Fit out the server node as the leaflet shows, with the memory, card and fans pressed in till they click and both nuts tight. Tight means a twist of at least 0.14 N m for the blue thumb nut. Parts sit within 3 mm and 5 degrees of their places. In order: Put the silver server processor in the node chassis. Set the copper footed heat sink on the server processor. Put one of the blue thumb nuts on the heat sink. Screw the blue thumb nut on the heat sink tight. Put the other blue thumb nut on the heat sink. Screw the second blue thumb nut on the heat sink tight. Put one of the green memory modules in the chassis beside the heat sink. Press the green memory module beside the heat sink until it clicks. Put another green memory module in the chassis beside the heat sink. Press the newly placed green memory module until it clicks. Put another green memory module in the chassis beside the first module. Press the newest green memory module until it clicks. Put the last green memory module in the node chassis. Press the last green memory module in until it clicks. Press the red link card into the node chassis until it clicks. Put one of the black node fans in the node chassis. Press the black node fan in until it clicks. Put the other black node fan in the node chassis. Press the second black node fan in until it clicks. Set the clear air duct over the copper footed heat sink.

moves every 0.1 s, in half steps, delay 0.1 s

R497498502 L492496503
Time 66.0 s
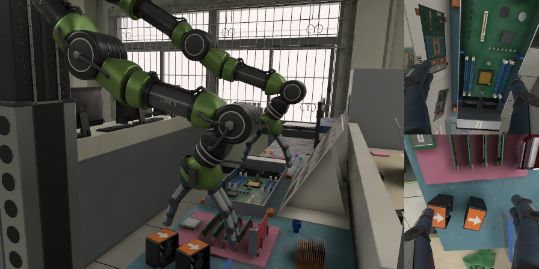C510 R499574401500600500592500461126t500425646i512574647m488574647e440488426 L553563499500600500408500539126t500575645i512426647m488426647e496472523

R497492502e508486497 L492490503e503486498
R497478502e508474497 L494478502e503474498
R497464502e508460497 L494464502e503460498
R496460501e508454497 L492458503e503454498
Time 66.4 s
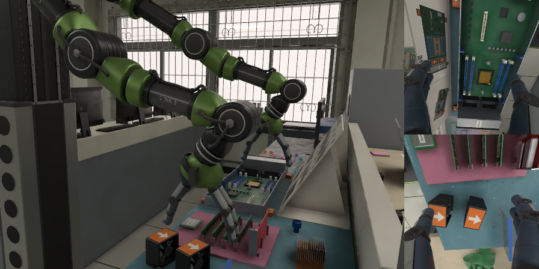C510 R499572401500600500592500461126t500425646i512574647m488574647e440486426 L553561499500600500408500539126t500575645i512426647m488426647e496470523

R496470501e509460496 L492466503e504462499
Re509474496 Le504476499
hold
hold
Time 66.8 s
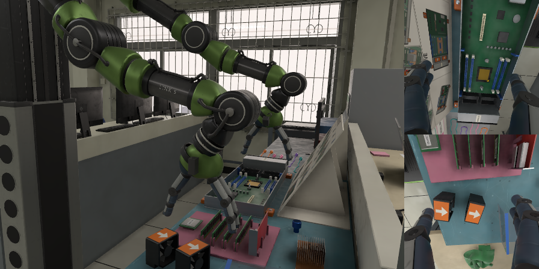C510 R499568401500600500592500461126t500425646i512574647m488574647e440482426 L553557499500600500408500539126t500575645i512426647m488426647e496466523

hold
R497496502
hold
hold
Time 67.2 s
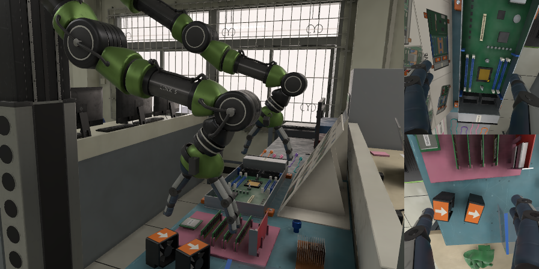C510 R499568401500600500592500461126t500425646i512574647m488574647e440482426 L553557499500600500408500539126t500575645i512426647m488426647e496466523

hold
hold
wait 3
R498496501500498497500t500501500i500499500m500499500 L495498506499500498500
R517490500499494488500t500509500i500491500m500491500 L509508516495502489500
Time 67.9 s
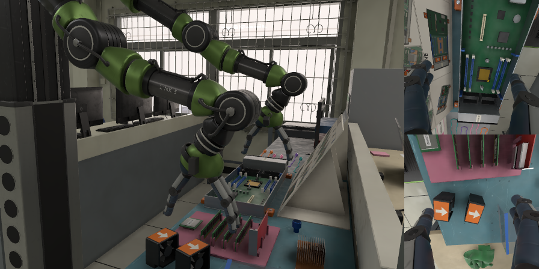C510 R499568401500600500592500461126t500425646i512574647m488574647e440482426 L553557499500600500408500539126t500575645i512426647m488426647e496466523

R538484498500486478500t500512500i500488500m500488500 L526520530490506478500
R556474503501476470500t500511499i500489499m500489499 L536528558484510467500
R563470507503466466500t500510499i500490499m500490499 L540526585482514461500
R568464513504458463500t500511500i500489500m500489500 L532520609486516459500
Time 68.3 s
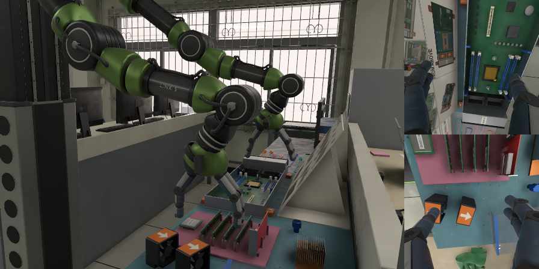C510 R508565401514599502595487472102t500439645i512559647m488559647e439484428 L559562507515599492411517543126t500575645i512426647m488426647e487480531

R569456518504450461500t500512500i500488500m500488500 L518506631490518458500
R568450523505442458500t500512500i500488499m500488499 L500492646496520459500
R562446530503438459500t500512495i500488494m500488494 L478478654500518461500
R553446534500434461500t500512490i500487489m500487489 L463466653505518465500
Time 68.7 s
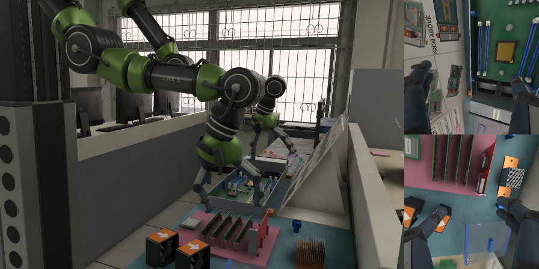C510 R519559404532594511595468497077t500452645i512546646m488546646e437486430 L562562526533593485421536550126t500575645i512426647m488426647e470496545

R542446536496432463500t500513485i500487486m500487486 L449460648509514471500
R535448536496432466500t500507498i500497500m500497500 L442456643513512476500
R526450540494430467500t500500498i500500498m500500498 L434454639516510481500
R519452541492430471500t500501499i500500499m500500499 L427454636517508486500
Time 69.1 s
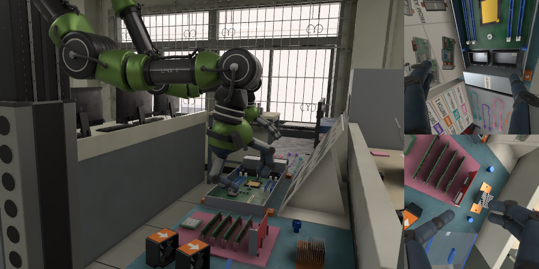C510 R526550411544586525580450532052t500465635i512534637m488534637e434489433 L554556551547587486433546558126t500575645i512426647m488426647e451505553

R509456540489430474500t500512494i500491495m500491495 L422454633519506489500
R501458540486430476500t500500498i500500498m500500498 L415456630519504492500
R493464539483430480500t500501499i500499499m500499499 L411460628519502496500
R488468538482428481500t500497497i500501497m500501497 L408464627520500501500
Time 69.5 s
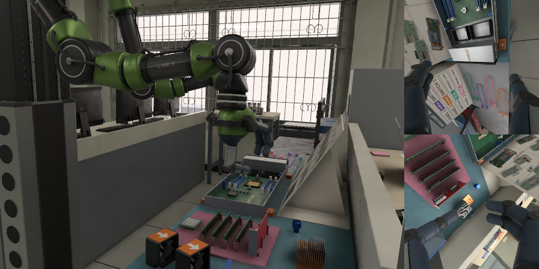C510 R528542419543582539548443567046t500468632i512531633m488531633e431492436 L539547576552585493438543566126t500575645i512426647m488426647e437508556

R481474535480428482500t500500497 L407468626521498505500
R475480534477428484500i500500498m500500498 L406474624520494508500
R470486531475430488500 L403480624518492512500
R466490528473430489500 L403488624516490516500
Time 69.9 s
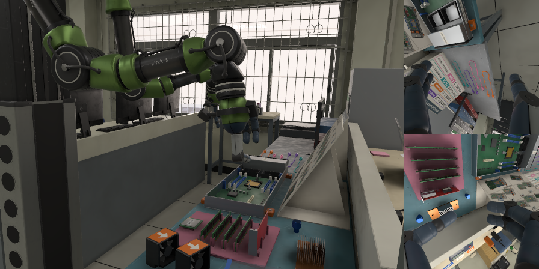C510 R525538424534583544515449584045t500468629i512531631m488531631e426496439 L526543595550587502436535569126t500575645i512426647m488426647e428509556

R464496525473430492500 L403498626514488520500
R460502523471430493500 L403506626512486524500
R457510518468432496500 L403514626508484526500
R454516518466432497500 L403520624504482527500
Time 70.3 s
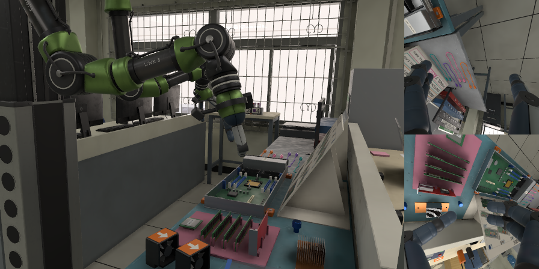C510 R518538429519590540473466590045t500468629i512531631m488531631e421499442 L507543619538592512428521566126t500575645i512426647m488426647e427509556

R451522514464432498500 L403526624499480527500
R449528514466434500500 L402530622497478527500
R447538515464434501500 L399534622494476526500
R444548517462434502500 L397536618491474526500
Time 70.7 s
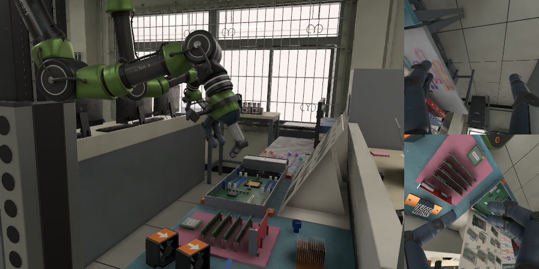C510 R511542431507596528443481580045t500468629i512531631m488531631e413503446 L493547636524596514420511558126t500575645i512426647m488426647e431508562

R438562524462434502500 L395536615487474524500
R431576531464436501500 L390536611486472522500
R422592545470440499500 L385534607485470518500
R425614550479450498500 L379532602484468516500
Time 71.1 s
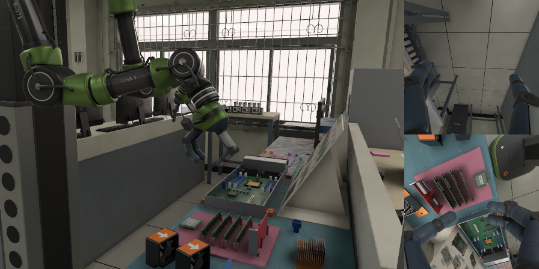C510 R500555435499600505415497552045t500468629i512531631m488531631e399507450 L472555657508599508410504543126t500575645i512426647m488426647e436506574

R449646536488468496500 L372530597485466513500
R473650517 L384524579486470512500
R491608504 L422514549491480509500
R497554500
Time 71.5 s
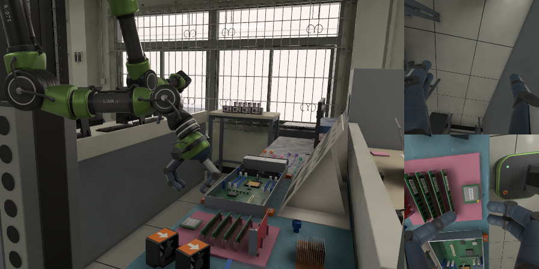C510 R493576440500600500408500539045t500468629i512531631m488531631e392508452 L454559670501600501404501528126t500575645i512426647m488426647e436502586

hold
hold
hold
hold
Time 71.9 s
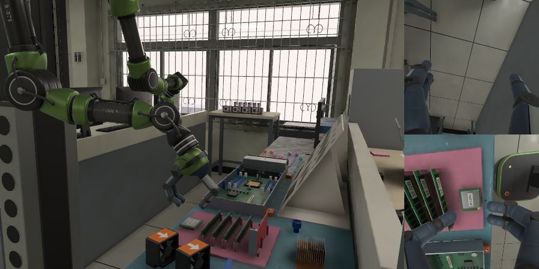C510 R493580440500600500408500539045t500468629i512531631m488531631e392508452 L452559672500600500403500526126t500575645i512426647m488426647e436502587

hold
hold
R496498498 L496498501
R496498498
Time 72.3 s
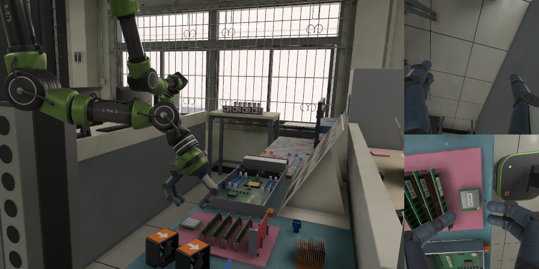C510 R493580440500600500408500540045t500468629i512531631m488531631e392508452 L452559672500600500403500526126t500575645i512426647m488426647e436502587

hold
hold
R497518500
R499536498
R499548498
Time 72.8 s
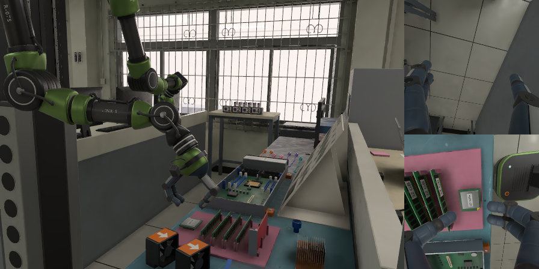C510 R493581440500600500408500540045t500468629i512531631m488531631e392508452 L452559672500600500403500526126t500575645i512426647m488426647e436502588

R499546498500500500500
R499540498
R497534500t500504500i500496500m500496500
R497522500t500512500i500488500m500488500
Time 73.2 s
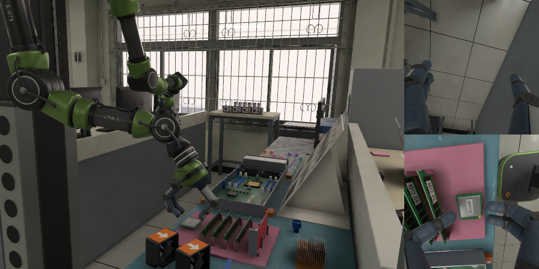C510 R493589440500600500408500540045t500468629i512531631m488531631e395508451 L452559672500600500403500526126t500575645i512426647m488426647e436502588

Rt500512500i500488500m500488500
Rt500502499i500498499m500498499
Rt500502498i500498498m500498498
hold
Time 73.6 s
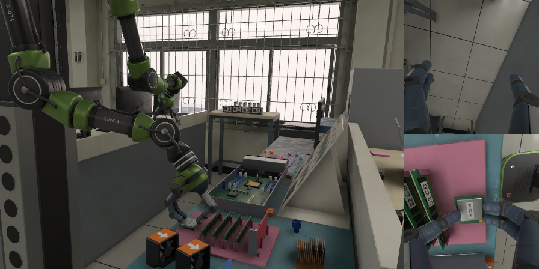C510 R493590440500600500408501540033t500475630i512525631m488525631e395508451 L451559672500600500403500526126t500575645i512426647m488426647e436502588

Rt500506498i500496499m500496499
R497494500i500495499m500495499
R497484500
R497470500t500506498
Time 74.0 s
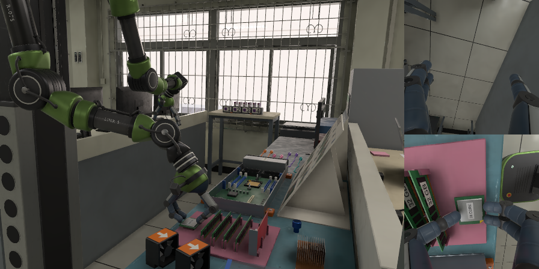C510 R493590440500600500408500540033t500475629i512525631m488525631e395508451 L452559672500600500403500526126t500575645i512426647m488426647e436502588

R497458500
R497450500
R497448500
R499460498
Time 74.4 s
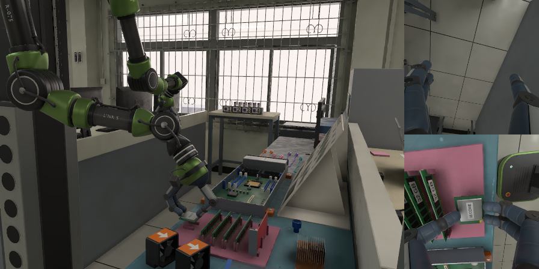C510 R493584440500600500408500540033t500475629i512525631m488525631e392508452 L452559672500600500403500526126t500575645i512426647m488426647e436502588

hold
hold
hold
R497498500
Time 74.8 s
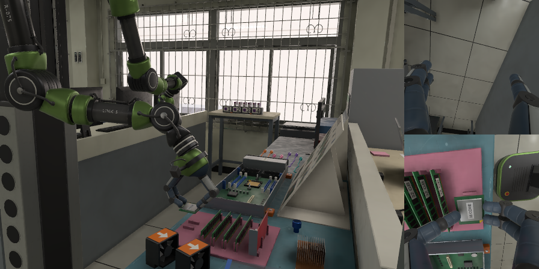C510 R493580440500600500408500540033t500475629i512525631m488525631e392508452 L452559672500600500403500526126t500575645i512426647m488426647e436502588

hold
R469490512
R419474535
R372460555
R343452566
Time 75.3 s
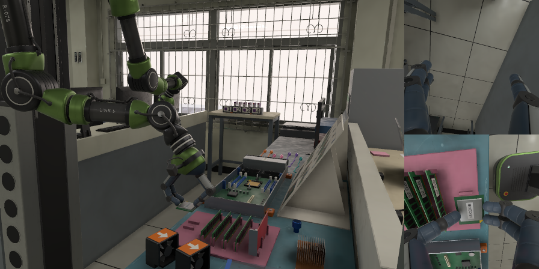C510 R487578443500600500408500540033t500475629i512525631m488525631e381509452 L452559672500600500403500526126t500575645i512426647m488426647e436502588

R364458556
R412472535
hold
hold
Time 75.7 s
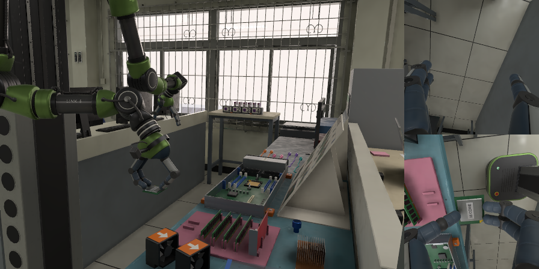C510 R466571451501600500408501540033t500475629i512525631m488525631e364508451 L451559672500600500403500526126t500575645i512426647m488426647e436502588

hold
hold
hold
hold
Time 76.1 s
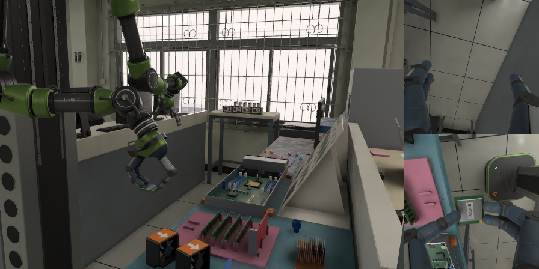C510 R466572452500600500408500540033t500475629i512525631m488525631e364508451 L452559672500600500403500526126t500575645i512426647m488426647e436502588

R494500499
hold
hold
hold
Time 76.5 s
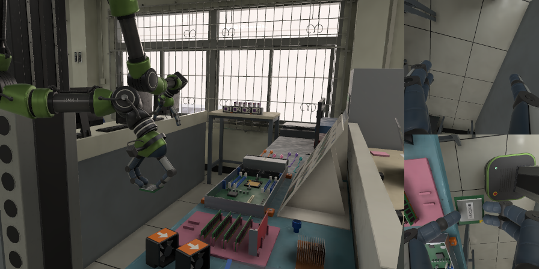C510 R466572452500600500408500540033t500475629i512525631m488525631e364508451 L451559672500600500403500526126t500575645i512426647m488426647e436502588

hold
B505503500
B514509499
B525517499
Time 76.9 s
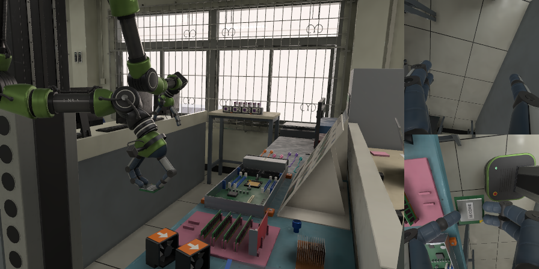C510 R467571452500600500408500540033t500475629i512525631m488525631e367508451 L452559672500600500403500526126t500575645i512426647m488426647e439502588

B535523499
B544528498
B550532498
B554535498
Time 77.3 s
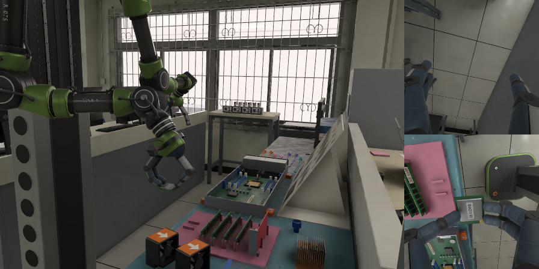C510 R485572454500600500408500540033t500475629i512525631m488525631e387508455 L471559675500600500404500526126t500575645i512426647m488426647e459502591

B556537498
B556537497
B554535497
B551532498
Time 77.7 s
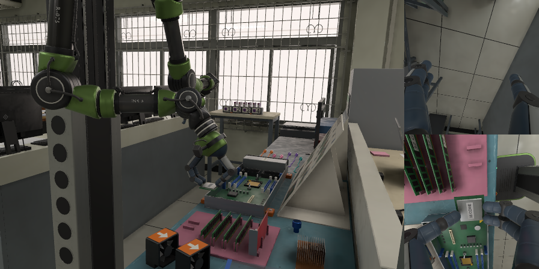C510 R512572459500600500409500541033t500475629i512525631m488525631e413508460 L500559680500600500404500527126t500575645i512426647m488426647e487502595

B545529498
B537525498
B528519499
B518512500
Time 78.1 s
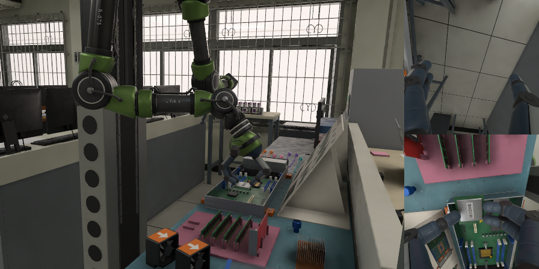C510 R533572461500600500409500541033t500475629i512525631m488525631e432508463 L523559682499600500404499528126t500575645i512426647m488426647e507502598

B508505500
hold
hold
hold
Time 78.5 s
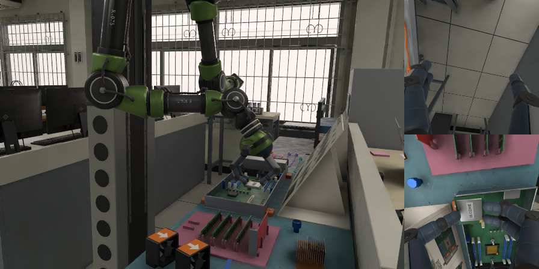C510 R536572462500600500409500541033t500475629i512525631m488525631e434508463 L526559683500600500404500527126t500575645i512426647m488426647e509502598

hold
hold
hold
hold
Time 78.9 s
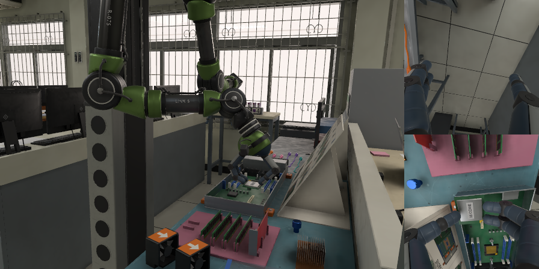C510 R536572462500600500409500541033t500475629i512525631m488525631e434508463 L526559683500600500404500527126t500575645i512426647m488426647e509502599

hold
hold
hold
hold
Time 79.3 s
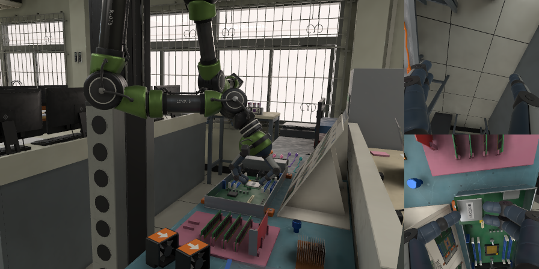C510 R536572462500600500409500541033t500475629i512525631m488525631e434508463 L526559683500600500404500527126t500575645i512426647m488426647e509502599

hold
R509508552
R518516602
R526522645
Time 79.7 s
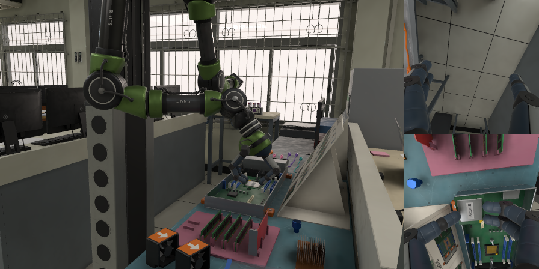C510 R538573469500600500409500541033t500475629i512525631m488525631e437508462 L526559683500600500404500527126t500575645i512426647m488426647e509502599

R527522657500498500500
R527522661502498499500
R527522661
R527522661
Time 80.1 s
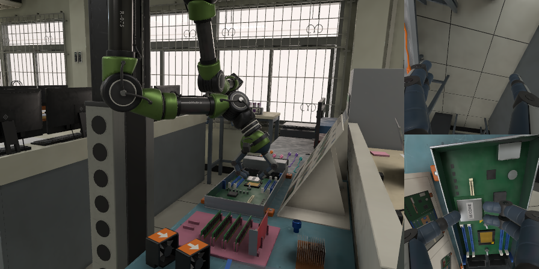C510 R542576492500600499409501540033t500475629i512525631m488525631e449509464 L526559683500600500404500527126t500575645i512426647m488426647e509502599

R527524654
R522534629502498499500
R515544595
R508536553
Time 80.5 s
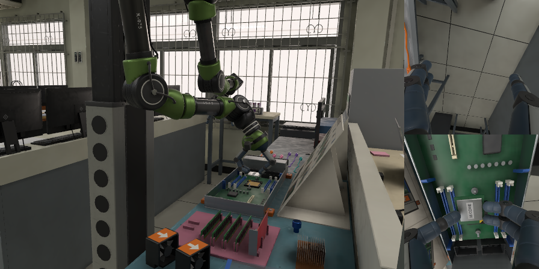C510 R546581517501600499408501540033t500475629i512525631m488525631e463508474 L526559683500600500404500527126t500575645i512426647m488426647e509502598

R502520523
hold
hold
hold
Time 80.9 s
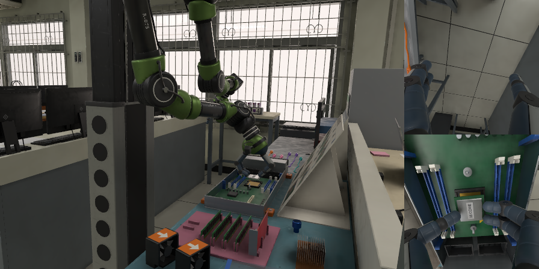C510 R547585521501600500408501540033t500475629i512525631m488525631e465507476 L526559683500600500404500527126t500575645i512426647m488426647e509502598

hold
hold
hold
R502498499
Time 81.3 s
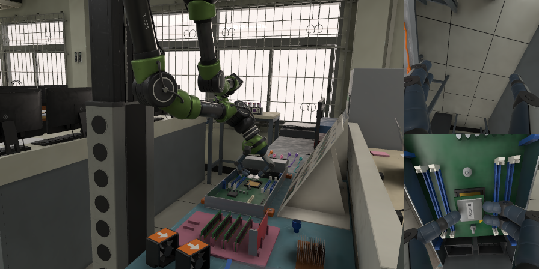C510 R547585521501600500408501540033t500475629i512525631m488525631e465507476 L526559683500600500404500527126t500575645i512426647m488426647e509502598

hold
hold
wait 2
R497504500
R496512498
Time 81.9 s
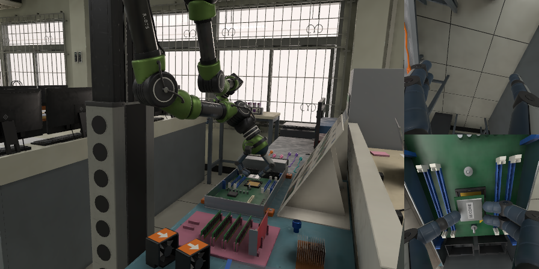C510 R548585521501600500408501540033t500475629i512525631m488525631e465507477 L526559683500600500404500527126t500575645i512426647m488426647e509502598

R494518499
R494518499
R496518501
R497516500
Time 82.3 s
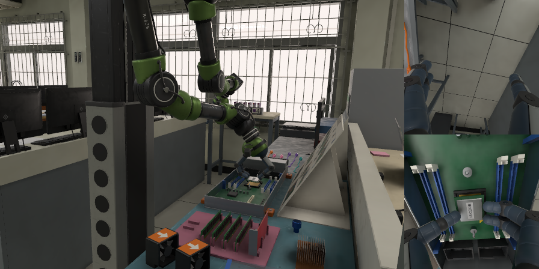C510 R547588521501600500408501540033t500475629i512525631m488525631e466507477 L526559683500600500404500527126t500575645i512426647m488426647e509502598

R497516500
R496514498
hold
hold
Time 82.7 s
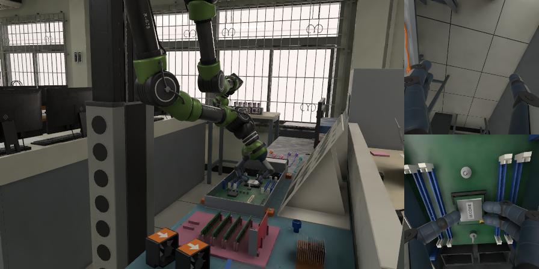C510 R547591521501600500408501540033t500475629i512525631m488525631e466507477 L526559683500600500404500527126t500575645i512426647m488426647e509502598

R499500498
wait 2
Rt500505498i500496498m500496498
Rt500502500i500499500m500499500
Rt500499500i500501500m500501500
Rt500497500i500502500m500502500
Rt500496500i500504500m500504500
Rt500495500i500505500m500505500
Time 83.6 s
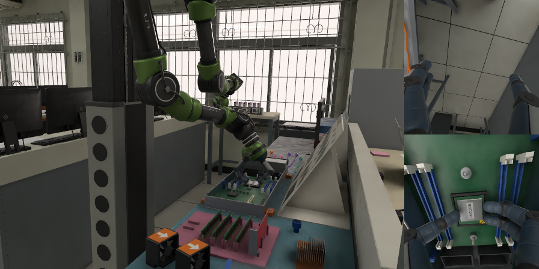C510 R547591521501600500408501540037t500473629i512527631m488527631e466507477 L526559683500600500404500527126t500575645i512426647m488426647e509502598

Rt500497500
R497500500i500504500m500504500
R497498500
R497488500i500501500m500501500
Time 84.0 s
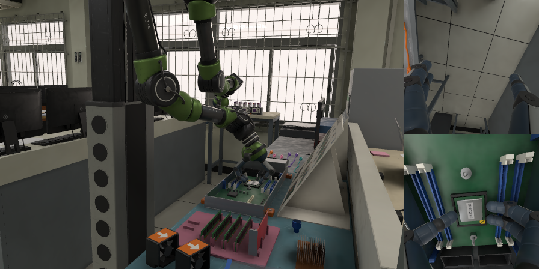C510 R547591521501600500408501540044t500470629i512531631m488531631e466507477 L526559683500600500404500527126t500575645i512426647m488426647e509502598

R497474500i500499500m500499500
R499456498t500499500
R499442498
R500430500
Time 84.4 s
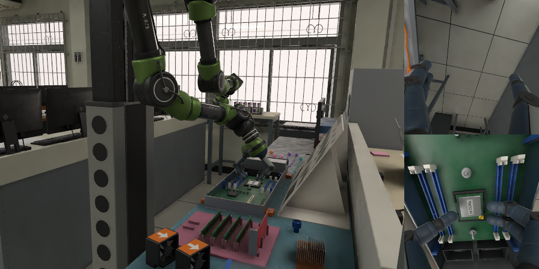C510 R547585521501600500408501540044t500469629i512530631m488530631e465507476 L526559683500600500404500527126t500575645i512426647m488426647e509502598

R497426500
R497444500
hold
hold
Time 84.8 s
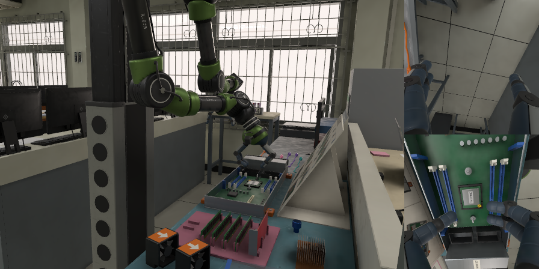C510 R547576521501600500408501540044t500469629i512530631m488530631e463508475 L526559683500600500404500527126t500575645i512426647m488426647e509502598

R499496498
hold
hold
Rt500498503i500501502m500501502
Rt500488511i500511510m500511510
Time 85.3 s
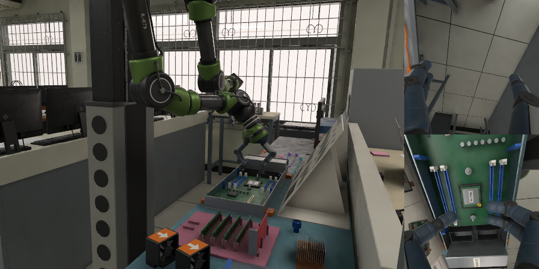C510 R547575521501600500408501540045t500468630i512531631m488531631e463508475 L526559683500600500404500527126t500575645i512426647m488426647e509502598

Rt500473516i500527515m500527515
Rt500464513i500533513m500533513
Rt500470505i500527506m500527506
Rt500484501
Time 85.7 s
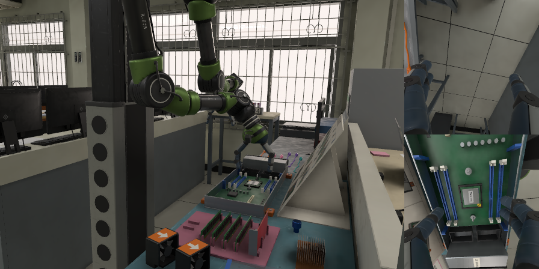C510 R547575521501600500408501540115t500432646i512565647m488565647e463508475 L526559683500600500404500527126t500575645i512426647m488426647e509502598

Rt500493499i500509499m500509499
hold
hold
R499468491499504498500
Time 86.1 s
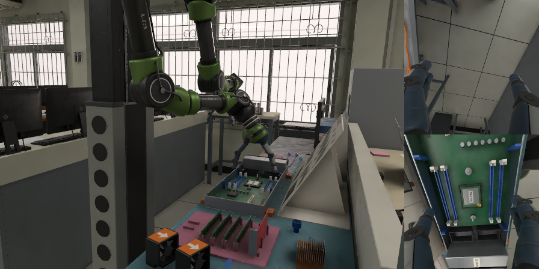C510 R547575521501600500408501540126t500426645i512573646m488573646e463508475 L526559683500600500404500527126t500575645i512426647m488426647e509502598

R500440478499508498500t500504500i500495500m500495500
R504432446500520500500t500512500i500487500m500487500
R506448415500532500500t500512500i500487500m500488500
R510470378500544500500t500511500i500488500m500489500
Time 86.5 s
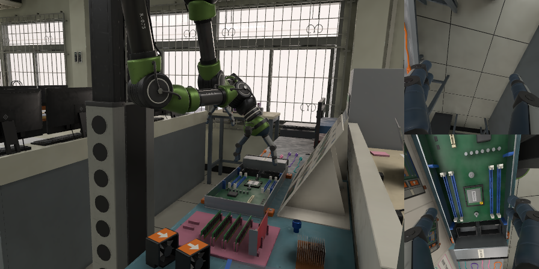C510 R548566515501600500412501548109t500436646i512562647m488562647e461508473 L526559683500600500404500527126t500575645i512426647m488426647e509502598

R512486357500552500500t500511500i500488500m500488500
R515496343498558501500t500511500i500488500m500488500
R515500340498560501500t500511500i500489500m500489500
R515498340498560501500t500504500i500495500m500495500
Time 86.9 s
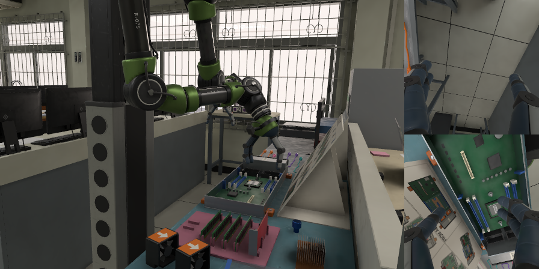C510 R551565490501600500431501573083t500449646i512548647m488549647e459509468 L526559683500600500404500527126t500575645i512426647m488426647e509502598

R514498339498560501500t500504500i500497500m500496500
R514500339498560501500t500501500m500499500
R514500339498562501500t500505500i500496500m500496500
R516500338499562498500t500501500i500499500m500499500
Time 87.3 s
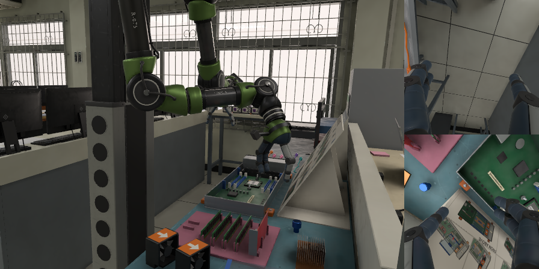C510 R554565463500600500460500592076t500452646i512545647m488546647e461508466 L526559683500600500404500527126t500575645i512426647m488426647e509502599

R516498338499560498500t500504500i500496500m500496500
R516500338497560500500t500501500i500501500m500501500
R516498338498560501500m500501500
R515500340498560501500
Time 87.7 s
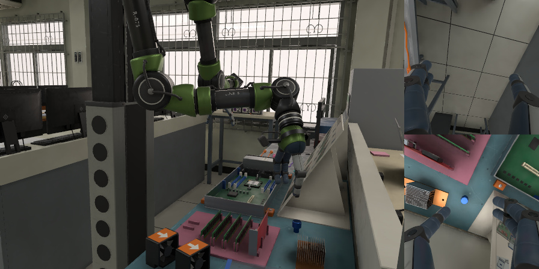C510 R557565437500600500494500600073t500454646i512544647m488545647e470507462 L526559683500600500404500527126t500575645i512426647m488426647e509502599

R513502344498558501500
R511512363498550501500
R509524387498542501500
R505544423499528498500
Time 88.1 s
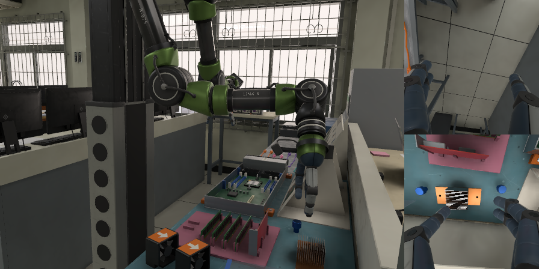C510 R559567413499600501525500597073t500454646i512545647m488545647e481503455 L526559683500600500404500527126t500575645i512426647m488426647e509502599

R502556454499518498500
R500546478
hold
hold
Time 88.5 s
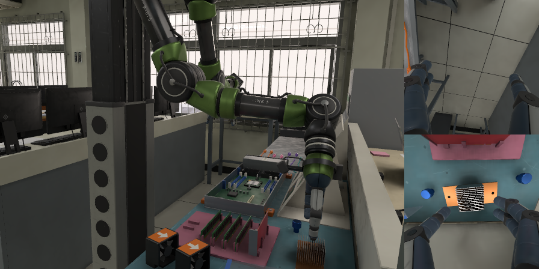C510 R560574407500600500532500595073t500454646i512545647m488545647e486501452 L526559683500600500404500527126t500575645i512426647m488426647e509502599

R497500500
hold
hold
R497520500
R496540498
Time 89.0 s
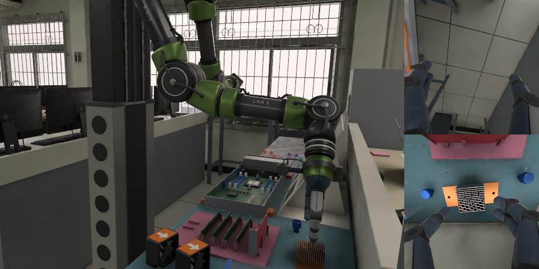C510 R560575407500600500532500595073t500454646i512545647m488545647e486501452 L526559683500600500404500527126t500575645i512426647m488426647e509502599

R496552498
R496550498
R497542500
R497536500t500504500i500496500m500496500
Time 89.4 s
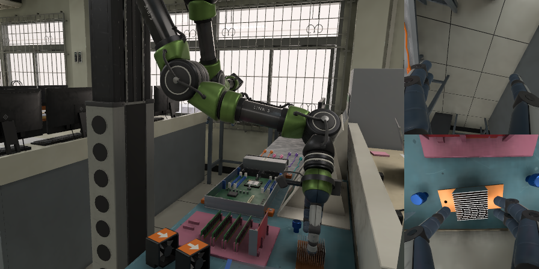C510 R560584407500600500532500595073t500455646i512545647m488545647e488500451 L526559683500600500404500527126t500575645i512426647m488426647e509502599

R496522501t500511500i500488500m500488500
R497510500t500511500i500488500m500488500
R497502500t500512500i500488500m500488500
Rt500505499i500498500m500498500
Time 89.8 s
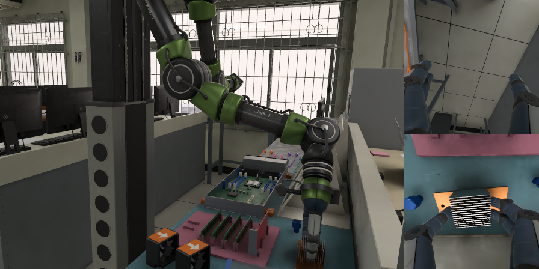C510 R560586407500600500532500595055t500464646i512536647m488536647e489499451 L526559683500600500404500527126t500575645i512426647m488426647e509502599

Rt500517496i500489498m500489498
Rt500529491i500480495m500480495
Rt500531489i500477494m500477494
R497498500t500533489i500474493m500474493
R497490500t500532489
R497478500
R499462498i500473493
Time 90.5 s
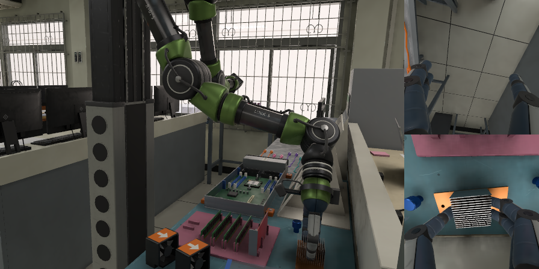C510 R560586407500600500532500595053t500465645i512536647m488536647e489500451 L526559683500600500404500527126t500575645i512426647m488426647e509502599

R499450498
R497438500
R497438500
R497452500
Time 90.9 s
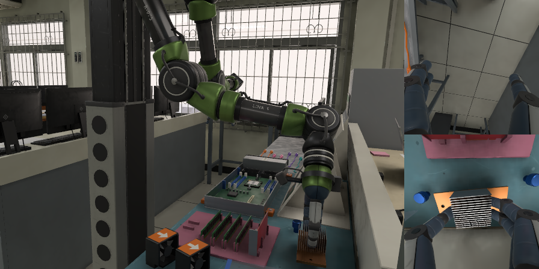C510 R560577407500600500532500595053t500465645i512536647m488536647e486501452 L526559683500600500404500527126t500575645i512426647m488426647e509502599

R497474500
hold
hold
hold
R497460502500502500500
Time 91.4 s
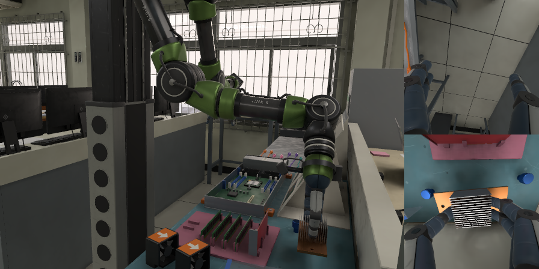C510 R560574407500600500532500595053t500465645i512536647m488536647e485501452 L526559683500600500404500527126t500575645i512426647m488426647e509502599

R493428507499506498500
R488412521498514497500
R479422539497526492500
R468444562495540482500
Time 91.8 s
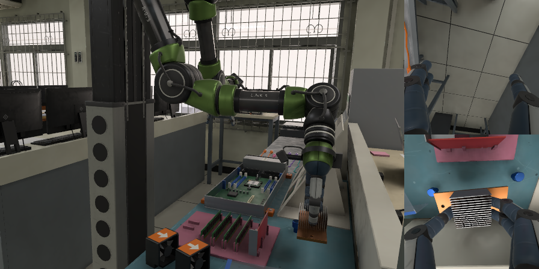C510 R558562410502600499539500592053t500465645i512536647m488536647e482503454 L526559683500600500404500527126t500575645i512426647m488426647e509502599

R459464577494552470500
R451482588495558462500
R449492592497560458500
R449498592502560454500
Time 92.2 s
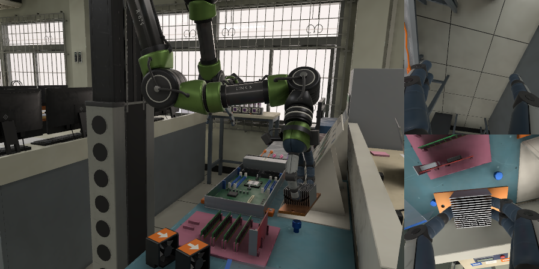C510 R553558422517598493561495579053t500465645i512536647m488536647e468507460 L526559683500600500404500527126t500575645i512426647m488426647e509502599

R450500593510560454500
R450500593518558453500
R450500593525558456500
R450500596533556460500
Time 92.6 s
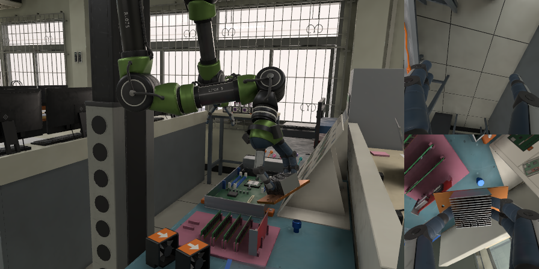C510 R546558438540591488580472553053t500465645i512535647m488536647e450509464 L526559683500600500404500527126t500575645i512426647m488426647e509502599

R450500596541556464500
R454498598547556472500
R460498596552556481500
R466498595555554491500
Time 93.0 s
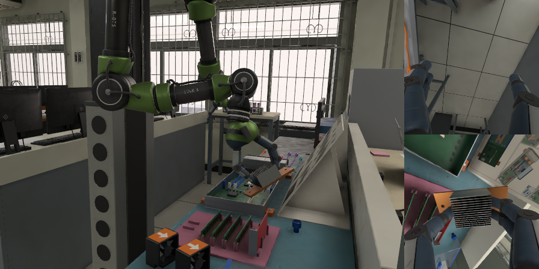C510 R537558456554584493584447511053t500465645i512535647m488535647e436508465 L526559683500600500404500527126t500575645i512426647m488426647e509502599

R474498592557552497500
R479498588556554507500
R486498585554554514500
R492498583549556522500
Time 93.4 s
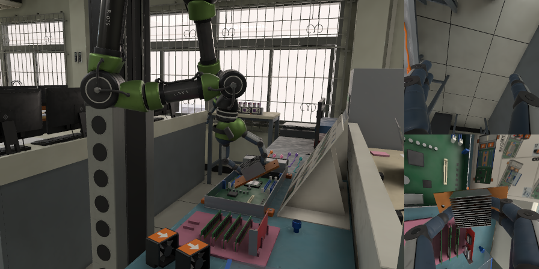C510 R533558471552586502581451468053t500465645i512535647m488535647e433508465 L526559683500600500404500527126t500575645i512426647m488426647e509502599

R498496582544556528500
R505496577538558534500
R511496575532558539500
R516496572524560542500
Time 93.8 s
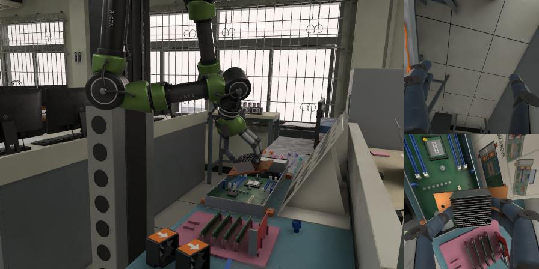C510 R533558483539592506573473437053t500465645i512535647m488536647e439509464 L526559683500600500404500527126t500575645i512426647m488426647e509502599

R521496568517560545500
R525496568509562545500
R529496565503564542500
R531496569499566537500
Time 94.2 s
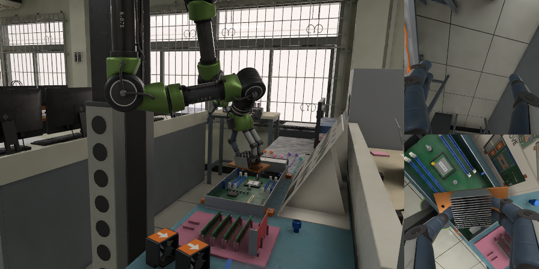C510 R536559494517599504550495414053t500465645i512536647m488536647e452509465 L526559683500600500404500527126t500575645i512426647m488426647e509502599

R531494569498570528500
R532494573498572518500
R530496574500574510500
R527498574500574503500
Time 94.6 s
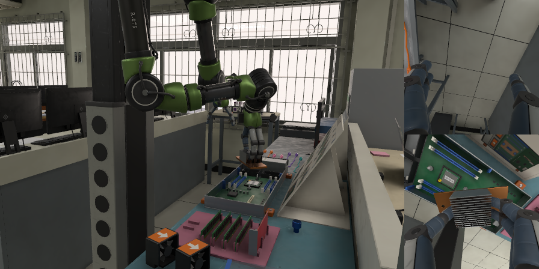C510 R542558506501600499513499401053t500465645i512536647m488536647e461508467 L526559683500600500404500527126t500575645i512426647m488426647e509502598

R526502569502572499500
R522514560500562497500
R519526548500550497500t500531490
R513544532500536497500
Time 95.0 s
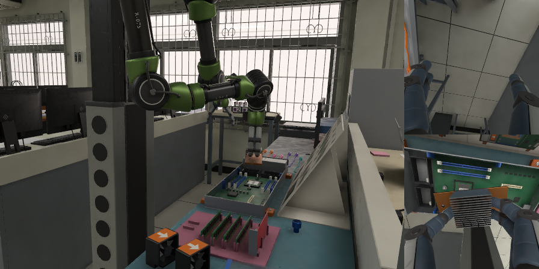C510 R546560518499600498473498404053t500465645i512536647m488536647e462508470 L526559683500600500404500527126t500575645i512426647m488426647e509502598

R509558520500524497500
R504570509
R500574503
R497554500
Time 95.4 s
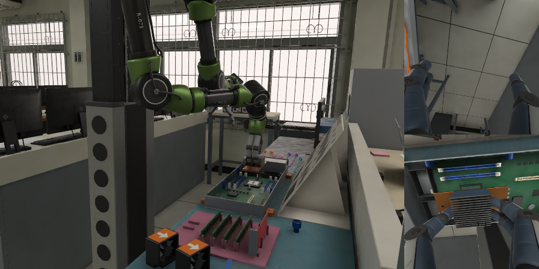C510 R548570522499600499460498408053t500465645i512536647m488536647e463508470 L526559683500600500404500527126t500575645i512426647m488426647e509502598

R496528498
hold
hold
hold
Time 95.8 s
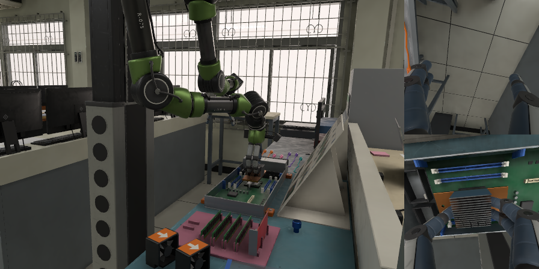C510 R548576521500600499460499408053t500465645i512536647m488536647e463508471 L526559683500600500404500527126t500575645i512426647m488426647e509502598

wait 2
R496502498
R494506499
R493510497
R494510499
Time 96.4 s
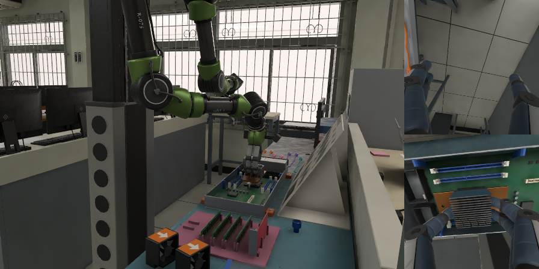C510 R548577521500600499461499408053t500465645i512536647m488536647e463508470 L526559683500600500404500527126t500575645i512426647m488426647e509502598

R494510499
R497510500
R497506500
hold
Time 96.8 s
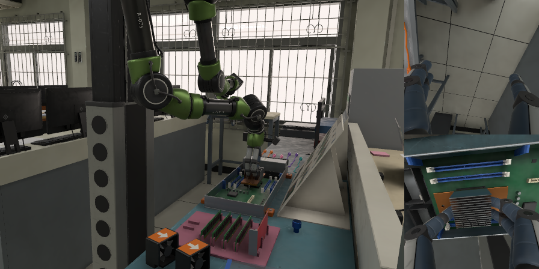C510 R547579521500600499460499408053t500465645i512536647m488536647e463508470 L526559683500600500404500527126t500575645i512426647m488426647e509502598

hold
hold
R497502500
R497506500
R497510500
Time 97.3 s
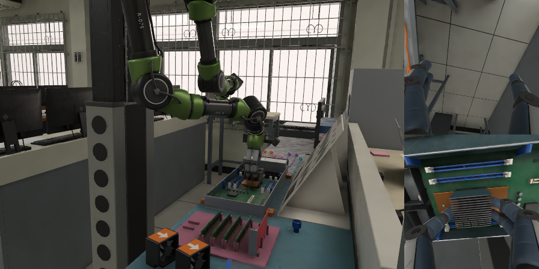C510 R547580521500600499461499408053t500465645i512536647m488536647e463508471 L526559683500600500404500527126t500575645i512426647m488426647e509502598

R499512498t500524494i500479495m500479495
Rt500508499i500493499m500493499
Rt500499500i500501500m500501500
R496500498t500498500i500502500m500502500
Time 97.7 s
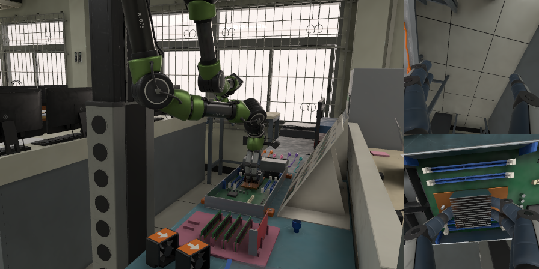C510 R548582521500600499460499408058t500463645i512538647m488538647e464508471 L526559683500600500404500527126t500575645i512426647m488426647e509502598

Rt500497500i500503500m500503500
Rt500497500i500504500m500504500
Rt500493500i500505500m500505500
R497500500t500495500
hold
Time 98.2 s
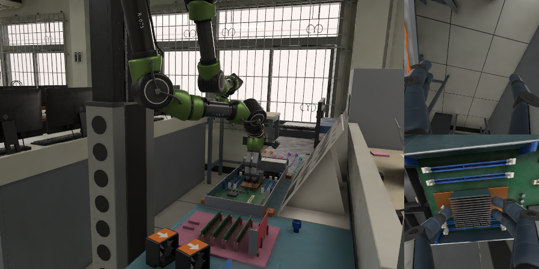C510 R547582521500600499461499408069t500456645i512543647m488543647e464508471 L526559683500600500404500527126t500575645i512426647m488426647e509502598

hold
R497496500
R497486500
R497474500
R499464498
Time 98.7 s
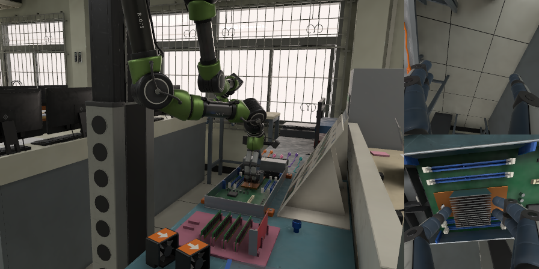C510 R547581521500600499461499408069t500456645i512543647m488543647e463508471 L526559683500600500404500527126t500575645i512426647m488426647e509502598

R498456497500502500500
R498440490500504500500
R497426478500508500500t500505500i500496500m500496500
R498430448500516500500t500512500i500488500m500488500
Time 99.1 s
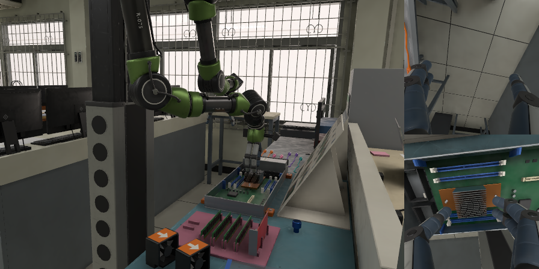C510 R547570519500600499458499409065t500459645i512541647m488541647e461508470 L526559683500600500404500527126t500575645i512426647m488426647e509502598

R498446413500528500500t500512500i500488500m500488500
R497470377500540500500t500512500i500488500m500488500
R497486356500548500500t500503500i500497500m500497500
R498496343500550500500t500513497i500490498m500490498
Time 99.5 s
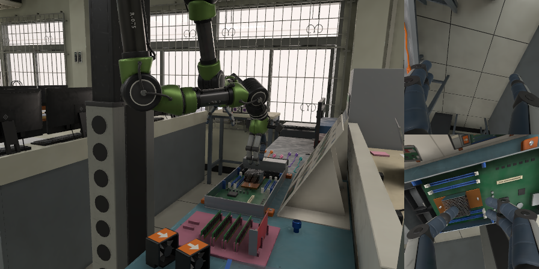C510 R548565503500600500442499419042t500470645i512530647m488530647e454509466 L526559683500600500404500527126t500575645i512426647m488426647e509502598

R498498340500552500500t500501500i500498500m500498500
R497500339498554501500t500511497i500490498m500490498
R497500339498554501500t500498502i500500501m500500501
R499500337497554500500t500507499i500494499m500494499
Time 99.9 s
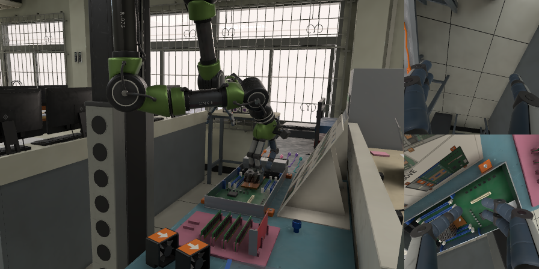C510 R548564476499600500420499440027t500478644i512523646m488523646e448509464 L526559683500600500404500527126t500575645i512426647m488426647e509502599

R499500337497552500500t500496502i500502501m500502501
R497500336497552500500
R497500336497554500500t500495501i500503501m500503501
R497500336497554500500
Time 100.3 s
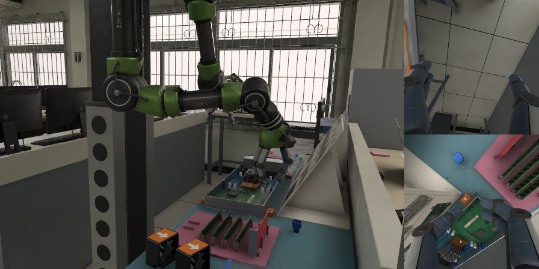C510 R548564450499600501406499467032t500475645i512524646m488524647e448509465 L526559683500600500404500527126t500575645i512426647m488426647e509502599

R499502337497554500500
R499500337497552500500
R499500337497554500500
R497498336497554500500
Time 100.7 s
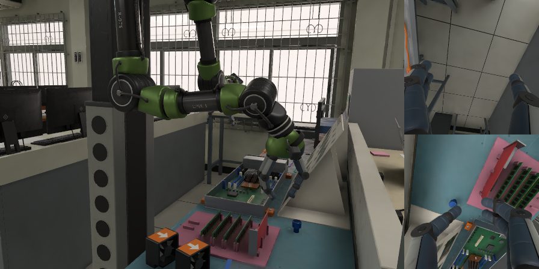C510 R548565420499600501400499501033t500474645i512525647m488524647e454509462 L526559683500600500404500527126t500575645i512426647m488426647e509502599

R499500337497554500500
R497504346497550500500
R499512359497546500500
R497524385497538500500
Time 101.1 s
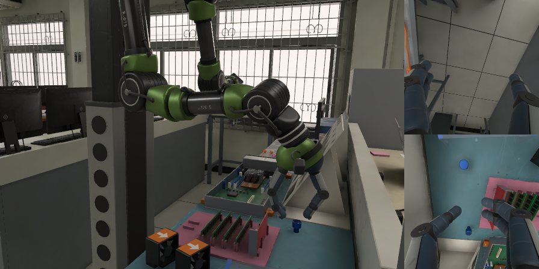C510 R548566395500600501404500529033t500474645i512525647m488525647e463508454 L526559683500600500404500527126t500575645i512426647m488426647e509502599

R497538409497528500500
R498554441499518498500
R499562467500510500500
R499550484
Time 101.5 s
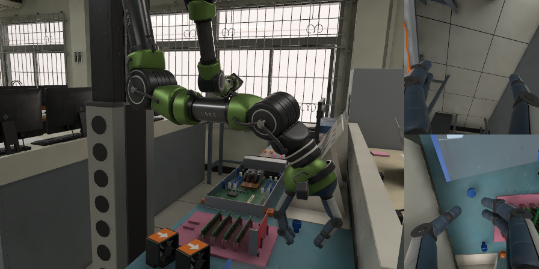C510 R548573385500600501408500539033t500474645i512525647m488525647e468506448 L526559683500600500404500527126t500575645i512426647m488426647e509502599

hold
hold
hold
hold
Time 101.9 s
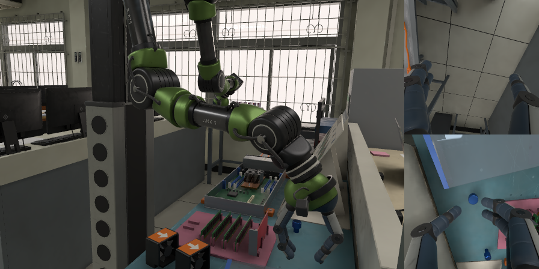C510 R548577384500600501408499540033t500474645i512525647m488525647e469506448 L526559683500600500404500527126t500575645i512426647m488426647e509502599

R497516500499500498500
R496534501
R496544501
R497542500
R497534500
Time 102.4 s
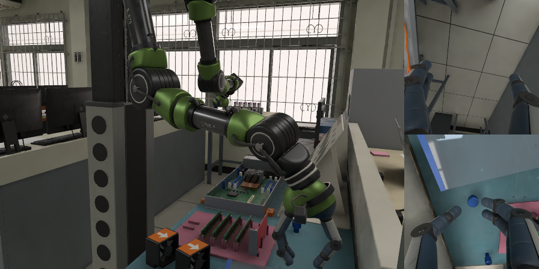C510 R548582385500600500408500540033t500474645i512525647m488525647e469505447 L526559683500600500404500527126t500575645i512426647m488426647e509502599

R497530500t500504500i500496500m500495500
Rt500512500i500488500m500488500
R497510500i500488500m500487500
Rt500506500i500495500m500499500
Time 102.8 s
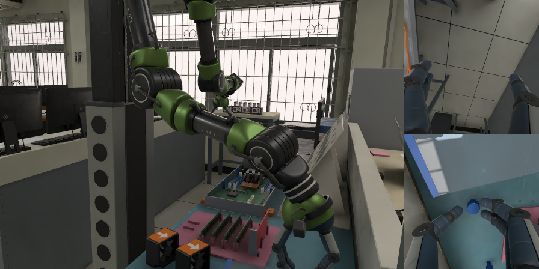C510 R548587385500600500408500540020t500481646i512518647m488518647e470505446 L526559683500600500404500527126t500575645i512426647m488426647e509502599

Rt500504499i500496499m500496499
R497500500t500508496i500493497m500493497
Rt500510495i500491496m500490496
Rt500507497i500493497m500493497
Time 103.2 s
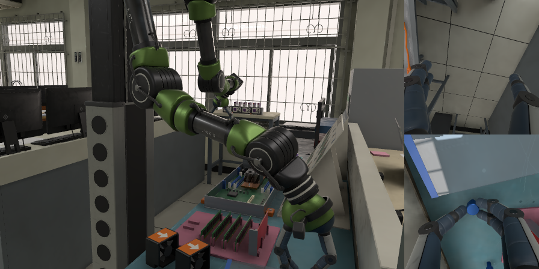C510 R548587384500600500408500540012t500485644i512515647m488514646e470505446 L526559683500600500404500527126t500575645i512426647m488426647e509502599

R497498500t500508498i500492498m500493498
R497490500
R497480500t500509497i500492497
R497468500
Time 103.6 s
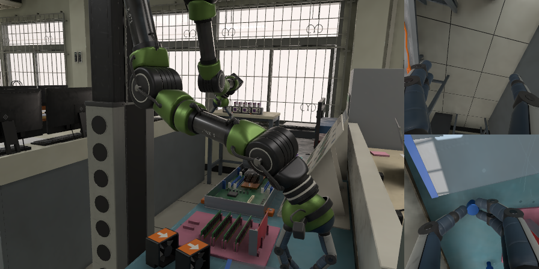C510 R548586384500600500408500540012t500485645i512515647m488514647e470505447 L526559683500600500404500527126t500575645i512426647m488426647e509502599

R497460500m500492497
R497450500
R497448500498500501500t500509496i500491497
R499460498
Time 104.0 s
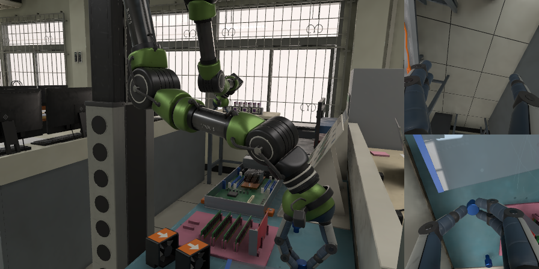C510 R548579384500600500408500540012t500485645i512515647m488514647e468506448 L526559683500600500404500527126t500575645i512426647m488426647e509502599

Rt500510496m500491497
R497492500
Ri500490496
hold
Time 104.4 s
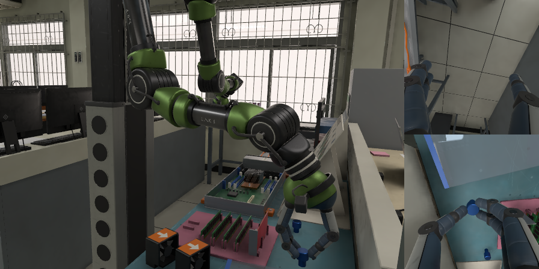C510 R548576384500600499408500540012t500485645i512515647m488514647e468506448 L526559683500600500404500527126t500575645i512426647m488426647e509502599

hold
Rt500511496
R498494501m500490496
R499468506502496499500
R499440516502490499500
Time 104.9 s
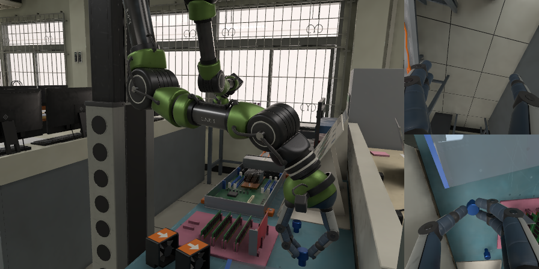C510 R548575385500600499408500540012t500485645i512515646m488514646e468506449 L526559683500600500404500527126t500575645i512426647m488426647e509502599

R500434539500476500500
R500446566500460500500
R501470592501444502500
R502486611501434502500
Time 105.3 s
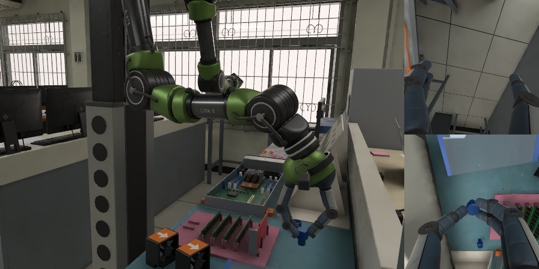C510 R548565394500600499402500521012t500485645i512515646m488514646e464507453 L526559683500600500404500527126t500575645i512426647m488426647e509502599

R503494620501428502500
R504498624503424500500
R503500627503424500500
R502500625503424500500
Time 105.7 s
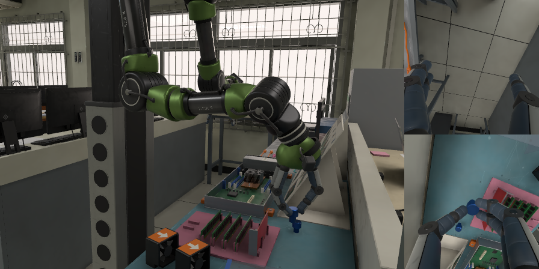C510 R549564412499600499401499484012t500485645i512515646m488514646e460508458 L526559683500600500404500527126t500575645i512426647m488426647e509502599

R502500625503424500500
R504498624503424500500
R503500627503422500500
R503500627501422502500
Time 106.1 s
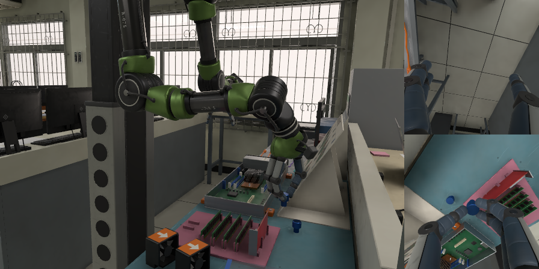C510 R550564433499600499417498444012t500485645i512515646m488514646e458509461 L526559683500600500404500527126t500575645i512426647m488426647e509502599

R503500627500424500500
R502500625501424502500
R502500625503424500500
R504500624503424500500
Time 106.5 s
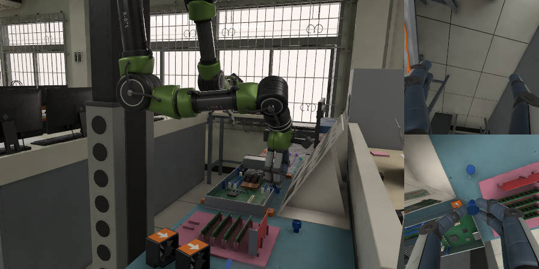C510 R550565454499600498450497414012t500485645i512515646m488514646e459509462 L526559683500600500404500527126t500575645i512426647m488426647e509502599

R504500624501424502500
R503500627501424502500
R503498627501424502500
R503500627501424502500
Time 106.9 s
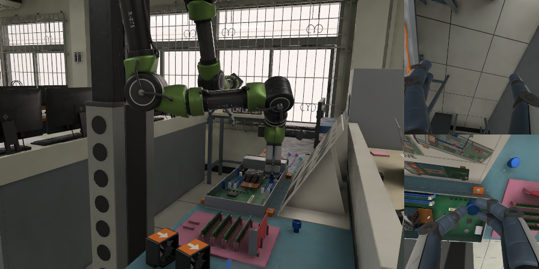C510 R551565475499600497491497400012t500485645i512515646m488514646e465508464 L526559683500600500404500527126t500575645i512426647m488426647e509502599

R503498627500424500500
R502498625500424500500
R502498625500424500500
R502498625503424500500
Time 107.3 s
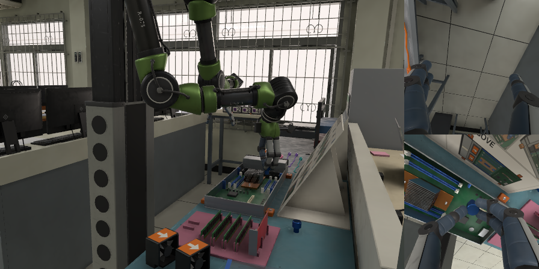C510 R552565499501600496540496408012t500485645i512515646m488514646e474506469 L526559683500600500404500527126t500575645i512426647m488426647e509502599

R502498625503424500500
R501500624501424502500
R502502618500428500500
R502508611500434500500
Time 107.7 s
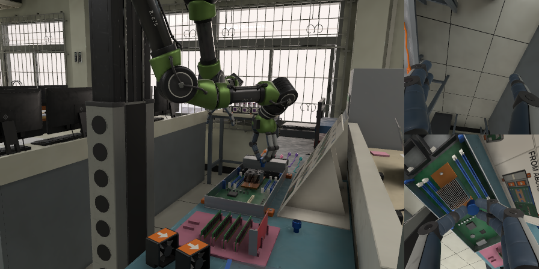C510 R553565517502600497572497430012t500485645i512515646m488514646e485501478 L526559683500600500404500527126t500575645i512426647m488426647e509502598

R501520592502446499500
R500534570502458499500
R498552543502472499500
R497562524500484500500
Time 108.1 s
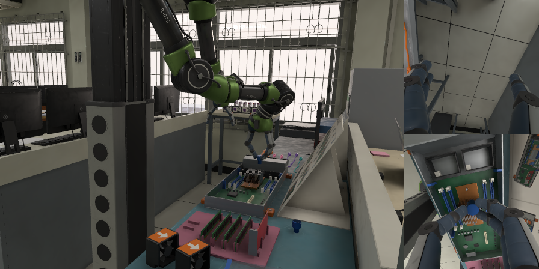C510 R553569533503600498590497456012t500485645i512515646m488514646e493496487 L526559683500600500404500527126t500575645i512426647m488426647e509502598

R497548510500492500500
R497526502
hold
hold
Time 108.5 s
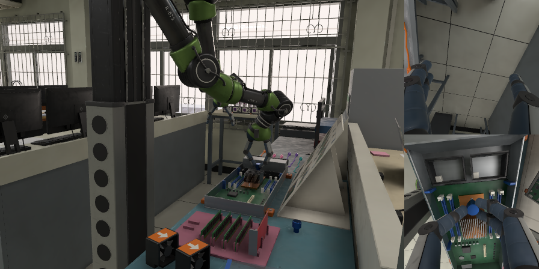C510 R553577535502600497592497460012t500485645i512515646m488514646e496493489 L526559683500600500404500527126t500575645i512426647m488426647e509502598

hold
R496504498
R496508498
R495512496
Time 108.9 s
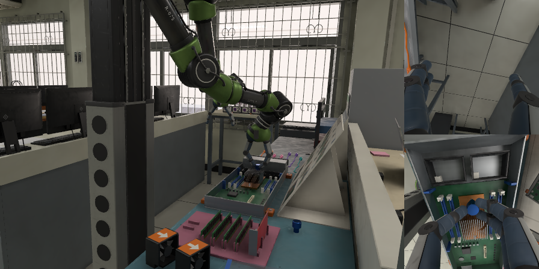C510 R553578535503600498592497460012t500485645i512515646m488514646e496493489 L526559683500600500404500527126t500575645i512426647m488426647e509502598

R496512498
R496514498
R497512500
hold
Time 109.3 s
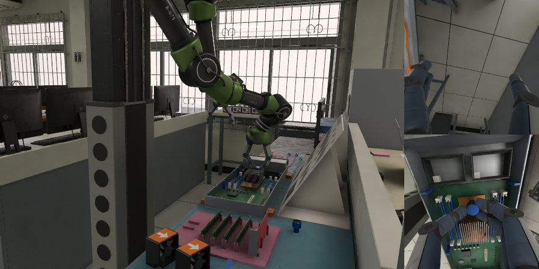C510 R553580534503600498592497460012t500485645i512515646m488514646e496493490 L526559683500600500404500527126t500575645i512426647m488426647e509502598

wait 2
Rt500508497i500492497m500493497
Rt500503499i500497499m500497499
Rt500499500i500501500m500501500
Rt500498500i500502500m500502500
Rt500497500i500504500m500503500
Ri500503500m500503500
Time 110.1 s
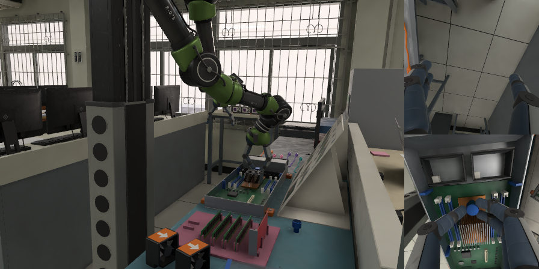C510 R553580535503600498592497460016t500483645i512516646m488515646e496493490 L526559683500600500404500527126t500575645i512426647m488426647e509502598

hold
Rm500502500
Rt500499500i500501500m500502500
R496492498
R496486498500494500500t500499501
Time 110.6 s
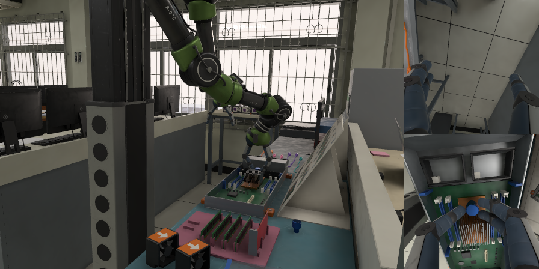C510 R553580534503600498592497460022t500480645i512519647m488519647e496493490 L526559683500600500404500527126t500575645i512426647m488426647e509502598

R499484498502456503500
R502488499503414505500
R503492500502382506500
R500496500501368504500
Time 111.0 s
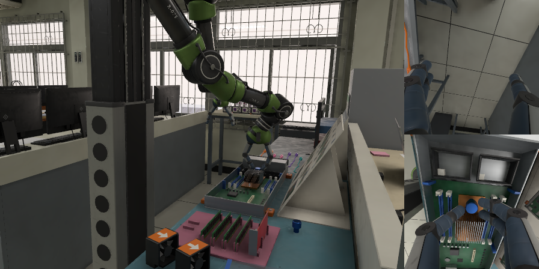C510 R553579534502600500600498497022t500480646i512519647m488519647e501488494 L526559683500600500404500527126t500575645i512426647m488426647e509502598

R496496498500364503500
R495496496498362501500
R497496495498362501500
R498496497497362500500
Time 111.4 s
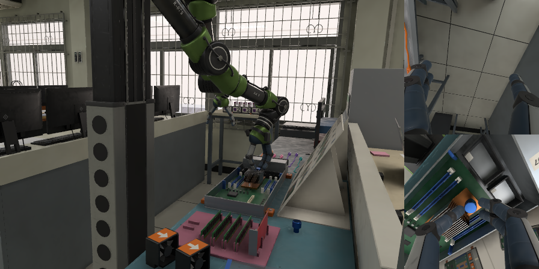C510 R554578534500600501565499576022t500480646i512519647m488519647e502484501 L526559683500600500404500527126t500575645i512426647m488426647e509502598

R498498497497364500500
R498498497499364498500t500499500
R498498497499364498500
R499498498499362498500
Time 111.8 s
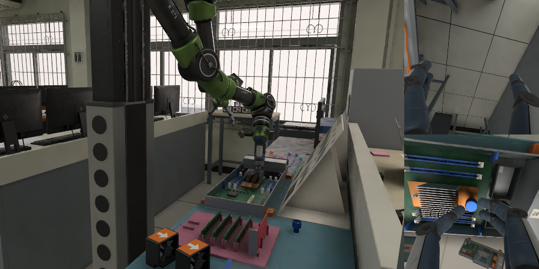C510 R554578534500600501502499600022t500480646i512519647m488519647e492491499 L526559683500600500404500527126t500575645i512426647m488426647e509502598

R499498498499362498500
R499498498499362498500
R497498500499362498500
R498498501500362497500
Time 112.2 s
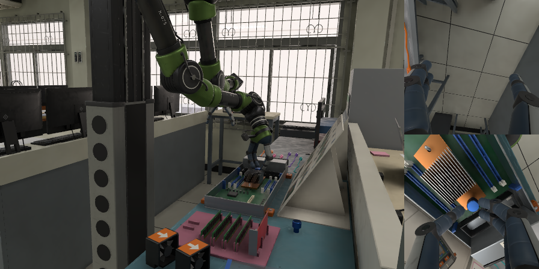C510 R554578534499600500430499571023t500479646i512519647m488519647e480500491 L526559683500600500404500527126t500575645i512426647m488426647e509502598

R498500501502364499500
R498500501502364499500
R498502501503370498500
R500506503503376498500t500502500i500498500m500498500
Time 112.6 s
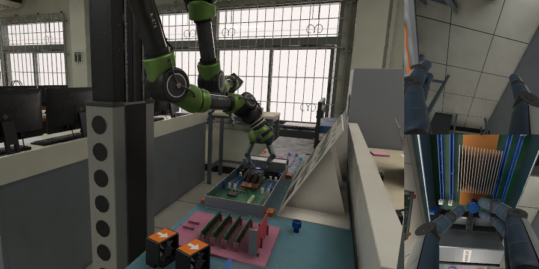C510 R554578534498600498400498501023t500479646i512519647m488519647e471505482 L526559683500600500404500527126t500575645i512426647m488426647e509502598

R501506502505406497500t500506500i500495500m500495500
hold
R500500500503478498500t500506500i500501500m500498500
Rt500506500i500501500m500501500
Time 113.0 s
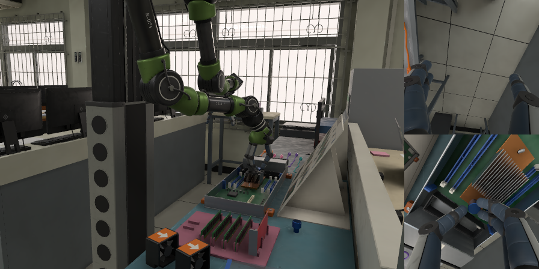C510 R554579535500600500408500460015t500486646i512518647m488517647e469506478 L526559683500600500404500527126t500575645i512426647m488426647e509502598

Rt500506500
Rt500502499i500496499m500496499
Rt500505497i500492498m500491498
Rt500509495i500488496m500488496
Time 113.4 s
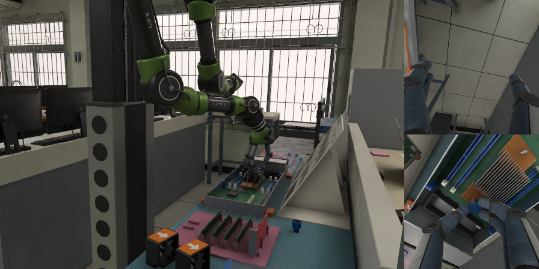C510 R554579535500600500408500460013t500487646i512518647m488517647e469506478 L526559683500600500404500527126t500575645i512426647m488426647e509502598

R498500497500528500500
R498500497500564500500i500491497
R498500497500598500500m500492497
R498500497500622500500t500507497i500495498m500494498
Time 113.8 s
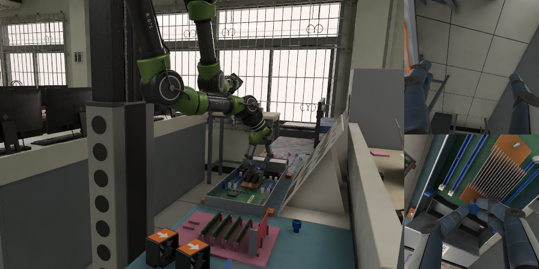C510 R554579535499600500401499487012t500487645i512516646m488516646e470506480 L526559683500600500404500527126t500575645i512426647m488426647e509502598

R498500497500636500500t500508497i500494498
R498500497499644498500t500509496i500493498m500493498
R499500498499648498500t500510496i500492498m500492498
R497500500497648500500
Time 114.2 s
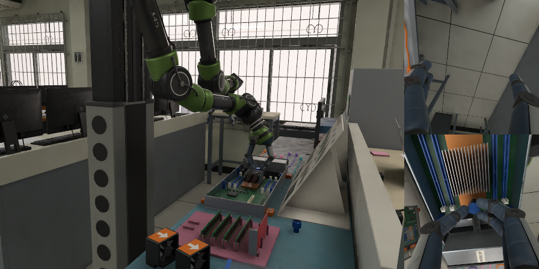C510 R554579534500600501421499562011t500487645i512516646m488515646e478502489 L526559683500600500404500527126t500575645i512426647m488426647e509502598

R497498500498648501500i500492497
R497498502498648501500
R497498502498648501500
R497498502498648501500
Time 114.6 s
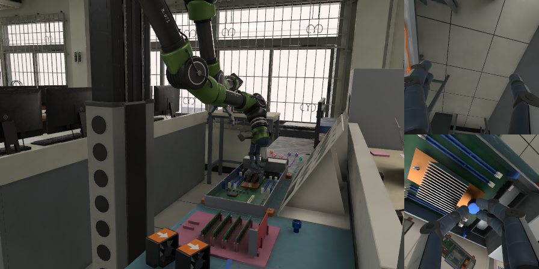C510 R553579534501600500495500600011t500486645i512515646m488514646e491492499 L526559683500600500404500527126t500575645i512426647m488426647e509502598

R500498503501648502500
R500498503503648500500
R500498503503648500500
R500498503501648502500i500495499m500496498
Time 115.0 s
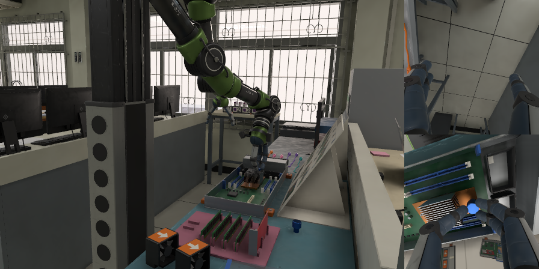C510 R553579534501600500571499570011t500485645i512515646m488513646e502484502 L526559683500600500404500527126t500575645i512426647m488426647e509502598

R501498504501648502500
R502498503503648500500
R502498503503648500500
R503498505504648499500
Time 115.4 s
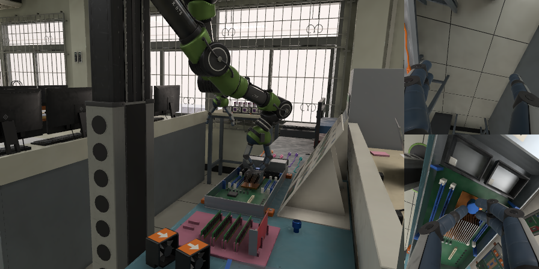C510 R553579534501600498600499493011t500485645i512515646m488513646e502487495 L526559683500600500404500527126t500575645i512426647m488426647e509502598

R505498504504648499500
R505500504504648499500
R505498504503648498500
R506498501503650498500
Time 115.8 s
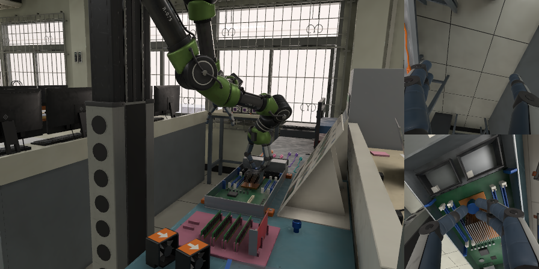C510 R553579535499600498561499421012t500485645i512515646m488514646e490497485 L526559683500600500404500527126t500575645i512426647m488426647e509502598

R506498501502650496500
R506498498502650496500
R506498498502646496500
R506498498504636495500
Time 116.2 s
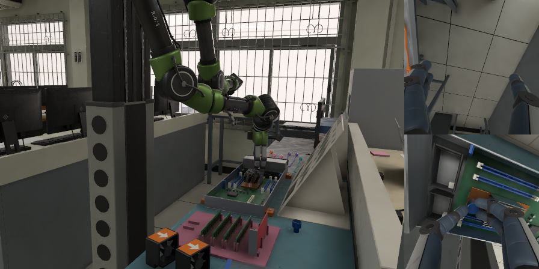C510 R553579535498600498480497402011t500486645i512515646m488514646e477504479 L526559683500600500404500527126t500575645i512426647m488426647e509502598

R503498498504626495500t500511496i500495498
R504498499503594493500t500505498i500498499m500498499
Rt500499500i500501500m500500499
Rt500498500i500501500m500501500
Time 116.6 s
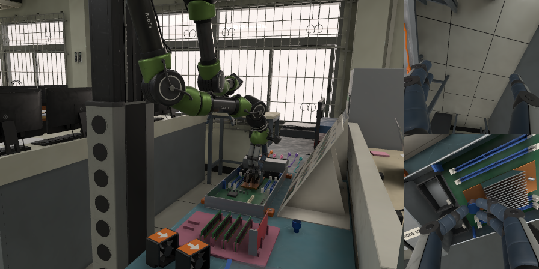C510 R554579535500600500428499430013t500486645i512516647m488516646e470506477 L526559683500600500404500527126t500575645i512426647m488426647e509502598

R502498499500506497500t500496500i500502500m500502500
Rt500496500i500503500m500502500
Ri500503500m500502500
R499500498t500498500i500503500
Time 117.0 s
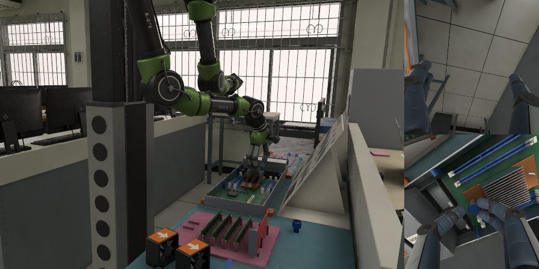C510 R554579535500600500427500431020t500481645i512518646m488519646e470506477 L526559683500600500404500527126t500575645i512426647m488426647e509502598

R499500498500498500500i500503500
R496498498500472500500i500503500
R496494498500436500500
R496492498500402500500
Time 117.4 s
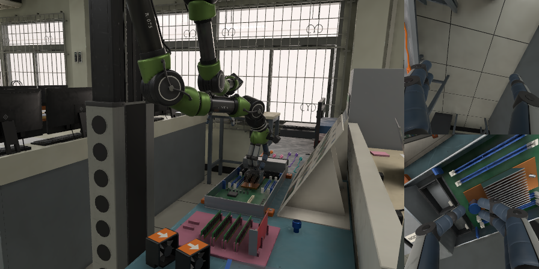C510 R554579535500600499442499418021t500481645i512519646m488519646e471506477 L526559683500600500404500527126t500575645i512426647m488426647e509502598

R497494500501378502500i500503501
R498496501501364502500i500503501m500499500
R497496502503356500500t500499500i500499500
R497496502503352500500
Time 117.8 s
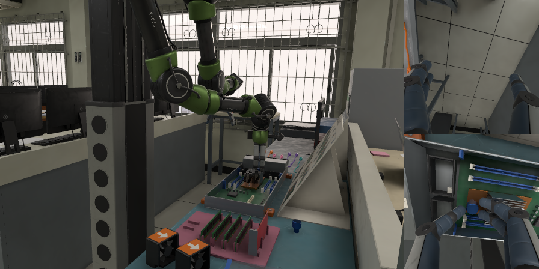C510 R554579535500600498505498400022t500481645i512521647m488518646e479503480 L526559683500600500404500527126t500575645i512426647m488426647e509502598

R496496501502352503500
R494496499502352503500m500501500
R494496499501352504500
R493496497500352503500
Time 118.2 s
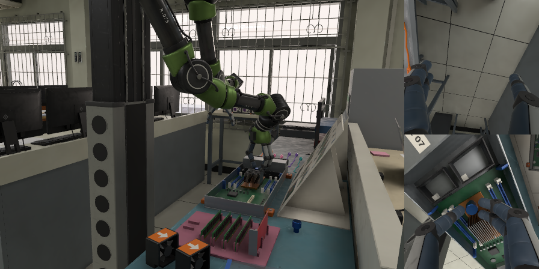C510 R554579535501600500579499438022t500480645i512520646m488519646e493495487 L526559683500600500404500527126t500575645i512426647m488426647e509502598

R495496496500352503500
R495496496498352501500
R495496496498352501500
R495494496498352501500
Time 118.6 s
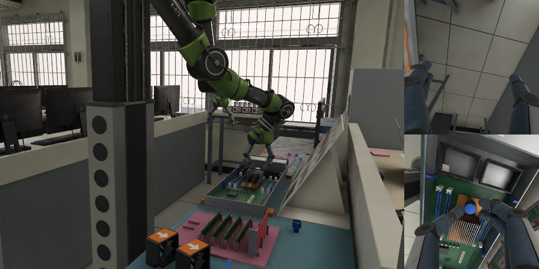C510 R554579535501600501598499518023t500480645i512520646m488519646e503486497 L526559683500600500404500527126t500575645i512426647m488426647e509502598

R497494495496354501500
R497496495496368501500
R495496496496410501500
R496498498497452500500
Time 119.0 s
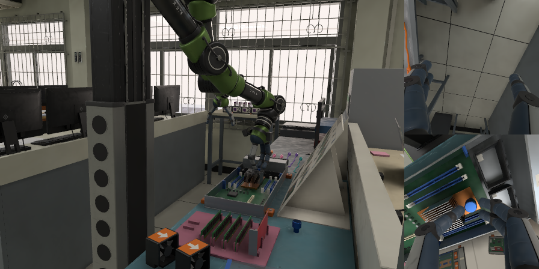C510 R553578534499600500556500583022t500480645i512520646m488519646e501484502 L526559683500600500404500527126t500575645i512426647m488426647e509502598

hold
hold
Rt500499500
hold
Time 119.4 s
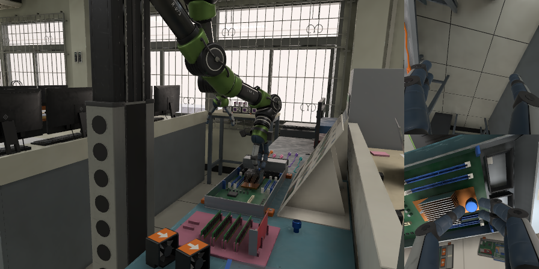C510 R554578534500600500553500585022t500480645i512520646m488519646e501484502 L526559683500600500404500527126t500575645i512426647m488426647e509502598

hold
R496496498t500499501
R493496497
hold
hold
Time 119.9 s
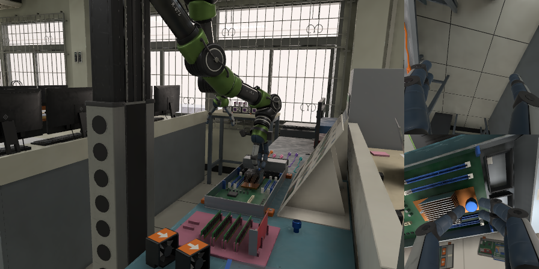C510 R553578534500600500553500585022t500480646i512520646m488519646e500485502 L526559683500600500404500527126t500575645i512426647m488426647e509502598

Rt500498500
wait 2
R499500498500454500500
R499500498502406499500
R499500498502368499500t500498501
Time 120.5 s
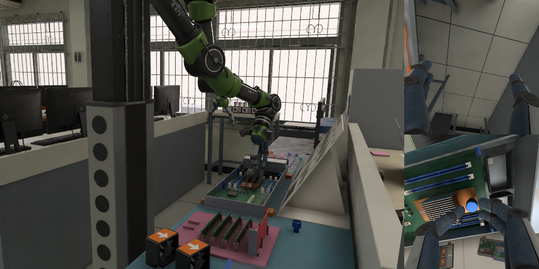C510 R553578534500600500543500590022t500480645i512520646m488519646e497487502 L526559683500600500404500527126t500575645i512426647m488426647e509502598

R498498497500358500500t500498501
R498496497499354498500
R500496497499354498500
R502498499500352497500t500501499
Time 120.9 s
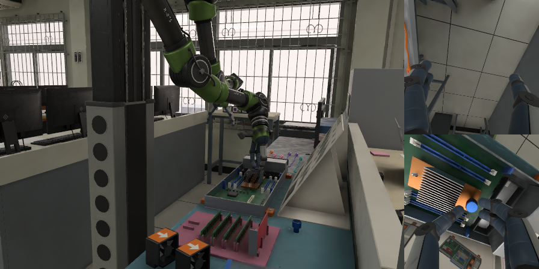C510 R553578534499600501464499593024t500478646i512520646m488519646e484497495 L526559683500600500404500527126t500575645i512426647m488426647e509502598

R502498499500352497500
R500498500500352497500
R498498501502354496500
R501500502502362496500
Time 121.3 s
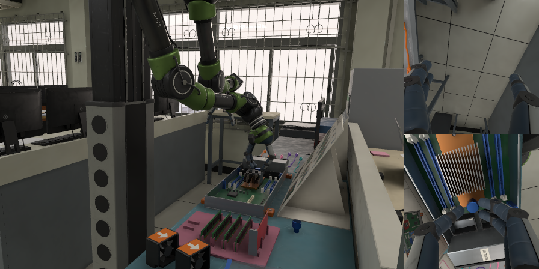C510 R554578534498600499406498534023t500479645i512520646m488519646e473504484 L526559683500600500404500527126t500575645i512426647m488426647e509502598

R501504502502372496500
R504504502504400495500
R501502502505438497500
hold
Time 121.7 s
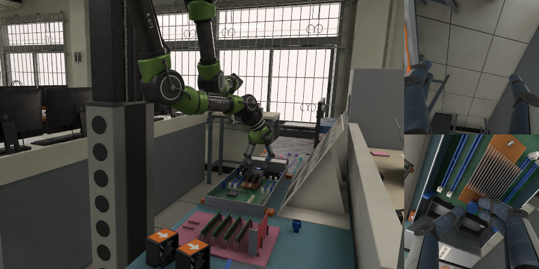C510 R554579535500600499406499466022t500479645i512519646m488519646e469506479 L526559683500600500404500527126t500575645i512426647m488426647e509502598

Ri500501501
hold
hold
Rt500503500i500497500m500497500
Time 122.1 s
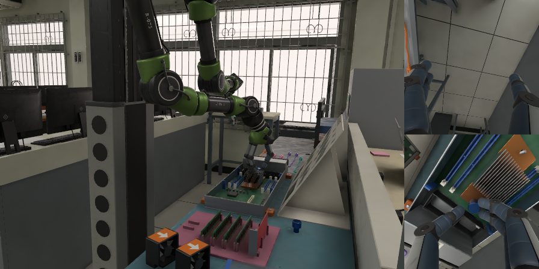C510 R554579535500600500408500460022t500479645i512519646m488519646e469506478 L526559683500600500404500527126t500575645i512426647m488426647e509502598

Rt500504500i500495500m500496500
R499500498
Rt500504500i500501500m500501500
Rt500504500m500501500
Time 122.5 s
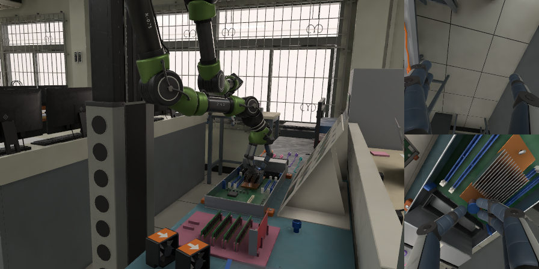C510 R554579535500600500408500460015t500485645i512517647m488518646e469506478 L526559683500600500404500527126t500575645i512426647m488426647e509502598

Rt500504500i500501500
Rt500504500
Rt500502500
Rt500502499i500496499m500497499
Rt500506497i500493498m500493498
R496500498500506500500t500509496i500490497m500491497
R496500498498538501500i500492497
R498500497498574501500i500492497m500493498
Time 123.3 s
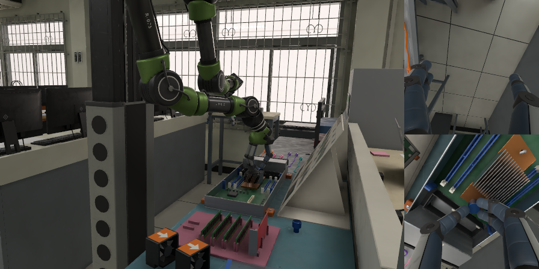C510 R554579535500600500408500462011t500488644i512516647m488515646e469506478 L526559683500600500404500527126t500575645i512426647m488426647e509502598

R498500497498608501500t500504499i500496499m500499500
R498500497499628498500i500497499m500501501
R498500497499640498500
R496502498499646498500
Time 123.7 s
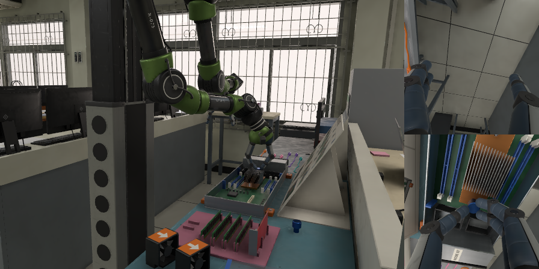C510 R554579534499600500402499520010t500487645i512515646m488515646e473504485 L526559683500600500404500527126t500575645i512426647m488426647e509502598

R496502498499648498500
R496500498497648500500
R494500499497648500500
R496500501498648501500
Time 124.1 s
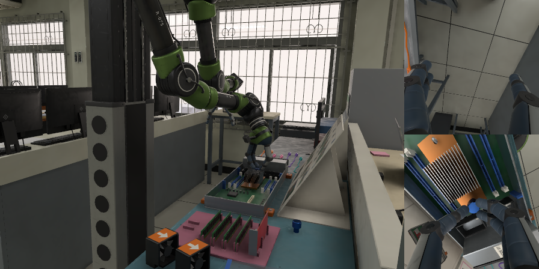C510 R554579534500600501450499587011t500487645i512515646m488515646e484497495 L526559683500600500404500527126t500575645i512426647m488426647e509502598

R496500501498648501500
R497500502500648503500
R497500502500648503500i500498500m500498499
R497500502501648502500
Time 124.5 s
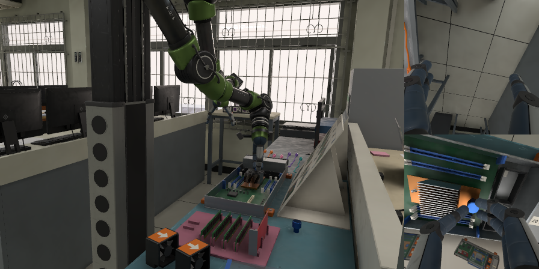C510 R553579534501600500542500591011t500486645i512514646m488515646e498486502 L526559683500600500404500527126t500575645i512426647m488426647e509502598

R497500502503648500500
R497500502501648502500
R500500503501648502500
R500500503501648502500i500499500
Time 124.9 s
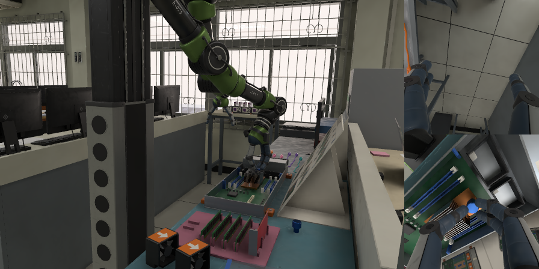C510 R553579534501600499592499539011t500486645i512514646m488514645e504484498 L526559683500600500404500527126t500575645i512426647m488426647e509502598

R501500504503648500500t500506498i500499500
R501500504503648500500
R502500503504648499500i500500499
R504500502503650498500
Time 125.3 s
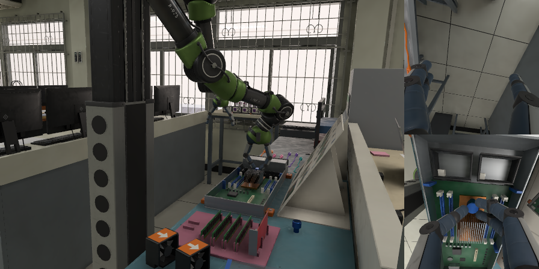C510 R553579535500600498590499457011t500486645i512514646m488514645e496493489 L526559683500600500404500527126t500575645i512426647m488426647e509502598

R503500500503650498500
R503500500503650498500i500499500
R503500500503648498500t500505498i500498500
R503500498503648498500
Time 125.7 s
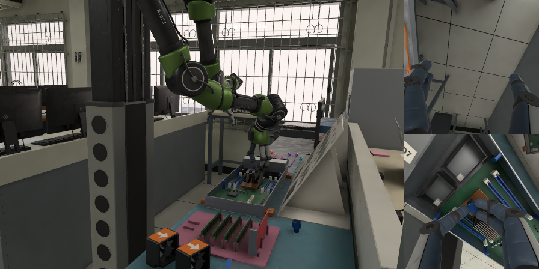C510 R553579535499600498527499404011t500486645i512515646m488514645e482502480 L526559683500600500404500527126t500575645i512426647m488426647e509502598

R503500498502642496500
R503500498502634496500
R502500499502620496500t500504499
R502500499502582496500t500501500i500499500
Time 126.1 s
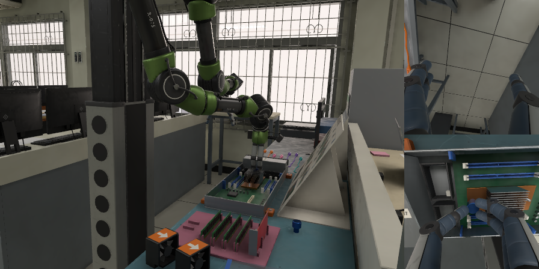C510 R554579535498600499449498414010t500487645i512514646m488514645e471506477 L526559683500600500404500527126t500575645i512426647m488426647e509502598

R502500499502544496500t500499500i500501500m500501500
Rt500497500i500502500m500502500
Rt500496500i500504500m500504500
Rm500503500
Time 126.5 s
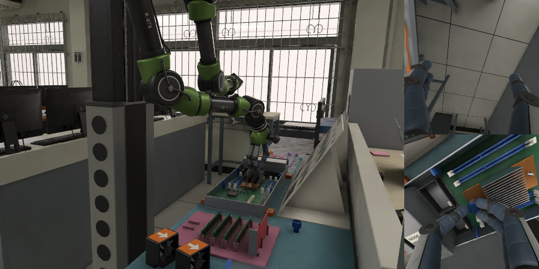C510 R554579535500600500428500431014t500485645i512516646m488516645e470506477 L526559683500600500404500527126t500575645i512426647m488426647e509502598

hold
hold
R497498500500494500500m500501500
R496496498500464500500i500502500
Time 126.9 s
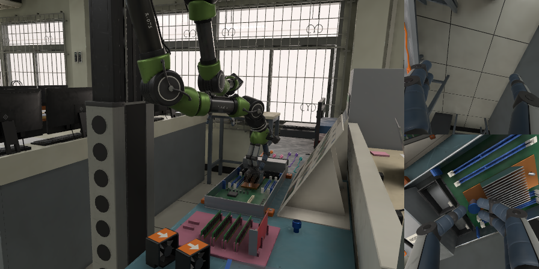C510 R554579535500600500428500431018t500482645i512517646m488518645e470506477 L526559683500600500404500527126t500575645i512426647m488426647e509502598

R496492498500426500500
R496492498500394500500m500499500
R497494502500372500500m500498500
R498496501503360500500t500498500m500499500
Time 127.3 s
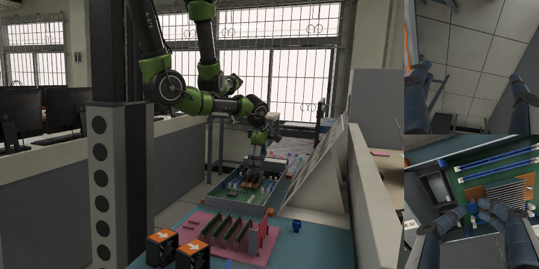C510 R553579535500600499462499408019t500482645i512519646m488518645e474505478 L526559683500600500404500527126t500575645i512426647m488426647e509502598

R498496501503354500500i500500501m500501501
R498496501503352500500
R496496501501352502500t500499501
R494496499501352502500
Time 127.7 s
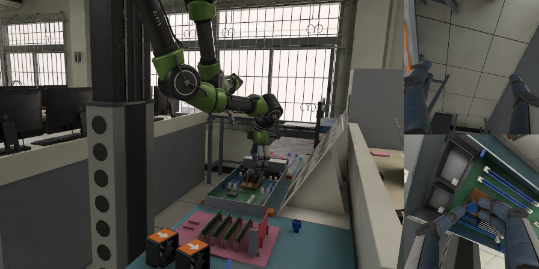C510 R553578535501600499543499410021t500481645i512519646m488519646e487499483 L526559683500600500404500527126t500575645i512426647m488426647e509502598

R494496499500352503500t500499500m500501500
R495496496500354503500
R495496496497354502500
R495496496497354502500
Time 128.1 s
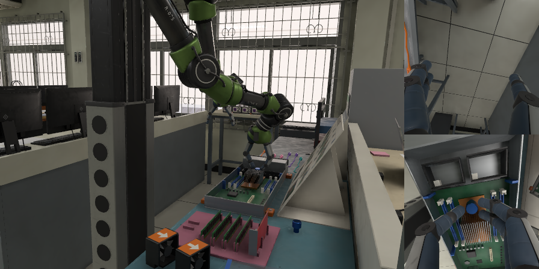C510 R553578535501600501598499482023t500479645i512519647m488519646e500490492 L526559683500600500404500527126t500575645i512426647m488426647e509502598

R497496495498352501500
R497496495498352501500
R497496495497352500500
R497496495496352498500
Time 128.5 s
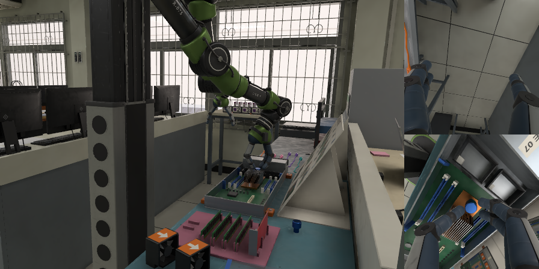C510 R553578534500600502585499553023t500479645i512519647m488520646e503484500 L526559683500600500404500527126t500575645i512426647m488426647e509502598

R499496496496352498500
R499498496496352498500
R500498497498352497500
R500498497498352497500
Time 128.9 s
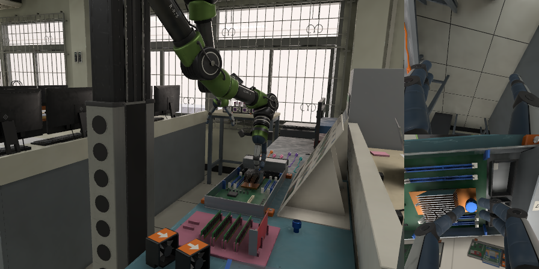C510 R553578534499600501506499600022t500480645i512519647m488520646e493491500 L526559683500600500404500527126t500575645i512426647m488426647e509502598

R500498497499352496500
R502498499499352496500
R502498499499352496500
R502496499499352496500
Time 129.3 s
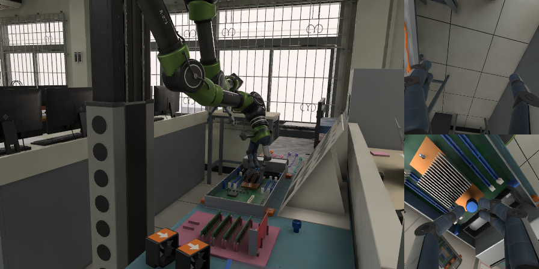C510 R554578534498600500429498570023t500480645i512519647m488520646e479500491 L526559683500600500404500527126t500575645i512426647m488426647e509502598

R500498500500352497500
R501498502502356496500
R501502502504366495500
R501504502504382495500
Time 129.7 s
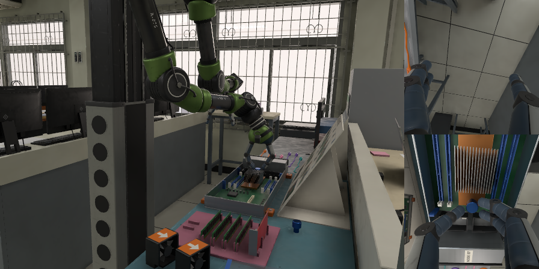C510 R553579534497600499400497495023t500480645i512519647m488520646e471505481 L526559683500600500404500527126t500575645i512426647m488426647e509502598

R503502500504418495500
R503500500
Ri500501500
Ri500502500
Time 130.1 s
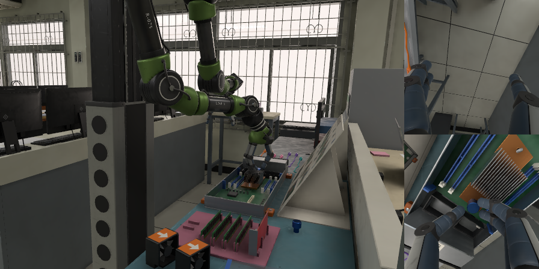C510 R554579535499600499408499461022t500480645i512518646m488520646e469506478 L526559683500600500404500527126t500575645i512426647m488426647e509502598

hold
hold
Rt500504500i500496500m500496500
hold
Rt500504500m500496500
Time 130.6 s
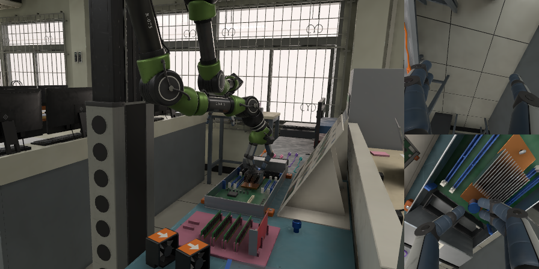C510 R554579535500600500408500460019t500481645i512518646m488518646e469506478 L526559683500600500404500527126t500575645i512426647m488426647e509502598

Rt500504500i500501500m500501500
Rt500504500m500501500
Rt500504500
Rt500504500
Rt500501500i500499500m500498500
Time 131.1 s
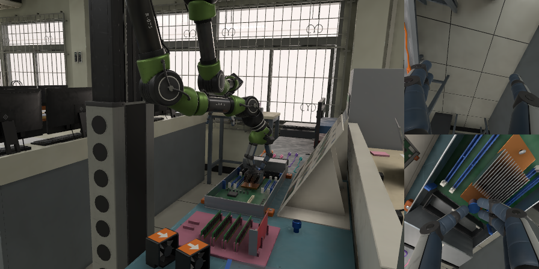C510 R554579535500600500408500460013t500487645i512517646m488517647e469506478 L526559683500600500404500527126t500575645i512426647m488426647e509502598

Rt500504498i500496499m500495499
hold
R496500498500520500500t500505498i500495499m500495498
R498500497500556500500t500504499
R498500497500590500500m500496499
R498502497500618500500m500498500
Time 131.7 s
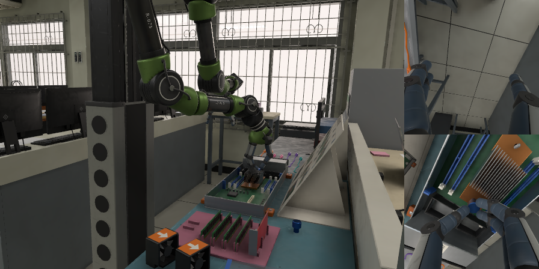C510 R554579535499600500401499484010t500488645i512515646m488514646e470506480 L526559683500600500404500527126t500575645i512426647m488426647e509502598

R498502497499634498500i500498499m500499500
R498502497497644500500
R496500498497648500500
R496500498497648500500t500504498
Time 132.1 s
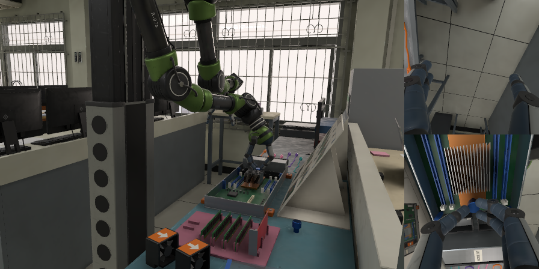C510 R554579534499600501426499567009t500488645i512515646m488514646e477502488 L526559683500600500404500527126t500575645i512426647m488426647e509502598

R494500499497648500500
R494500499498648501500
R494500499498648501500
R496500501498648501500
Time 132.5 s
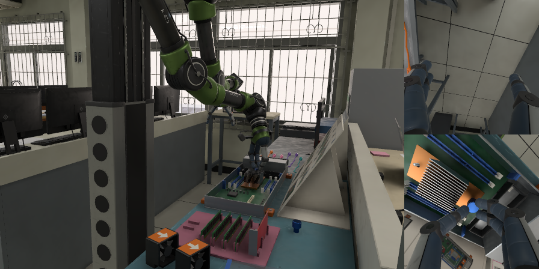C510 R553579534501600501501499600009t500487644i512514645m488514646e490493498 L526559683500600500404500527126t500575645i512426647m488426647e509502598

R496500501498648501500
R497500502501648502500
R497500502503648500500i500500501m500499500
R497498502503648500500
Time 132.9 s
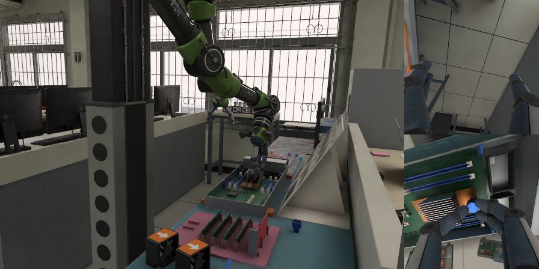C510 R553579534501600500576499565010t500487645i512514645m488513646e502484502 L526559683500600500404500527126t500575645i512426647m488426647e509502598

R498500504501648502500
R498500504502648503500t500506498
R501500504504648502500
R501500504503648500500
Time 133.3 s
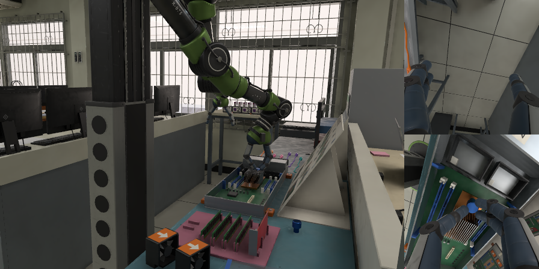C510 R553579534500600499599500487010t500487645i512514646m488513646e502487495 L526559683500600500404500527126t500575645i512426647m488426647e509502598

R502500503503648500500
R502500503503648498500
R502500503503648498500
R504500502503648498500
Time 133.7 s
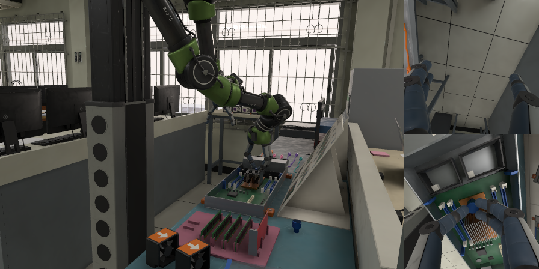C510 R553579535500600498564499423010t500487644i512515646m488513646e491497485 L526559683500600500404500527126t500575645i512426647m488426647e509502598

R503500500503648498500
R504500499503650498500t500505499
R503500498502648496500
R503500498502640496500m500499499
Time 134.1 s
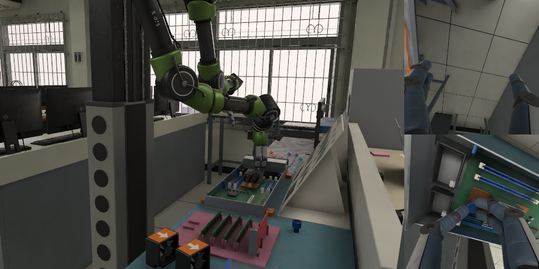C510 R553579535498600498485498401010t500487645i512515646m488514646e477504479 L526559683500600500404500527126t500575645i512426647m488426647e509502598

R503500498502628496500
R503500498502600496500t500502499m500499500
R502500499502562496500t500499500i500499500m500500501
Rt500498500i500502500m500502501
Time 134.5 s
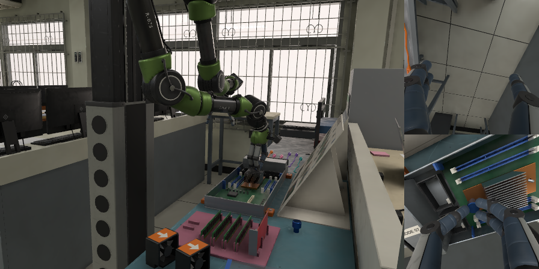C510 R554579535499600500430499428010t500487645i512515646m488514646e470506477 L526559683500600500404500527126t500575645i512426647m488426647e509502598

Rt500497500i500503500m500503500
Rt500496500i500505500m500504500
Rm500504500
Ri500502500
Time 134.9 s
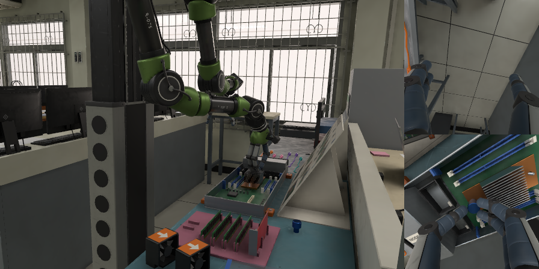C510 R554579535499600500427500431017t500483645i512517646m488517646e470506477 L526559683500600500404500527126t500575645i512426647m488426647e509502598

Rt500499500i500502500m500502500
R496498498500480500500i500502501m500501500
R496494498500444500500m500499500
R496492498500410500500i500503501
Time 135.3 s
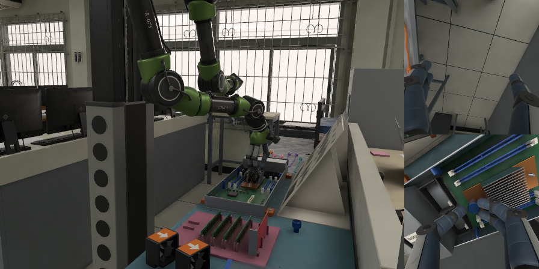C510 R554579535499600499435499424019t500483645i512518646m488519646e470506477 L526559683500600500404500527126t500575645i512426647m488426647e509502598

R497492500500382500500
R498494501502366499500
R498496501503356500500t500498500i500501500
R498496501503352500500i500499500m500501500
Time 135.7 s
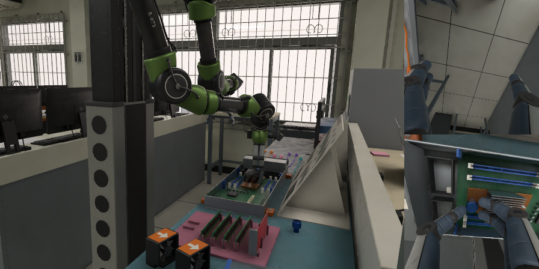C510 R553579535501600498512498401020t500482645i512520647m488518646e478503479 L526559683500600500404500527126t500575645i512426647m488426647e509502598

R497496502502352503500t500498501
R496496501502352503500
R494496499501354502500
R495496496500352503500t500499500
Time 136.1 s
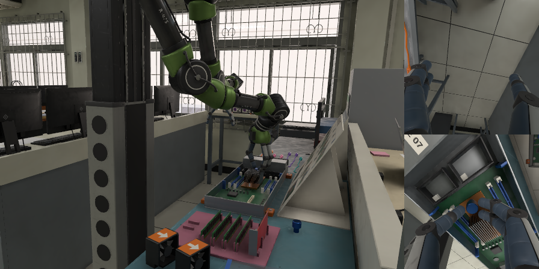C510 R553578535501600500576499435022t500480646i512519647m488519646e492496486 L526559683500600500404500527126t500575645i512426647m488426647e509502598

R495496496498352501500
R495496496497352502500m500501501
R495496496498354501500
R497494495497354502500
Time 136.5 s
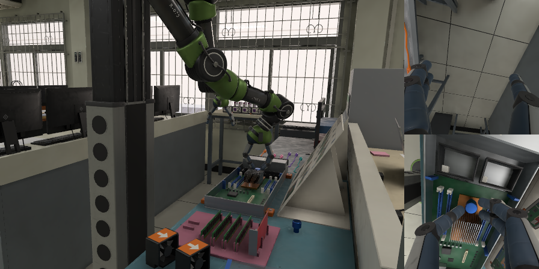C510 R553579535501600501599499514023t500479646i512519647m488520647e502486496 L526559683500600500404500527126t500575645i512426647m488426647e509502598

R497496495498352501500
R498496497497352500500
R498496497497352500500
R499496496496352498500
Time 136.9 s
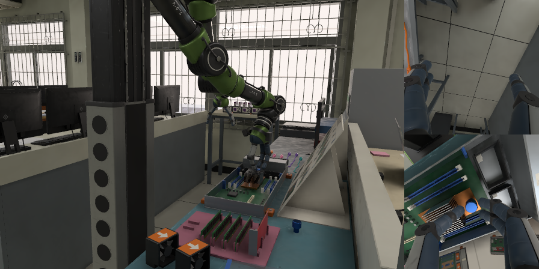C510 R553578534499600502555499583023t500479645i512519647m488520647e500486501 L526559683500600500404500527126t500575645i512426647m488426647e509502598

R499498496498352497500
R500498497498352497500
R499498498498352497500
R502498499498352497500
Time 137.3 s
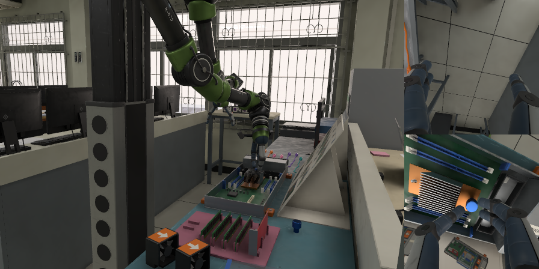C510 R554578534499600501474499597023t500480645i512519647m488520647e487495497 L526559683500600500404500527126t500575645i512426647m488426647e509502598

R500498500500352497500
R500498500500352497500
R500498500502352496500
R500498500502354496500
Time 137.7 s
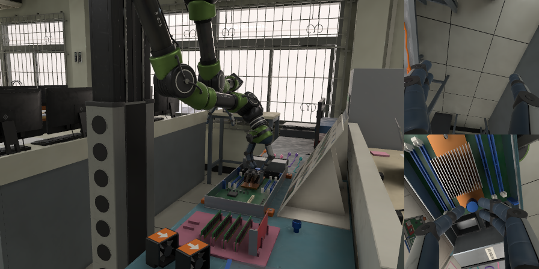C510 R553578534497600500410498544023t500479645i512519647m488520647e475503487 L526559683500600500404500527126t500575645i512426647m488426647e509502598

R501500502502362496500
R501502502504372495500
R502504503504400495500
R503502500504438495500
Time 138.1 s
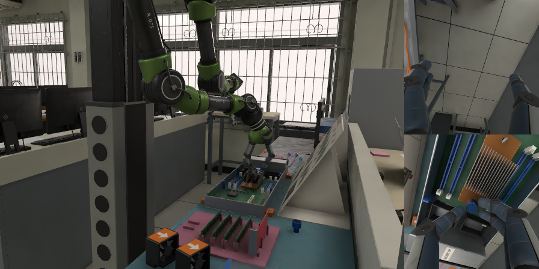C510 R554579535499600499404498471022t500479645i512519646m488520647e470506479 L526559683500600500404500527126t500575645i512426647m488426647e509502598

Ri500501500
hold
hold
Ri500502500
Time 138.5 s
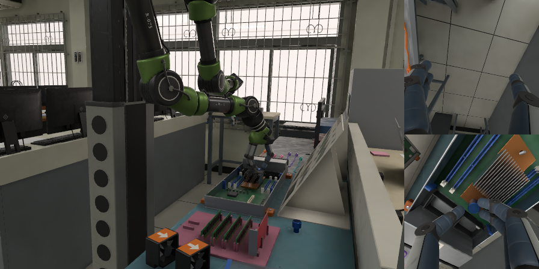C510 R554579535500600500408500460022t500479645i512518646m488520647e469506478 L526559683500600500404500527126t500575645i512426647m488426647e509502598

hold
Ri500502501
R497500500
Ri500503501
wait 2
Rt500505500i500496500m500494499
hold
Rt500505500i500496500m500494500
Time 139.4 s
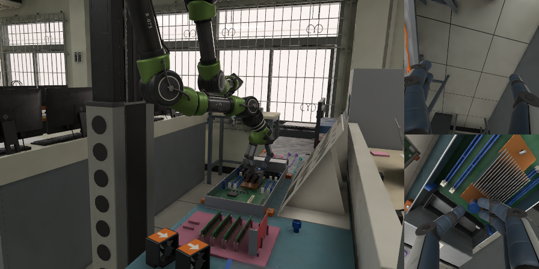C510 R554579535500600500408500460017t500483645i512517646m488517647e469506478 L526559683500600500404500527126t500575645i512426647m488426647e509502598

R499500498t500505500i500501500m500501500
Rt500505500i500501500m500501500
Rt500501500i500499500m500498499
Rt500503498i500495499m500493498
Rt500507496i500491497m500490497
Rt500509496i500490497m500489497
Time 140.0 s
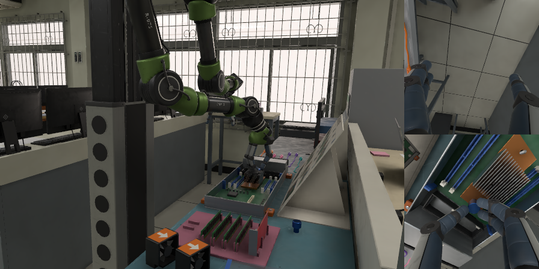C510 R554579535500600500408500460011t500487645i512515646m488516647e469506478 L526559683500600500404500527126t500575645i512426647m488426647e509502598

hold
R499500498500520500500t500503499i500496498m500494498
R499502498500556500500t500501500i500497499m500496499
R499502496500592500500t500501500i500498500m500497499
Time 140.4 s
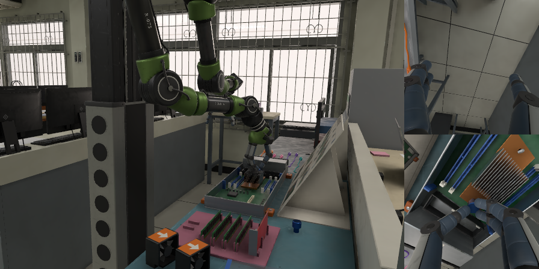C510 R554579535500600500403500476008t500488644i512513645m488513646e469506479 L526559683500600500404500527126t500575645i512426647m488426647e509502598

R499502496500618500500t500502499i500499500
R499502496500636500500
R498502497499644498500
R498502497497648500500
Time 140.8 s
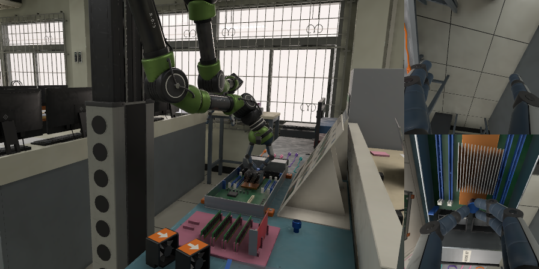C510 R554579534499600501408499540008t500488644i512513646m488513646e474503486 L526559683500600500404500527126t500575645i512426647m488426647e509502598

R498502497497648500500
R498502497497648500500
R497500500497648500500
R497500500497648500500
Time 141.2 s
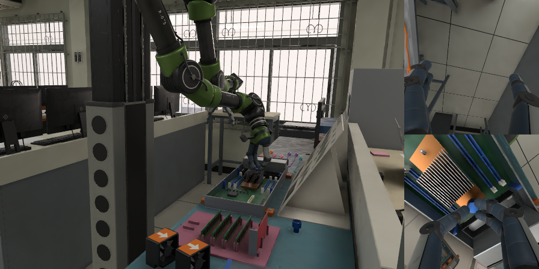C510 R553579534500600501479499598008t500488644i512513645m488512646e486496496 L526559683500600500404500527126t500575645i512426647m488426647e509502598

R497500500498650501500
R496500498498650501500m500499500
R496500498500648503500
R496500501501648502500t500504499m500501500
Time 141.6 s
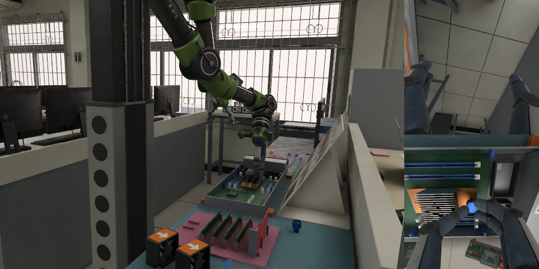C510 R553579534501600500551499586008t500487644i512513645m488512646e500485502 L526559683500600500404500527126t500575645i512426647m488426647e509502598

R496500501501648502500
R497500502501648502500
R498500501501648502500i500501501m500499500
R500502503501648502500
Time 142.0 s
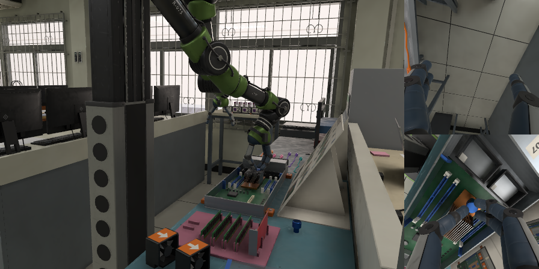C510 R553579534501600500598499519008t500487644i512513646m488512646e503485497 L526559683500600500404500527126t500575645i512426647m488426647e509502598

R500502503501650502500
R500502503503650500500
R501500502503650500500t500504499i500498499
R501500502502648499500
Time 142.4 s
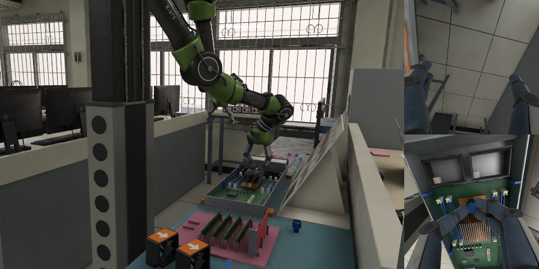C510 R553579535500600499579499439008t500487644i512514646m488512646e494495487 L526559683500600500404500527126t500575645i512426647m488426647e509502598

R501502502502648499500
R501502502502648499500
R503502500503650498500m500498499
R502500499502648496500
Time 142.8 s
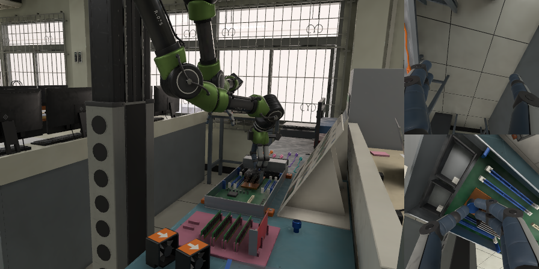C510 R553579535499600498506498400008t500488644i512513646m488512646e480503480 L526559683500600500404500527126t500575645i512426647m488426647e509502599

R503500498502640496500i500499500
R503500498502630496500
R503500500502602496500t500501500m500499500
R503500500502562496500t500499500i500500499m500499500
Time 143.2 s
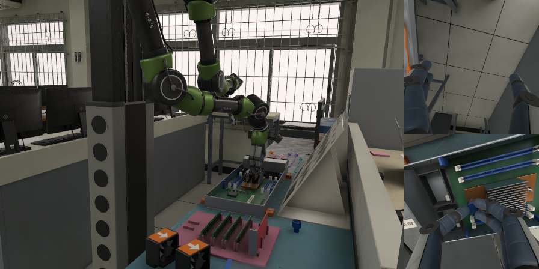C510 R554579535499600499436499423008t500488644i512513646m488513646e471506477 L526559683500600500404500527126t500575645i512426647m488426647e509502598

Rt500498500i500502500m500501500
Rt500497500i500503500m500502500
Rt500496500i500504500m500503499
hold
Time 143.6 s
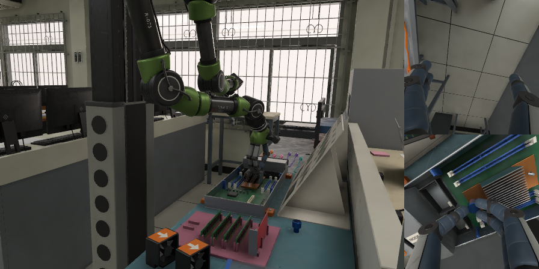C510 R554579535500600500428500431013t500485644i512515646m488515646e470506477 L526559683500600500404500527126t500575645i512426647m488426647e509502598

Ri500502500m500502500
Rm500502500
R496498498500480500500m500502501
R496496498500444500500
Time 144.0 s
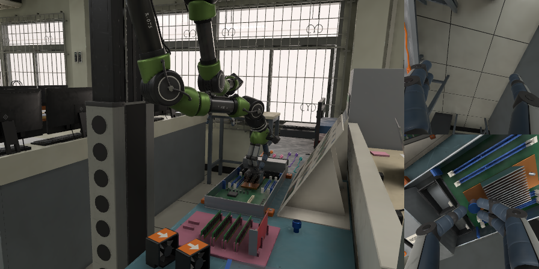C510 R554579535500600500429500430017t500483644i512517646m488517645e470506477 L526559683500600500404500527126t500575645i512426647m488426647e509502598

R496492498500410500500
R497492500500382500500t500499500
R498494501500366500500t500498501i500501501
R497496502503356500500t500497501i500502501m500501500
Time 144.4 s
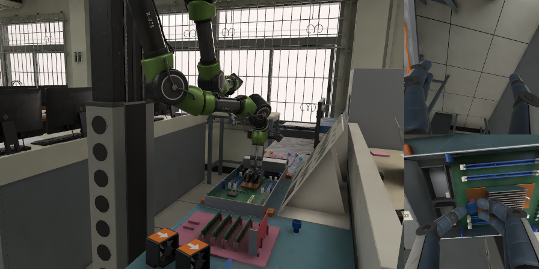C510 R553579535500600498480498402018t500482644i512517646m488518646e475505478 L526559683500600500404500527126t500575645i512426647m488426647e509502598

R497496502503352500500
R496496501502352503500
R496496498501352502500
R496498498500354503500
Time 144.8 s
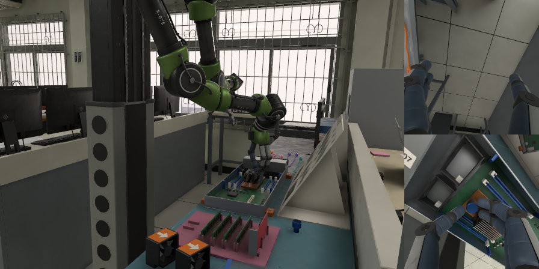C510 R553578535501600500561499421021t500480645i512519646m488519646e489498484 L526559683500600500404500527126t500575645i512426647m488426647e509502598

R495498496500352503500i500501500
R495496496500352503500
R495496496498352501500
R495496496498354501500
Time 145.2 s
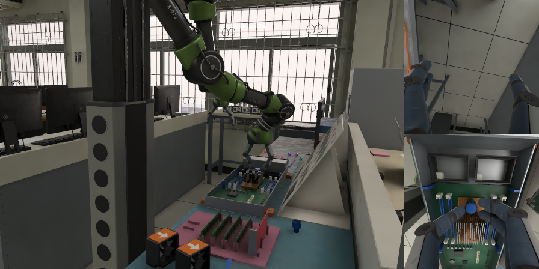C510 R553579535501600501600499503022t500480645i512519646m488519646e501488493 L526559683500600500404500527126t500575645i512426647m488426647e509502598

R495496496496354501500
R495496493496352501500
R497496495497352500500
R498496494497352500500
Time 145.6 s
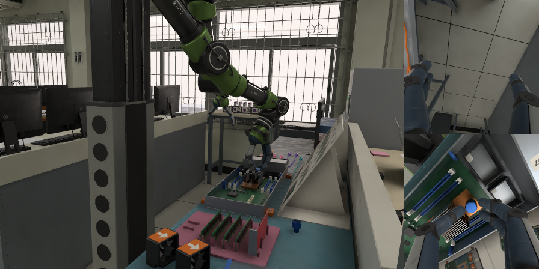C510 R553579534500600502572499570022t500480645i512520646m488519646e502484501 L526559683500600500404500527126t500575645i512426647m488426647e509502598

R499498496496352498500
R499498496498352497500
R500498497498352497500
R500498497498352497500
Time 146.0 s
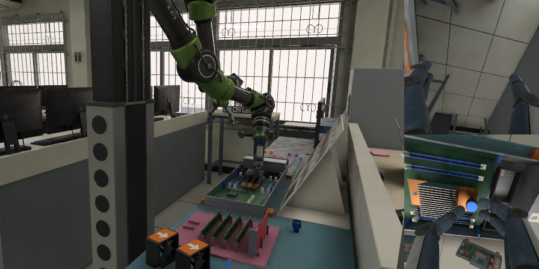C510 R553578534498600501485499599022t500480645i512520646m488519646e491492499 L526559683500600500404500527126t500575645i512426647m488426647e509502598

R502498499499352496500
R500498500499352496500
R502498499499352496500
R500496500499352496500
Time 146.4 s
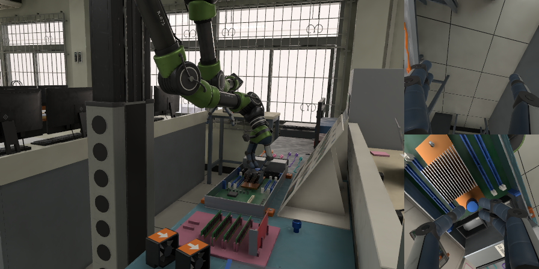C510 R554579534498600500416498554022t500480645i512520646m488519646e478501489 L526559683500600500404500527126t500575645i512426647m488426647e509502598

R500498500502354496500
R500500500502362496500
R501504502504370495500
R503504500504398495500
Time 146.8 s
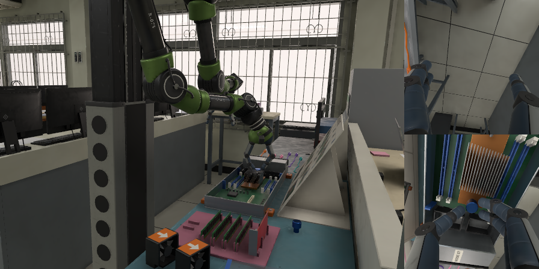C510 R553579535498600499402498478022t500480645i512519646m488519646e470505480 L526559683500600500404500527126t500575645i512426647m488426647e509502598

R503502500504438495500
hold
hold
R499500498502498499500i500501501
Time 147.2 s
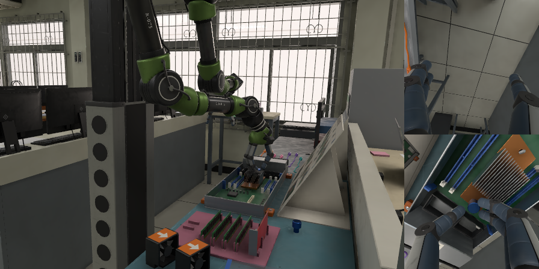C510 R554579535500600500408500460021t500480645i512519646m488519646e469506478 L526559683500600500404500527126t500575645i512426647m488426647e509502598

hold
Ri500502501
Rt500503500i500497500m500497500
Rt500504500i500495500m500496500
hold
Rt500504500i500501500m500501500
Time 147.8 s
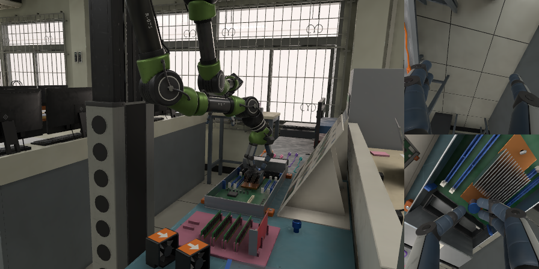C510 R554579535500600500408500460016t500483645i512516647m488517646e469506478 L526559683500600500404500527126t500575645i512426647m488426647e509502598

Rt500504500i500501500
Rt500504500
Rt500504500
Rt500501500i500498500m500499500
Rt500503498i500494498m500495499
Rt500503498
R496498498500506500500t500504498
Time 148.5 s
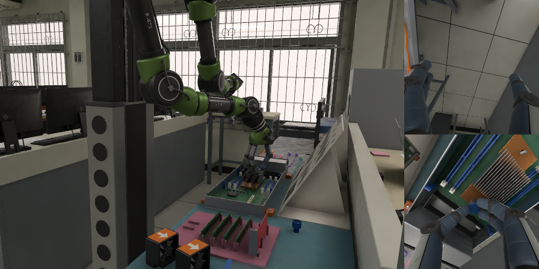C510 R554579535500600500408500460011t500488644i512515646m488517646e469506478 L526559683500600500404500527126t500575645i512426647m488426647e509502598

R496500498500536500500
R498500497500572500500
R498500497500604500500
R498500497500622500500i500499500
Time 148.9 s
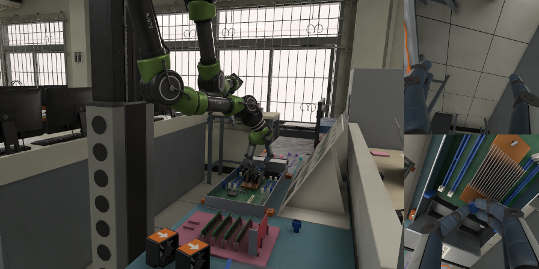C510 R554579534499600500400499491008t500489644i512513645m488515646e470506480 L526559683500600500404500527126t500575645i512426647m488426647e509502598

R498500497499630498500
R498500497499632498500
R496500498497632500500
R497500500497634500500
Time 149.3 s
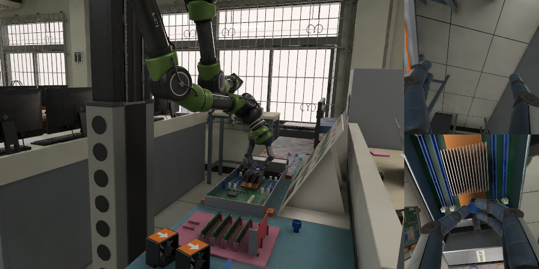C510 R554579534500600501427499568008t500489644i512513646m488515646e477502489 L526559683500600500404500527126t500575645i512426647m488426647e509502598

R497500500498634501500
R497500500498634501500
R497500500498632501500
R497500500498632501500
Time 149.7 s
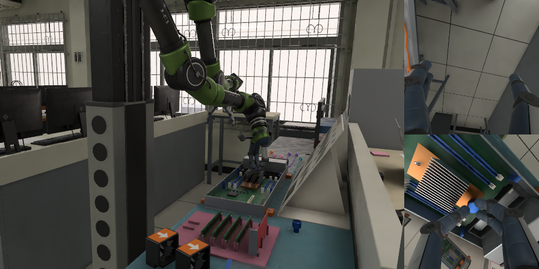C510 R553579534500600500485500599008t500488644i512513646m488514646e489494498 L526559683500600500404500527126t500575645i512426647m488426647e509502598

R498500501500634500500
R498500501500634500500
R498500501500634500500
R496500501501632502500
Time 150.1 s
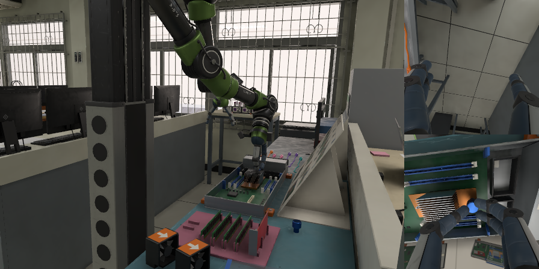C510 R553579534501600500557500582009t500487644i512513645m488514645e501484502 L526559683500600500404500527126t500575645i512426647m488426647e509502598

R496500501503604500500t500502500
R497500500503562500500t500500499i500501500m500501500
Rt500498500i500502500m500502500
Rt500497500i500504500m500504500
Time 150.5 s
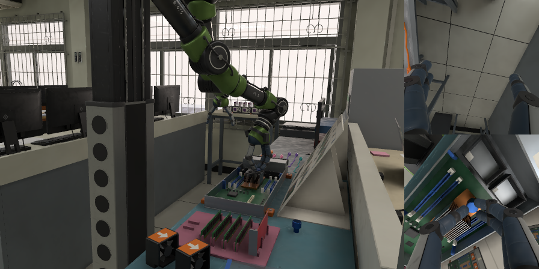C510 R553579534501600500587499548010t500486644i512513645m488514645e504483500 L526559683500600500404500527126t500575645i512426647m488426647e509502598

Rt500497500i500504500m500503500
hold
Rt500498500
hold
hold
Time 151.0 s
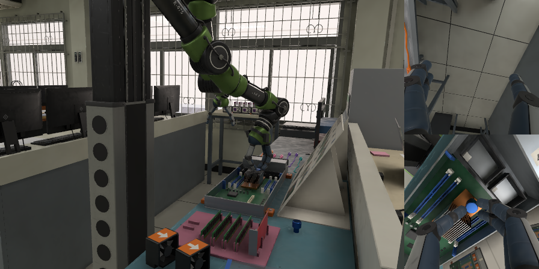C510 R553580534501600500588499548017t500482644i512517645m488517646e504483500 L526559683500600500404500527126t500575645i512426647m488426647e509502598

R497502500
R497506500502500499500t500501501i500499501m500498501
R497506500t500502501i500498501
Rt500498501m500497501
R497500500i500496500m500496500
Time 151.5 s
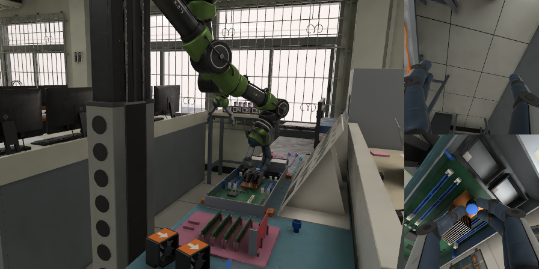C510 R553581534501600501588499548016t500482646i512516646m488516647e505482500 L526559683500600500404500527126t500575645i512426647m488426647e509502598

Ri500496500m500495500
Ri500496500m500495500
Rt500501500i500501500m500499500
Rt500509497i500495498m500494498
Rt500517493i500488495m500489494
Rm500488494
R496498498500506500500i500488495m500488494
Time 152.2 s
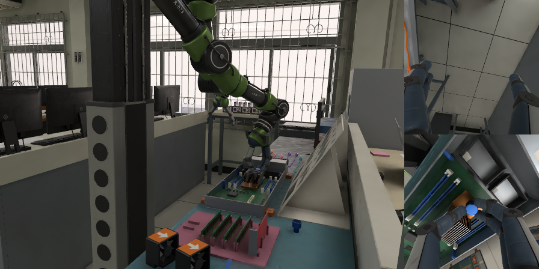C510 R553581534501600501588499548012t500483644i512513646m488512646e505483500 L526559683500600500404500527126t500575645i512426647m488426647e509502598

R497496500498536501500i500487495m500487495
R497496500500568503500t500514494
R496496501500594503500t500515494
R496496501501604502500
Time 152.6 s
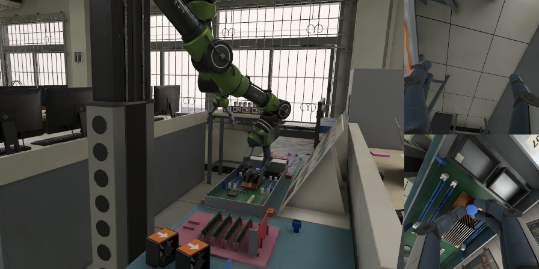C510 R553581534500600500598500519011t500483644i512512646m488511646e505483498 L526559683500600500404500527126t500575645i512426647m488426647e509502598

R497496502500608500500t500516494i500487495
R497496502500608500500t500516493m500487494
R498496504500610500500t500518492i500486494m500486494
R498496504501604502500t500520491i500484493m500484493
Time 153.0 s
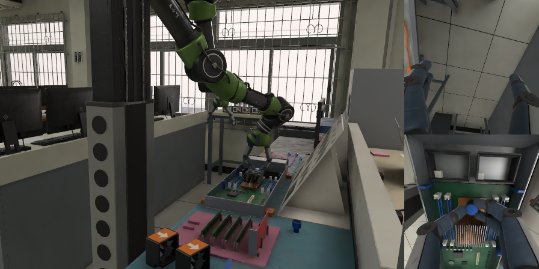C510 R553581534500600499591499458011t500484644i512512646m488511646e498492490 L526559683500600500404500527126t500575645i512426647m488426647e509502598

R498496504503574500500
R498496501503540500500
Rm500483492
hold
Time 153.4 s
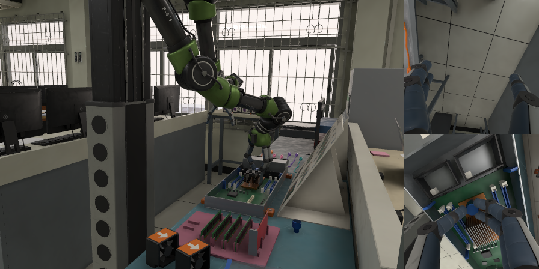C510 R553581534499600500573501432010t500484644i512512646m488512646e493496486 L526559683500600500404500527126t500575645i512426647m488426647e509502598

hold
hold
Rt500510497i500492497m500491497
Rt500499500i500499500m500499500
Rt500499500i500501500m500501500
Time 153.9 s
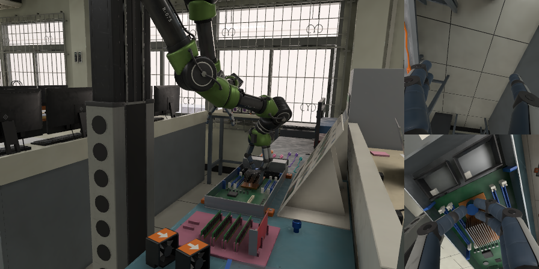C510 R553581535499600500573501431012t500483645i512512646m488513647e493496486 L526559683500600500404500527126t500575645i512426647m488426647e509502598

R498498501t500498500i500503500m500502500
Rt500498499i500503499m500502499
hold
hold
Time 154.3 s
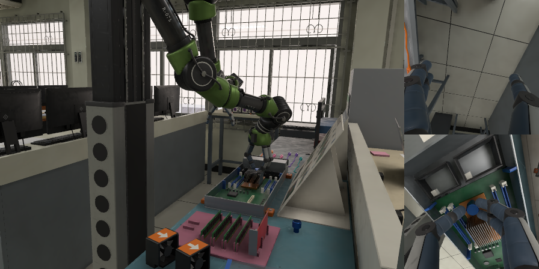C510 R553580535499600500572501431018t500481644i512516646m488517647e493496486 L526559683500600500404500527126t500575645i512426647m488426647e509502598

Rt500502500
R496498498499474498500
R496494498499430498500
R496492498499388498500
R498492497500366500500
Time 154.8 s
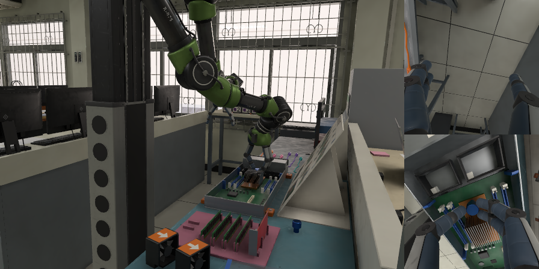C510 R553580535501600500586499448017t500482644i512516646m488516646e497492489 L526559683500600500404500527126t500575645i512426647m488426647e509502598

R498494497498358501500
R497494495498356501500
R495496496499380498500t500501500
R494502495499424498500
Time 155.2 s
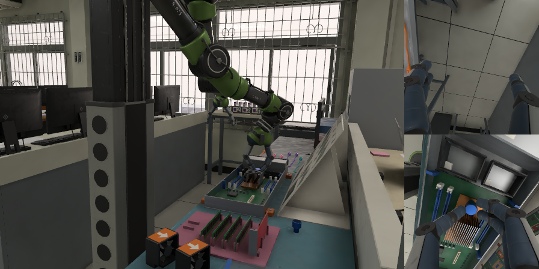C510 R553580535501600501597499526017t500481644i512516646m488516646e504484499 L526559683500600500404500527126t500575645i512426647m488426647e509502598

R495506496500466497500t500498501i500497501m500496500
Rt500497501
Ri500497501m500496501
Ri500495500m500501500
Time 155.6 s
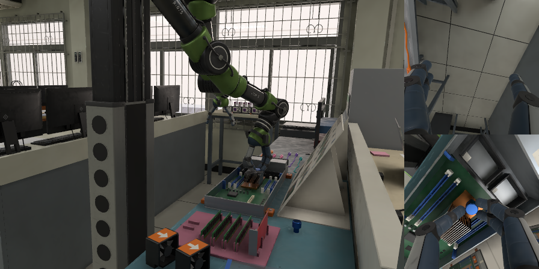C510 R553581534502600501588498548017t500480645i512514647m488513647e504483500 L526559683500600500404500527126t500575645i512426647m488426647e509502598

Ri500495500m500501500
Rt500504499i500496499m500496499
Rt500513495i500491495m500489496
Rt500519492i500486493m500484494
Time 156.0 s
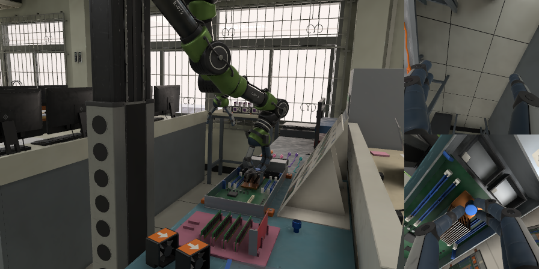C510 R553581534502600501588498548012t500482644i512512646m488512646e504483500 L526559683500600500404500527126t500575645i512426647m488426647e509502598

R496498498498518501500t500514494i500488494m500487494
R496496498500552503500t500512495i500489495m500488495
R497496500498584504500t500513495i500488495m500487495
R496496501500602503500t500515494i500487494m500486494
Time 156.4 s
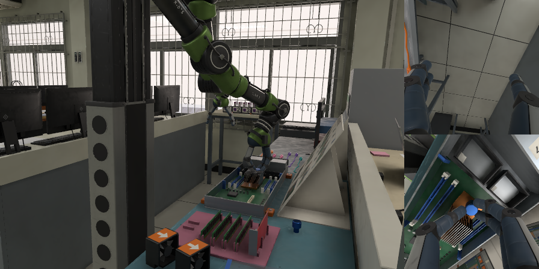C510 R553581534501600500596499527011t500483644i512511646m488512646e505483499 L526559683500600500404500527126t500575645i512426647m488426647e509502598

R497496500500608503500t500517493i500486494m500484493
R497496500501608502500t500518492m500482492
R496496498501610502500i500490495m500480491
R496496498502610499500t500518492m500479491
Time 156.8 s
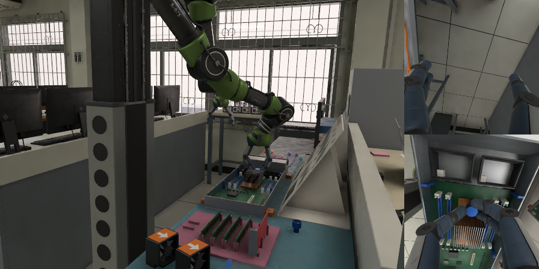C510 R553581535500600499594500466009t500484644i512506644m488514647e500490492 L526559683500600500404500527126t500575645i512426647m488426647e509502598

R495498496500592500500i500494497m500477489
R495498496502558499500
Ri500497499m500474488
Ri500500501m500473487
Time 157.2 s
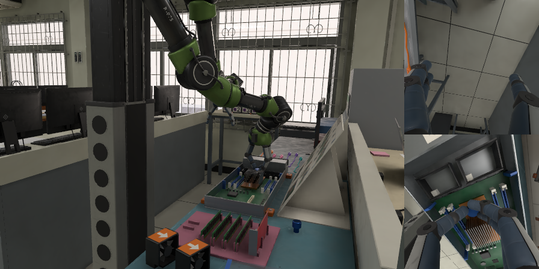C510 R554580535500600500573500432005t500487642i512501642m488516648e493495486 L526559683500600500404500527126t500575645i512426647m488426647e509502598

hold
Rt500514495m500472486
Rt500510496m500478490
Rt500503499m500492497
Rt500499500i500501500m500501500
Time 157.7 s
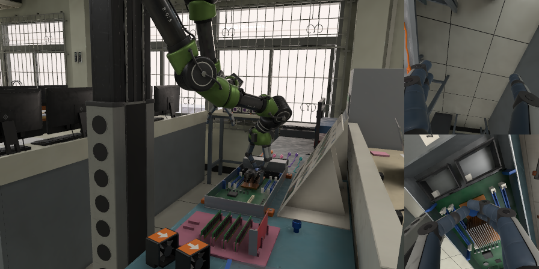C510 R554580535500600500573500431004t500487642i512501643m488517648e493496486 L526559683500600500404500527126t500575645i512426647m488426647e509502598

R494502495498500501500t500498500i500502500m500502500
Rt500497500i500504500m500503500
Rt500497500
Rt500497500i500504501
Ri500505501
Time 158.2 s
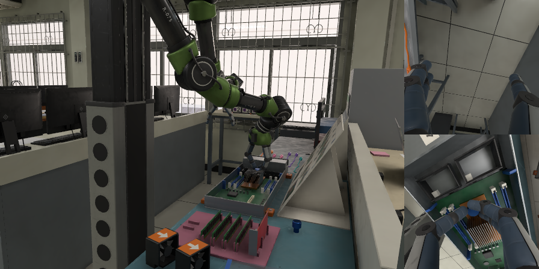C510 R553580536500600500572500431010t500484642i512502641m488520648e493496486 L526559683500600500404500527126t500575645i512426647m488426647e509502598

Rt500501500i500506502
R495492493t500503500
R495484493t500504500i500507503
R495476493
R495470493t500498501i500511503m500504500
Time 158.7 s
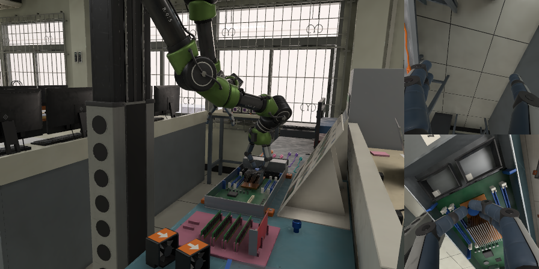C510 R553579536500600500573500431009t500486642i512506643m488520648e492496486 L526559683500600500404500527126t500575645i512426647m488426647e509502598

R498446497t500491502i500519503m500506499
R497426500t500489503i500515502
R498436501m500503499
R497462500t500495501
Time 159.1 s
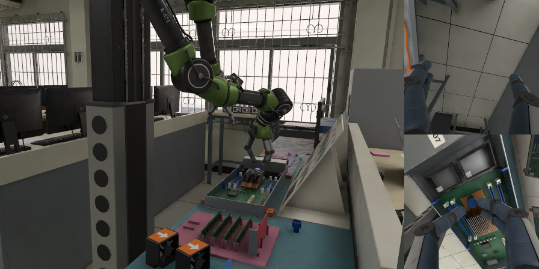C510 R553569535500600500573500431030t500477645i512523646m488525647e490498484 L526559683500600500404500527126t500575645i512426647m488426647e509502598

hold
hold
Rm500499500
hold
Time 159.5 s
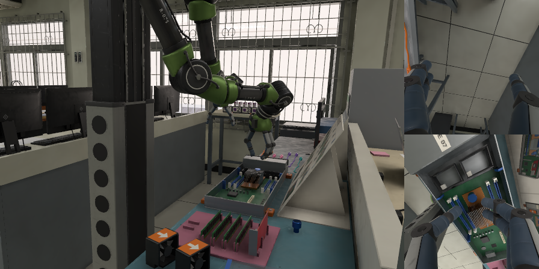C510 R553567535500600500573500431033t500475645i512525646m488525647e489498484 L526559683500600500404500527126t500575645i512426647m488426647e509502598

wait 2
R498498501
hold
R498498501
hold
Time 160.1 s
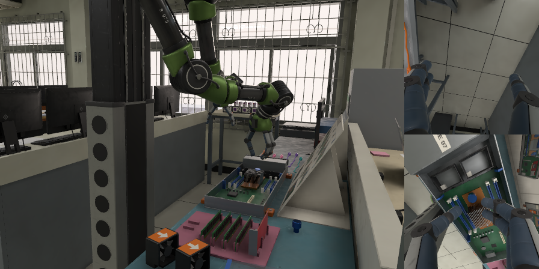C510 R553567535500600500573500431033t500475645i512525646m488525647e490498484 L526559683500600500404500527126t500575645i512426647m488426647e509502598

hold
B501496500
B502484501
B505468503
B507455504
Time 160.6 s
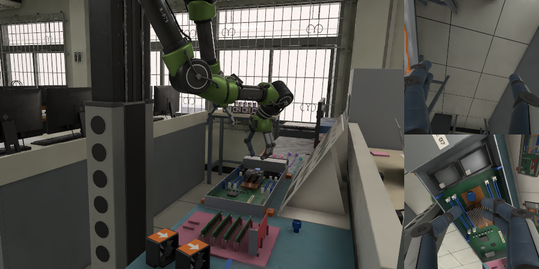C510 R552567531499600499573500432033t500475645i512525646m488525647e488498478 L524560679499600499404500527126t500575645i512426647m488426647e507502592

B508448504
B508447503
B507453503
B505466503
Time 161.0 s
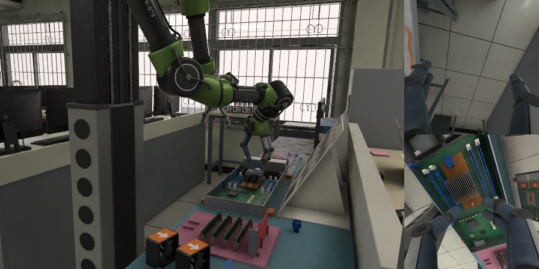C510 R545567508500600500574500432033t500475645i512525646m488525647e483498458 L516558655500600501403500526126t500575645i512426647m488426647e501502572

B503484502
hold
hold
hold
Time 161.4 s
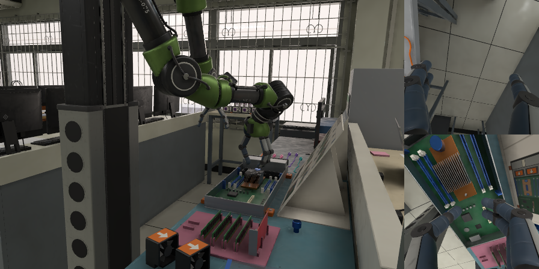C510 R545567507500600500574500433033t500475645i512525646m488525647e483498455 L515560654500600500403500526126t500575645i512426647m488426647e500502569

hold
hold
hold
hold
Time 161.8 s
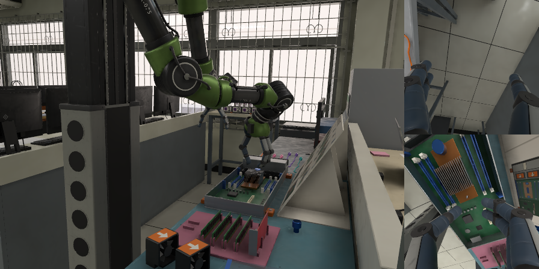C510 R545567506500600500574500433033t500475645i512525646m488525647e482498454 L515559653500600500403500526126t500575645i512426647m488426647e499502568

hold
hold
hold
hold
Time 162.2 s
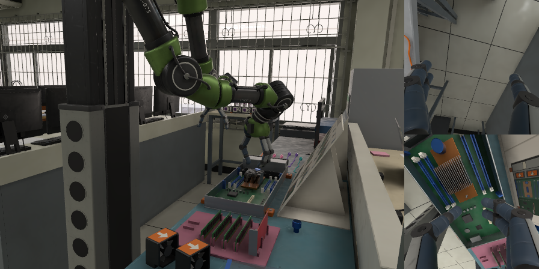C510 R545567507500600500574500433033t500475645i512525646m488525647e482498455 L515560654500600500403500526126t500575645i512426647m488426647e500502569

hold
R497460495
R496424498
R498396497500502497500
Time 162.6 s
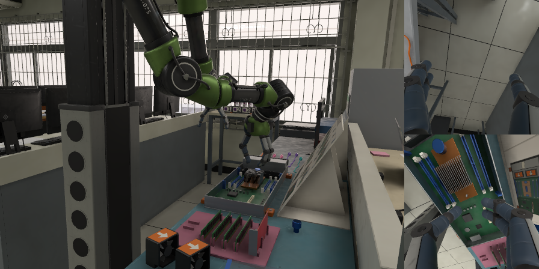C510 R545560506500600500574500432033t500475645i512525646m488525647e482498454 L515559653500600500403500526126t500575645i512426647m488426647e499502569

R499396491502502496500
R502406472508508490500
R506420449511514485500 L497498500
R511440422512522482500
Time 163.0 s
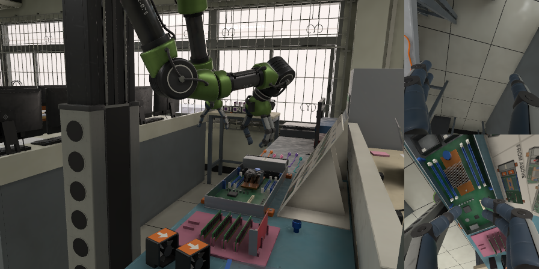C510 R546546503505600503571499430033t500475645i512525646m488525647e478501451 L515559654500600500403500526126t500575645i512426647m488426647e500502569

R517460395509530484500
R524478374506538491500
R530490357504544495500
R534496349502546499500
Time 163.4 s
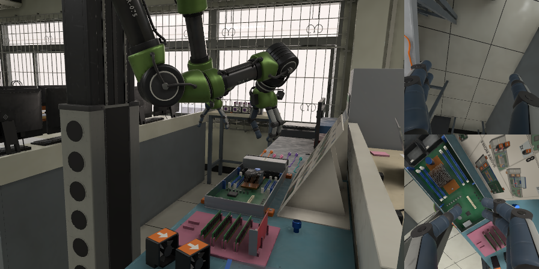C510 R550541484513599506556498417033t500475645i512525646m488525647e472504442 L515559653500600500403500526126t500575645i512426647m488426647e500502569

R534498347500546503500
R534500347496546512500i500500501
R535502351494546519500
R531510363495542521500
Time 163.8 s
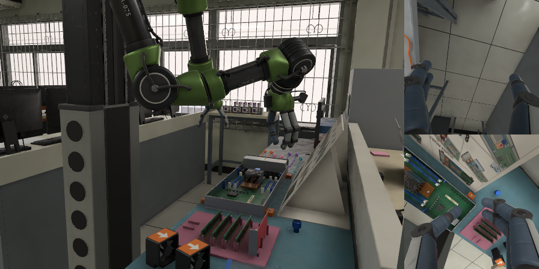C510 R556541458509600503532500405033t500475645i512525647m488525647e473504435 L515559654500600500403500526126t500575645i512426647m488426647e500502569

R527520381497536519500
R519534409498528511500
R512548433499520506500
R504562461498512501500
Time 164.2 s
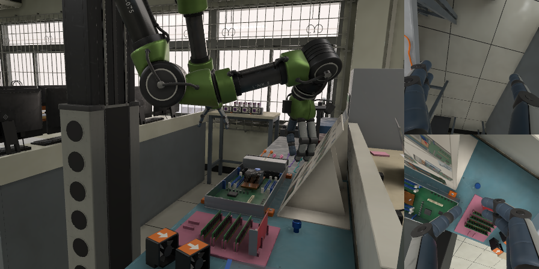C510 R561546441500600501514501401033t500475645i512525647m488525647e478502431 L515559653500600500403500526126t500575645i512426647m488426647e500502569

R501572480
R500580493
R498582497
R499584498
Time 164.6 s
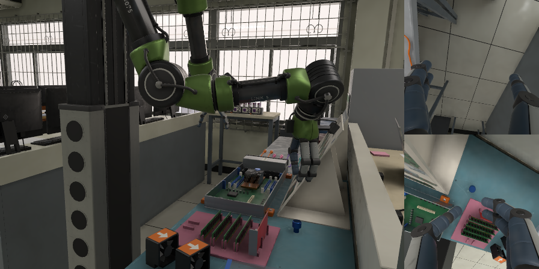C510 R561559439500600500512500401033t500475645i512525647m488525647e477502430 L515559654500600500403500526126t500575645i512426647m488426647e500502569

R497584500
R497584500
R497578500
R497556500
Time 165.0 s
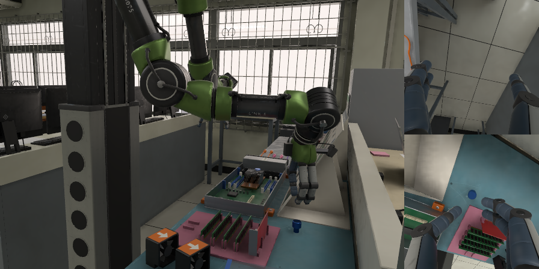C510 R561573439500600500512500401033t500475645i512525647m488525647e479502430 L515559654500600500403500526126t500575645i512426647m488426647e500502569

hold
hold
hold
hold
R497516500
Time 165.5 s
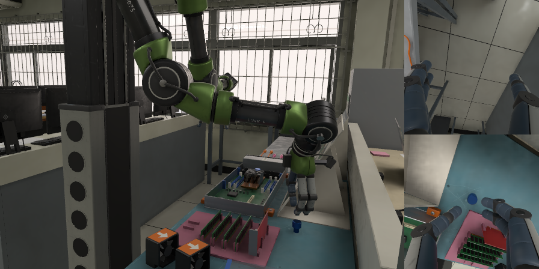C510 R561577439500600500512500401033t500475645i512525647m488525647e479502430 L515559654500600500403500526126t500575645i512426647m488426647e500502569

R497532500
R498542501
R500540500
R500536500
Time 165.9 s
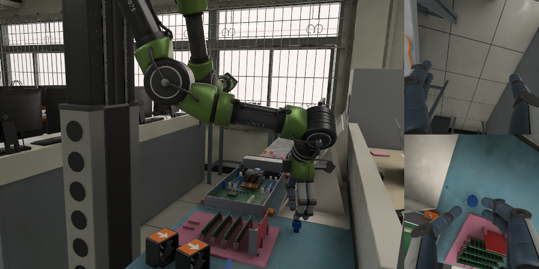C510 R561582439500600500512500401033t500475645i512525647m488525647e481501430 L515559654500600500403500526126t500575645i512426647m488426647e500502569

R497528500t500503501i500495500m500495500
R497518500t500511501i500487500m500487500
Rt500511501i500487500
Rt500502499i500497499m500498499
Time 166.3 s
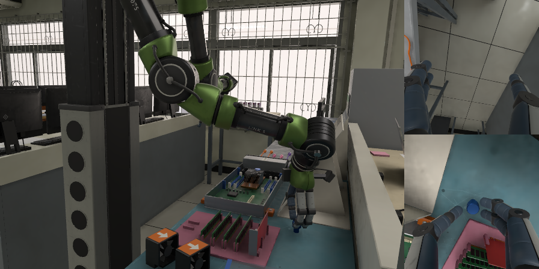C510 R561587439500600500512500401020t500481646i512517647m488518647e483500430 L515559654500600500403500526126t500575645i512426647m488426647e500502569

Rt500506497i500495498m500495498
Rt500511495i500492497m500492497
Rt500514495i500490497m500489497
R497490500t500512496
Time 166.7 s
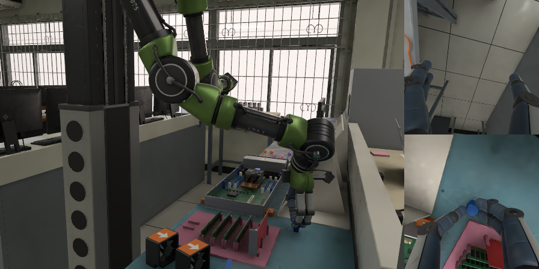C510 R561587439500600500512500401013t500484645i512514647m488514646e483500430 L515559654500600500403500526126t500575645i512426647m488426647e500502569

R497480500t500511496i500490496m500490496
R497468500
R496460498
R499450498
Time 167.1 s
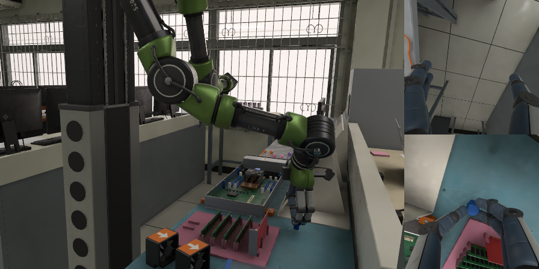C510 R561584439500600500512500401012t500485645i512514647m488514646e481501430 L515559654500600500403500526126t500575645i512426647m488426647e500502569

R498446497
R497460500
R497478500
R497492500
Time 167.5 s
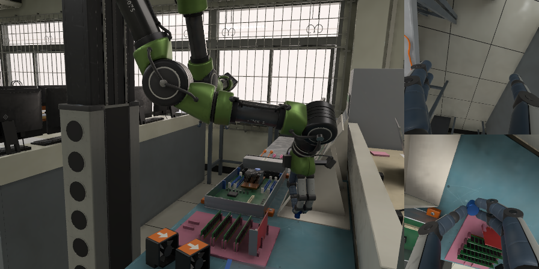C510 R561576439500600500512500401012t500485645i512514647m488514646e479502430 L515559654500600500403500526126t500575645i512426647m488426647e500502569

hold
hold
hold
R499462498
R497424500
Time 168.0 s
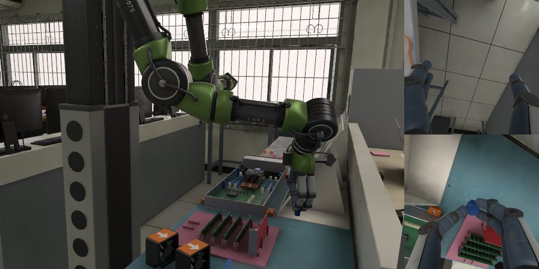C510 R561576439500600500512500401012t500485645i512514647m488514646e479502430 L515559654500600500403500526126t500575645i512426647m488426647e500502569

R497394500
R496388501
R495390503
R492394510499496498500
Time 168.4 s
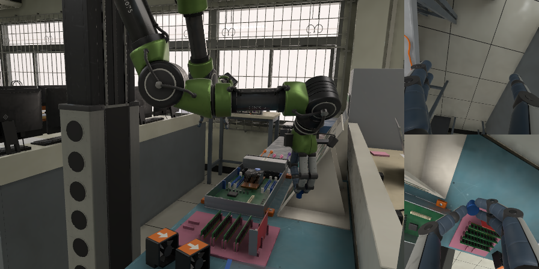C510 R561559439501600500512500401012t500485645i512514647m488514646e477503430 L515559654500600500403500526126t500575645i512426647m488426647e500502569

R488408528499488491500
R479424551500476483500
R470446579502464474500
R462464602501454470500
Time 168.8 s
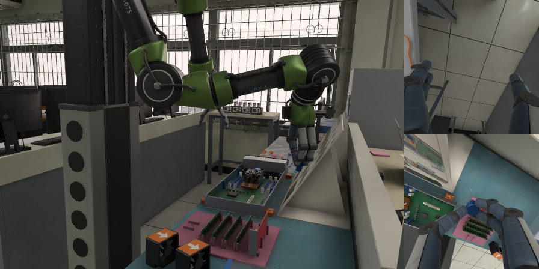C510 R560544445507600500520499402012t500485645i512514647m488514646e473504432 L515559654500600500403500526126t500575645i512426647m488426647e500502569

R456480626500444468500
R451490639499438471500
R451496646501436473500t500510497m500489496
R451500649500434476500
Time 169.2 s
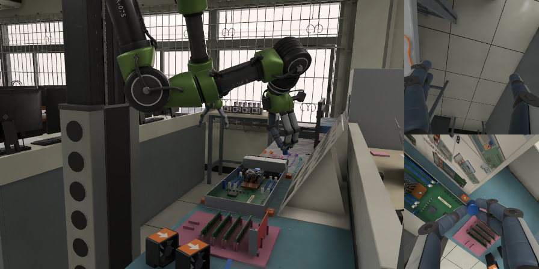C510 R553541466524597505549492413012t500485645i512514647m488514646e465506437 L515559654500600500403500526126t500575645i512426647m488426647e500502569

R452500648500434478500
R453502645499436481500
R455510631497442485500
R461520615496450491500
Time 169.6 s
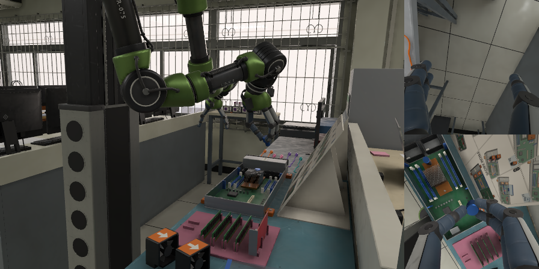C510 R546541491532594514576484437012t500484645i512514646m488513646e463507442 L515559654500600500403500526126t500575645i512426647m488426647e500502569

R470532589493460500500
R480546565490472507500
R489560540487482516500
R495570521483492521500
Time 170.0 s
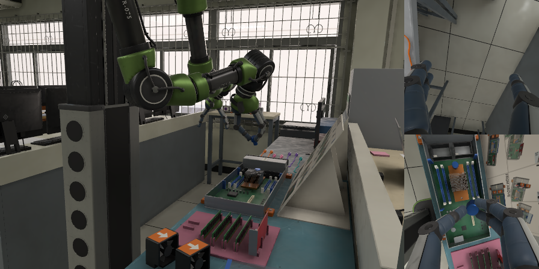C510 R541547506529594516588481456012t500484645i512514646m488513646e467505448 L515559654500600500403500526126t500575645i512426647m488426647e500502569

R499578508481496528500
R500582503477500530500
R501582502479500529500
R500582500481500525500
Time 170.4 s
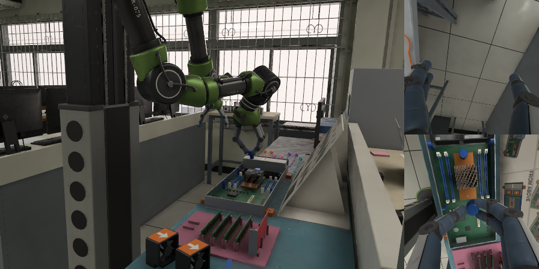C510 R541562508511599504591492460012t500484645i512514646m488513646e477500454 L515559654500600500403500526126t500575645i512426647m488426647e500502569

R497582500488500518500
R497578500
R496554498
hold
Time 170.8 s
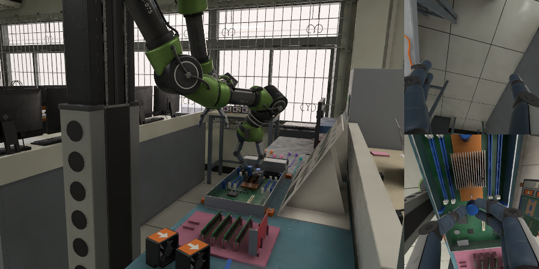C510 R541575508503600498592497460012t500484645i512514646m488513646e484496458 L515559654500600500403500526126t500575645i512426647m488426647e500502569

hold
hold
R497500500
hold
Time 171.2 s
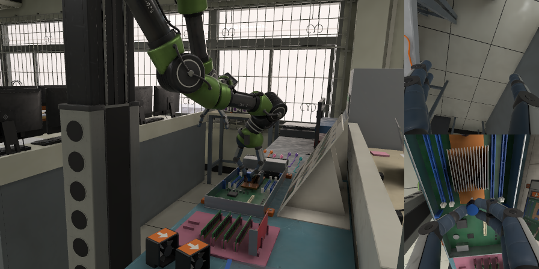C510 R541577508503600499592497460012t500484645i512514646m488513646e484496458 L515559654500600500403500526126t500575645i512426647m488426647e500502569

hold
R498504501
R498510501
R498514501
R498514501
R497514500
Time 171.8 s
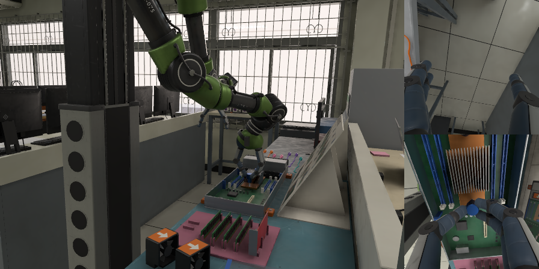C510 R541578508503600499592497460012t500484645i512514646m488513646e485495459 L515559654500600500403500526126t500575645i512426647m488426647e500502569

R499512498
hold
R499502498
Rt500510496m500489495
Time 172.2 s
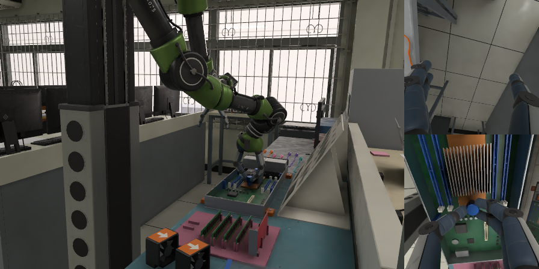C510 R541580508503600499592497460012t500485645i512514646m488513646e486495459 L515559654500600500403500526126t500575645i512426647m488426647e500502569

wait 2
Rt500505499i500495499m500494498
Rt500500501i500500501m500500501
Rt500499500i500502500m500502500
Rt500498500i500503500m500503500
Rt500497499i500504499m500504499
Rm500503500
hold
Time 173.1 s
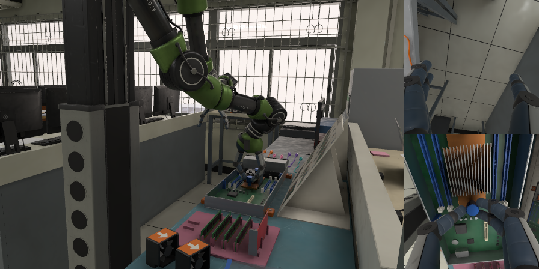C510 R541581508503600499592497460019t500481645i512518647m488517646e486495460 L515559654500600500403500526126t500575645i512426647m488426647e500502569

Rt500499500m500502500
R497494500
R497488500m500501500
R496484498500476503500
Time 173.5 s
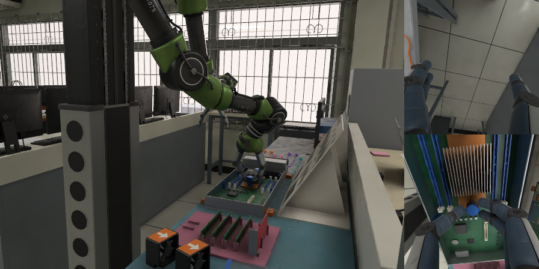C510 R541580508503600499592497460022t500480645i512519646m488519646e486495459 L515559654500600500403500526126t500575645i512426647m488426647e500502569

R497484495501434504500
R497488495502394506500
R497494495501372504500
R495496496500364503500
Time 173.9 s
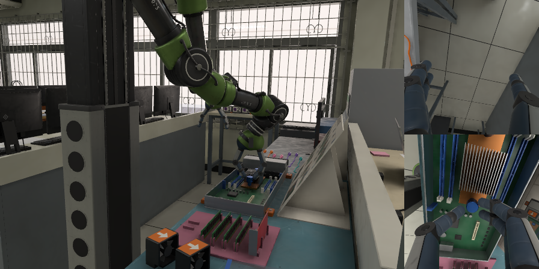C510 R541578507501600501600499508022t500480645i512519646m488519646e490490465 L515559654500600500403500526126t500575645i512426647m488426647e500502569

R495496496498362501500
R495496496497362500500
R498496497497362500500
R498498497497360500500
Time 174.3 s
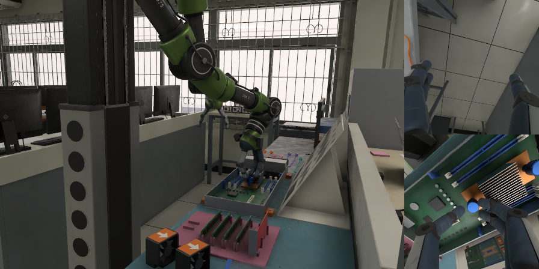C510 R541578507500600501564499577022t500480645i512519646m488519646e489488470 L515559654500600500403500526126t500575645i512426647m488426647e499502569

R500498497497360500500
R498498497499360498500
R499498498499362498500
R499498498499362498500
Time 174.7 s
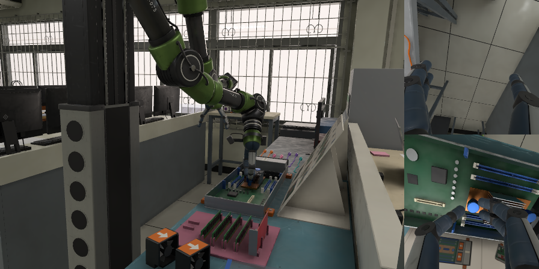C510 R541578507499600501489499599022t500480645i512519646m488519646e480495468 L515559654500600500403500526126t500575645i512426647m488426647e500502569

R499498498499360496500
R499500498499360496500
R499500498500360497500
R500498500500362497500
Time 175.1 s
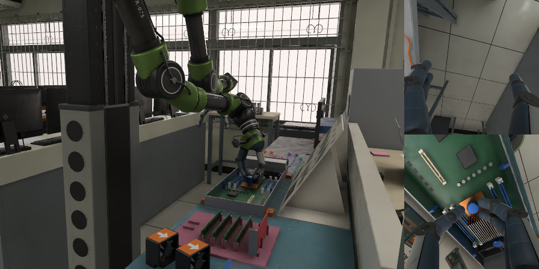C510 R542578507499600500421499561022t500480645i512519646m488519646e468502459 L515559654500600500403500526126t500575645i512426647m488426647e500502569

R498498501502362499500
R500500503503364498500
R500504503503370498500
R501506502504386495500t500504500i500496500m500496500
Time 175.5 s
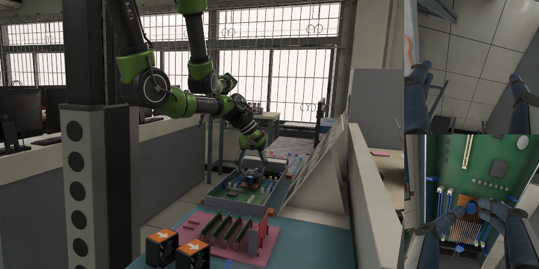C510 R541578507498600499401498487022t500480645i512519646m488519646e461506450 L515559654500600500403500526126t500575645i512426647m488426647e500502569

R501504502504424495500
Ri500496500m500496500
Rt500498500i500496500m500496500
Ri500496500m500501500
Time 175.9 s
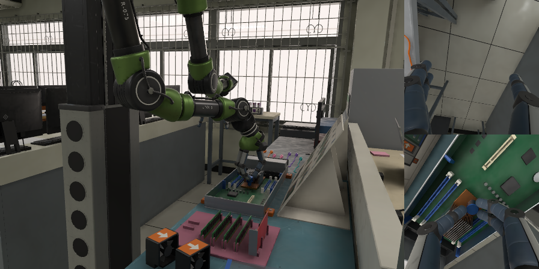C510 R542579508501600500410501456015t500483645i512515646m488516647e459507447 L515559654500600500403500526126t500575645i512426647m488426647e500502569

Ri500496500m500501500
Ri500501500m500499500
Rt500504499i500498499m500496499
Rt500509498i500495498m500493498
Rt500511496i500492497m500491497
hold
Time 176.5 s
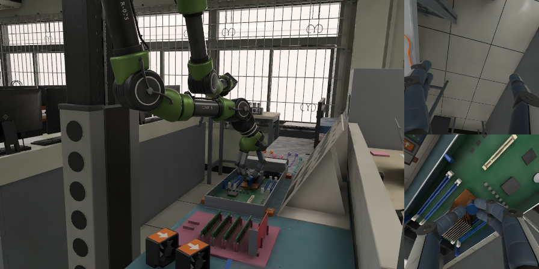C510 R542579508501600500410501456011t500485644i512512646m488514646e459507447 L515559654500600500403500526126t500575645i512426647m488426647e500502569

Rt500508497i500492497m500491497
R497498500500510500500
R496500498501544502500t500503499i500495498m500494498
R498500497501580502500t500501500i500498499m500496499
R498502497501612502500
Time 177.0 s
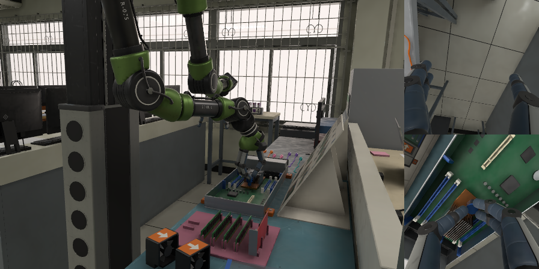C510 R542579508500600500405500467009t500485644i512510645m488513646e460506448 L515559654500600500403500526126t500575645i512426647m488426647e500502569

R498502497500632500500
R498502497497644500500
R499502496497648500500
R499502496497648500500
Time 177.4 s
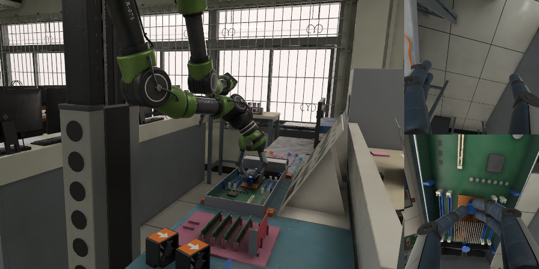C510 R542579507499600501408499540009t500485644i512510645m488513646e466503456 L515559654500600500403500526126t500575645i512426647m488426647e500502569

R498502494497648500500
R497502495498648501500
R497502495498648501500
R497502495498648501500
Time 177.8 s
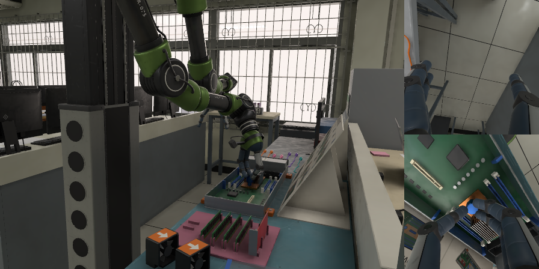C510 R541579507501600502469499595009t500485644i512510645m488513646e478496467 L515559654500600500403500526126t500575645i512426647m488426647e500502569

R497500495498648504500
R497500495498648504500
R494500495500648503500
R495502496500650503500
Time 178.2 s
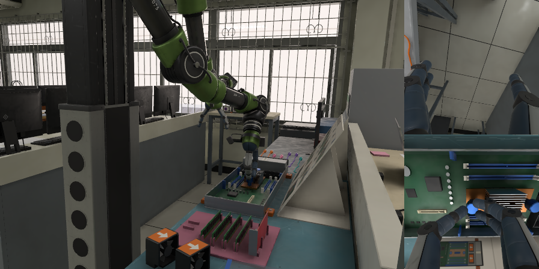C510 R541579508501600501550499586009t500485644i512510645m488513646e489487471 L515559654500600500403500526126t500575645i512426647m488426647e499502569

R495502496500650503500
R495502496501650504500
R495502496501648502500
R495502496501648502500
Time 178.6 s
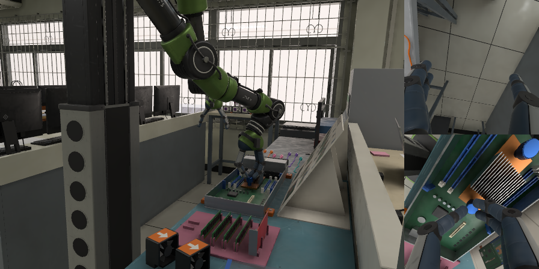C510 R541579508501600500600499509009t500485644i512510645m488513646e491489466 L515559654500600500403500526126t500575645i512426647m488426647e500502569

R495502496501648502500
R493502497504648502500t500502500i500500501
R494502499503648500500
R496502498503650500500
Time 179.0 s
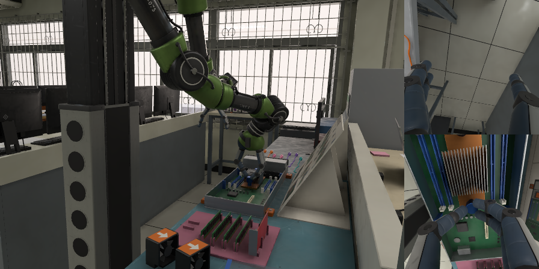C510 R541579508501600499573499431009t500485644i512511645m488512646e481498455 L515559654500600500403500526126t500575645i512426647m488426647e500502569

R496502498503650500500
R496502498503650500500
R496502498503648500500
R496502498502642499500
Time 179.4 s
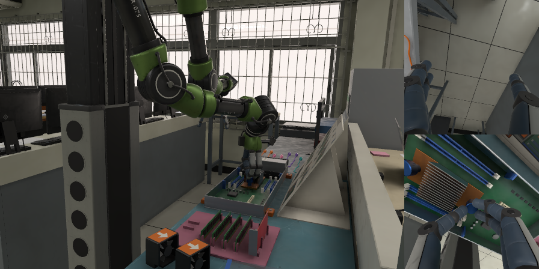C510 R542579508500600499506499400009t500485645i512510646m488512646e468504448 L515559654500600500403500526126t500575645i512426647m488426647e500502569

R497502500503632498500
R497502500502612496500m500499499
R498502501502574496500t500501500m500500499
Rt500499500i500501500m500501500
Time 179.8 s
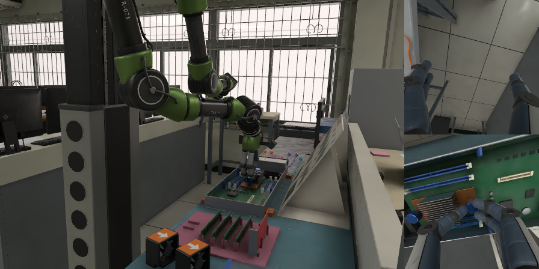C510 R542579508499600500438499421009t500484645i512510646m488511645e460507446 L515559654500600500403500526126t500575645i512426647m488426647e500502569

Rt500497500i500503500m500503501
R497502500502504499500t500496500i500504500m500504501
Rt500496500
Rt500499500i500504500m500503500
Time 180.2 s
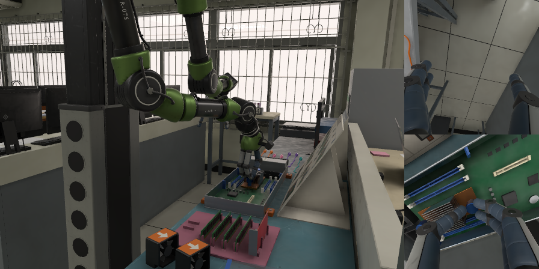C510 R542579508500600500431500428015t500481644i512513645m488515646e460507446 L515559654500600500403500526126t500575645i512426647m488426647e500502569

Ri500503500
R499498498500488500500
R497496500498454501500i500500501
R497492500498420501500i500499500
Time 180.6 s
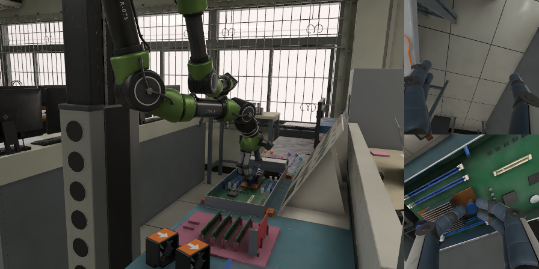C510 R542579508500600500433500426017t500481644i512516646m488517646e460507446 L515559654500600500403500526126t500575645i512426647m488426647e500502569

R497492500500388500500
R497492500502370499500
R497496500502358499500i500503500m500502500
R498496501503354500500t500499501i500504501
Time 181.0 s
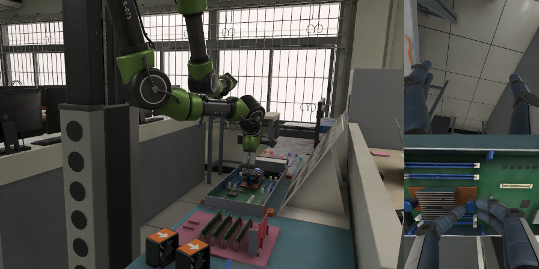C510 R541578508500600499489499401017t500481645i512515646m488517646e467505448 L515559654500600500403500526126t500575645i512426647m488426647e500502569

R497498502501352502500m500502501
R497496500501352502500t500499501
R496496498500352503500t500499500
R495496496500352503500i500501500
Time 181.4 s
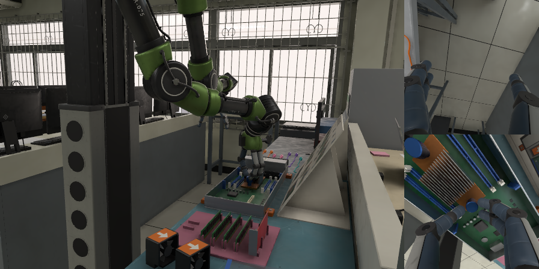C510 R541578508501600500568499426022t500480646i512519647m488519647e481498455 L515559654500600500403500526126t500575645i512426647m488426647e500502569

R495496496498354501500
R495496496498354501500
R495496496497354500500
R497498495496352501500
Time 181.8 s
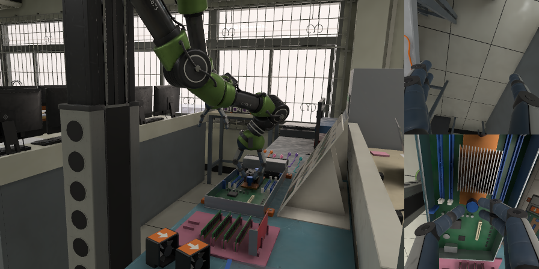C510 R541578508501600502599499512023t500479645i512519647m488519647e490490465 L515559654500600500403500526126t500575645i512426647m488426647e500502569

R497498495496352501500
R498498497497354500500
R498496497497386500500
R497496495496432498500
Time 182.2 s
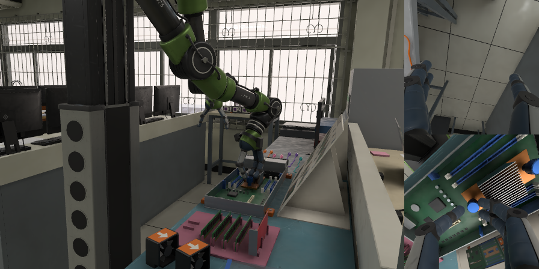C510 R541578507499600502560499580022t500479645i512519646m488519647e489488471 L515559654500600500403500526126t500575645i512426647m488426647e499502569

hold
hold
R499500498499498498500
hold
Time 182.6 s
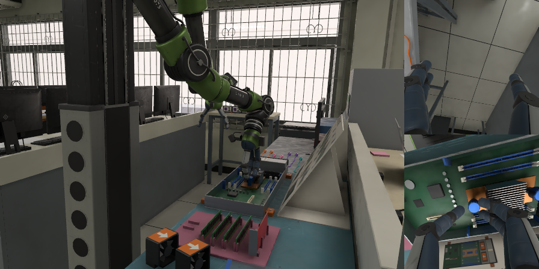C510 R541578507500600500549500587022t500479645i512519646m488519647e488489471 L515559653500600500403500526126t500575645i512426647m488426647e500502569

hold
R499498498500452500500
R499498498500406500500
R499498498500368500500
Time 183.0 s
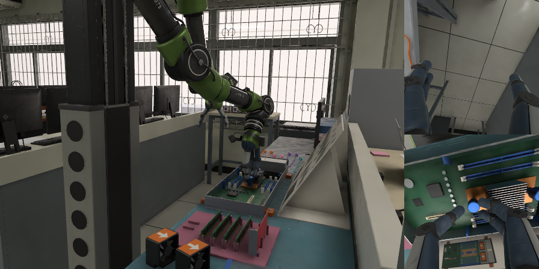C510 R541578507500600500538500592022t500479645i512519646m488519647e486490471 L515559654500600500403500526126t500575645i512426647m488426647e500502569

R499498498499358498500
R499498498499354498500
R499498498500352497500m500501500
R499498498500352497500
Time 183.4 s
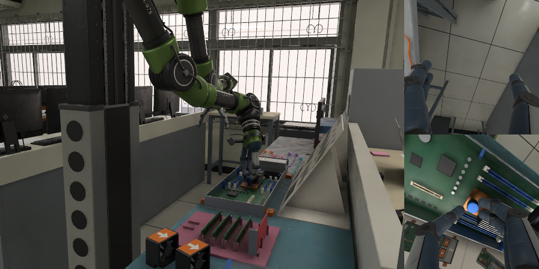C510 R541578507499600501459499591022t500479645i512519646m488519647e474499464 L515559654500600500403500526126t500575645i512426647m488426647e500502569

R500498497500352497500
R500498500500354497500
R500500500502356496500
R500502500502362496500
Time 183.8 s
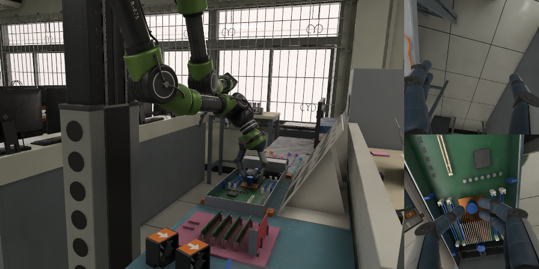C510 R541578507498600500405498530023t500479645i512519646m488519647e463505453 L515559654500600500403500526126t500575645i512426647m488426647e500502569

R500504500502372496500
R501504502502400496500
R501502502505438497500
R501500502
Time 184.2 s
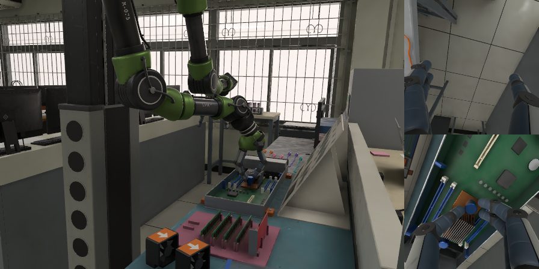C510 R542579507500600499407499462023t500479645i512519646m488519647e460507447 L515559654500600500403500526126t500575645i512426647m488426647e500502569

hold
hold
hold
hold
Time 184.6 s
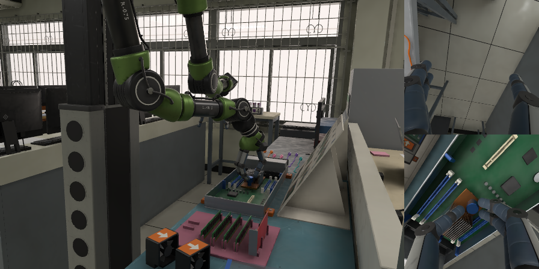C510 R542579508500600501410500456023t500479645i512519646m488519647e459507447 L515559654500600500403500526126t500575645i512426647m488426647e500502569

hold
hold
R496500498
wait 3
Rt500504500i500496500m500495500
Rt500505500
Ri500495500m500495500
Rt500499500i500495500m500494500
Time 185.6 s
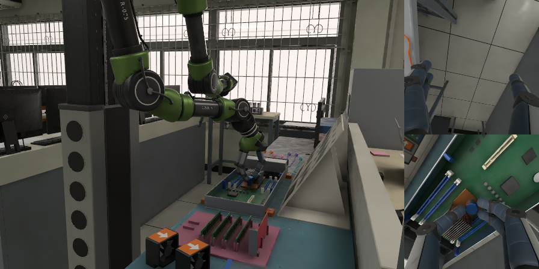C510 R542579508500600501410501456016t500482646i512516646m488516647e459507447 L515559654500600500403500526126t500575645i512426647m488426647e500502569

Rt500499500i500495500m500494500
Ri500495500m500499500
Rt500502500i500499500m500498499
Rt500506498i500498499m500495498
Rt500509497i500496498m500493497
R499500498
R499500498500506500500i500495498m500492497
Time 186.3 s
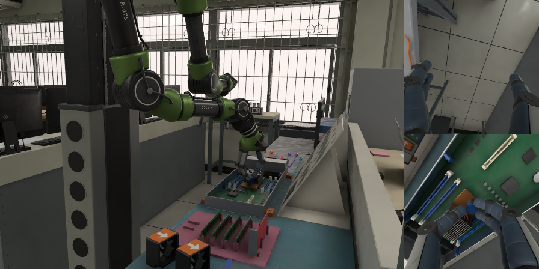C510 R542579508500600501410500456012t500483645i512512646m488513647e459507447 L515559654500600500403500526126t500575645i512426647m488426647e500502569

R498500497498538501500
R498500497498574501500
R498500497498608501500
R499500496499628498500t500509497i500495498
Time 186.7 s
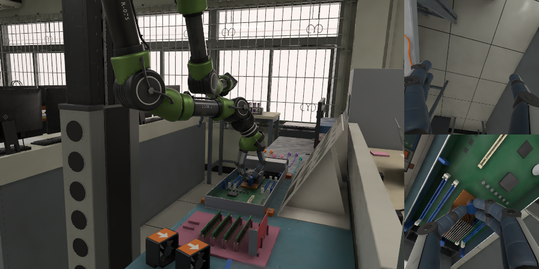C510 R542579508499600500401499487012t500483645i512511646m488512647e461506449 L515559654500600500403500526126t500575645i512426647m488426647e500502569

R498500494499640498500t500510496i500495498m500492497
R498500494499646498500t500511496i500494498m500491497
R498500494499648498500m500490496
R497500495499648498500t500509497m500489496
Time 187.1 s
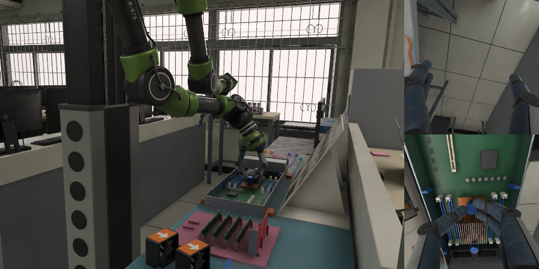C510 R541579507500600501416499555010t500485644i512510646m488513647e468502459 L515559654500600500403500526126t500575645i512426647m488426647e500502569

R497500495498646501500m500488495
R497500495500646503500
R497500495500646503500
R497500495500648503500
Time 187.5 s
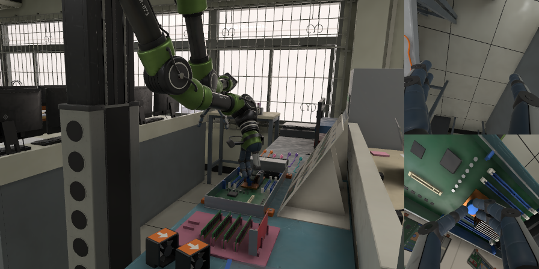C510 R541579507501600501486499599009t500486644i512511646m488514647e480494468 L515559654500600500403500526126t500575645i512426647m488426647e499502569

R497500495500648503500
R495500493500648503500t500502500i500497499m500490497
R497500495501648502500
R495500496502648503500
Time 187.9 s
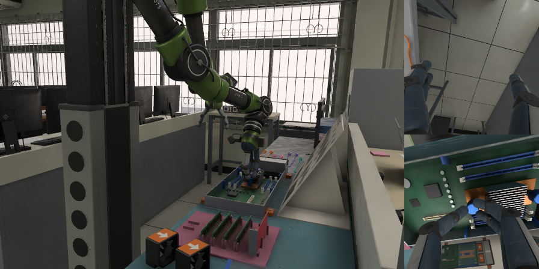C510 R541579508502600500564499577010t500486644i512511646m488514647e491487471 L515559654500600500403500526126t500575645i512426647m488426647e499502569

R495500496502648503500
R494500495502648503500
R495502496504650502500t500502499i500497499m500492497
R495502496504650502500m500493497
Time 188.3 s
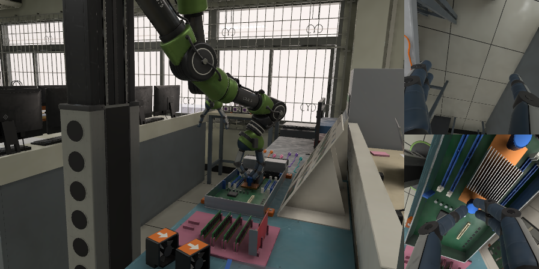C510 R541579508501600499600499492009t500485645i512511646m488512647e490491463 L515559654500600500403500526126t500575645i512426647m488426647e499502568

R493502497503650500500
R493502497503648500500t500503499m500495498
R494502499503648500500m500497499
R494502499504648499500
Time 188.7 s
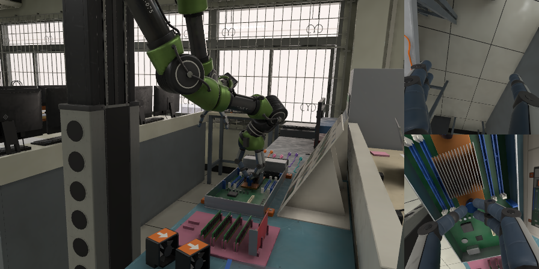C510 R541579508501600498568498427009t500484645i512511646m488509646e478500454 L515559654500600500403500526126t500575645i512426647m488426647e500502569

R497502500504650499500
R497502500504650499500
R497502500503644498500
R499502498503634498500
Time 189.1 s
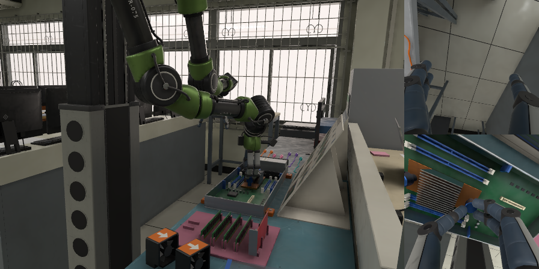C510 R541579507499600498489498401008t500483645i512509645m488509645e466505447 L515559654500600500403500526126t500575645i512426647m488426647e500502569

R500502500504618495500t500504499i500499500
R500502500504582495500t500502500i500501500m500499500
Rt500499500m500501500
Rt500498500i500503500m500503500
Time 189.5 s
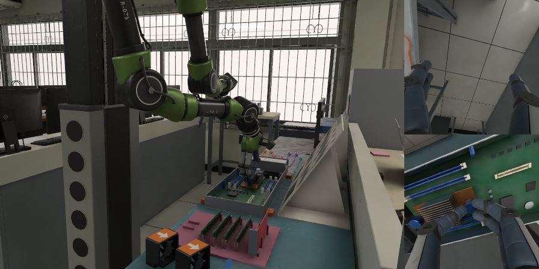C510 R541579508499600500434499425009t500483645i512510645m488509646e460507446 L515559654500600500403500526126t500575645i512426647m488426647e500502569

R500502500502504499500t500496500i500504500m500504500
Rt500496500i500505500m500505500
Rt500497500
R500498500t500497500
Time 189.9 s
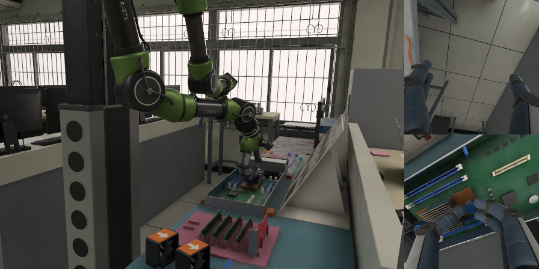C510 R541579508500600500431500428015t500481645i512514645m488513645e460507446 L515559654500600500403500526126t500575645i512426647m488426647e500502569

R500498500500494497500t500496500
R499494498499464498500
R497492500500426500500t500496501
R498492501500394500500t500496501
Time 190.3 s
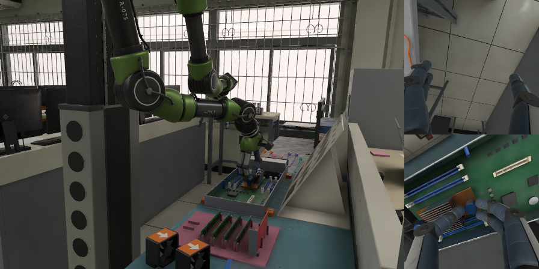C510 R541579507500600500439500421018t500479644i512515645m488514645e461507446 L515559654500600500403500526126t500575645i512426647m488426647e500502569

R497494502500372500500t500497501
R498496504502360499500t500497501
R497496502503354500500
R497496502501352502500
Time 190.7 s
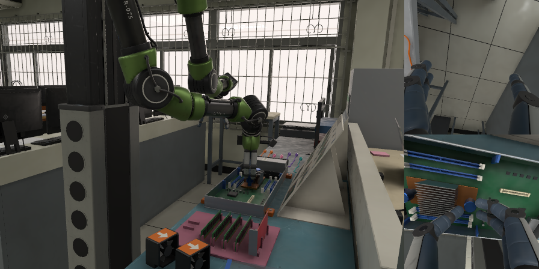C510 R541579507501600499506499400020t500477645i512515645m488514645e470504449 L515559654500600500403500526126t500575645i512426647m488426647e500502569

R497496500501352502500
R496496498500352503500t500503500i500503501m500504501
R495496496500352503500t500504500i500504501
R495496496498352501500m500504501
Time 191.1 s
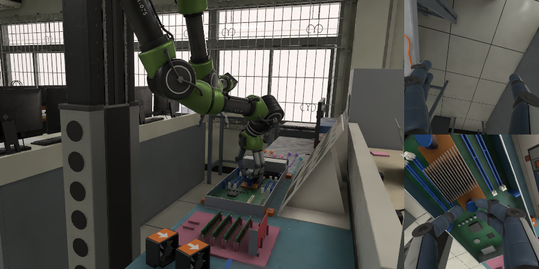C510 R541578508502600500579499439022t500477645i512516646m488516646e483497457 L515559654500600500403500526126t500575645i512426647m488426647e500502569

R495498496498354501500
R495498496497354502500
R497496495496354501500m500501500
R497496495496352501500
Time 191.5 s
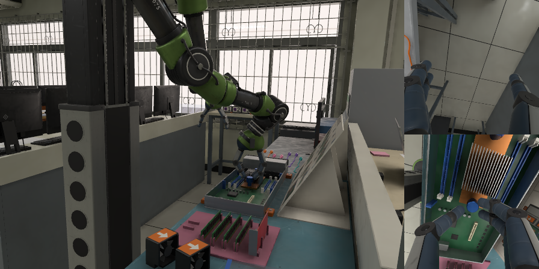C510 R541578507501600502596499529022t500479645i512518646m488519646e491489467 L515559654500600500403500526126t500575645i512426647m488426647e500502569

R497496495497352500500
R499496496496352498500
R499498496496352498500i500501500
R499498496498352497500
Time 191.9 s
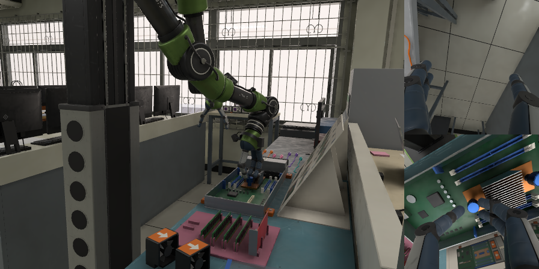C510 R541578507500600502551499586022t500479645i512518646m488519646e487489471 L515559654500600500403500526126t500575645i512426647m488426647e499502569

R499498496498352497500
R500498497498352497500
R500498497498352497500
R502498499499352496500
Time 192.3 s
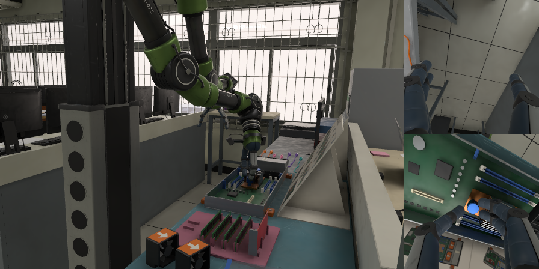C510 R541578507498600501460498591023t500479645i512519646m488519646e475498465 L515559654500600500403500526126t500575645i512426647m488426647e500502569

R502498499499352496500
R500498500501352494500
R500498500501352494500
R500500500501358494500
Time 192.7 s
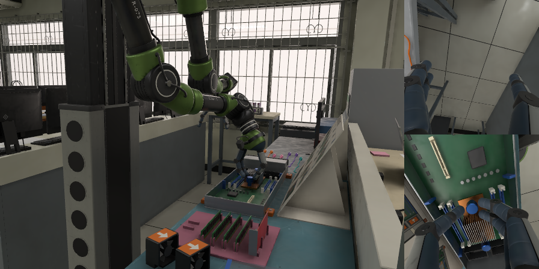C510 R541578507498600500408498540023t500479645i512519646m488519646e464504454 L515559654500600500403500526126t500575645i512426647m488426647e500502569

R501502502502366496500
R501504502502382496500
R504502502504418495500
hold
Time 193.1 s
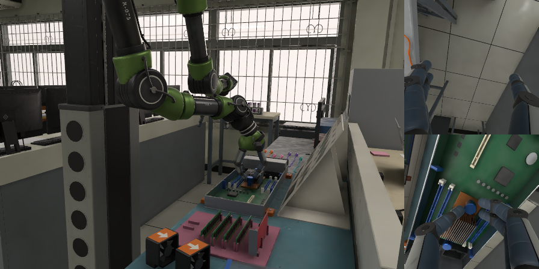C510 R541579507499600499406498467023t500479645i512519646m488519646e460507448 L515559654500600500403500526126t500575645i512426647m488426647e500502569

hold
R499498498502496499500
hold
hold
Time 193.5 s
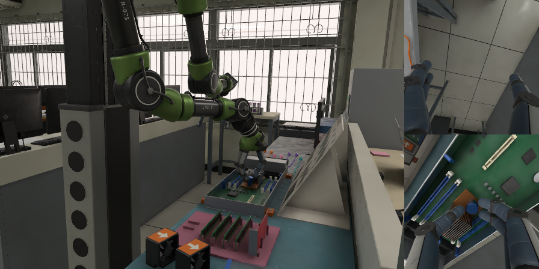C510 R542579508500600500410500456023t500479645i512519646m488519646e459507447 L515559654500600500403500526126t500575645i512426647m488426647e500502569

hold
Rt500505500i500496500m500496500
hold
Rt500505500m500496500
Ri500496500m500495500
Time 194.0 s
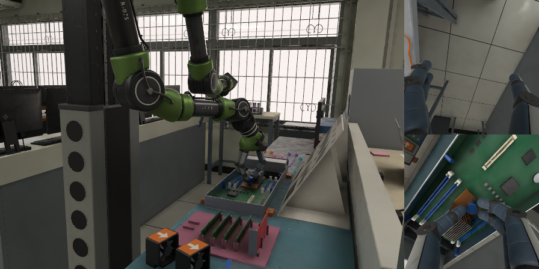C510 R542579508500600500410501456015t500483646i512516646m488516646e459507447 L515559654500600500403500526126t500575645i512426647m488426647e500502569

Rt500499500i500496500
Rt500499500m500501500
Ri500496501m500501500
Ri500496501
Ri500495500
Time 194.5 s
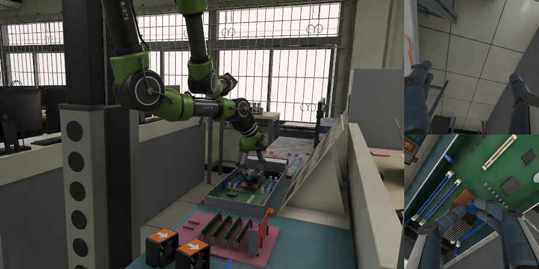C510 R542579507500600500410500456014t500482646i512511647m488515647e459507447 L515559654500600500403500526126t500575645i512426647m488426647e500502569

R497500500t500504499i500498499m500497499
Rt500508497i500497497m500495498
hold
R497500500500520500500t500505498m500497499
R496500498500556500500i500497499
R497502495500592500500
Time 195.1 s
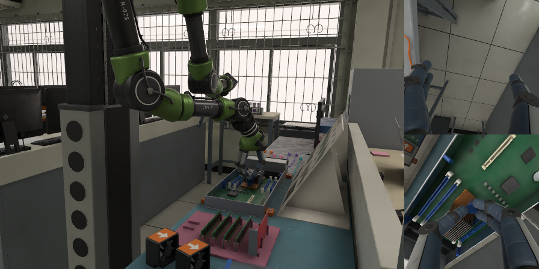C510 R542579507500600500404500471009t500485645i512509645m488513646e459507447 L515559654500600500403500526126t500575645i512426647m488426647e500502569

R497502495500618500500
R498502497500636500500i500499500
R497502495500644500500
R497500495499648498500
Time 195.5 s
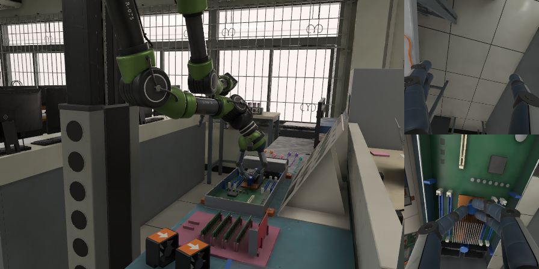C510 R542579507499600501407499536009t500485645i512509645m488513646e464504454 L515559654500600500403500526126t500575645i512426647m488426647e500502569

R497500495497648500500
R497500495498648501500
R497500495498648501500
R497500495498648501500
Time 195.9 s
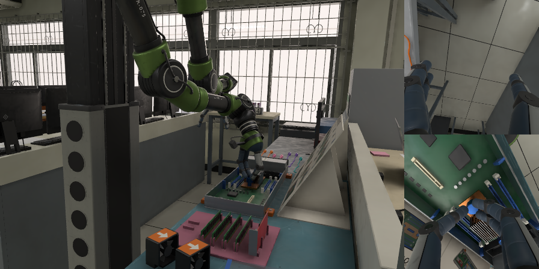C510 R541579507501600502465499594008t500486644i512510646m488514646e475498465 L515559654500600500403500526126t500575645i512426647m488426647e500502569

R497500495497648502500
R497500495498648504500t500502500m500496499
R497500495500648503500
R497500495500648503500
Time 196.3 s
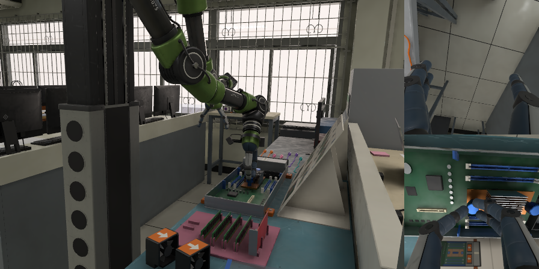C510 R541579508501600501547499588009t500486645i512510646m488514646e488489471 L515559654500600500403500526126t500575645i512426647m488426647e499502569

R497500495500650503500
R497500495500650503500
R497500495501650502500
R497502495501648502500
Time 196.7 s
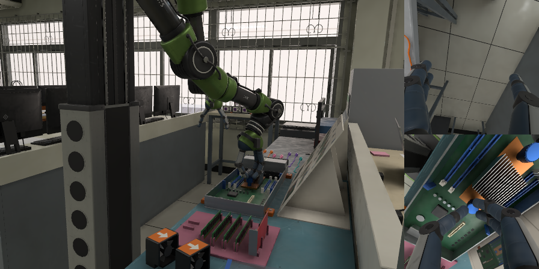C510 R541579508502600500599498513008t500486645i512510646m488513646e492488467 L515559654500600500403500526126t500575645i512426647m488426647e499502569

R497502495501648502500
R497502495502648503500
R495502496504650502500
R495502496503650500500
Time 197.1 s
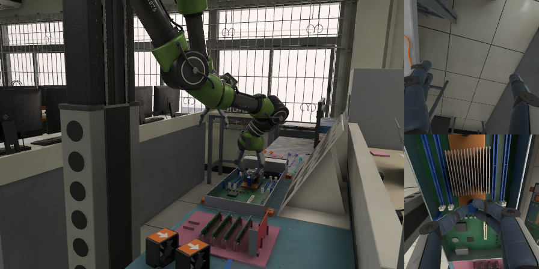C510 R542579508501600499582499443008t500486645i512510646m488513646e484496457 L515559654500600500403500526126t500575645i512426647m488426647e500502569

R495502496503650500500
R495502496503648500500
R495502496503648500500
R495502496503646500500
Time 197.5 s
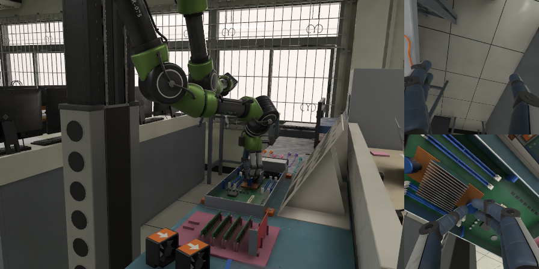C510 R542579508500600499511499401008t500485645i512509646m488512646e470504449 L515559654500600500403500526126t500575645i512426647m488426647e500502569

R495502496502638499500
R496502498502630499500
R497500500503602498500t500502499m500499500
R497500500503564498500t500501500i500501500m500501500
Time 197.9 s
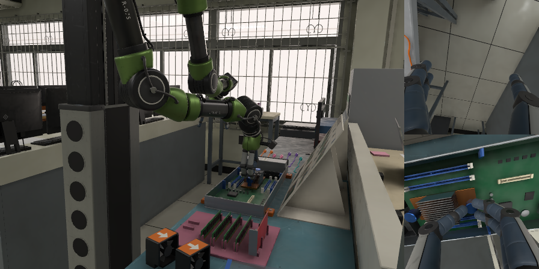C510 R542579508499600500436500423009t500484645i512509645m488511646e461506446 L515559654500600500403500526126t500575645i512426647m488426647e500502569

Rt500499500i500502500m500502500
Rt500497500i500503500m500503500
Rt500496500i500504500m500504500
Rt500496500i500505500m500504500
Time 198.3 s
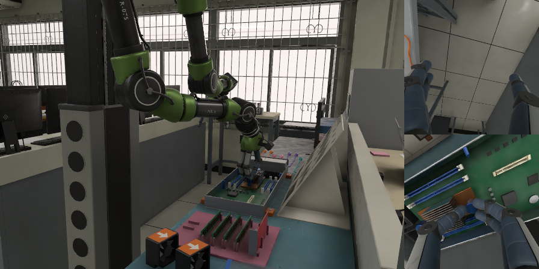C510 R542579508500600501431500428014t500482645i512511645m488514646e460507446 L515559654500600500403500526126t500575645i512426647m488426647e500502569

Rt500497500m500503500
Rt500499500
R497498500499480498500t500499500
R497494500499444498500
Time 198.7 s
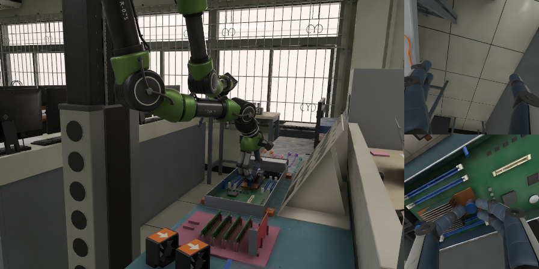C510 R541579508500600500432500426018t500481645i512515645m488517646e460507446 L515559654500600500403500526126t500575645i512426647m488426647e500502569

R497492500500408500500
R497492500500380500500
R498494501500366500500i500503500m500501500
R497496502502356499500i500503501m500502501
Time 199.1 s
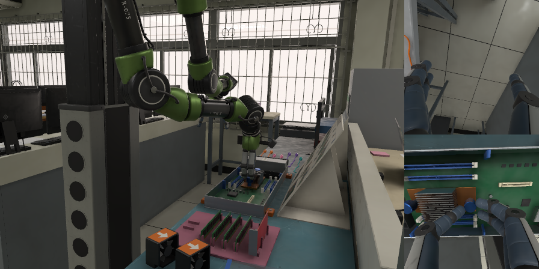C510 R541578507500600499486499401019t500480645i512516645m488517646e465505447 L515559654500600500403500526126t500575645i512426647m488426647e500502569

R498496501503354500500i500503501
R497496500501352502500i500502501
R496496498500352503500m500501500
R496498498500352503500
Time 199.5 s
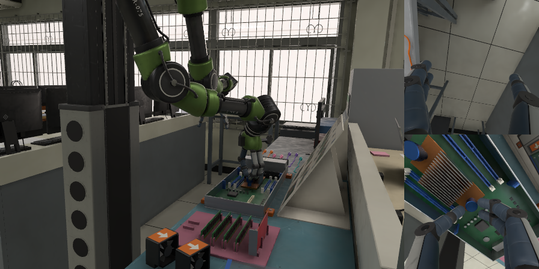C510 R541578508502600500572499431022t500480645i512519646m488519646e478500453 L515559654500600500403500526126t500575645i512426647m488426647e500502569

R496498498500352503500i500501500
R495496496498354501500
R495496496498354501500
R494496495496354501500
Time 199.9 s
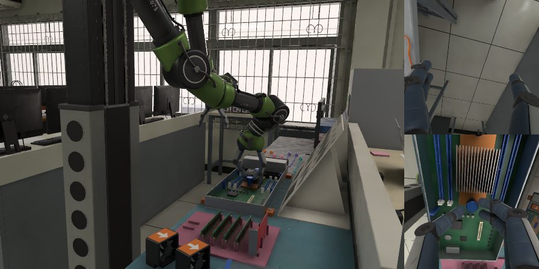C510 R541578507501600502600499497022t500480645i512519646m488519646e489491463 L515559654500600500403500526126t500575645i512426647m488426647e500502569

R497496495496352501500
R497496495496352501500
R497498495497352500500
R499498496496352498500
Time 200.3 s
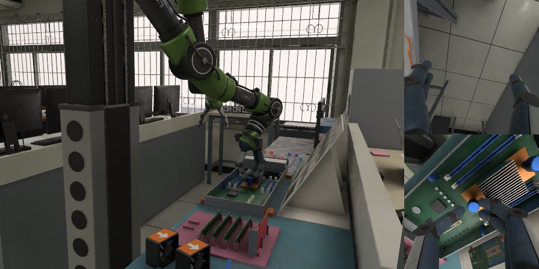C510 R541578507500600502568499573022t500480645i512519646m488519646e490488470 L515559654500600500403500526126t500575645i512426647m488426647e499502569

R499498496498352497500
R502496496498352497500
R500498497498352497500
R500498497497352495500
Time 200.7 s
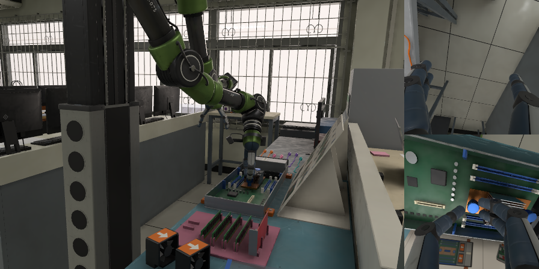C510 R541578507498600502490498600022t500480645i512519646m488519646e480494468 L515559654500600500403500526126t500575645i512426647m488426647e500502569

R500498497498352494500
R502498499499352496500
R502498499499352496500
R502498499499352496500
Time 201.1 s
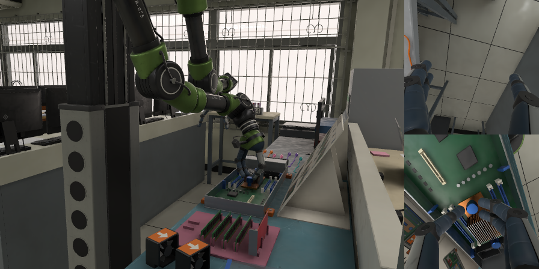C510 R541578507498600500413498550022t500480645i512519646m488519646e468502458 L515559654500600500403500526126t500575645i512426647m488426647e500502569

R500498500501354494500
R501500502502362496500
R501502502504370495500
R504504502504398495500
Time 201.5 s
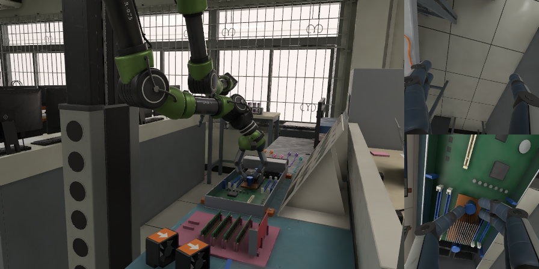C510 R541579507498600499402498482022t500480645i512519646m488519646e460506449 L515559654500600500403500526126t500575645i512426647m488426647e500502569

R503502500504438495500
hold
hold
R499498498502498499500
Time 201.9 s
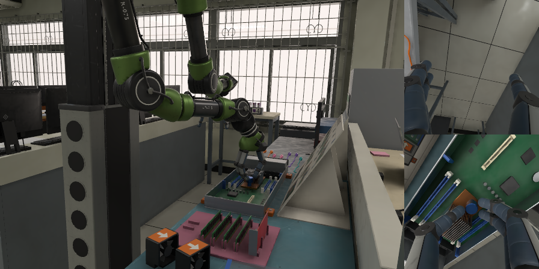C510 R542579508500600500410500456022t500480645i512519646m488519646e459507447 L515559654500600500403500526126t500575645i512426647m488426647e500502569

hold
hold
Rt500503500i500496500m500496500
Rt500504500
Ri500496500m500496500
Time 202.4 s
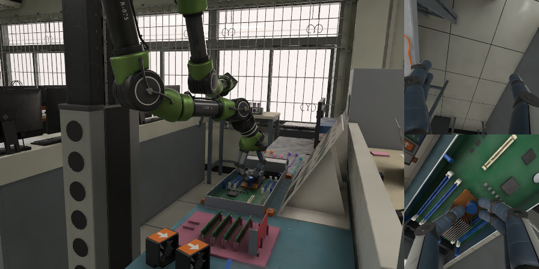C510 R542579507500600500410501456019t500481645i512518646m488518646e459507447 L515559654500600500403500526126t500575645i512426647m488426647e500502569

Rt500504500i500495500m500495500
Rt500504500
Rt500499500i500495500m500495500
Ri500495500m500501500
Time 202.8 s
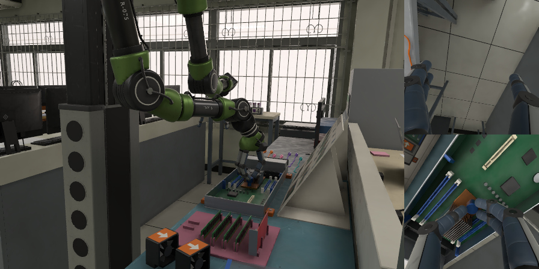C510 R542579508500600500410501456012t500484645i512512647m488514647e459507447 L515559654500600500403500526126t500575645i512426647m488426647e500502569

Ri500495500
Rt500502500i500499500m500497499
Rt500506498i500497498m500494498
R497500500500506500500
R497500500500538500500i500496498
R498500497500574500500
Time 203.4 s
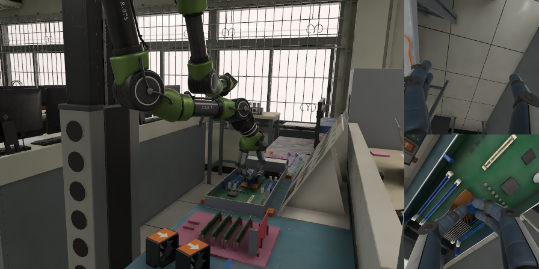C510 R542579507500600500410500457008t500485644i512509646m488512646e459507447 L515559654500600500403500526126t500575645i512426647m488426647e500502569

R498502497500606500500
R498502497500628500500
R498502497500640500500i500499500
R499500496499646498500
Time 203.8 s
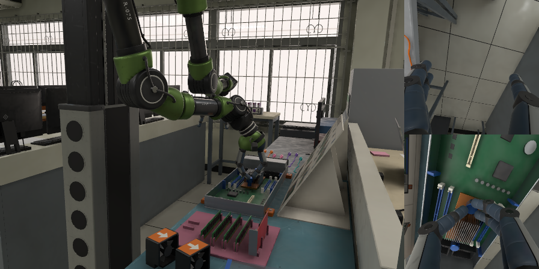C510 R541579507499600501403499526007t500486644i512508645m488511646e463505453 L515559654500600500403500526126t500575645i512426647m488426647e500502569

R499500496497648500500
R498500494497648500500
R497500495498650501500
R497500495498648501500
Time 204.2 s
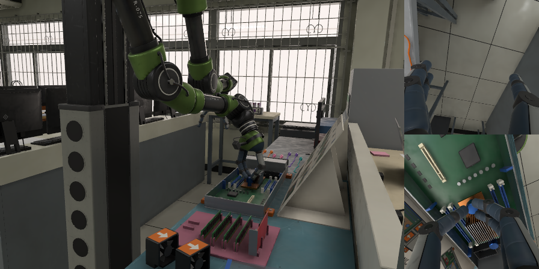C510 R541579507500600501446499584007t500486644i512509646m488512646e474499464 L515559654500600500403500526126t500575645i512426647m488426647e500502569

R497500495498648501500
R497500495500648503500
R495500493500648503500
R495500493500648503500
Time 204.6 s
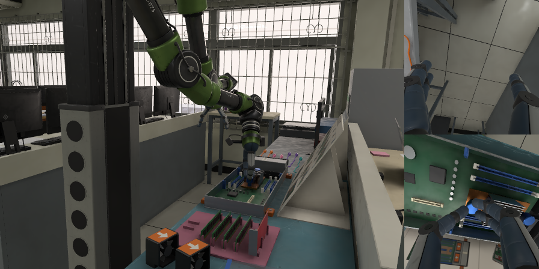C510 R541579508501600501527498596007t500486644i512509646m488512646e486490471 L515559654500600500403500526126t500575645i512426647m488426647e499502569

R495500493500648503500
R495500493500650503500t500501500i500497499m500495499
R495500493501650504500
R495500493501650504500t500502500m500494498
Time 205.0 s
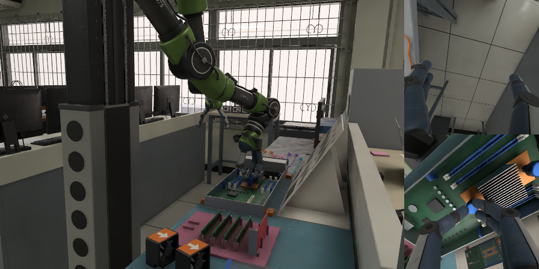C510 R541579508502600500594498533007t500487644i512510646m488512646e492488468 L515559654500600500403500526126t500575645i512426647m488426647e499502569

R494502495502648503500t500504499
R494502495502648503500i500496498
R494502495501648502500t500505498
R495502496501648502500t500503499i500497499m500496499
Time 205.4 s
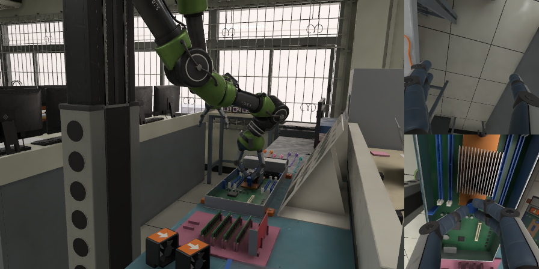C510 R541579508501600500592499461006t500487644i512509646m488511646e485495458 L515559654500600500403500526126t500575645i512426647m488426647e499502569

R493502497501648502500t500502499i500498499m500497499
R493502497503650500500i500497499m500496499
R495502496503650500500t500503499
R495502496503650500500t500505498i500496498m500495498
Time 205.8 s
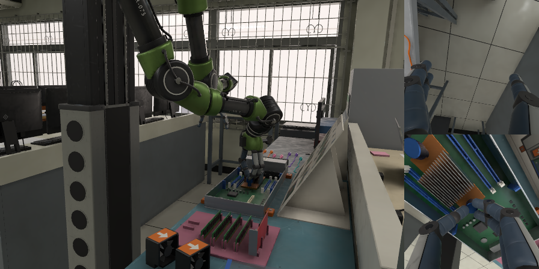C510 R542579508500600499521499402006t500487644i512509646m488510646e472503450 L515559654500600500403500526126t500575645i512426647m488426647e500502569

R496502498504644499500
R496502498503634498500t500506498i500495498m500495498
R497502500502618496500t500506498
R497500500502582496500t500503499i500499499m500498499
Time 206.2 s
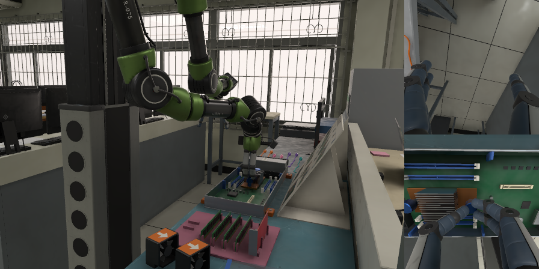C510 R542579507499600499453499412004t500488643i512508646m488509646e461506446 L515559654500600500403500526126t500575645i512426647m488426647e500502569

R498502501t500496501i500506500m500505500
R498502501502516499500t500492502i500511501m500509501
Rt500490503i500511501m500510501
Rt500491503i500507501
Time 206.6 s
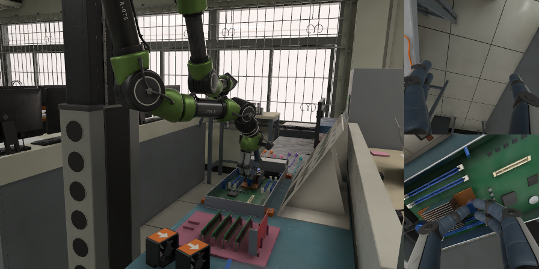C510 R542579508500600500431500428018t500482645i512517646m488517646e460507446 L515559654500600500403500526126t500575645i512426647m488426647e500502569

Rt500496501m500503500
Rt500496501
R499498498500494500500
R497496500500462500500t500496501
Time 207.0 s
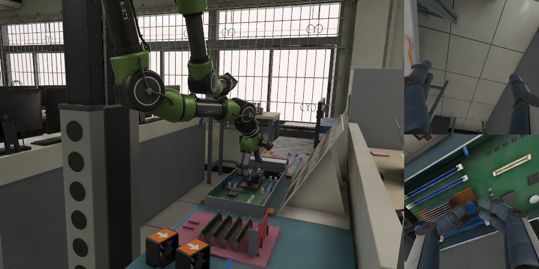C510 R541579508500600500431500428022t500481645i512519647m488520646e460507446 L515559654500600500403500526126t500575645i512426647m488426647e500502569

R497492500500426500500
R496492501500392500500
R497494502500372500500
R500494503502360499500
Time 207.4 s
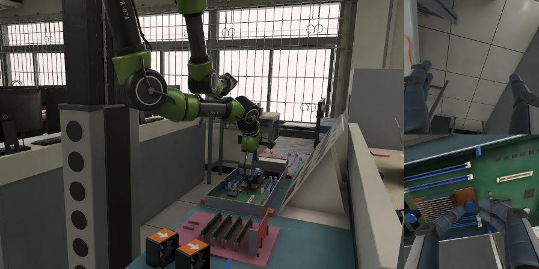C510 R541578507500600499466499406024t500479646i512519647m488520646e464506447 L515559654500600500403500526126t500575645i512426647m488426647e500502569

R498496501502354499500
R497496500503352500500
R496498498501352502500t500501500
R494498499500354503500t500502499
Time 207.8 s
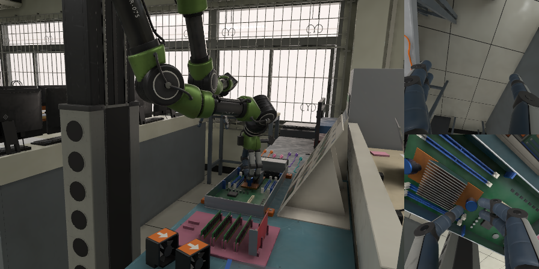C510 R541578508502600500547499412025t500477646i512519647m488520646e477501452 L515559654500600500403500526126t500575645i512426647m488426647e500502569

R494498499498354501500
R495496496498352501500
R495496496497352502500
R497496495497352502500
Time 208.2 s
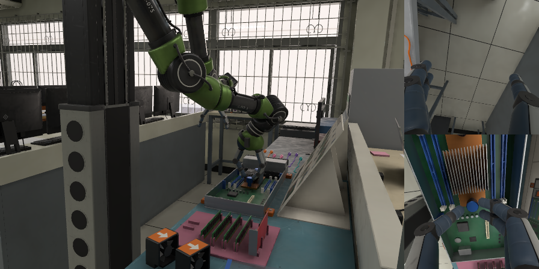C510 R541578507502600501597499477023t500479645i512519647m488520646e488492462 L515559654500600500403500526126t500575645i512426647m488426647e500502569

R497496495496354501500
R497496495497352500500
R497496495497352500500
R498496497496352498500
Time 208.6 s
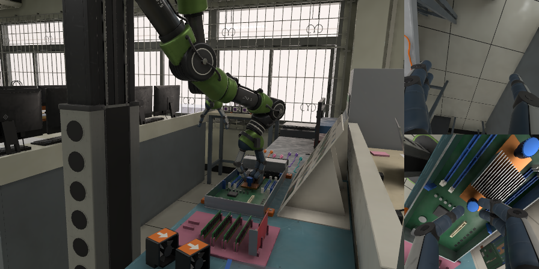C510 R541578507500600502582499557023t500479645i512519646m488520646e490488470 L515559654500600500403500526126t500575645i512426647m488426647e499502569

R499498496496352498500
R499498496496352498500
R499498496498352497500
R500498497498352497500
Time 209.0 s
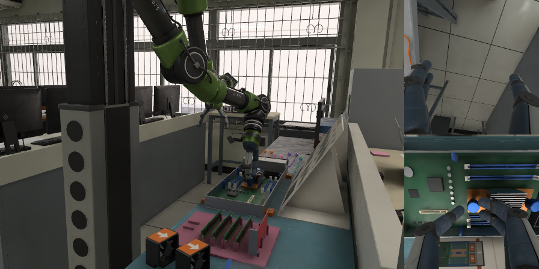C510 R541578507499600502511499599023t500479645i512519647m488520646e481493469 L515559654500600500403500526126t500575645i512426647m488426647e500502569

R500498497499352496500
R500498497499352496500
R500498497499352496500
R500498500499352496500
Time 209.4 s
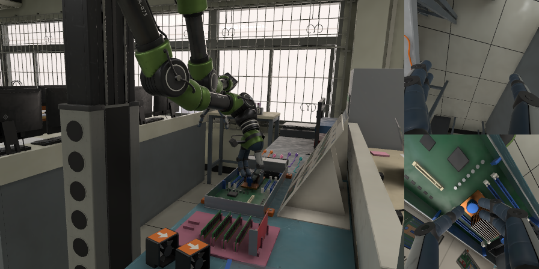C510 R541578507498600501433498574023t500479645i512519647m488519646e469502459 L515559654500600500403500526126t500575645i512426647m488426647e500502569

R500498500501352494500
R501500502501358494500
R501502502502368496500
R501504502502382496500
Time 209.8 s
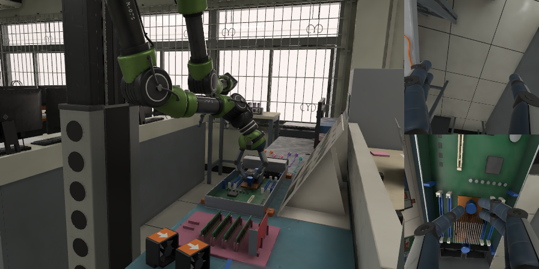C510 R541578507498600499400498499023t500479645i512519647m488519646e461506450 L515559654500600500403500526126t500575645i512426647m488426647e500502569

R503502500504418495500
R502502499
hold
hold
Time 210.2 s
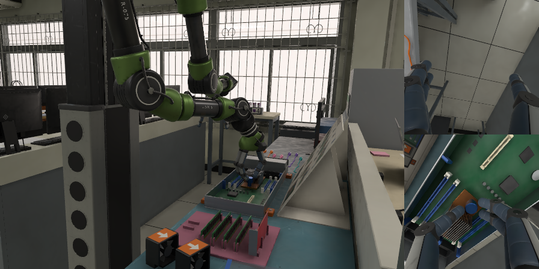C510 R542579508501600500410500456023t500479645i512519647m488519646e459507447 L515559654500600500403500526126t500575645i512426647m488426647e500502569

hold
hold
Rt500504500i500495500m500496500
hold
Rt500504500i500495500m500496500
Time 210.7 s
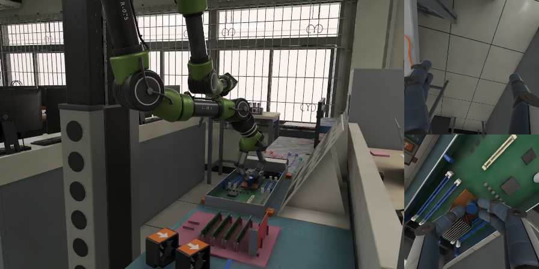C510 R542579507501600500410501456018t500482645i512516647m488517646e459507447 L515559654500600500403500526126t500575645i512426647m488426647e500502569

Rt500504500i500495500m500495500
Rt500504500i500495500
Rt500499500i500495500m500495500
Ri500495500m500501500
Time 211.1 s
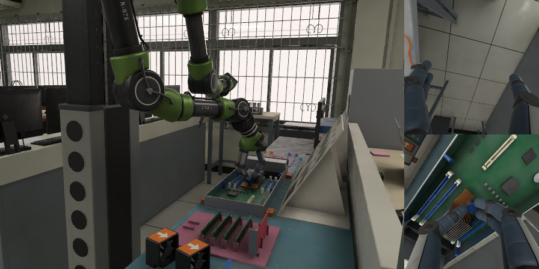C510 R542579507501600500410501456012t500483645i512511647m488513647e459507447 L515559654500600500403500526126t500575645i512426647m488426647e500502569

Rt500502499i500499499m500499499
Rt500508497i500497498m500496498
Rt500508498
R499500498500520500500t500506499
R496500498501556502500t500503499m500497499
R498502497500590503500
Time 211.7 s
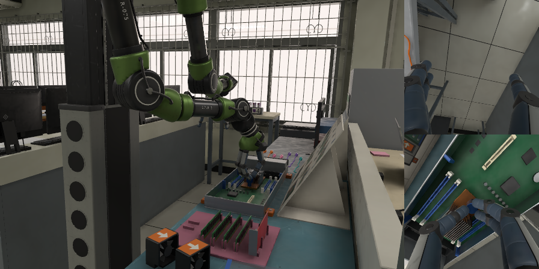C510 R542579507500600500408501461006t500487644i512509646m488512646e459507447 L515559654500600500403500526126t500575645i512426647m488426647e500502569

R497502495500618500500t500502499
R498502497499632498500t500503499i500498499
R497500495499640498500i500498500
R498500494499642498500i500499500
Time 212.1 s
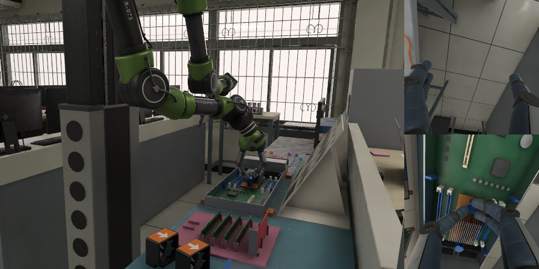C510 R542579507500600501403499525006t500487644i512509645m488511646e464504454 L515559654500600500403500526126t500575645i512426647m488426647e500502569

R498500494498642501500
R497500495498642501500t500503499i500498499
R497500495498642501500t500504499i500497499m500495499
R497500495498642501500t500504499
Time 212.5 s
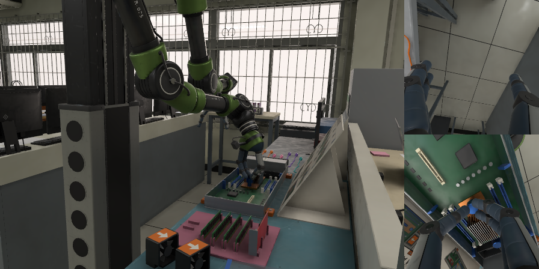C510 R541579507500600502451499587005t500488644i512509646m488513646e474498464 L515559654500600500403500526126t500575645i512426647m488426647e500502569

R497500495497642502500t500505498i500496498m500494498
R497500495497642502500t500505498i500495498m500493497
R497500495498642504500t500506498i500494497m500492497
R497500495500642503500
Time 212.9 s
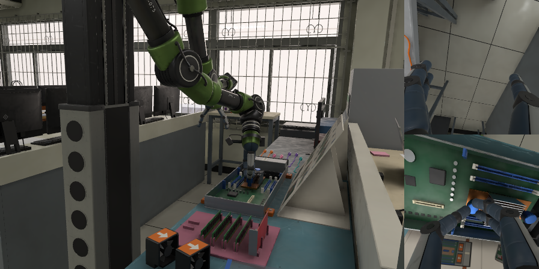C510 R541579508501600501539499592003t500491643i512509646m488513646e487489471 L515559654500600500403500526126t500575645i512426647m488426647e499502569

R497500495500644503500
R497500495500644503500
R495502493500644503500
R495500493501632502500t500503499
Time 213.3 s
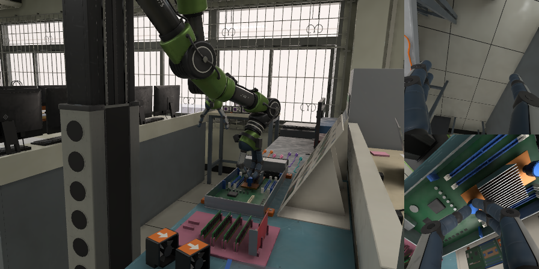C510 R541579508501600500594499534003t500491643i512509646m488513646e492487468 L515559654500600500403500526126t500575645i512426647m488426647e499502569

R494500492501592502500t500499500i500498499m500496498
R494500492500550503500t500493502i500505500m500502500
Rt500488503i500510501m500506500
R494502492498506501500t500488503i500511501m500506500
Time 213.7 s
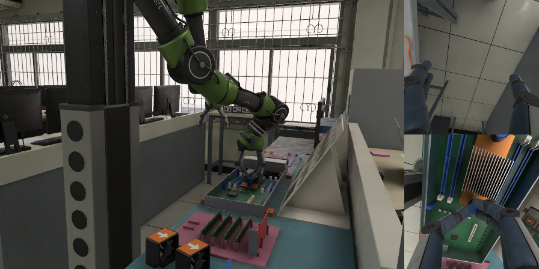C510 R541579508500600501600500496007t500488644i512511646m488515646e490490464 L515559654500600500403500526126t500575645i512426647m488426647e499502569

Rt500493501i500509501m500506500
Rt500498500i500506500m500502500
Ri500502500
Ri500499500
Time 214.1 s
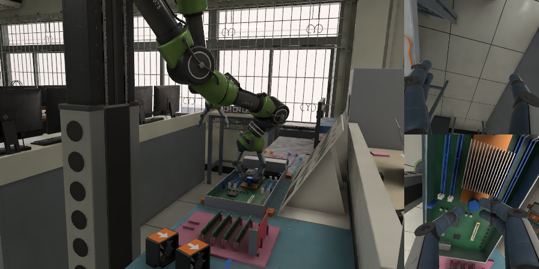C510 R540579507500600500600500494024t500479645i512521647m488520646e490490463 L515559653500600500403500526126t500575645i512426647m488426647e500502569

hold
hold
Ri500499500
hold
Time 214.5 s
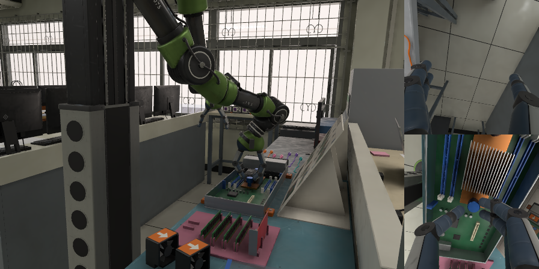C510 R541579507500600500600500494023t500479645i512520647m488520646e490490464 L515559654500600500403500526126t500575645i512426647m488426647e500502569

hold
hold
R497502500
R497506500t500504500i500496500m500496500
Ri500495500
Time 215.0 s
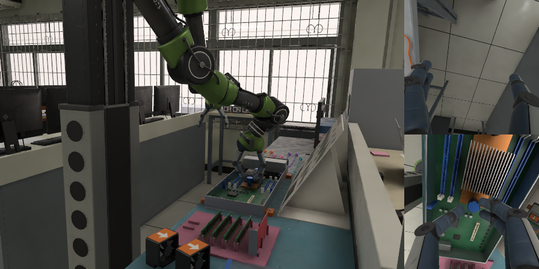C510 R541580507500600500600500494022t500480645i512519647m488519646e491490464 L515559654500600500403500526126t500575645i512426647m488426647e500502569

R498504497t500504500i500498500m500496500
Rt500504500i500500499m500496500
R496500498t500504500m500495500
Rt500504500i500501500m500495500
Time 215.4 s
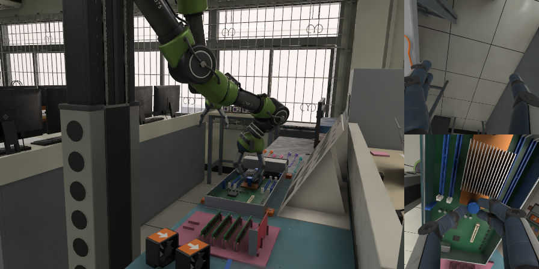C510 R541580507500600500600500494014t500485645i512519646m488515647e491490464 L515559654500600500403500526126t500575645i512426647m488426647e500502569

Rt500503499i500497499m500498499
Rt500510495i500490497m500492496
R497498500500506500500t500514493i500486495m500488495
R497498500500534500500
R498498501502568499500i500487496
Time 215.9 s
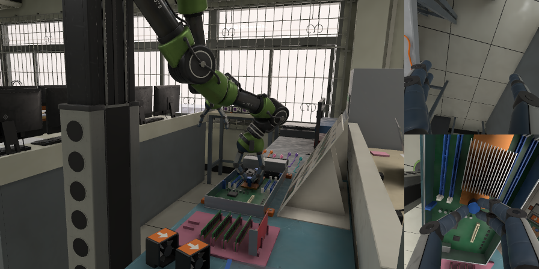C510 R540581507500600500599500489010t500487644i512517646m488513646e490490463 L515559654500600500403500526126t500575645i512426647m488426647e500502569

R498498501502594499500
R500498500502606499500t500515493i500486495m500488495
R500498500500610500500t500518491i500485494m500487494
R500498500500610500500t500520491i500484494m500486494
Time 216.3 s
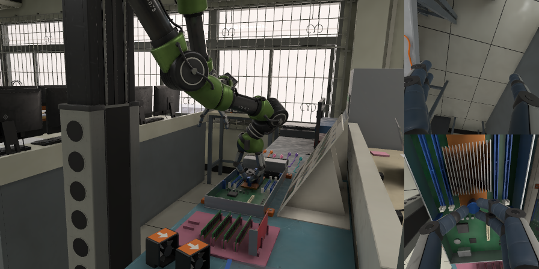C510 R541581508500600500578500438010t500487644i512516646m488512646e483497456 L515559654500600500403500526126t500575645i512426647m488426647e499502569

R502498499500610500500t500520490
R502498499502604499500
R500498497502576499500
hold
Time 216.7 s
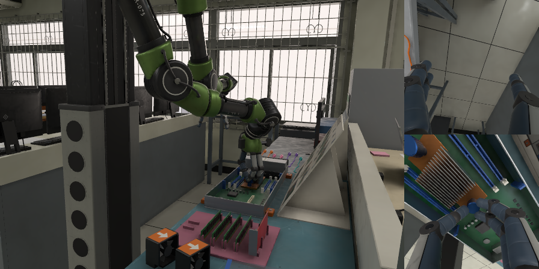C510 R540581508499600500536500407009t500487644i512517646m488509645e473502451 L515559654500600500403500526126t500575645i512426647m488426647e500502569

Ri500482493m500494498
Ri500481492m500501501
Rt500520490m500504503
hold
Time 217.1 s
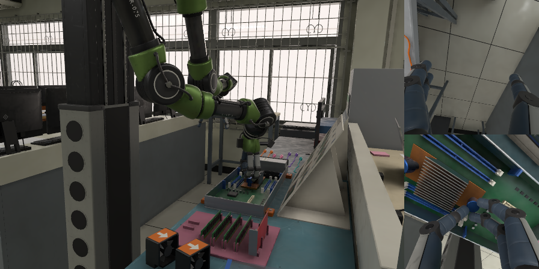C510 R540580508499600500526500403005t500487644i512517646m488502641e472503450 L515559654500600500403500526126t500575645i512426647m488426647e500502569

Rt500510495i500490496m500502501
Rt500499500i500499500m500499500
Rt500498500i500501500m500501500
Rt500497500i500502500m500503500
Rt500497500i500504500m500505501
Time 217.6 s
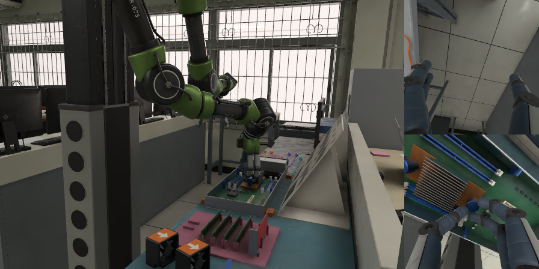C510 R540580508500600500525500403008t500485645i512519647m488501641e472503450 L515559654500600500403500526126t500575645i512426647m488426647e500502569

Rm500505501
Ri500501500m500506502
Ri500498500m500507502
R500498497499476498500
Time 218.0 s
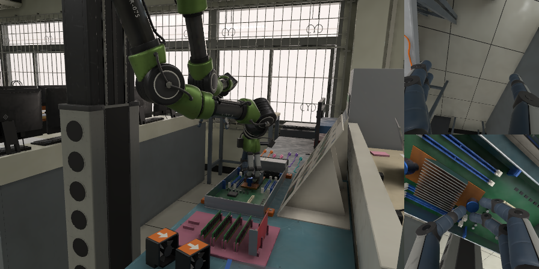C510 R540580508500600500525500403013t500482645i512521647m488503640e472503450 L515559654500600500403500526126t500575645i512426647m488426647e500502569

R500494497499434498500m500507503
R499492496499394498500m500507503
R500494497500372500500
R496498498501388502500m500499500
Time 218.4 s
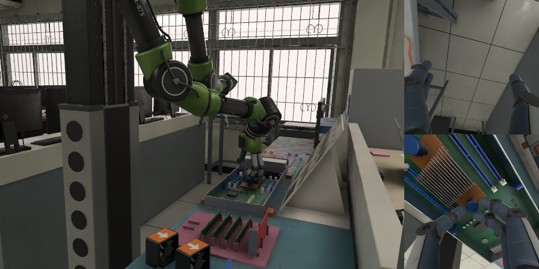C510 R541580507501600500566499425015t500482645i512519647m488510643e479499454 L515559653500600500403500526126t500575645i512426647m488426647e500502569

R494502499501428502500t500499500m500504501
R494504499t500503501i500495500m500507504
hold
Ri500494500
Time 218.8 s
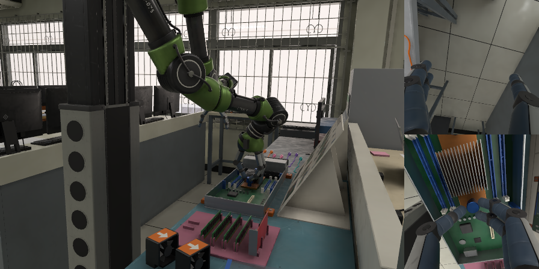C510 R541580508500600501586500449016t500484645i512518647m488516646e485496458 L515559654500600500403500526126t500575645i512426647m488426647e500502569

Rt500501500i500498499m500501500
Rt500508497i500492497m500493498
Rt500516492i500486494m500487495
Rt500521489i500482492m500484493
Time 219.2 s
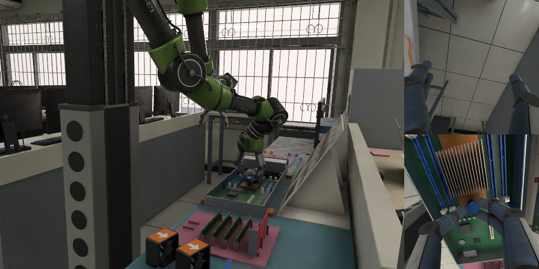C510 R541580508500600500586500449012t500486645i512516647m488513646e485496458 L515559654500600500403500526126t500575645i512426647m488426647e500502569

Rt500517491i500484493m500489495
R499498498500514500500t500513495i500486495m500492497
R499498498500542500500
R499498498500570500500t500514494i500485495m500491497
R499500498500584500500t500517492i500484494m500489496
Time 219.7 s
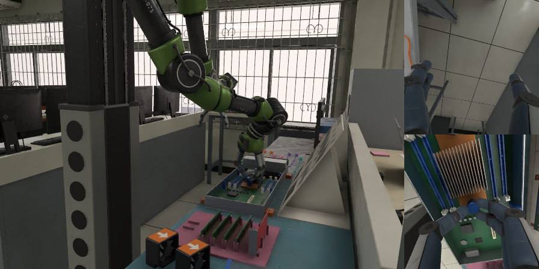C510 R541580508500600500579500439011t500486644i512516646m488512645e482498456 L515559654500600500403500526126t500575645i512426647m488426647e500502569

R500500500500590500500t500519491i500482493m500490496
R500500500500592500500t500520490i500481492
R499500498502578499500t500519491
Rt500516493m500490496
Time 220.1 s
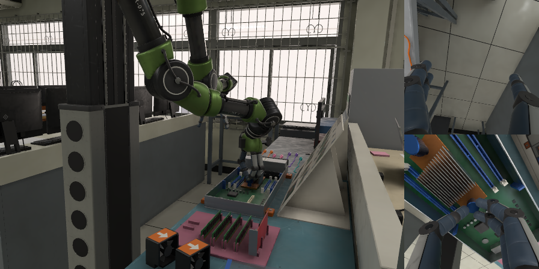C510 R541580508500600500540500408006t500490642i512514646m488511645e474502451 L515559654500600500403500526126t500575645i512426647m488426647e500502569

R498506497502522499500t500511496i500487495
Rt500512495
Rt500513494i500486494m500490495
hold
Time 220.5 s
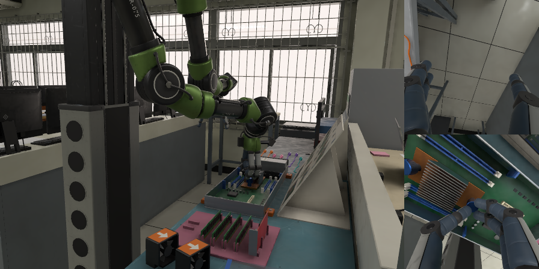C510 R541579508500600501525501403003t500491642i512513646m488509645e472503450 L515559654500600500403500526126t500575645i512426647m488426647e500502569

hold
Rt500508496i500490496m500494497
Rt500497501i500499499m500503500
Rt500489503i500506501m500509502
Rt500488504i500507501m500511502
Rt500486504i500508502
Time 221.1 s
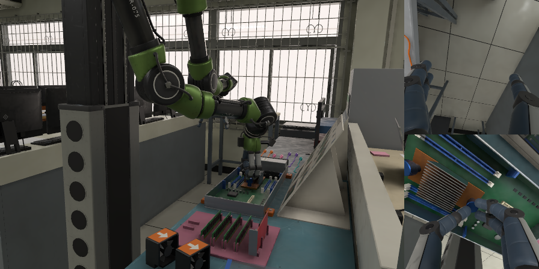C510 R541579508500600501525501403011t500488642i512517646m488516646e472503450 L515559654500600500403500526126t500575645i512426647m488426647e500502569

Rt500486505i500504501m500504501
Ri500501500m500501500
R497496500499500498500t500497501
R498490501t500498500i500499500
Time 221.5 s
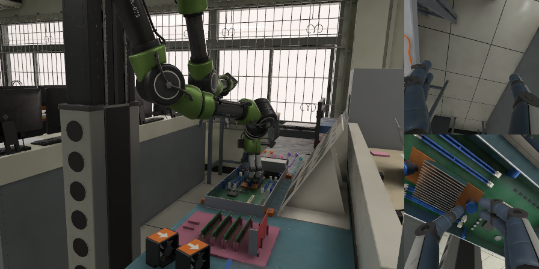C510 R541580507500600501525501403025t500478646i512520647m488520646e472503450 L515559653500600500403500526126t500575645i512426647m488426647e500502569

R498482501
R498476501
R495476496500496500500t500505500i500496500m500496500
R486480480500474500500t500506499i500495500
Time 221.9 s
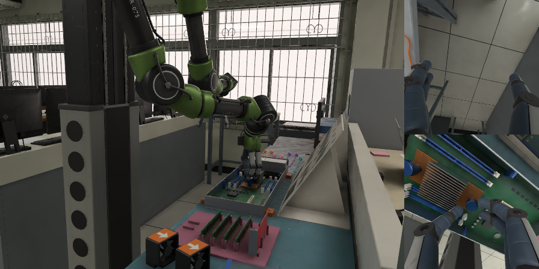C510 R541577508500600500526500403024t500478646i512519647m488519646e471503449 L515559654500600500403500526126t500575645i512426647m488426647e500502569

R478488462500450500500t500507499i500495500m500496500
R473494448500430500500t500503499i500498499m500499500
R470496443500424500500t500509497i500493498m500494498
R470496443500422500500t500503499i500497499m500498499
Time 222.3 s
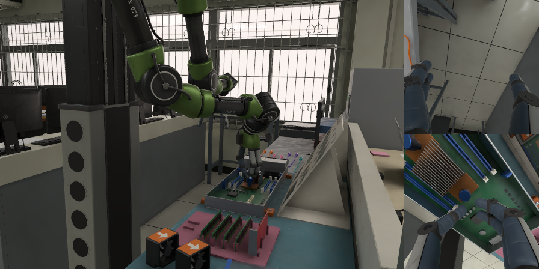C510 R537576500501600501560500420009t500487644i512512646m488514646e471504448 L515559653500600500403500526126t500575645i512426647m488426647e500502569

R470496443500422497500t500509497i500492498m500493498
R470496443502422489500t500498502i500502501m500501501
R469496446505424479500t500503499i500498499m500498499
R468498447507428471500t500495502i500504501m500502501
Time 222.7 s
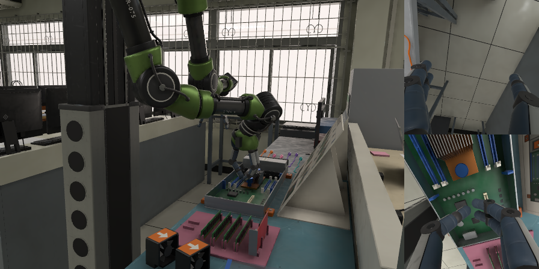C510 R533575490508600505589495454004t500489644i512510645m488511645e467505445 L515559654500600500403500526126t500575645i512426647m488426647e500502569

R468498447508432465500i500503501m500502501
R468498447505432462500
R468498447501432460500
R469498449494432463500
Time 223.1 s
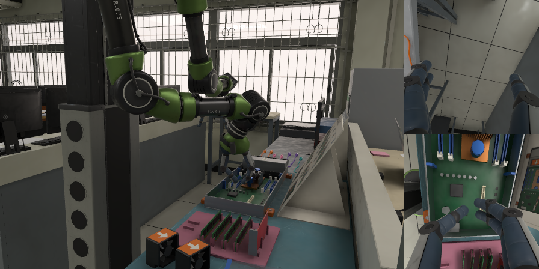C510 R529575483523596513597478486010t500486645i512513646m488513646e454508439 L515559653500600500403500526126t500575645i512426647m488426647e500502569

R471498447488432465500
R469498446481430469500
R468498444478430472500
R469496446472430481500
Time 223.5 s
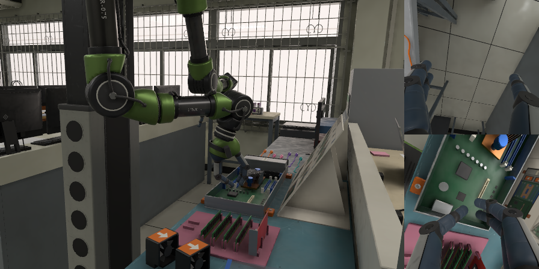C510 R524575474535592517588461527011t500485645i512513646m488513646e442509433 L515559654500600500403500526126t500575645i512426647m488426647e500502569

R471496445468430489500
R474496445465430495500
R474498445466430500500
R474496445466430504500
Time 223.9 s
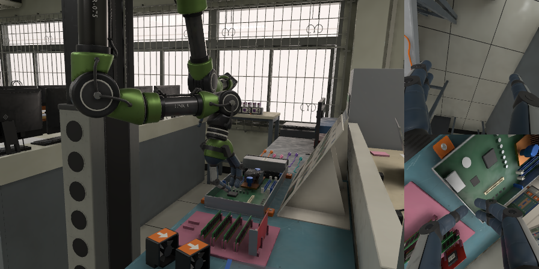C510 R520574465533593515567466566011t500485645i512513646m488513646e436509430 L515559654500600500403500526126t500575645i512426647m488426647e500502569

R474496445468428510500
R477496446471430518500
R478496447474430526500
R479498449479430529500
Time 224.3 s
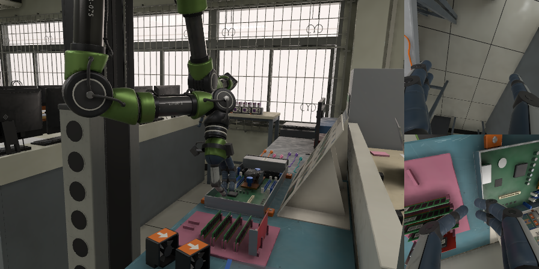C510 R516574456520597510536483592011t500485645i512513646m488513646e433509429 L515559654500600500403500526126t500575645i512426647m488426647e500502569

R479498449482430530500
R478498447488428525500
R475496444494426516500
R473496441499422508500
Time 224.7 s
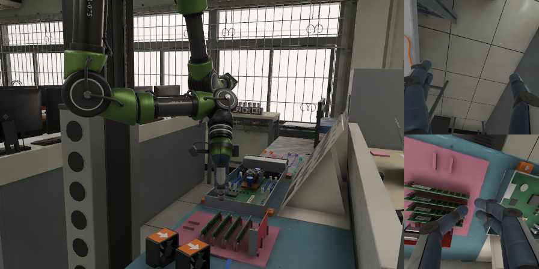C510 R512573447502600507497493600011t500485645i512513646m488513646e431508429 L515559654500600500403500526126t500575645i512426647m488426647e500502569

R472498439502422503500
R472498439503420500500
R472498442503420500500
R473496441503420500500
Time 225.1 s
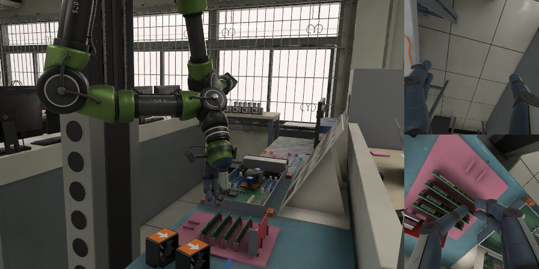C510 R508573437496600508453491588011t500485645i512513646m488513646e419506428 L515559653500600500403500526126t500575645i512426647m488426647e500502569

R474496442503422500500
R473496441501422502500
R474500442501424502500
R478516452501436502500
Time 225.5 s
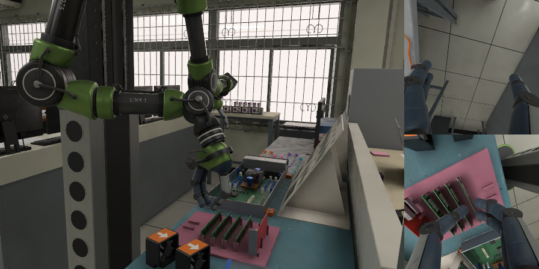C510 R504573428491599507420488558011t500485645i512513646m488513646e409503433 L515559654500600500403500526126t500575645i512426647m488426647e500502569

R484530463500452500500
R490530478500472500500
hold
R498506494
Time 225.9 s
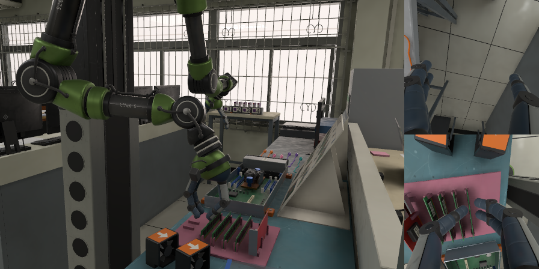C510 R502577423489599505409488540011t500485645i512513646m488513646e408502438 L515559654500600500403500526126t500575645i512426647m488426647e500502569

hold
hold
hold
R500514500
R501526502
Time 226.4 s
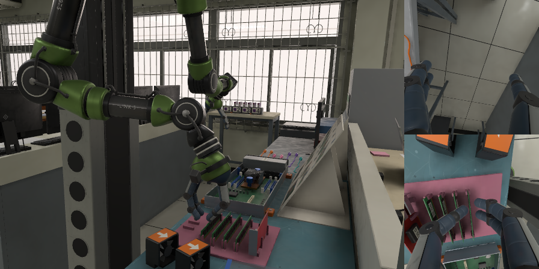C510 R502577423489599505409488540011t500485645i512513646m488513646e408502438 L515559654500600500403500526126t500575645i512426647m488426647e500502569

R502534503
R501532502
R500528500
R499524498t500504500i500496500m500497500
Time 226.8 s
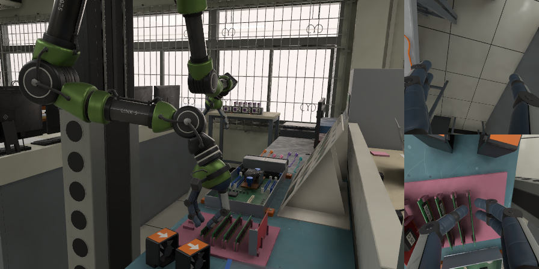C510 R502583424489599505409488540011t500485645i512513646m488513646e410503438 L515559654500600500403500526126t500575645i512426647m488426647e500502569

R499516498m500496500
Rt500504500i500495500m500496500
Rt500505500i500495500m500496500
Ri500495500m500496500
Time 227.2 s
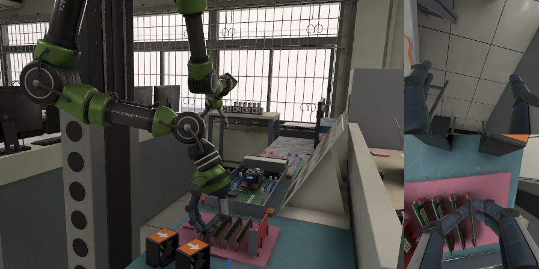C510 R502585424489599505409488540002t500490645i512509647m488509646e410503438 L515559654500600500403500526126t500575645i512426647m488426647e500502569

Rt500499500i500499500m500496500
Rt500501499i500498499m500499500
Rt500512494i500491495m500493496
Rt500524487i500483491m500485492
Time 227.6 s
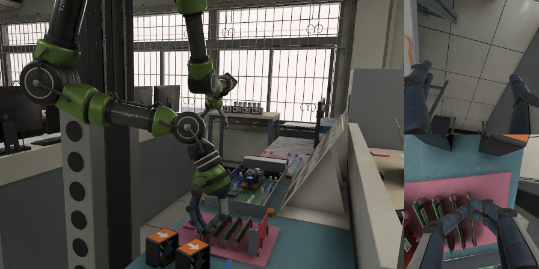C510 R502585424489599505409488540000t500491645i512507646m488507646e410503438 L515559654500600500403500526126t500575645i512426647m488426647e500502569

Rt500529482i500477488m500479489
Rm500479489
R499492498
R499482498t500526484
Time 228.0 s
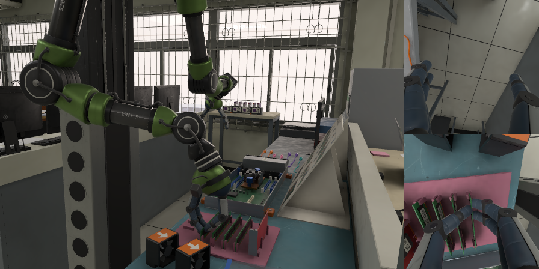C510 R502585424489599505409488540000t500493644i512507646m488507646e410503438 L515559654500600500403500526126t500575645i512426647m488426647e500502569

R499470498
R497464500
R496454498
R496452498
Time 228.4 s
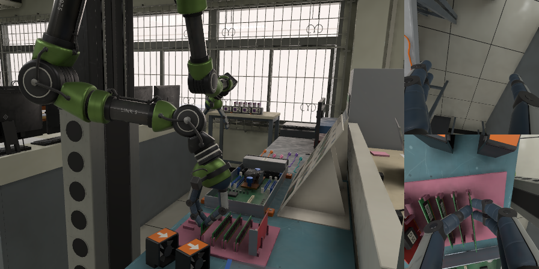C510 R502579424489599505409488540000t500493644i512507646m488507646e409503438 L515559654500600500403500526126t500575645i512426647m488426647e500502569

R499462498
R499480498
hold
hold
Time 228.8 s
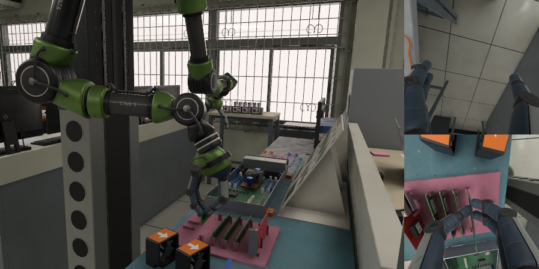C510 R502574424489599505409488540000t500493644i512507646m488507646e408502438 L515559654500600500403500526126t500575645i512426647m488426647e500502569

hold
hold
hold
R502500499
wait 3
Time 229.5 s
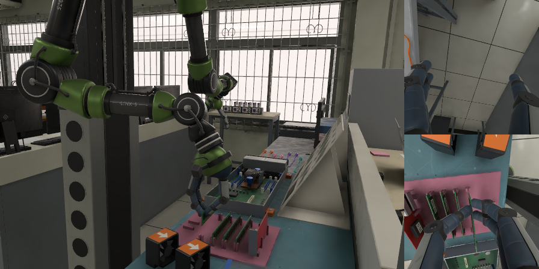C510 R503574424489599505409488540000t500493644i512507646m488507646e408502438 L515559654500600500403500526126t500575645i512426647m488426647e500502569

hold
R505482521
R514468549
R527468588501500502500
R538480617
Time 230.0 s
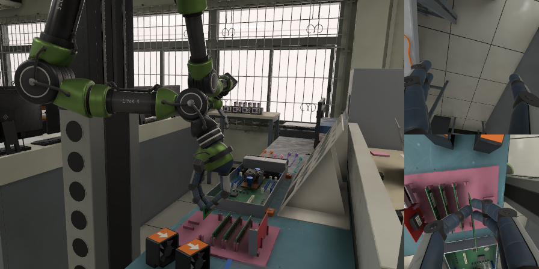C510 R505571431489599505409488540000t500493644i512507646m488507646e409503433 L515559654500600500403500526126t500575645i512426647m488426647e500502569

R545492637
R548498645
R549500647503500500500
R547500648t500525485i500477488m500478488
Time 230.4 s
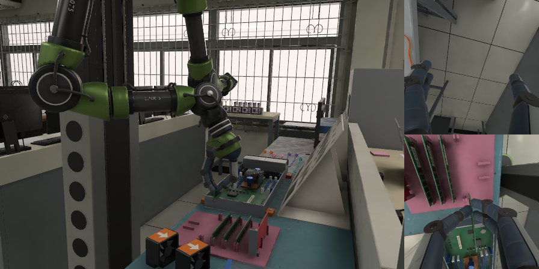C510 R512570454488599505409487539000t500493644i512507646m488507646e423507426 L515559654500600500403500526126t500575645i512426647m488426647e500502569

R547498648504502502500
R547498648
R546498646
R546498646
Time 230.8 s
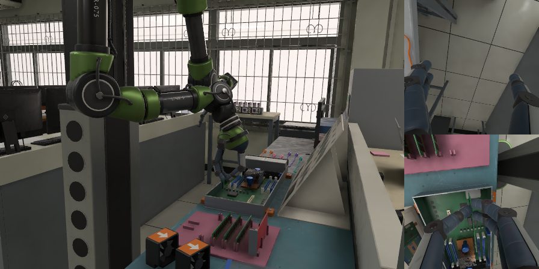C510 R520570479487599506409486540000t500493644i512506646m488507646e441509432 L515559654500600500403500526126t500575645i512426647m488426647e500502569

R546498646503500500500
R546498643
R541504632504500502500
R535512617
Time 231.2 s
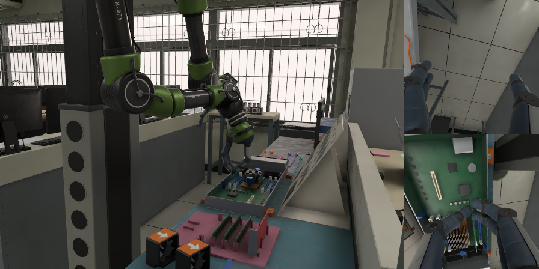C510 R528570503487599506410485540000t500493644i512506646m488507646e457507447 L515559654500600500403500526126t500575645i512426647m488426647e500502569

R524532583
R515544553
R506540523
hold
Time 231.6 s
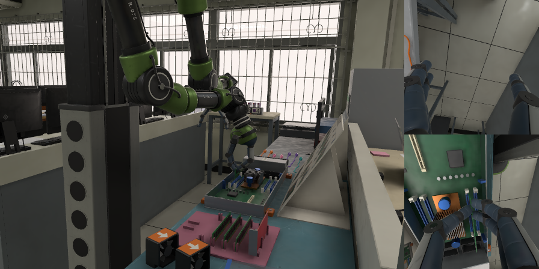C510 R532576515486599507410484540000t500493644i512506646m488507646e464504456 L515559654500600500403500526126t500575645i512426647m488426647e500502569

hold
hold
hold
hold
hold
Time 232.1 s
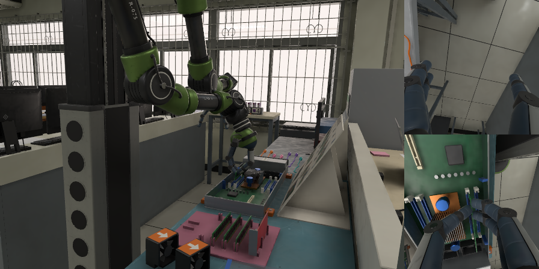C510 R532577515486599507410484540000t500493644i512506646m488507646e464504456 L515559654500600500403500526126t500575645i512426647m488426647e500502569

hold
R497498500
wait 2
R500504503
R501510504
R500516503
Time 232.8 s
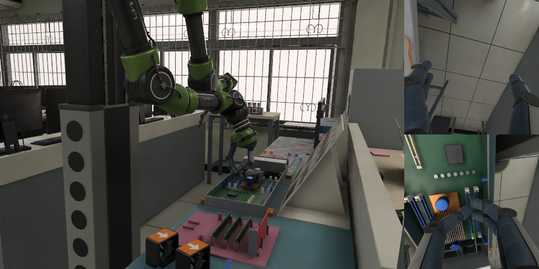C510 R532578515486599507410485540000t500493644i512506646m488507646e465504457 L515559654500600500403500526126t500575645i512426647m488426647e500502569

R500518500
R499518498
R499516498
R497516500
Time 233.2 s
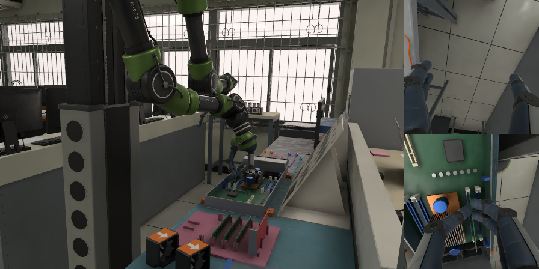C510 R532581516486599507410484540000t500493644i512506646m488507646e466503458 L515559654500600500403500526126t500575645i512426647m488426647e500502569

R497514500
R497510500
hold
hold
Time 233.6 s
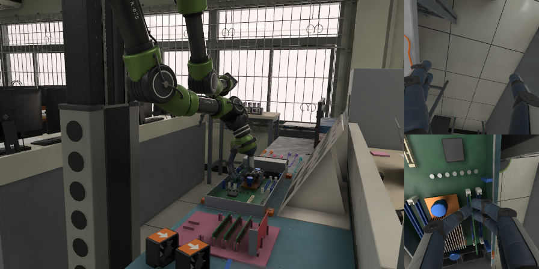C510 R532583515486599508410485540000t500493644i512506646m488507645e466503458 L515559653500600500403500526126t500575645i512426647m488426647e500502569

Rt500525486i500477487m500478488
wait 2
R498498501
R498496501t500519490i500482490m500483491
Rt500507497i500494497m500494497
Rt500499500i500501500m500501500
Rt500498500i500502500m500502500
Rt500497500i500503500m500503500
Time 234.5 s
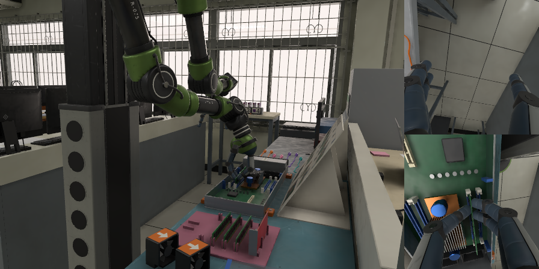C510 R532583516486599507410485540002t500490645i512509647m488509646e466503458 L515559654500600500403500526126t500575645i512426647m488426647e500502569

hold
R499498498
Ri500503500
R499496498t500498500i500503500m500502500
R498488497m500502501
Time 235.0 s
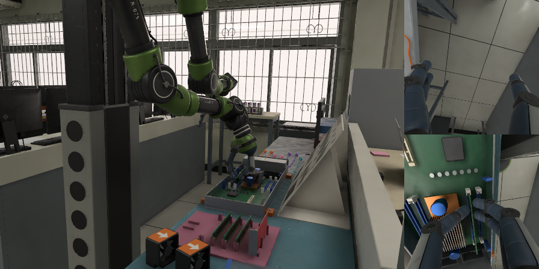C510 R532582516486599507410485540005t500488645i512511647m488511646e466503458 L515559654500600500403500526126t500575645i512426647m488426647e500502569

R496476498t500498501m500502501
R496468498
R497466502499500498500m500501500
R498476514494500487500t500499500
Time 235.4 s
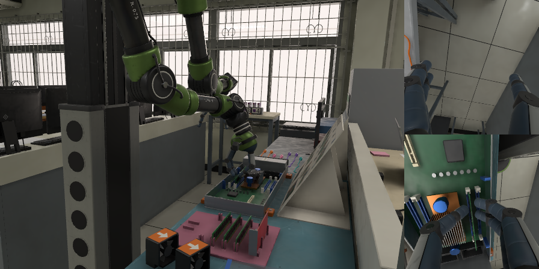C510 R532579516486599508410485540010t500486646i512513647m488513647e465503457 L515559654500600500403500526126t500575645i512426647m488426647e500502569

R499488530487500475500
R498498543483500465500
R497502548481500462500
R496502547484500463500
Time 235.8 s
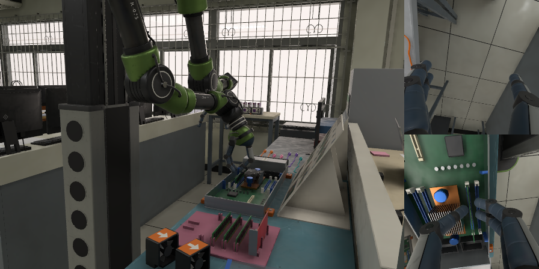C510 R533577521503600499409503541011t500485645i512513647m488513646e464502462 L515559654500600500403500526126t500575645i512426647m488426647e500502569

R496504539484500467500
R497510527488500476500
R498516514
R499520506498500494500
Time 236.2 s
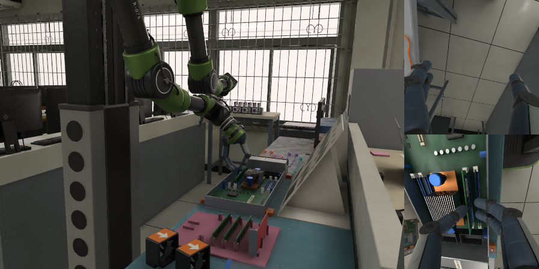C510 R533579527518598492410520540011t500485645i512513647m488513646e464500468 L515559654500600500403500526126t500575645i512426647m488426647e500502569

R498520501
R499518498
R496520498
R496520498
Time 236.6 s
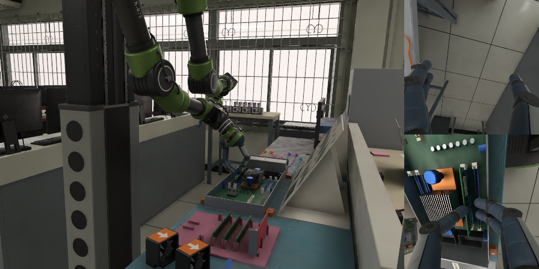C510 R533581527520598492411521540010t500486645i512513647m488513646e464499470 L515559653500600500403500526126t500575645i512426647m488426647e500502569

R496522498
R498526497
R498528497t500499502
hold
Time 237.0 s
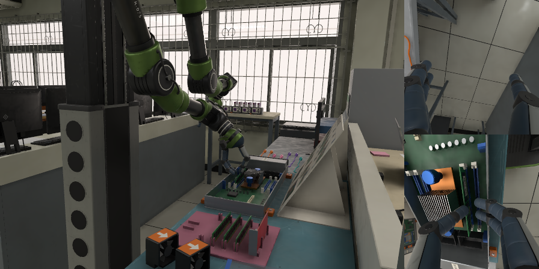C510 R533582527520598492411522540010t500486644i512513647m488513646e465499471 L515559653500600500403500526126t500575645i512426647m488426647e500502569

R497520495
Ri500501500
Rt500497503
Ri500502500
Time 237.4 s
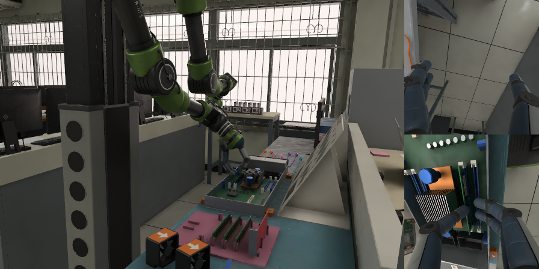C510 R533582528521597492411522540009t500487644i512512646m488513646e465498471 L515559654500600500403500526126t500575645i512426647m488426647e500502569

hold
R495514493t500497503i500502501
R495506493
R497494492
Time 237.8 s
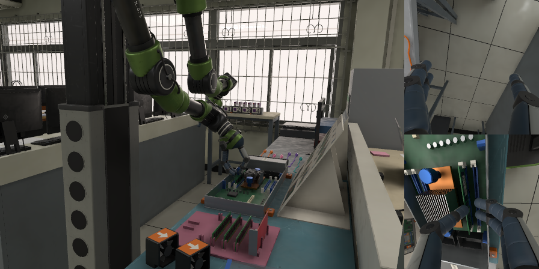C510 R533582528520598492411522540010t500486646i512513647m488513646e465499471 L515559654500600500403500526126t500575645i512426647m488426647e500502569

R497482492t500497502
R496466481t500497501
R491446462502500503500t500499500i500499500
R481446428503500505500t500501498
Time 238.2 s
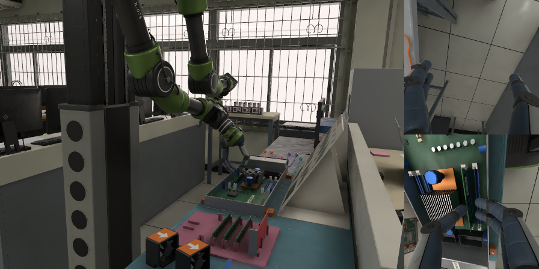C510 R532578525519598492411521540013t500483648i512514647m488513646e462501466 L515559654500600500403500526126t500575645i512426647m488426647e500502569

R471462386504500509500t500502498
R464484354505500511500
R461496337505500514500
R461498332505500514500
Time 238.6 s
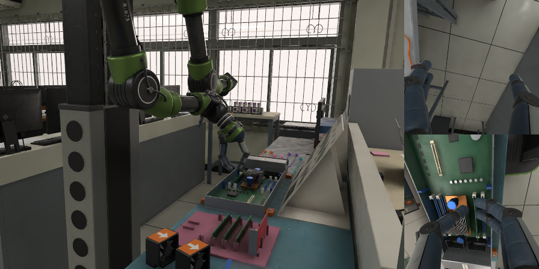C510 R527573501512599495409513540011t500485646i512513647m488513646e452508446 L515559653500600500403500526126t500575645i512426647m488426647e500502569

R461498332505500514500
R460498335506500513500
R460498335506500513500
R459498333504500512500
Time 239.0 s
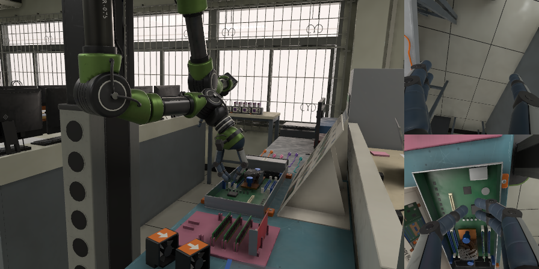C510 R521573477505600499409505540011t500485646i512513647m488513646e437509429 L515559654500600500403500526126t500575645i512426647m488426647e500502569

R459498333504500512500
R459498333504500512500
R460498335504500512500
R460498335504500512500
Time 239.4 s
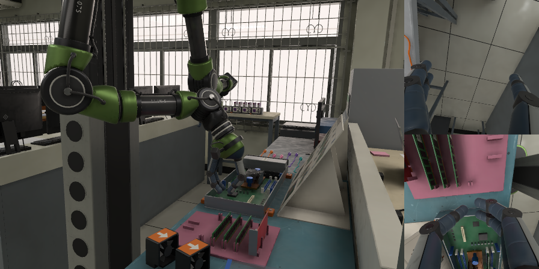C510 R515572449497600502409497540011t500485646i512513647m488513646e420506425 L515559654500600500403500526126t500575645i512426647m488426647e500502569

R460500335504498512500
R465510352505498511500
R471526381503500508500
R481532421502500506500
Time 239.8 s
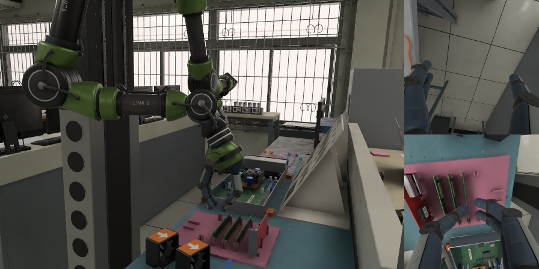C510 R509574424490599505409489539011t500485646i512513647m488513646e413504437 L515559654500600500403500526126t500575645i512426647m488426647e500502569

R489526456
hold
hold
R499500498
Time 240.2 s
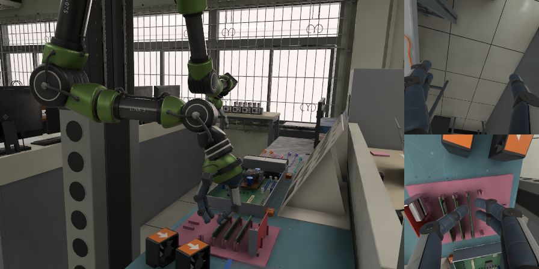C510 R508577419489599505409488539011t500485646i512513647m488513646e414505439 L515559654500600500403500526126t500575645i512426647m488426647e500502569

hold
R499502498
R500514500
R501528502
R501534502
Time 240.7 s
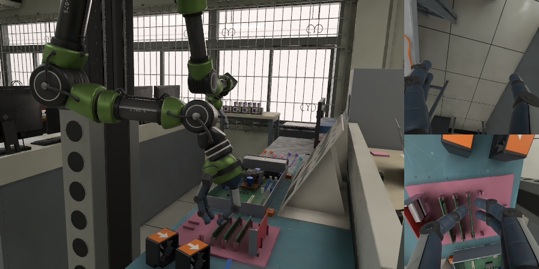C510 R508579419489599505409488539011t500485646i512513647m488513646e415505439 L515559654500600500403500526126t500575645i512426647m488426647e500502569

R500532500
R499528498499500498500
R499524498t500504500i500495500m500497500
Rt500505500i500494500m500496500
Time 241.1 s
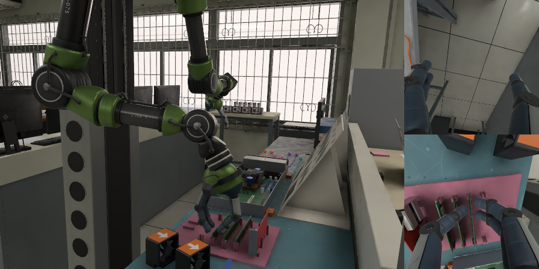C510 R508584420489599505409488539009t500486646i512513647m488513646e416505439 L515559654500600500403500526126t500575645i512426647m488426647e500502569

R499508498t500505500i500494499m500496500
Rt500505500i500494499m500495500
R499500498t500503500i500498500m500495500
R499492498t500500499i500499500m500495500
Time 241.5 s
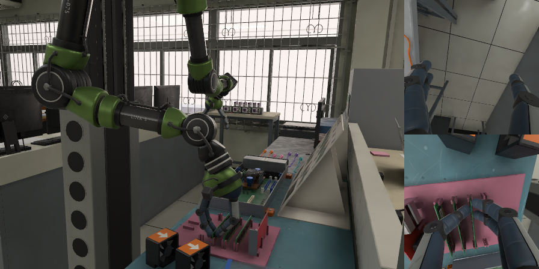C510 R508585420489599505409488539000t500490646i512508647m488508647e416505438 L515559654500600500403500526126t500575645i512426647m488426647e500502569

R497484500t500507497i500494498m500496498
R499472498t500518491i500486493m500488494
R499462498t500528483i500479488m500481489
R499454498t500528482i500477487m500479488
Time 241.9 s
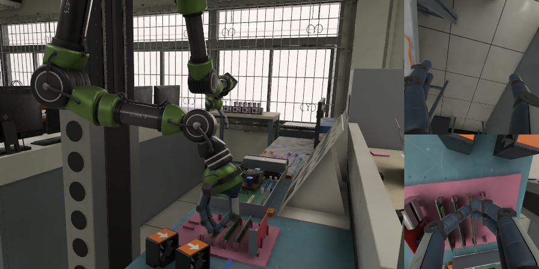C510 R508581420489599505409488539000t500492645i512507646m488507646e415505439 L515559654500600500403500526126t500575645i512426647m488426647e500502569

R497452500
R497464500i500477487m500478488
R497480500
hold
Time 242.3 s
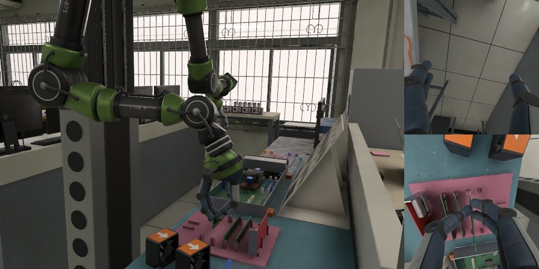C510 R508574420489599505409488539000t500493644i512507646m488507646e414504439 L515559654500600500403500526126t500575645i512426647m488426647e500502569

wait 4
R498500497
R499500496
hold
hold
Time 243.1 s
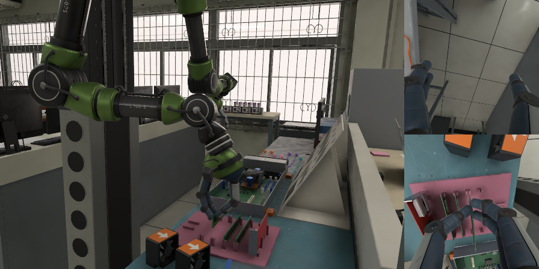C510 R508574420489599505409488539000t500493644i512507646m488507646e414505439 L515559654500600500403500526126t500575645i512426647m488426647e500502569

hold
B500501500
B500507499
B501516497
Rt500526484m500478487 B501520497
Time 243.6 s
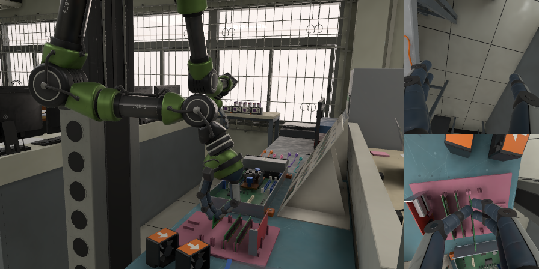C510 R509574420489599505409488540000t500493644i512507646m488507646e415505442 L516559654500600500403500526126t500575645i512426647m488426647e501502571

B501515498
hold
hold
hold
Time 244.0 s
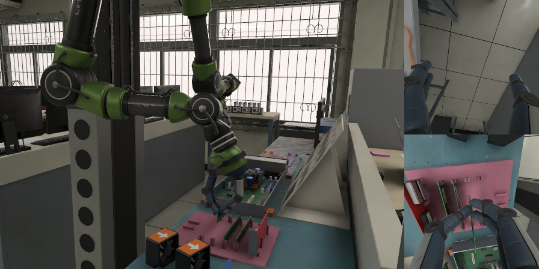C510 R512574427489599504409488540000t500493644i512507646m488507646e417505445 L520560661499600499404500527126t500575645i512426647m488426647e503502575

hold
hold
hold
hold
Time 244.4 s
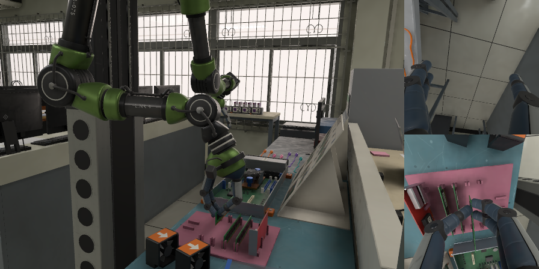C510 R510574424489599505409488540000t500493644i512507646m488507646e417505445 L519559658500600500404500527126t500575645i512426647m488426647e503502574

hold
hold
hold
hold
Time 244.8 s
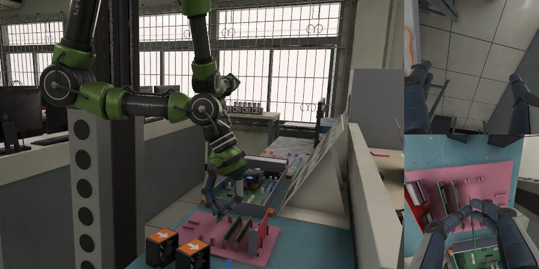C510 R511574425489599504409488540000t500493644i512507646m488507646e417505445 L519559660500600500404500526126t500575645i512426647m488426647e503502575

hold
R523496543
R547492589501500502500
R571492629
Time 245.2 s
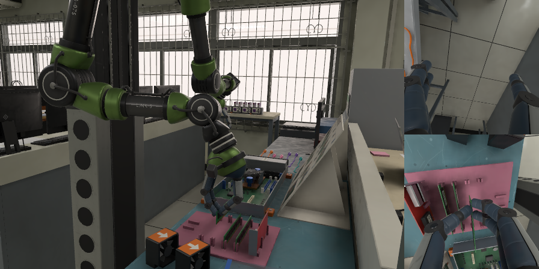C510 R512574428489599505409488540000t500493644i512507646m488507646e419505442 L519559659500600500404500527126t500575645i512426647m488426647e503502575

R578494643
R581496648503500500500
R581498648
R580498649504500502500t500525485i500476486
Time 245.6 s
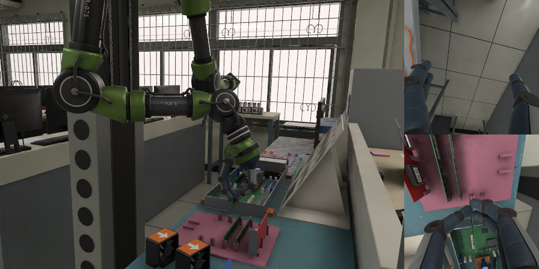C510 R527573455488599505409488540000t500493644i512507646m488507646e434508437 L519559659500600500404500527126t500575645i512426647m488426647e503502575

R579498652
R579496652504498502500
R580496649
R580496649
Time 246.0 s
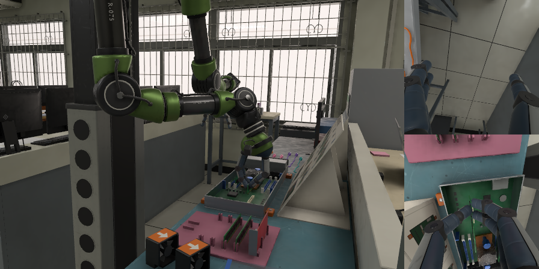C510 R540573480487599506409486539000t500493644i512506646m488507646e455508445 L519559659500600500404500527126t500575645i512426647m488426647e503502575

R576498644504500502500
R563512622
R547526589
R526526550
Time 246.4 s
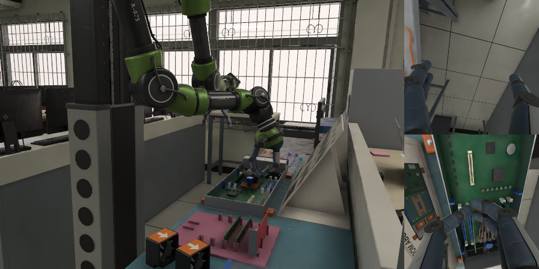C510 R551574500486599507409484539000t500493644i512506646m488507646e472503458 L519559659500600500404500527126t500575645i512426647m488426647e503502574

hold
hold
R496500498
hold
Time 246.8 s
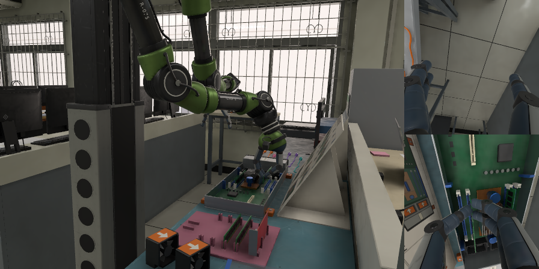C510 R554577505486599507409484539000t500493644i512506646m488507646e475502460 L519559659500600500404500527126t500575645i512426647m488426647e503502574

hold
R498506501
R498512501
R497518500502498499500
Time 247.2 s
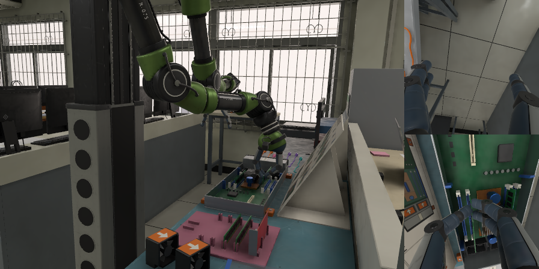C510 R554578505486599507409484539000t500493644i512506646m488507646e475502460 L519559659500600500404500526126t500575645i512426647m488426647e503502574

R496518498
R496516498
R497516500
R499516498
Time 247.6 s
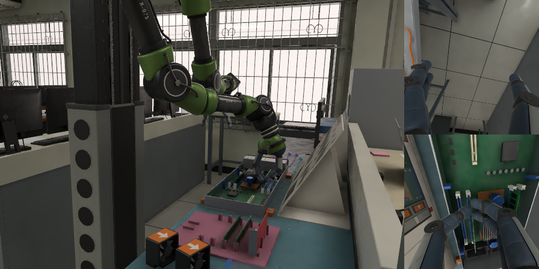C510 R554581505486599508409484538000t500493644i512506646m488507646e475502460 L519559659500600500404500526126t500575645i512426647m488426647e503502574

R497516500
hold
hold
R498502501
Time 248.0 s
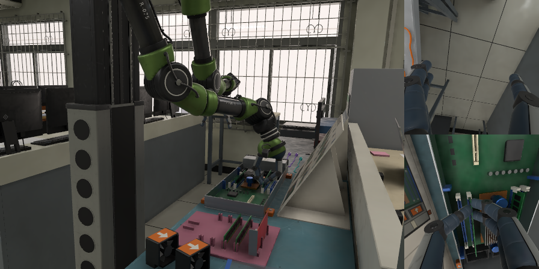C510 R553583504486599508409484538000t500493644i512507646m488507645e476502460 L519559659500600500404500527126t500575645i512426647m488426647e503502574

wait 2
R498498501
R498496501t500519490i500481490m500483491
Rt500507497i500493497m500494497
R498496501t500499500i500501500m500501500
Rt500498500i500502500m500502500
Rt500497500i500503500m500503500
hold
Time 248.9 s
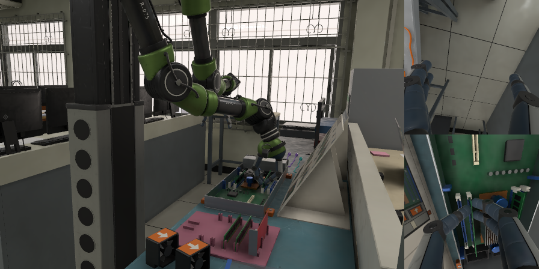C510 R553583505486599508409484538002t500490645i512509647m488509646e476502460 L519559659500600500404500526126t500575645i512426647m488426647e503502574

Rt500498500m500502500
Rt500499500m500501500
R496496498i500501500
R496486498
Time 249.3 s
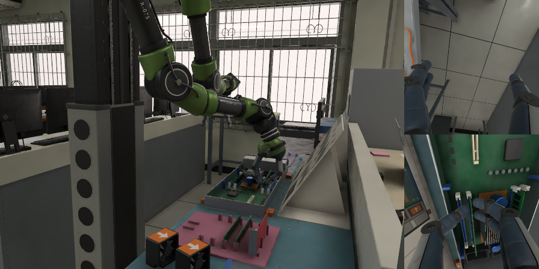C510 R554583505486599508409484538005t500488645i512511647m488511646e476502460 L519559659500600500404500526126t500575645i512426647m488426647e503502574

R497476500t500499500i500502500m500501500
R497468500t500498500
R501466502i500502500m500502501
R515476519500500503500
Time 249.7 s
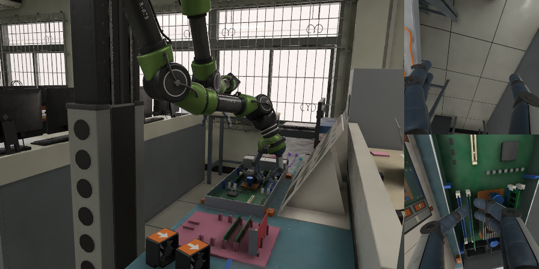C510 R554578505487599508409485538009t500487645i512513647m488512646e475502460 L519559659500600500404500526126t500575645i512426647m488426647e503502574

R531488537500500507500t500499501
R541498552501500509500m500501500
R541504552501500509500
R529508538
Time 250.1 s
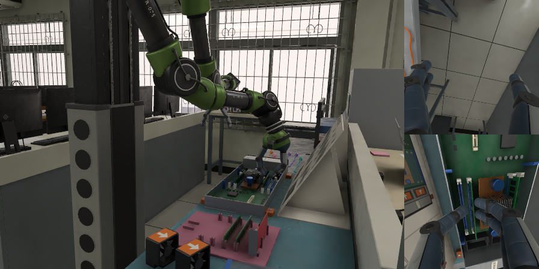C510 R559578512482598508410480538010t500486646i512513647m488513647e485496467 L519559659500600500404500527126t500575645i512426647m488426647e503502574

R518514522
R505518507
R498518501500500500500
R496520498
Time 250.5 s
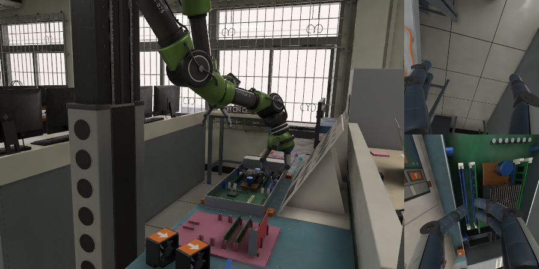C510 R562580515481598508410479538010t500486646i512513647m488513646e490492470 L519559659500600500404500527126t500575645i512426647m488426647e503502574

R494520499
R494522499
R493526497
R493528497m500502502
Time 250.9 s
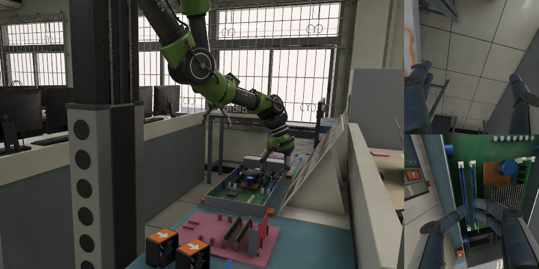C510 R562582515481598508410479538010t500486646i512513646m488512645e491490472 L519559659500600500404500527126t500575645i512426647m488426647e503502574

R492528496
Ri500501502
Ri500501502
Rm500502503
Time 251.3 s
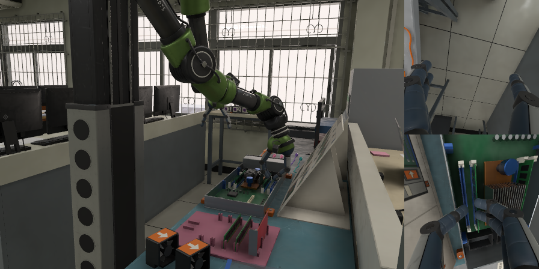C510 R562582515480598508410479537010t500486646i512513645m488512645e492490472 L519559659500600500404500527126t500575645i512426647m488426647e503502574

Rm500503503
Ri500502503
hold
R490526497m500503504
R490528497m500504504
R490530497i500502503
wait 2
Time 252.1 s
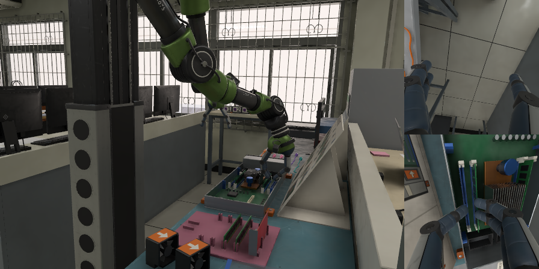C510 R562582515480598508410478537010t500486646i512513646m488513646e493489472 L519559659500600500404500527126t500575645i512426647m488426647e503502575

hold
R492520496i500503503
R492508496m500505504
R492494496
R493480493m500505503
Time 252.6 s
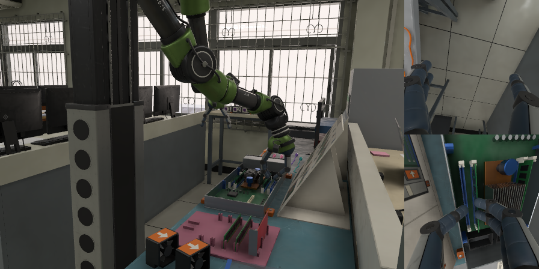C510 R562581515480598508410478537010t500486646i512513647m488513647e491491472 L519559659500600500404500526126t500575645i512426647m488426647e503502575

R483462475
R473444451i500499499m500500499
R451454410499502496500i500498498m500497497
R434472378i500498498
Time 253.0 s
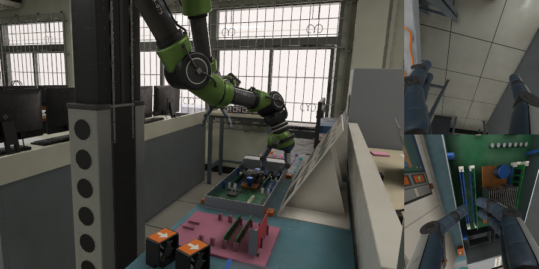C510 R560575511481598508410479538013t500486646i512515648m488516649e483498464 L519559659500600500404500526126t500575645i512426647m488426647e503502574

R424490356498500497500
R422496350498500497500
R422498347498500497500
R422498347498500497500
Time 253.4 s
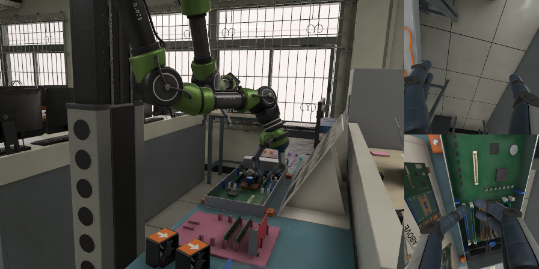C510 R549573488484598507409482539011t500486646i512513647m488514647e463507449 L519559659500600500404500526126t500575645i512426647m488426647e503502574

R421498348498500497500
R421498348497500495500
R421498348
R421498348497500495500
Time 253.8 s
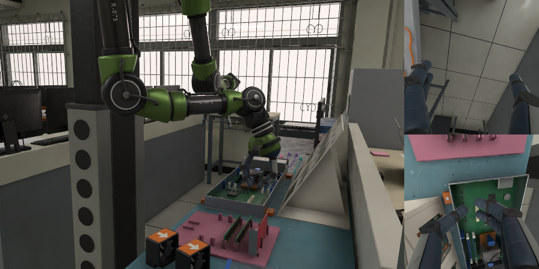C510 R535573459486599507409485539011t500486646i512513647m488514647e443509439 L519559659500600500404500526126t500575645i512426647m488426647e503502574

R422498350
R424502353497502495500
R437516378
R453530408
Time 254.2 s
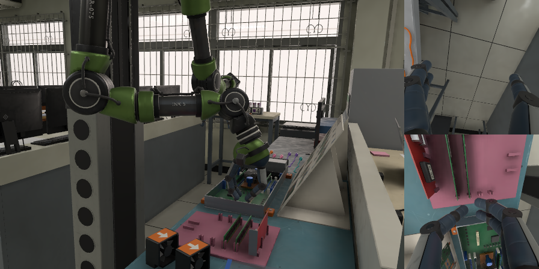C510 R523573435489599506409487540011t500486646i512513647m488514647e427507440 L519559659500600500404500526126t500575645i512426647m488426647e503502575

R473530448
R487518475
hold
hold
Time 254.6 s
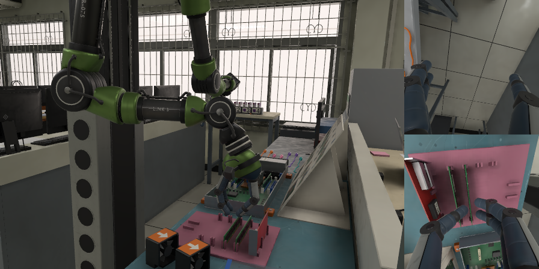C510 R520577429489599506409487540011t500486646i512513647m488514647e425507442 L519559659500600500404500526126t500575645i512426647m488426647e503502575

hold
R497514495
R497528495
R497536495
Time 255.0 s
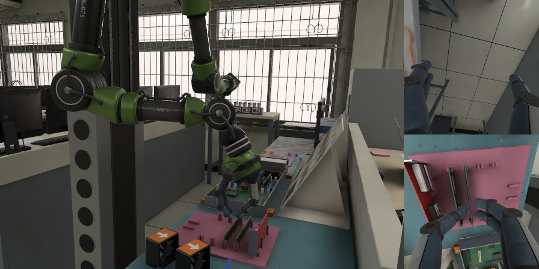C510 R519579428489599505409488540011t500486646i512513647m488514647e425507442 L519559659500600500404500527126t500575645i512426647m488426647e503502575

R498534497
R498528497
R498524497499500498500t500505500i500495500m500495500
R497516500t500506500i500494500
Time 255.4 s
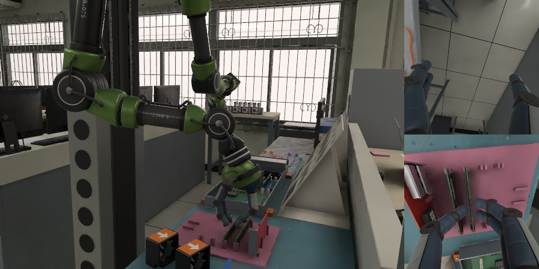C510 R519584428489599505409488540009t500487646i512513647m488513647e426507442 L519559659500600500404500527126t500575645i512426647m488426647e503502575

Rt500506500i500494500m500494500
Rt500506500i500494500m500494500
Rt500502499i500498499m500499499
R499494498t500512493i500490495m500491495
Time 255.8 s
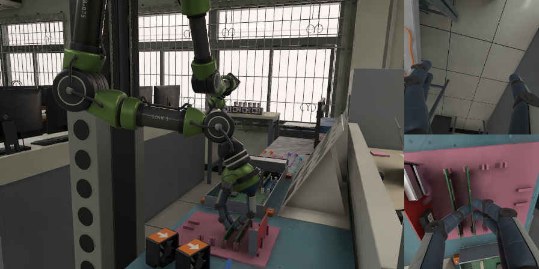C510 R519585428489599505409488540000t500491646i512508647m488508647e426507442 L519559659500600500404500526126t500575645i512426647m488426647e503502575

R499484498t500523486i500482490m500483491
R499472498t500529481i500477487m500478488
R499462498t500527482
R497454500t500526483
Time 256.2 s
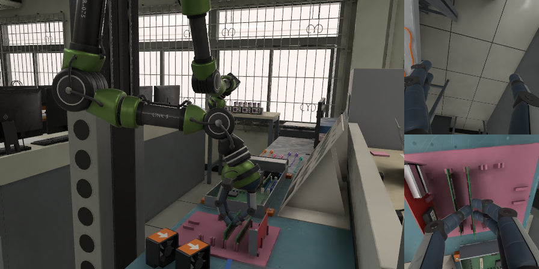C510 R519581428489599505409488540000t500493644i512507646m488507646e425507442 L519559659500600500404500527126t500575645i512426647m488426647e503502575

R497450500
R499462498t500526484
R499480498
hold
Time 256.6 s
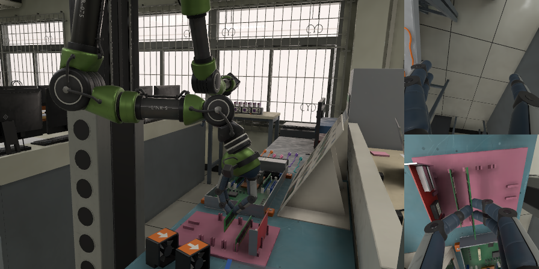C510 R519574428489599505409488540000t500493644i512507646m488507646e424507442 L519559659500600500404500526126t500575645i512426647m488426647e503502575

hold
hold
R503480525
R506466554
R513466598501500502500
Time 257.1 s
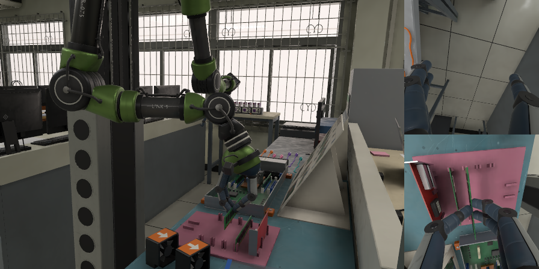C510 R520572431489599505409488540000t500493644i512507646m488507646e424507441 L519559659500600500404500526126t500575645i512426647m488426647e503502575

R516480628
R519492650
R520498657502500503500
R519500660
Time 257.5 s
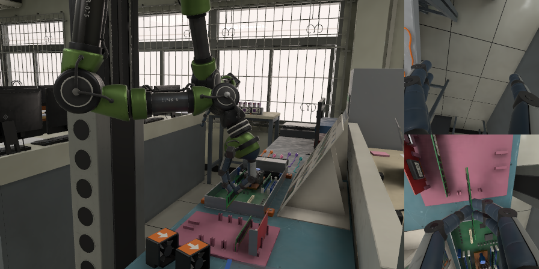C510 R523569454488599504409488540000t500493644i512507646m488507646e430508436 L519559659500600500404500526126t500575645i512426647m488426647e503502575

R519500660
R519500660
R519498660
R519498660502502503500
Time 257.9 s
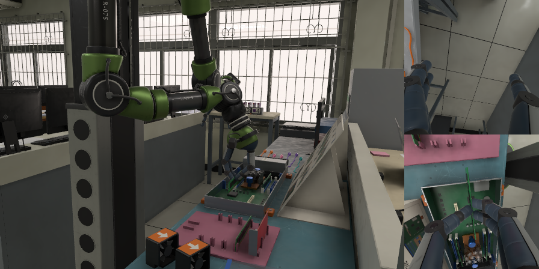C510 R526570481488599505409487540000t500493644i512507646m488507646e444509439 L519559659500600500404500527126t500575645i512426647m488426647e503502575

R519498660
R521498659
R520500657504500502500
R517504647t500525485i500477487m500478488
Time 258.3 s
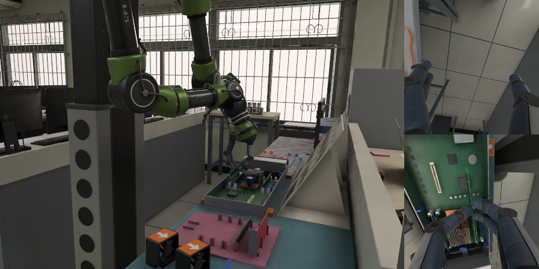C510 R530570508486599505410485540000t500493644i512507646m488507646e459507453 L519559659500600500404500527126t500575645i512426647m488426647e503502574

R516512631
R510532595
R505546560
R499540527
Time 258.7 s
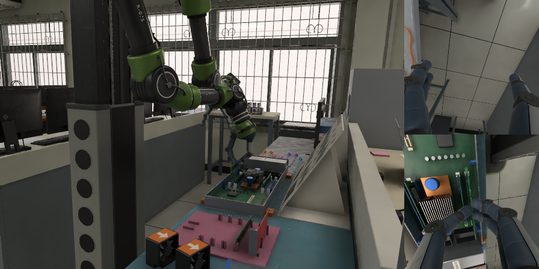C510 R532574526485599506410484540000t500493644i512507646m488507646e468503466 L519559659500600500404500527126t500575645i512426647m488426647e503502574

hold
R498506501
R499500498
hold
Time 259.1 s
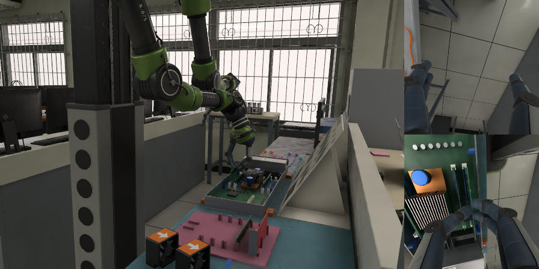C510 R532577528486599507410484540000t500493644i512507646m488507646e469502467 L519559659500600500404500526126t500575645i512426647m488426647e503502574

hold
R499506498500502500500
R499512498
R499518498
R497518500
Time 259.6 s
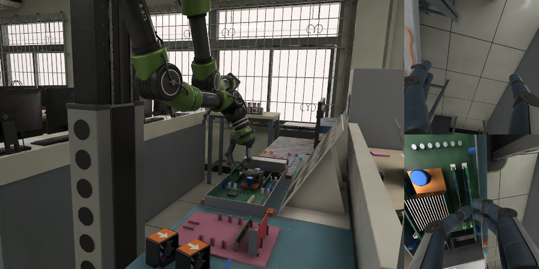C510 R532579528485599506410484541000t500493644i512507646m488507646e469502467 L519559659500600500404500526126t500575645i512426647m488426647e503502574

R497516500
R497516500
R499514498
R500514500
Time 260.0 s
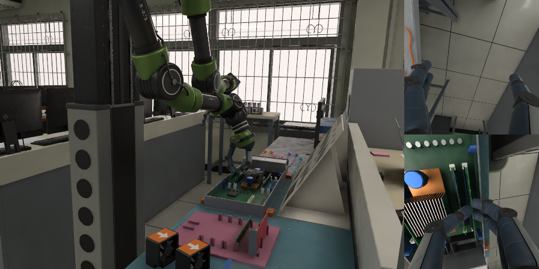C510 R532581528486599506410484541000t500493644i512507646m488507646e469501468 L519559659500600500404500527126t500575645i512426647m488426647e503502574

R498512501i500476486
hold
hold
hold
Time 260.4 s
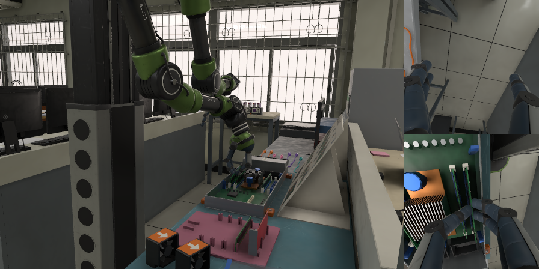C510 R532583527486599507410484541000t500493644i512507646m488507645e470501468 L519559659500600500404500527126t500575645i512426647m488426647e503502574

R500502503
R500500503t500519490i500481490m500483492
Rt500507497i500493497m500494498
R500500503t500499500i500501500m500501500
Rt500498500i500502500m500502500
Rt500497500i500503500m500502500
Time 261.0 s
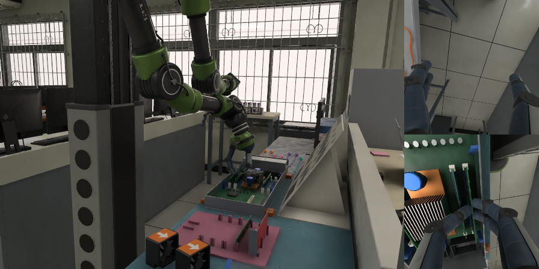C510 R532583527486599507410484541000t500492644i512509647m488509646e470501468 L519559659500600500404500526126t500575645i512426647m488426647e503502574

Rt500497500i500502499m500502499
Rt500496500
Rt500496501
R499498498t500495501
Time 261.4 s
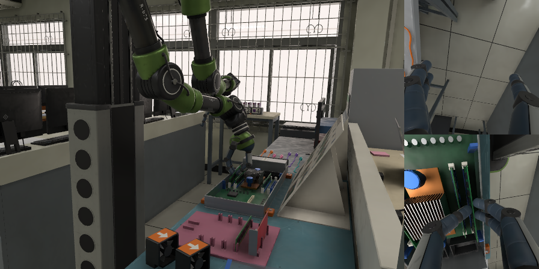C510 R532583528486599507410484541003t500491643i512511646m488512645e470501468 L519559659500600500404500526126t500575645i512426647m488426647e503502574

R499490498m500499500
R499482498t500495501
R499474498
R496474498499500498500t500495501i500506500m500505501
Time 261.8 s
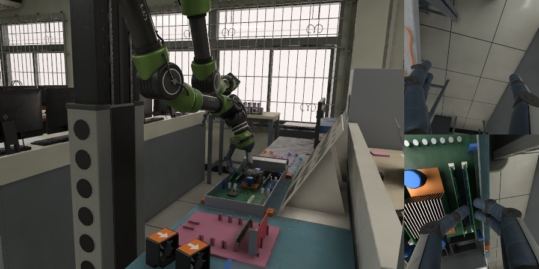C510 R532580528486599507410484541008t500486644i512511646m488511645e469502468 L519559659500600500404500526126t500575645i512426647m488426647e503502574

R490482502494500487500m500506501
R482492505487500475500t500496501m500506501
R475498510482500464500
R472502509481500459500
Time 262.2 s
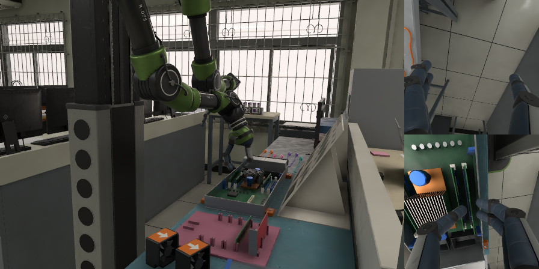C510 R531578528494600502409493541017t500482645i512517646m488517646e466503467 L519559659500600500404500527126t500575645i512426647m488426647e503502574

R475506510482500461500
R480508509486500466500
R486514505491500477500
R492518503
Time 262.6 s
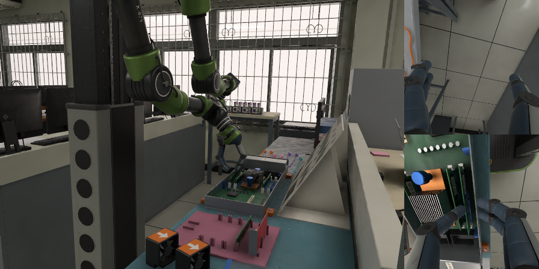C510 R528579530515599493410517541019t500481645i512517646m488517646e462503469 L519559659500600500404500526126t500575645i512426647m488426647e503502574

R497520500
R497520500499500498500
R498522497
R498526497t500499501
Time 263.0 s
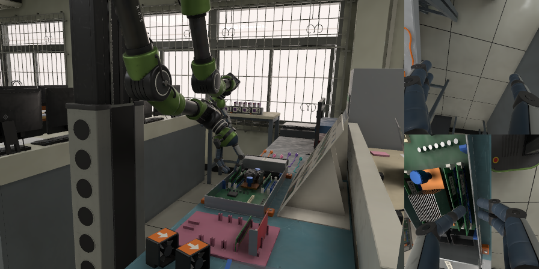C510 R527581530520598491411522541019t500482645i512517646m488517646e462502471 L519559659500600500404500527126t500575645i512426647m488426647e503502574

R498530497
R498532497
Rt500499502
hold
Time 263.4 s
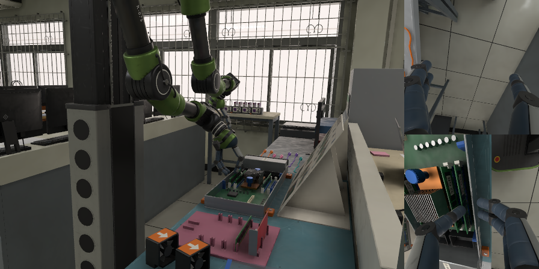C510 R528583531521597491412523541019t500482644i512517646m488517646e462502472 L519559659500600500404500526126t500575645i512426647m488426647e503502574

hold
hold
Rt500498502
hold
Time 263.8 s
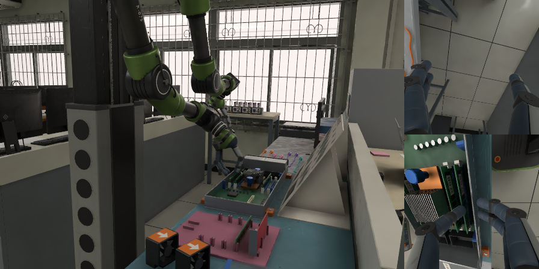C510 R528583531521597491412523541019t500481645i512517646m488517646e462502472 L519559659500600500404500526126t500575645i512426647m488426647e503502574

R497516492
R497506492t500498503
R497494492
R499482491
R499466481501500504500t500503499
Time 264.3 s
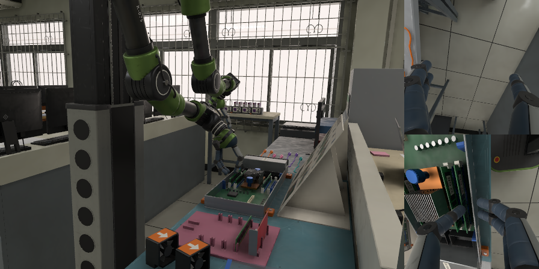C510 R527582530520598491411522540020t500480647i512517646m488517646e462503471 L519559659500600500404500526126t500575645i512426647m488426647e503502574

R499446467502500503500t500511495i500494498m500493498
R497446433503500505500t500520491i500487496m500487496
R495462391503500508500t500502500i500499501m500498501
R495482360503498508500t500501500i500500501m500499500
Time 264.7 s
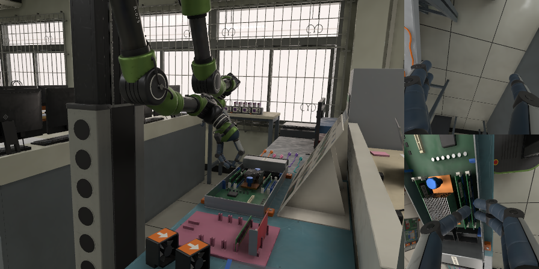C510 R527574522517598493411519541000t500494641i512510644m488509644e458506460 L519559659500600500404500526126t500575645i512426647m488426647e503502574

R495494343503498508500t500492504i500504502m500504502
R496498337503498508500t500495502
R495498335503500508500i500501501
R495498335503500508500
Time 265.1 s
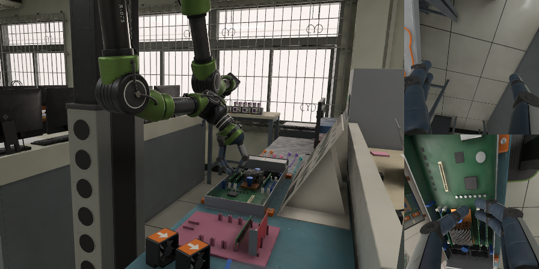C510 R527573495512599495409513540010t500486645i512513646m488513646e447509441 L519559659500600500404500526126t500575645i512426647m488426647e503502574

R494498338503500508500
R494498338503500508500
R494498338503500508500
R494498338502500506500
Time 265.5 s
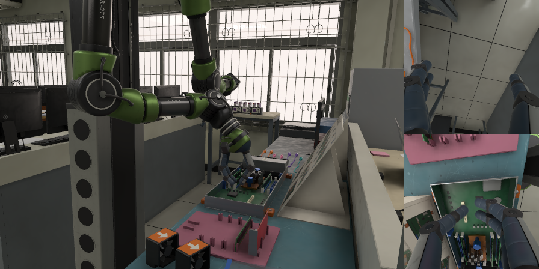C510 R526573468507600497409507540010t500486645i512514647m488513646e433508432 L519559659500600500404500526126t500575645i512426647m488426647e503502575

R496498337502500506500
R496498337502500506500
R496498337503500508500
R496508354502500506500
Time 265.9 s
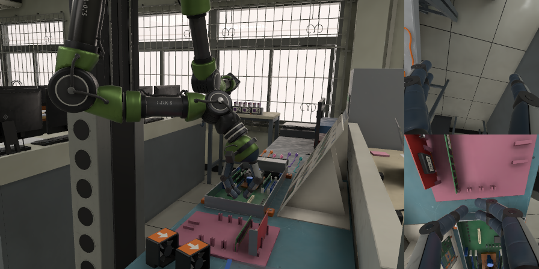C510 R526573441502600500409502540010t500486645i512514647m488513646e424507437 L519559659500600500404500526126t500575645i512426647m488426647e503502575

R497524385501500504500
R498532423
R499524460
hold
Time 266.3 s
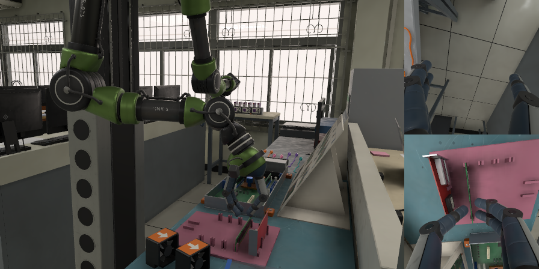C510 R526577425500600500408500540010t500486645i512513647m488513646e425507442 L519559659500600500404500526126t500575645i512426647m488426647e503502575

hold
hold
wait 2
R499514498500498500500
R500528500
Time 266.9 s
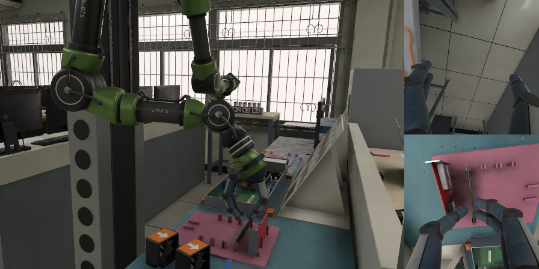C510 R526577425500600500409500540010t500486645i512513647m488513646e425507442 L519559659500600500404500527126t500575645i512426647m488426647e503502575

R500534500
R498532501
R497528500500500500500
R497526500t500504500i500496500m500497500
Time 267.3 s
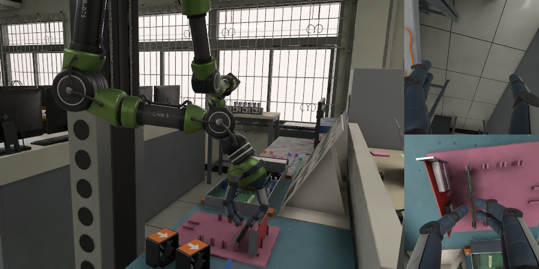C510 R526583426500600500408500540010t500486645i512513647m488513646e426507442 L519559659500600500404500527126t500575645i512426647m488426647e503502575

R499516498i500495500m500496500
Rt500504500i500495500m500496500
Rt500504500i500495500m500496500
Rt500504500i500495500m500496500
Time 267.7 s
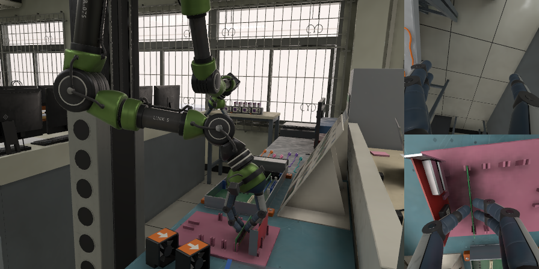C510 R526585426500600500408500540002t500490645i512509647m488509646e427507442 L519559659500600500404500526126t500575645i512426647m488426647e503502575

Rt500499500i500499500m500495500
Rt500505497i500495497m500496498
Rt500517491i500486493m500488494
Rt500527484i500479489m500481489
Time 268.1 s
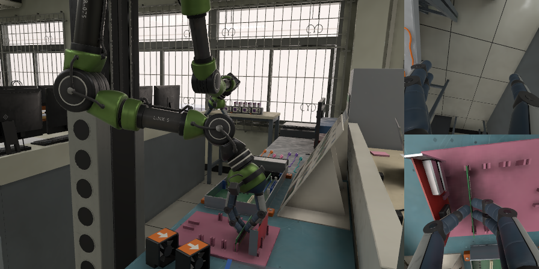C510 R526585426500600500408500540000t500491645i512507646m488507646e427507442 L519559659500600500404500526126t500575645i512426647m488426647e503502575

Rt500527483i500478488m500480489
Rm500479489
R499492498501500502500
R499482498
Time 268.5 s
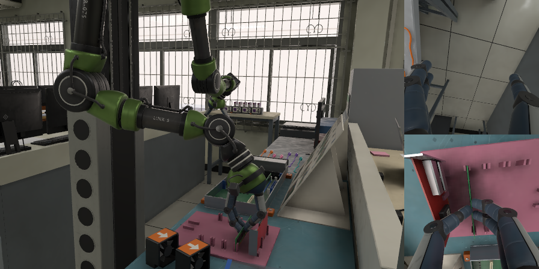C510 R526585426500600500408500540000t500493644i512507646m488507646e427507442 L519559659500600500404500526126t500575645i512426647m488426647e503502575

R499470498503500505500t500525484
R500462497504500509500
R500454497508500514500
R500450497508500519500
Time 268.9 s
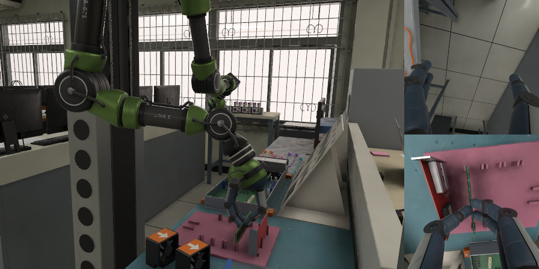C510 R526580426496600502408496540000t500493644i512507646m488507646e428507442 L519559659500600500404500526126t500575645i512426647m488426647e503502575

R500462500
hold
hold
hold
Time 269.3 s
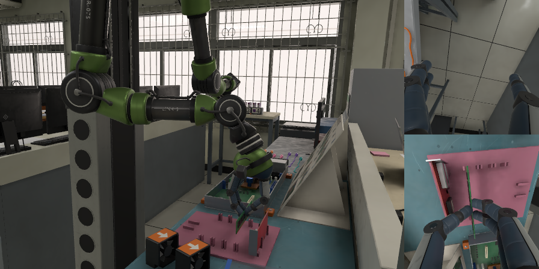C510 R526574426489599505409488539000t500493644i512507646m488507646e431508442 L519559659500600500404500527126t500575645i512426647m488426647e503502575

hold
hold
R508482521
R520466547t500524486i500477488m500479488
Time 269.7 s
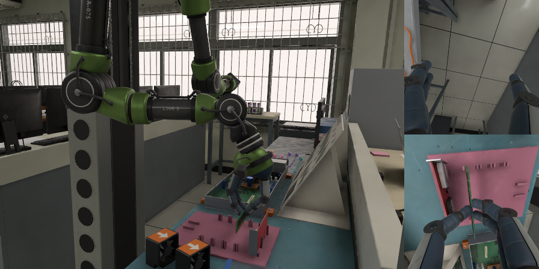C510 R526574426489599505409488539000t500493644i512507646m488507646e431508442 L519559659500600500404500526126t500575645i512426647m488426647e503502575

R537466584
R547480613
R557492634
R558498642
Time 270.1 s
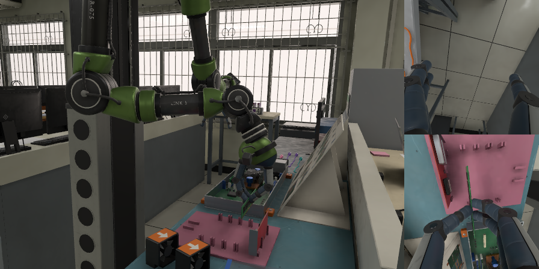C510 R532570440489599504409488539000t500493644i512507646m488507646e438509439 L519559659500600500404500526126t500575645i512426647m488426647e503502575

R558498642
R558500642
R558498642
R560498641502500499500
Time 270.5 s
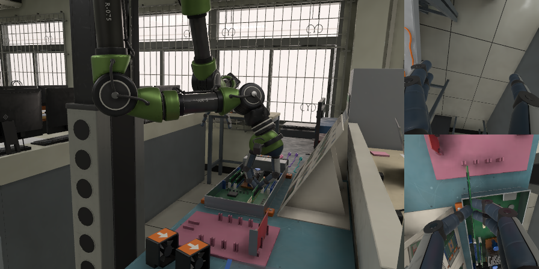C510 R542570464489599504409488539000t500493644i512507646m488507646e452509442 L519559659500600500404500527126t500575645i512426647m488426647e503502575

R558498642500500497500
R558498642
R558498642
R559498640
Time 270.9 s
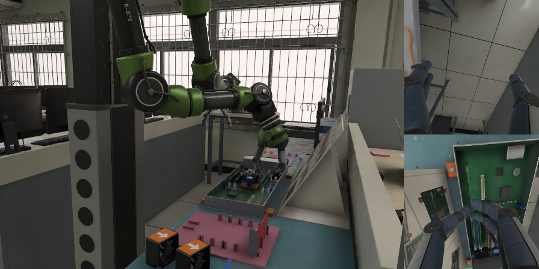C510 R552570488490599504409489540000t500493644i512507646m488507646e468505453 L519559659500600500404500527126t500575645i512426647m488426647e503502574

R553504629
R546512614
R533530582
R519544552i500477487m500478487
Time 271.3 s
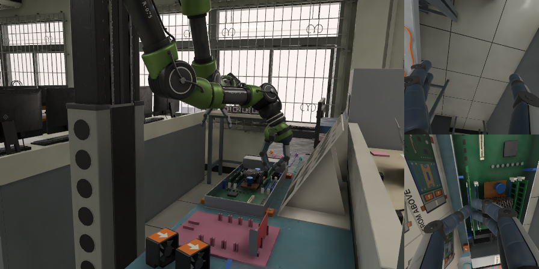C510 R561571510490599504409489540000t500493644i512507646m488507646e483497467 L519559659500600500404500527126t500575645i512426647m488426647e503502574

R507538524
hold
hold
R496500498
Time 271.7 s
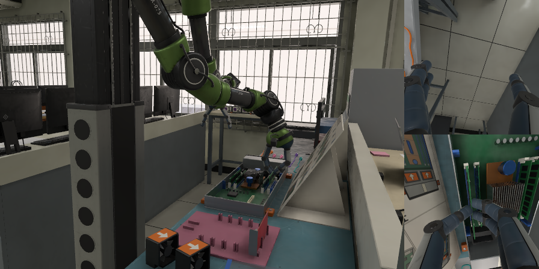C510 R563577514490599504409489539000t500493644i512507646m488507646e486494470 L519559659500600500404500527126t500575645i512426647m488426647e503502574

hold
hold
hold
hold
hold
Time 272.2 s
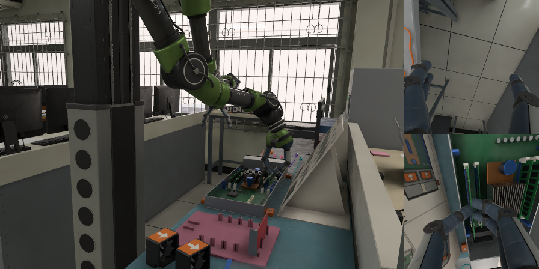C510 R563577514490599504409489539000t500493644i512507646m488507646e486494470 L519559659500600500404500526126t500575645i512426647m488426647e503502574

R496496498
hold
hold
R497498500
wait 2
R497506500
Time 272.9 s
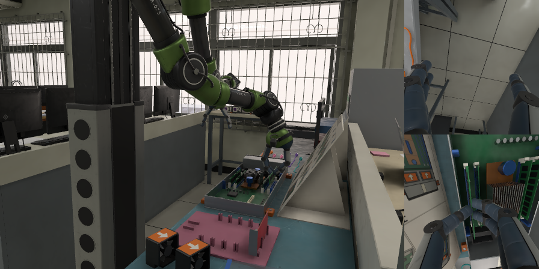C510 R563577514490599504409489539000t500493644i512507646m488507646e486494470 L519559659500600500404500526126t500575645i512426647m488426647e503502574

R497512500499500498500
R497516500
R497516500
R497516500
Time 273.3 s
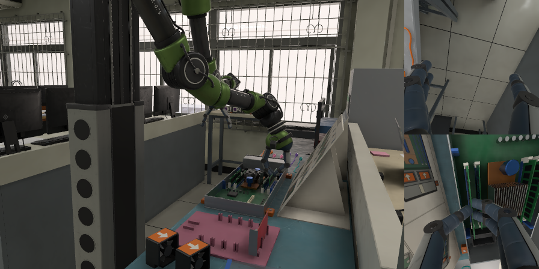C510 R563580514490599504409490540000t500493644i512507646m488507646e487494470 L519559659500600500404500526126t500575645i512426647m488426647e503502574

R497516500
R497516500
R497514500t500523487
R498512501
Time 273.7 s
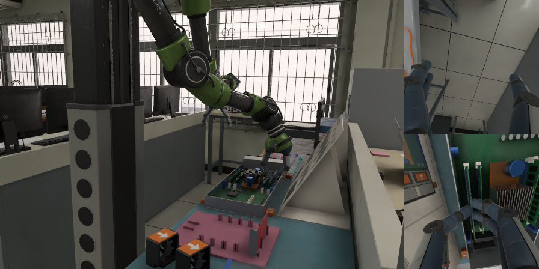C510 R563582514491599504409490539000t500493644i512507646m488507645e488493471 L519559659500600500404500527126t500575645i512426647m488426647e503502574

hold
hold
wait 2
R497500500
R497496500t500518491i500482491m500483491
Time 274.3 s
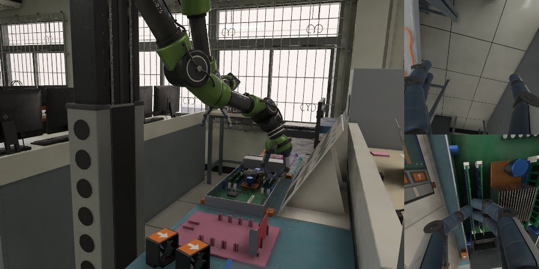C510 R563583514491599504409490539000t500493644i512507646m488507645e488493471 L519559659500600500404500526126t500575645i512426647m488426647e503502574

Rt500506497i500494497m500494497
Rt500499500i500501500m500501500
Rt500498500i500502500m500502500
Rt500497500i500503500m500503500
hold
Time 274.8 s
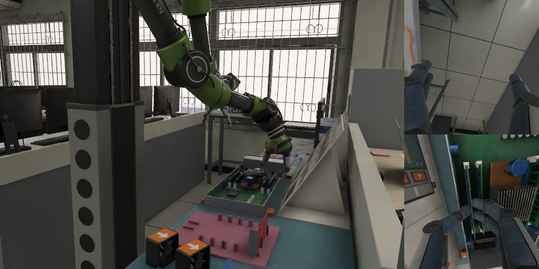C510 R563583514491599504409490539003t500490644i512510647m488510646e488493471 L519559659500600500404500526126t500575645i512426647m488426647e503502574

Rm500501500
Rt500501500
Rt500501500i500501500
R497490500
R497480500
R497472500
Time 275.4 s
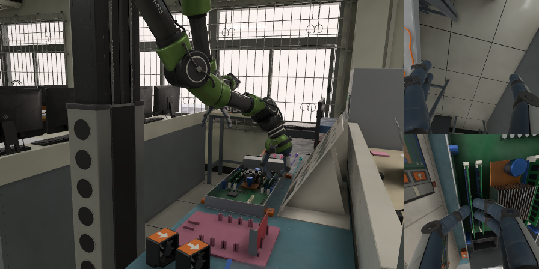C510 R563581514491599504409490540004t500490644i512511646m488511646e487493471 L519559659500600500404500526126t500575645i512426647m488426647e503502574

R500472497501500502500t500497500i500505500m500504500
R513486491505500511500t500493500i500507500m500506500
R527500486508500519500t500493501m500506500
R527512486510500518500t500494501m500504501
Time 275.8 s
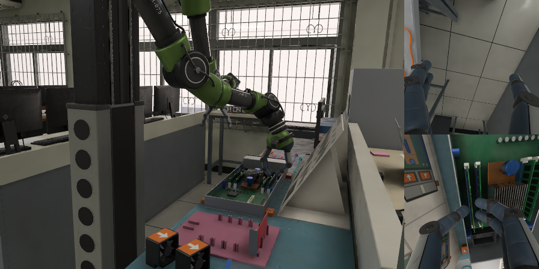C510 R566579513484599506410483539016t500484645i512517646m488516646e490492471 L519559659500600500404500526126t500575645i512426647m488426647e503502574

R518516490
R504518495
R499516498m500501500
R493518500500500500500
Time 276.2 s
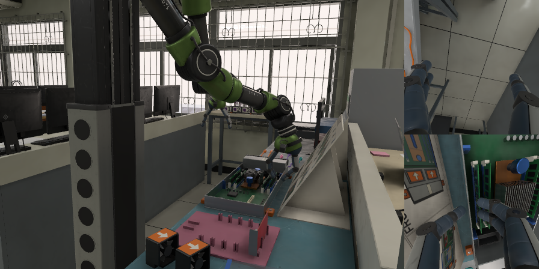C510 R568581513481598509410479539019t500481645i512518646m488518646e495488472 L519559659500600500404500527126t500575645i512426647m488426647e503502574

R493522500
R492526499i500500501
R493528497
R493522497m500501501
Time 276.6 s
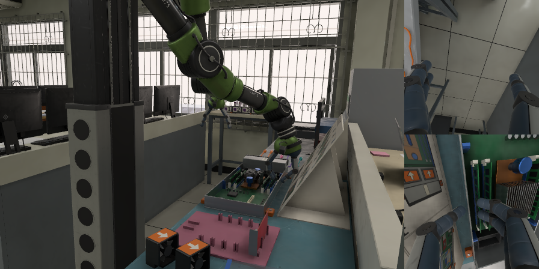C510 R567582513480598509410478538020t500481645i512518645m488518645e498486473 L519559659500600500404500527126t500575645i512426647m488426647e503502574

Ri500500502m500500502
hold
hold
R493510497i500499502m500500502
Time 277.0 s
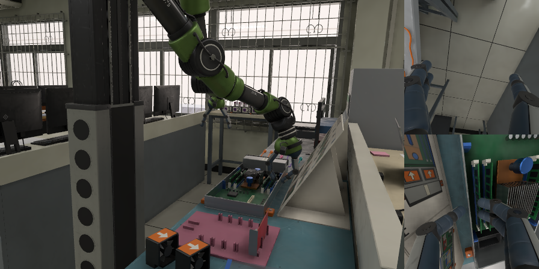C510 R568582513480598509410478538020t500481645i512519646m488518646e498485473 L519559659500600500404500527126t500575645i512426647m488426647e503502574

R495500496
R495488496i500499502m500500502
R493478490t500503500i500496501m500496501
R480470453t500503499i500496499m500496499
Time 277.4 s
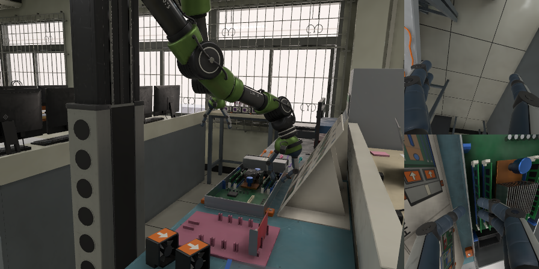C510 R568581513480598509410478539018t500482645i512517648m488518648e495488472 L519559659500600500404500526126t500575645i512426647m488426647e503502574

R465468408t500513495i500489495m500488495
R450472369499500498500t500501500i500496499m500496499
R444474354499500498500t500507497i500492497m500492497
R443474349499500498500t500496503i500503502m500504502
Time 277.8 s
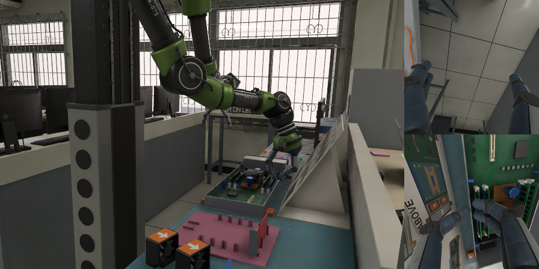C510 R560576492482598508410480539002t500489643i512508645m488508645e481500458 L519559659500600500404500526126t500575645i512426647m488426647e503502574

R445474351499500498500
R446474350i500505502
R445474351
R443476349497500500500
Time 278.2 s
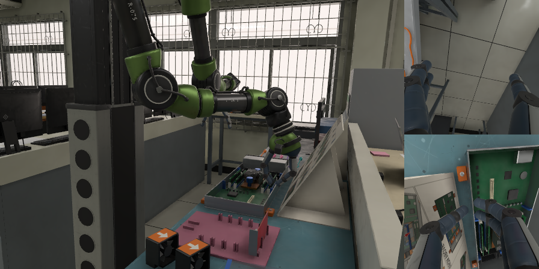C510 R552571467482598508410481539010t500486645i512513647m488513647e465507446 L519559659500600500404500526126t500575645i512426647m488426647e503502574

R445476351
R445476351499500498500
R446474350499500498500
R446474352
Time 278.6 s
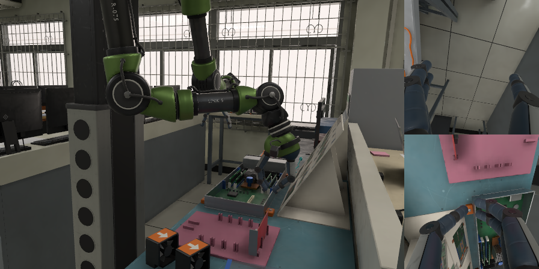C510 R544568445483598508410481539010t500486646i512513647m488513647e452509440 L519559659500600500404500526126t500575645i512426647m488426647e503502574

R448478356497500500500
R455496380
R466516409497500500500
R479522449
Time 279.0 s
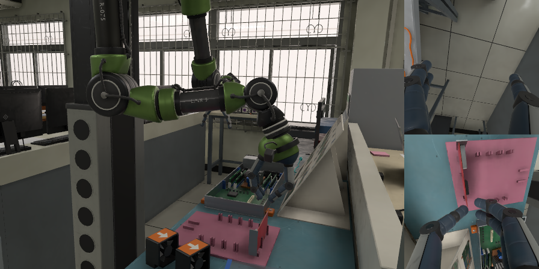C510 R537566424484598508410482539010t500486646i512513647m488513647e445509440 L519559659500600500404500526126t500575645i512426647m488426647e503502575

R490514475
hold
hold
hold
R499514498
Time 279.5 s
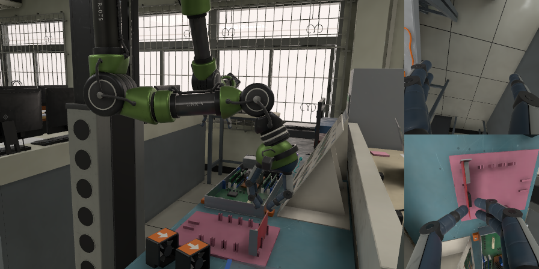C510 R536568421484598507410482539010t500486646i512513647m488513647e444509440 L519559659500600500404500527126t500575645i512426647m488426647e503502575

R498528497
R498536497
R498532497
R497528500
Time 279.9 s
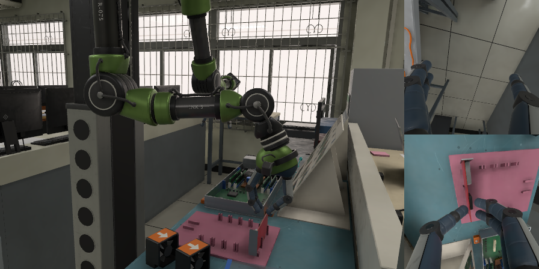C510 R536573421484598507410482539010t500486646i512513647m488513647e445509440 L519559659500600500404500527126t500575645i512426647m488426647e503502575

R497524500t500504500i500496500m500496500
R497516500t500505500i500495500m500495500
Rt500505500i500495500m500495500
Rt500505500i500495500m500494500
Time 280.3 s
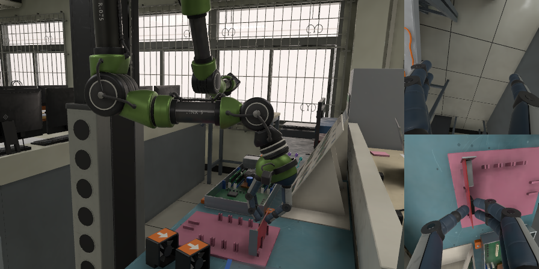C510 R536576421484598507410482539004t500489646i512510647m488510647e445509440 L519559659500600500404500526126t500575645i512426647m488426647e503502575

Rt500503500i500497500m500497500
R497492500t500508496i500494497m500494497
R497484500t500518489i500486492m500486492
R497472500t500527482i500478488m500479488
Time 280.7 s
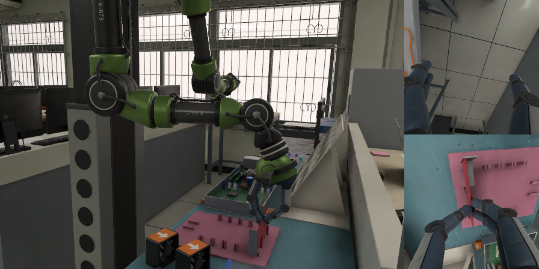C510 R536576421484598507410482539000t500492645i512507646m488507646e445509440 L519559659500600500404500526126t500575645i512426647m488426647e503502575

R499462498i500479488m500479488
R499452498
R499450498
R497462500t500524485
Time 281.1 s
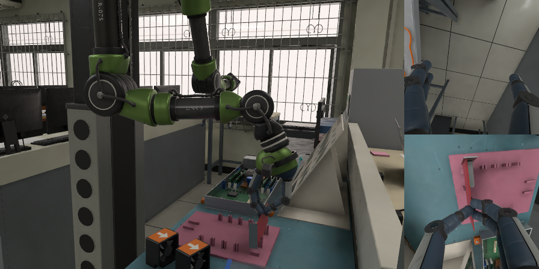C510 R536570421484598507410482539000t500494644i512506646m488506646e445509440 L519559659500600500404500526126t500575645i512426647m488426647e503502575

R497478500
hold
hold
hold
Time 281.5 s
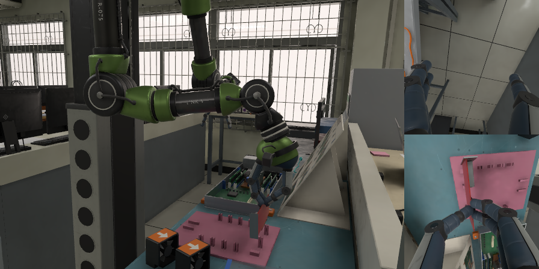C510 R536566421484598507410482539000t500494644i512506646m488506646e445509440 L519559659500600500404500526126t500575645i512426647m488426647e503502575

R501500553
R505502609498500501500
R506502655498498504500
R506502666496498505500
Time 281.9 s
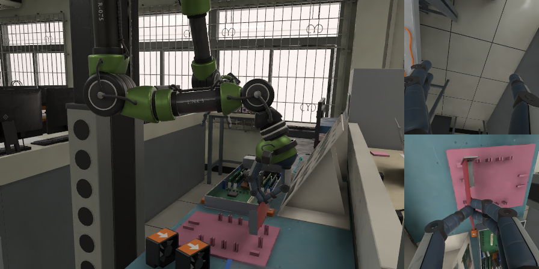C510 R537566431483598506410482539000t500494644i512506646m488506646e444509440 L519559659500600500404500526126t500575645i512426647m488426647e503502575

R505502667497500507500
R508502668
R506504666499500506500
R507506661498500504500
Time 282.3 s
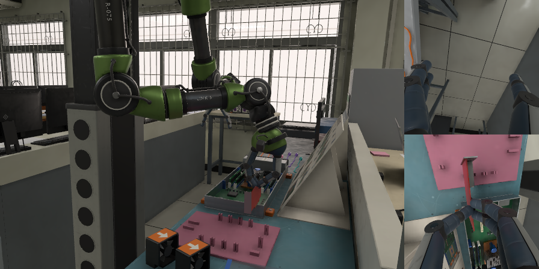C510 R538567459480598504410480539000t500494644i512506646m488506646e451509442 L519559659500600500404500527126t500575645i512426647m488426647e503502575

R505518636498500504500
R502530601
R500528559
R498516526501500502500
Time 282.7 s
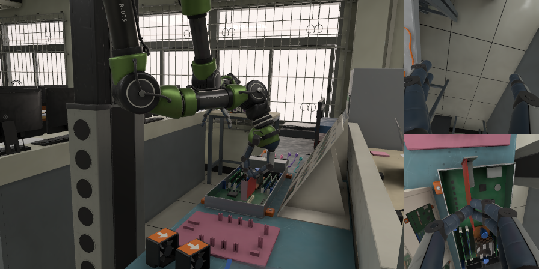C510 R539570481478598502411479540000t500494644i512506646m488506646e459508447 L519559659500600500404500527126t500575645i512426647m488426647e503502574

hold
hold
hold
hold
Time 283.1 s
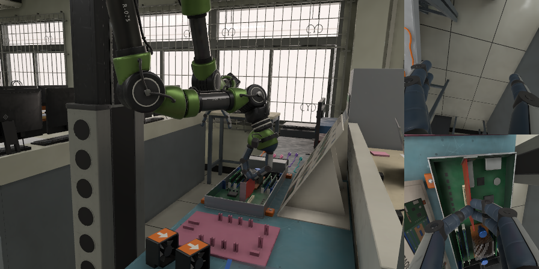C510 R539572483477597502411478539000t500494644i512506646m488506646e460508448 L519559659500600500404500526126t500575645i512426647m488426647e503502574

R500506500
R500514500
R499518498501500502500i500478488
R499518498
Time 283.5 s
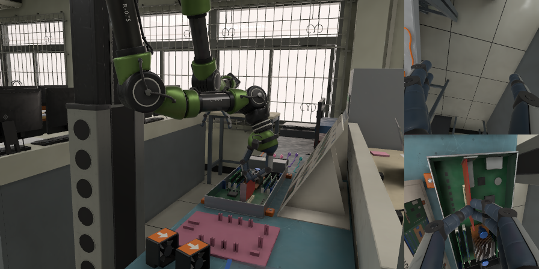C510 R539574483477597503411478539000t500494644i512506646m488506646e460508448 L519559659500600500404500526126t500575645i512426647m488426647e503502574

R499516498
R497516500
R497510500
R497506500
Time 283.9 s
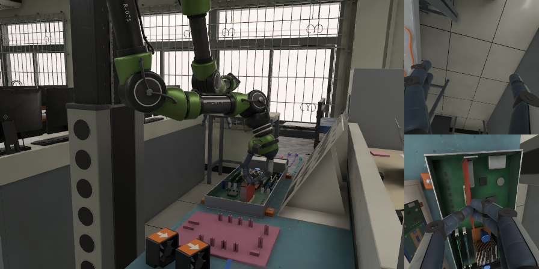C510 R540576483477597503411477539000t500494644i512506646m488506646e461507448 L519559659500600500404500527126t500575645i512426647m488426647e503502574

hold
hold
R497510500t500523486i500478487m500478488
R497514500
R497516500
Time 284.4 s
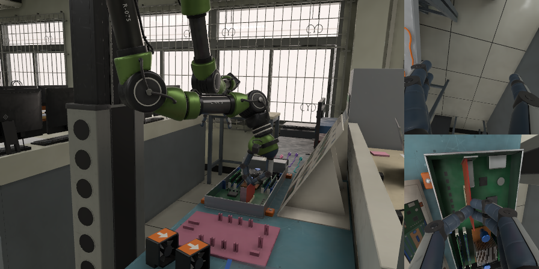C510 R540576483477597503411478539000t500494643i512506646m488506645e461507448 L519559659500600500404500527126t500575645i512426647m488426647e503502574

R497518500
R497518500t500524484i500479489m500479489
hold
hold
R497512500
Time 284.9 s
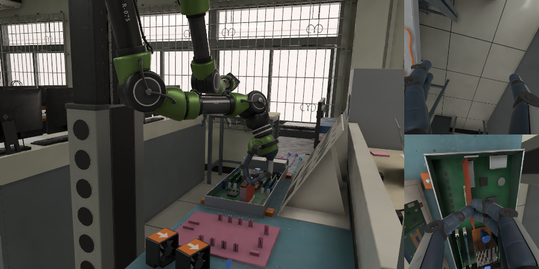C510 R540577483477597503411478539000t500495643i512507646m488507645e461507448 L519559659500600500404500527126t500575645i512426647m488426647e503502575

R497508500
R497504500
R497500500t500518490i500483492m500483493
Rt500506497i500494498m500494498
R497500500t500499500i500501500m500501500
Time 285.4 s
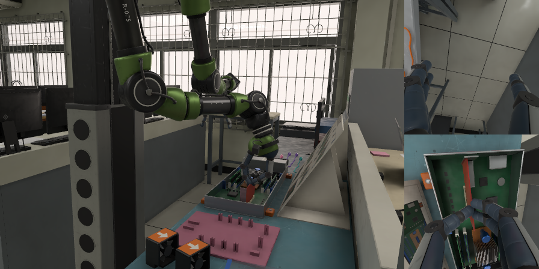C510 R540576483477597503411477539000t500495643i512507646m488507645e461507448 L519559659500600500404500526126t500575645i512426647m488426647e503502575

Rt500498500i500502500m500502500
Rt500498500i500503500m500503500
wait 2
Rm500500499
R497496500
R497486500
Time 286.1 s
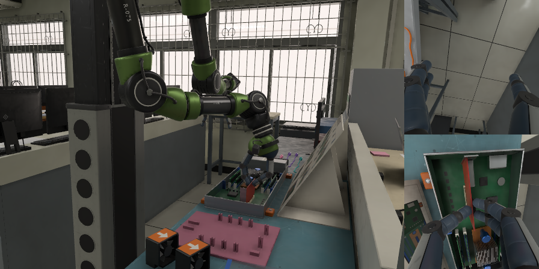C510 R540576483477597503411477539002t500492643i512511646m488510645e461507448 L519559659500600500404500526126t500575645i512426647m488426647e503502574

R497474500
R497464500
R495462496500504500500t500495500i500504500m500504501
R490472482499524498500t500485501i500513500m500514501
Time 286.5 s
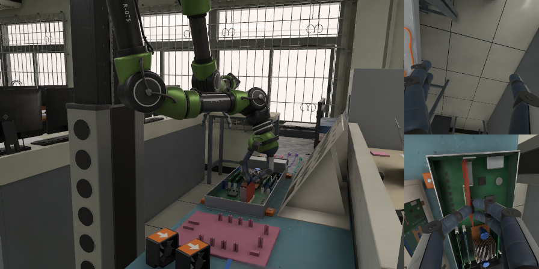C510 R539572483477597503411477539002t500491643i512511646m488510645e460508448 L519559659500600500404500526126t500575645i512426647m488426647e503502574

R483484468499548498500t500476502i500522501m500522502
R476492456498566497500t500471501i500527500m500527501
R474496450498574497500t500477501i500522500m500522501
R473498451498576497500m500514500
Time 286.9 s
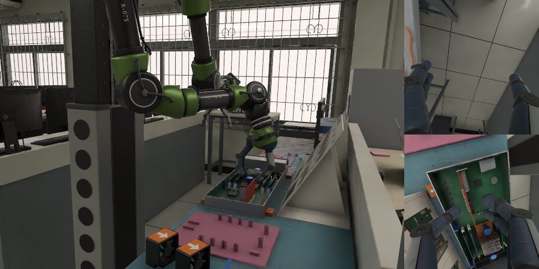C510 R537569478479597508424479562053t500464645i512534647m488534647e457508445 L519559659500600500404500527126t500575645i512426647m488426647e503502574

R476496451498576497500
R474498452496576498500
R474496452496576498500
R473498451497576500500
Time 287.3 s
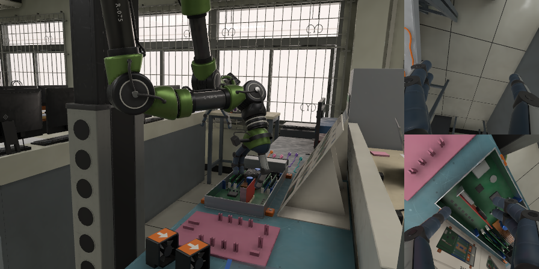C510 R533569469488598515463481591071t500455646i512543647m488544647e453509443 L519559659500600500404500526126t500575645i512426647m488426647e503502574

R473498451497576500500
R474496452498574497500
R472498453498574494500
R472498453499574488500
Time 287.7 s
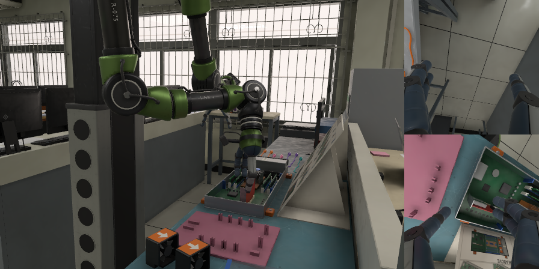C510 R529569462495598518500482598071t500455646i512544647m488544647e449509441 L519559659500600500404500526126t500575645i512426647m488426647e503502574

R472498453502572482500
R472498456506570477500
R472498456509570474500
R472498456510572476500
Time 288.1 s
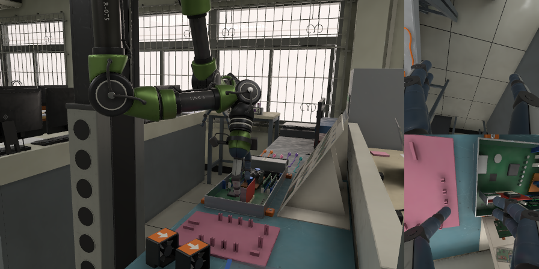C510 R526568455513597518538478590071t500455646i512544647m488544647e440509438 L519559659500600500404500526126t500575645i512426647m488426647e503502574

R473496455511572480500
R472496453510574483500
R475498454512574486500
R474498452514574488500
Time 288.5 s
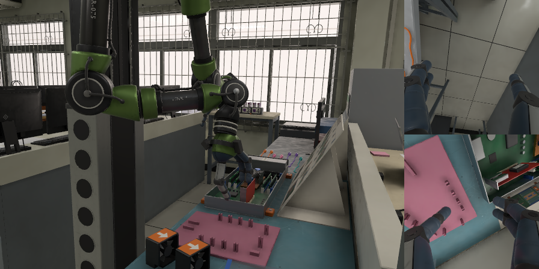C510 R522568447532594514568467566071t500455646i512544647m488544647e430508438 L519559659500600500404500526126t500575645i512426647m488426647e503502575

R474498452516572489500
R472498453516572489500
R473498455515572490500
R473498455515572494500
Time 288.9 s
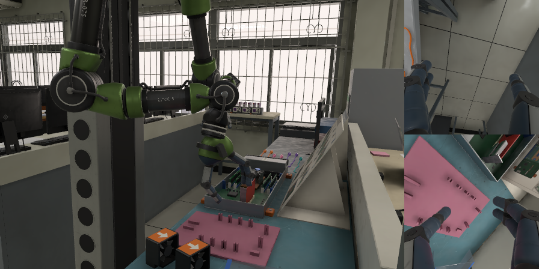C510 R518568440542590507586457529071t500455646i512544647m488544647e423506440 L519559659500600500404500526126t500575645i512426647m488426647e503502575

R475498454518572497500
R477498453519572499500
R477498453520570501500
R475498454520570501500
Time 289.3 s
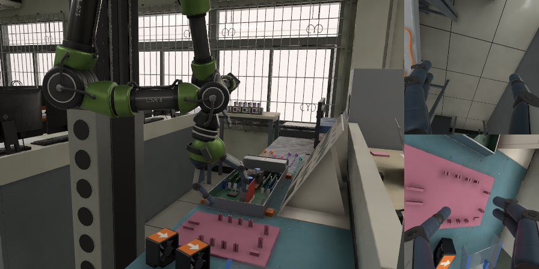C510 R514567432545589497588455487071t500455646i512544647m488544647e420505444 L519559659500600500404500526126t500575645i512426647m488426647e503502575

R474498452520570501500
R474496452519572499500
R477496453519572499500
R477496453520572501500
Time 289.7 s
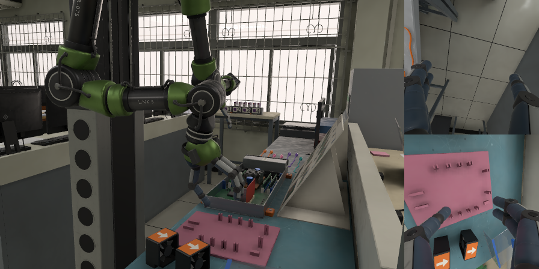C510 R510567424542590489575459448071t500455646i512544647m488544647e419505450 L519559659500600500404500527126t500575645i512426647m488426647e503502575

R477498453521570505500
R478498452522572507500
R478498452523572508500
R478498452523572508500
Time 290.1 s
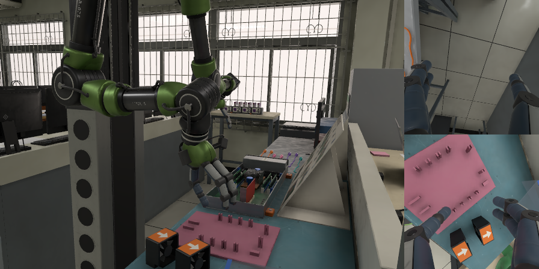C510 R507566416534593485547469417071t500455646i512544647m488544647e423505454 L519559659500600500404500526126t500575645i512426647m488426647e503502575

R478496452523572508500
R478496452521572510500
R478496452521572512500
R480498453523570516500
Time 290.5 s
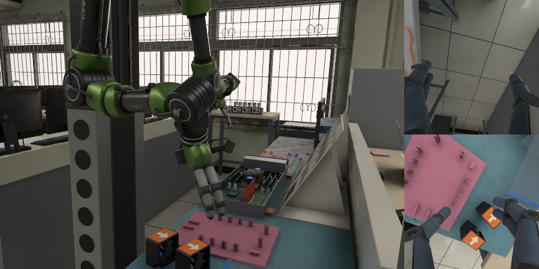C510 R503566408522596485510483402071t500455646i512544647m488544647e428506455 L519559659500600500404500526126t500575645i512426647m488426647e503502575

R480498453524568517500
R480498453524568520500
R480498453522568521500
R480498453519570516500
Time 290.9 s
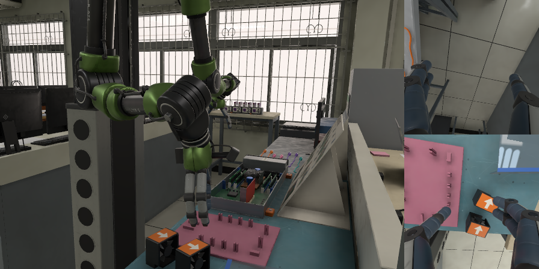C510 R499566400505600494467496406071t500455646i512544647m488544647e435508452 L519559659500600500404500526126t500575645i512426647m488426647e503502575

R478500454514570510500
R478514462508560504500
R483530473504544502500
R489530484500526500500
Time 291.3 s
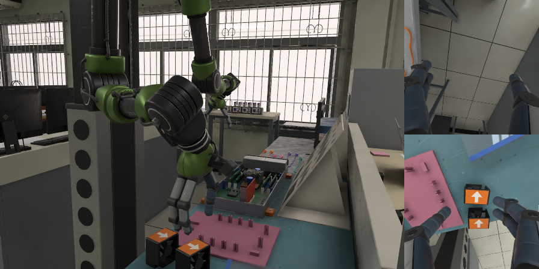C510 R496567394500600500438500422071t500455646i512544647m488544647e437508452 L519559659500600500404500527126t500575645i512426647m488426647e503502575

hold
hold
hold
hold
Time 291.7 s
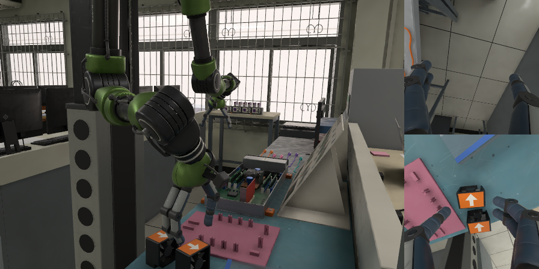C510 R496570393500600500432500427071t500455646i512544647m488544647e437508452 L519559659500600500404500526126t500575645i512426647m488426647e503502575

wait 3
R500502500
hold
hold
R499500498
hold
hold
R498516497
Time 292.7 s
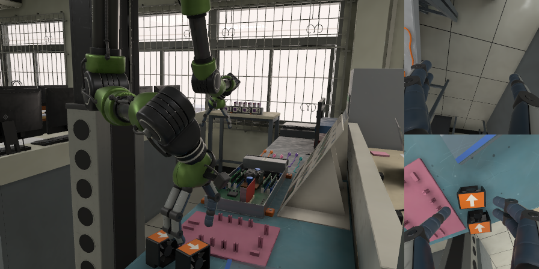C510 R496570393500600500432500427071t500455646i512544647m488544647e437508452 L519559659500600500404500526126t500575645i512426647m488426647e503502575

R498534497502500499500
R498544497
R498542497
R499536498
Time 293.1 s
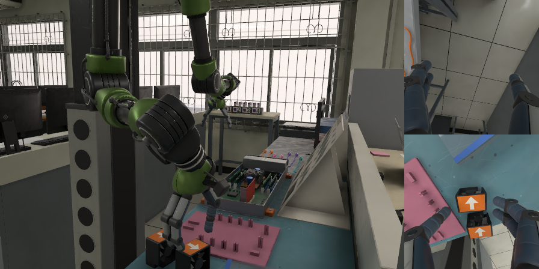C510 R496575393500600500432500427071t500455646i512544647m488544647e438508451 L519559659500600500404500526126t500575645i512426647m488426647e503502575

R499530498t500504500i500496500m500496500
R499520498t500512500i500488500m500488500
Rt500512500i500488500m500488500
Rt500512500i500488500m500488500
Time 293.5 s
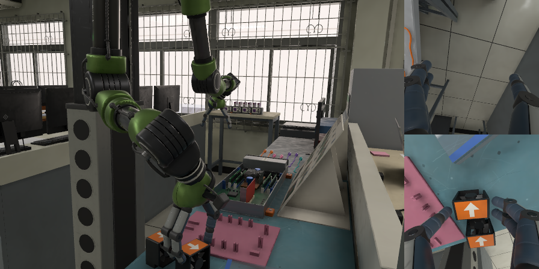C510 R496580392500600500432500427056t500463646i512536647m488536647e438508451 L519559659500600500404500526126t500575645i512426647m488426647e503502575

Rt500503499i500498499m500498499
Rt500509498i500494499m500494499
Rt500516496i500489498m500489498
Rt500518496i500487498m500487498
R497498500i500486497m500486497
R497490500
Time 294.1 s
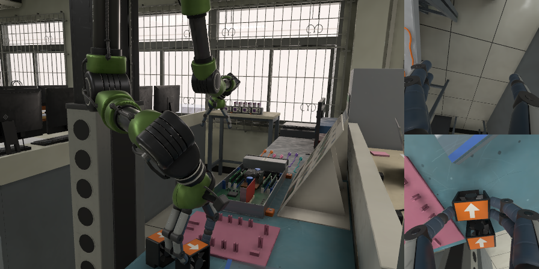C510 R496580392500600500432500427055t500464645i512536647m488536647e438508451 L519559659500600500404500526126t500575645i512426647m488426647e503502575

R497480500
R499466498i500486498
R499454498
R499444498
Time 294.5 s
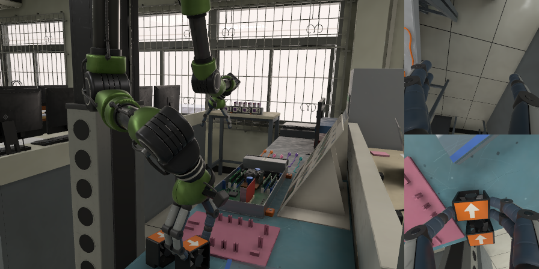C510 R496576392500600500432500427054t500464645i512536646m488536647e438508451 L519559659500600500404500526126t500575645i512426647m488426647e503502575

R497442500
R497456500
hold
hold
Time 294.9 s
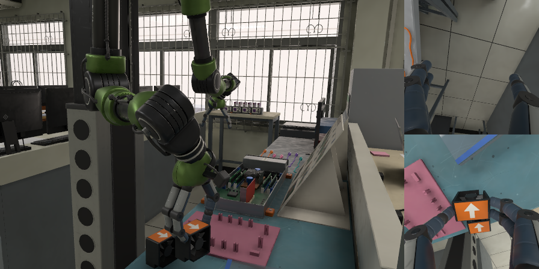C510 R496568392500600500432500427054t500464645i512536646m488536647e437508452 L519559659500600500404500526126t500575645i512426647m488426647e503502575

hold
hold
B500504500
B500514500
B500528500
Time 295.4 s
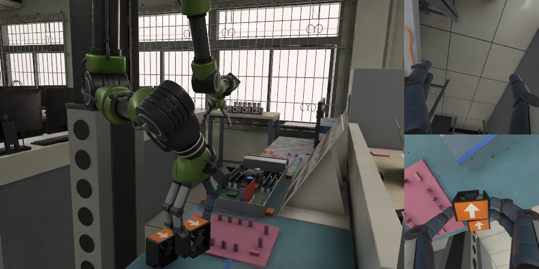C510 R496568393500600500432501427054t500464645i512536646m488536647e438508454 L519559660500600500404500526126t500575645i512426647m488426647e504502577

B500540500
B500548500
B500550500
B500545499
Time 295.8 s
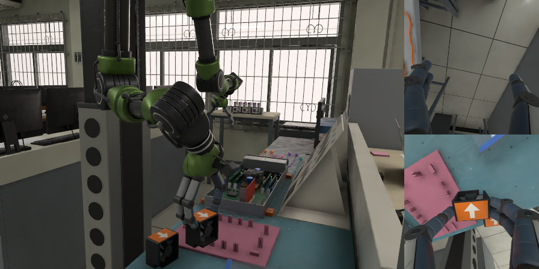C510 R504567412500600500432500427054t500464645i512536646m488536647e446508471 L527559678500600500404500527126t500575645i512426647m488426647e512502594

B500534499
B500520500
hold
hold
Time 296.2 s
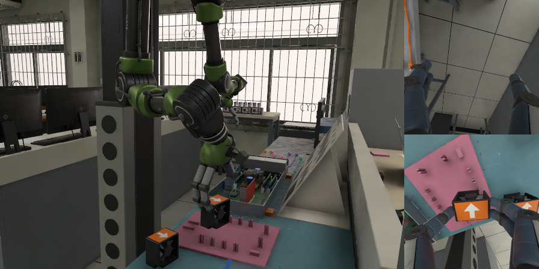C510 R508567421500600500432500427054t500464645i512536646m488536647e450508480 L532560688500600499404500527126t500575645i512426647m488426647e515502602

hold
hold
hold
hold
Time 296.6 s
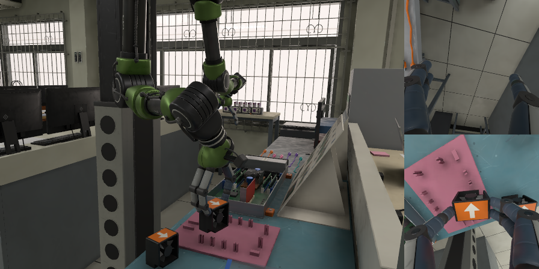C510 R507568419500600501432501427054t500464645i512536646m488536647e449508479 L531558685500600500404500527126t500575645i512426647m488426647e515502602

hold
hold
hold
hold
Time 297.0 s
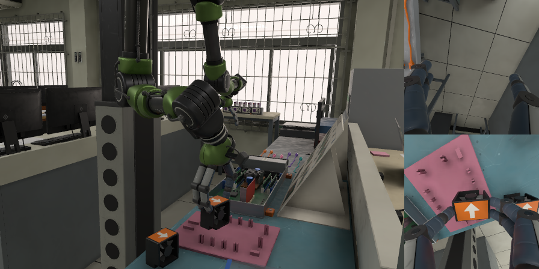C510 R508567420500600500432500427054t500464645i512536646m488536647e450508480 L531559687500600500404500527126t500575645i512426647m488426647e515502602

hold
hold
hold
R498464501500498500500
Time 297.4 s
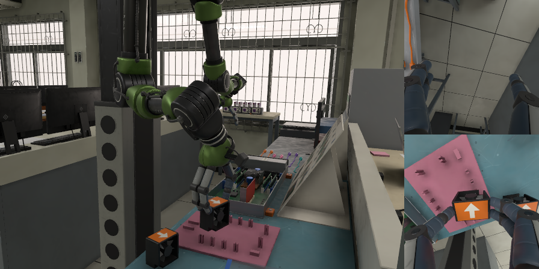C510 R508567420500600500432500427054t500464645i512536646m488536647e450508479 L531559686500600500404500527126t500575645i512426647m488426647e515502602

R500430503499496498500
R502412510495486493500
R507422520489476488500
R511444534482462481500
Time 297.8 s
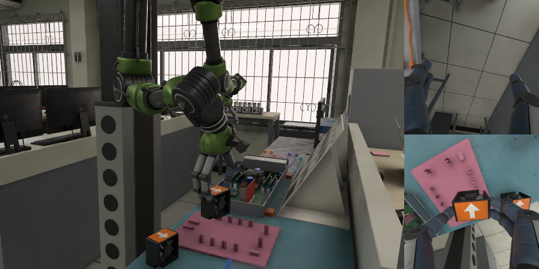C510 R508557421502600499435500424054t500464645i512536646m488536647e448508481 L531559687500600500404500527126t500575645i512426647m488426647e515502602

R517462545476452476500
R521480554473442475500
R523490557474436477500
R524498559473432480500
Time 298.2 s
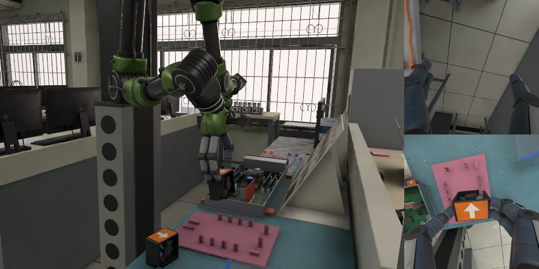C510 R512551428517598487459496409054t500464645i512536646m488536646e441506487 L531559687500600500404500527126t500575645i512426647m488426647e515502602

R525500560476430483500
R525500560477428484500
R526500562477428484500
R528500561476428487500
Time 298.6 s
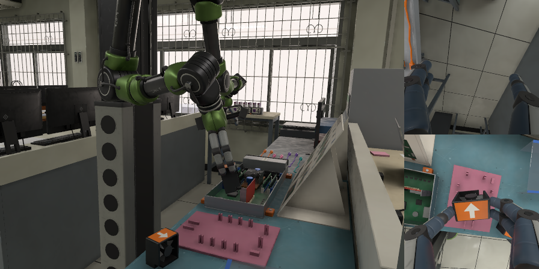C510 R517551439533593484497484401054t500464645i512536647m488536646e434504488 L531559687500600500404500527126t500575645i512426647m488426647e515502602

R527500564476430487500
R527500564476430490500
R529500563477430492500
R529500563474430491500
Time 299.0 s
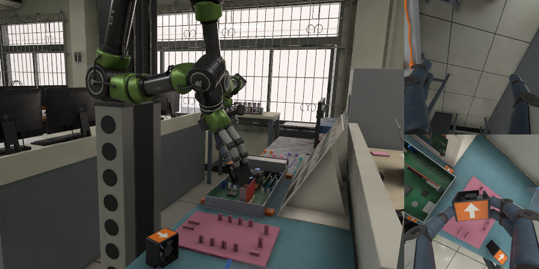C510 R522551450545588487534469411054t500464645i512536647m488536646e428503483 L531559687500600500404500527126t500575645i512426647m488426647e515502602

R529500563474430491500
R529500563474430491500
R529500563474430494500
R531500561474432494500
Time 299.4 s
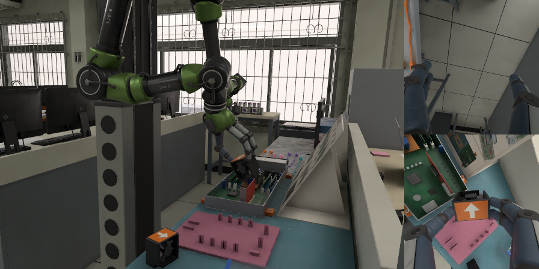C510 R527551460553584494564455438054t500464645i512536647m488536646e426503475 L531559687500600500404500527126t500575645i512426647m488426647e515502602

R529500563473432492500
R529500563472434488500
R529500563471434486500
R529500563470434489500
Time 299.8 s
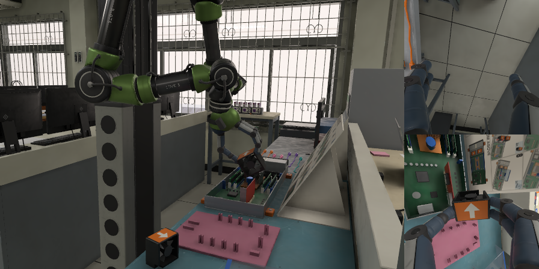C510 R533551471558581502579444475054t500464645i512536647m488536646e428505467 L531559687500600500404500527126t500575645i512426647m488426647e515502602

R529500563470434492500
R532498563468434493500
R532498563468436493500
R532498563465436492500
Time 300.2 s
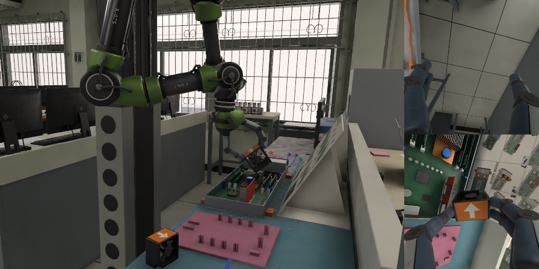C510 R538551482560579510577439516054t500464645i512536647m488536646e435506462 L531559687500600500404500527126t500575645i512426647m488426647e515502602

R529498563465436492500
R529498563465436495500
R529498563466436500500
R532498563465436502500
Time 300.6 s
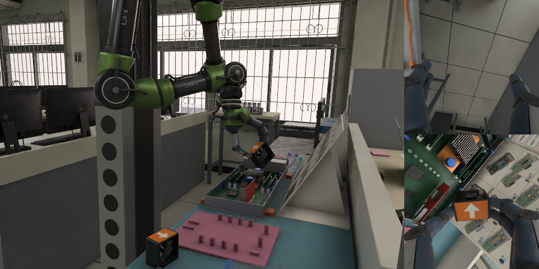C510 R544551495557580517559445559054t500464645i512536647m488536646e444508462 L531559687500600500404500527126t500575645i512426647m488426647e515502602

R533498565463434504500
R533498565463434506500
R532496563462434509500
R531496561463436514500
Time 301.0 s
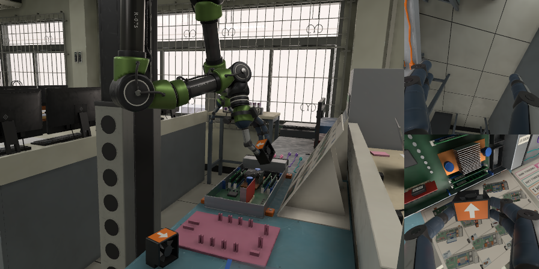C510 R549551506547586519533463587054t500464645i512536647m488536646e456509466 L531559687500600500404500527126t500575645i512426647m488426647e515502602

R530496560464436518500
R530496560466436521500
R528496558467436523500
R530496557470436526500
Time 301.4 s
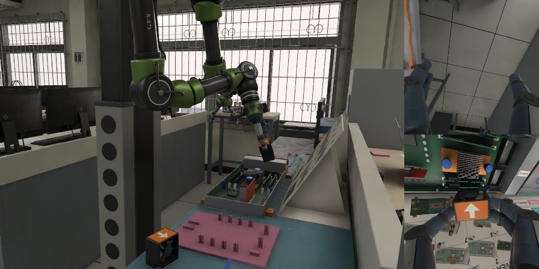C510 R554551515532593516505482598054t500464645i512536647m488536646e468508475 L531559687500600500404500527126t500575645i512426647m488426647e515502602

R529496555469436529500
R529496555472436529500
R527498557475436530500
R528498558480432524500
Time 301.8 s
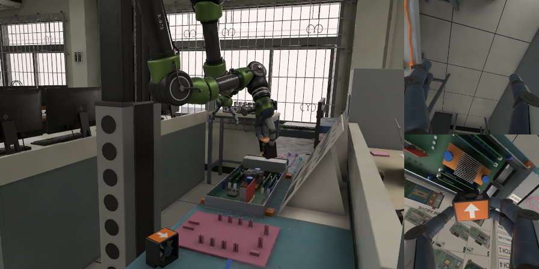C510 R559551524512599507470497595054t500464645i512536647m488536646e480504485 L531559687500600500404500527126t500575645i512426647m488426647e515502602

R530498560485430518500
R529496563491426509500
R529498563498426504500
R527504559500430500500
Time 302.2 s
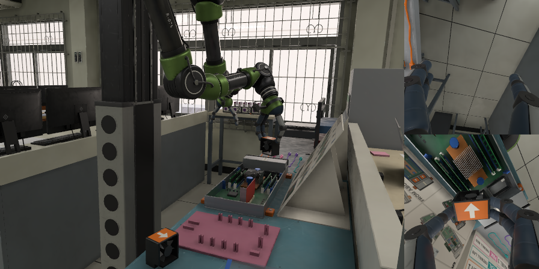C510 R564551535500600500434500575054t500464645i512536647m488536646e486501492 L531559687500600500404500527126t500575645i512426647m488426647e515502602

R524514552502436499500
R518526543502448499500
R513540532502462499500
R507556520502476499500
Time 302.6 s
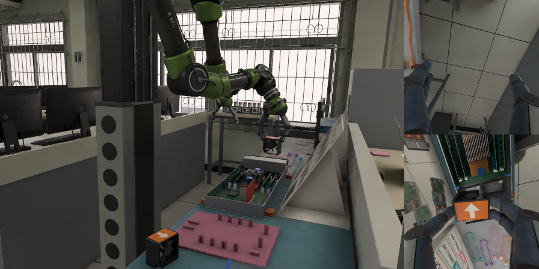C510 R568554543499600500412499547054t500464645i512536647m488536646e488500495 L531559687500600500404500527126t500575645i512426647m488426647e515502602

R502570510502486499500
R500578503
R497578500
R498556497
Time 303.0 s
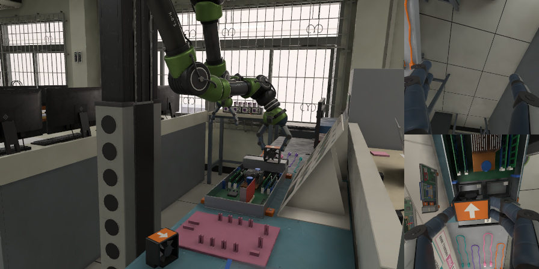C510 R569566545499600500408499540054t500464645i512536647m488536646e489499495 L531559687500600500404500527126t500575645i512426647m488426647e515502602

hold
hold
R497500500
hold
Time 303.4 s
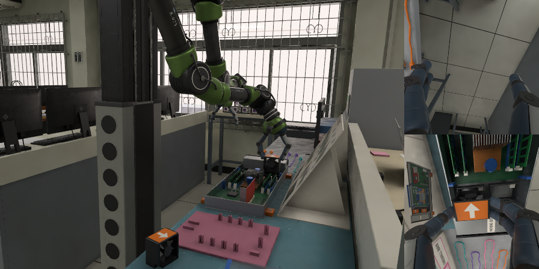C510 R569572545499600500408499540054t500464645i512536647m488536646e489499496 L531559687500600500404500527126t500575645i512426647m488426647e515502602

hold
R496504498
R496510498
R496514498
R496514498
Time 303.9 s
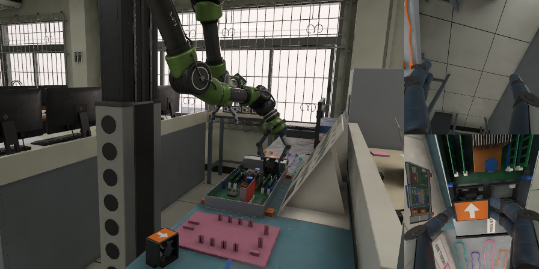C510 R569573545499600500408499540054t500464645i512536647m488536646e489499496 L531559687500600500404500527126t500575645i512426647m488426647e515502602

R496514498
R496514498
hold
hold
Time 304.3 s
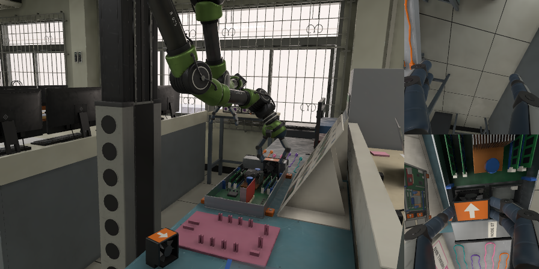C510 R569576545499600500408499540054t500464645i512536647m488536646e490499496 L531559687500600500404500527126t500575645i512426647m488426647e515502602

R497500500
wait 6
R496496498
hold
hold
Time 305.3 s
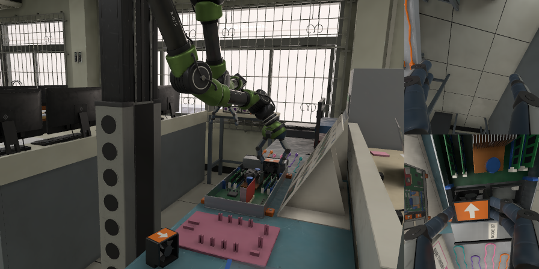C510 R569576545500600500408499540054t500464645i512536647m488536646e490499496 L531559687500600500404500527126t500575645i512426647m488426647e515502602

R497498500t500516497i500485497
hold
hold
R497502500
R497506500
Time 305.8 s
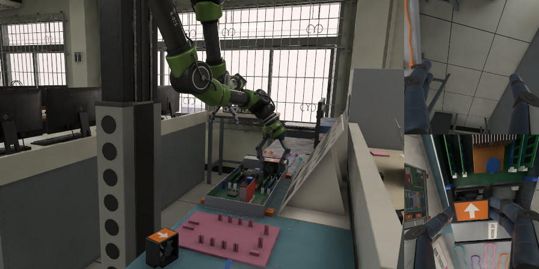C510 R569576545500600500408499540054t500464645i512536646m488536646e490498496 L531559687500600500404500527126t500575645i512426647m488426647e515502602

R497510500
R497512500t500512498i500489498m500489498
Rt500504500i500496500m500496500
Rt500499500i500501500m500501500
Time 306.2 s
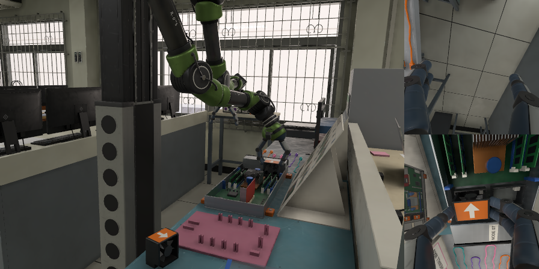C510 R569578545499600500408499540055t500464645i512536646m488536646e490498497 L531559687500600500404500527126t500575645i512426647m488426647e515502602

Rt500498500i500502500m500502500
Rt500497500i500504500m500504500
hold
hold
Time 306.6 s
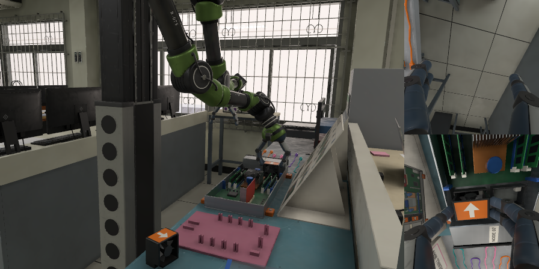C510 R569578545500600500408499540061t500461645i512539647m488539647e490498497 L531559687500600500404500527126t500575645i512426647m488426647e515502602

Rt500498500
hold
R497490500
R497482500499500498500
R497474500
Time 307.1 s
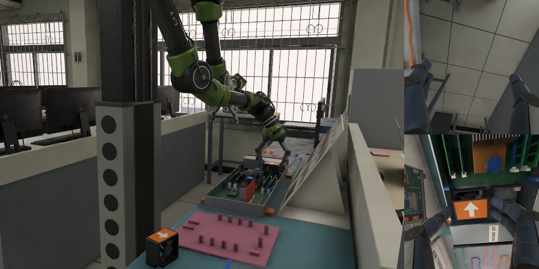C510 R569576545500600500408500540064t500459645i512540647m488540647e490498497 L531559687500600500404500527126t500575645i512426647m488426647e515502602

R497474500t500504500i500496500m500496500
R499480498t500512500i500488500m500488500
Rt500512500i500488500m500488500
Rt500501500i500499500m500499500
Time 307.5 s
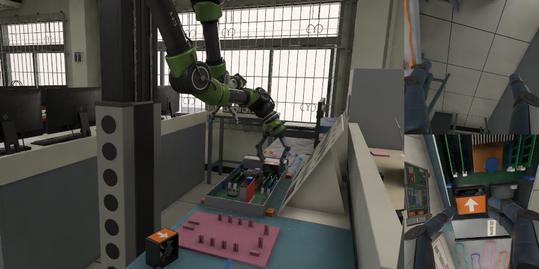C510 R569574545500600500408500540044t500469646i512530647m488530647e489499496 L531559687500600500404500527126t500575645i512426647m488426647e515502602

Rt500506499i500496499m500495499
Rt500504500i500496500m500496500
Rt500505499i500496499m500496499
Rt500510497i500491498m500492498
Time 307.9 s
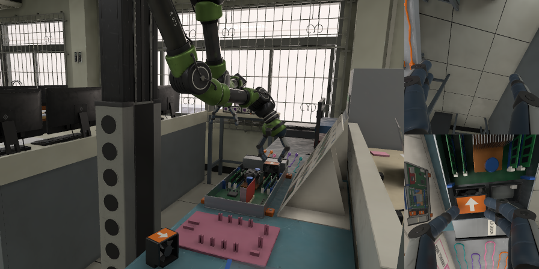C510 R569574545500600500408500540038t500472645i512528646m488527646e489499496 L531559687500600500404500527126t500575645i512426647m488426647e515502602

R497500500t500502500i500499500m500498500
R497506500t500506499i500495499m500495499
R497512500t500496502i500502501m500502501
R497514500
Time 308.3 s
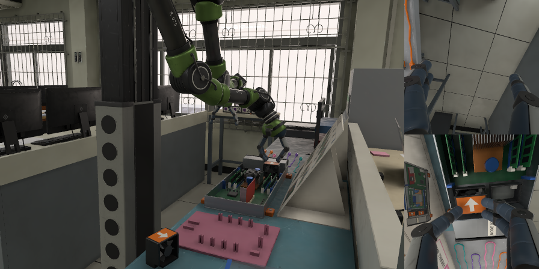C510 R569575545500600500408500540031t500476645i512524646m488524646e490498496 L531559687500600500404500527126t500575645i512426647m488426647e515502602

R497514500
R496516498i500502501m500502501
R496520498t500497501
R496524498t500496501m500503501
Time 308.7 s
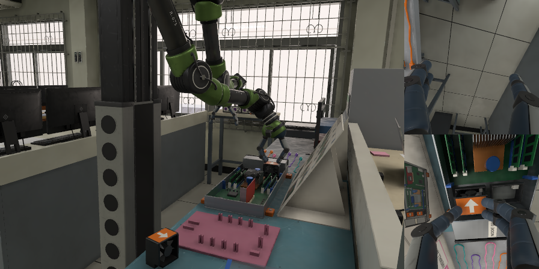C510 R569575546501600500408501540032t500475645i512524646m488524646e490498497 L531559687500600500404500527126t500575645i512426647m488426647e515502602

R496526498t500496501i500503502
Rt500495501m500504502
Ri500504502
Rm500505502
R498526497t500494502
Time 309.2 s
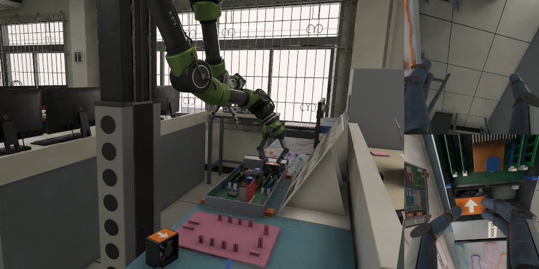C510 R569575546500600500408500540032t500475645i512524645m488524646e491498497 L531559687500600500404500527126t500575645i512426647m488426647e515502602

Ri500505503m500506502
Ri500506503
R496520498t500493502m500507502
R496506498i500506503m500507503
R496492498t500492502i500507503
R498478497t500492502m500507502
R484468477500508500500t500489500i500515501m500515501
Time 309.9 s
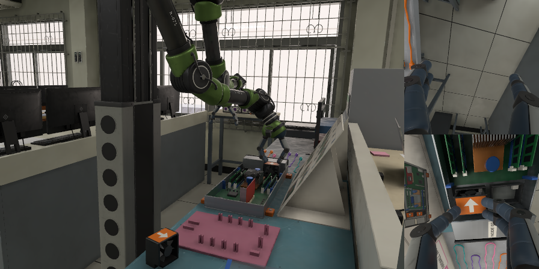C510 R569575546500600500408500540041t500469646i512527648m488527648e490499497 L531559687500600500404500527126t500575645i512426647m488426647e515502602

R463464443500520500500t500487499i500517499m500517499
R436472405500534500500t500489499i500513499m500513499
R421482380500544500500i500506498m500506498
R412488367500548500500m500501499
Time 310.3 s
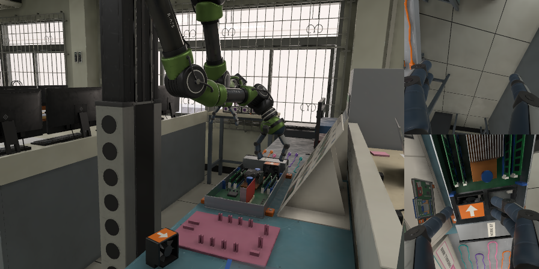C510 R561569533500600500416500554071t500456646i512544647m488544647e480504487 L531559687500600500404500527126t500575645i512426647m488426647e515502602

R410494361500552500500
R410496361498552501500
R410496361498552501500
R408496362498552501500
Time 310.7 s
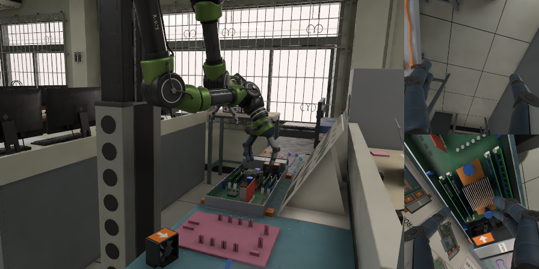C510 R549569513500600501432500573071t500455646i512544646m488544647e465509473 L531559687500600500404500527126t500575645i512426647m488426647e515502602

R407496360498552501500
R408496357498552501500
R409496359498552501500
R409496359498552501500
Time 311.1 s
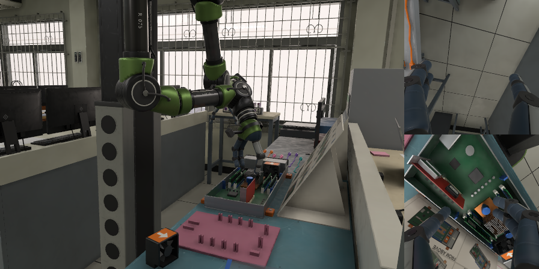C510 R534568490500600501457500590071t500455646i512544646m488544647e448509463 L531559687500600500404500527126t500575645i512426647m488426647e515502602

R408496362498552501500
R410496361497552500500
R410494361497552500500
R410496361497552500500
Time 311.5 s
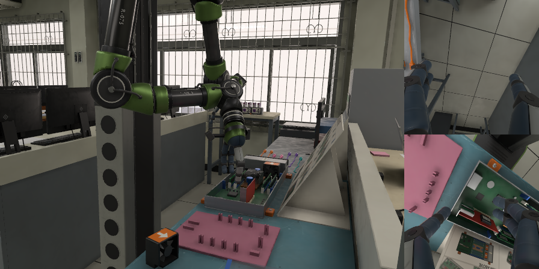C510 R519567467500600501485499599072t500455646i512544646m488544647e431505461 L531559687500600500404500527126t500575645i512426647m488426647e515502602

R408496362498552501500
R409496359498552501500
R409496359498552501500
R409496359497552500500
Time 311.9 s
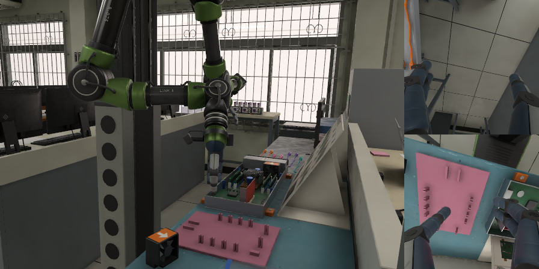C510 R503566440500600501519499598072t500455646i512544646m488544647e422502475 L531559687500600500404500527126t500575645i512426647m488426647e515502602

R410496361497552500500
R410496361497552500500
R430498390497540502500
R457500432
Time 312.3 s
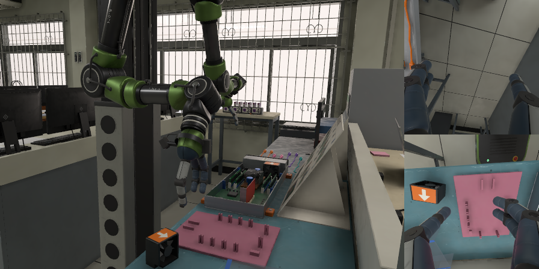C510 R489565419501600501546499589072t500455646i512544646m488544647e431503490 L531559687500600500404500527126t500575645i512426647m488426647e515502602

hold
R493500490498502501500
R497500495
hold
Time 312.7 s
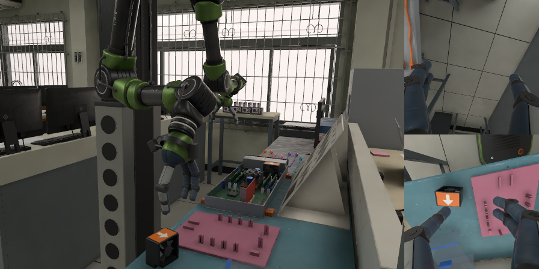C510 R487565415500600500549500587072t500455646i512544646m488544647e434503490 L531559687500600500404500527126t500575645i512426647m488426647e515502602

hold
hold
hold
R500502497
hold
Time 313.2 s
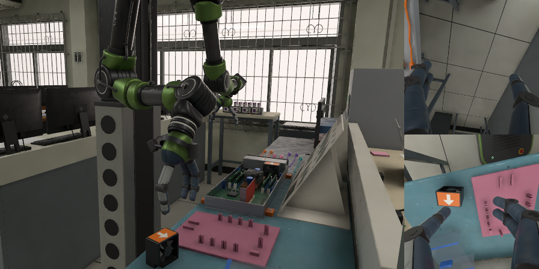C510 R487565415500600500549500587072t500455646i512544646m488544647e434503490 L531559687500600500404500527126t500575645i512426647m488426647e515502602

R500502497
hold
hold
R502504440500516500500
R505506392500530500500
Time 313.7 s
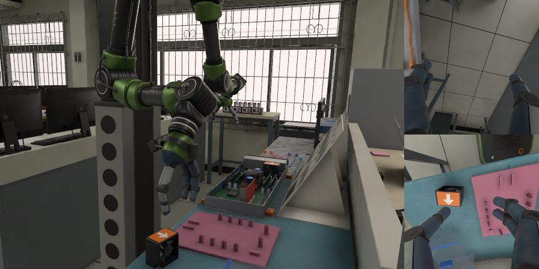C510 R487566414500600500551500586072t500455646i512544646m488544647e435504489 L531559687500600500404500527126t500575645i512426647m488426647e515502602

R504506390500530500500
R502504433500518500500
hold
hold
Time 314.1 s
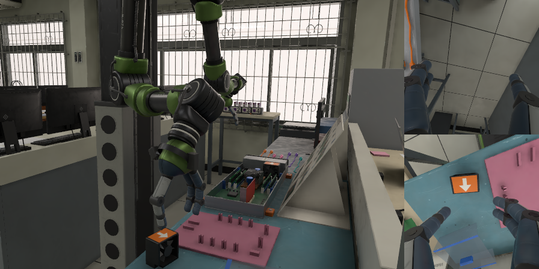C510 R488567400500600500562500579072t500455646i512544646m488544647e446507482 L531559686500600500404500527126t500575645i512426647m488426647e515502602

hold
hold
hold
B499500500
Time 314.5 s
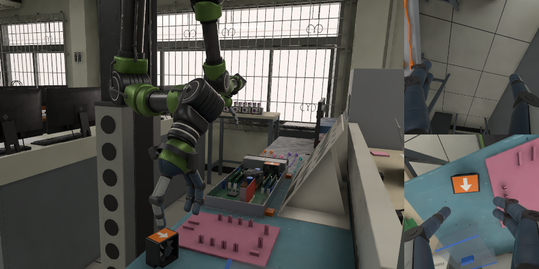C510 R488566400500600500562500579072t500455646i512544646m488544647e446507482 L531559687500600500404500527126t500575645i512426647m488426647e515502602

B492500500
B480499501
B474499501
B479499501
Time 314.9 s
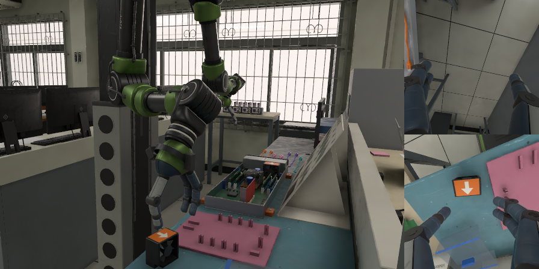C510 R483567402499600500561500579072t500455646i512544646m488544647e440507484 L526559689499600500404499526126t500575645i512426647m488426647e509502605

hold
hold
hold
hold
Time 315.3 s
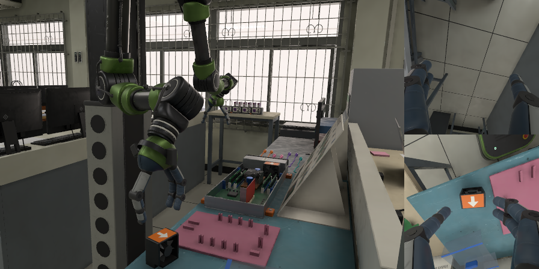C510 R480566403500600500561500579072t500455646i512544646m488544647e438507485 L523559690500600500404500526126t500575645i512426647m488426647e507502606

hold
hold
hold
hold
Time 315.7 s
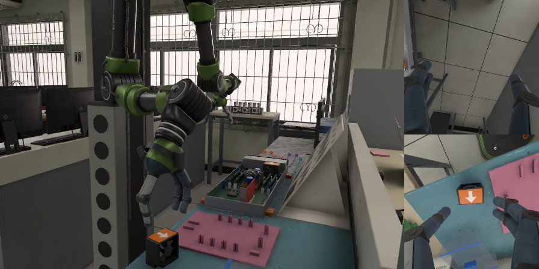C510 R480566403500600500561500579072t500455646i512544646m488544647e438507485 L523559690500600500404500526126t500575645i512426647m488426647e507502606

hold
hold
hold
hold
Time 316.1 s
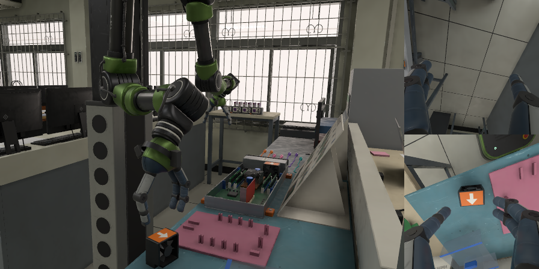C510 R480566403500600500561500579072t500455646i512544646m488544647e438507485 L523559690500600500404500526126t500575645i512426647m488426647e507502606

hold
R494514502
R493524500
R494526502
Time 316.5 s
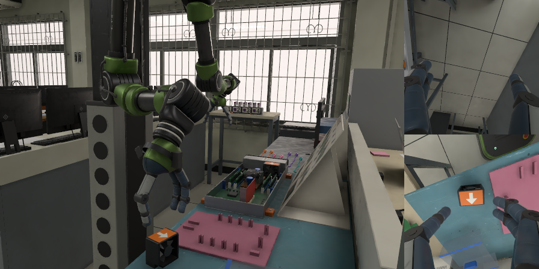C510 R480568403500600500561500579072t500455646i512544646m488544647e438507485 L523559690500600500404500526126t500575645i512426647m488426647e507502606

hold
R499506498
hold
hold
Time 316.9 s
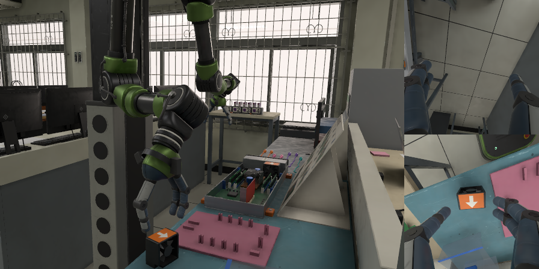C510 R479570403500600500561500579072t500455646i512544646m488544647e438507485 L523559690500600500404500526126t500575645i512426647m488426647e507502606

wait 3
R497500500
hold
hold
R497516500
R499534498
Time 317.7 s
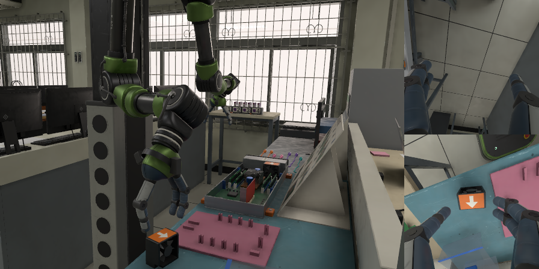C510 R479570403500600500561500579072t500455646i512544646m488544647e438507485 L523559690500600500404500526126t500575645i512426647m488426647e507502606

R499544498
R499542498
R499536498
R499530498t500504500i500496500m500496500
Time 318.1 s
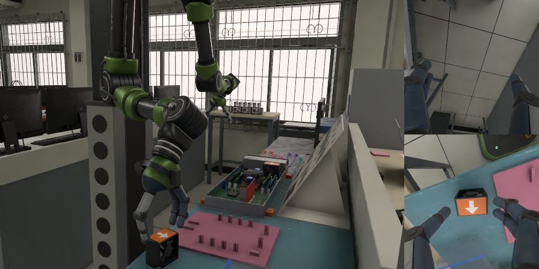C510 R479577403500600500561500579072t500455646i512544646m488544647e438507485 L523559690500600500404500526126t500575645i512426647m488426647e507502606

R499520498t500512500i500488500m500488500
Rt500512500i500488500m500488500
R498504501t500512500i500488500m500488500
Rt500503499i500498500m500498500
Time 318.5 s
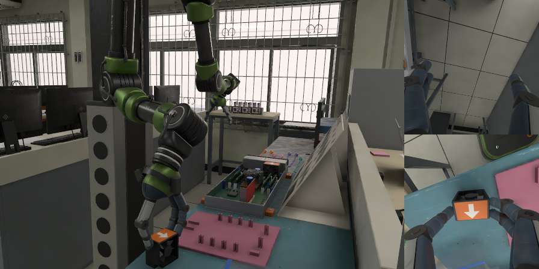C510 R479580403500600500561500579056t500463646i512536647m488536647e439507484 L523559690500600500404500526126t500575645i512426647m488426647e507502606

R497502500t500509498i500494499m500494499
Rt500516496i500490498m500490498
Rt500518496i500488498m500488498
R497500500500502500500t500518496i500486498m500486498
R497492500m500486497
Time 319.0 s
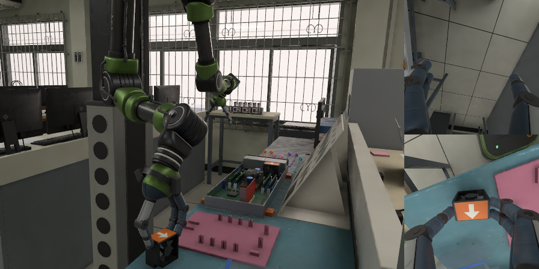C510 R479580403500600500561500579055t500464645i512536646m488536647e439507484 L523559690500600500404500526126t500575645i512426647m488426647e507502606

R497480500
R499466498
R499454498
R499444498
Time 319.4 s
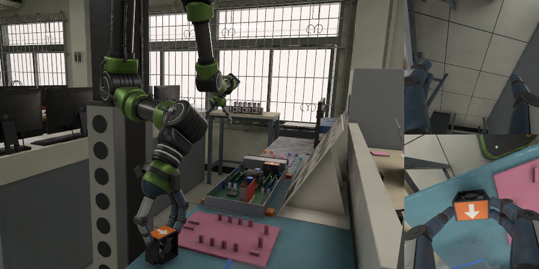C510 R479576404500600500562500578054t500464645i512536647m488536647e438507485 L523559690500600500404500526126t500575645i512426647m488426647e507502606

R499442498
R499456498
R499476498
hold
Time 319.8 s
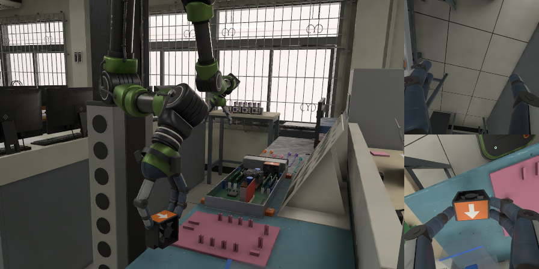C510 R479568404500600500562500578054t500464645i512536647m488536647e438507486 L523559690500600500404500526126t500575645i512426647m488426647e507502606

hold
hold
R503470508500502500500
R509444523500506500500
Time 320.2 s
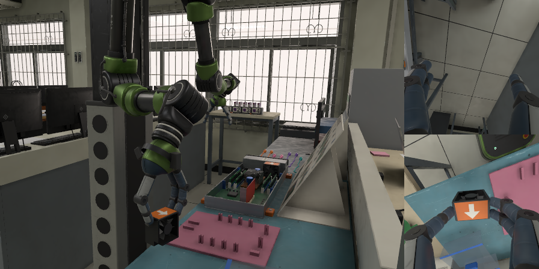C510 R479567404500600500562500578054t500464645i512536647m488536647e438507486 L523559690500600500404500526126t500575645i512426647m488426647e507502606

R526440558498514497500
R541458591495522493500
R556480622490530485500
R562492637483534475500
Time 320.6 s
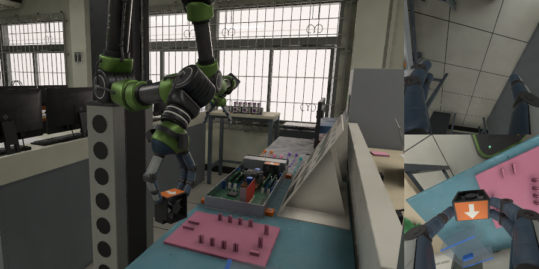C510 R487558419504600495572500569054t500464645i512536647m488536647e430506486 L523559690500600500404500526126t500575645i512426647m488426647e507502606

R562498645484536463500
R559502647488536452500
R558502645501534448500
R559502644512532448500
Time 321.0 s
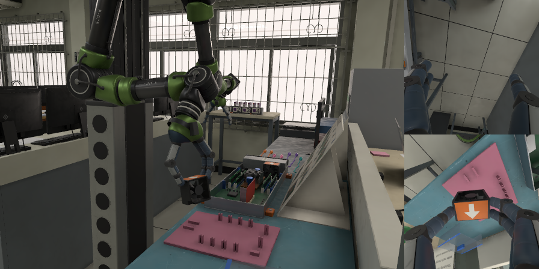C510 R497558441524596485582488556054t500464645i512536647m488536647e414502479 L523559690500600500404500526126t500575645i512426647m488426647e507502606

R562502645527530452500
R564502643538528456500
R566502644546526468500
R566500644550526477500
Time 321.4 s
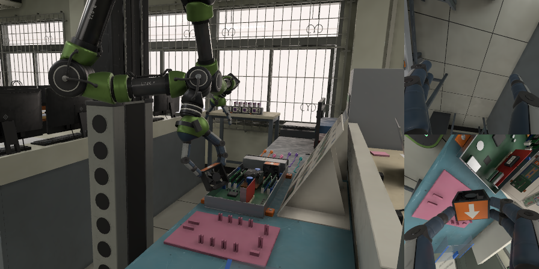C510 R508558465546589494583459538054t500464645i512536647m488536647e411501467 L522559690500600500404500526126t500575645i512426647m488426647e507502606

R569500644553524485500
R568500646554524489500
R569500644550524499500
R569500644546524507500
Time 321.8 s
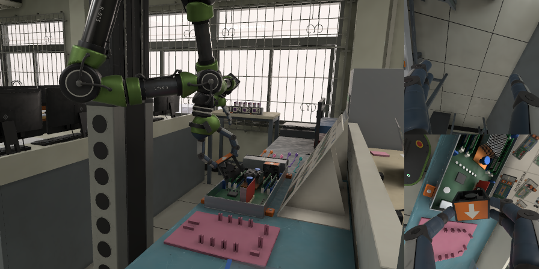C510 R519558489552585511584447512054t500464645i512536647m488536647e422505463 L523559690500600500404500526126t500575645i512426647m488426647e507502606

R572498645541524517500
R572498645534526525500
R573496647528528529500
R573496647522528531500
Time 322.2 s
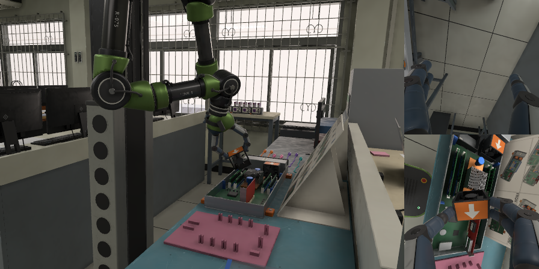C510 R531559514545587520590457489054t500464645i512536647m488536647e442509468 L523559690500600500404500526126t500575645i512426647m488426647e507502606

R571496648515530536500
R572498645506532540500
R566502637497532544500
R562510623488528545500
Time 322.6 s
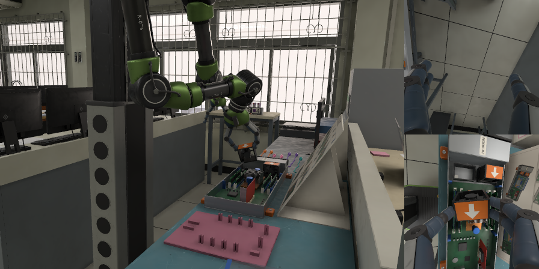C510 R543559538528594517593477471054t500464645i512536647m488536647e468507481 L523559690500600500404500526126t500575645i512426647m488426647e507502605

R548524600479524547500
R538536576475518544500
R523550547480512534500
R510558525488506521500
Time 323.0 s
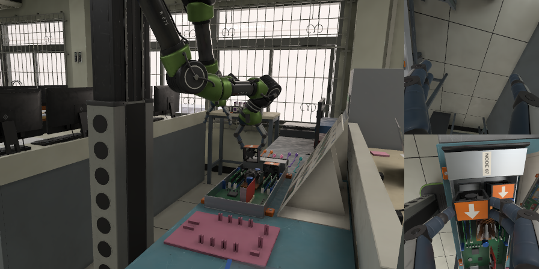C510 R550565552504600502592497462054t500464645i512536647m488536647e491495498 L523559690500600500404500526126t500575645i512426647m488426647e507502605

R501546509494504509500
hold
hold
R496500498
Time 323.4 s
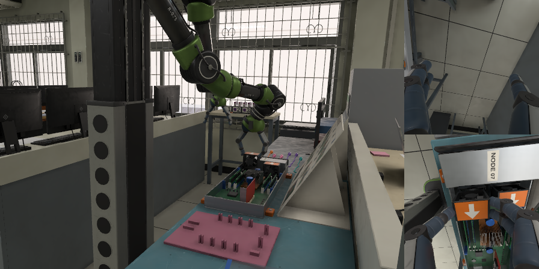C510 R550571553500600499592500460054t500464645i512536647m488536647e496490501 L523559690500600500404500526126t500575645i512426647m488426647e507502605

hold
hold
R499504498
R499512498
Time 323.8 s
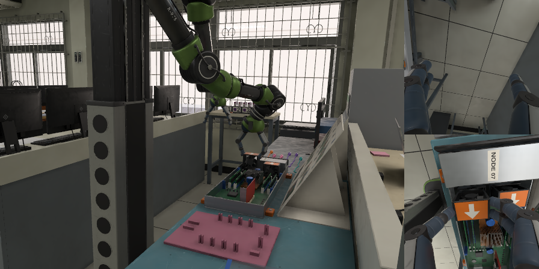C510 R550572553500600500592500460054t500464645i512536647m488536647e496491501 L523559690500600500404500526126t500575645i512426647m488426647e507502605

R499516498
R499516498
R500514500
R497512500
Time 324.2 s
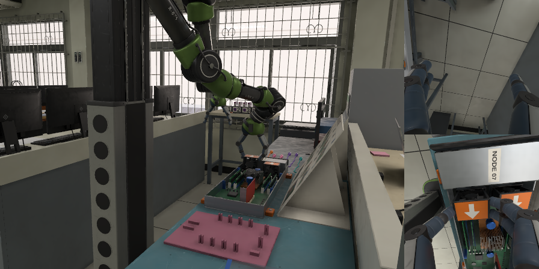C510 R550575553500600500592500460054t500464645i512536647m488536647e498489502 L523559690500600500404500526126t500575645i512426647m488426647e507502605

R497508500
hold
hold
hold
hold
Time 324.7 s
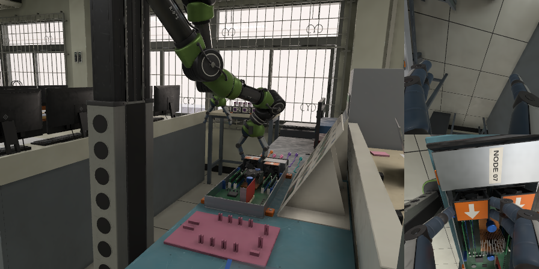C510 R550576553500600500592499460054t500464645i512536646m488536646e498489502 L523559690500600500404500526126t500575645i512426647m488426647e507502605

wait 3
Rt500516497i500485497
hold
hold
R496502498
R496506498
R496510498
R497510500t500512498i500489498m500489498
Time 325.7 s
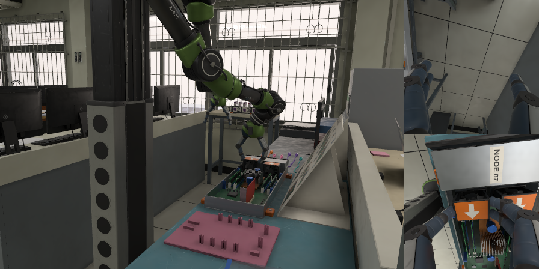C510 R550577553500600499592499460054t500464645i512536646m488536646e499488503 L523559690500600500404500526126t500575645i512426647m488426647e507502605

Rt500504500i500496500m500496500
R497502500t500499500i500501500m500501500
Rt500498500i500502500m500502500
Rt500497500i500503500m500503500
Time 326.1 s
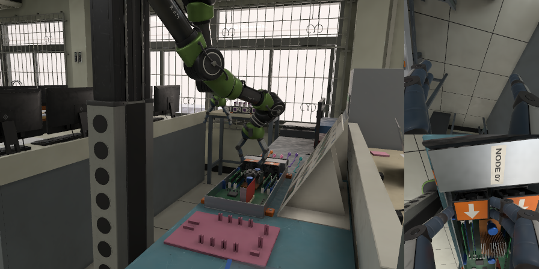C510 R550578553500600499592499460058t500462645i512537647m488537647e499488503 L523559690500600500404500526126t500575645i512426647m488426647e507502605

Rt500497500i500503500m500503500
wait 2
Rt500499500
R497490500
R497480500
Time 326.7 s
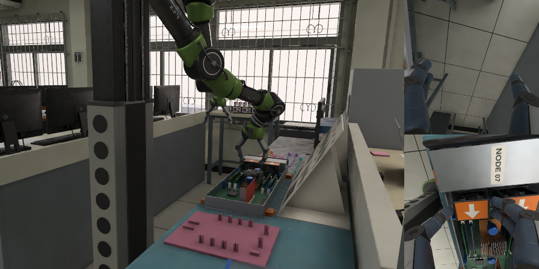C510 R550578553500600500592499460063t500459645i512540647m488540647e499488503 L523559690500600500404500526126t500575645i512426647m488426647e507502605

R494474499
R494472499t500504500i500496500m500496500
R494480499t500512500i500488500m500488500
Rt500512500i500488500m500488500
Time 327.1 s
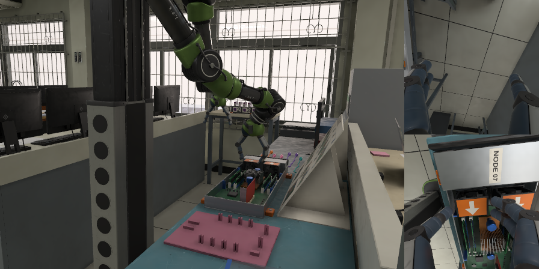C510 R550574553500600500592499460060t500461645i512538647m488538647e497490502 L523559690500600500404500526126t500575645i512426647m488426647e507502605

Rt500501500i500499500m500499500
Rt500505499i500496499m500496499
Rt500504500i500496500m500496500
Rt500505499i500496499m500495499
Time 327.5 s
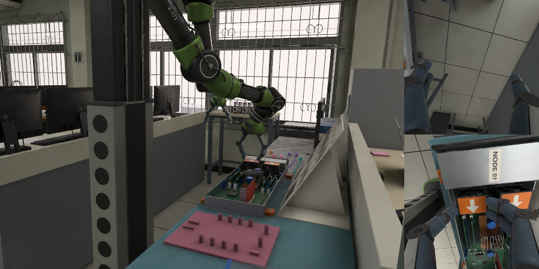C510 R550573553500600500592500460041t500471645i512529646m488529646e497490502 L523559690500600500404500526126t500575645i512426647m488426647e507502605

Rt500510498i500492499m500492499
Rt500502500i500498500m500499500
Rt500506499i500494499m500495499
Rt500496502i500502501m500502501
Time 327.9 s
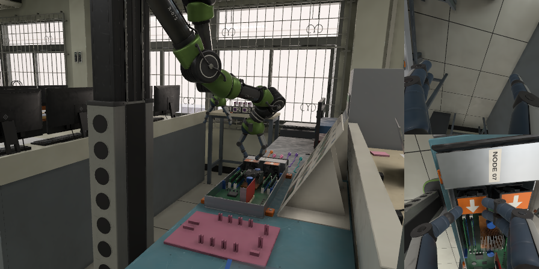C510 R550573553500600500592499460031t500477644i512524646m488524646e497490502 L523559690500600500404500526126t500575645i512426647m488426647e507502605

R497504500t500496501
R497512500
R497516500i500501500
R497514500
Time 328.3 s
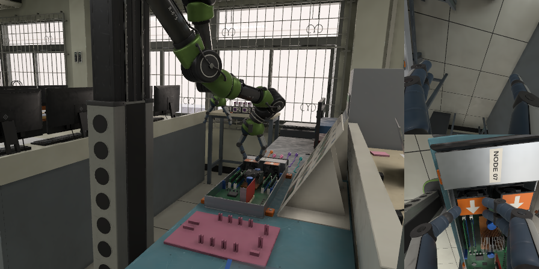C510 R550575554500600500592499460036t500473645i512526647m488526647e498489502 L523559690500600500404500526126t500575645i512426647m488426647e507502605

R496514498
R495518496
R495522496
R495524496501500502500
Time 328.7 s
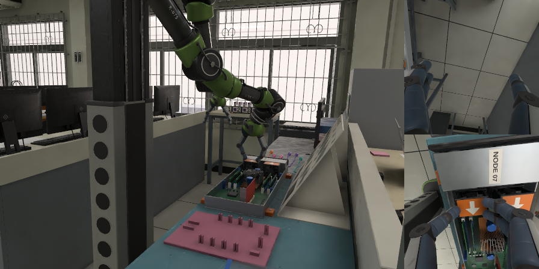C510 R550575553501600499592499460036t500472645i512525645m488525645e499488503 L522559690500600500404500526126t500575645i512426647m488426647e507502605

R494524499
Rt500505499i500498500m500498500
Rt500510498i500495500m500495500
Rt500515496i500491499m500491499
Rt500516495i500490498m500489498
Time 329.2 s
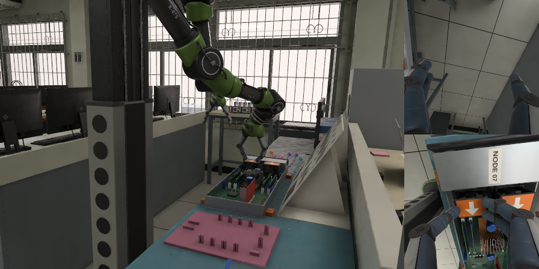C510 R550576553501600499592499460035t500472645i512525645m488525645e499488503 L522559690500600500404500526126t500575645i512426647m488426647e507502605

hold
R495514496
R497500495t500512497i500496500m500496500
R499484496t500509499i500499502m500500502
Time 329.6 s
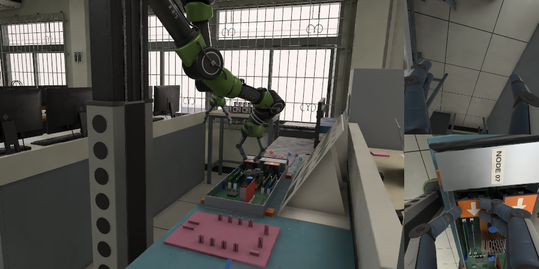C510 R549576554500600500592500461024t500476643i512518643m488517643e499488503 L522559690500600500404500526126t500575645i512426647m488426647e507502606

R501470494t500505500i500503502m500504502
R492464471502512499500t500508498i500500501m500500501
R471472430500532500500t500512496i500493498m500493498
R447482389500552500500t500495503i500503502m500503502
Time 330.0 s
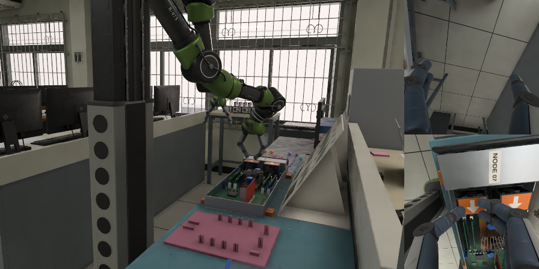C510 R550572552500600500590500457017t500483642i512518645m488518645e493494498 L523559690500600500404500526126t500575645i512426647m488426647e507502605

R433488362500568500500t500493504
R428490348500574500500
R427490343500578500500t500497501i500502501
R427490343500578500500
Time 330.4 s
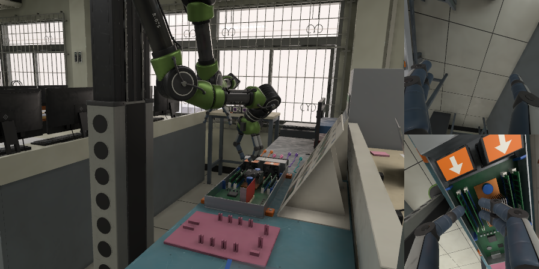C510 R540570530500600500569500427025t500479645i512521647m488520647e470506479 L522559690500600500404500526126t500575645i512426647m488426647e507502605

R427490343500580500500
R427492343500580500500
R432492343498578501500
R436492342498578501500
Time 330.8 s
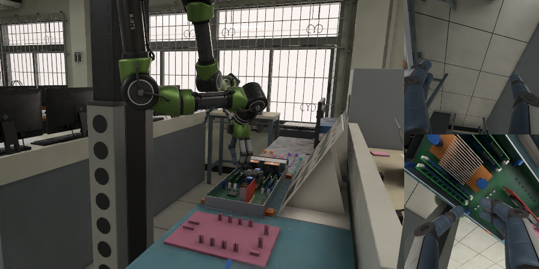C510 R527568500500600501525501403026t500478646i512521647m488521647e446509470 L523559690500600500404500526126t500575645i512426647m488426647e507502605

R445490341497576500500
R451490339497576500500
R460490338497574500500
R467492338497574502500
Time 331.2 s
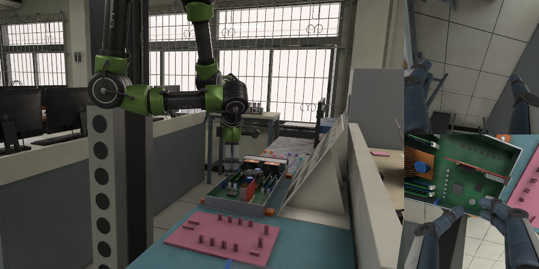C510 R520567474500600501481501402026t500478646i512521647m488521647e432507474 L522559690500600500404500526126t500575645i512426647m488426647e507502606

R476492336497574502500
R484492333496572501500
R491492330496570501500
R499492327496570501500
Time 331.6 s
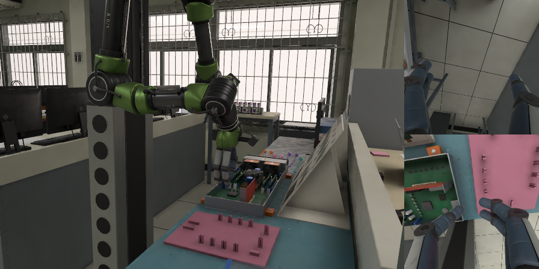C510 R517565451500600501448501415026t500478646i512521647m488521647e435508480 L523559690500600500404500526126t500575645i512426647m488426647e507502606

R506494327497570502500
R512492328497570502500
R516492328497568502500
R519492328497568502500
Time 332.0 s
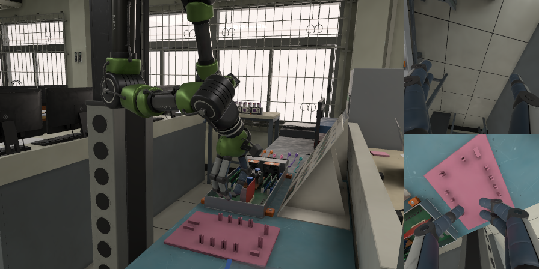C510 R518564423499600500419499442026t500478646i512521647m488521647e447509473 L523559690500600500404500526126t500575645i512426647m488426647e507502606

R521492327497566502500
R518492326497568502500
R518490326498568501500
R518490326498568501500
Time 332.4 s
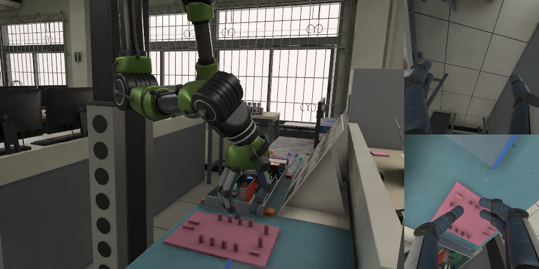C510 R522563394498600500403498477026t500478646i512521647m488521647e458508458 L523559690500600500404500526126t500575645i512426647m488426647e507502606

R521490327498568501500
R519496338497564502500
R515512368497552502500
R508524404497538500500
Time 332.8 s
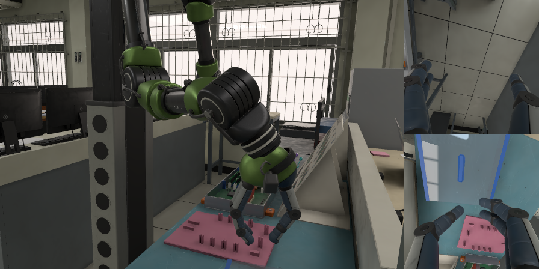C510 R526562367497600502401496514026t500478646i512521647m488521647e467502441 L523559690500600500404500526126t500575645i512426647m488426647e507502606

R504522446
R500512476497510500500
hold
hold
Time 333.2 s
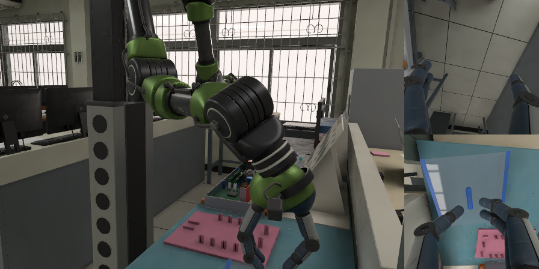C510 R527566357497600501404496527026t500478646i512521647m488521647e469500436 L523559690500600500404500526126t500575645i512426647m488426647e507502606

hold
hold
hold
hold
R500500500
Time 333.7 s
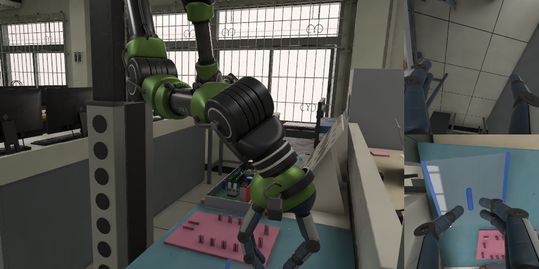C510 R527566357497600501404496527026t500478646i512521647m488521647e469500436 L523559690500600500404500526126t500575645i512426647m488426647e507502606

hold
hold
R498500501
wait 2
R497516500
R499534498
R499544498
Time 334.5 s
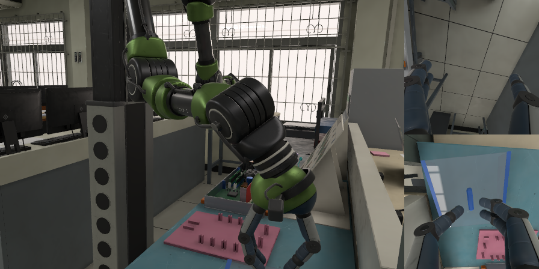C510 R527567358496600501404496527026t500478646i512521647m488521647e469500436 L523559690500600500404500526126t500575645i512426647m488426647e507502606

R499542498
R498536501
R498530501t500504500i500495500m500496500
R497518500t500505500m500495500
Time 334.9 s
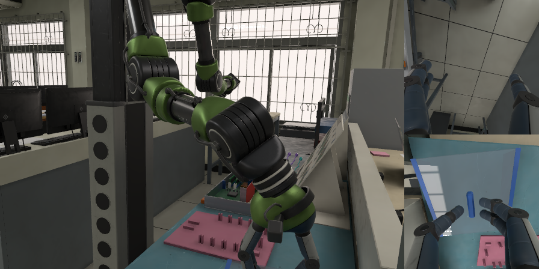C510 R527574357496600501404496527025t500478646i512521647m488521647e470499434 L523559690500600500404500526126t500575645i512426647m488426647e507502606

Rt500505500i500494500m500495500
R497502500t500505500i500494500m500495500
Rt500505500i500494500m500495500
Rt500505500i500494500m500495500
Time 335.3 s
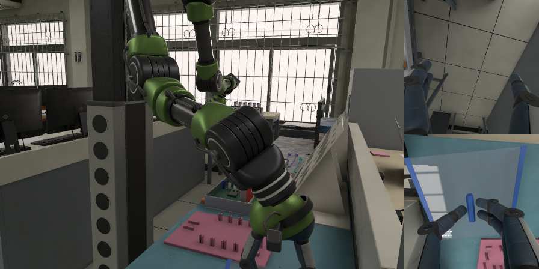C510 R527576357497600501404496527011t500485646i512513647m488514647e470499434 L523559690500600500404500526126t500575645i512426647m488426647e507502606

Rt500501500i500494500m500495500
Rt500499500i500499500m500494500
Rt500507497i500494497m500496498
Rt500514494i500490495m500493496
R500498500t500519491i500487494m500490494
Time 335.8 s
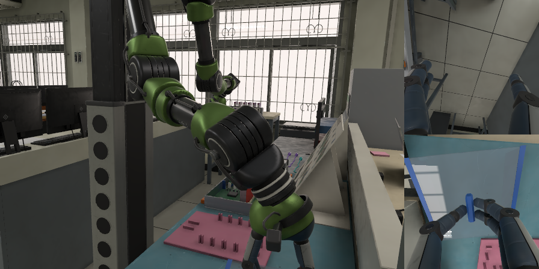C510 R527576357497600501404496527007t500486645i512511647m488511647e470499434 L523559690500600500404500526126t500575645i512426647m488426647e507502606

R499490498t500517492m500489495
R499480498t500516493
R497468500
R498458501
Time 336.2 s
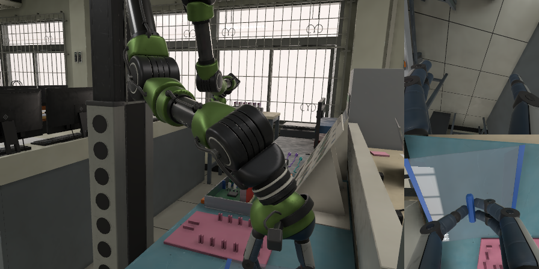C510 R527575357497600501404496527006t500487645i512511647m488511646e470500435 L523559690500600500404500526126t500575645i512426647m488426647e507502606

R498448501
R498446501
R497458500
hold
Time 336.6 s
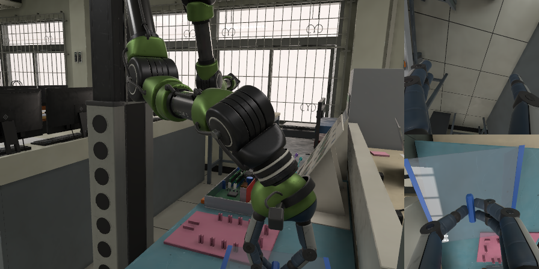C510 R527566357497600501404497527006t500487645i512511647m488511646e469500436 L523559690500600500404500526126t500575645i512426647m488426647e507502606

hold
hold
hold
R498460501
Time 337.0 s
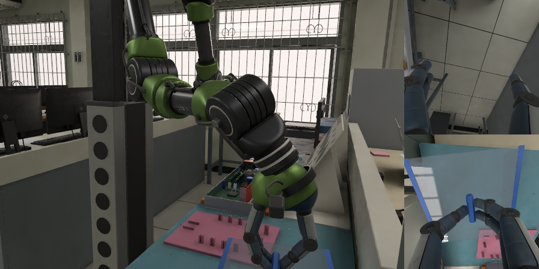C510 R527565357497600501404496527006t500487645i512511647m488511646e469500436 L523559690500600500404500526126t500575645i512426647m488426647e507502606

R498424501
R498396504500496500500
R495396511500490500500
R495410521500480500500
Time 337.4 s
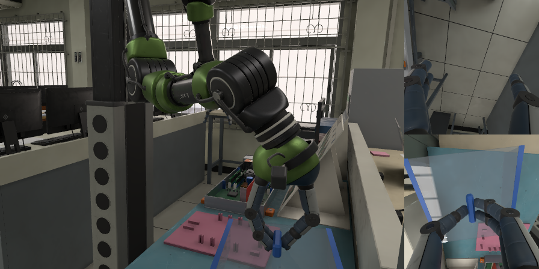C510 R527551358497600500403497525006t500487645i512511647m488511646e469500436 L523559690500600500404500526126t500575645i512426647m488426647e507502606

R493428532502470499500
R492452547503456500500
R490470558501442502500
R489486571501432502500
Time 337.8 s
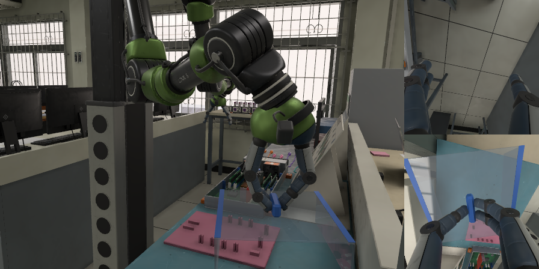C510 R526541365497600500400497503006t500487645i512511647m488511646e468501438 L523559690500600500404500526126t500575645i512426647m488426647e507502606

R489494576500426500500
R489498578499424498500
R487500580498424497500
R486498578491426494500
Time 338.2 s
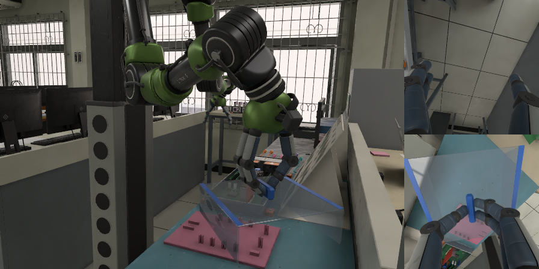C510 R524541379498600496410497456006t500487645i512511647m488511646e466504444 L523559690500600500404500526126t500575645i512426647m488426647e507502606

R486500578483428490500
R486500574475430486500
R486500574469434480500
R486500571465436481500
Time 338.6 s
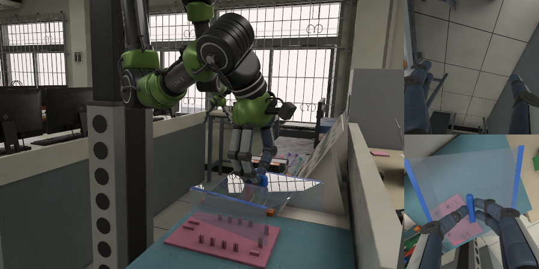C510 R523541391511598483434494425006t500487645i512511647m488511646e460507455 L523559690500600500404500526126t500575645i512426647m488426647e507502606

R486500571463436482500
R486500571461436486500
R484500572462436488500
R484502572460436489500
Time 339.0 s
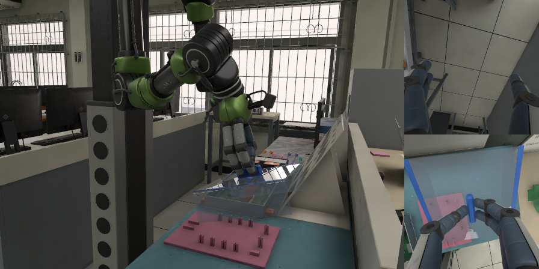C510 R521541401526592470460482410006t500487645i512511647m488511646e450509469 L523559690500600500404500526126t500575645i512426647m488426647e507502606

R486502574460436491500
R484500575461434496500
R485500576461434500500
R485500576463434504500
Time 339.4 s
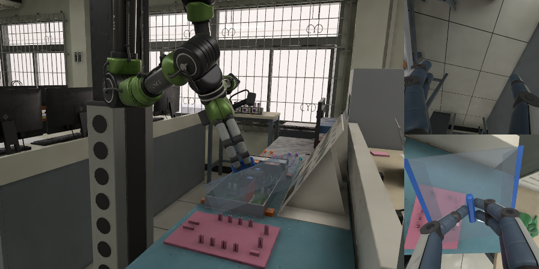C510 R519541414542583462494461408006t500487645i512511647m488511646e440508481 L523559690500600500404500526126t500575645i512426647m488426647e507502606

R486502578465434505500
R486500578467434508500t500515494i500486494m500488495
R486500578469436512500
R487500575471436515500
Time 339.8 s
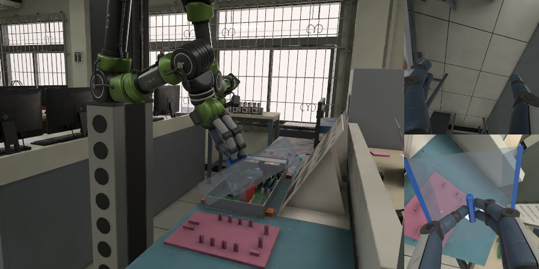C510 R518541427553577464529444422006t500487645i512511647m488511646e429505488 L523559690500600500404500526126t500575645i512426647m488426647e507502606

R488500574473436517500
R492500572471434515500
R496498571471434515500
R499500572472434512500
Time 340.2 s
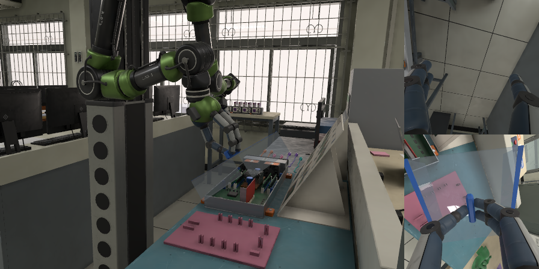C510 R516541441558577474562437454006t500487645i512511647m488511646e420503486 L523559690500600500404500526126t500575645i512426647m488426647e507502606

R502498569472436512500
R505500567472436509500
R509500565472436509500
R513500564471434508500
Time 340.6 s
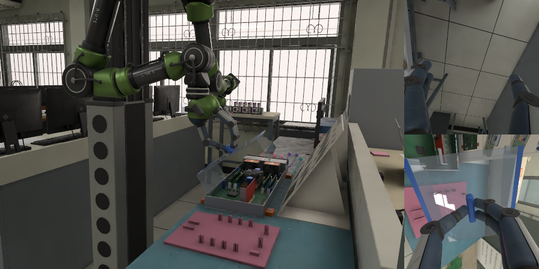C510 R517541452561577482576436486006t500487645i512511647m488511646e414502479 L523559690500600500404500526126t500575645i512426647m488426647e507502606

R515500563470434506500
R517500563470434506500
R521500561469436505500
R522498560469436505500
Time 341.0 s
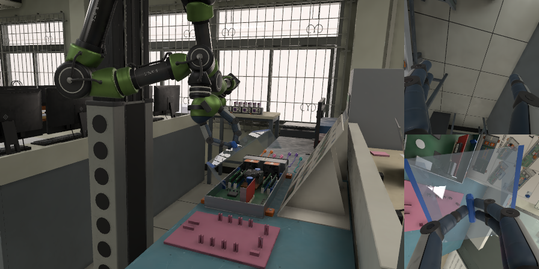C510 R520541463563577492576440526006t500487645i512511647m488511646e414502470 L523559690500600500404500526126t500575645i512426647m488426647e507502606

R524498559469436505500
R527498559469434507500
R527498559468434510500
R527498559468434513500
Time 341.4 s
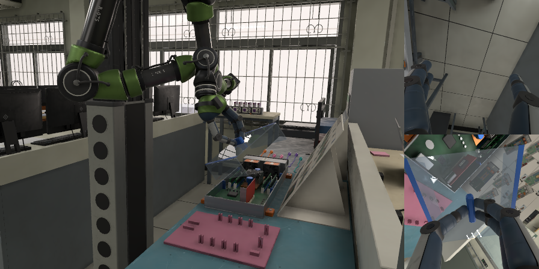C510 R525541473561579502561452563006t500487645i512511647m488511646e419504463 L523559690500600500404500526126t500575645i512426647m488426647e507502606

R527498559469434515500
R528498561469434515500
R527498559470434516500
R526498558469434519500
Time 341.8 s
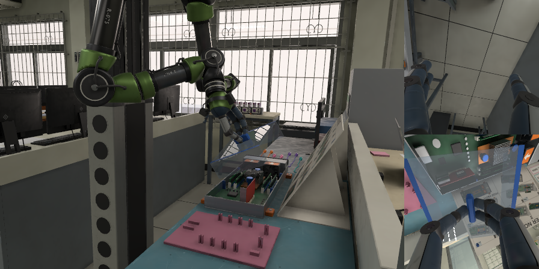C510 R530541484552585508534470589006t500487645i512511647m488511646e429507462 L523559690500600500404500526126t500575645i512426647m488426647e507502606

R527498557470434523500
R526498555471434528500
R526496555473436531500
R525496553475436534500
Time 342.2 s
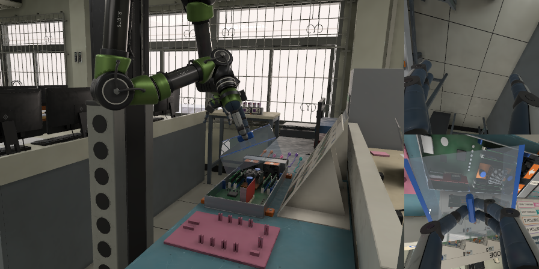C510 R534541495532594509497491600006t500487645i512511647m488511646e441509466 L523559690500600500404500526126t500575645i512426647m488426647e507502605

R527496552478436535500
R527496552480434534500
R526496555480434531500
R525496556484430523500
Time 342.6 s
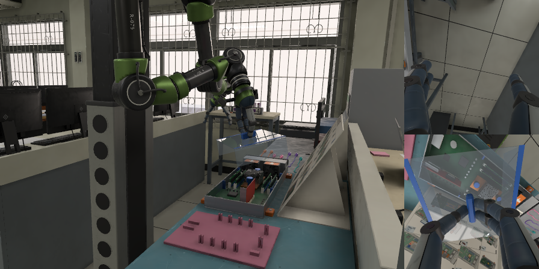C510 R538541503512599506465499594006t500487645i512511647m488511646e454509473 L523559690500600500404500526126t500575645i512426647m488426647e507502605

R524498559490428517500
R524498559494426509500
R524500559498426504500
R523506554499430498500
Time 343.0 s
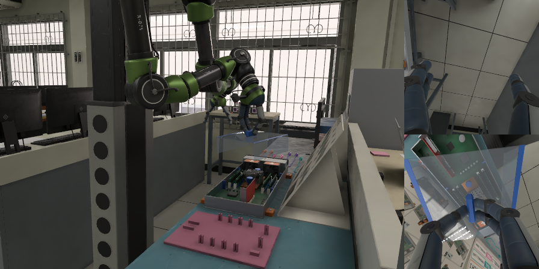C510 R542541513502600503430499571006t500487645i512511647m488511646e459508477 L523559690500600500404500526126t500575645i512426647m488426647e507502605

R519516548500438497500
R515530539503450498500
R511544529503464498500
R506560515502478499500
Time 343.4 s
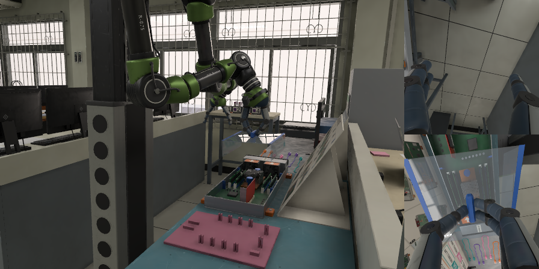C510 R546545520501600504411499545006t500487645i512511647m488511646e460508478 L523559690500600500404500526126t500575645i512426647m488426647e507502605

R500572507
R498580501502496499500
R497580500
R497556500
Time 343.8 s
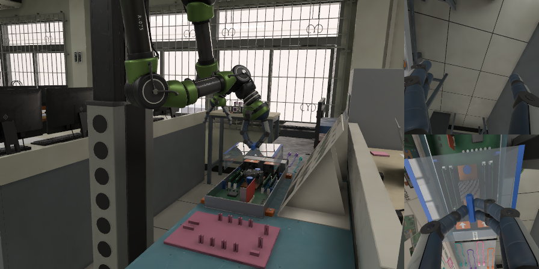C510 R546558521501600504409499541006t500487645i512511647m488511646e458508477 L523559690500600500404500526126t500575645i512426647m488426647e507502605

R497530500
hold
hold
hold
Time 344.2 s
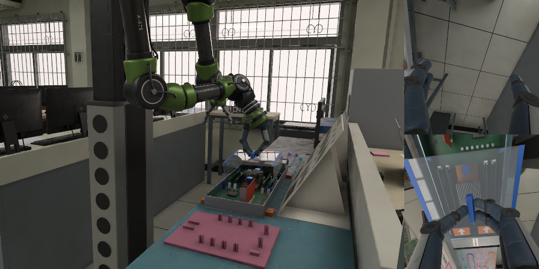C510 R546562521502600505409500541006t500487645i512511647m488511646e458508477 L523559690500600500404500526126t500575645i512426647m488426647e507502605

hold
hold
R498496497
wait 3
R499504498
R499510498
R499516498
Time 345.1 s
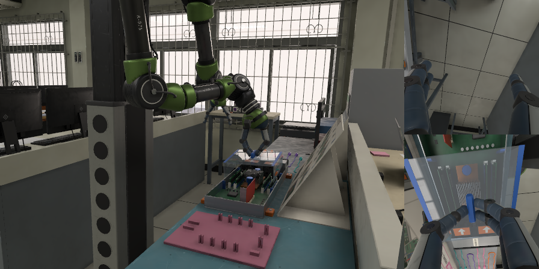C510 R546562521502600505409500541006t500487645i512511647m488511646e458508477 L523559690500600500404500526126t500575645i512426647m488426647e507502605

R498518497
R495512496
R492506496
R492502496
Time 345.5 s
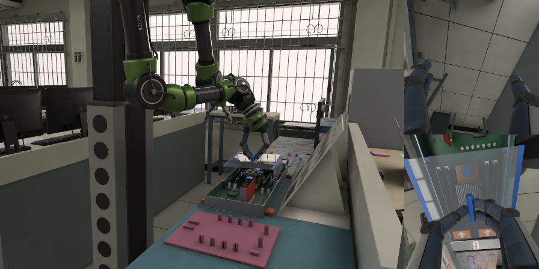C510 R546565521502600505409500541006t500487645i512511647m488511646e458509476 L523559690500600500404500526126t500575645i512426647m488426647e507502605

R490502497
R496504498497500502500
R500508500496500505500
R503512500496500508500
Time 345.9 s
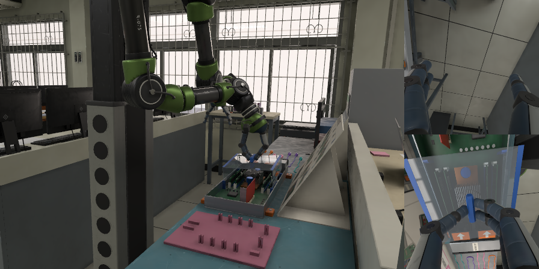C510 R545566521501600504409500541006t500487645i512511647m488511646e458508477 L523559690500600500404500526126t500575645i512426647m488426647e507502605

R504514502497500510500t500514494i500485493
R506514501497500510500
R504514502497500510500
R503510500
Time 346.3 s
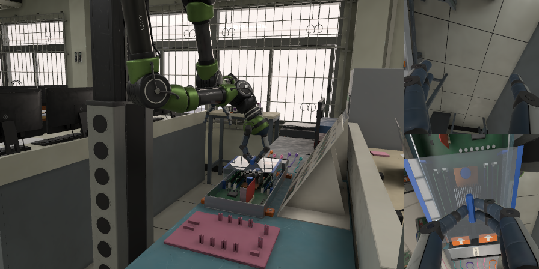C510 R546569521496600502409496541006t500487645i512511647m488511646e461508479 L523559690500600500404500526126t500575645i512426647m488426647e507502605

hold
hold
hold
R497506500
R497512500
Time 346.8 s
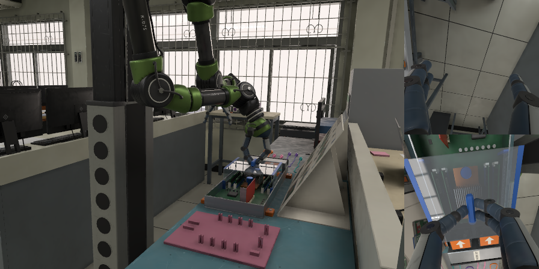C510 R547570521494600501409494541006t500487645i512510647m488511646e462508479 L523559690500600500404500526126t500575645i512426647m488426647e507502605

R500516500
R500516500
R500514500
R497510500t500511496i500489495m500491496
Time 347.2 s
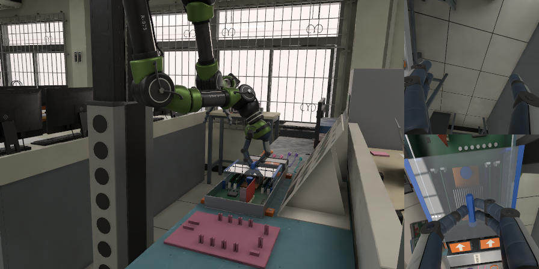C510 R547573521494600501409494541006t500487645i512510647m488511646e463508480 L523559690500600500404500526126t500575645i512426647m488426647e507502605

R497506500t500504499i500496499m500497499
R497502500t500499500i500501500m500501500
Rt500498500i500502500m500502500
Rt500497500i500503500m500503500
Rt500496500i500504500m500504500
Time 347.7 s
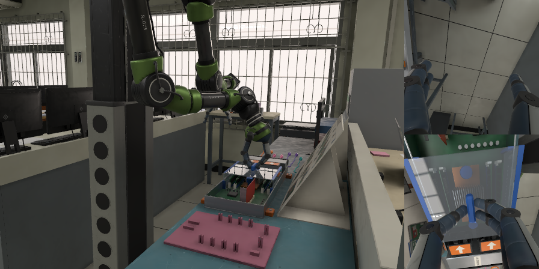C510 R547574521494600501409494541011t500485645i512512647m488513646e463508480 L523559690500600500404500526126t500575645i512426647m488426647e507502605

Rt500493500i500508500m500506500
Rt500496500m500505500
Ri500504500
Rm500502500
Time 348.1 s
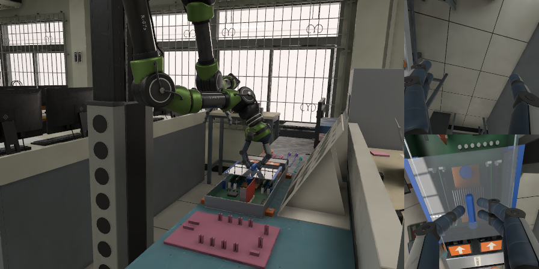C510 R547574521494600501409494541023t500479646i512520647m488519646e463508480 L523559690500600500404500526126t500575645i512426647m488426647e507502605

R499498498
R499488498
R499476498
R497468500
R494462499t500496500i500504499m500504500
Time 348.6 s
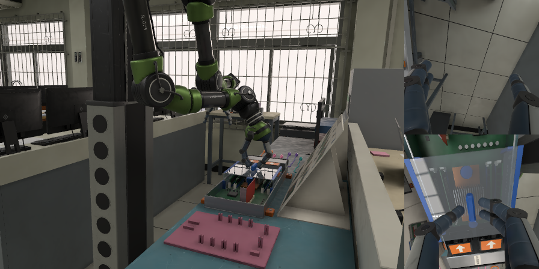C510 R547572521494600501409494541023t500479646i512520647m488520646e463508480 L523559690500600500404500526126t500575645i512426647m488426647e507502605

R485452503t500488500i500512499m500512500
R472438509t500482500i500518500m500518500
R452432519t500486500m500514500
R435430526
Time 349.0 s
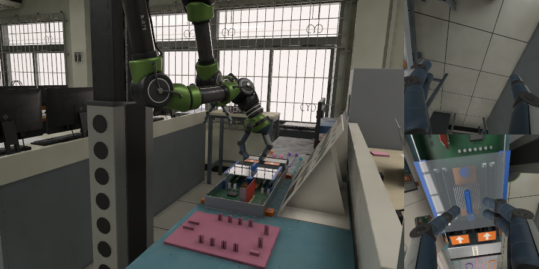C510 R545563522494600501409494541050t500466646i512533647m488533647e461508479 L523559690500600500404500526126t500575645i512426647m488426647e507502605

R424432531i500503500
R424436531
R446454521
R471476511
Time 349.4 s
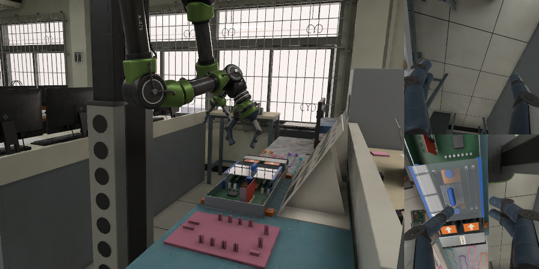C510 R533552527495600501409495541059t500461646i512538647m488537646e456509477 L523559690500600500404500526126t500575645i512426647m488426647e507502605

hold
hold
hold
hold
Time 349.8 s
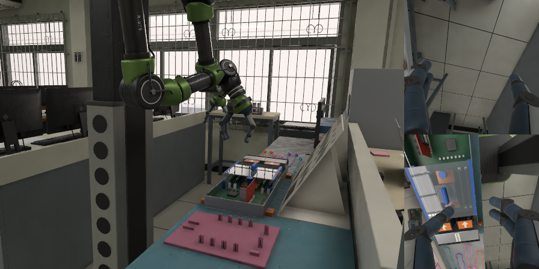C510 R531551528494600501409494541059t500461646i512538647m488537646e456509477 L523559690500600500404500526126t500575645i512426647m488426647e507502605

hold
hold
hold
hold
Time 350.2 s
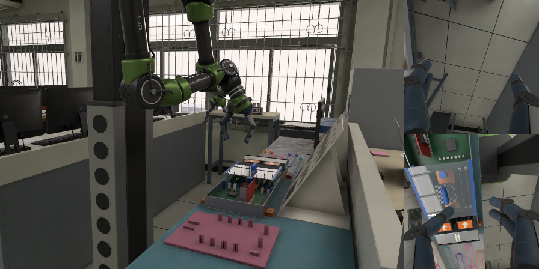C510 R531551528494600501409494541059t500461646i512538647m488537646e456509477 L523559690500600500404500526126t500575645i512426647m488426647e507502605

hold
hold
hold
hold
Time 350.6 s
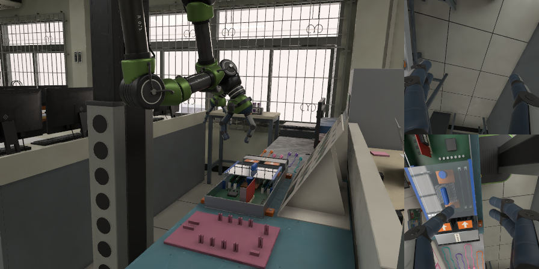C510 R531551528494600501409494541059t500461646i512538647m488537646e456509477 L523559690500600500404500526126t500575645i512426647m488426647e507502605

done
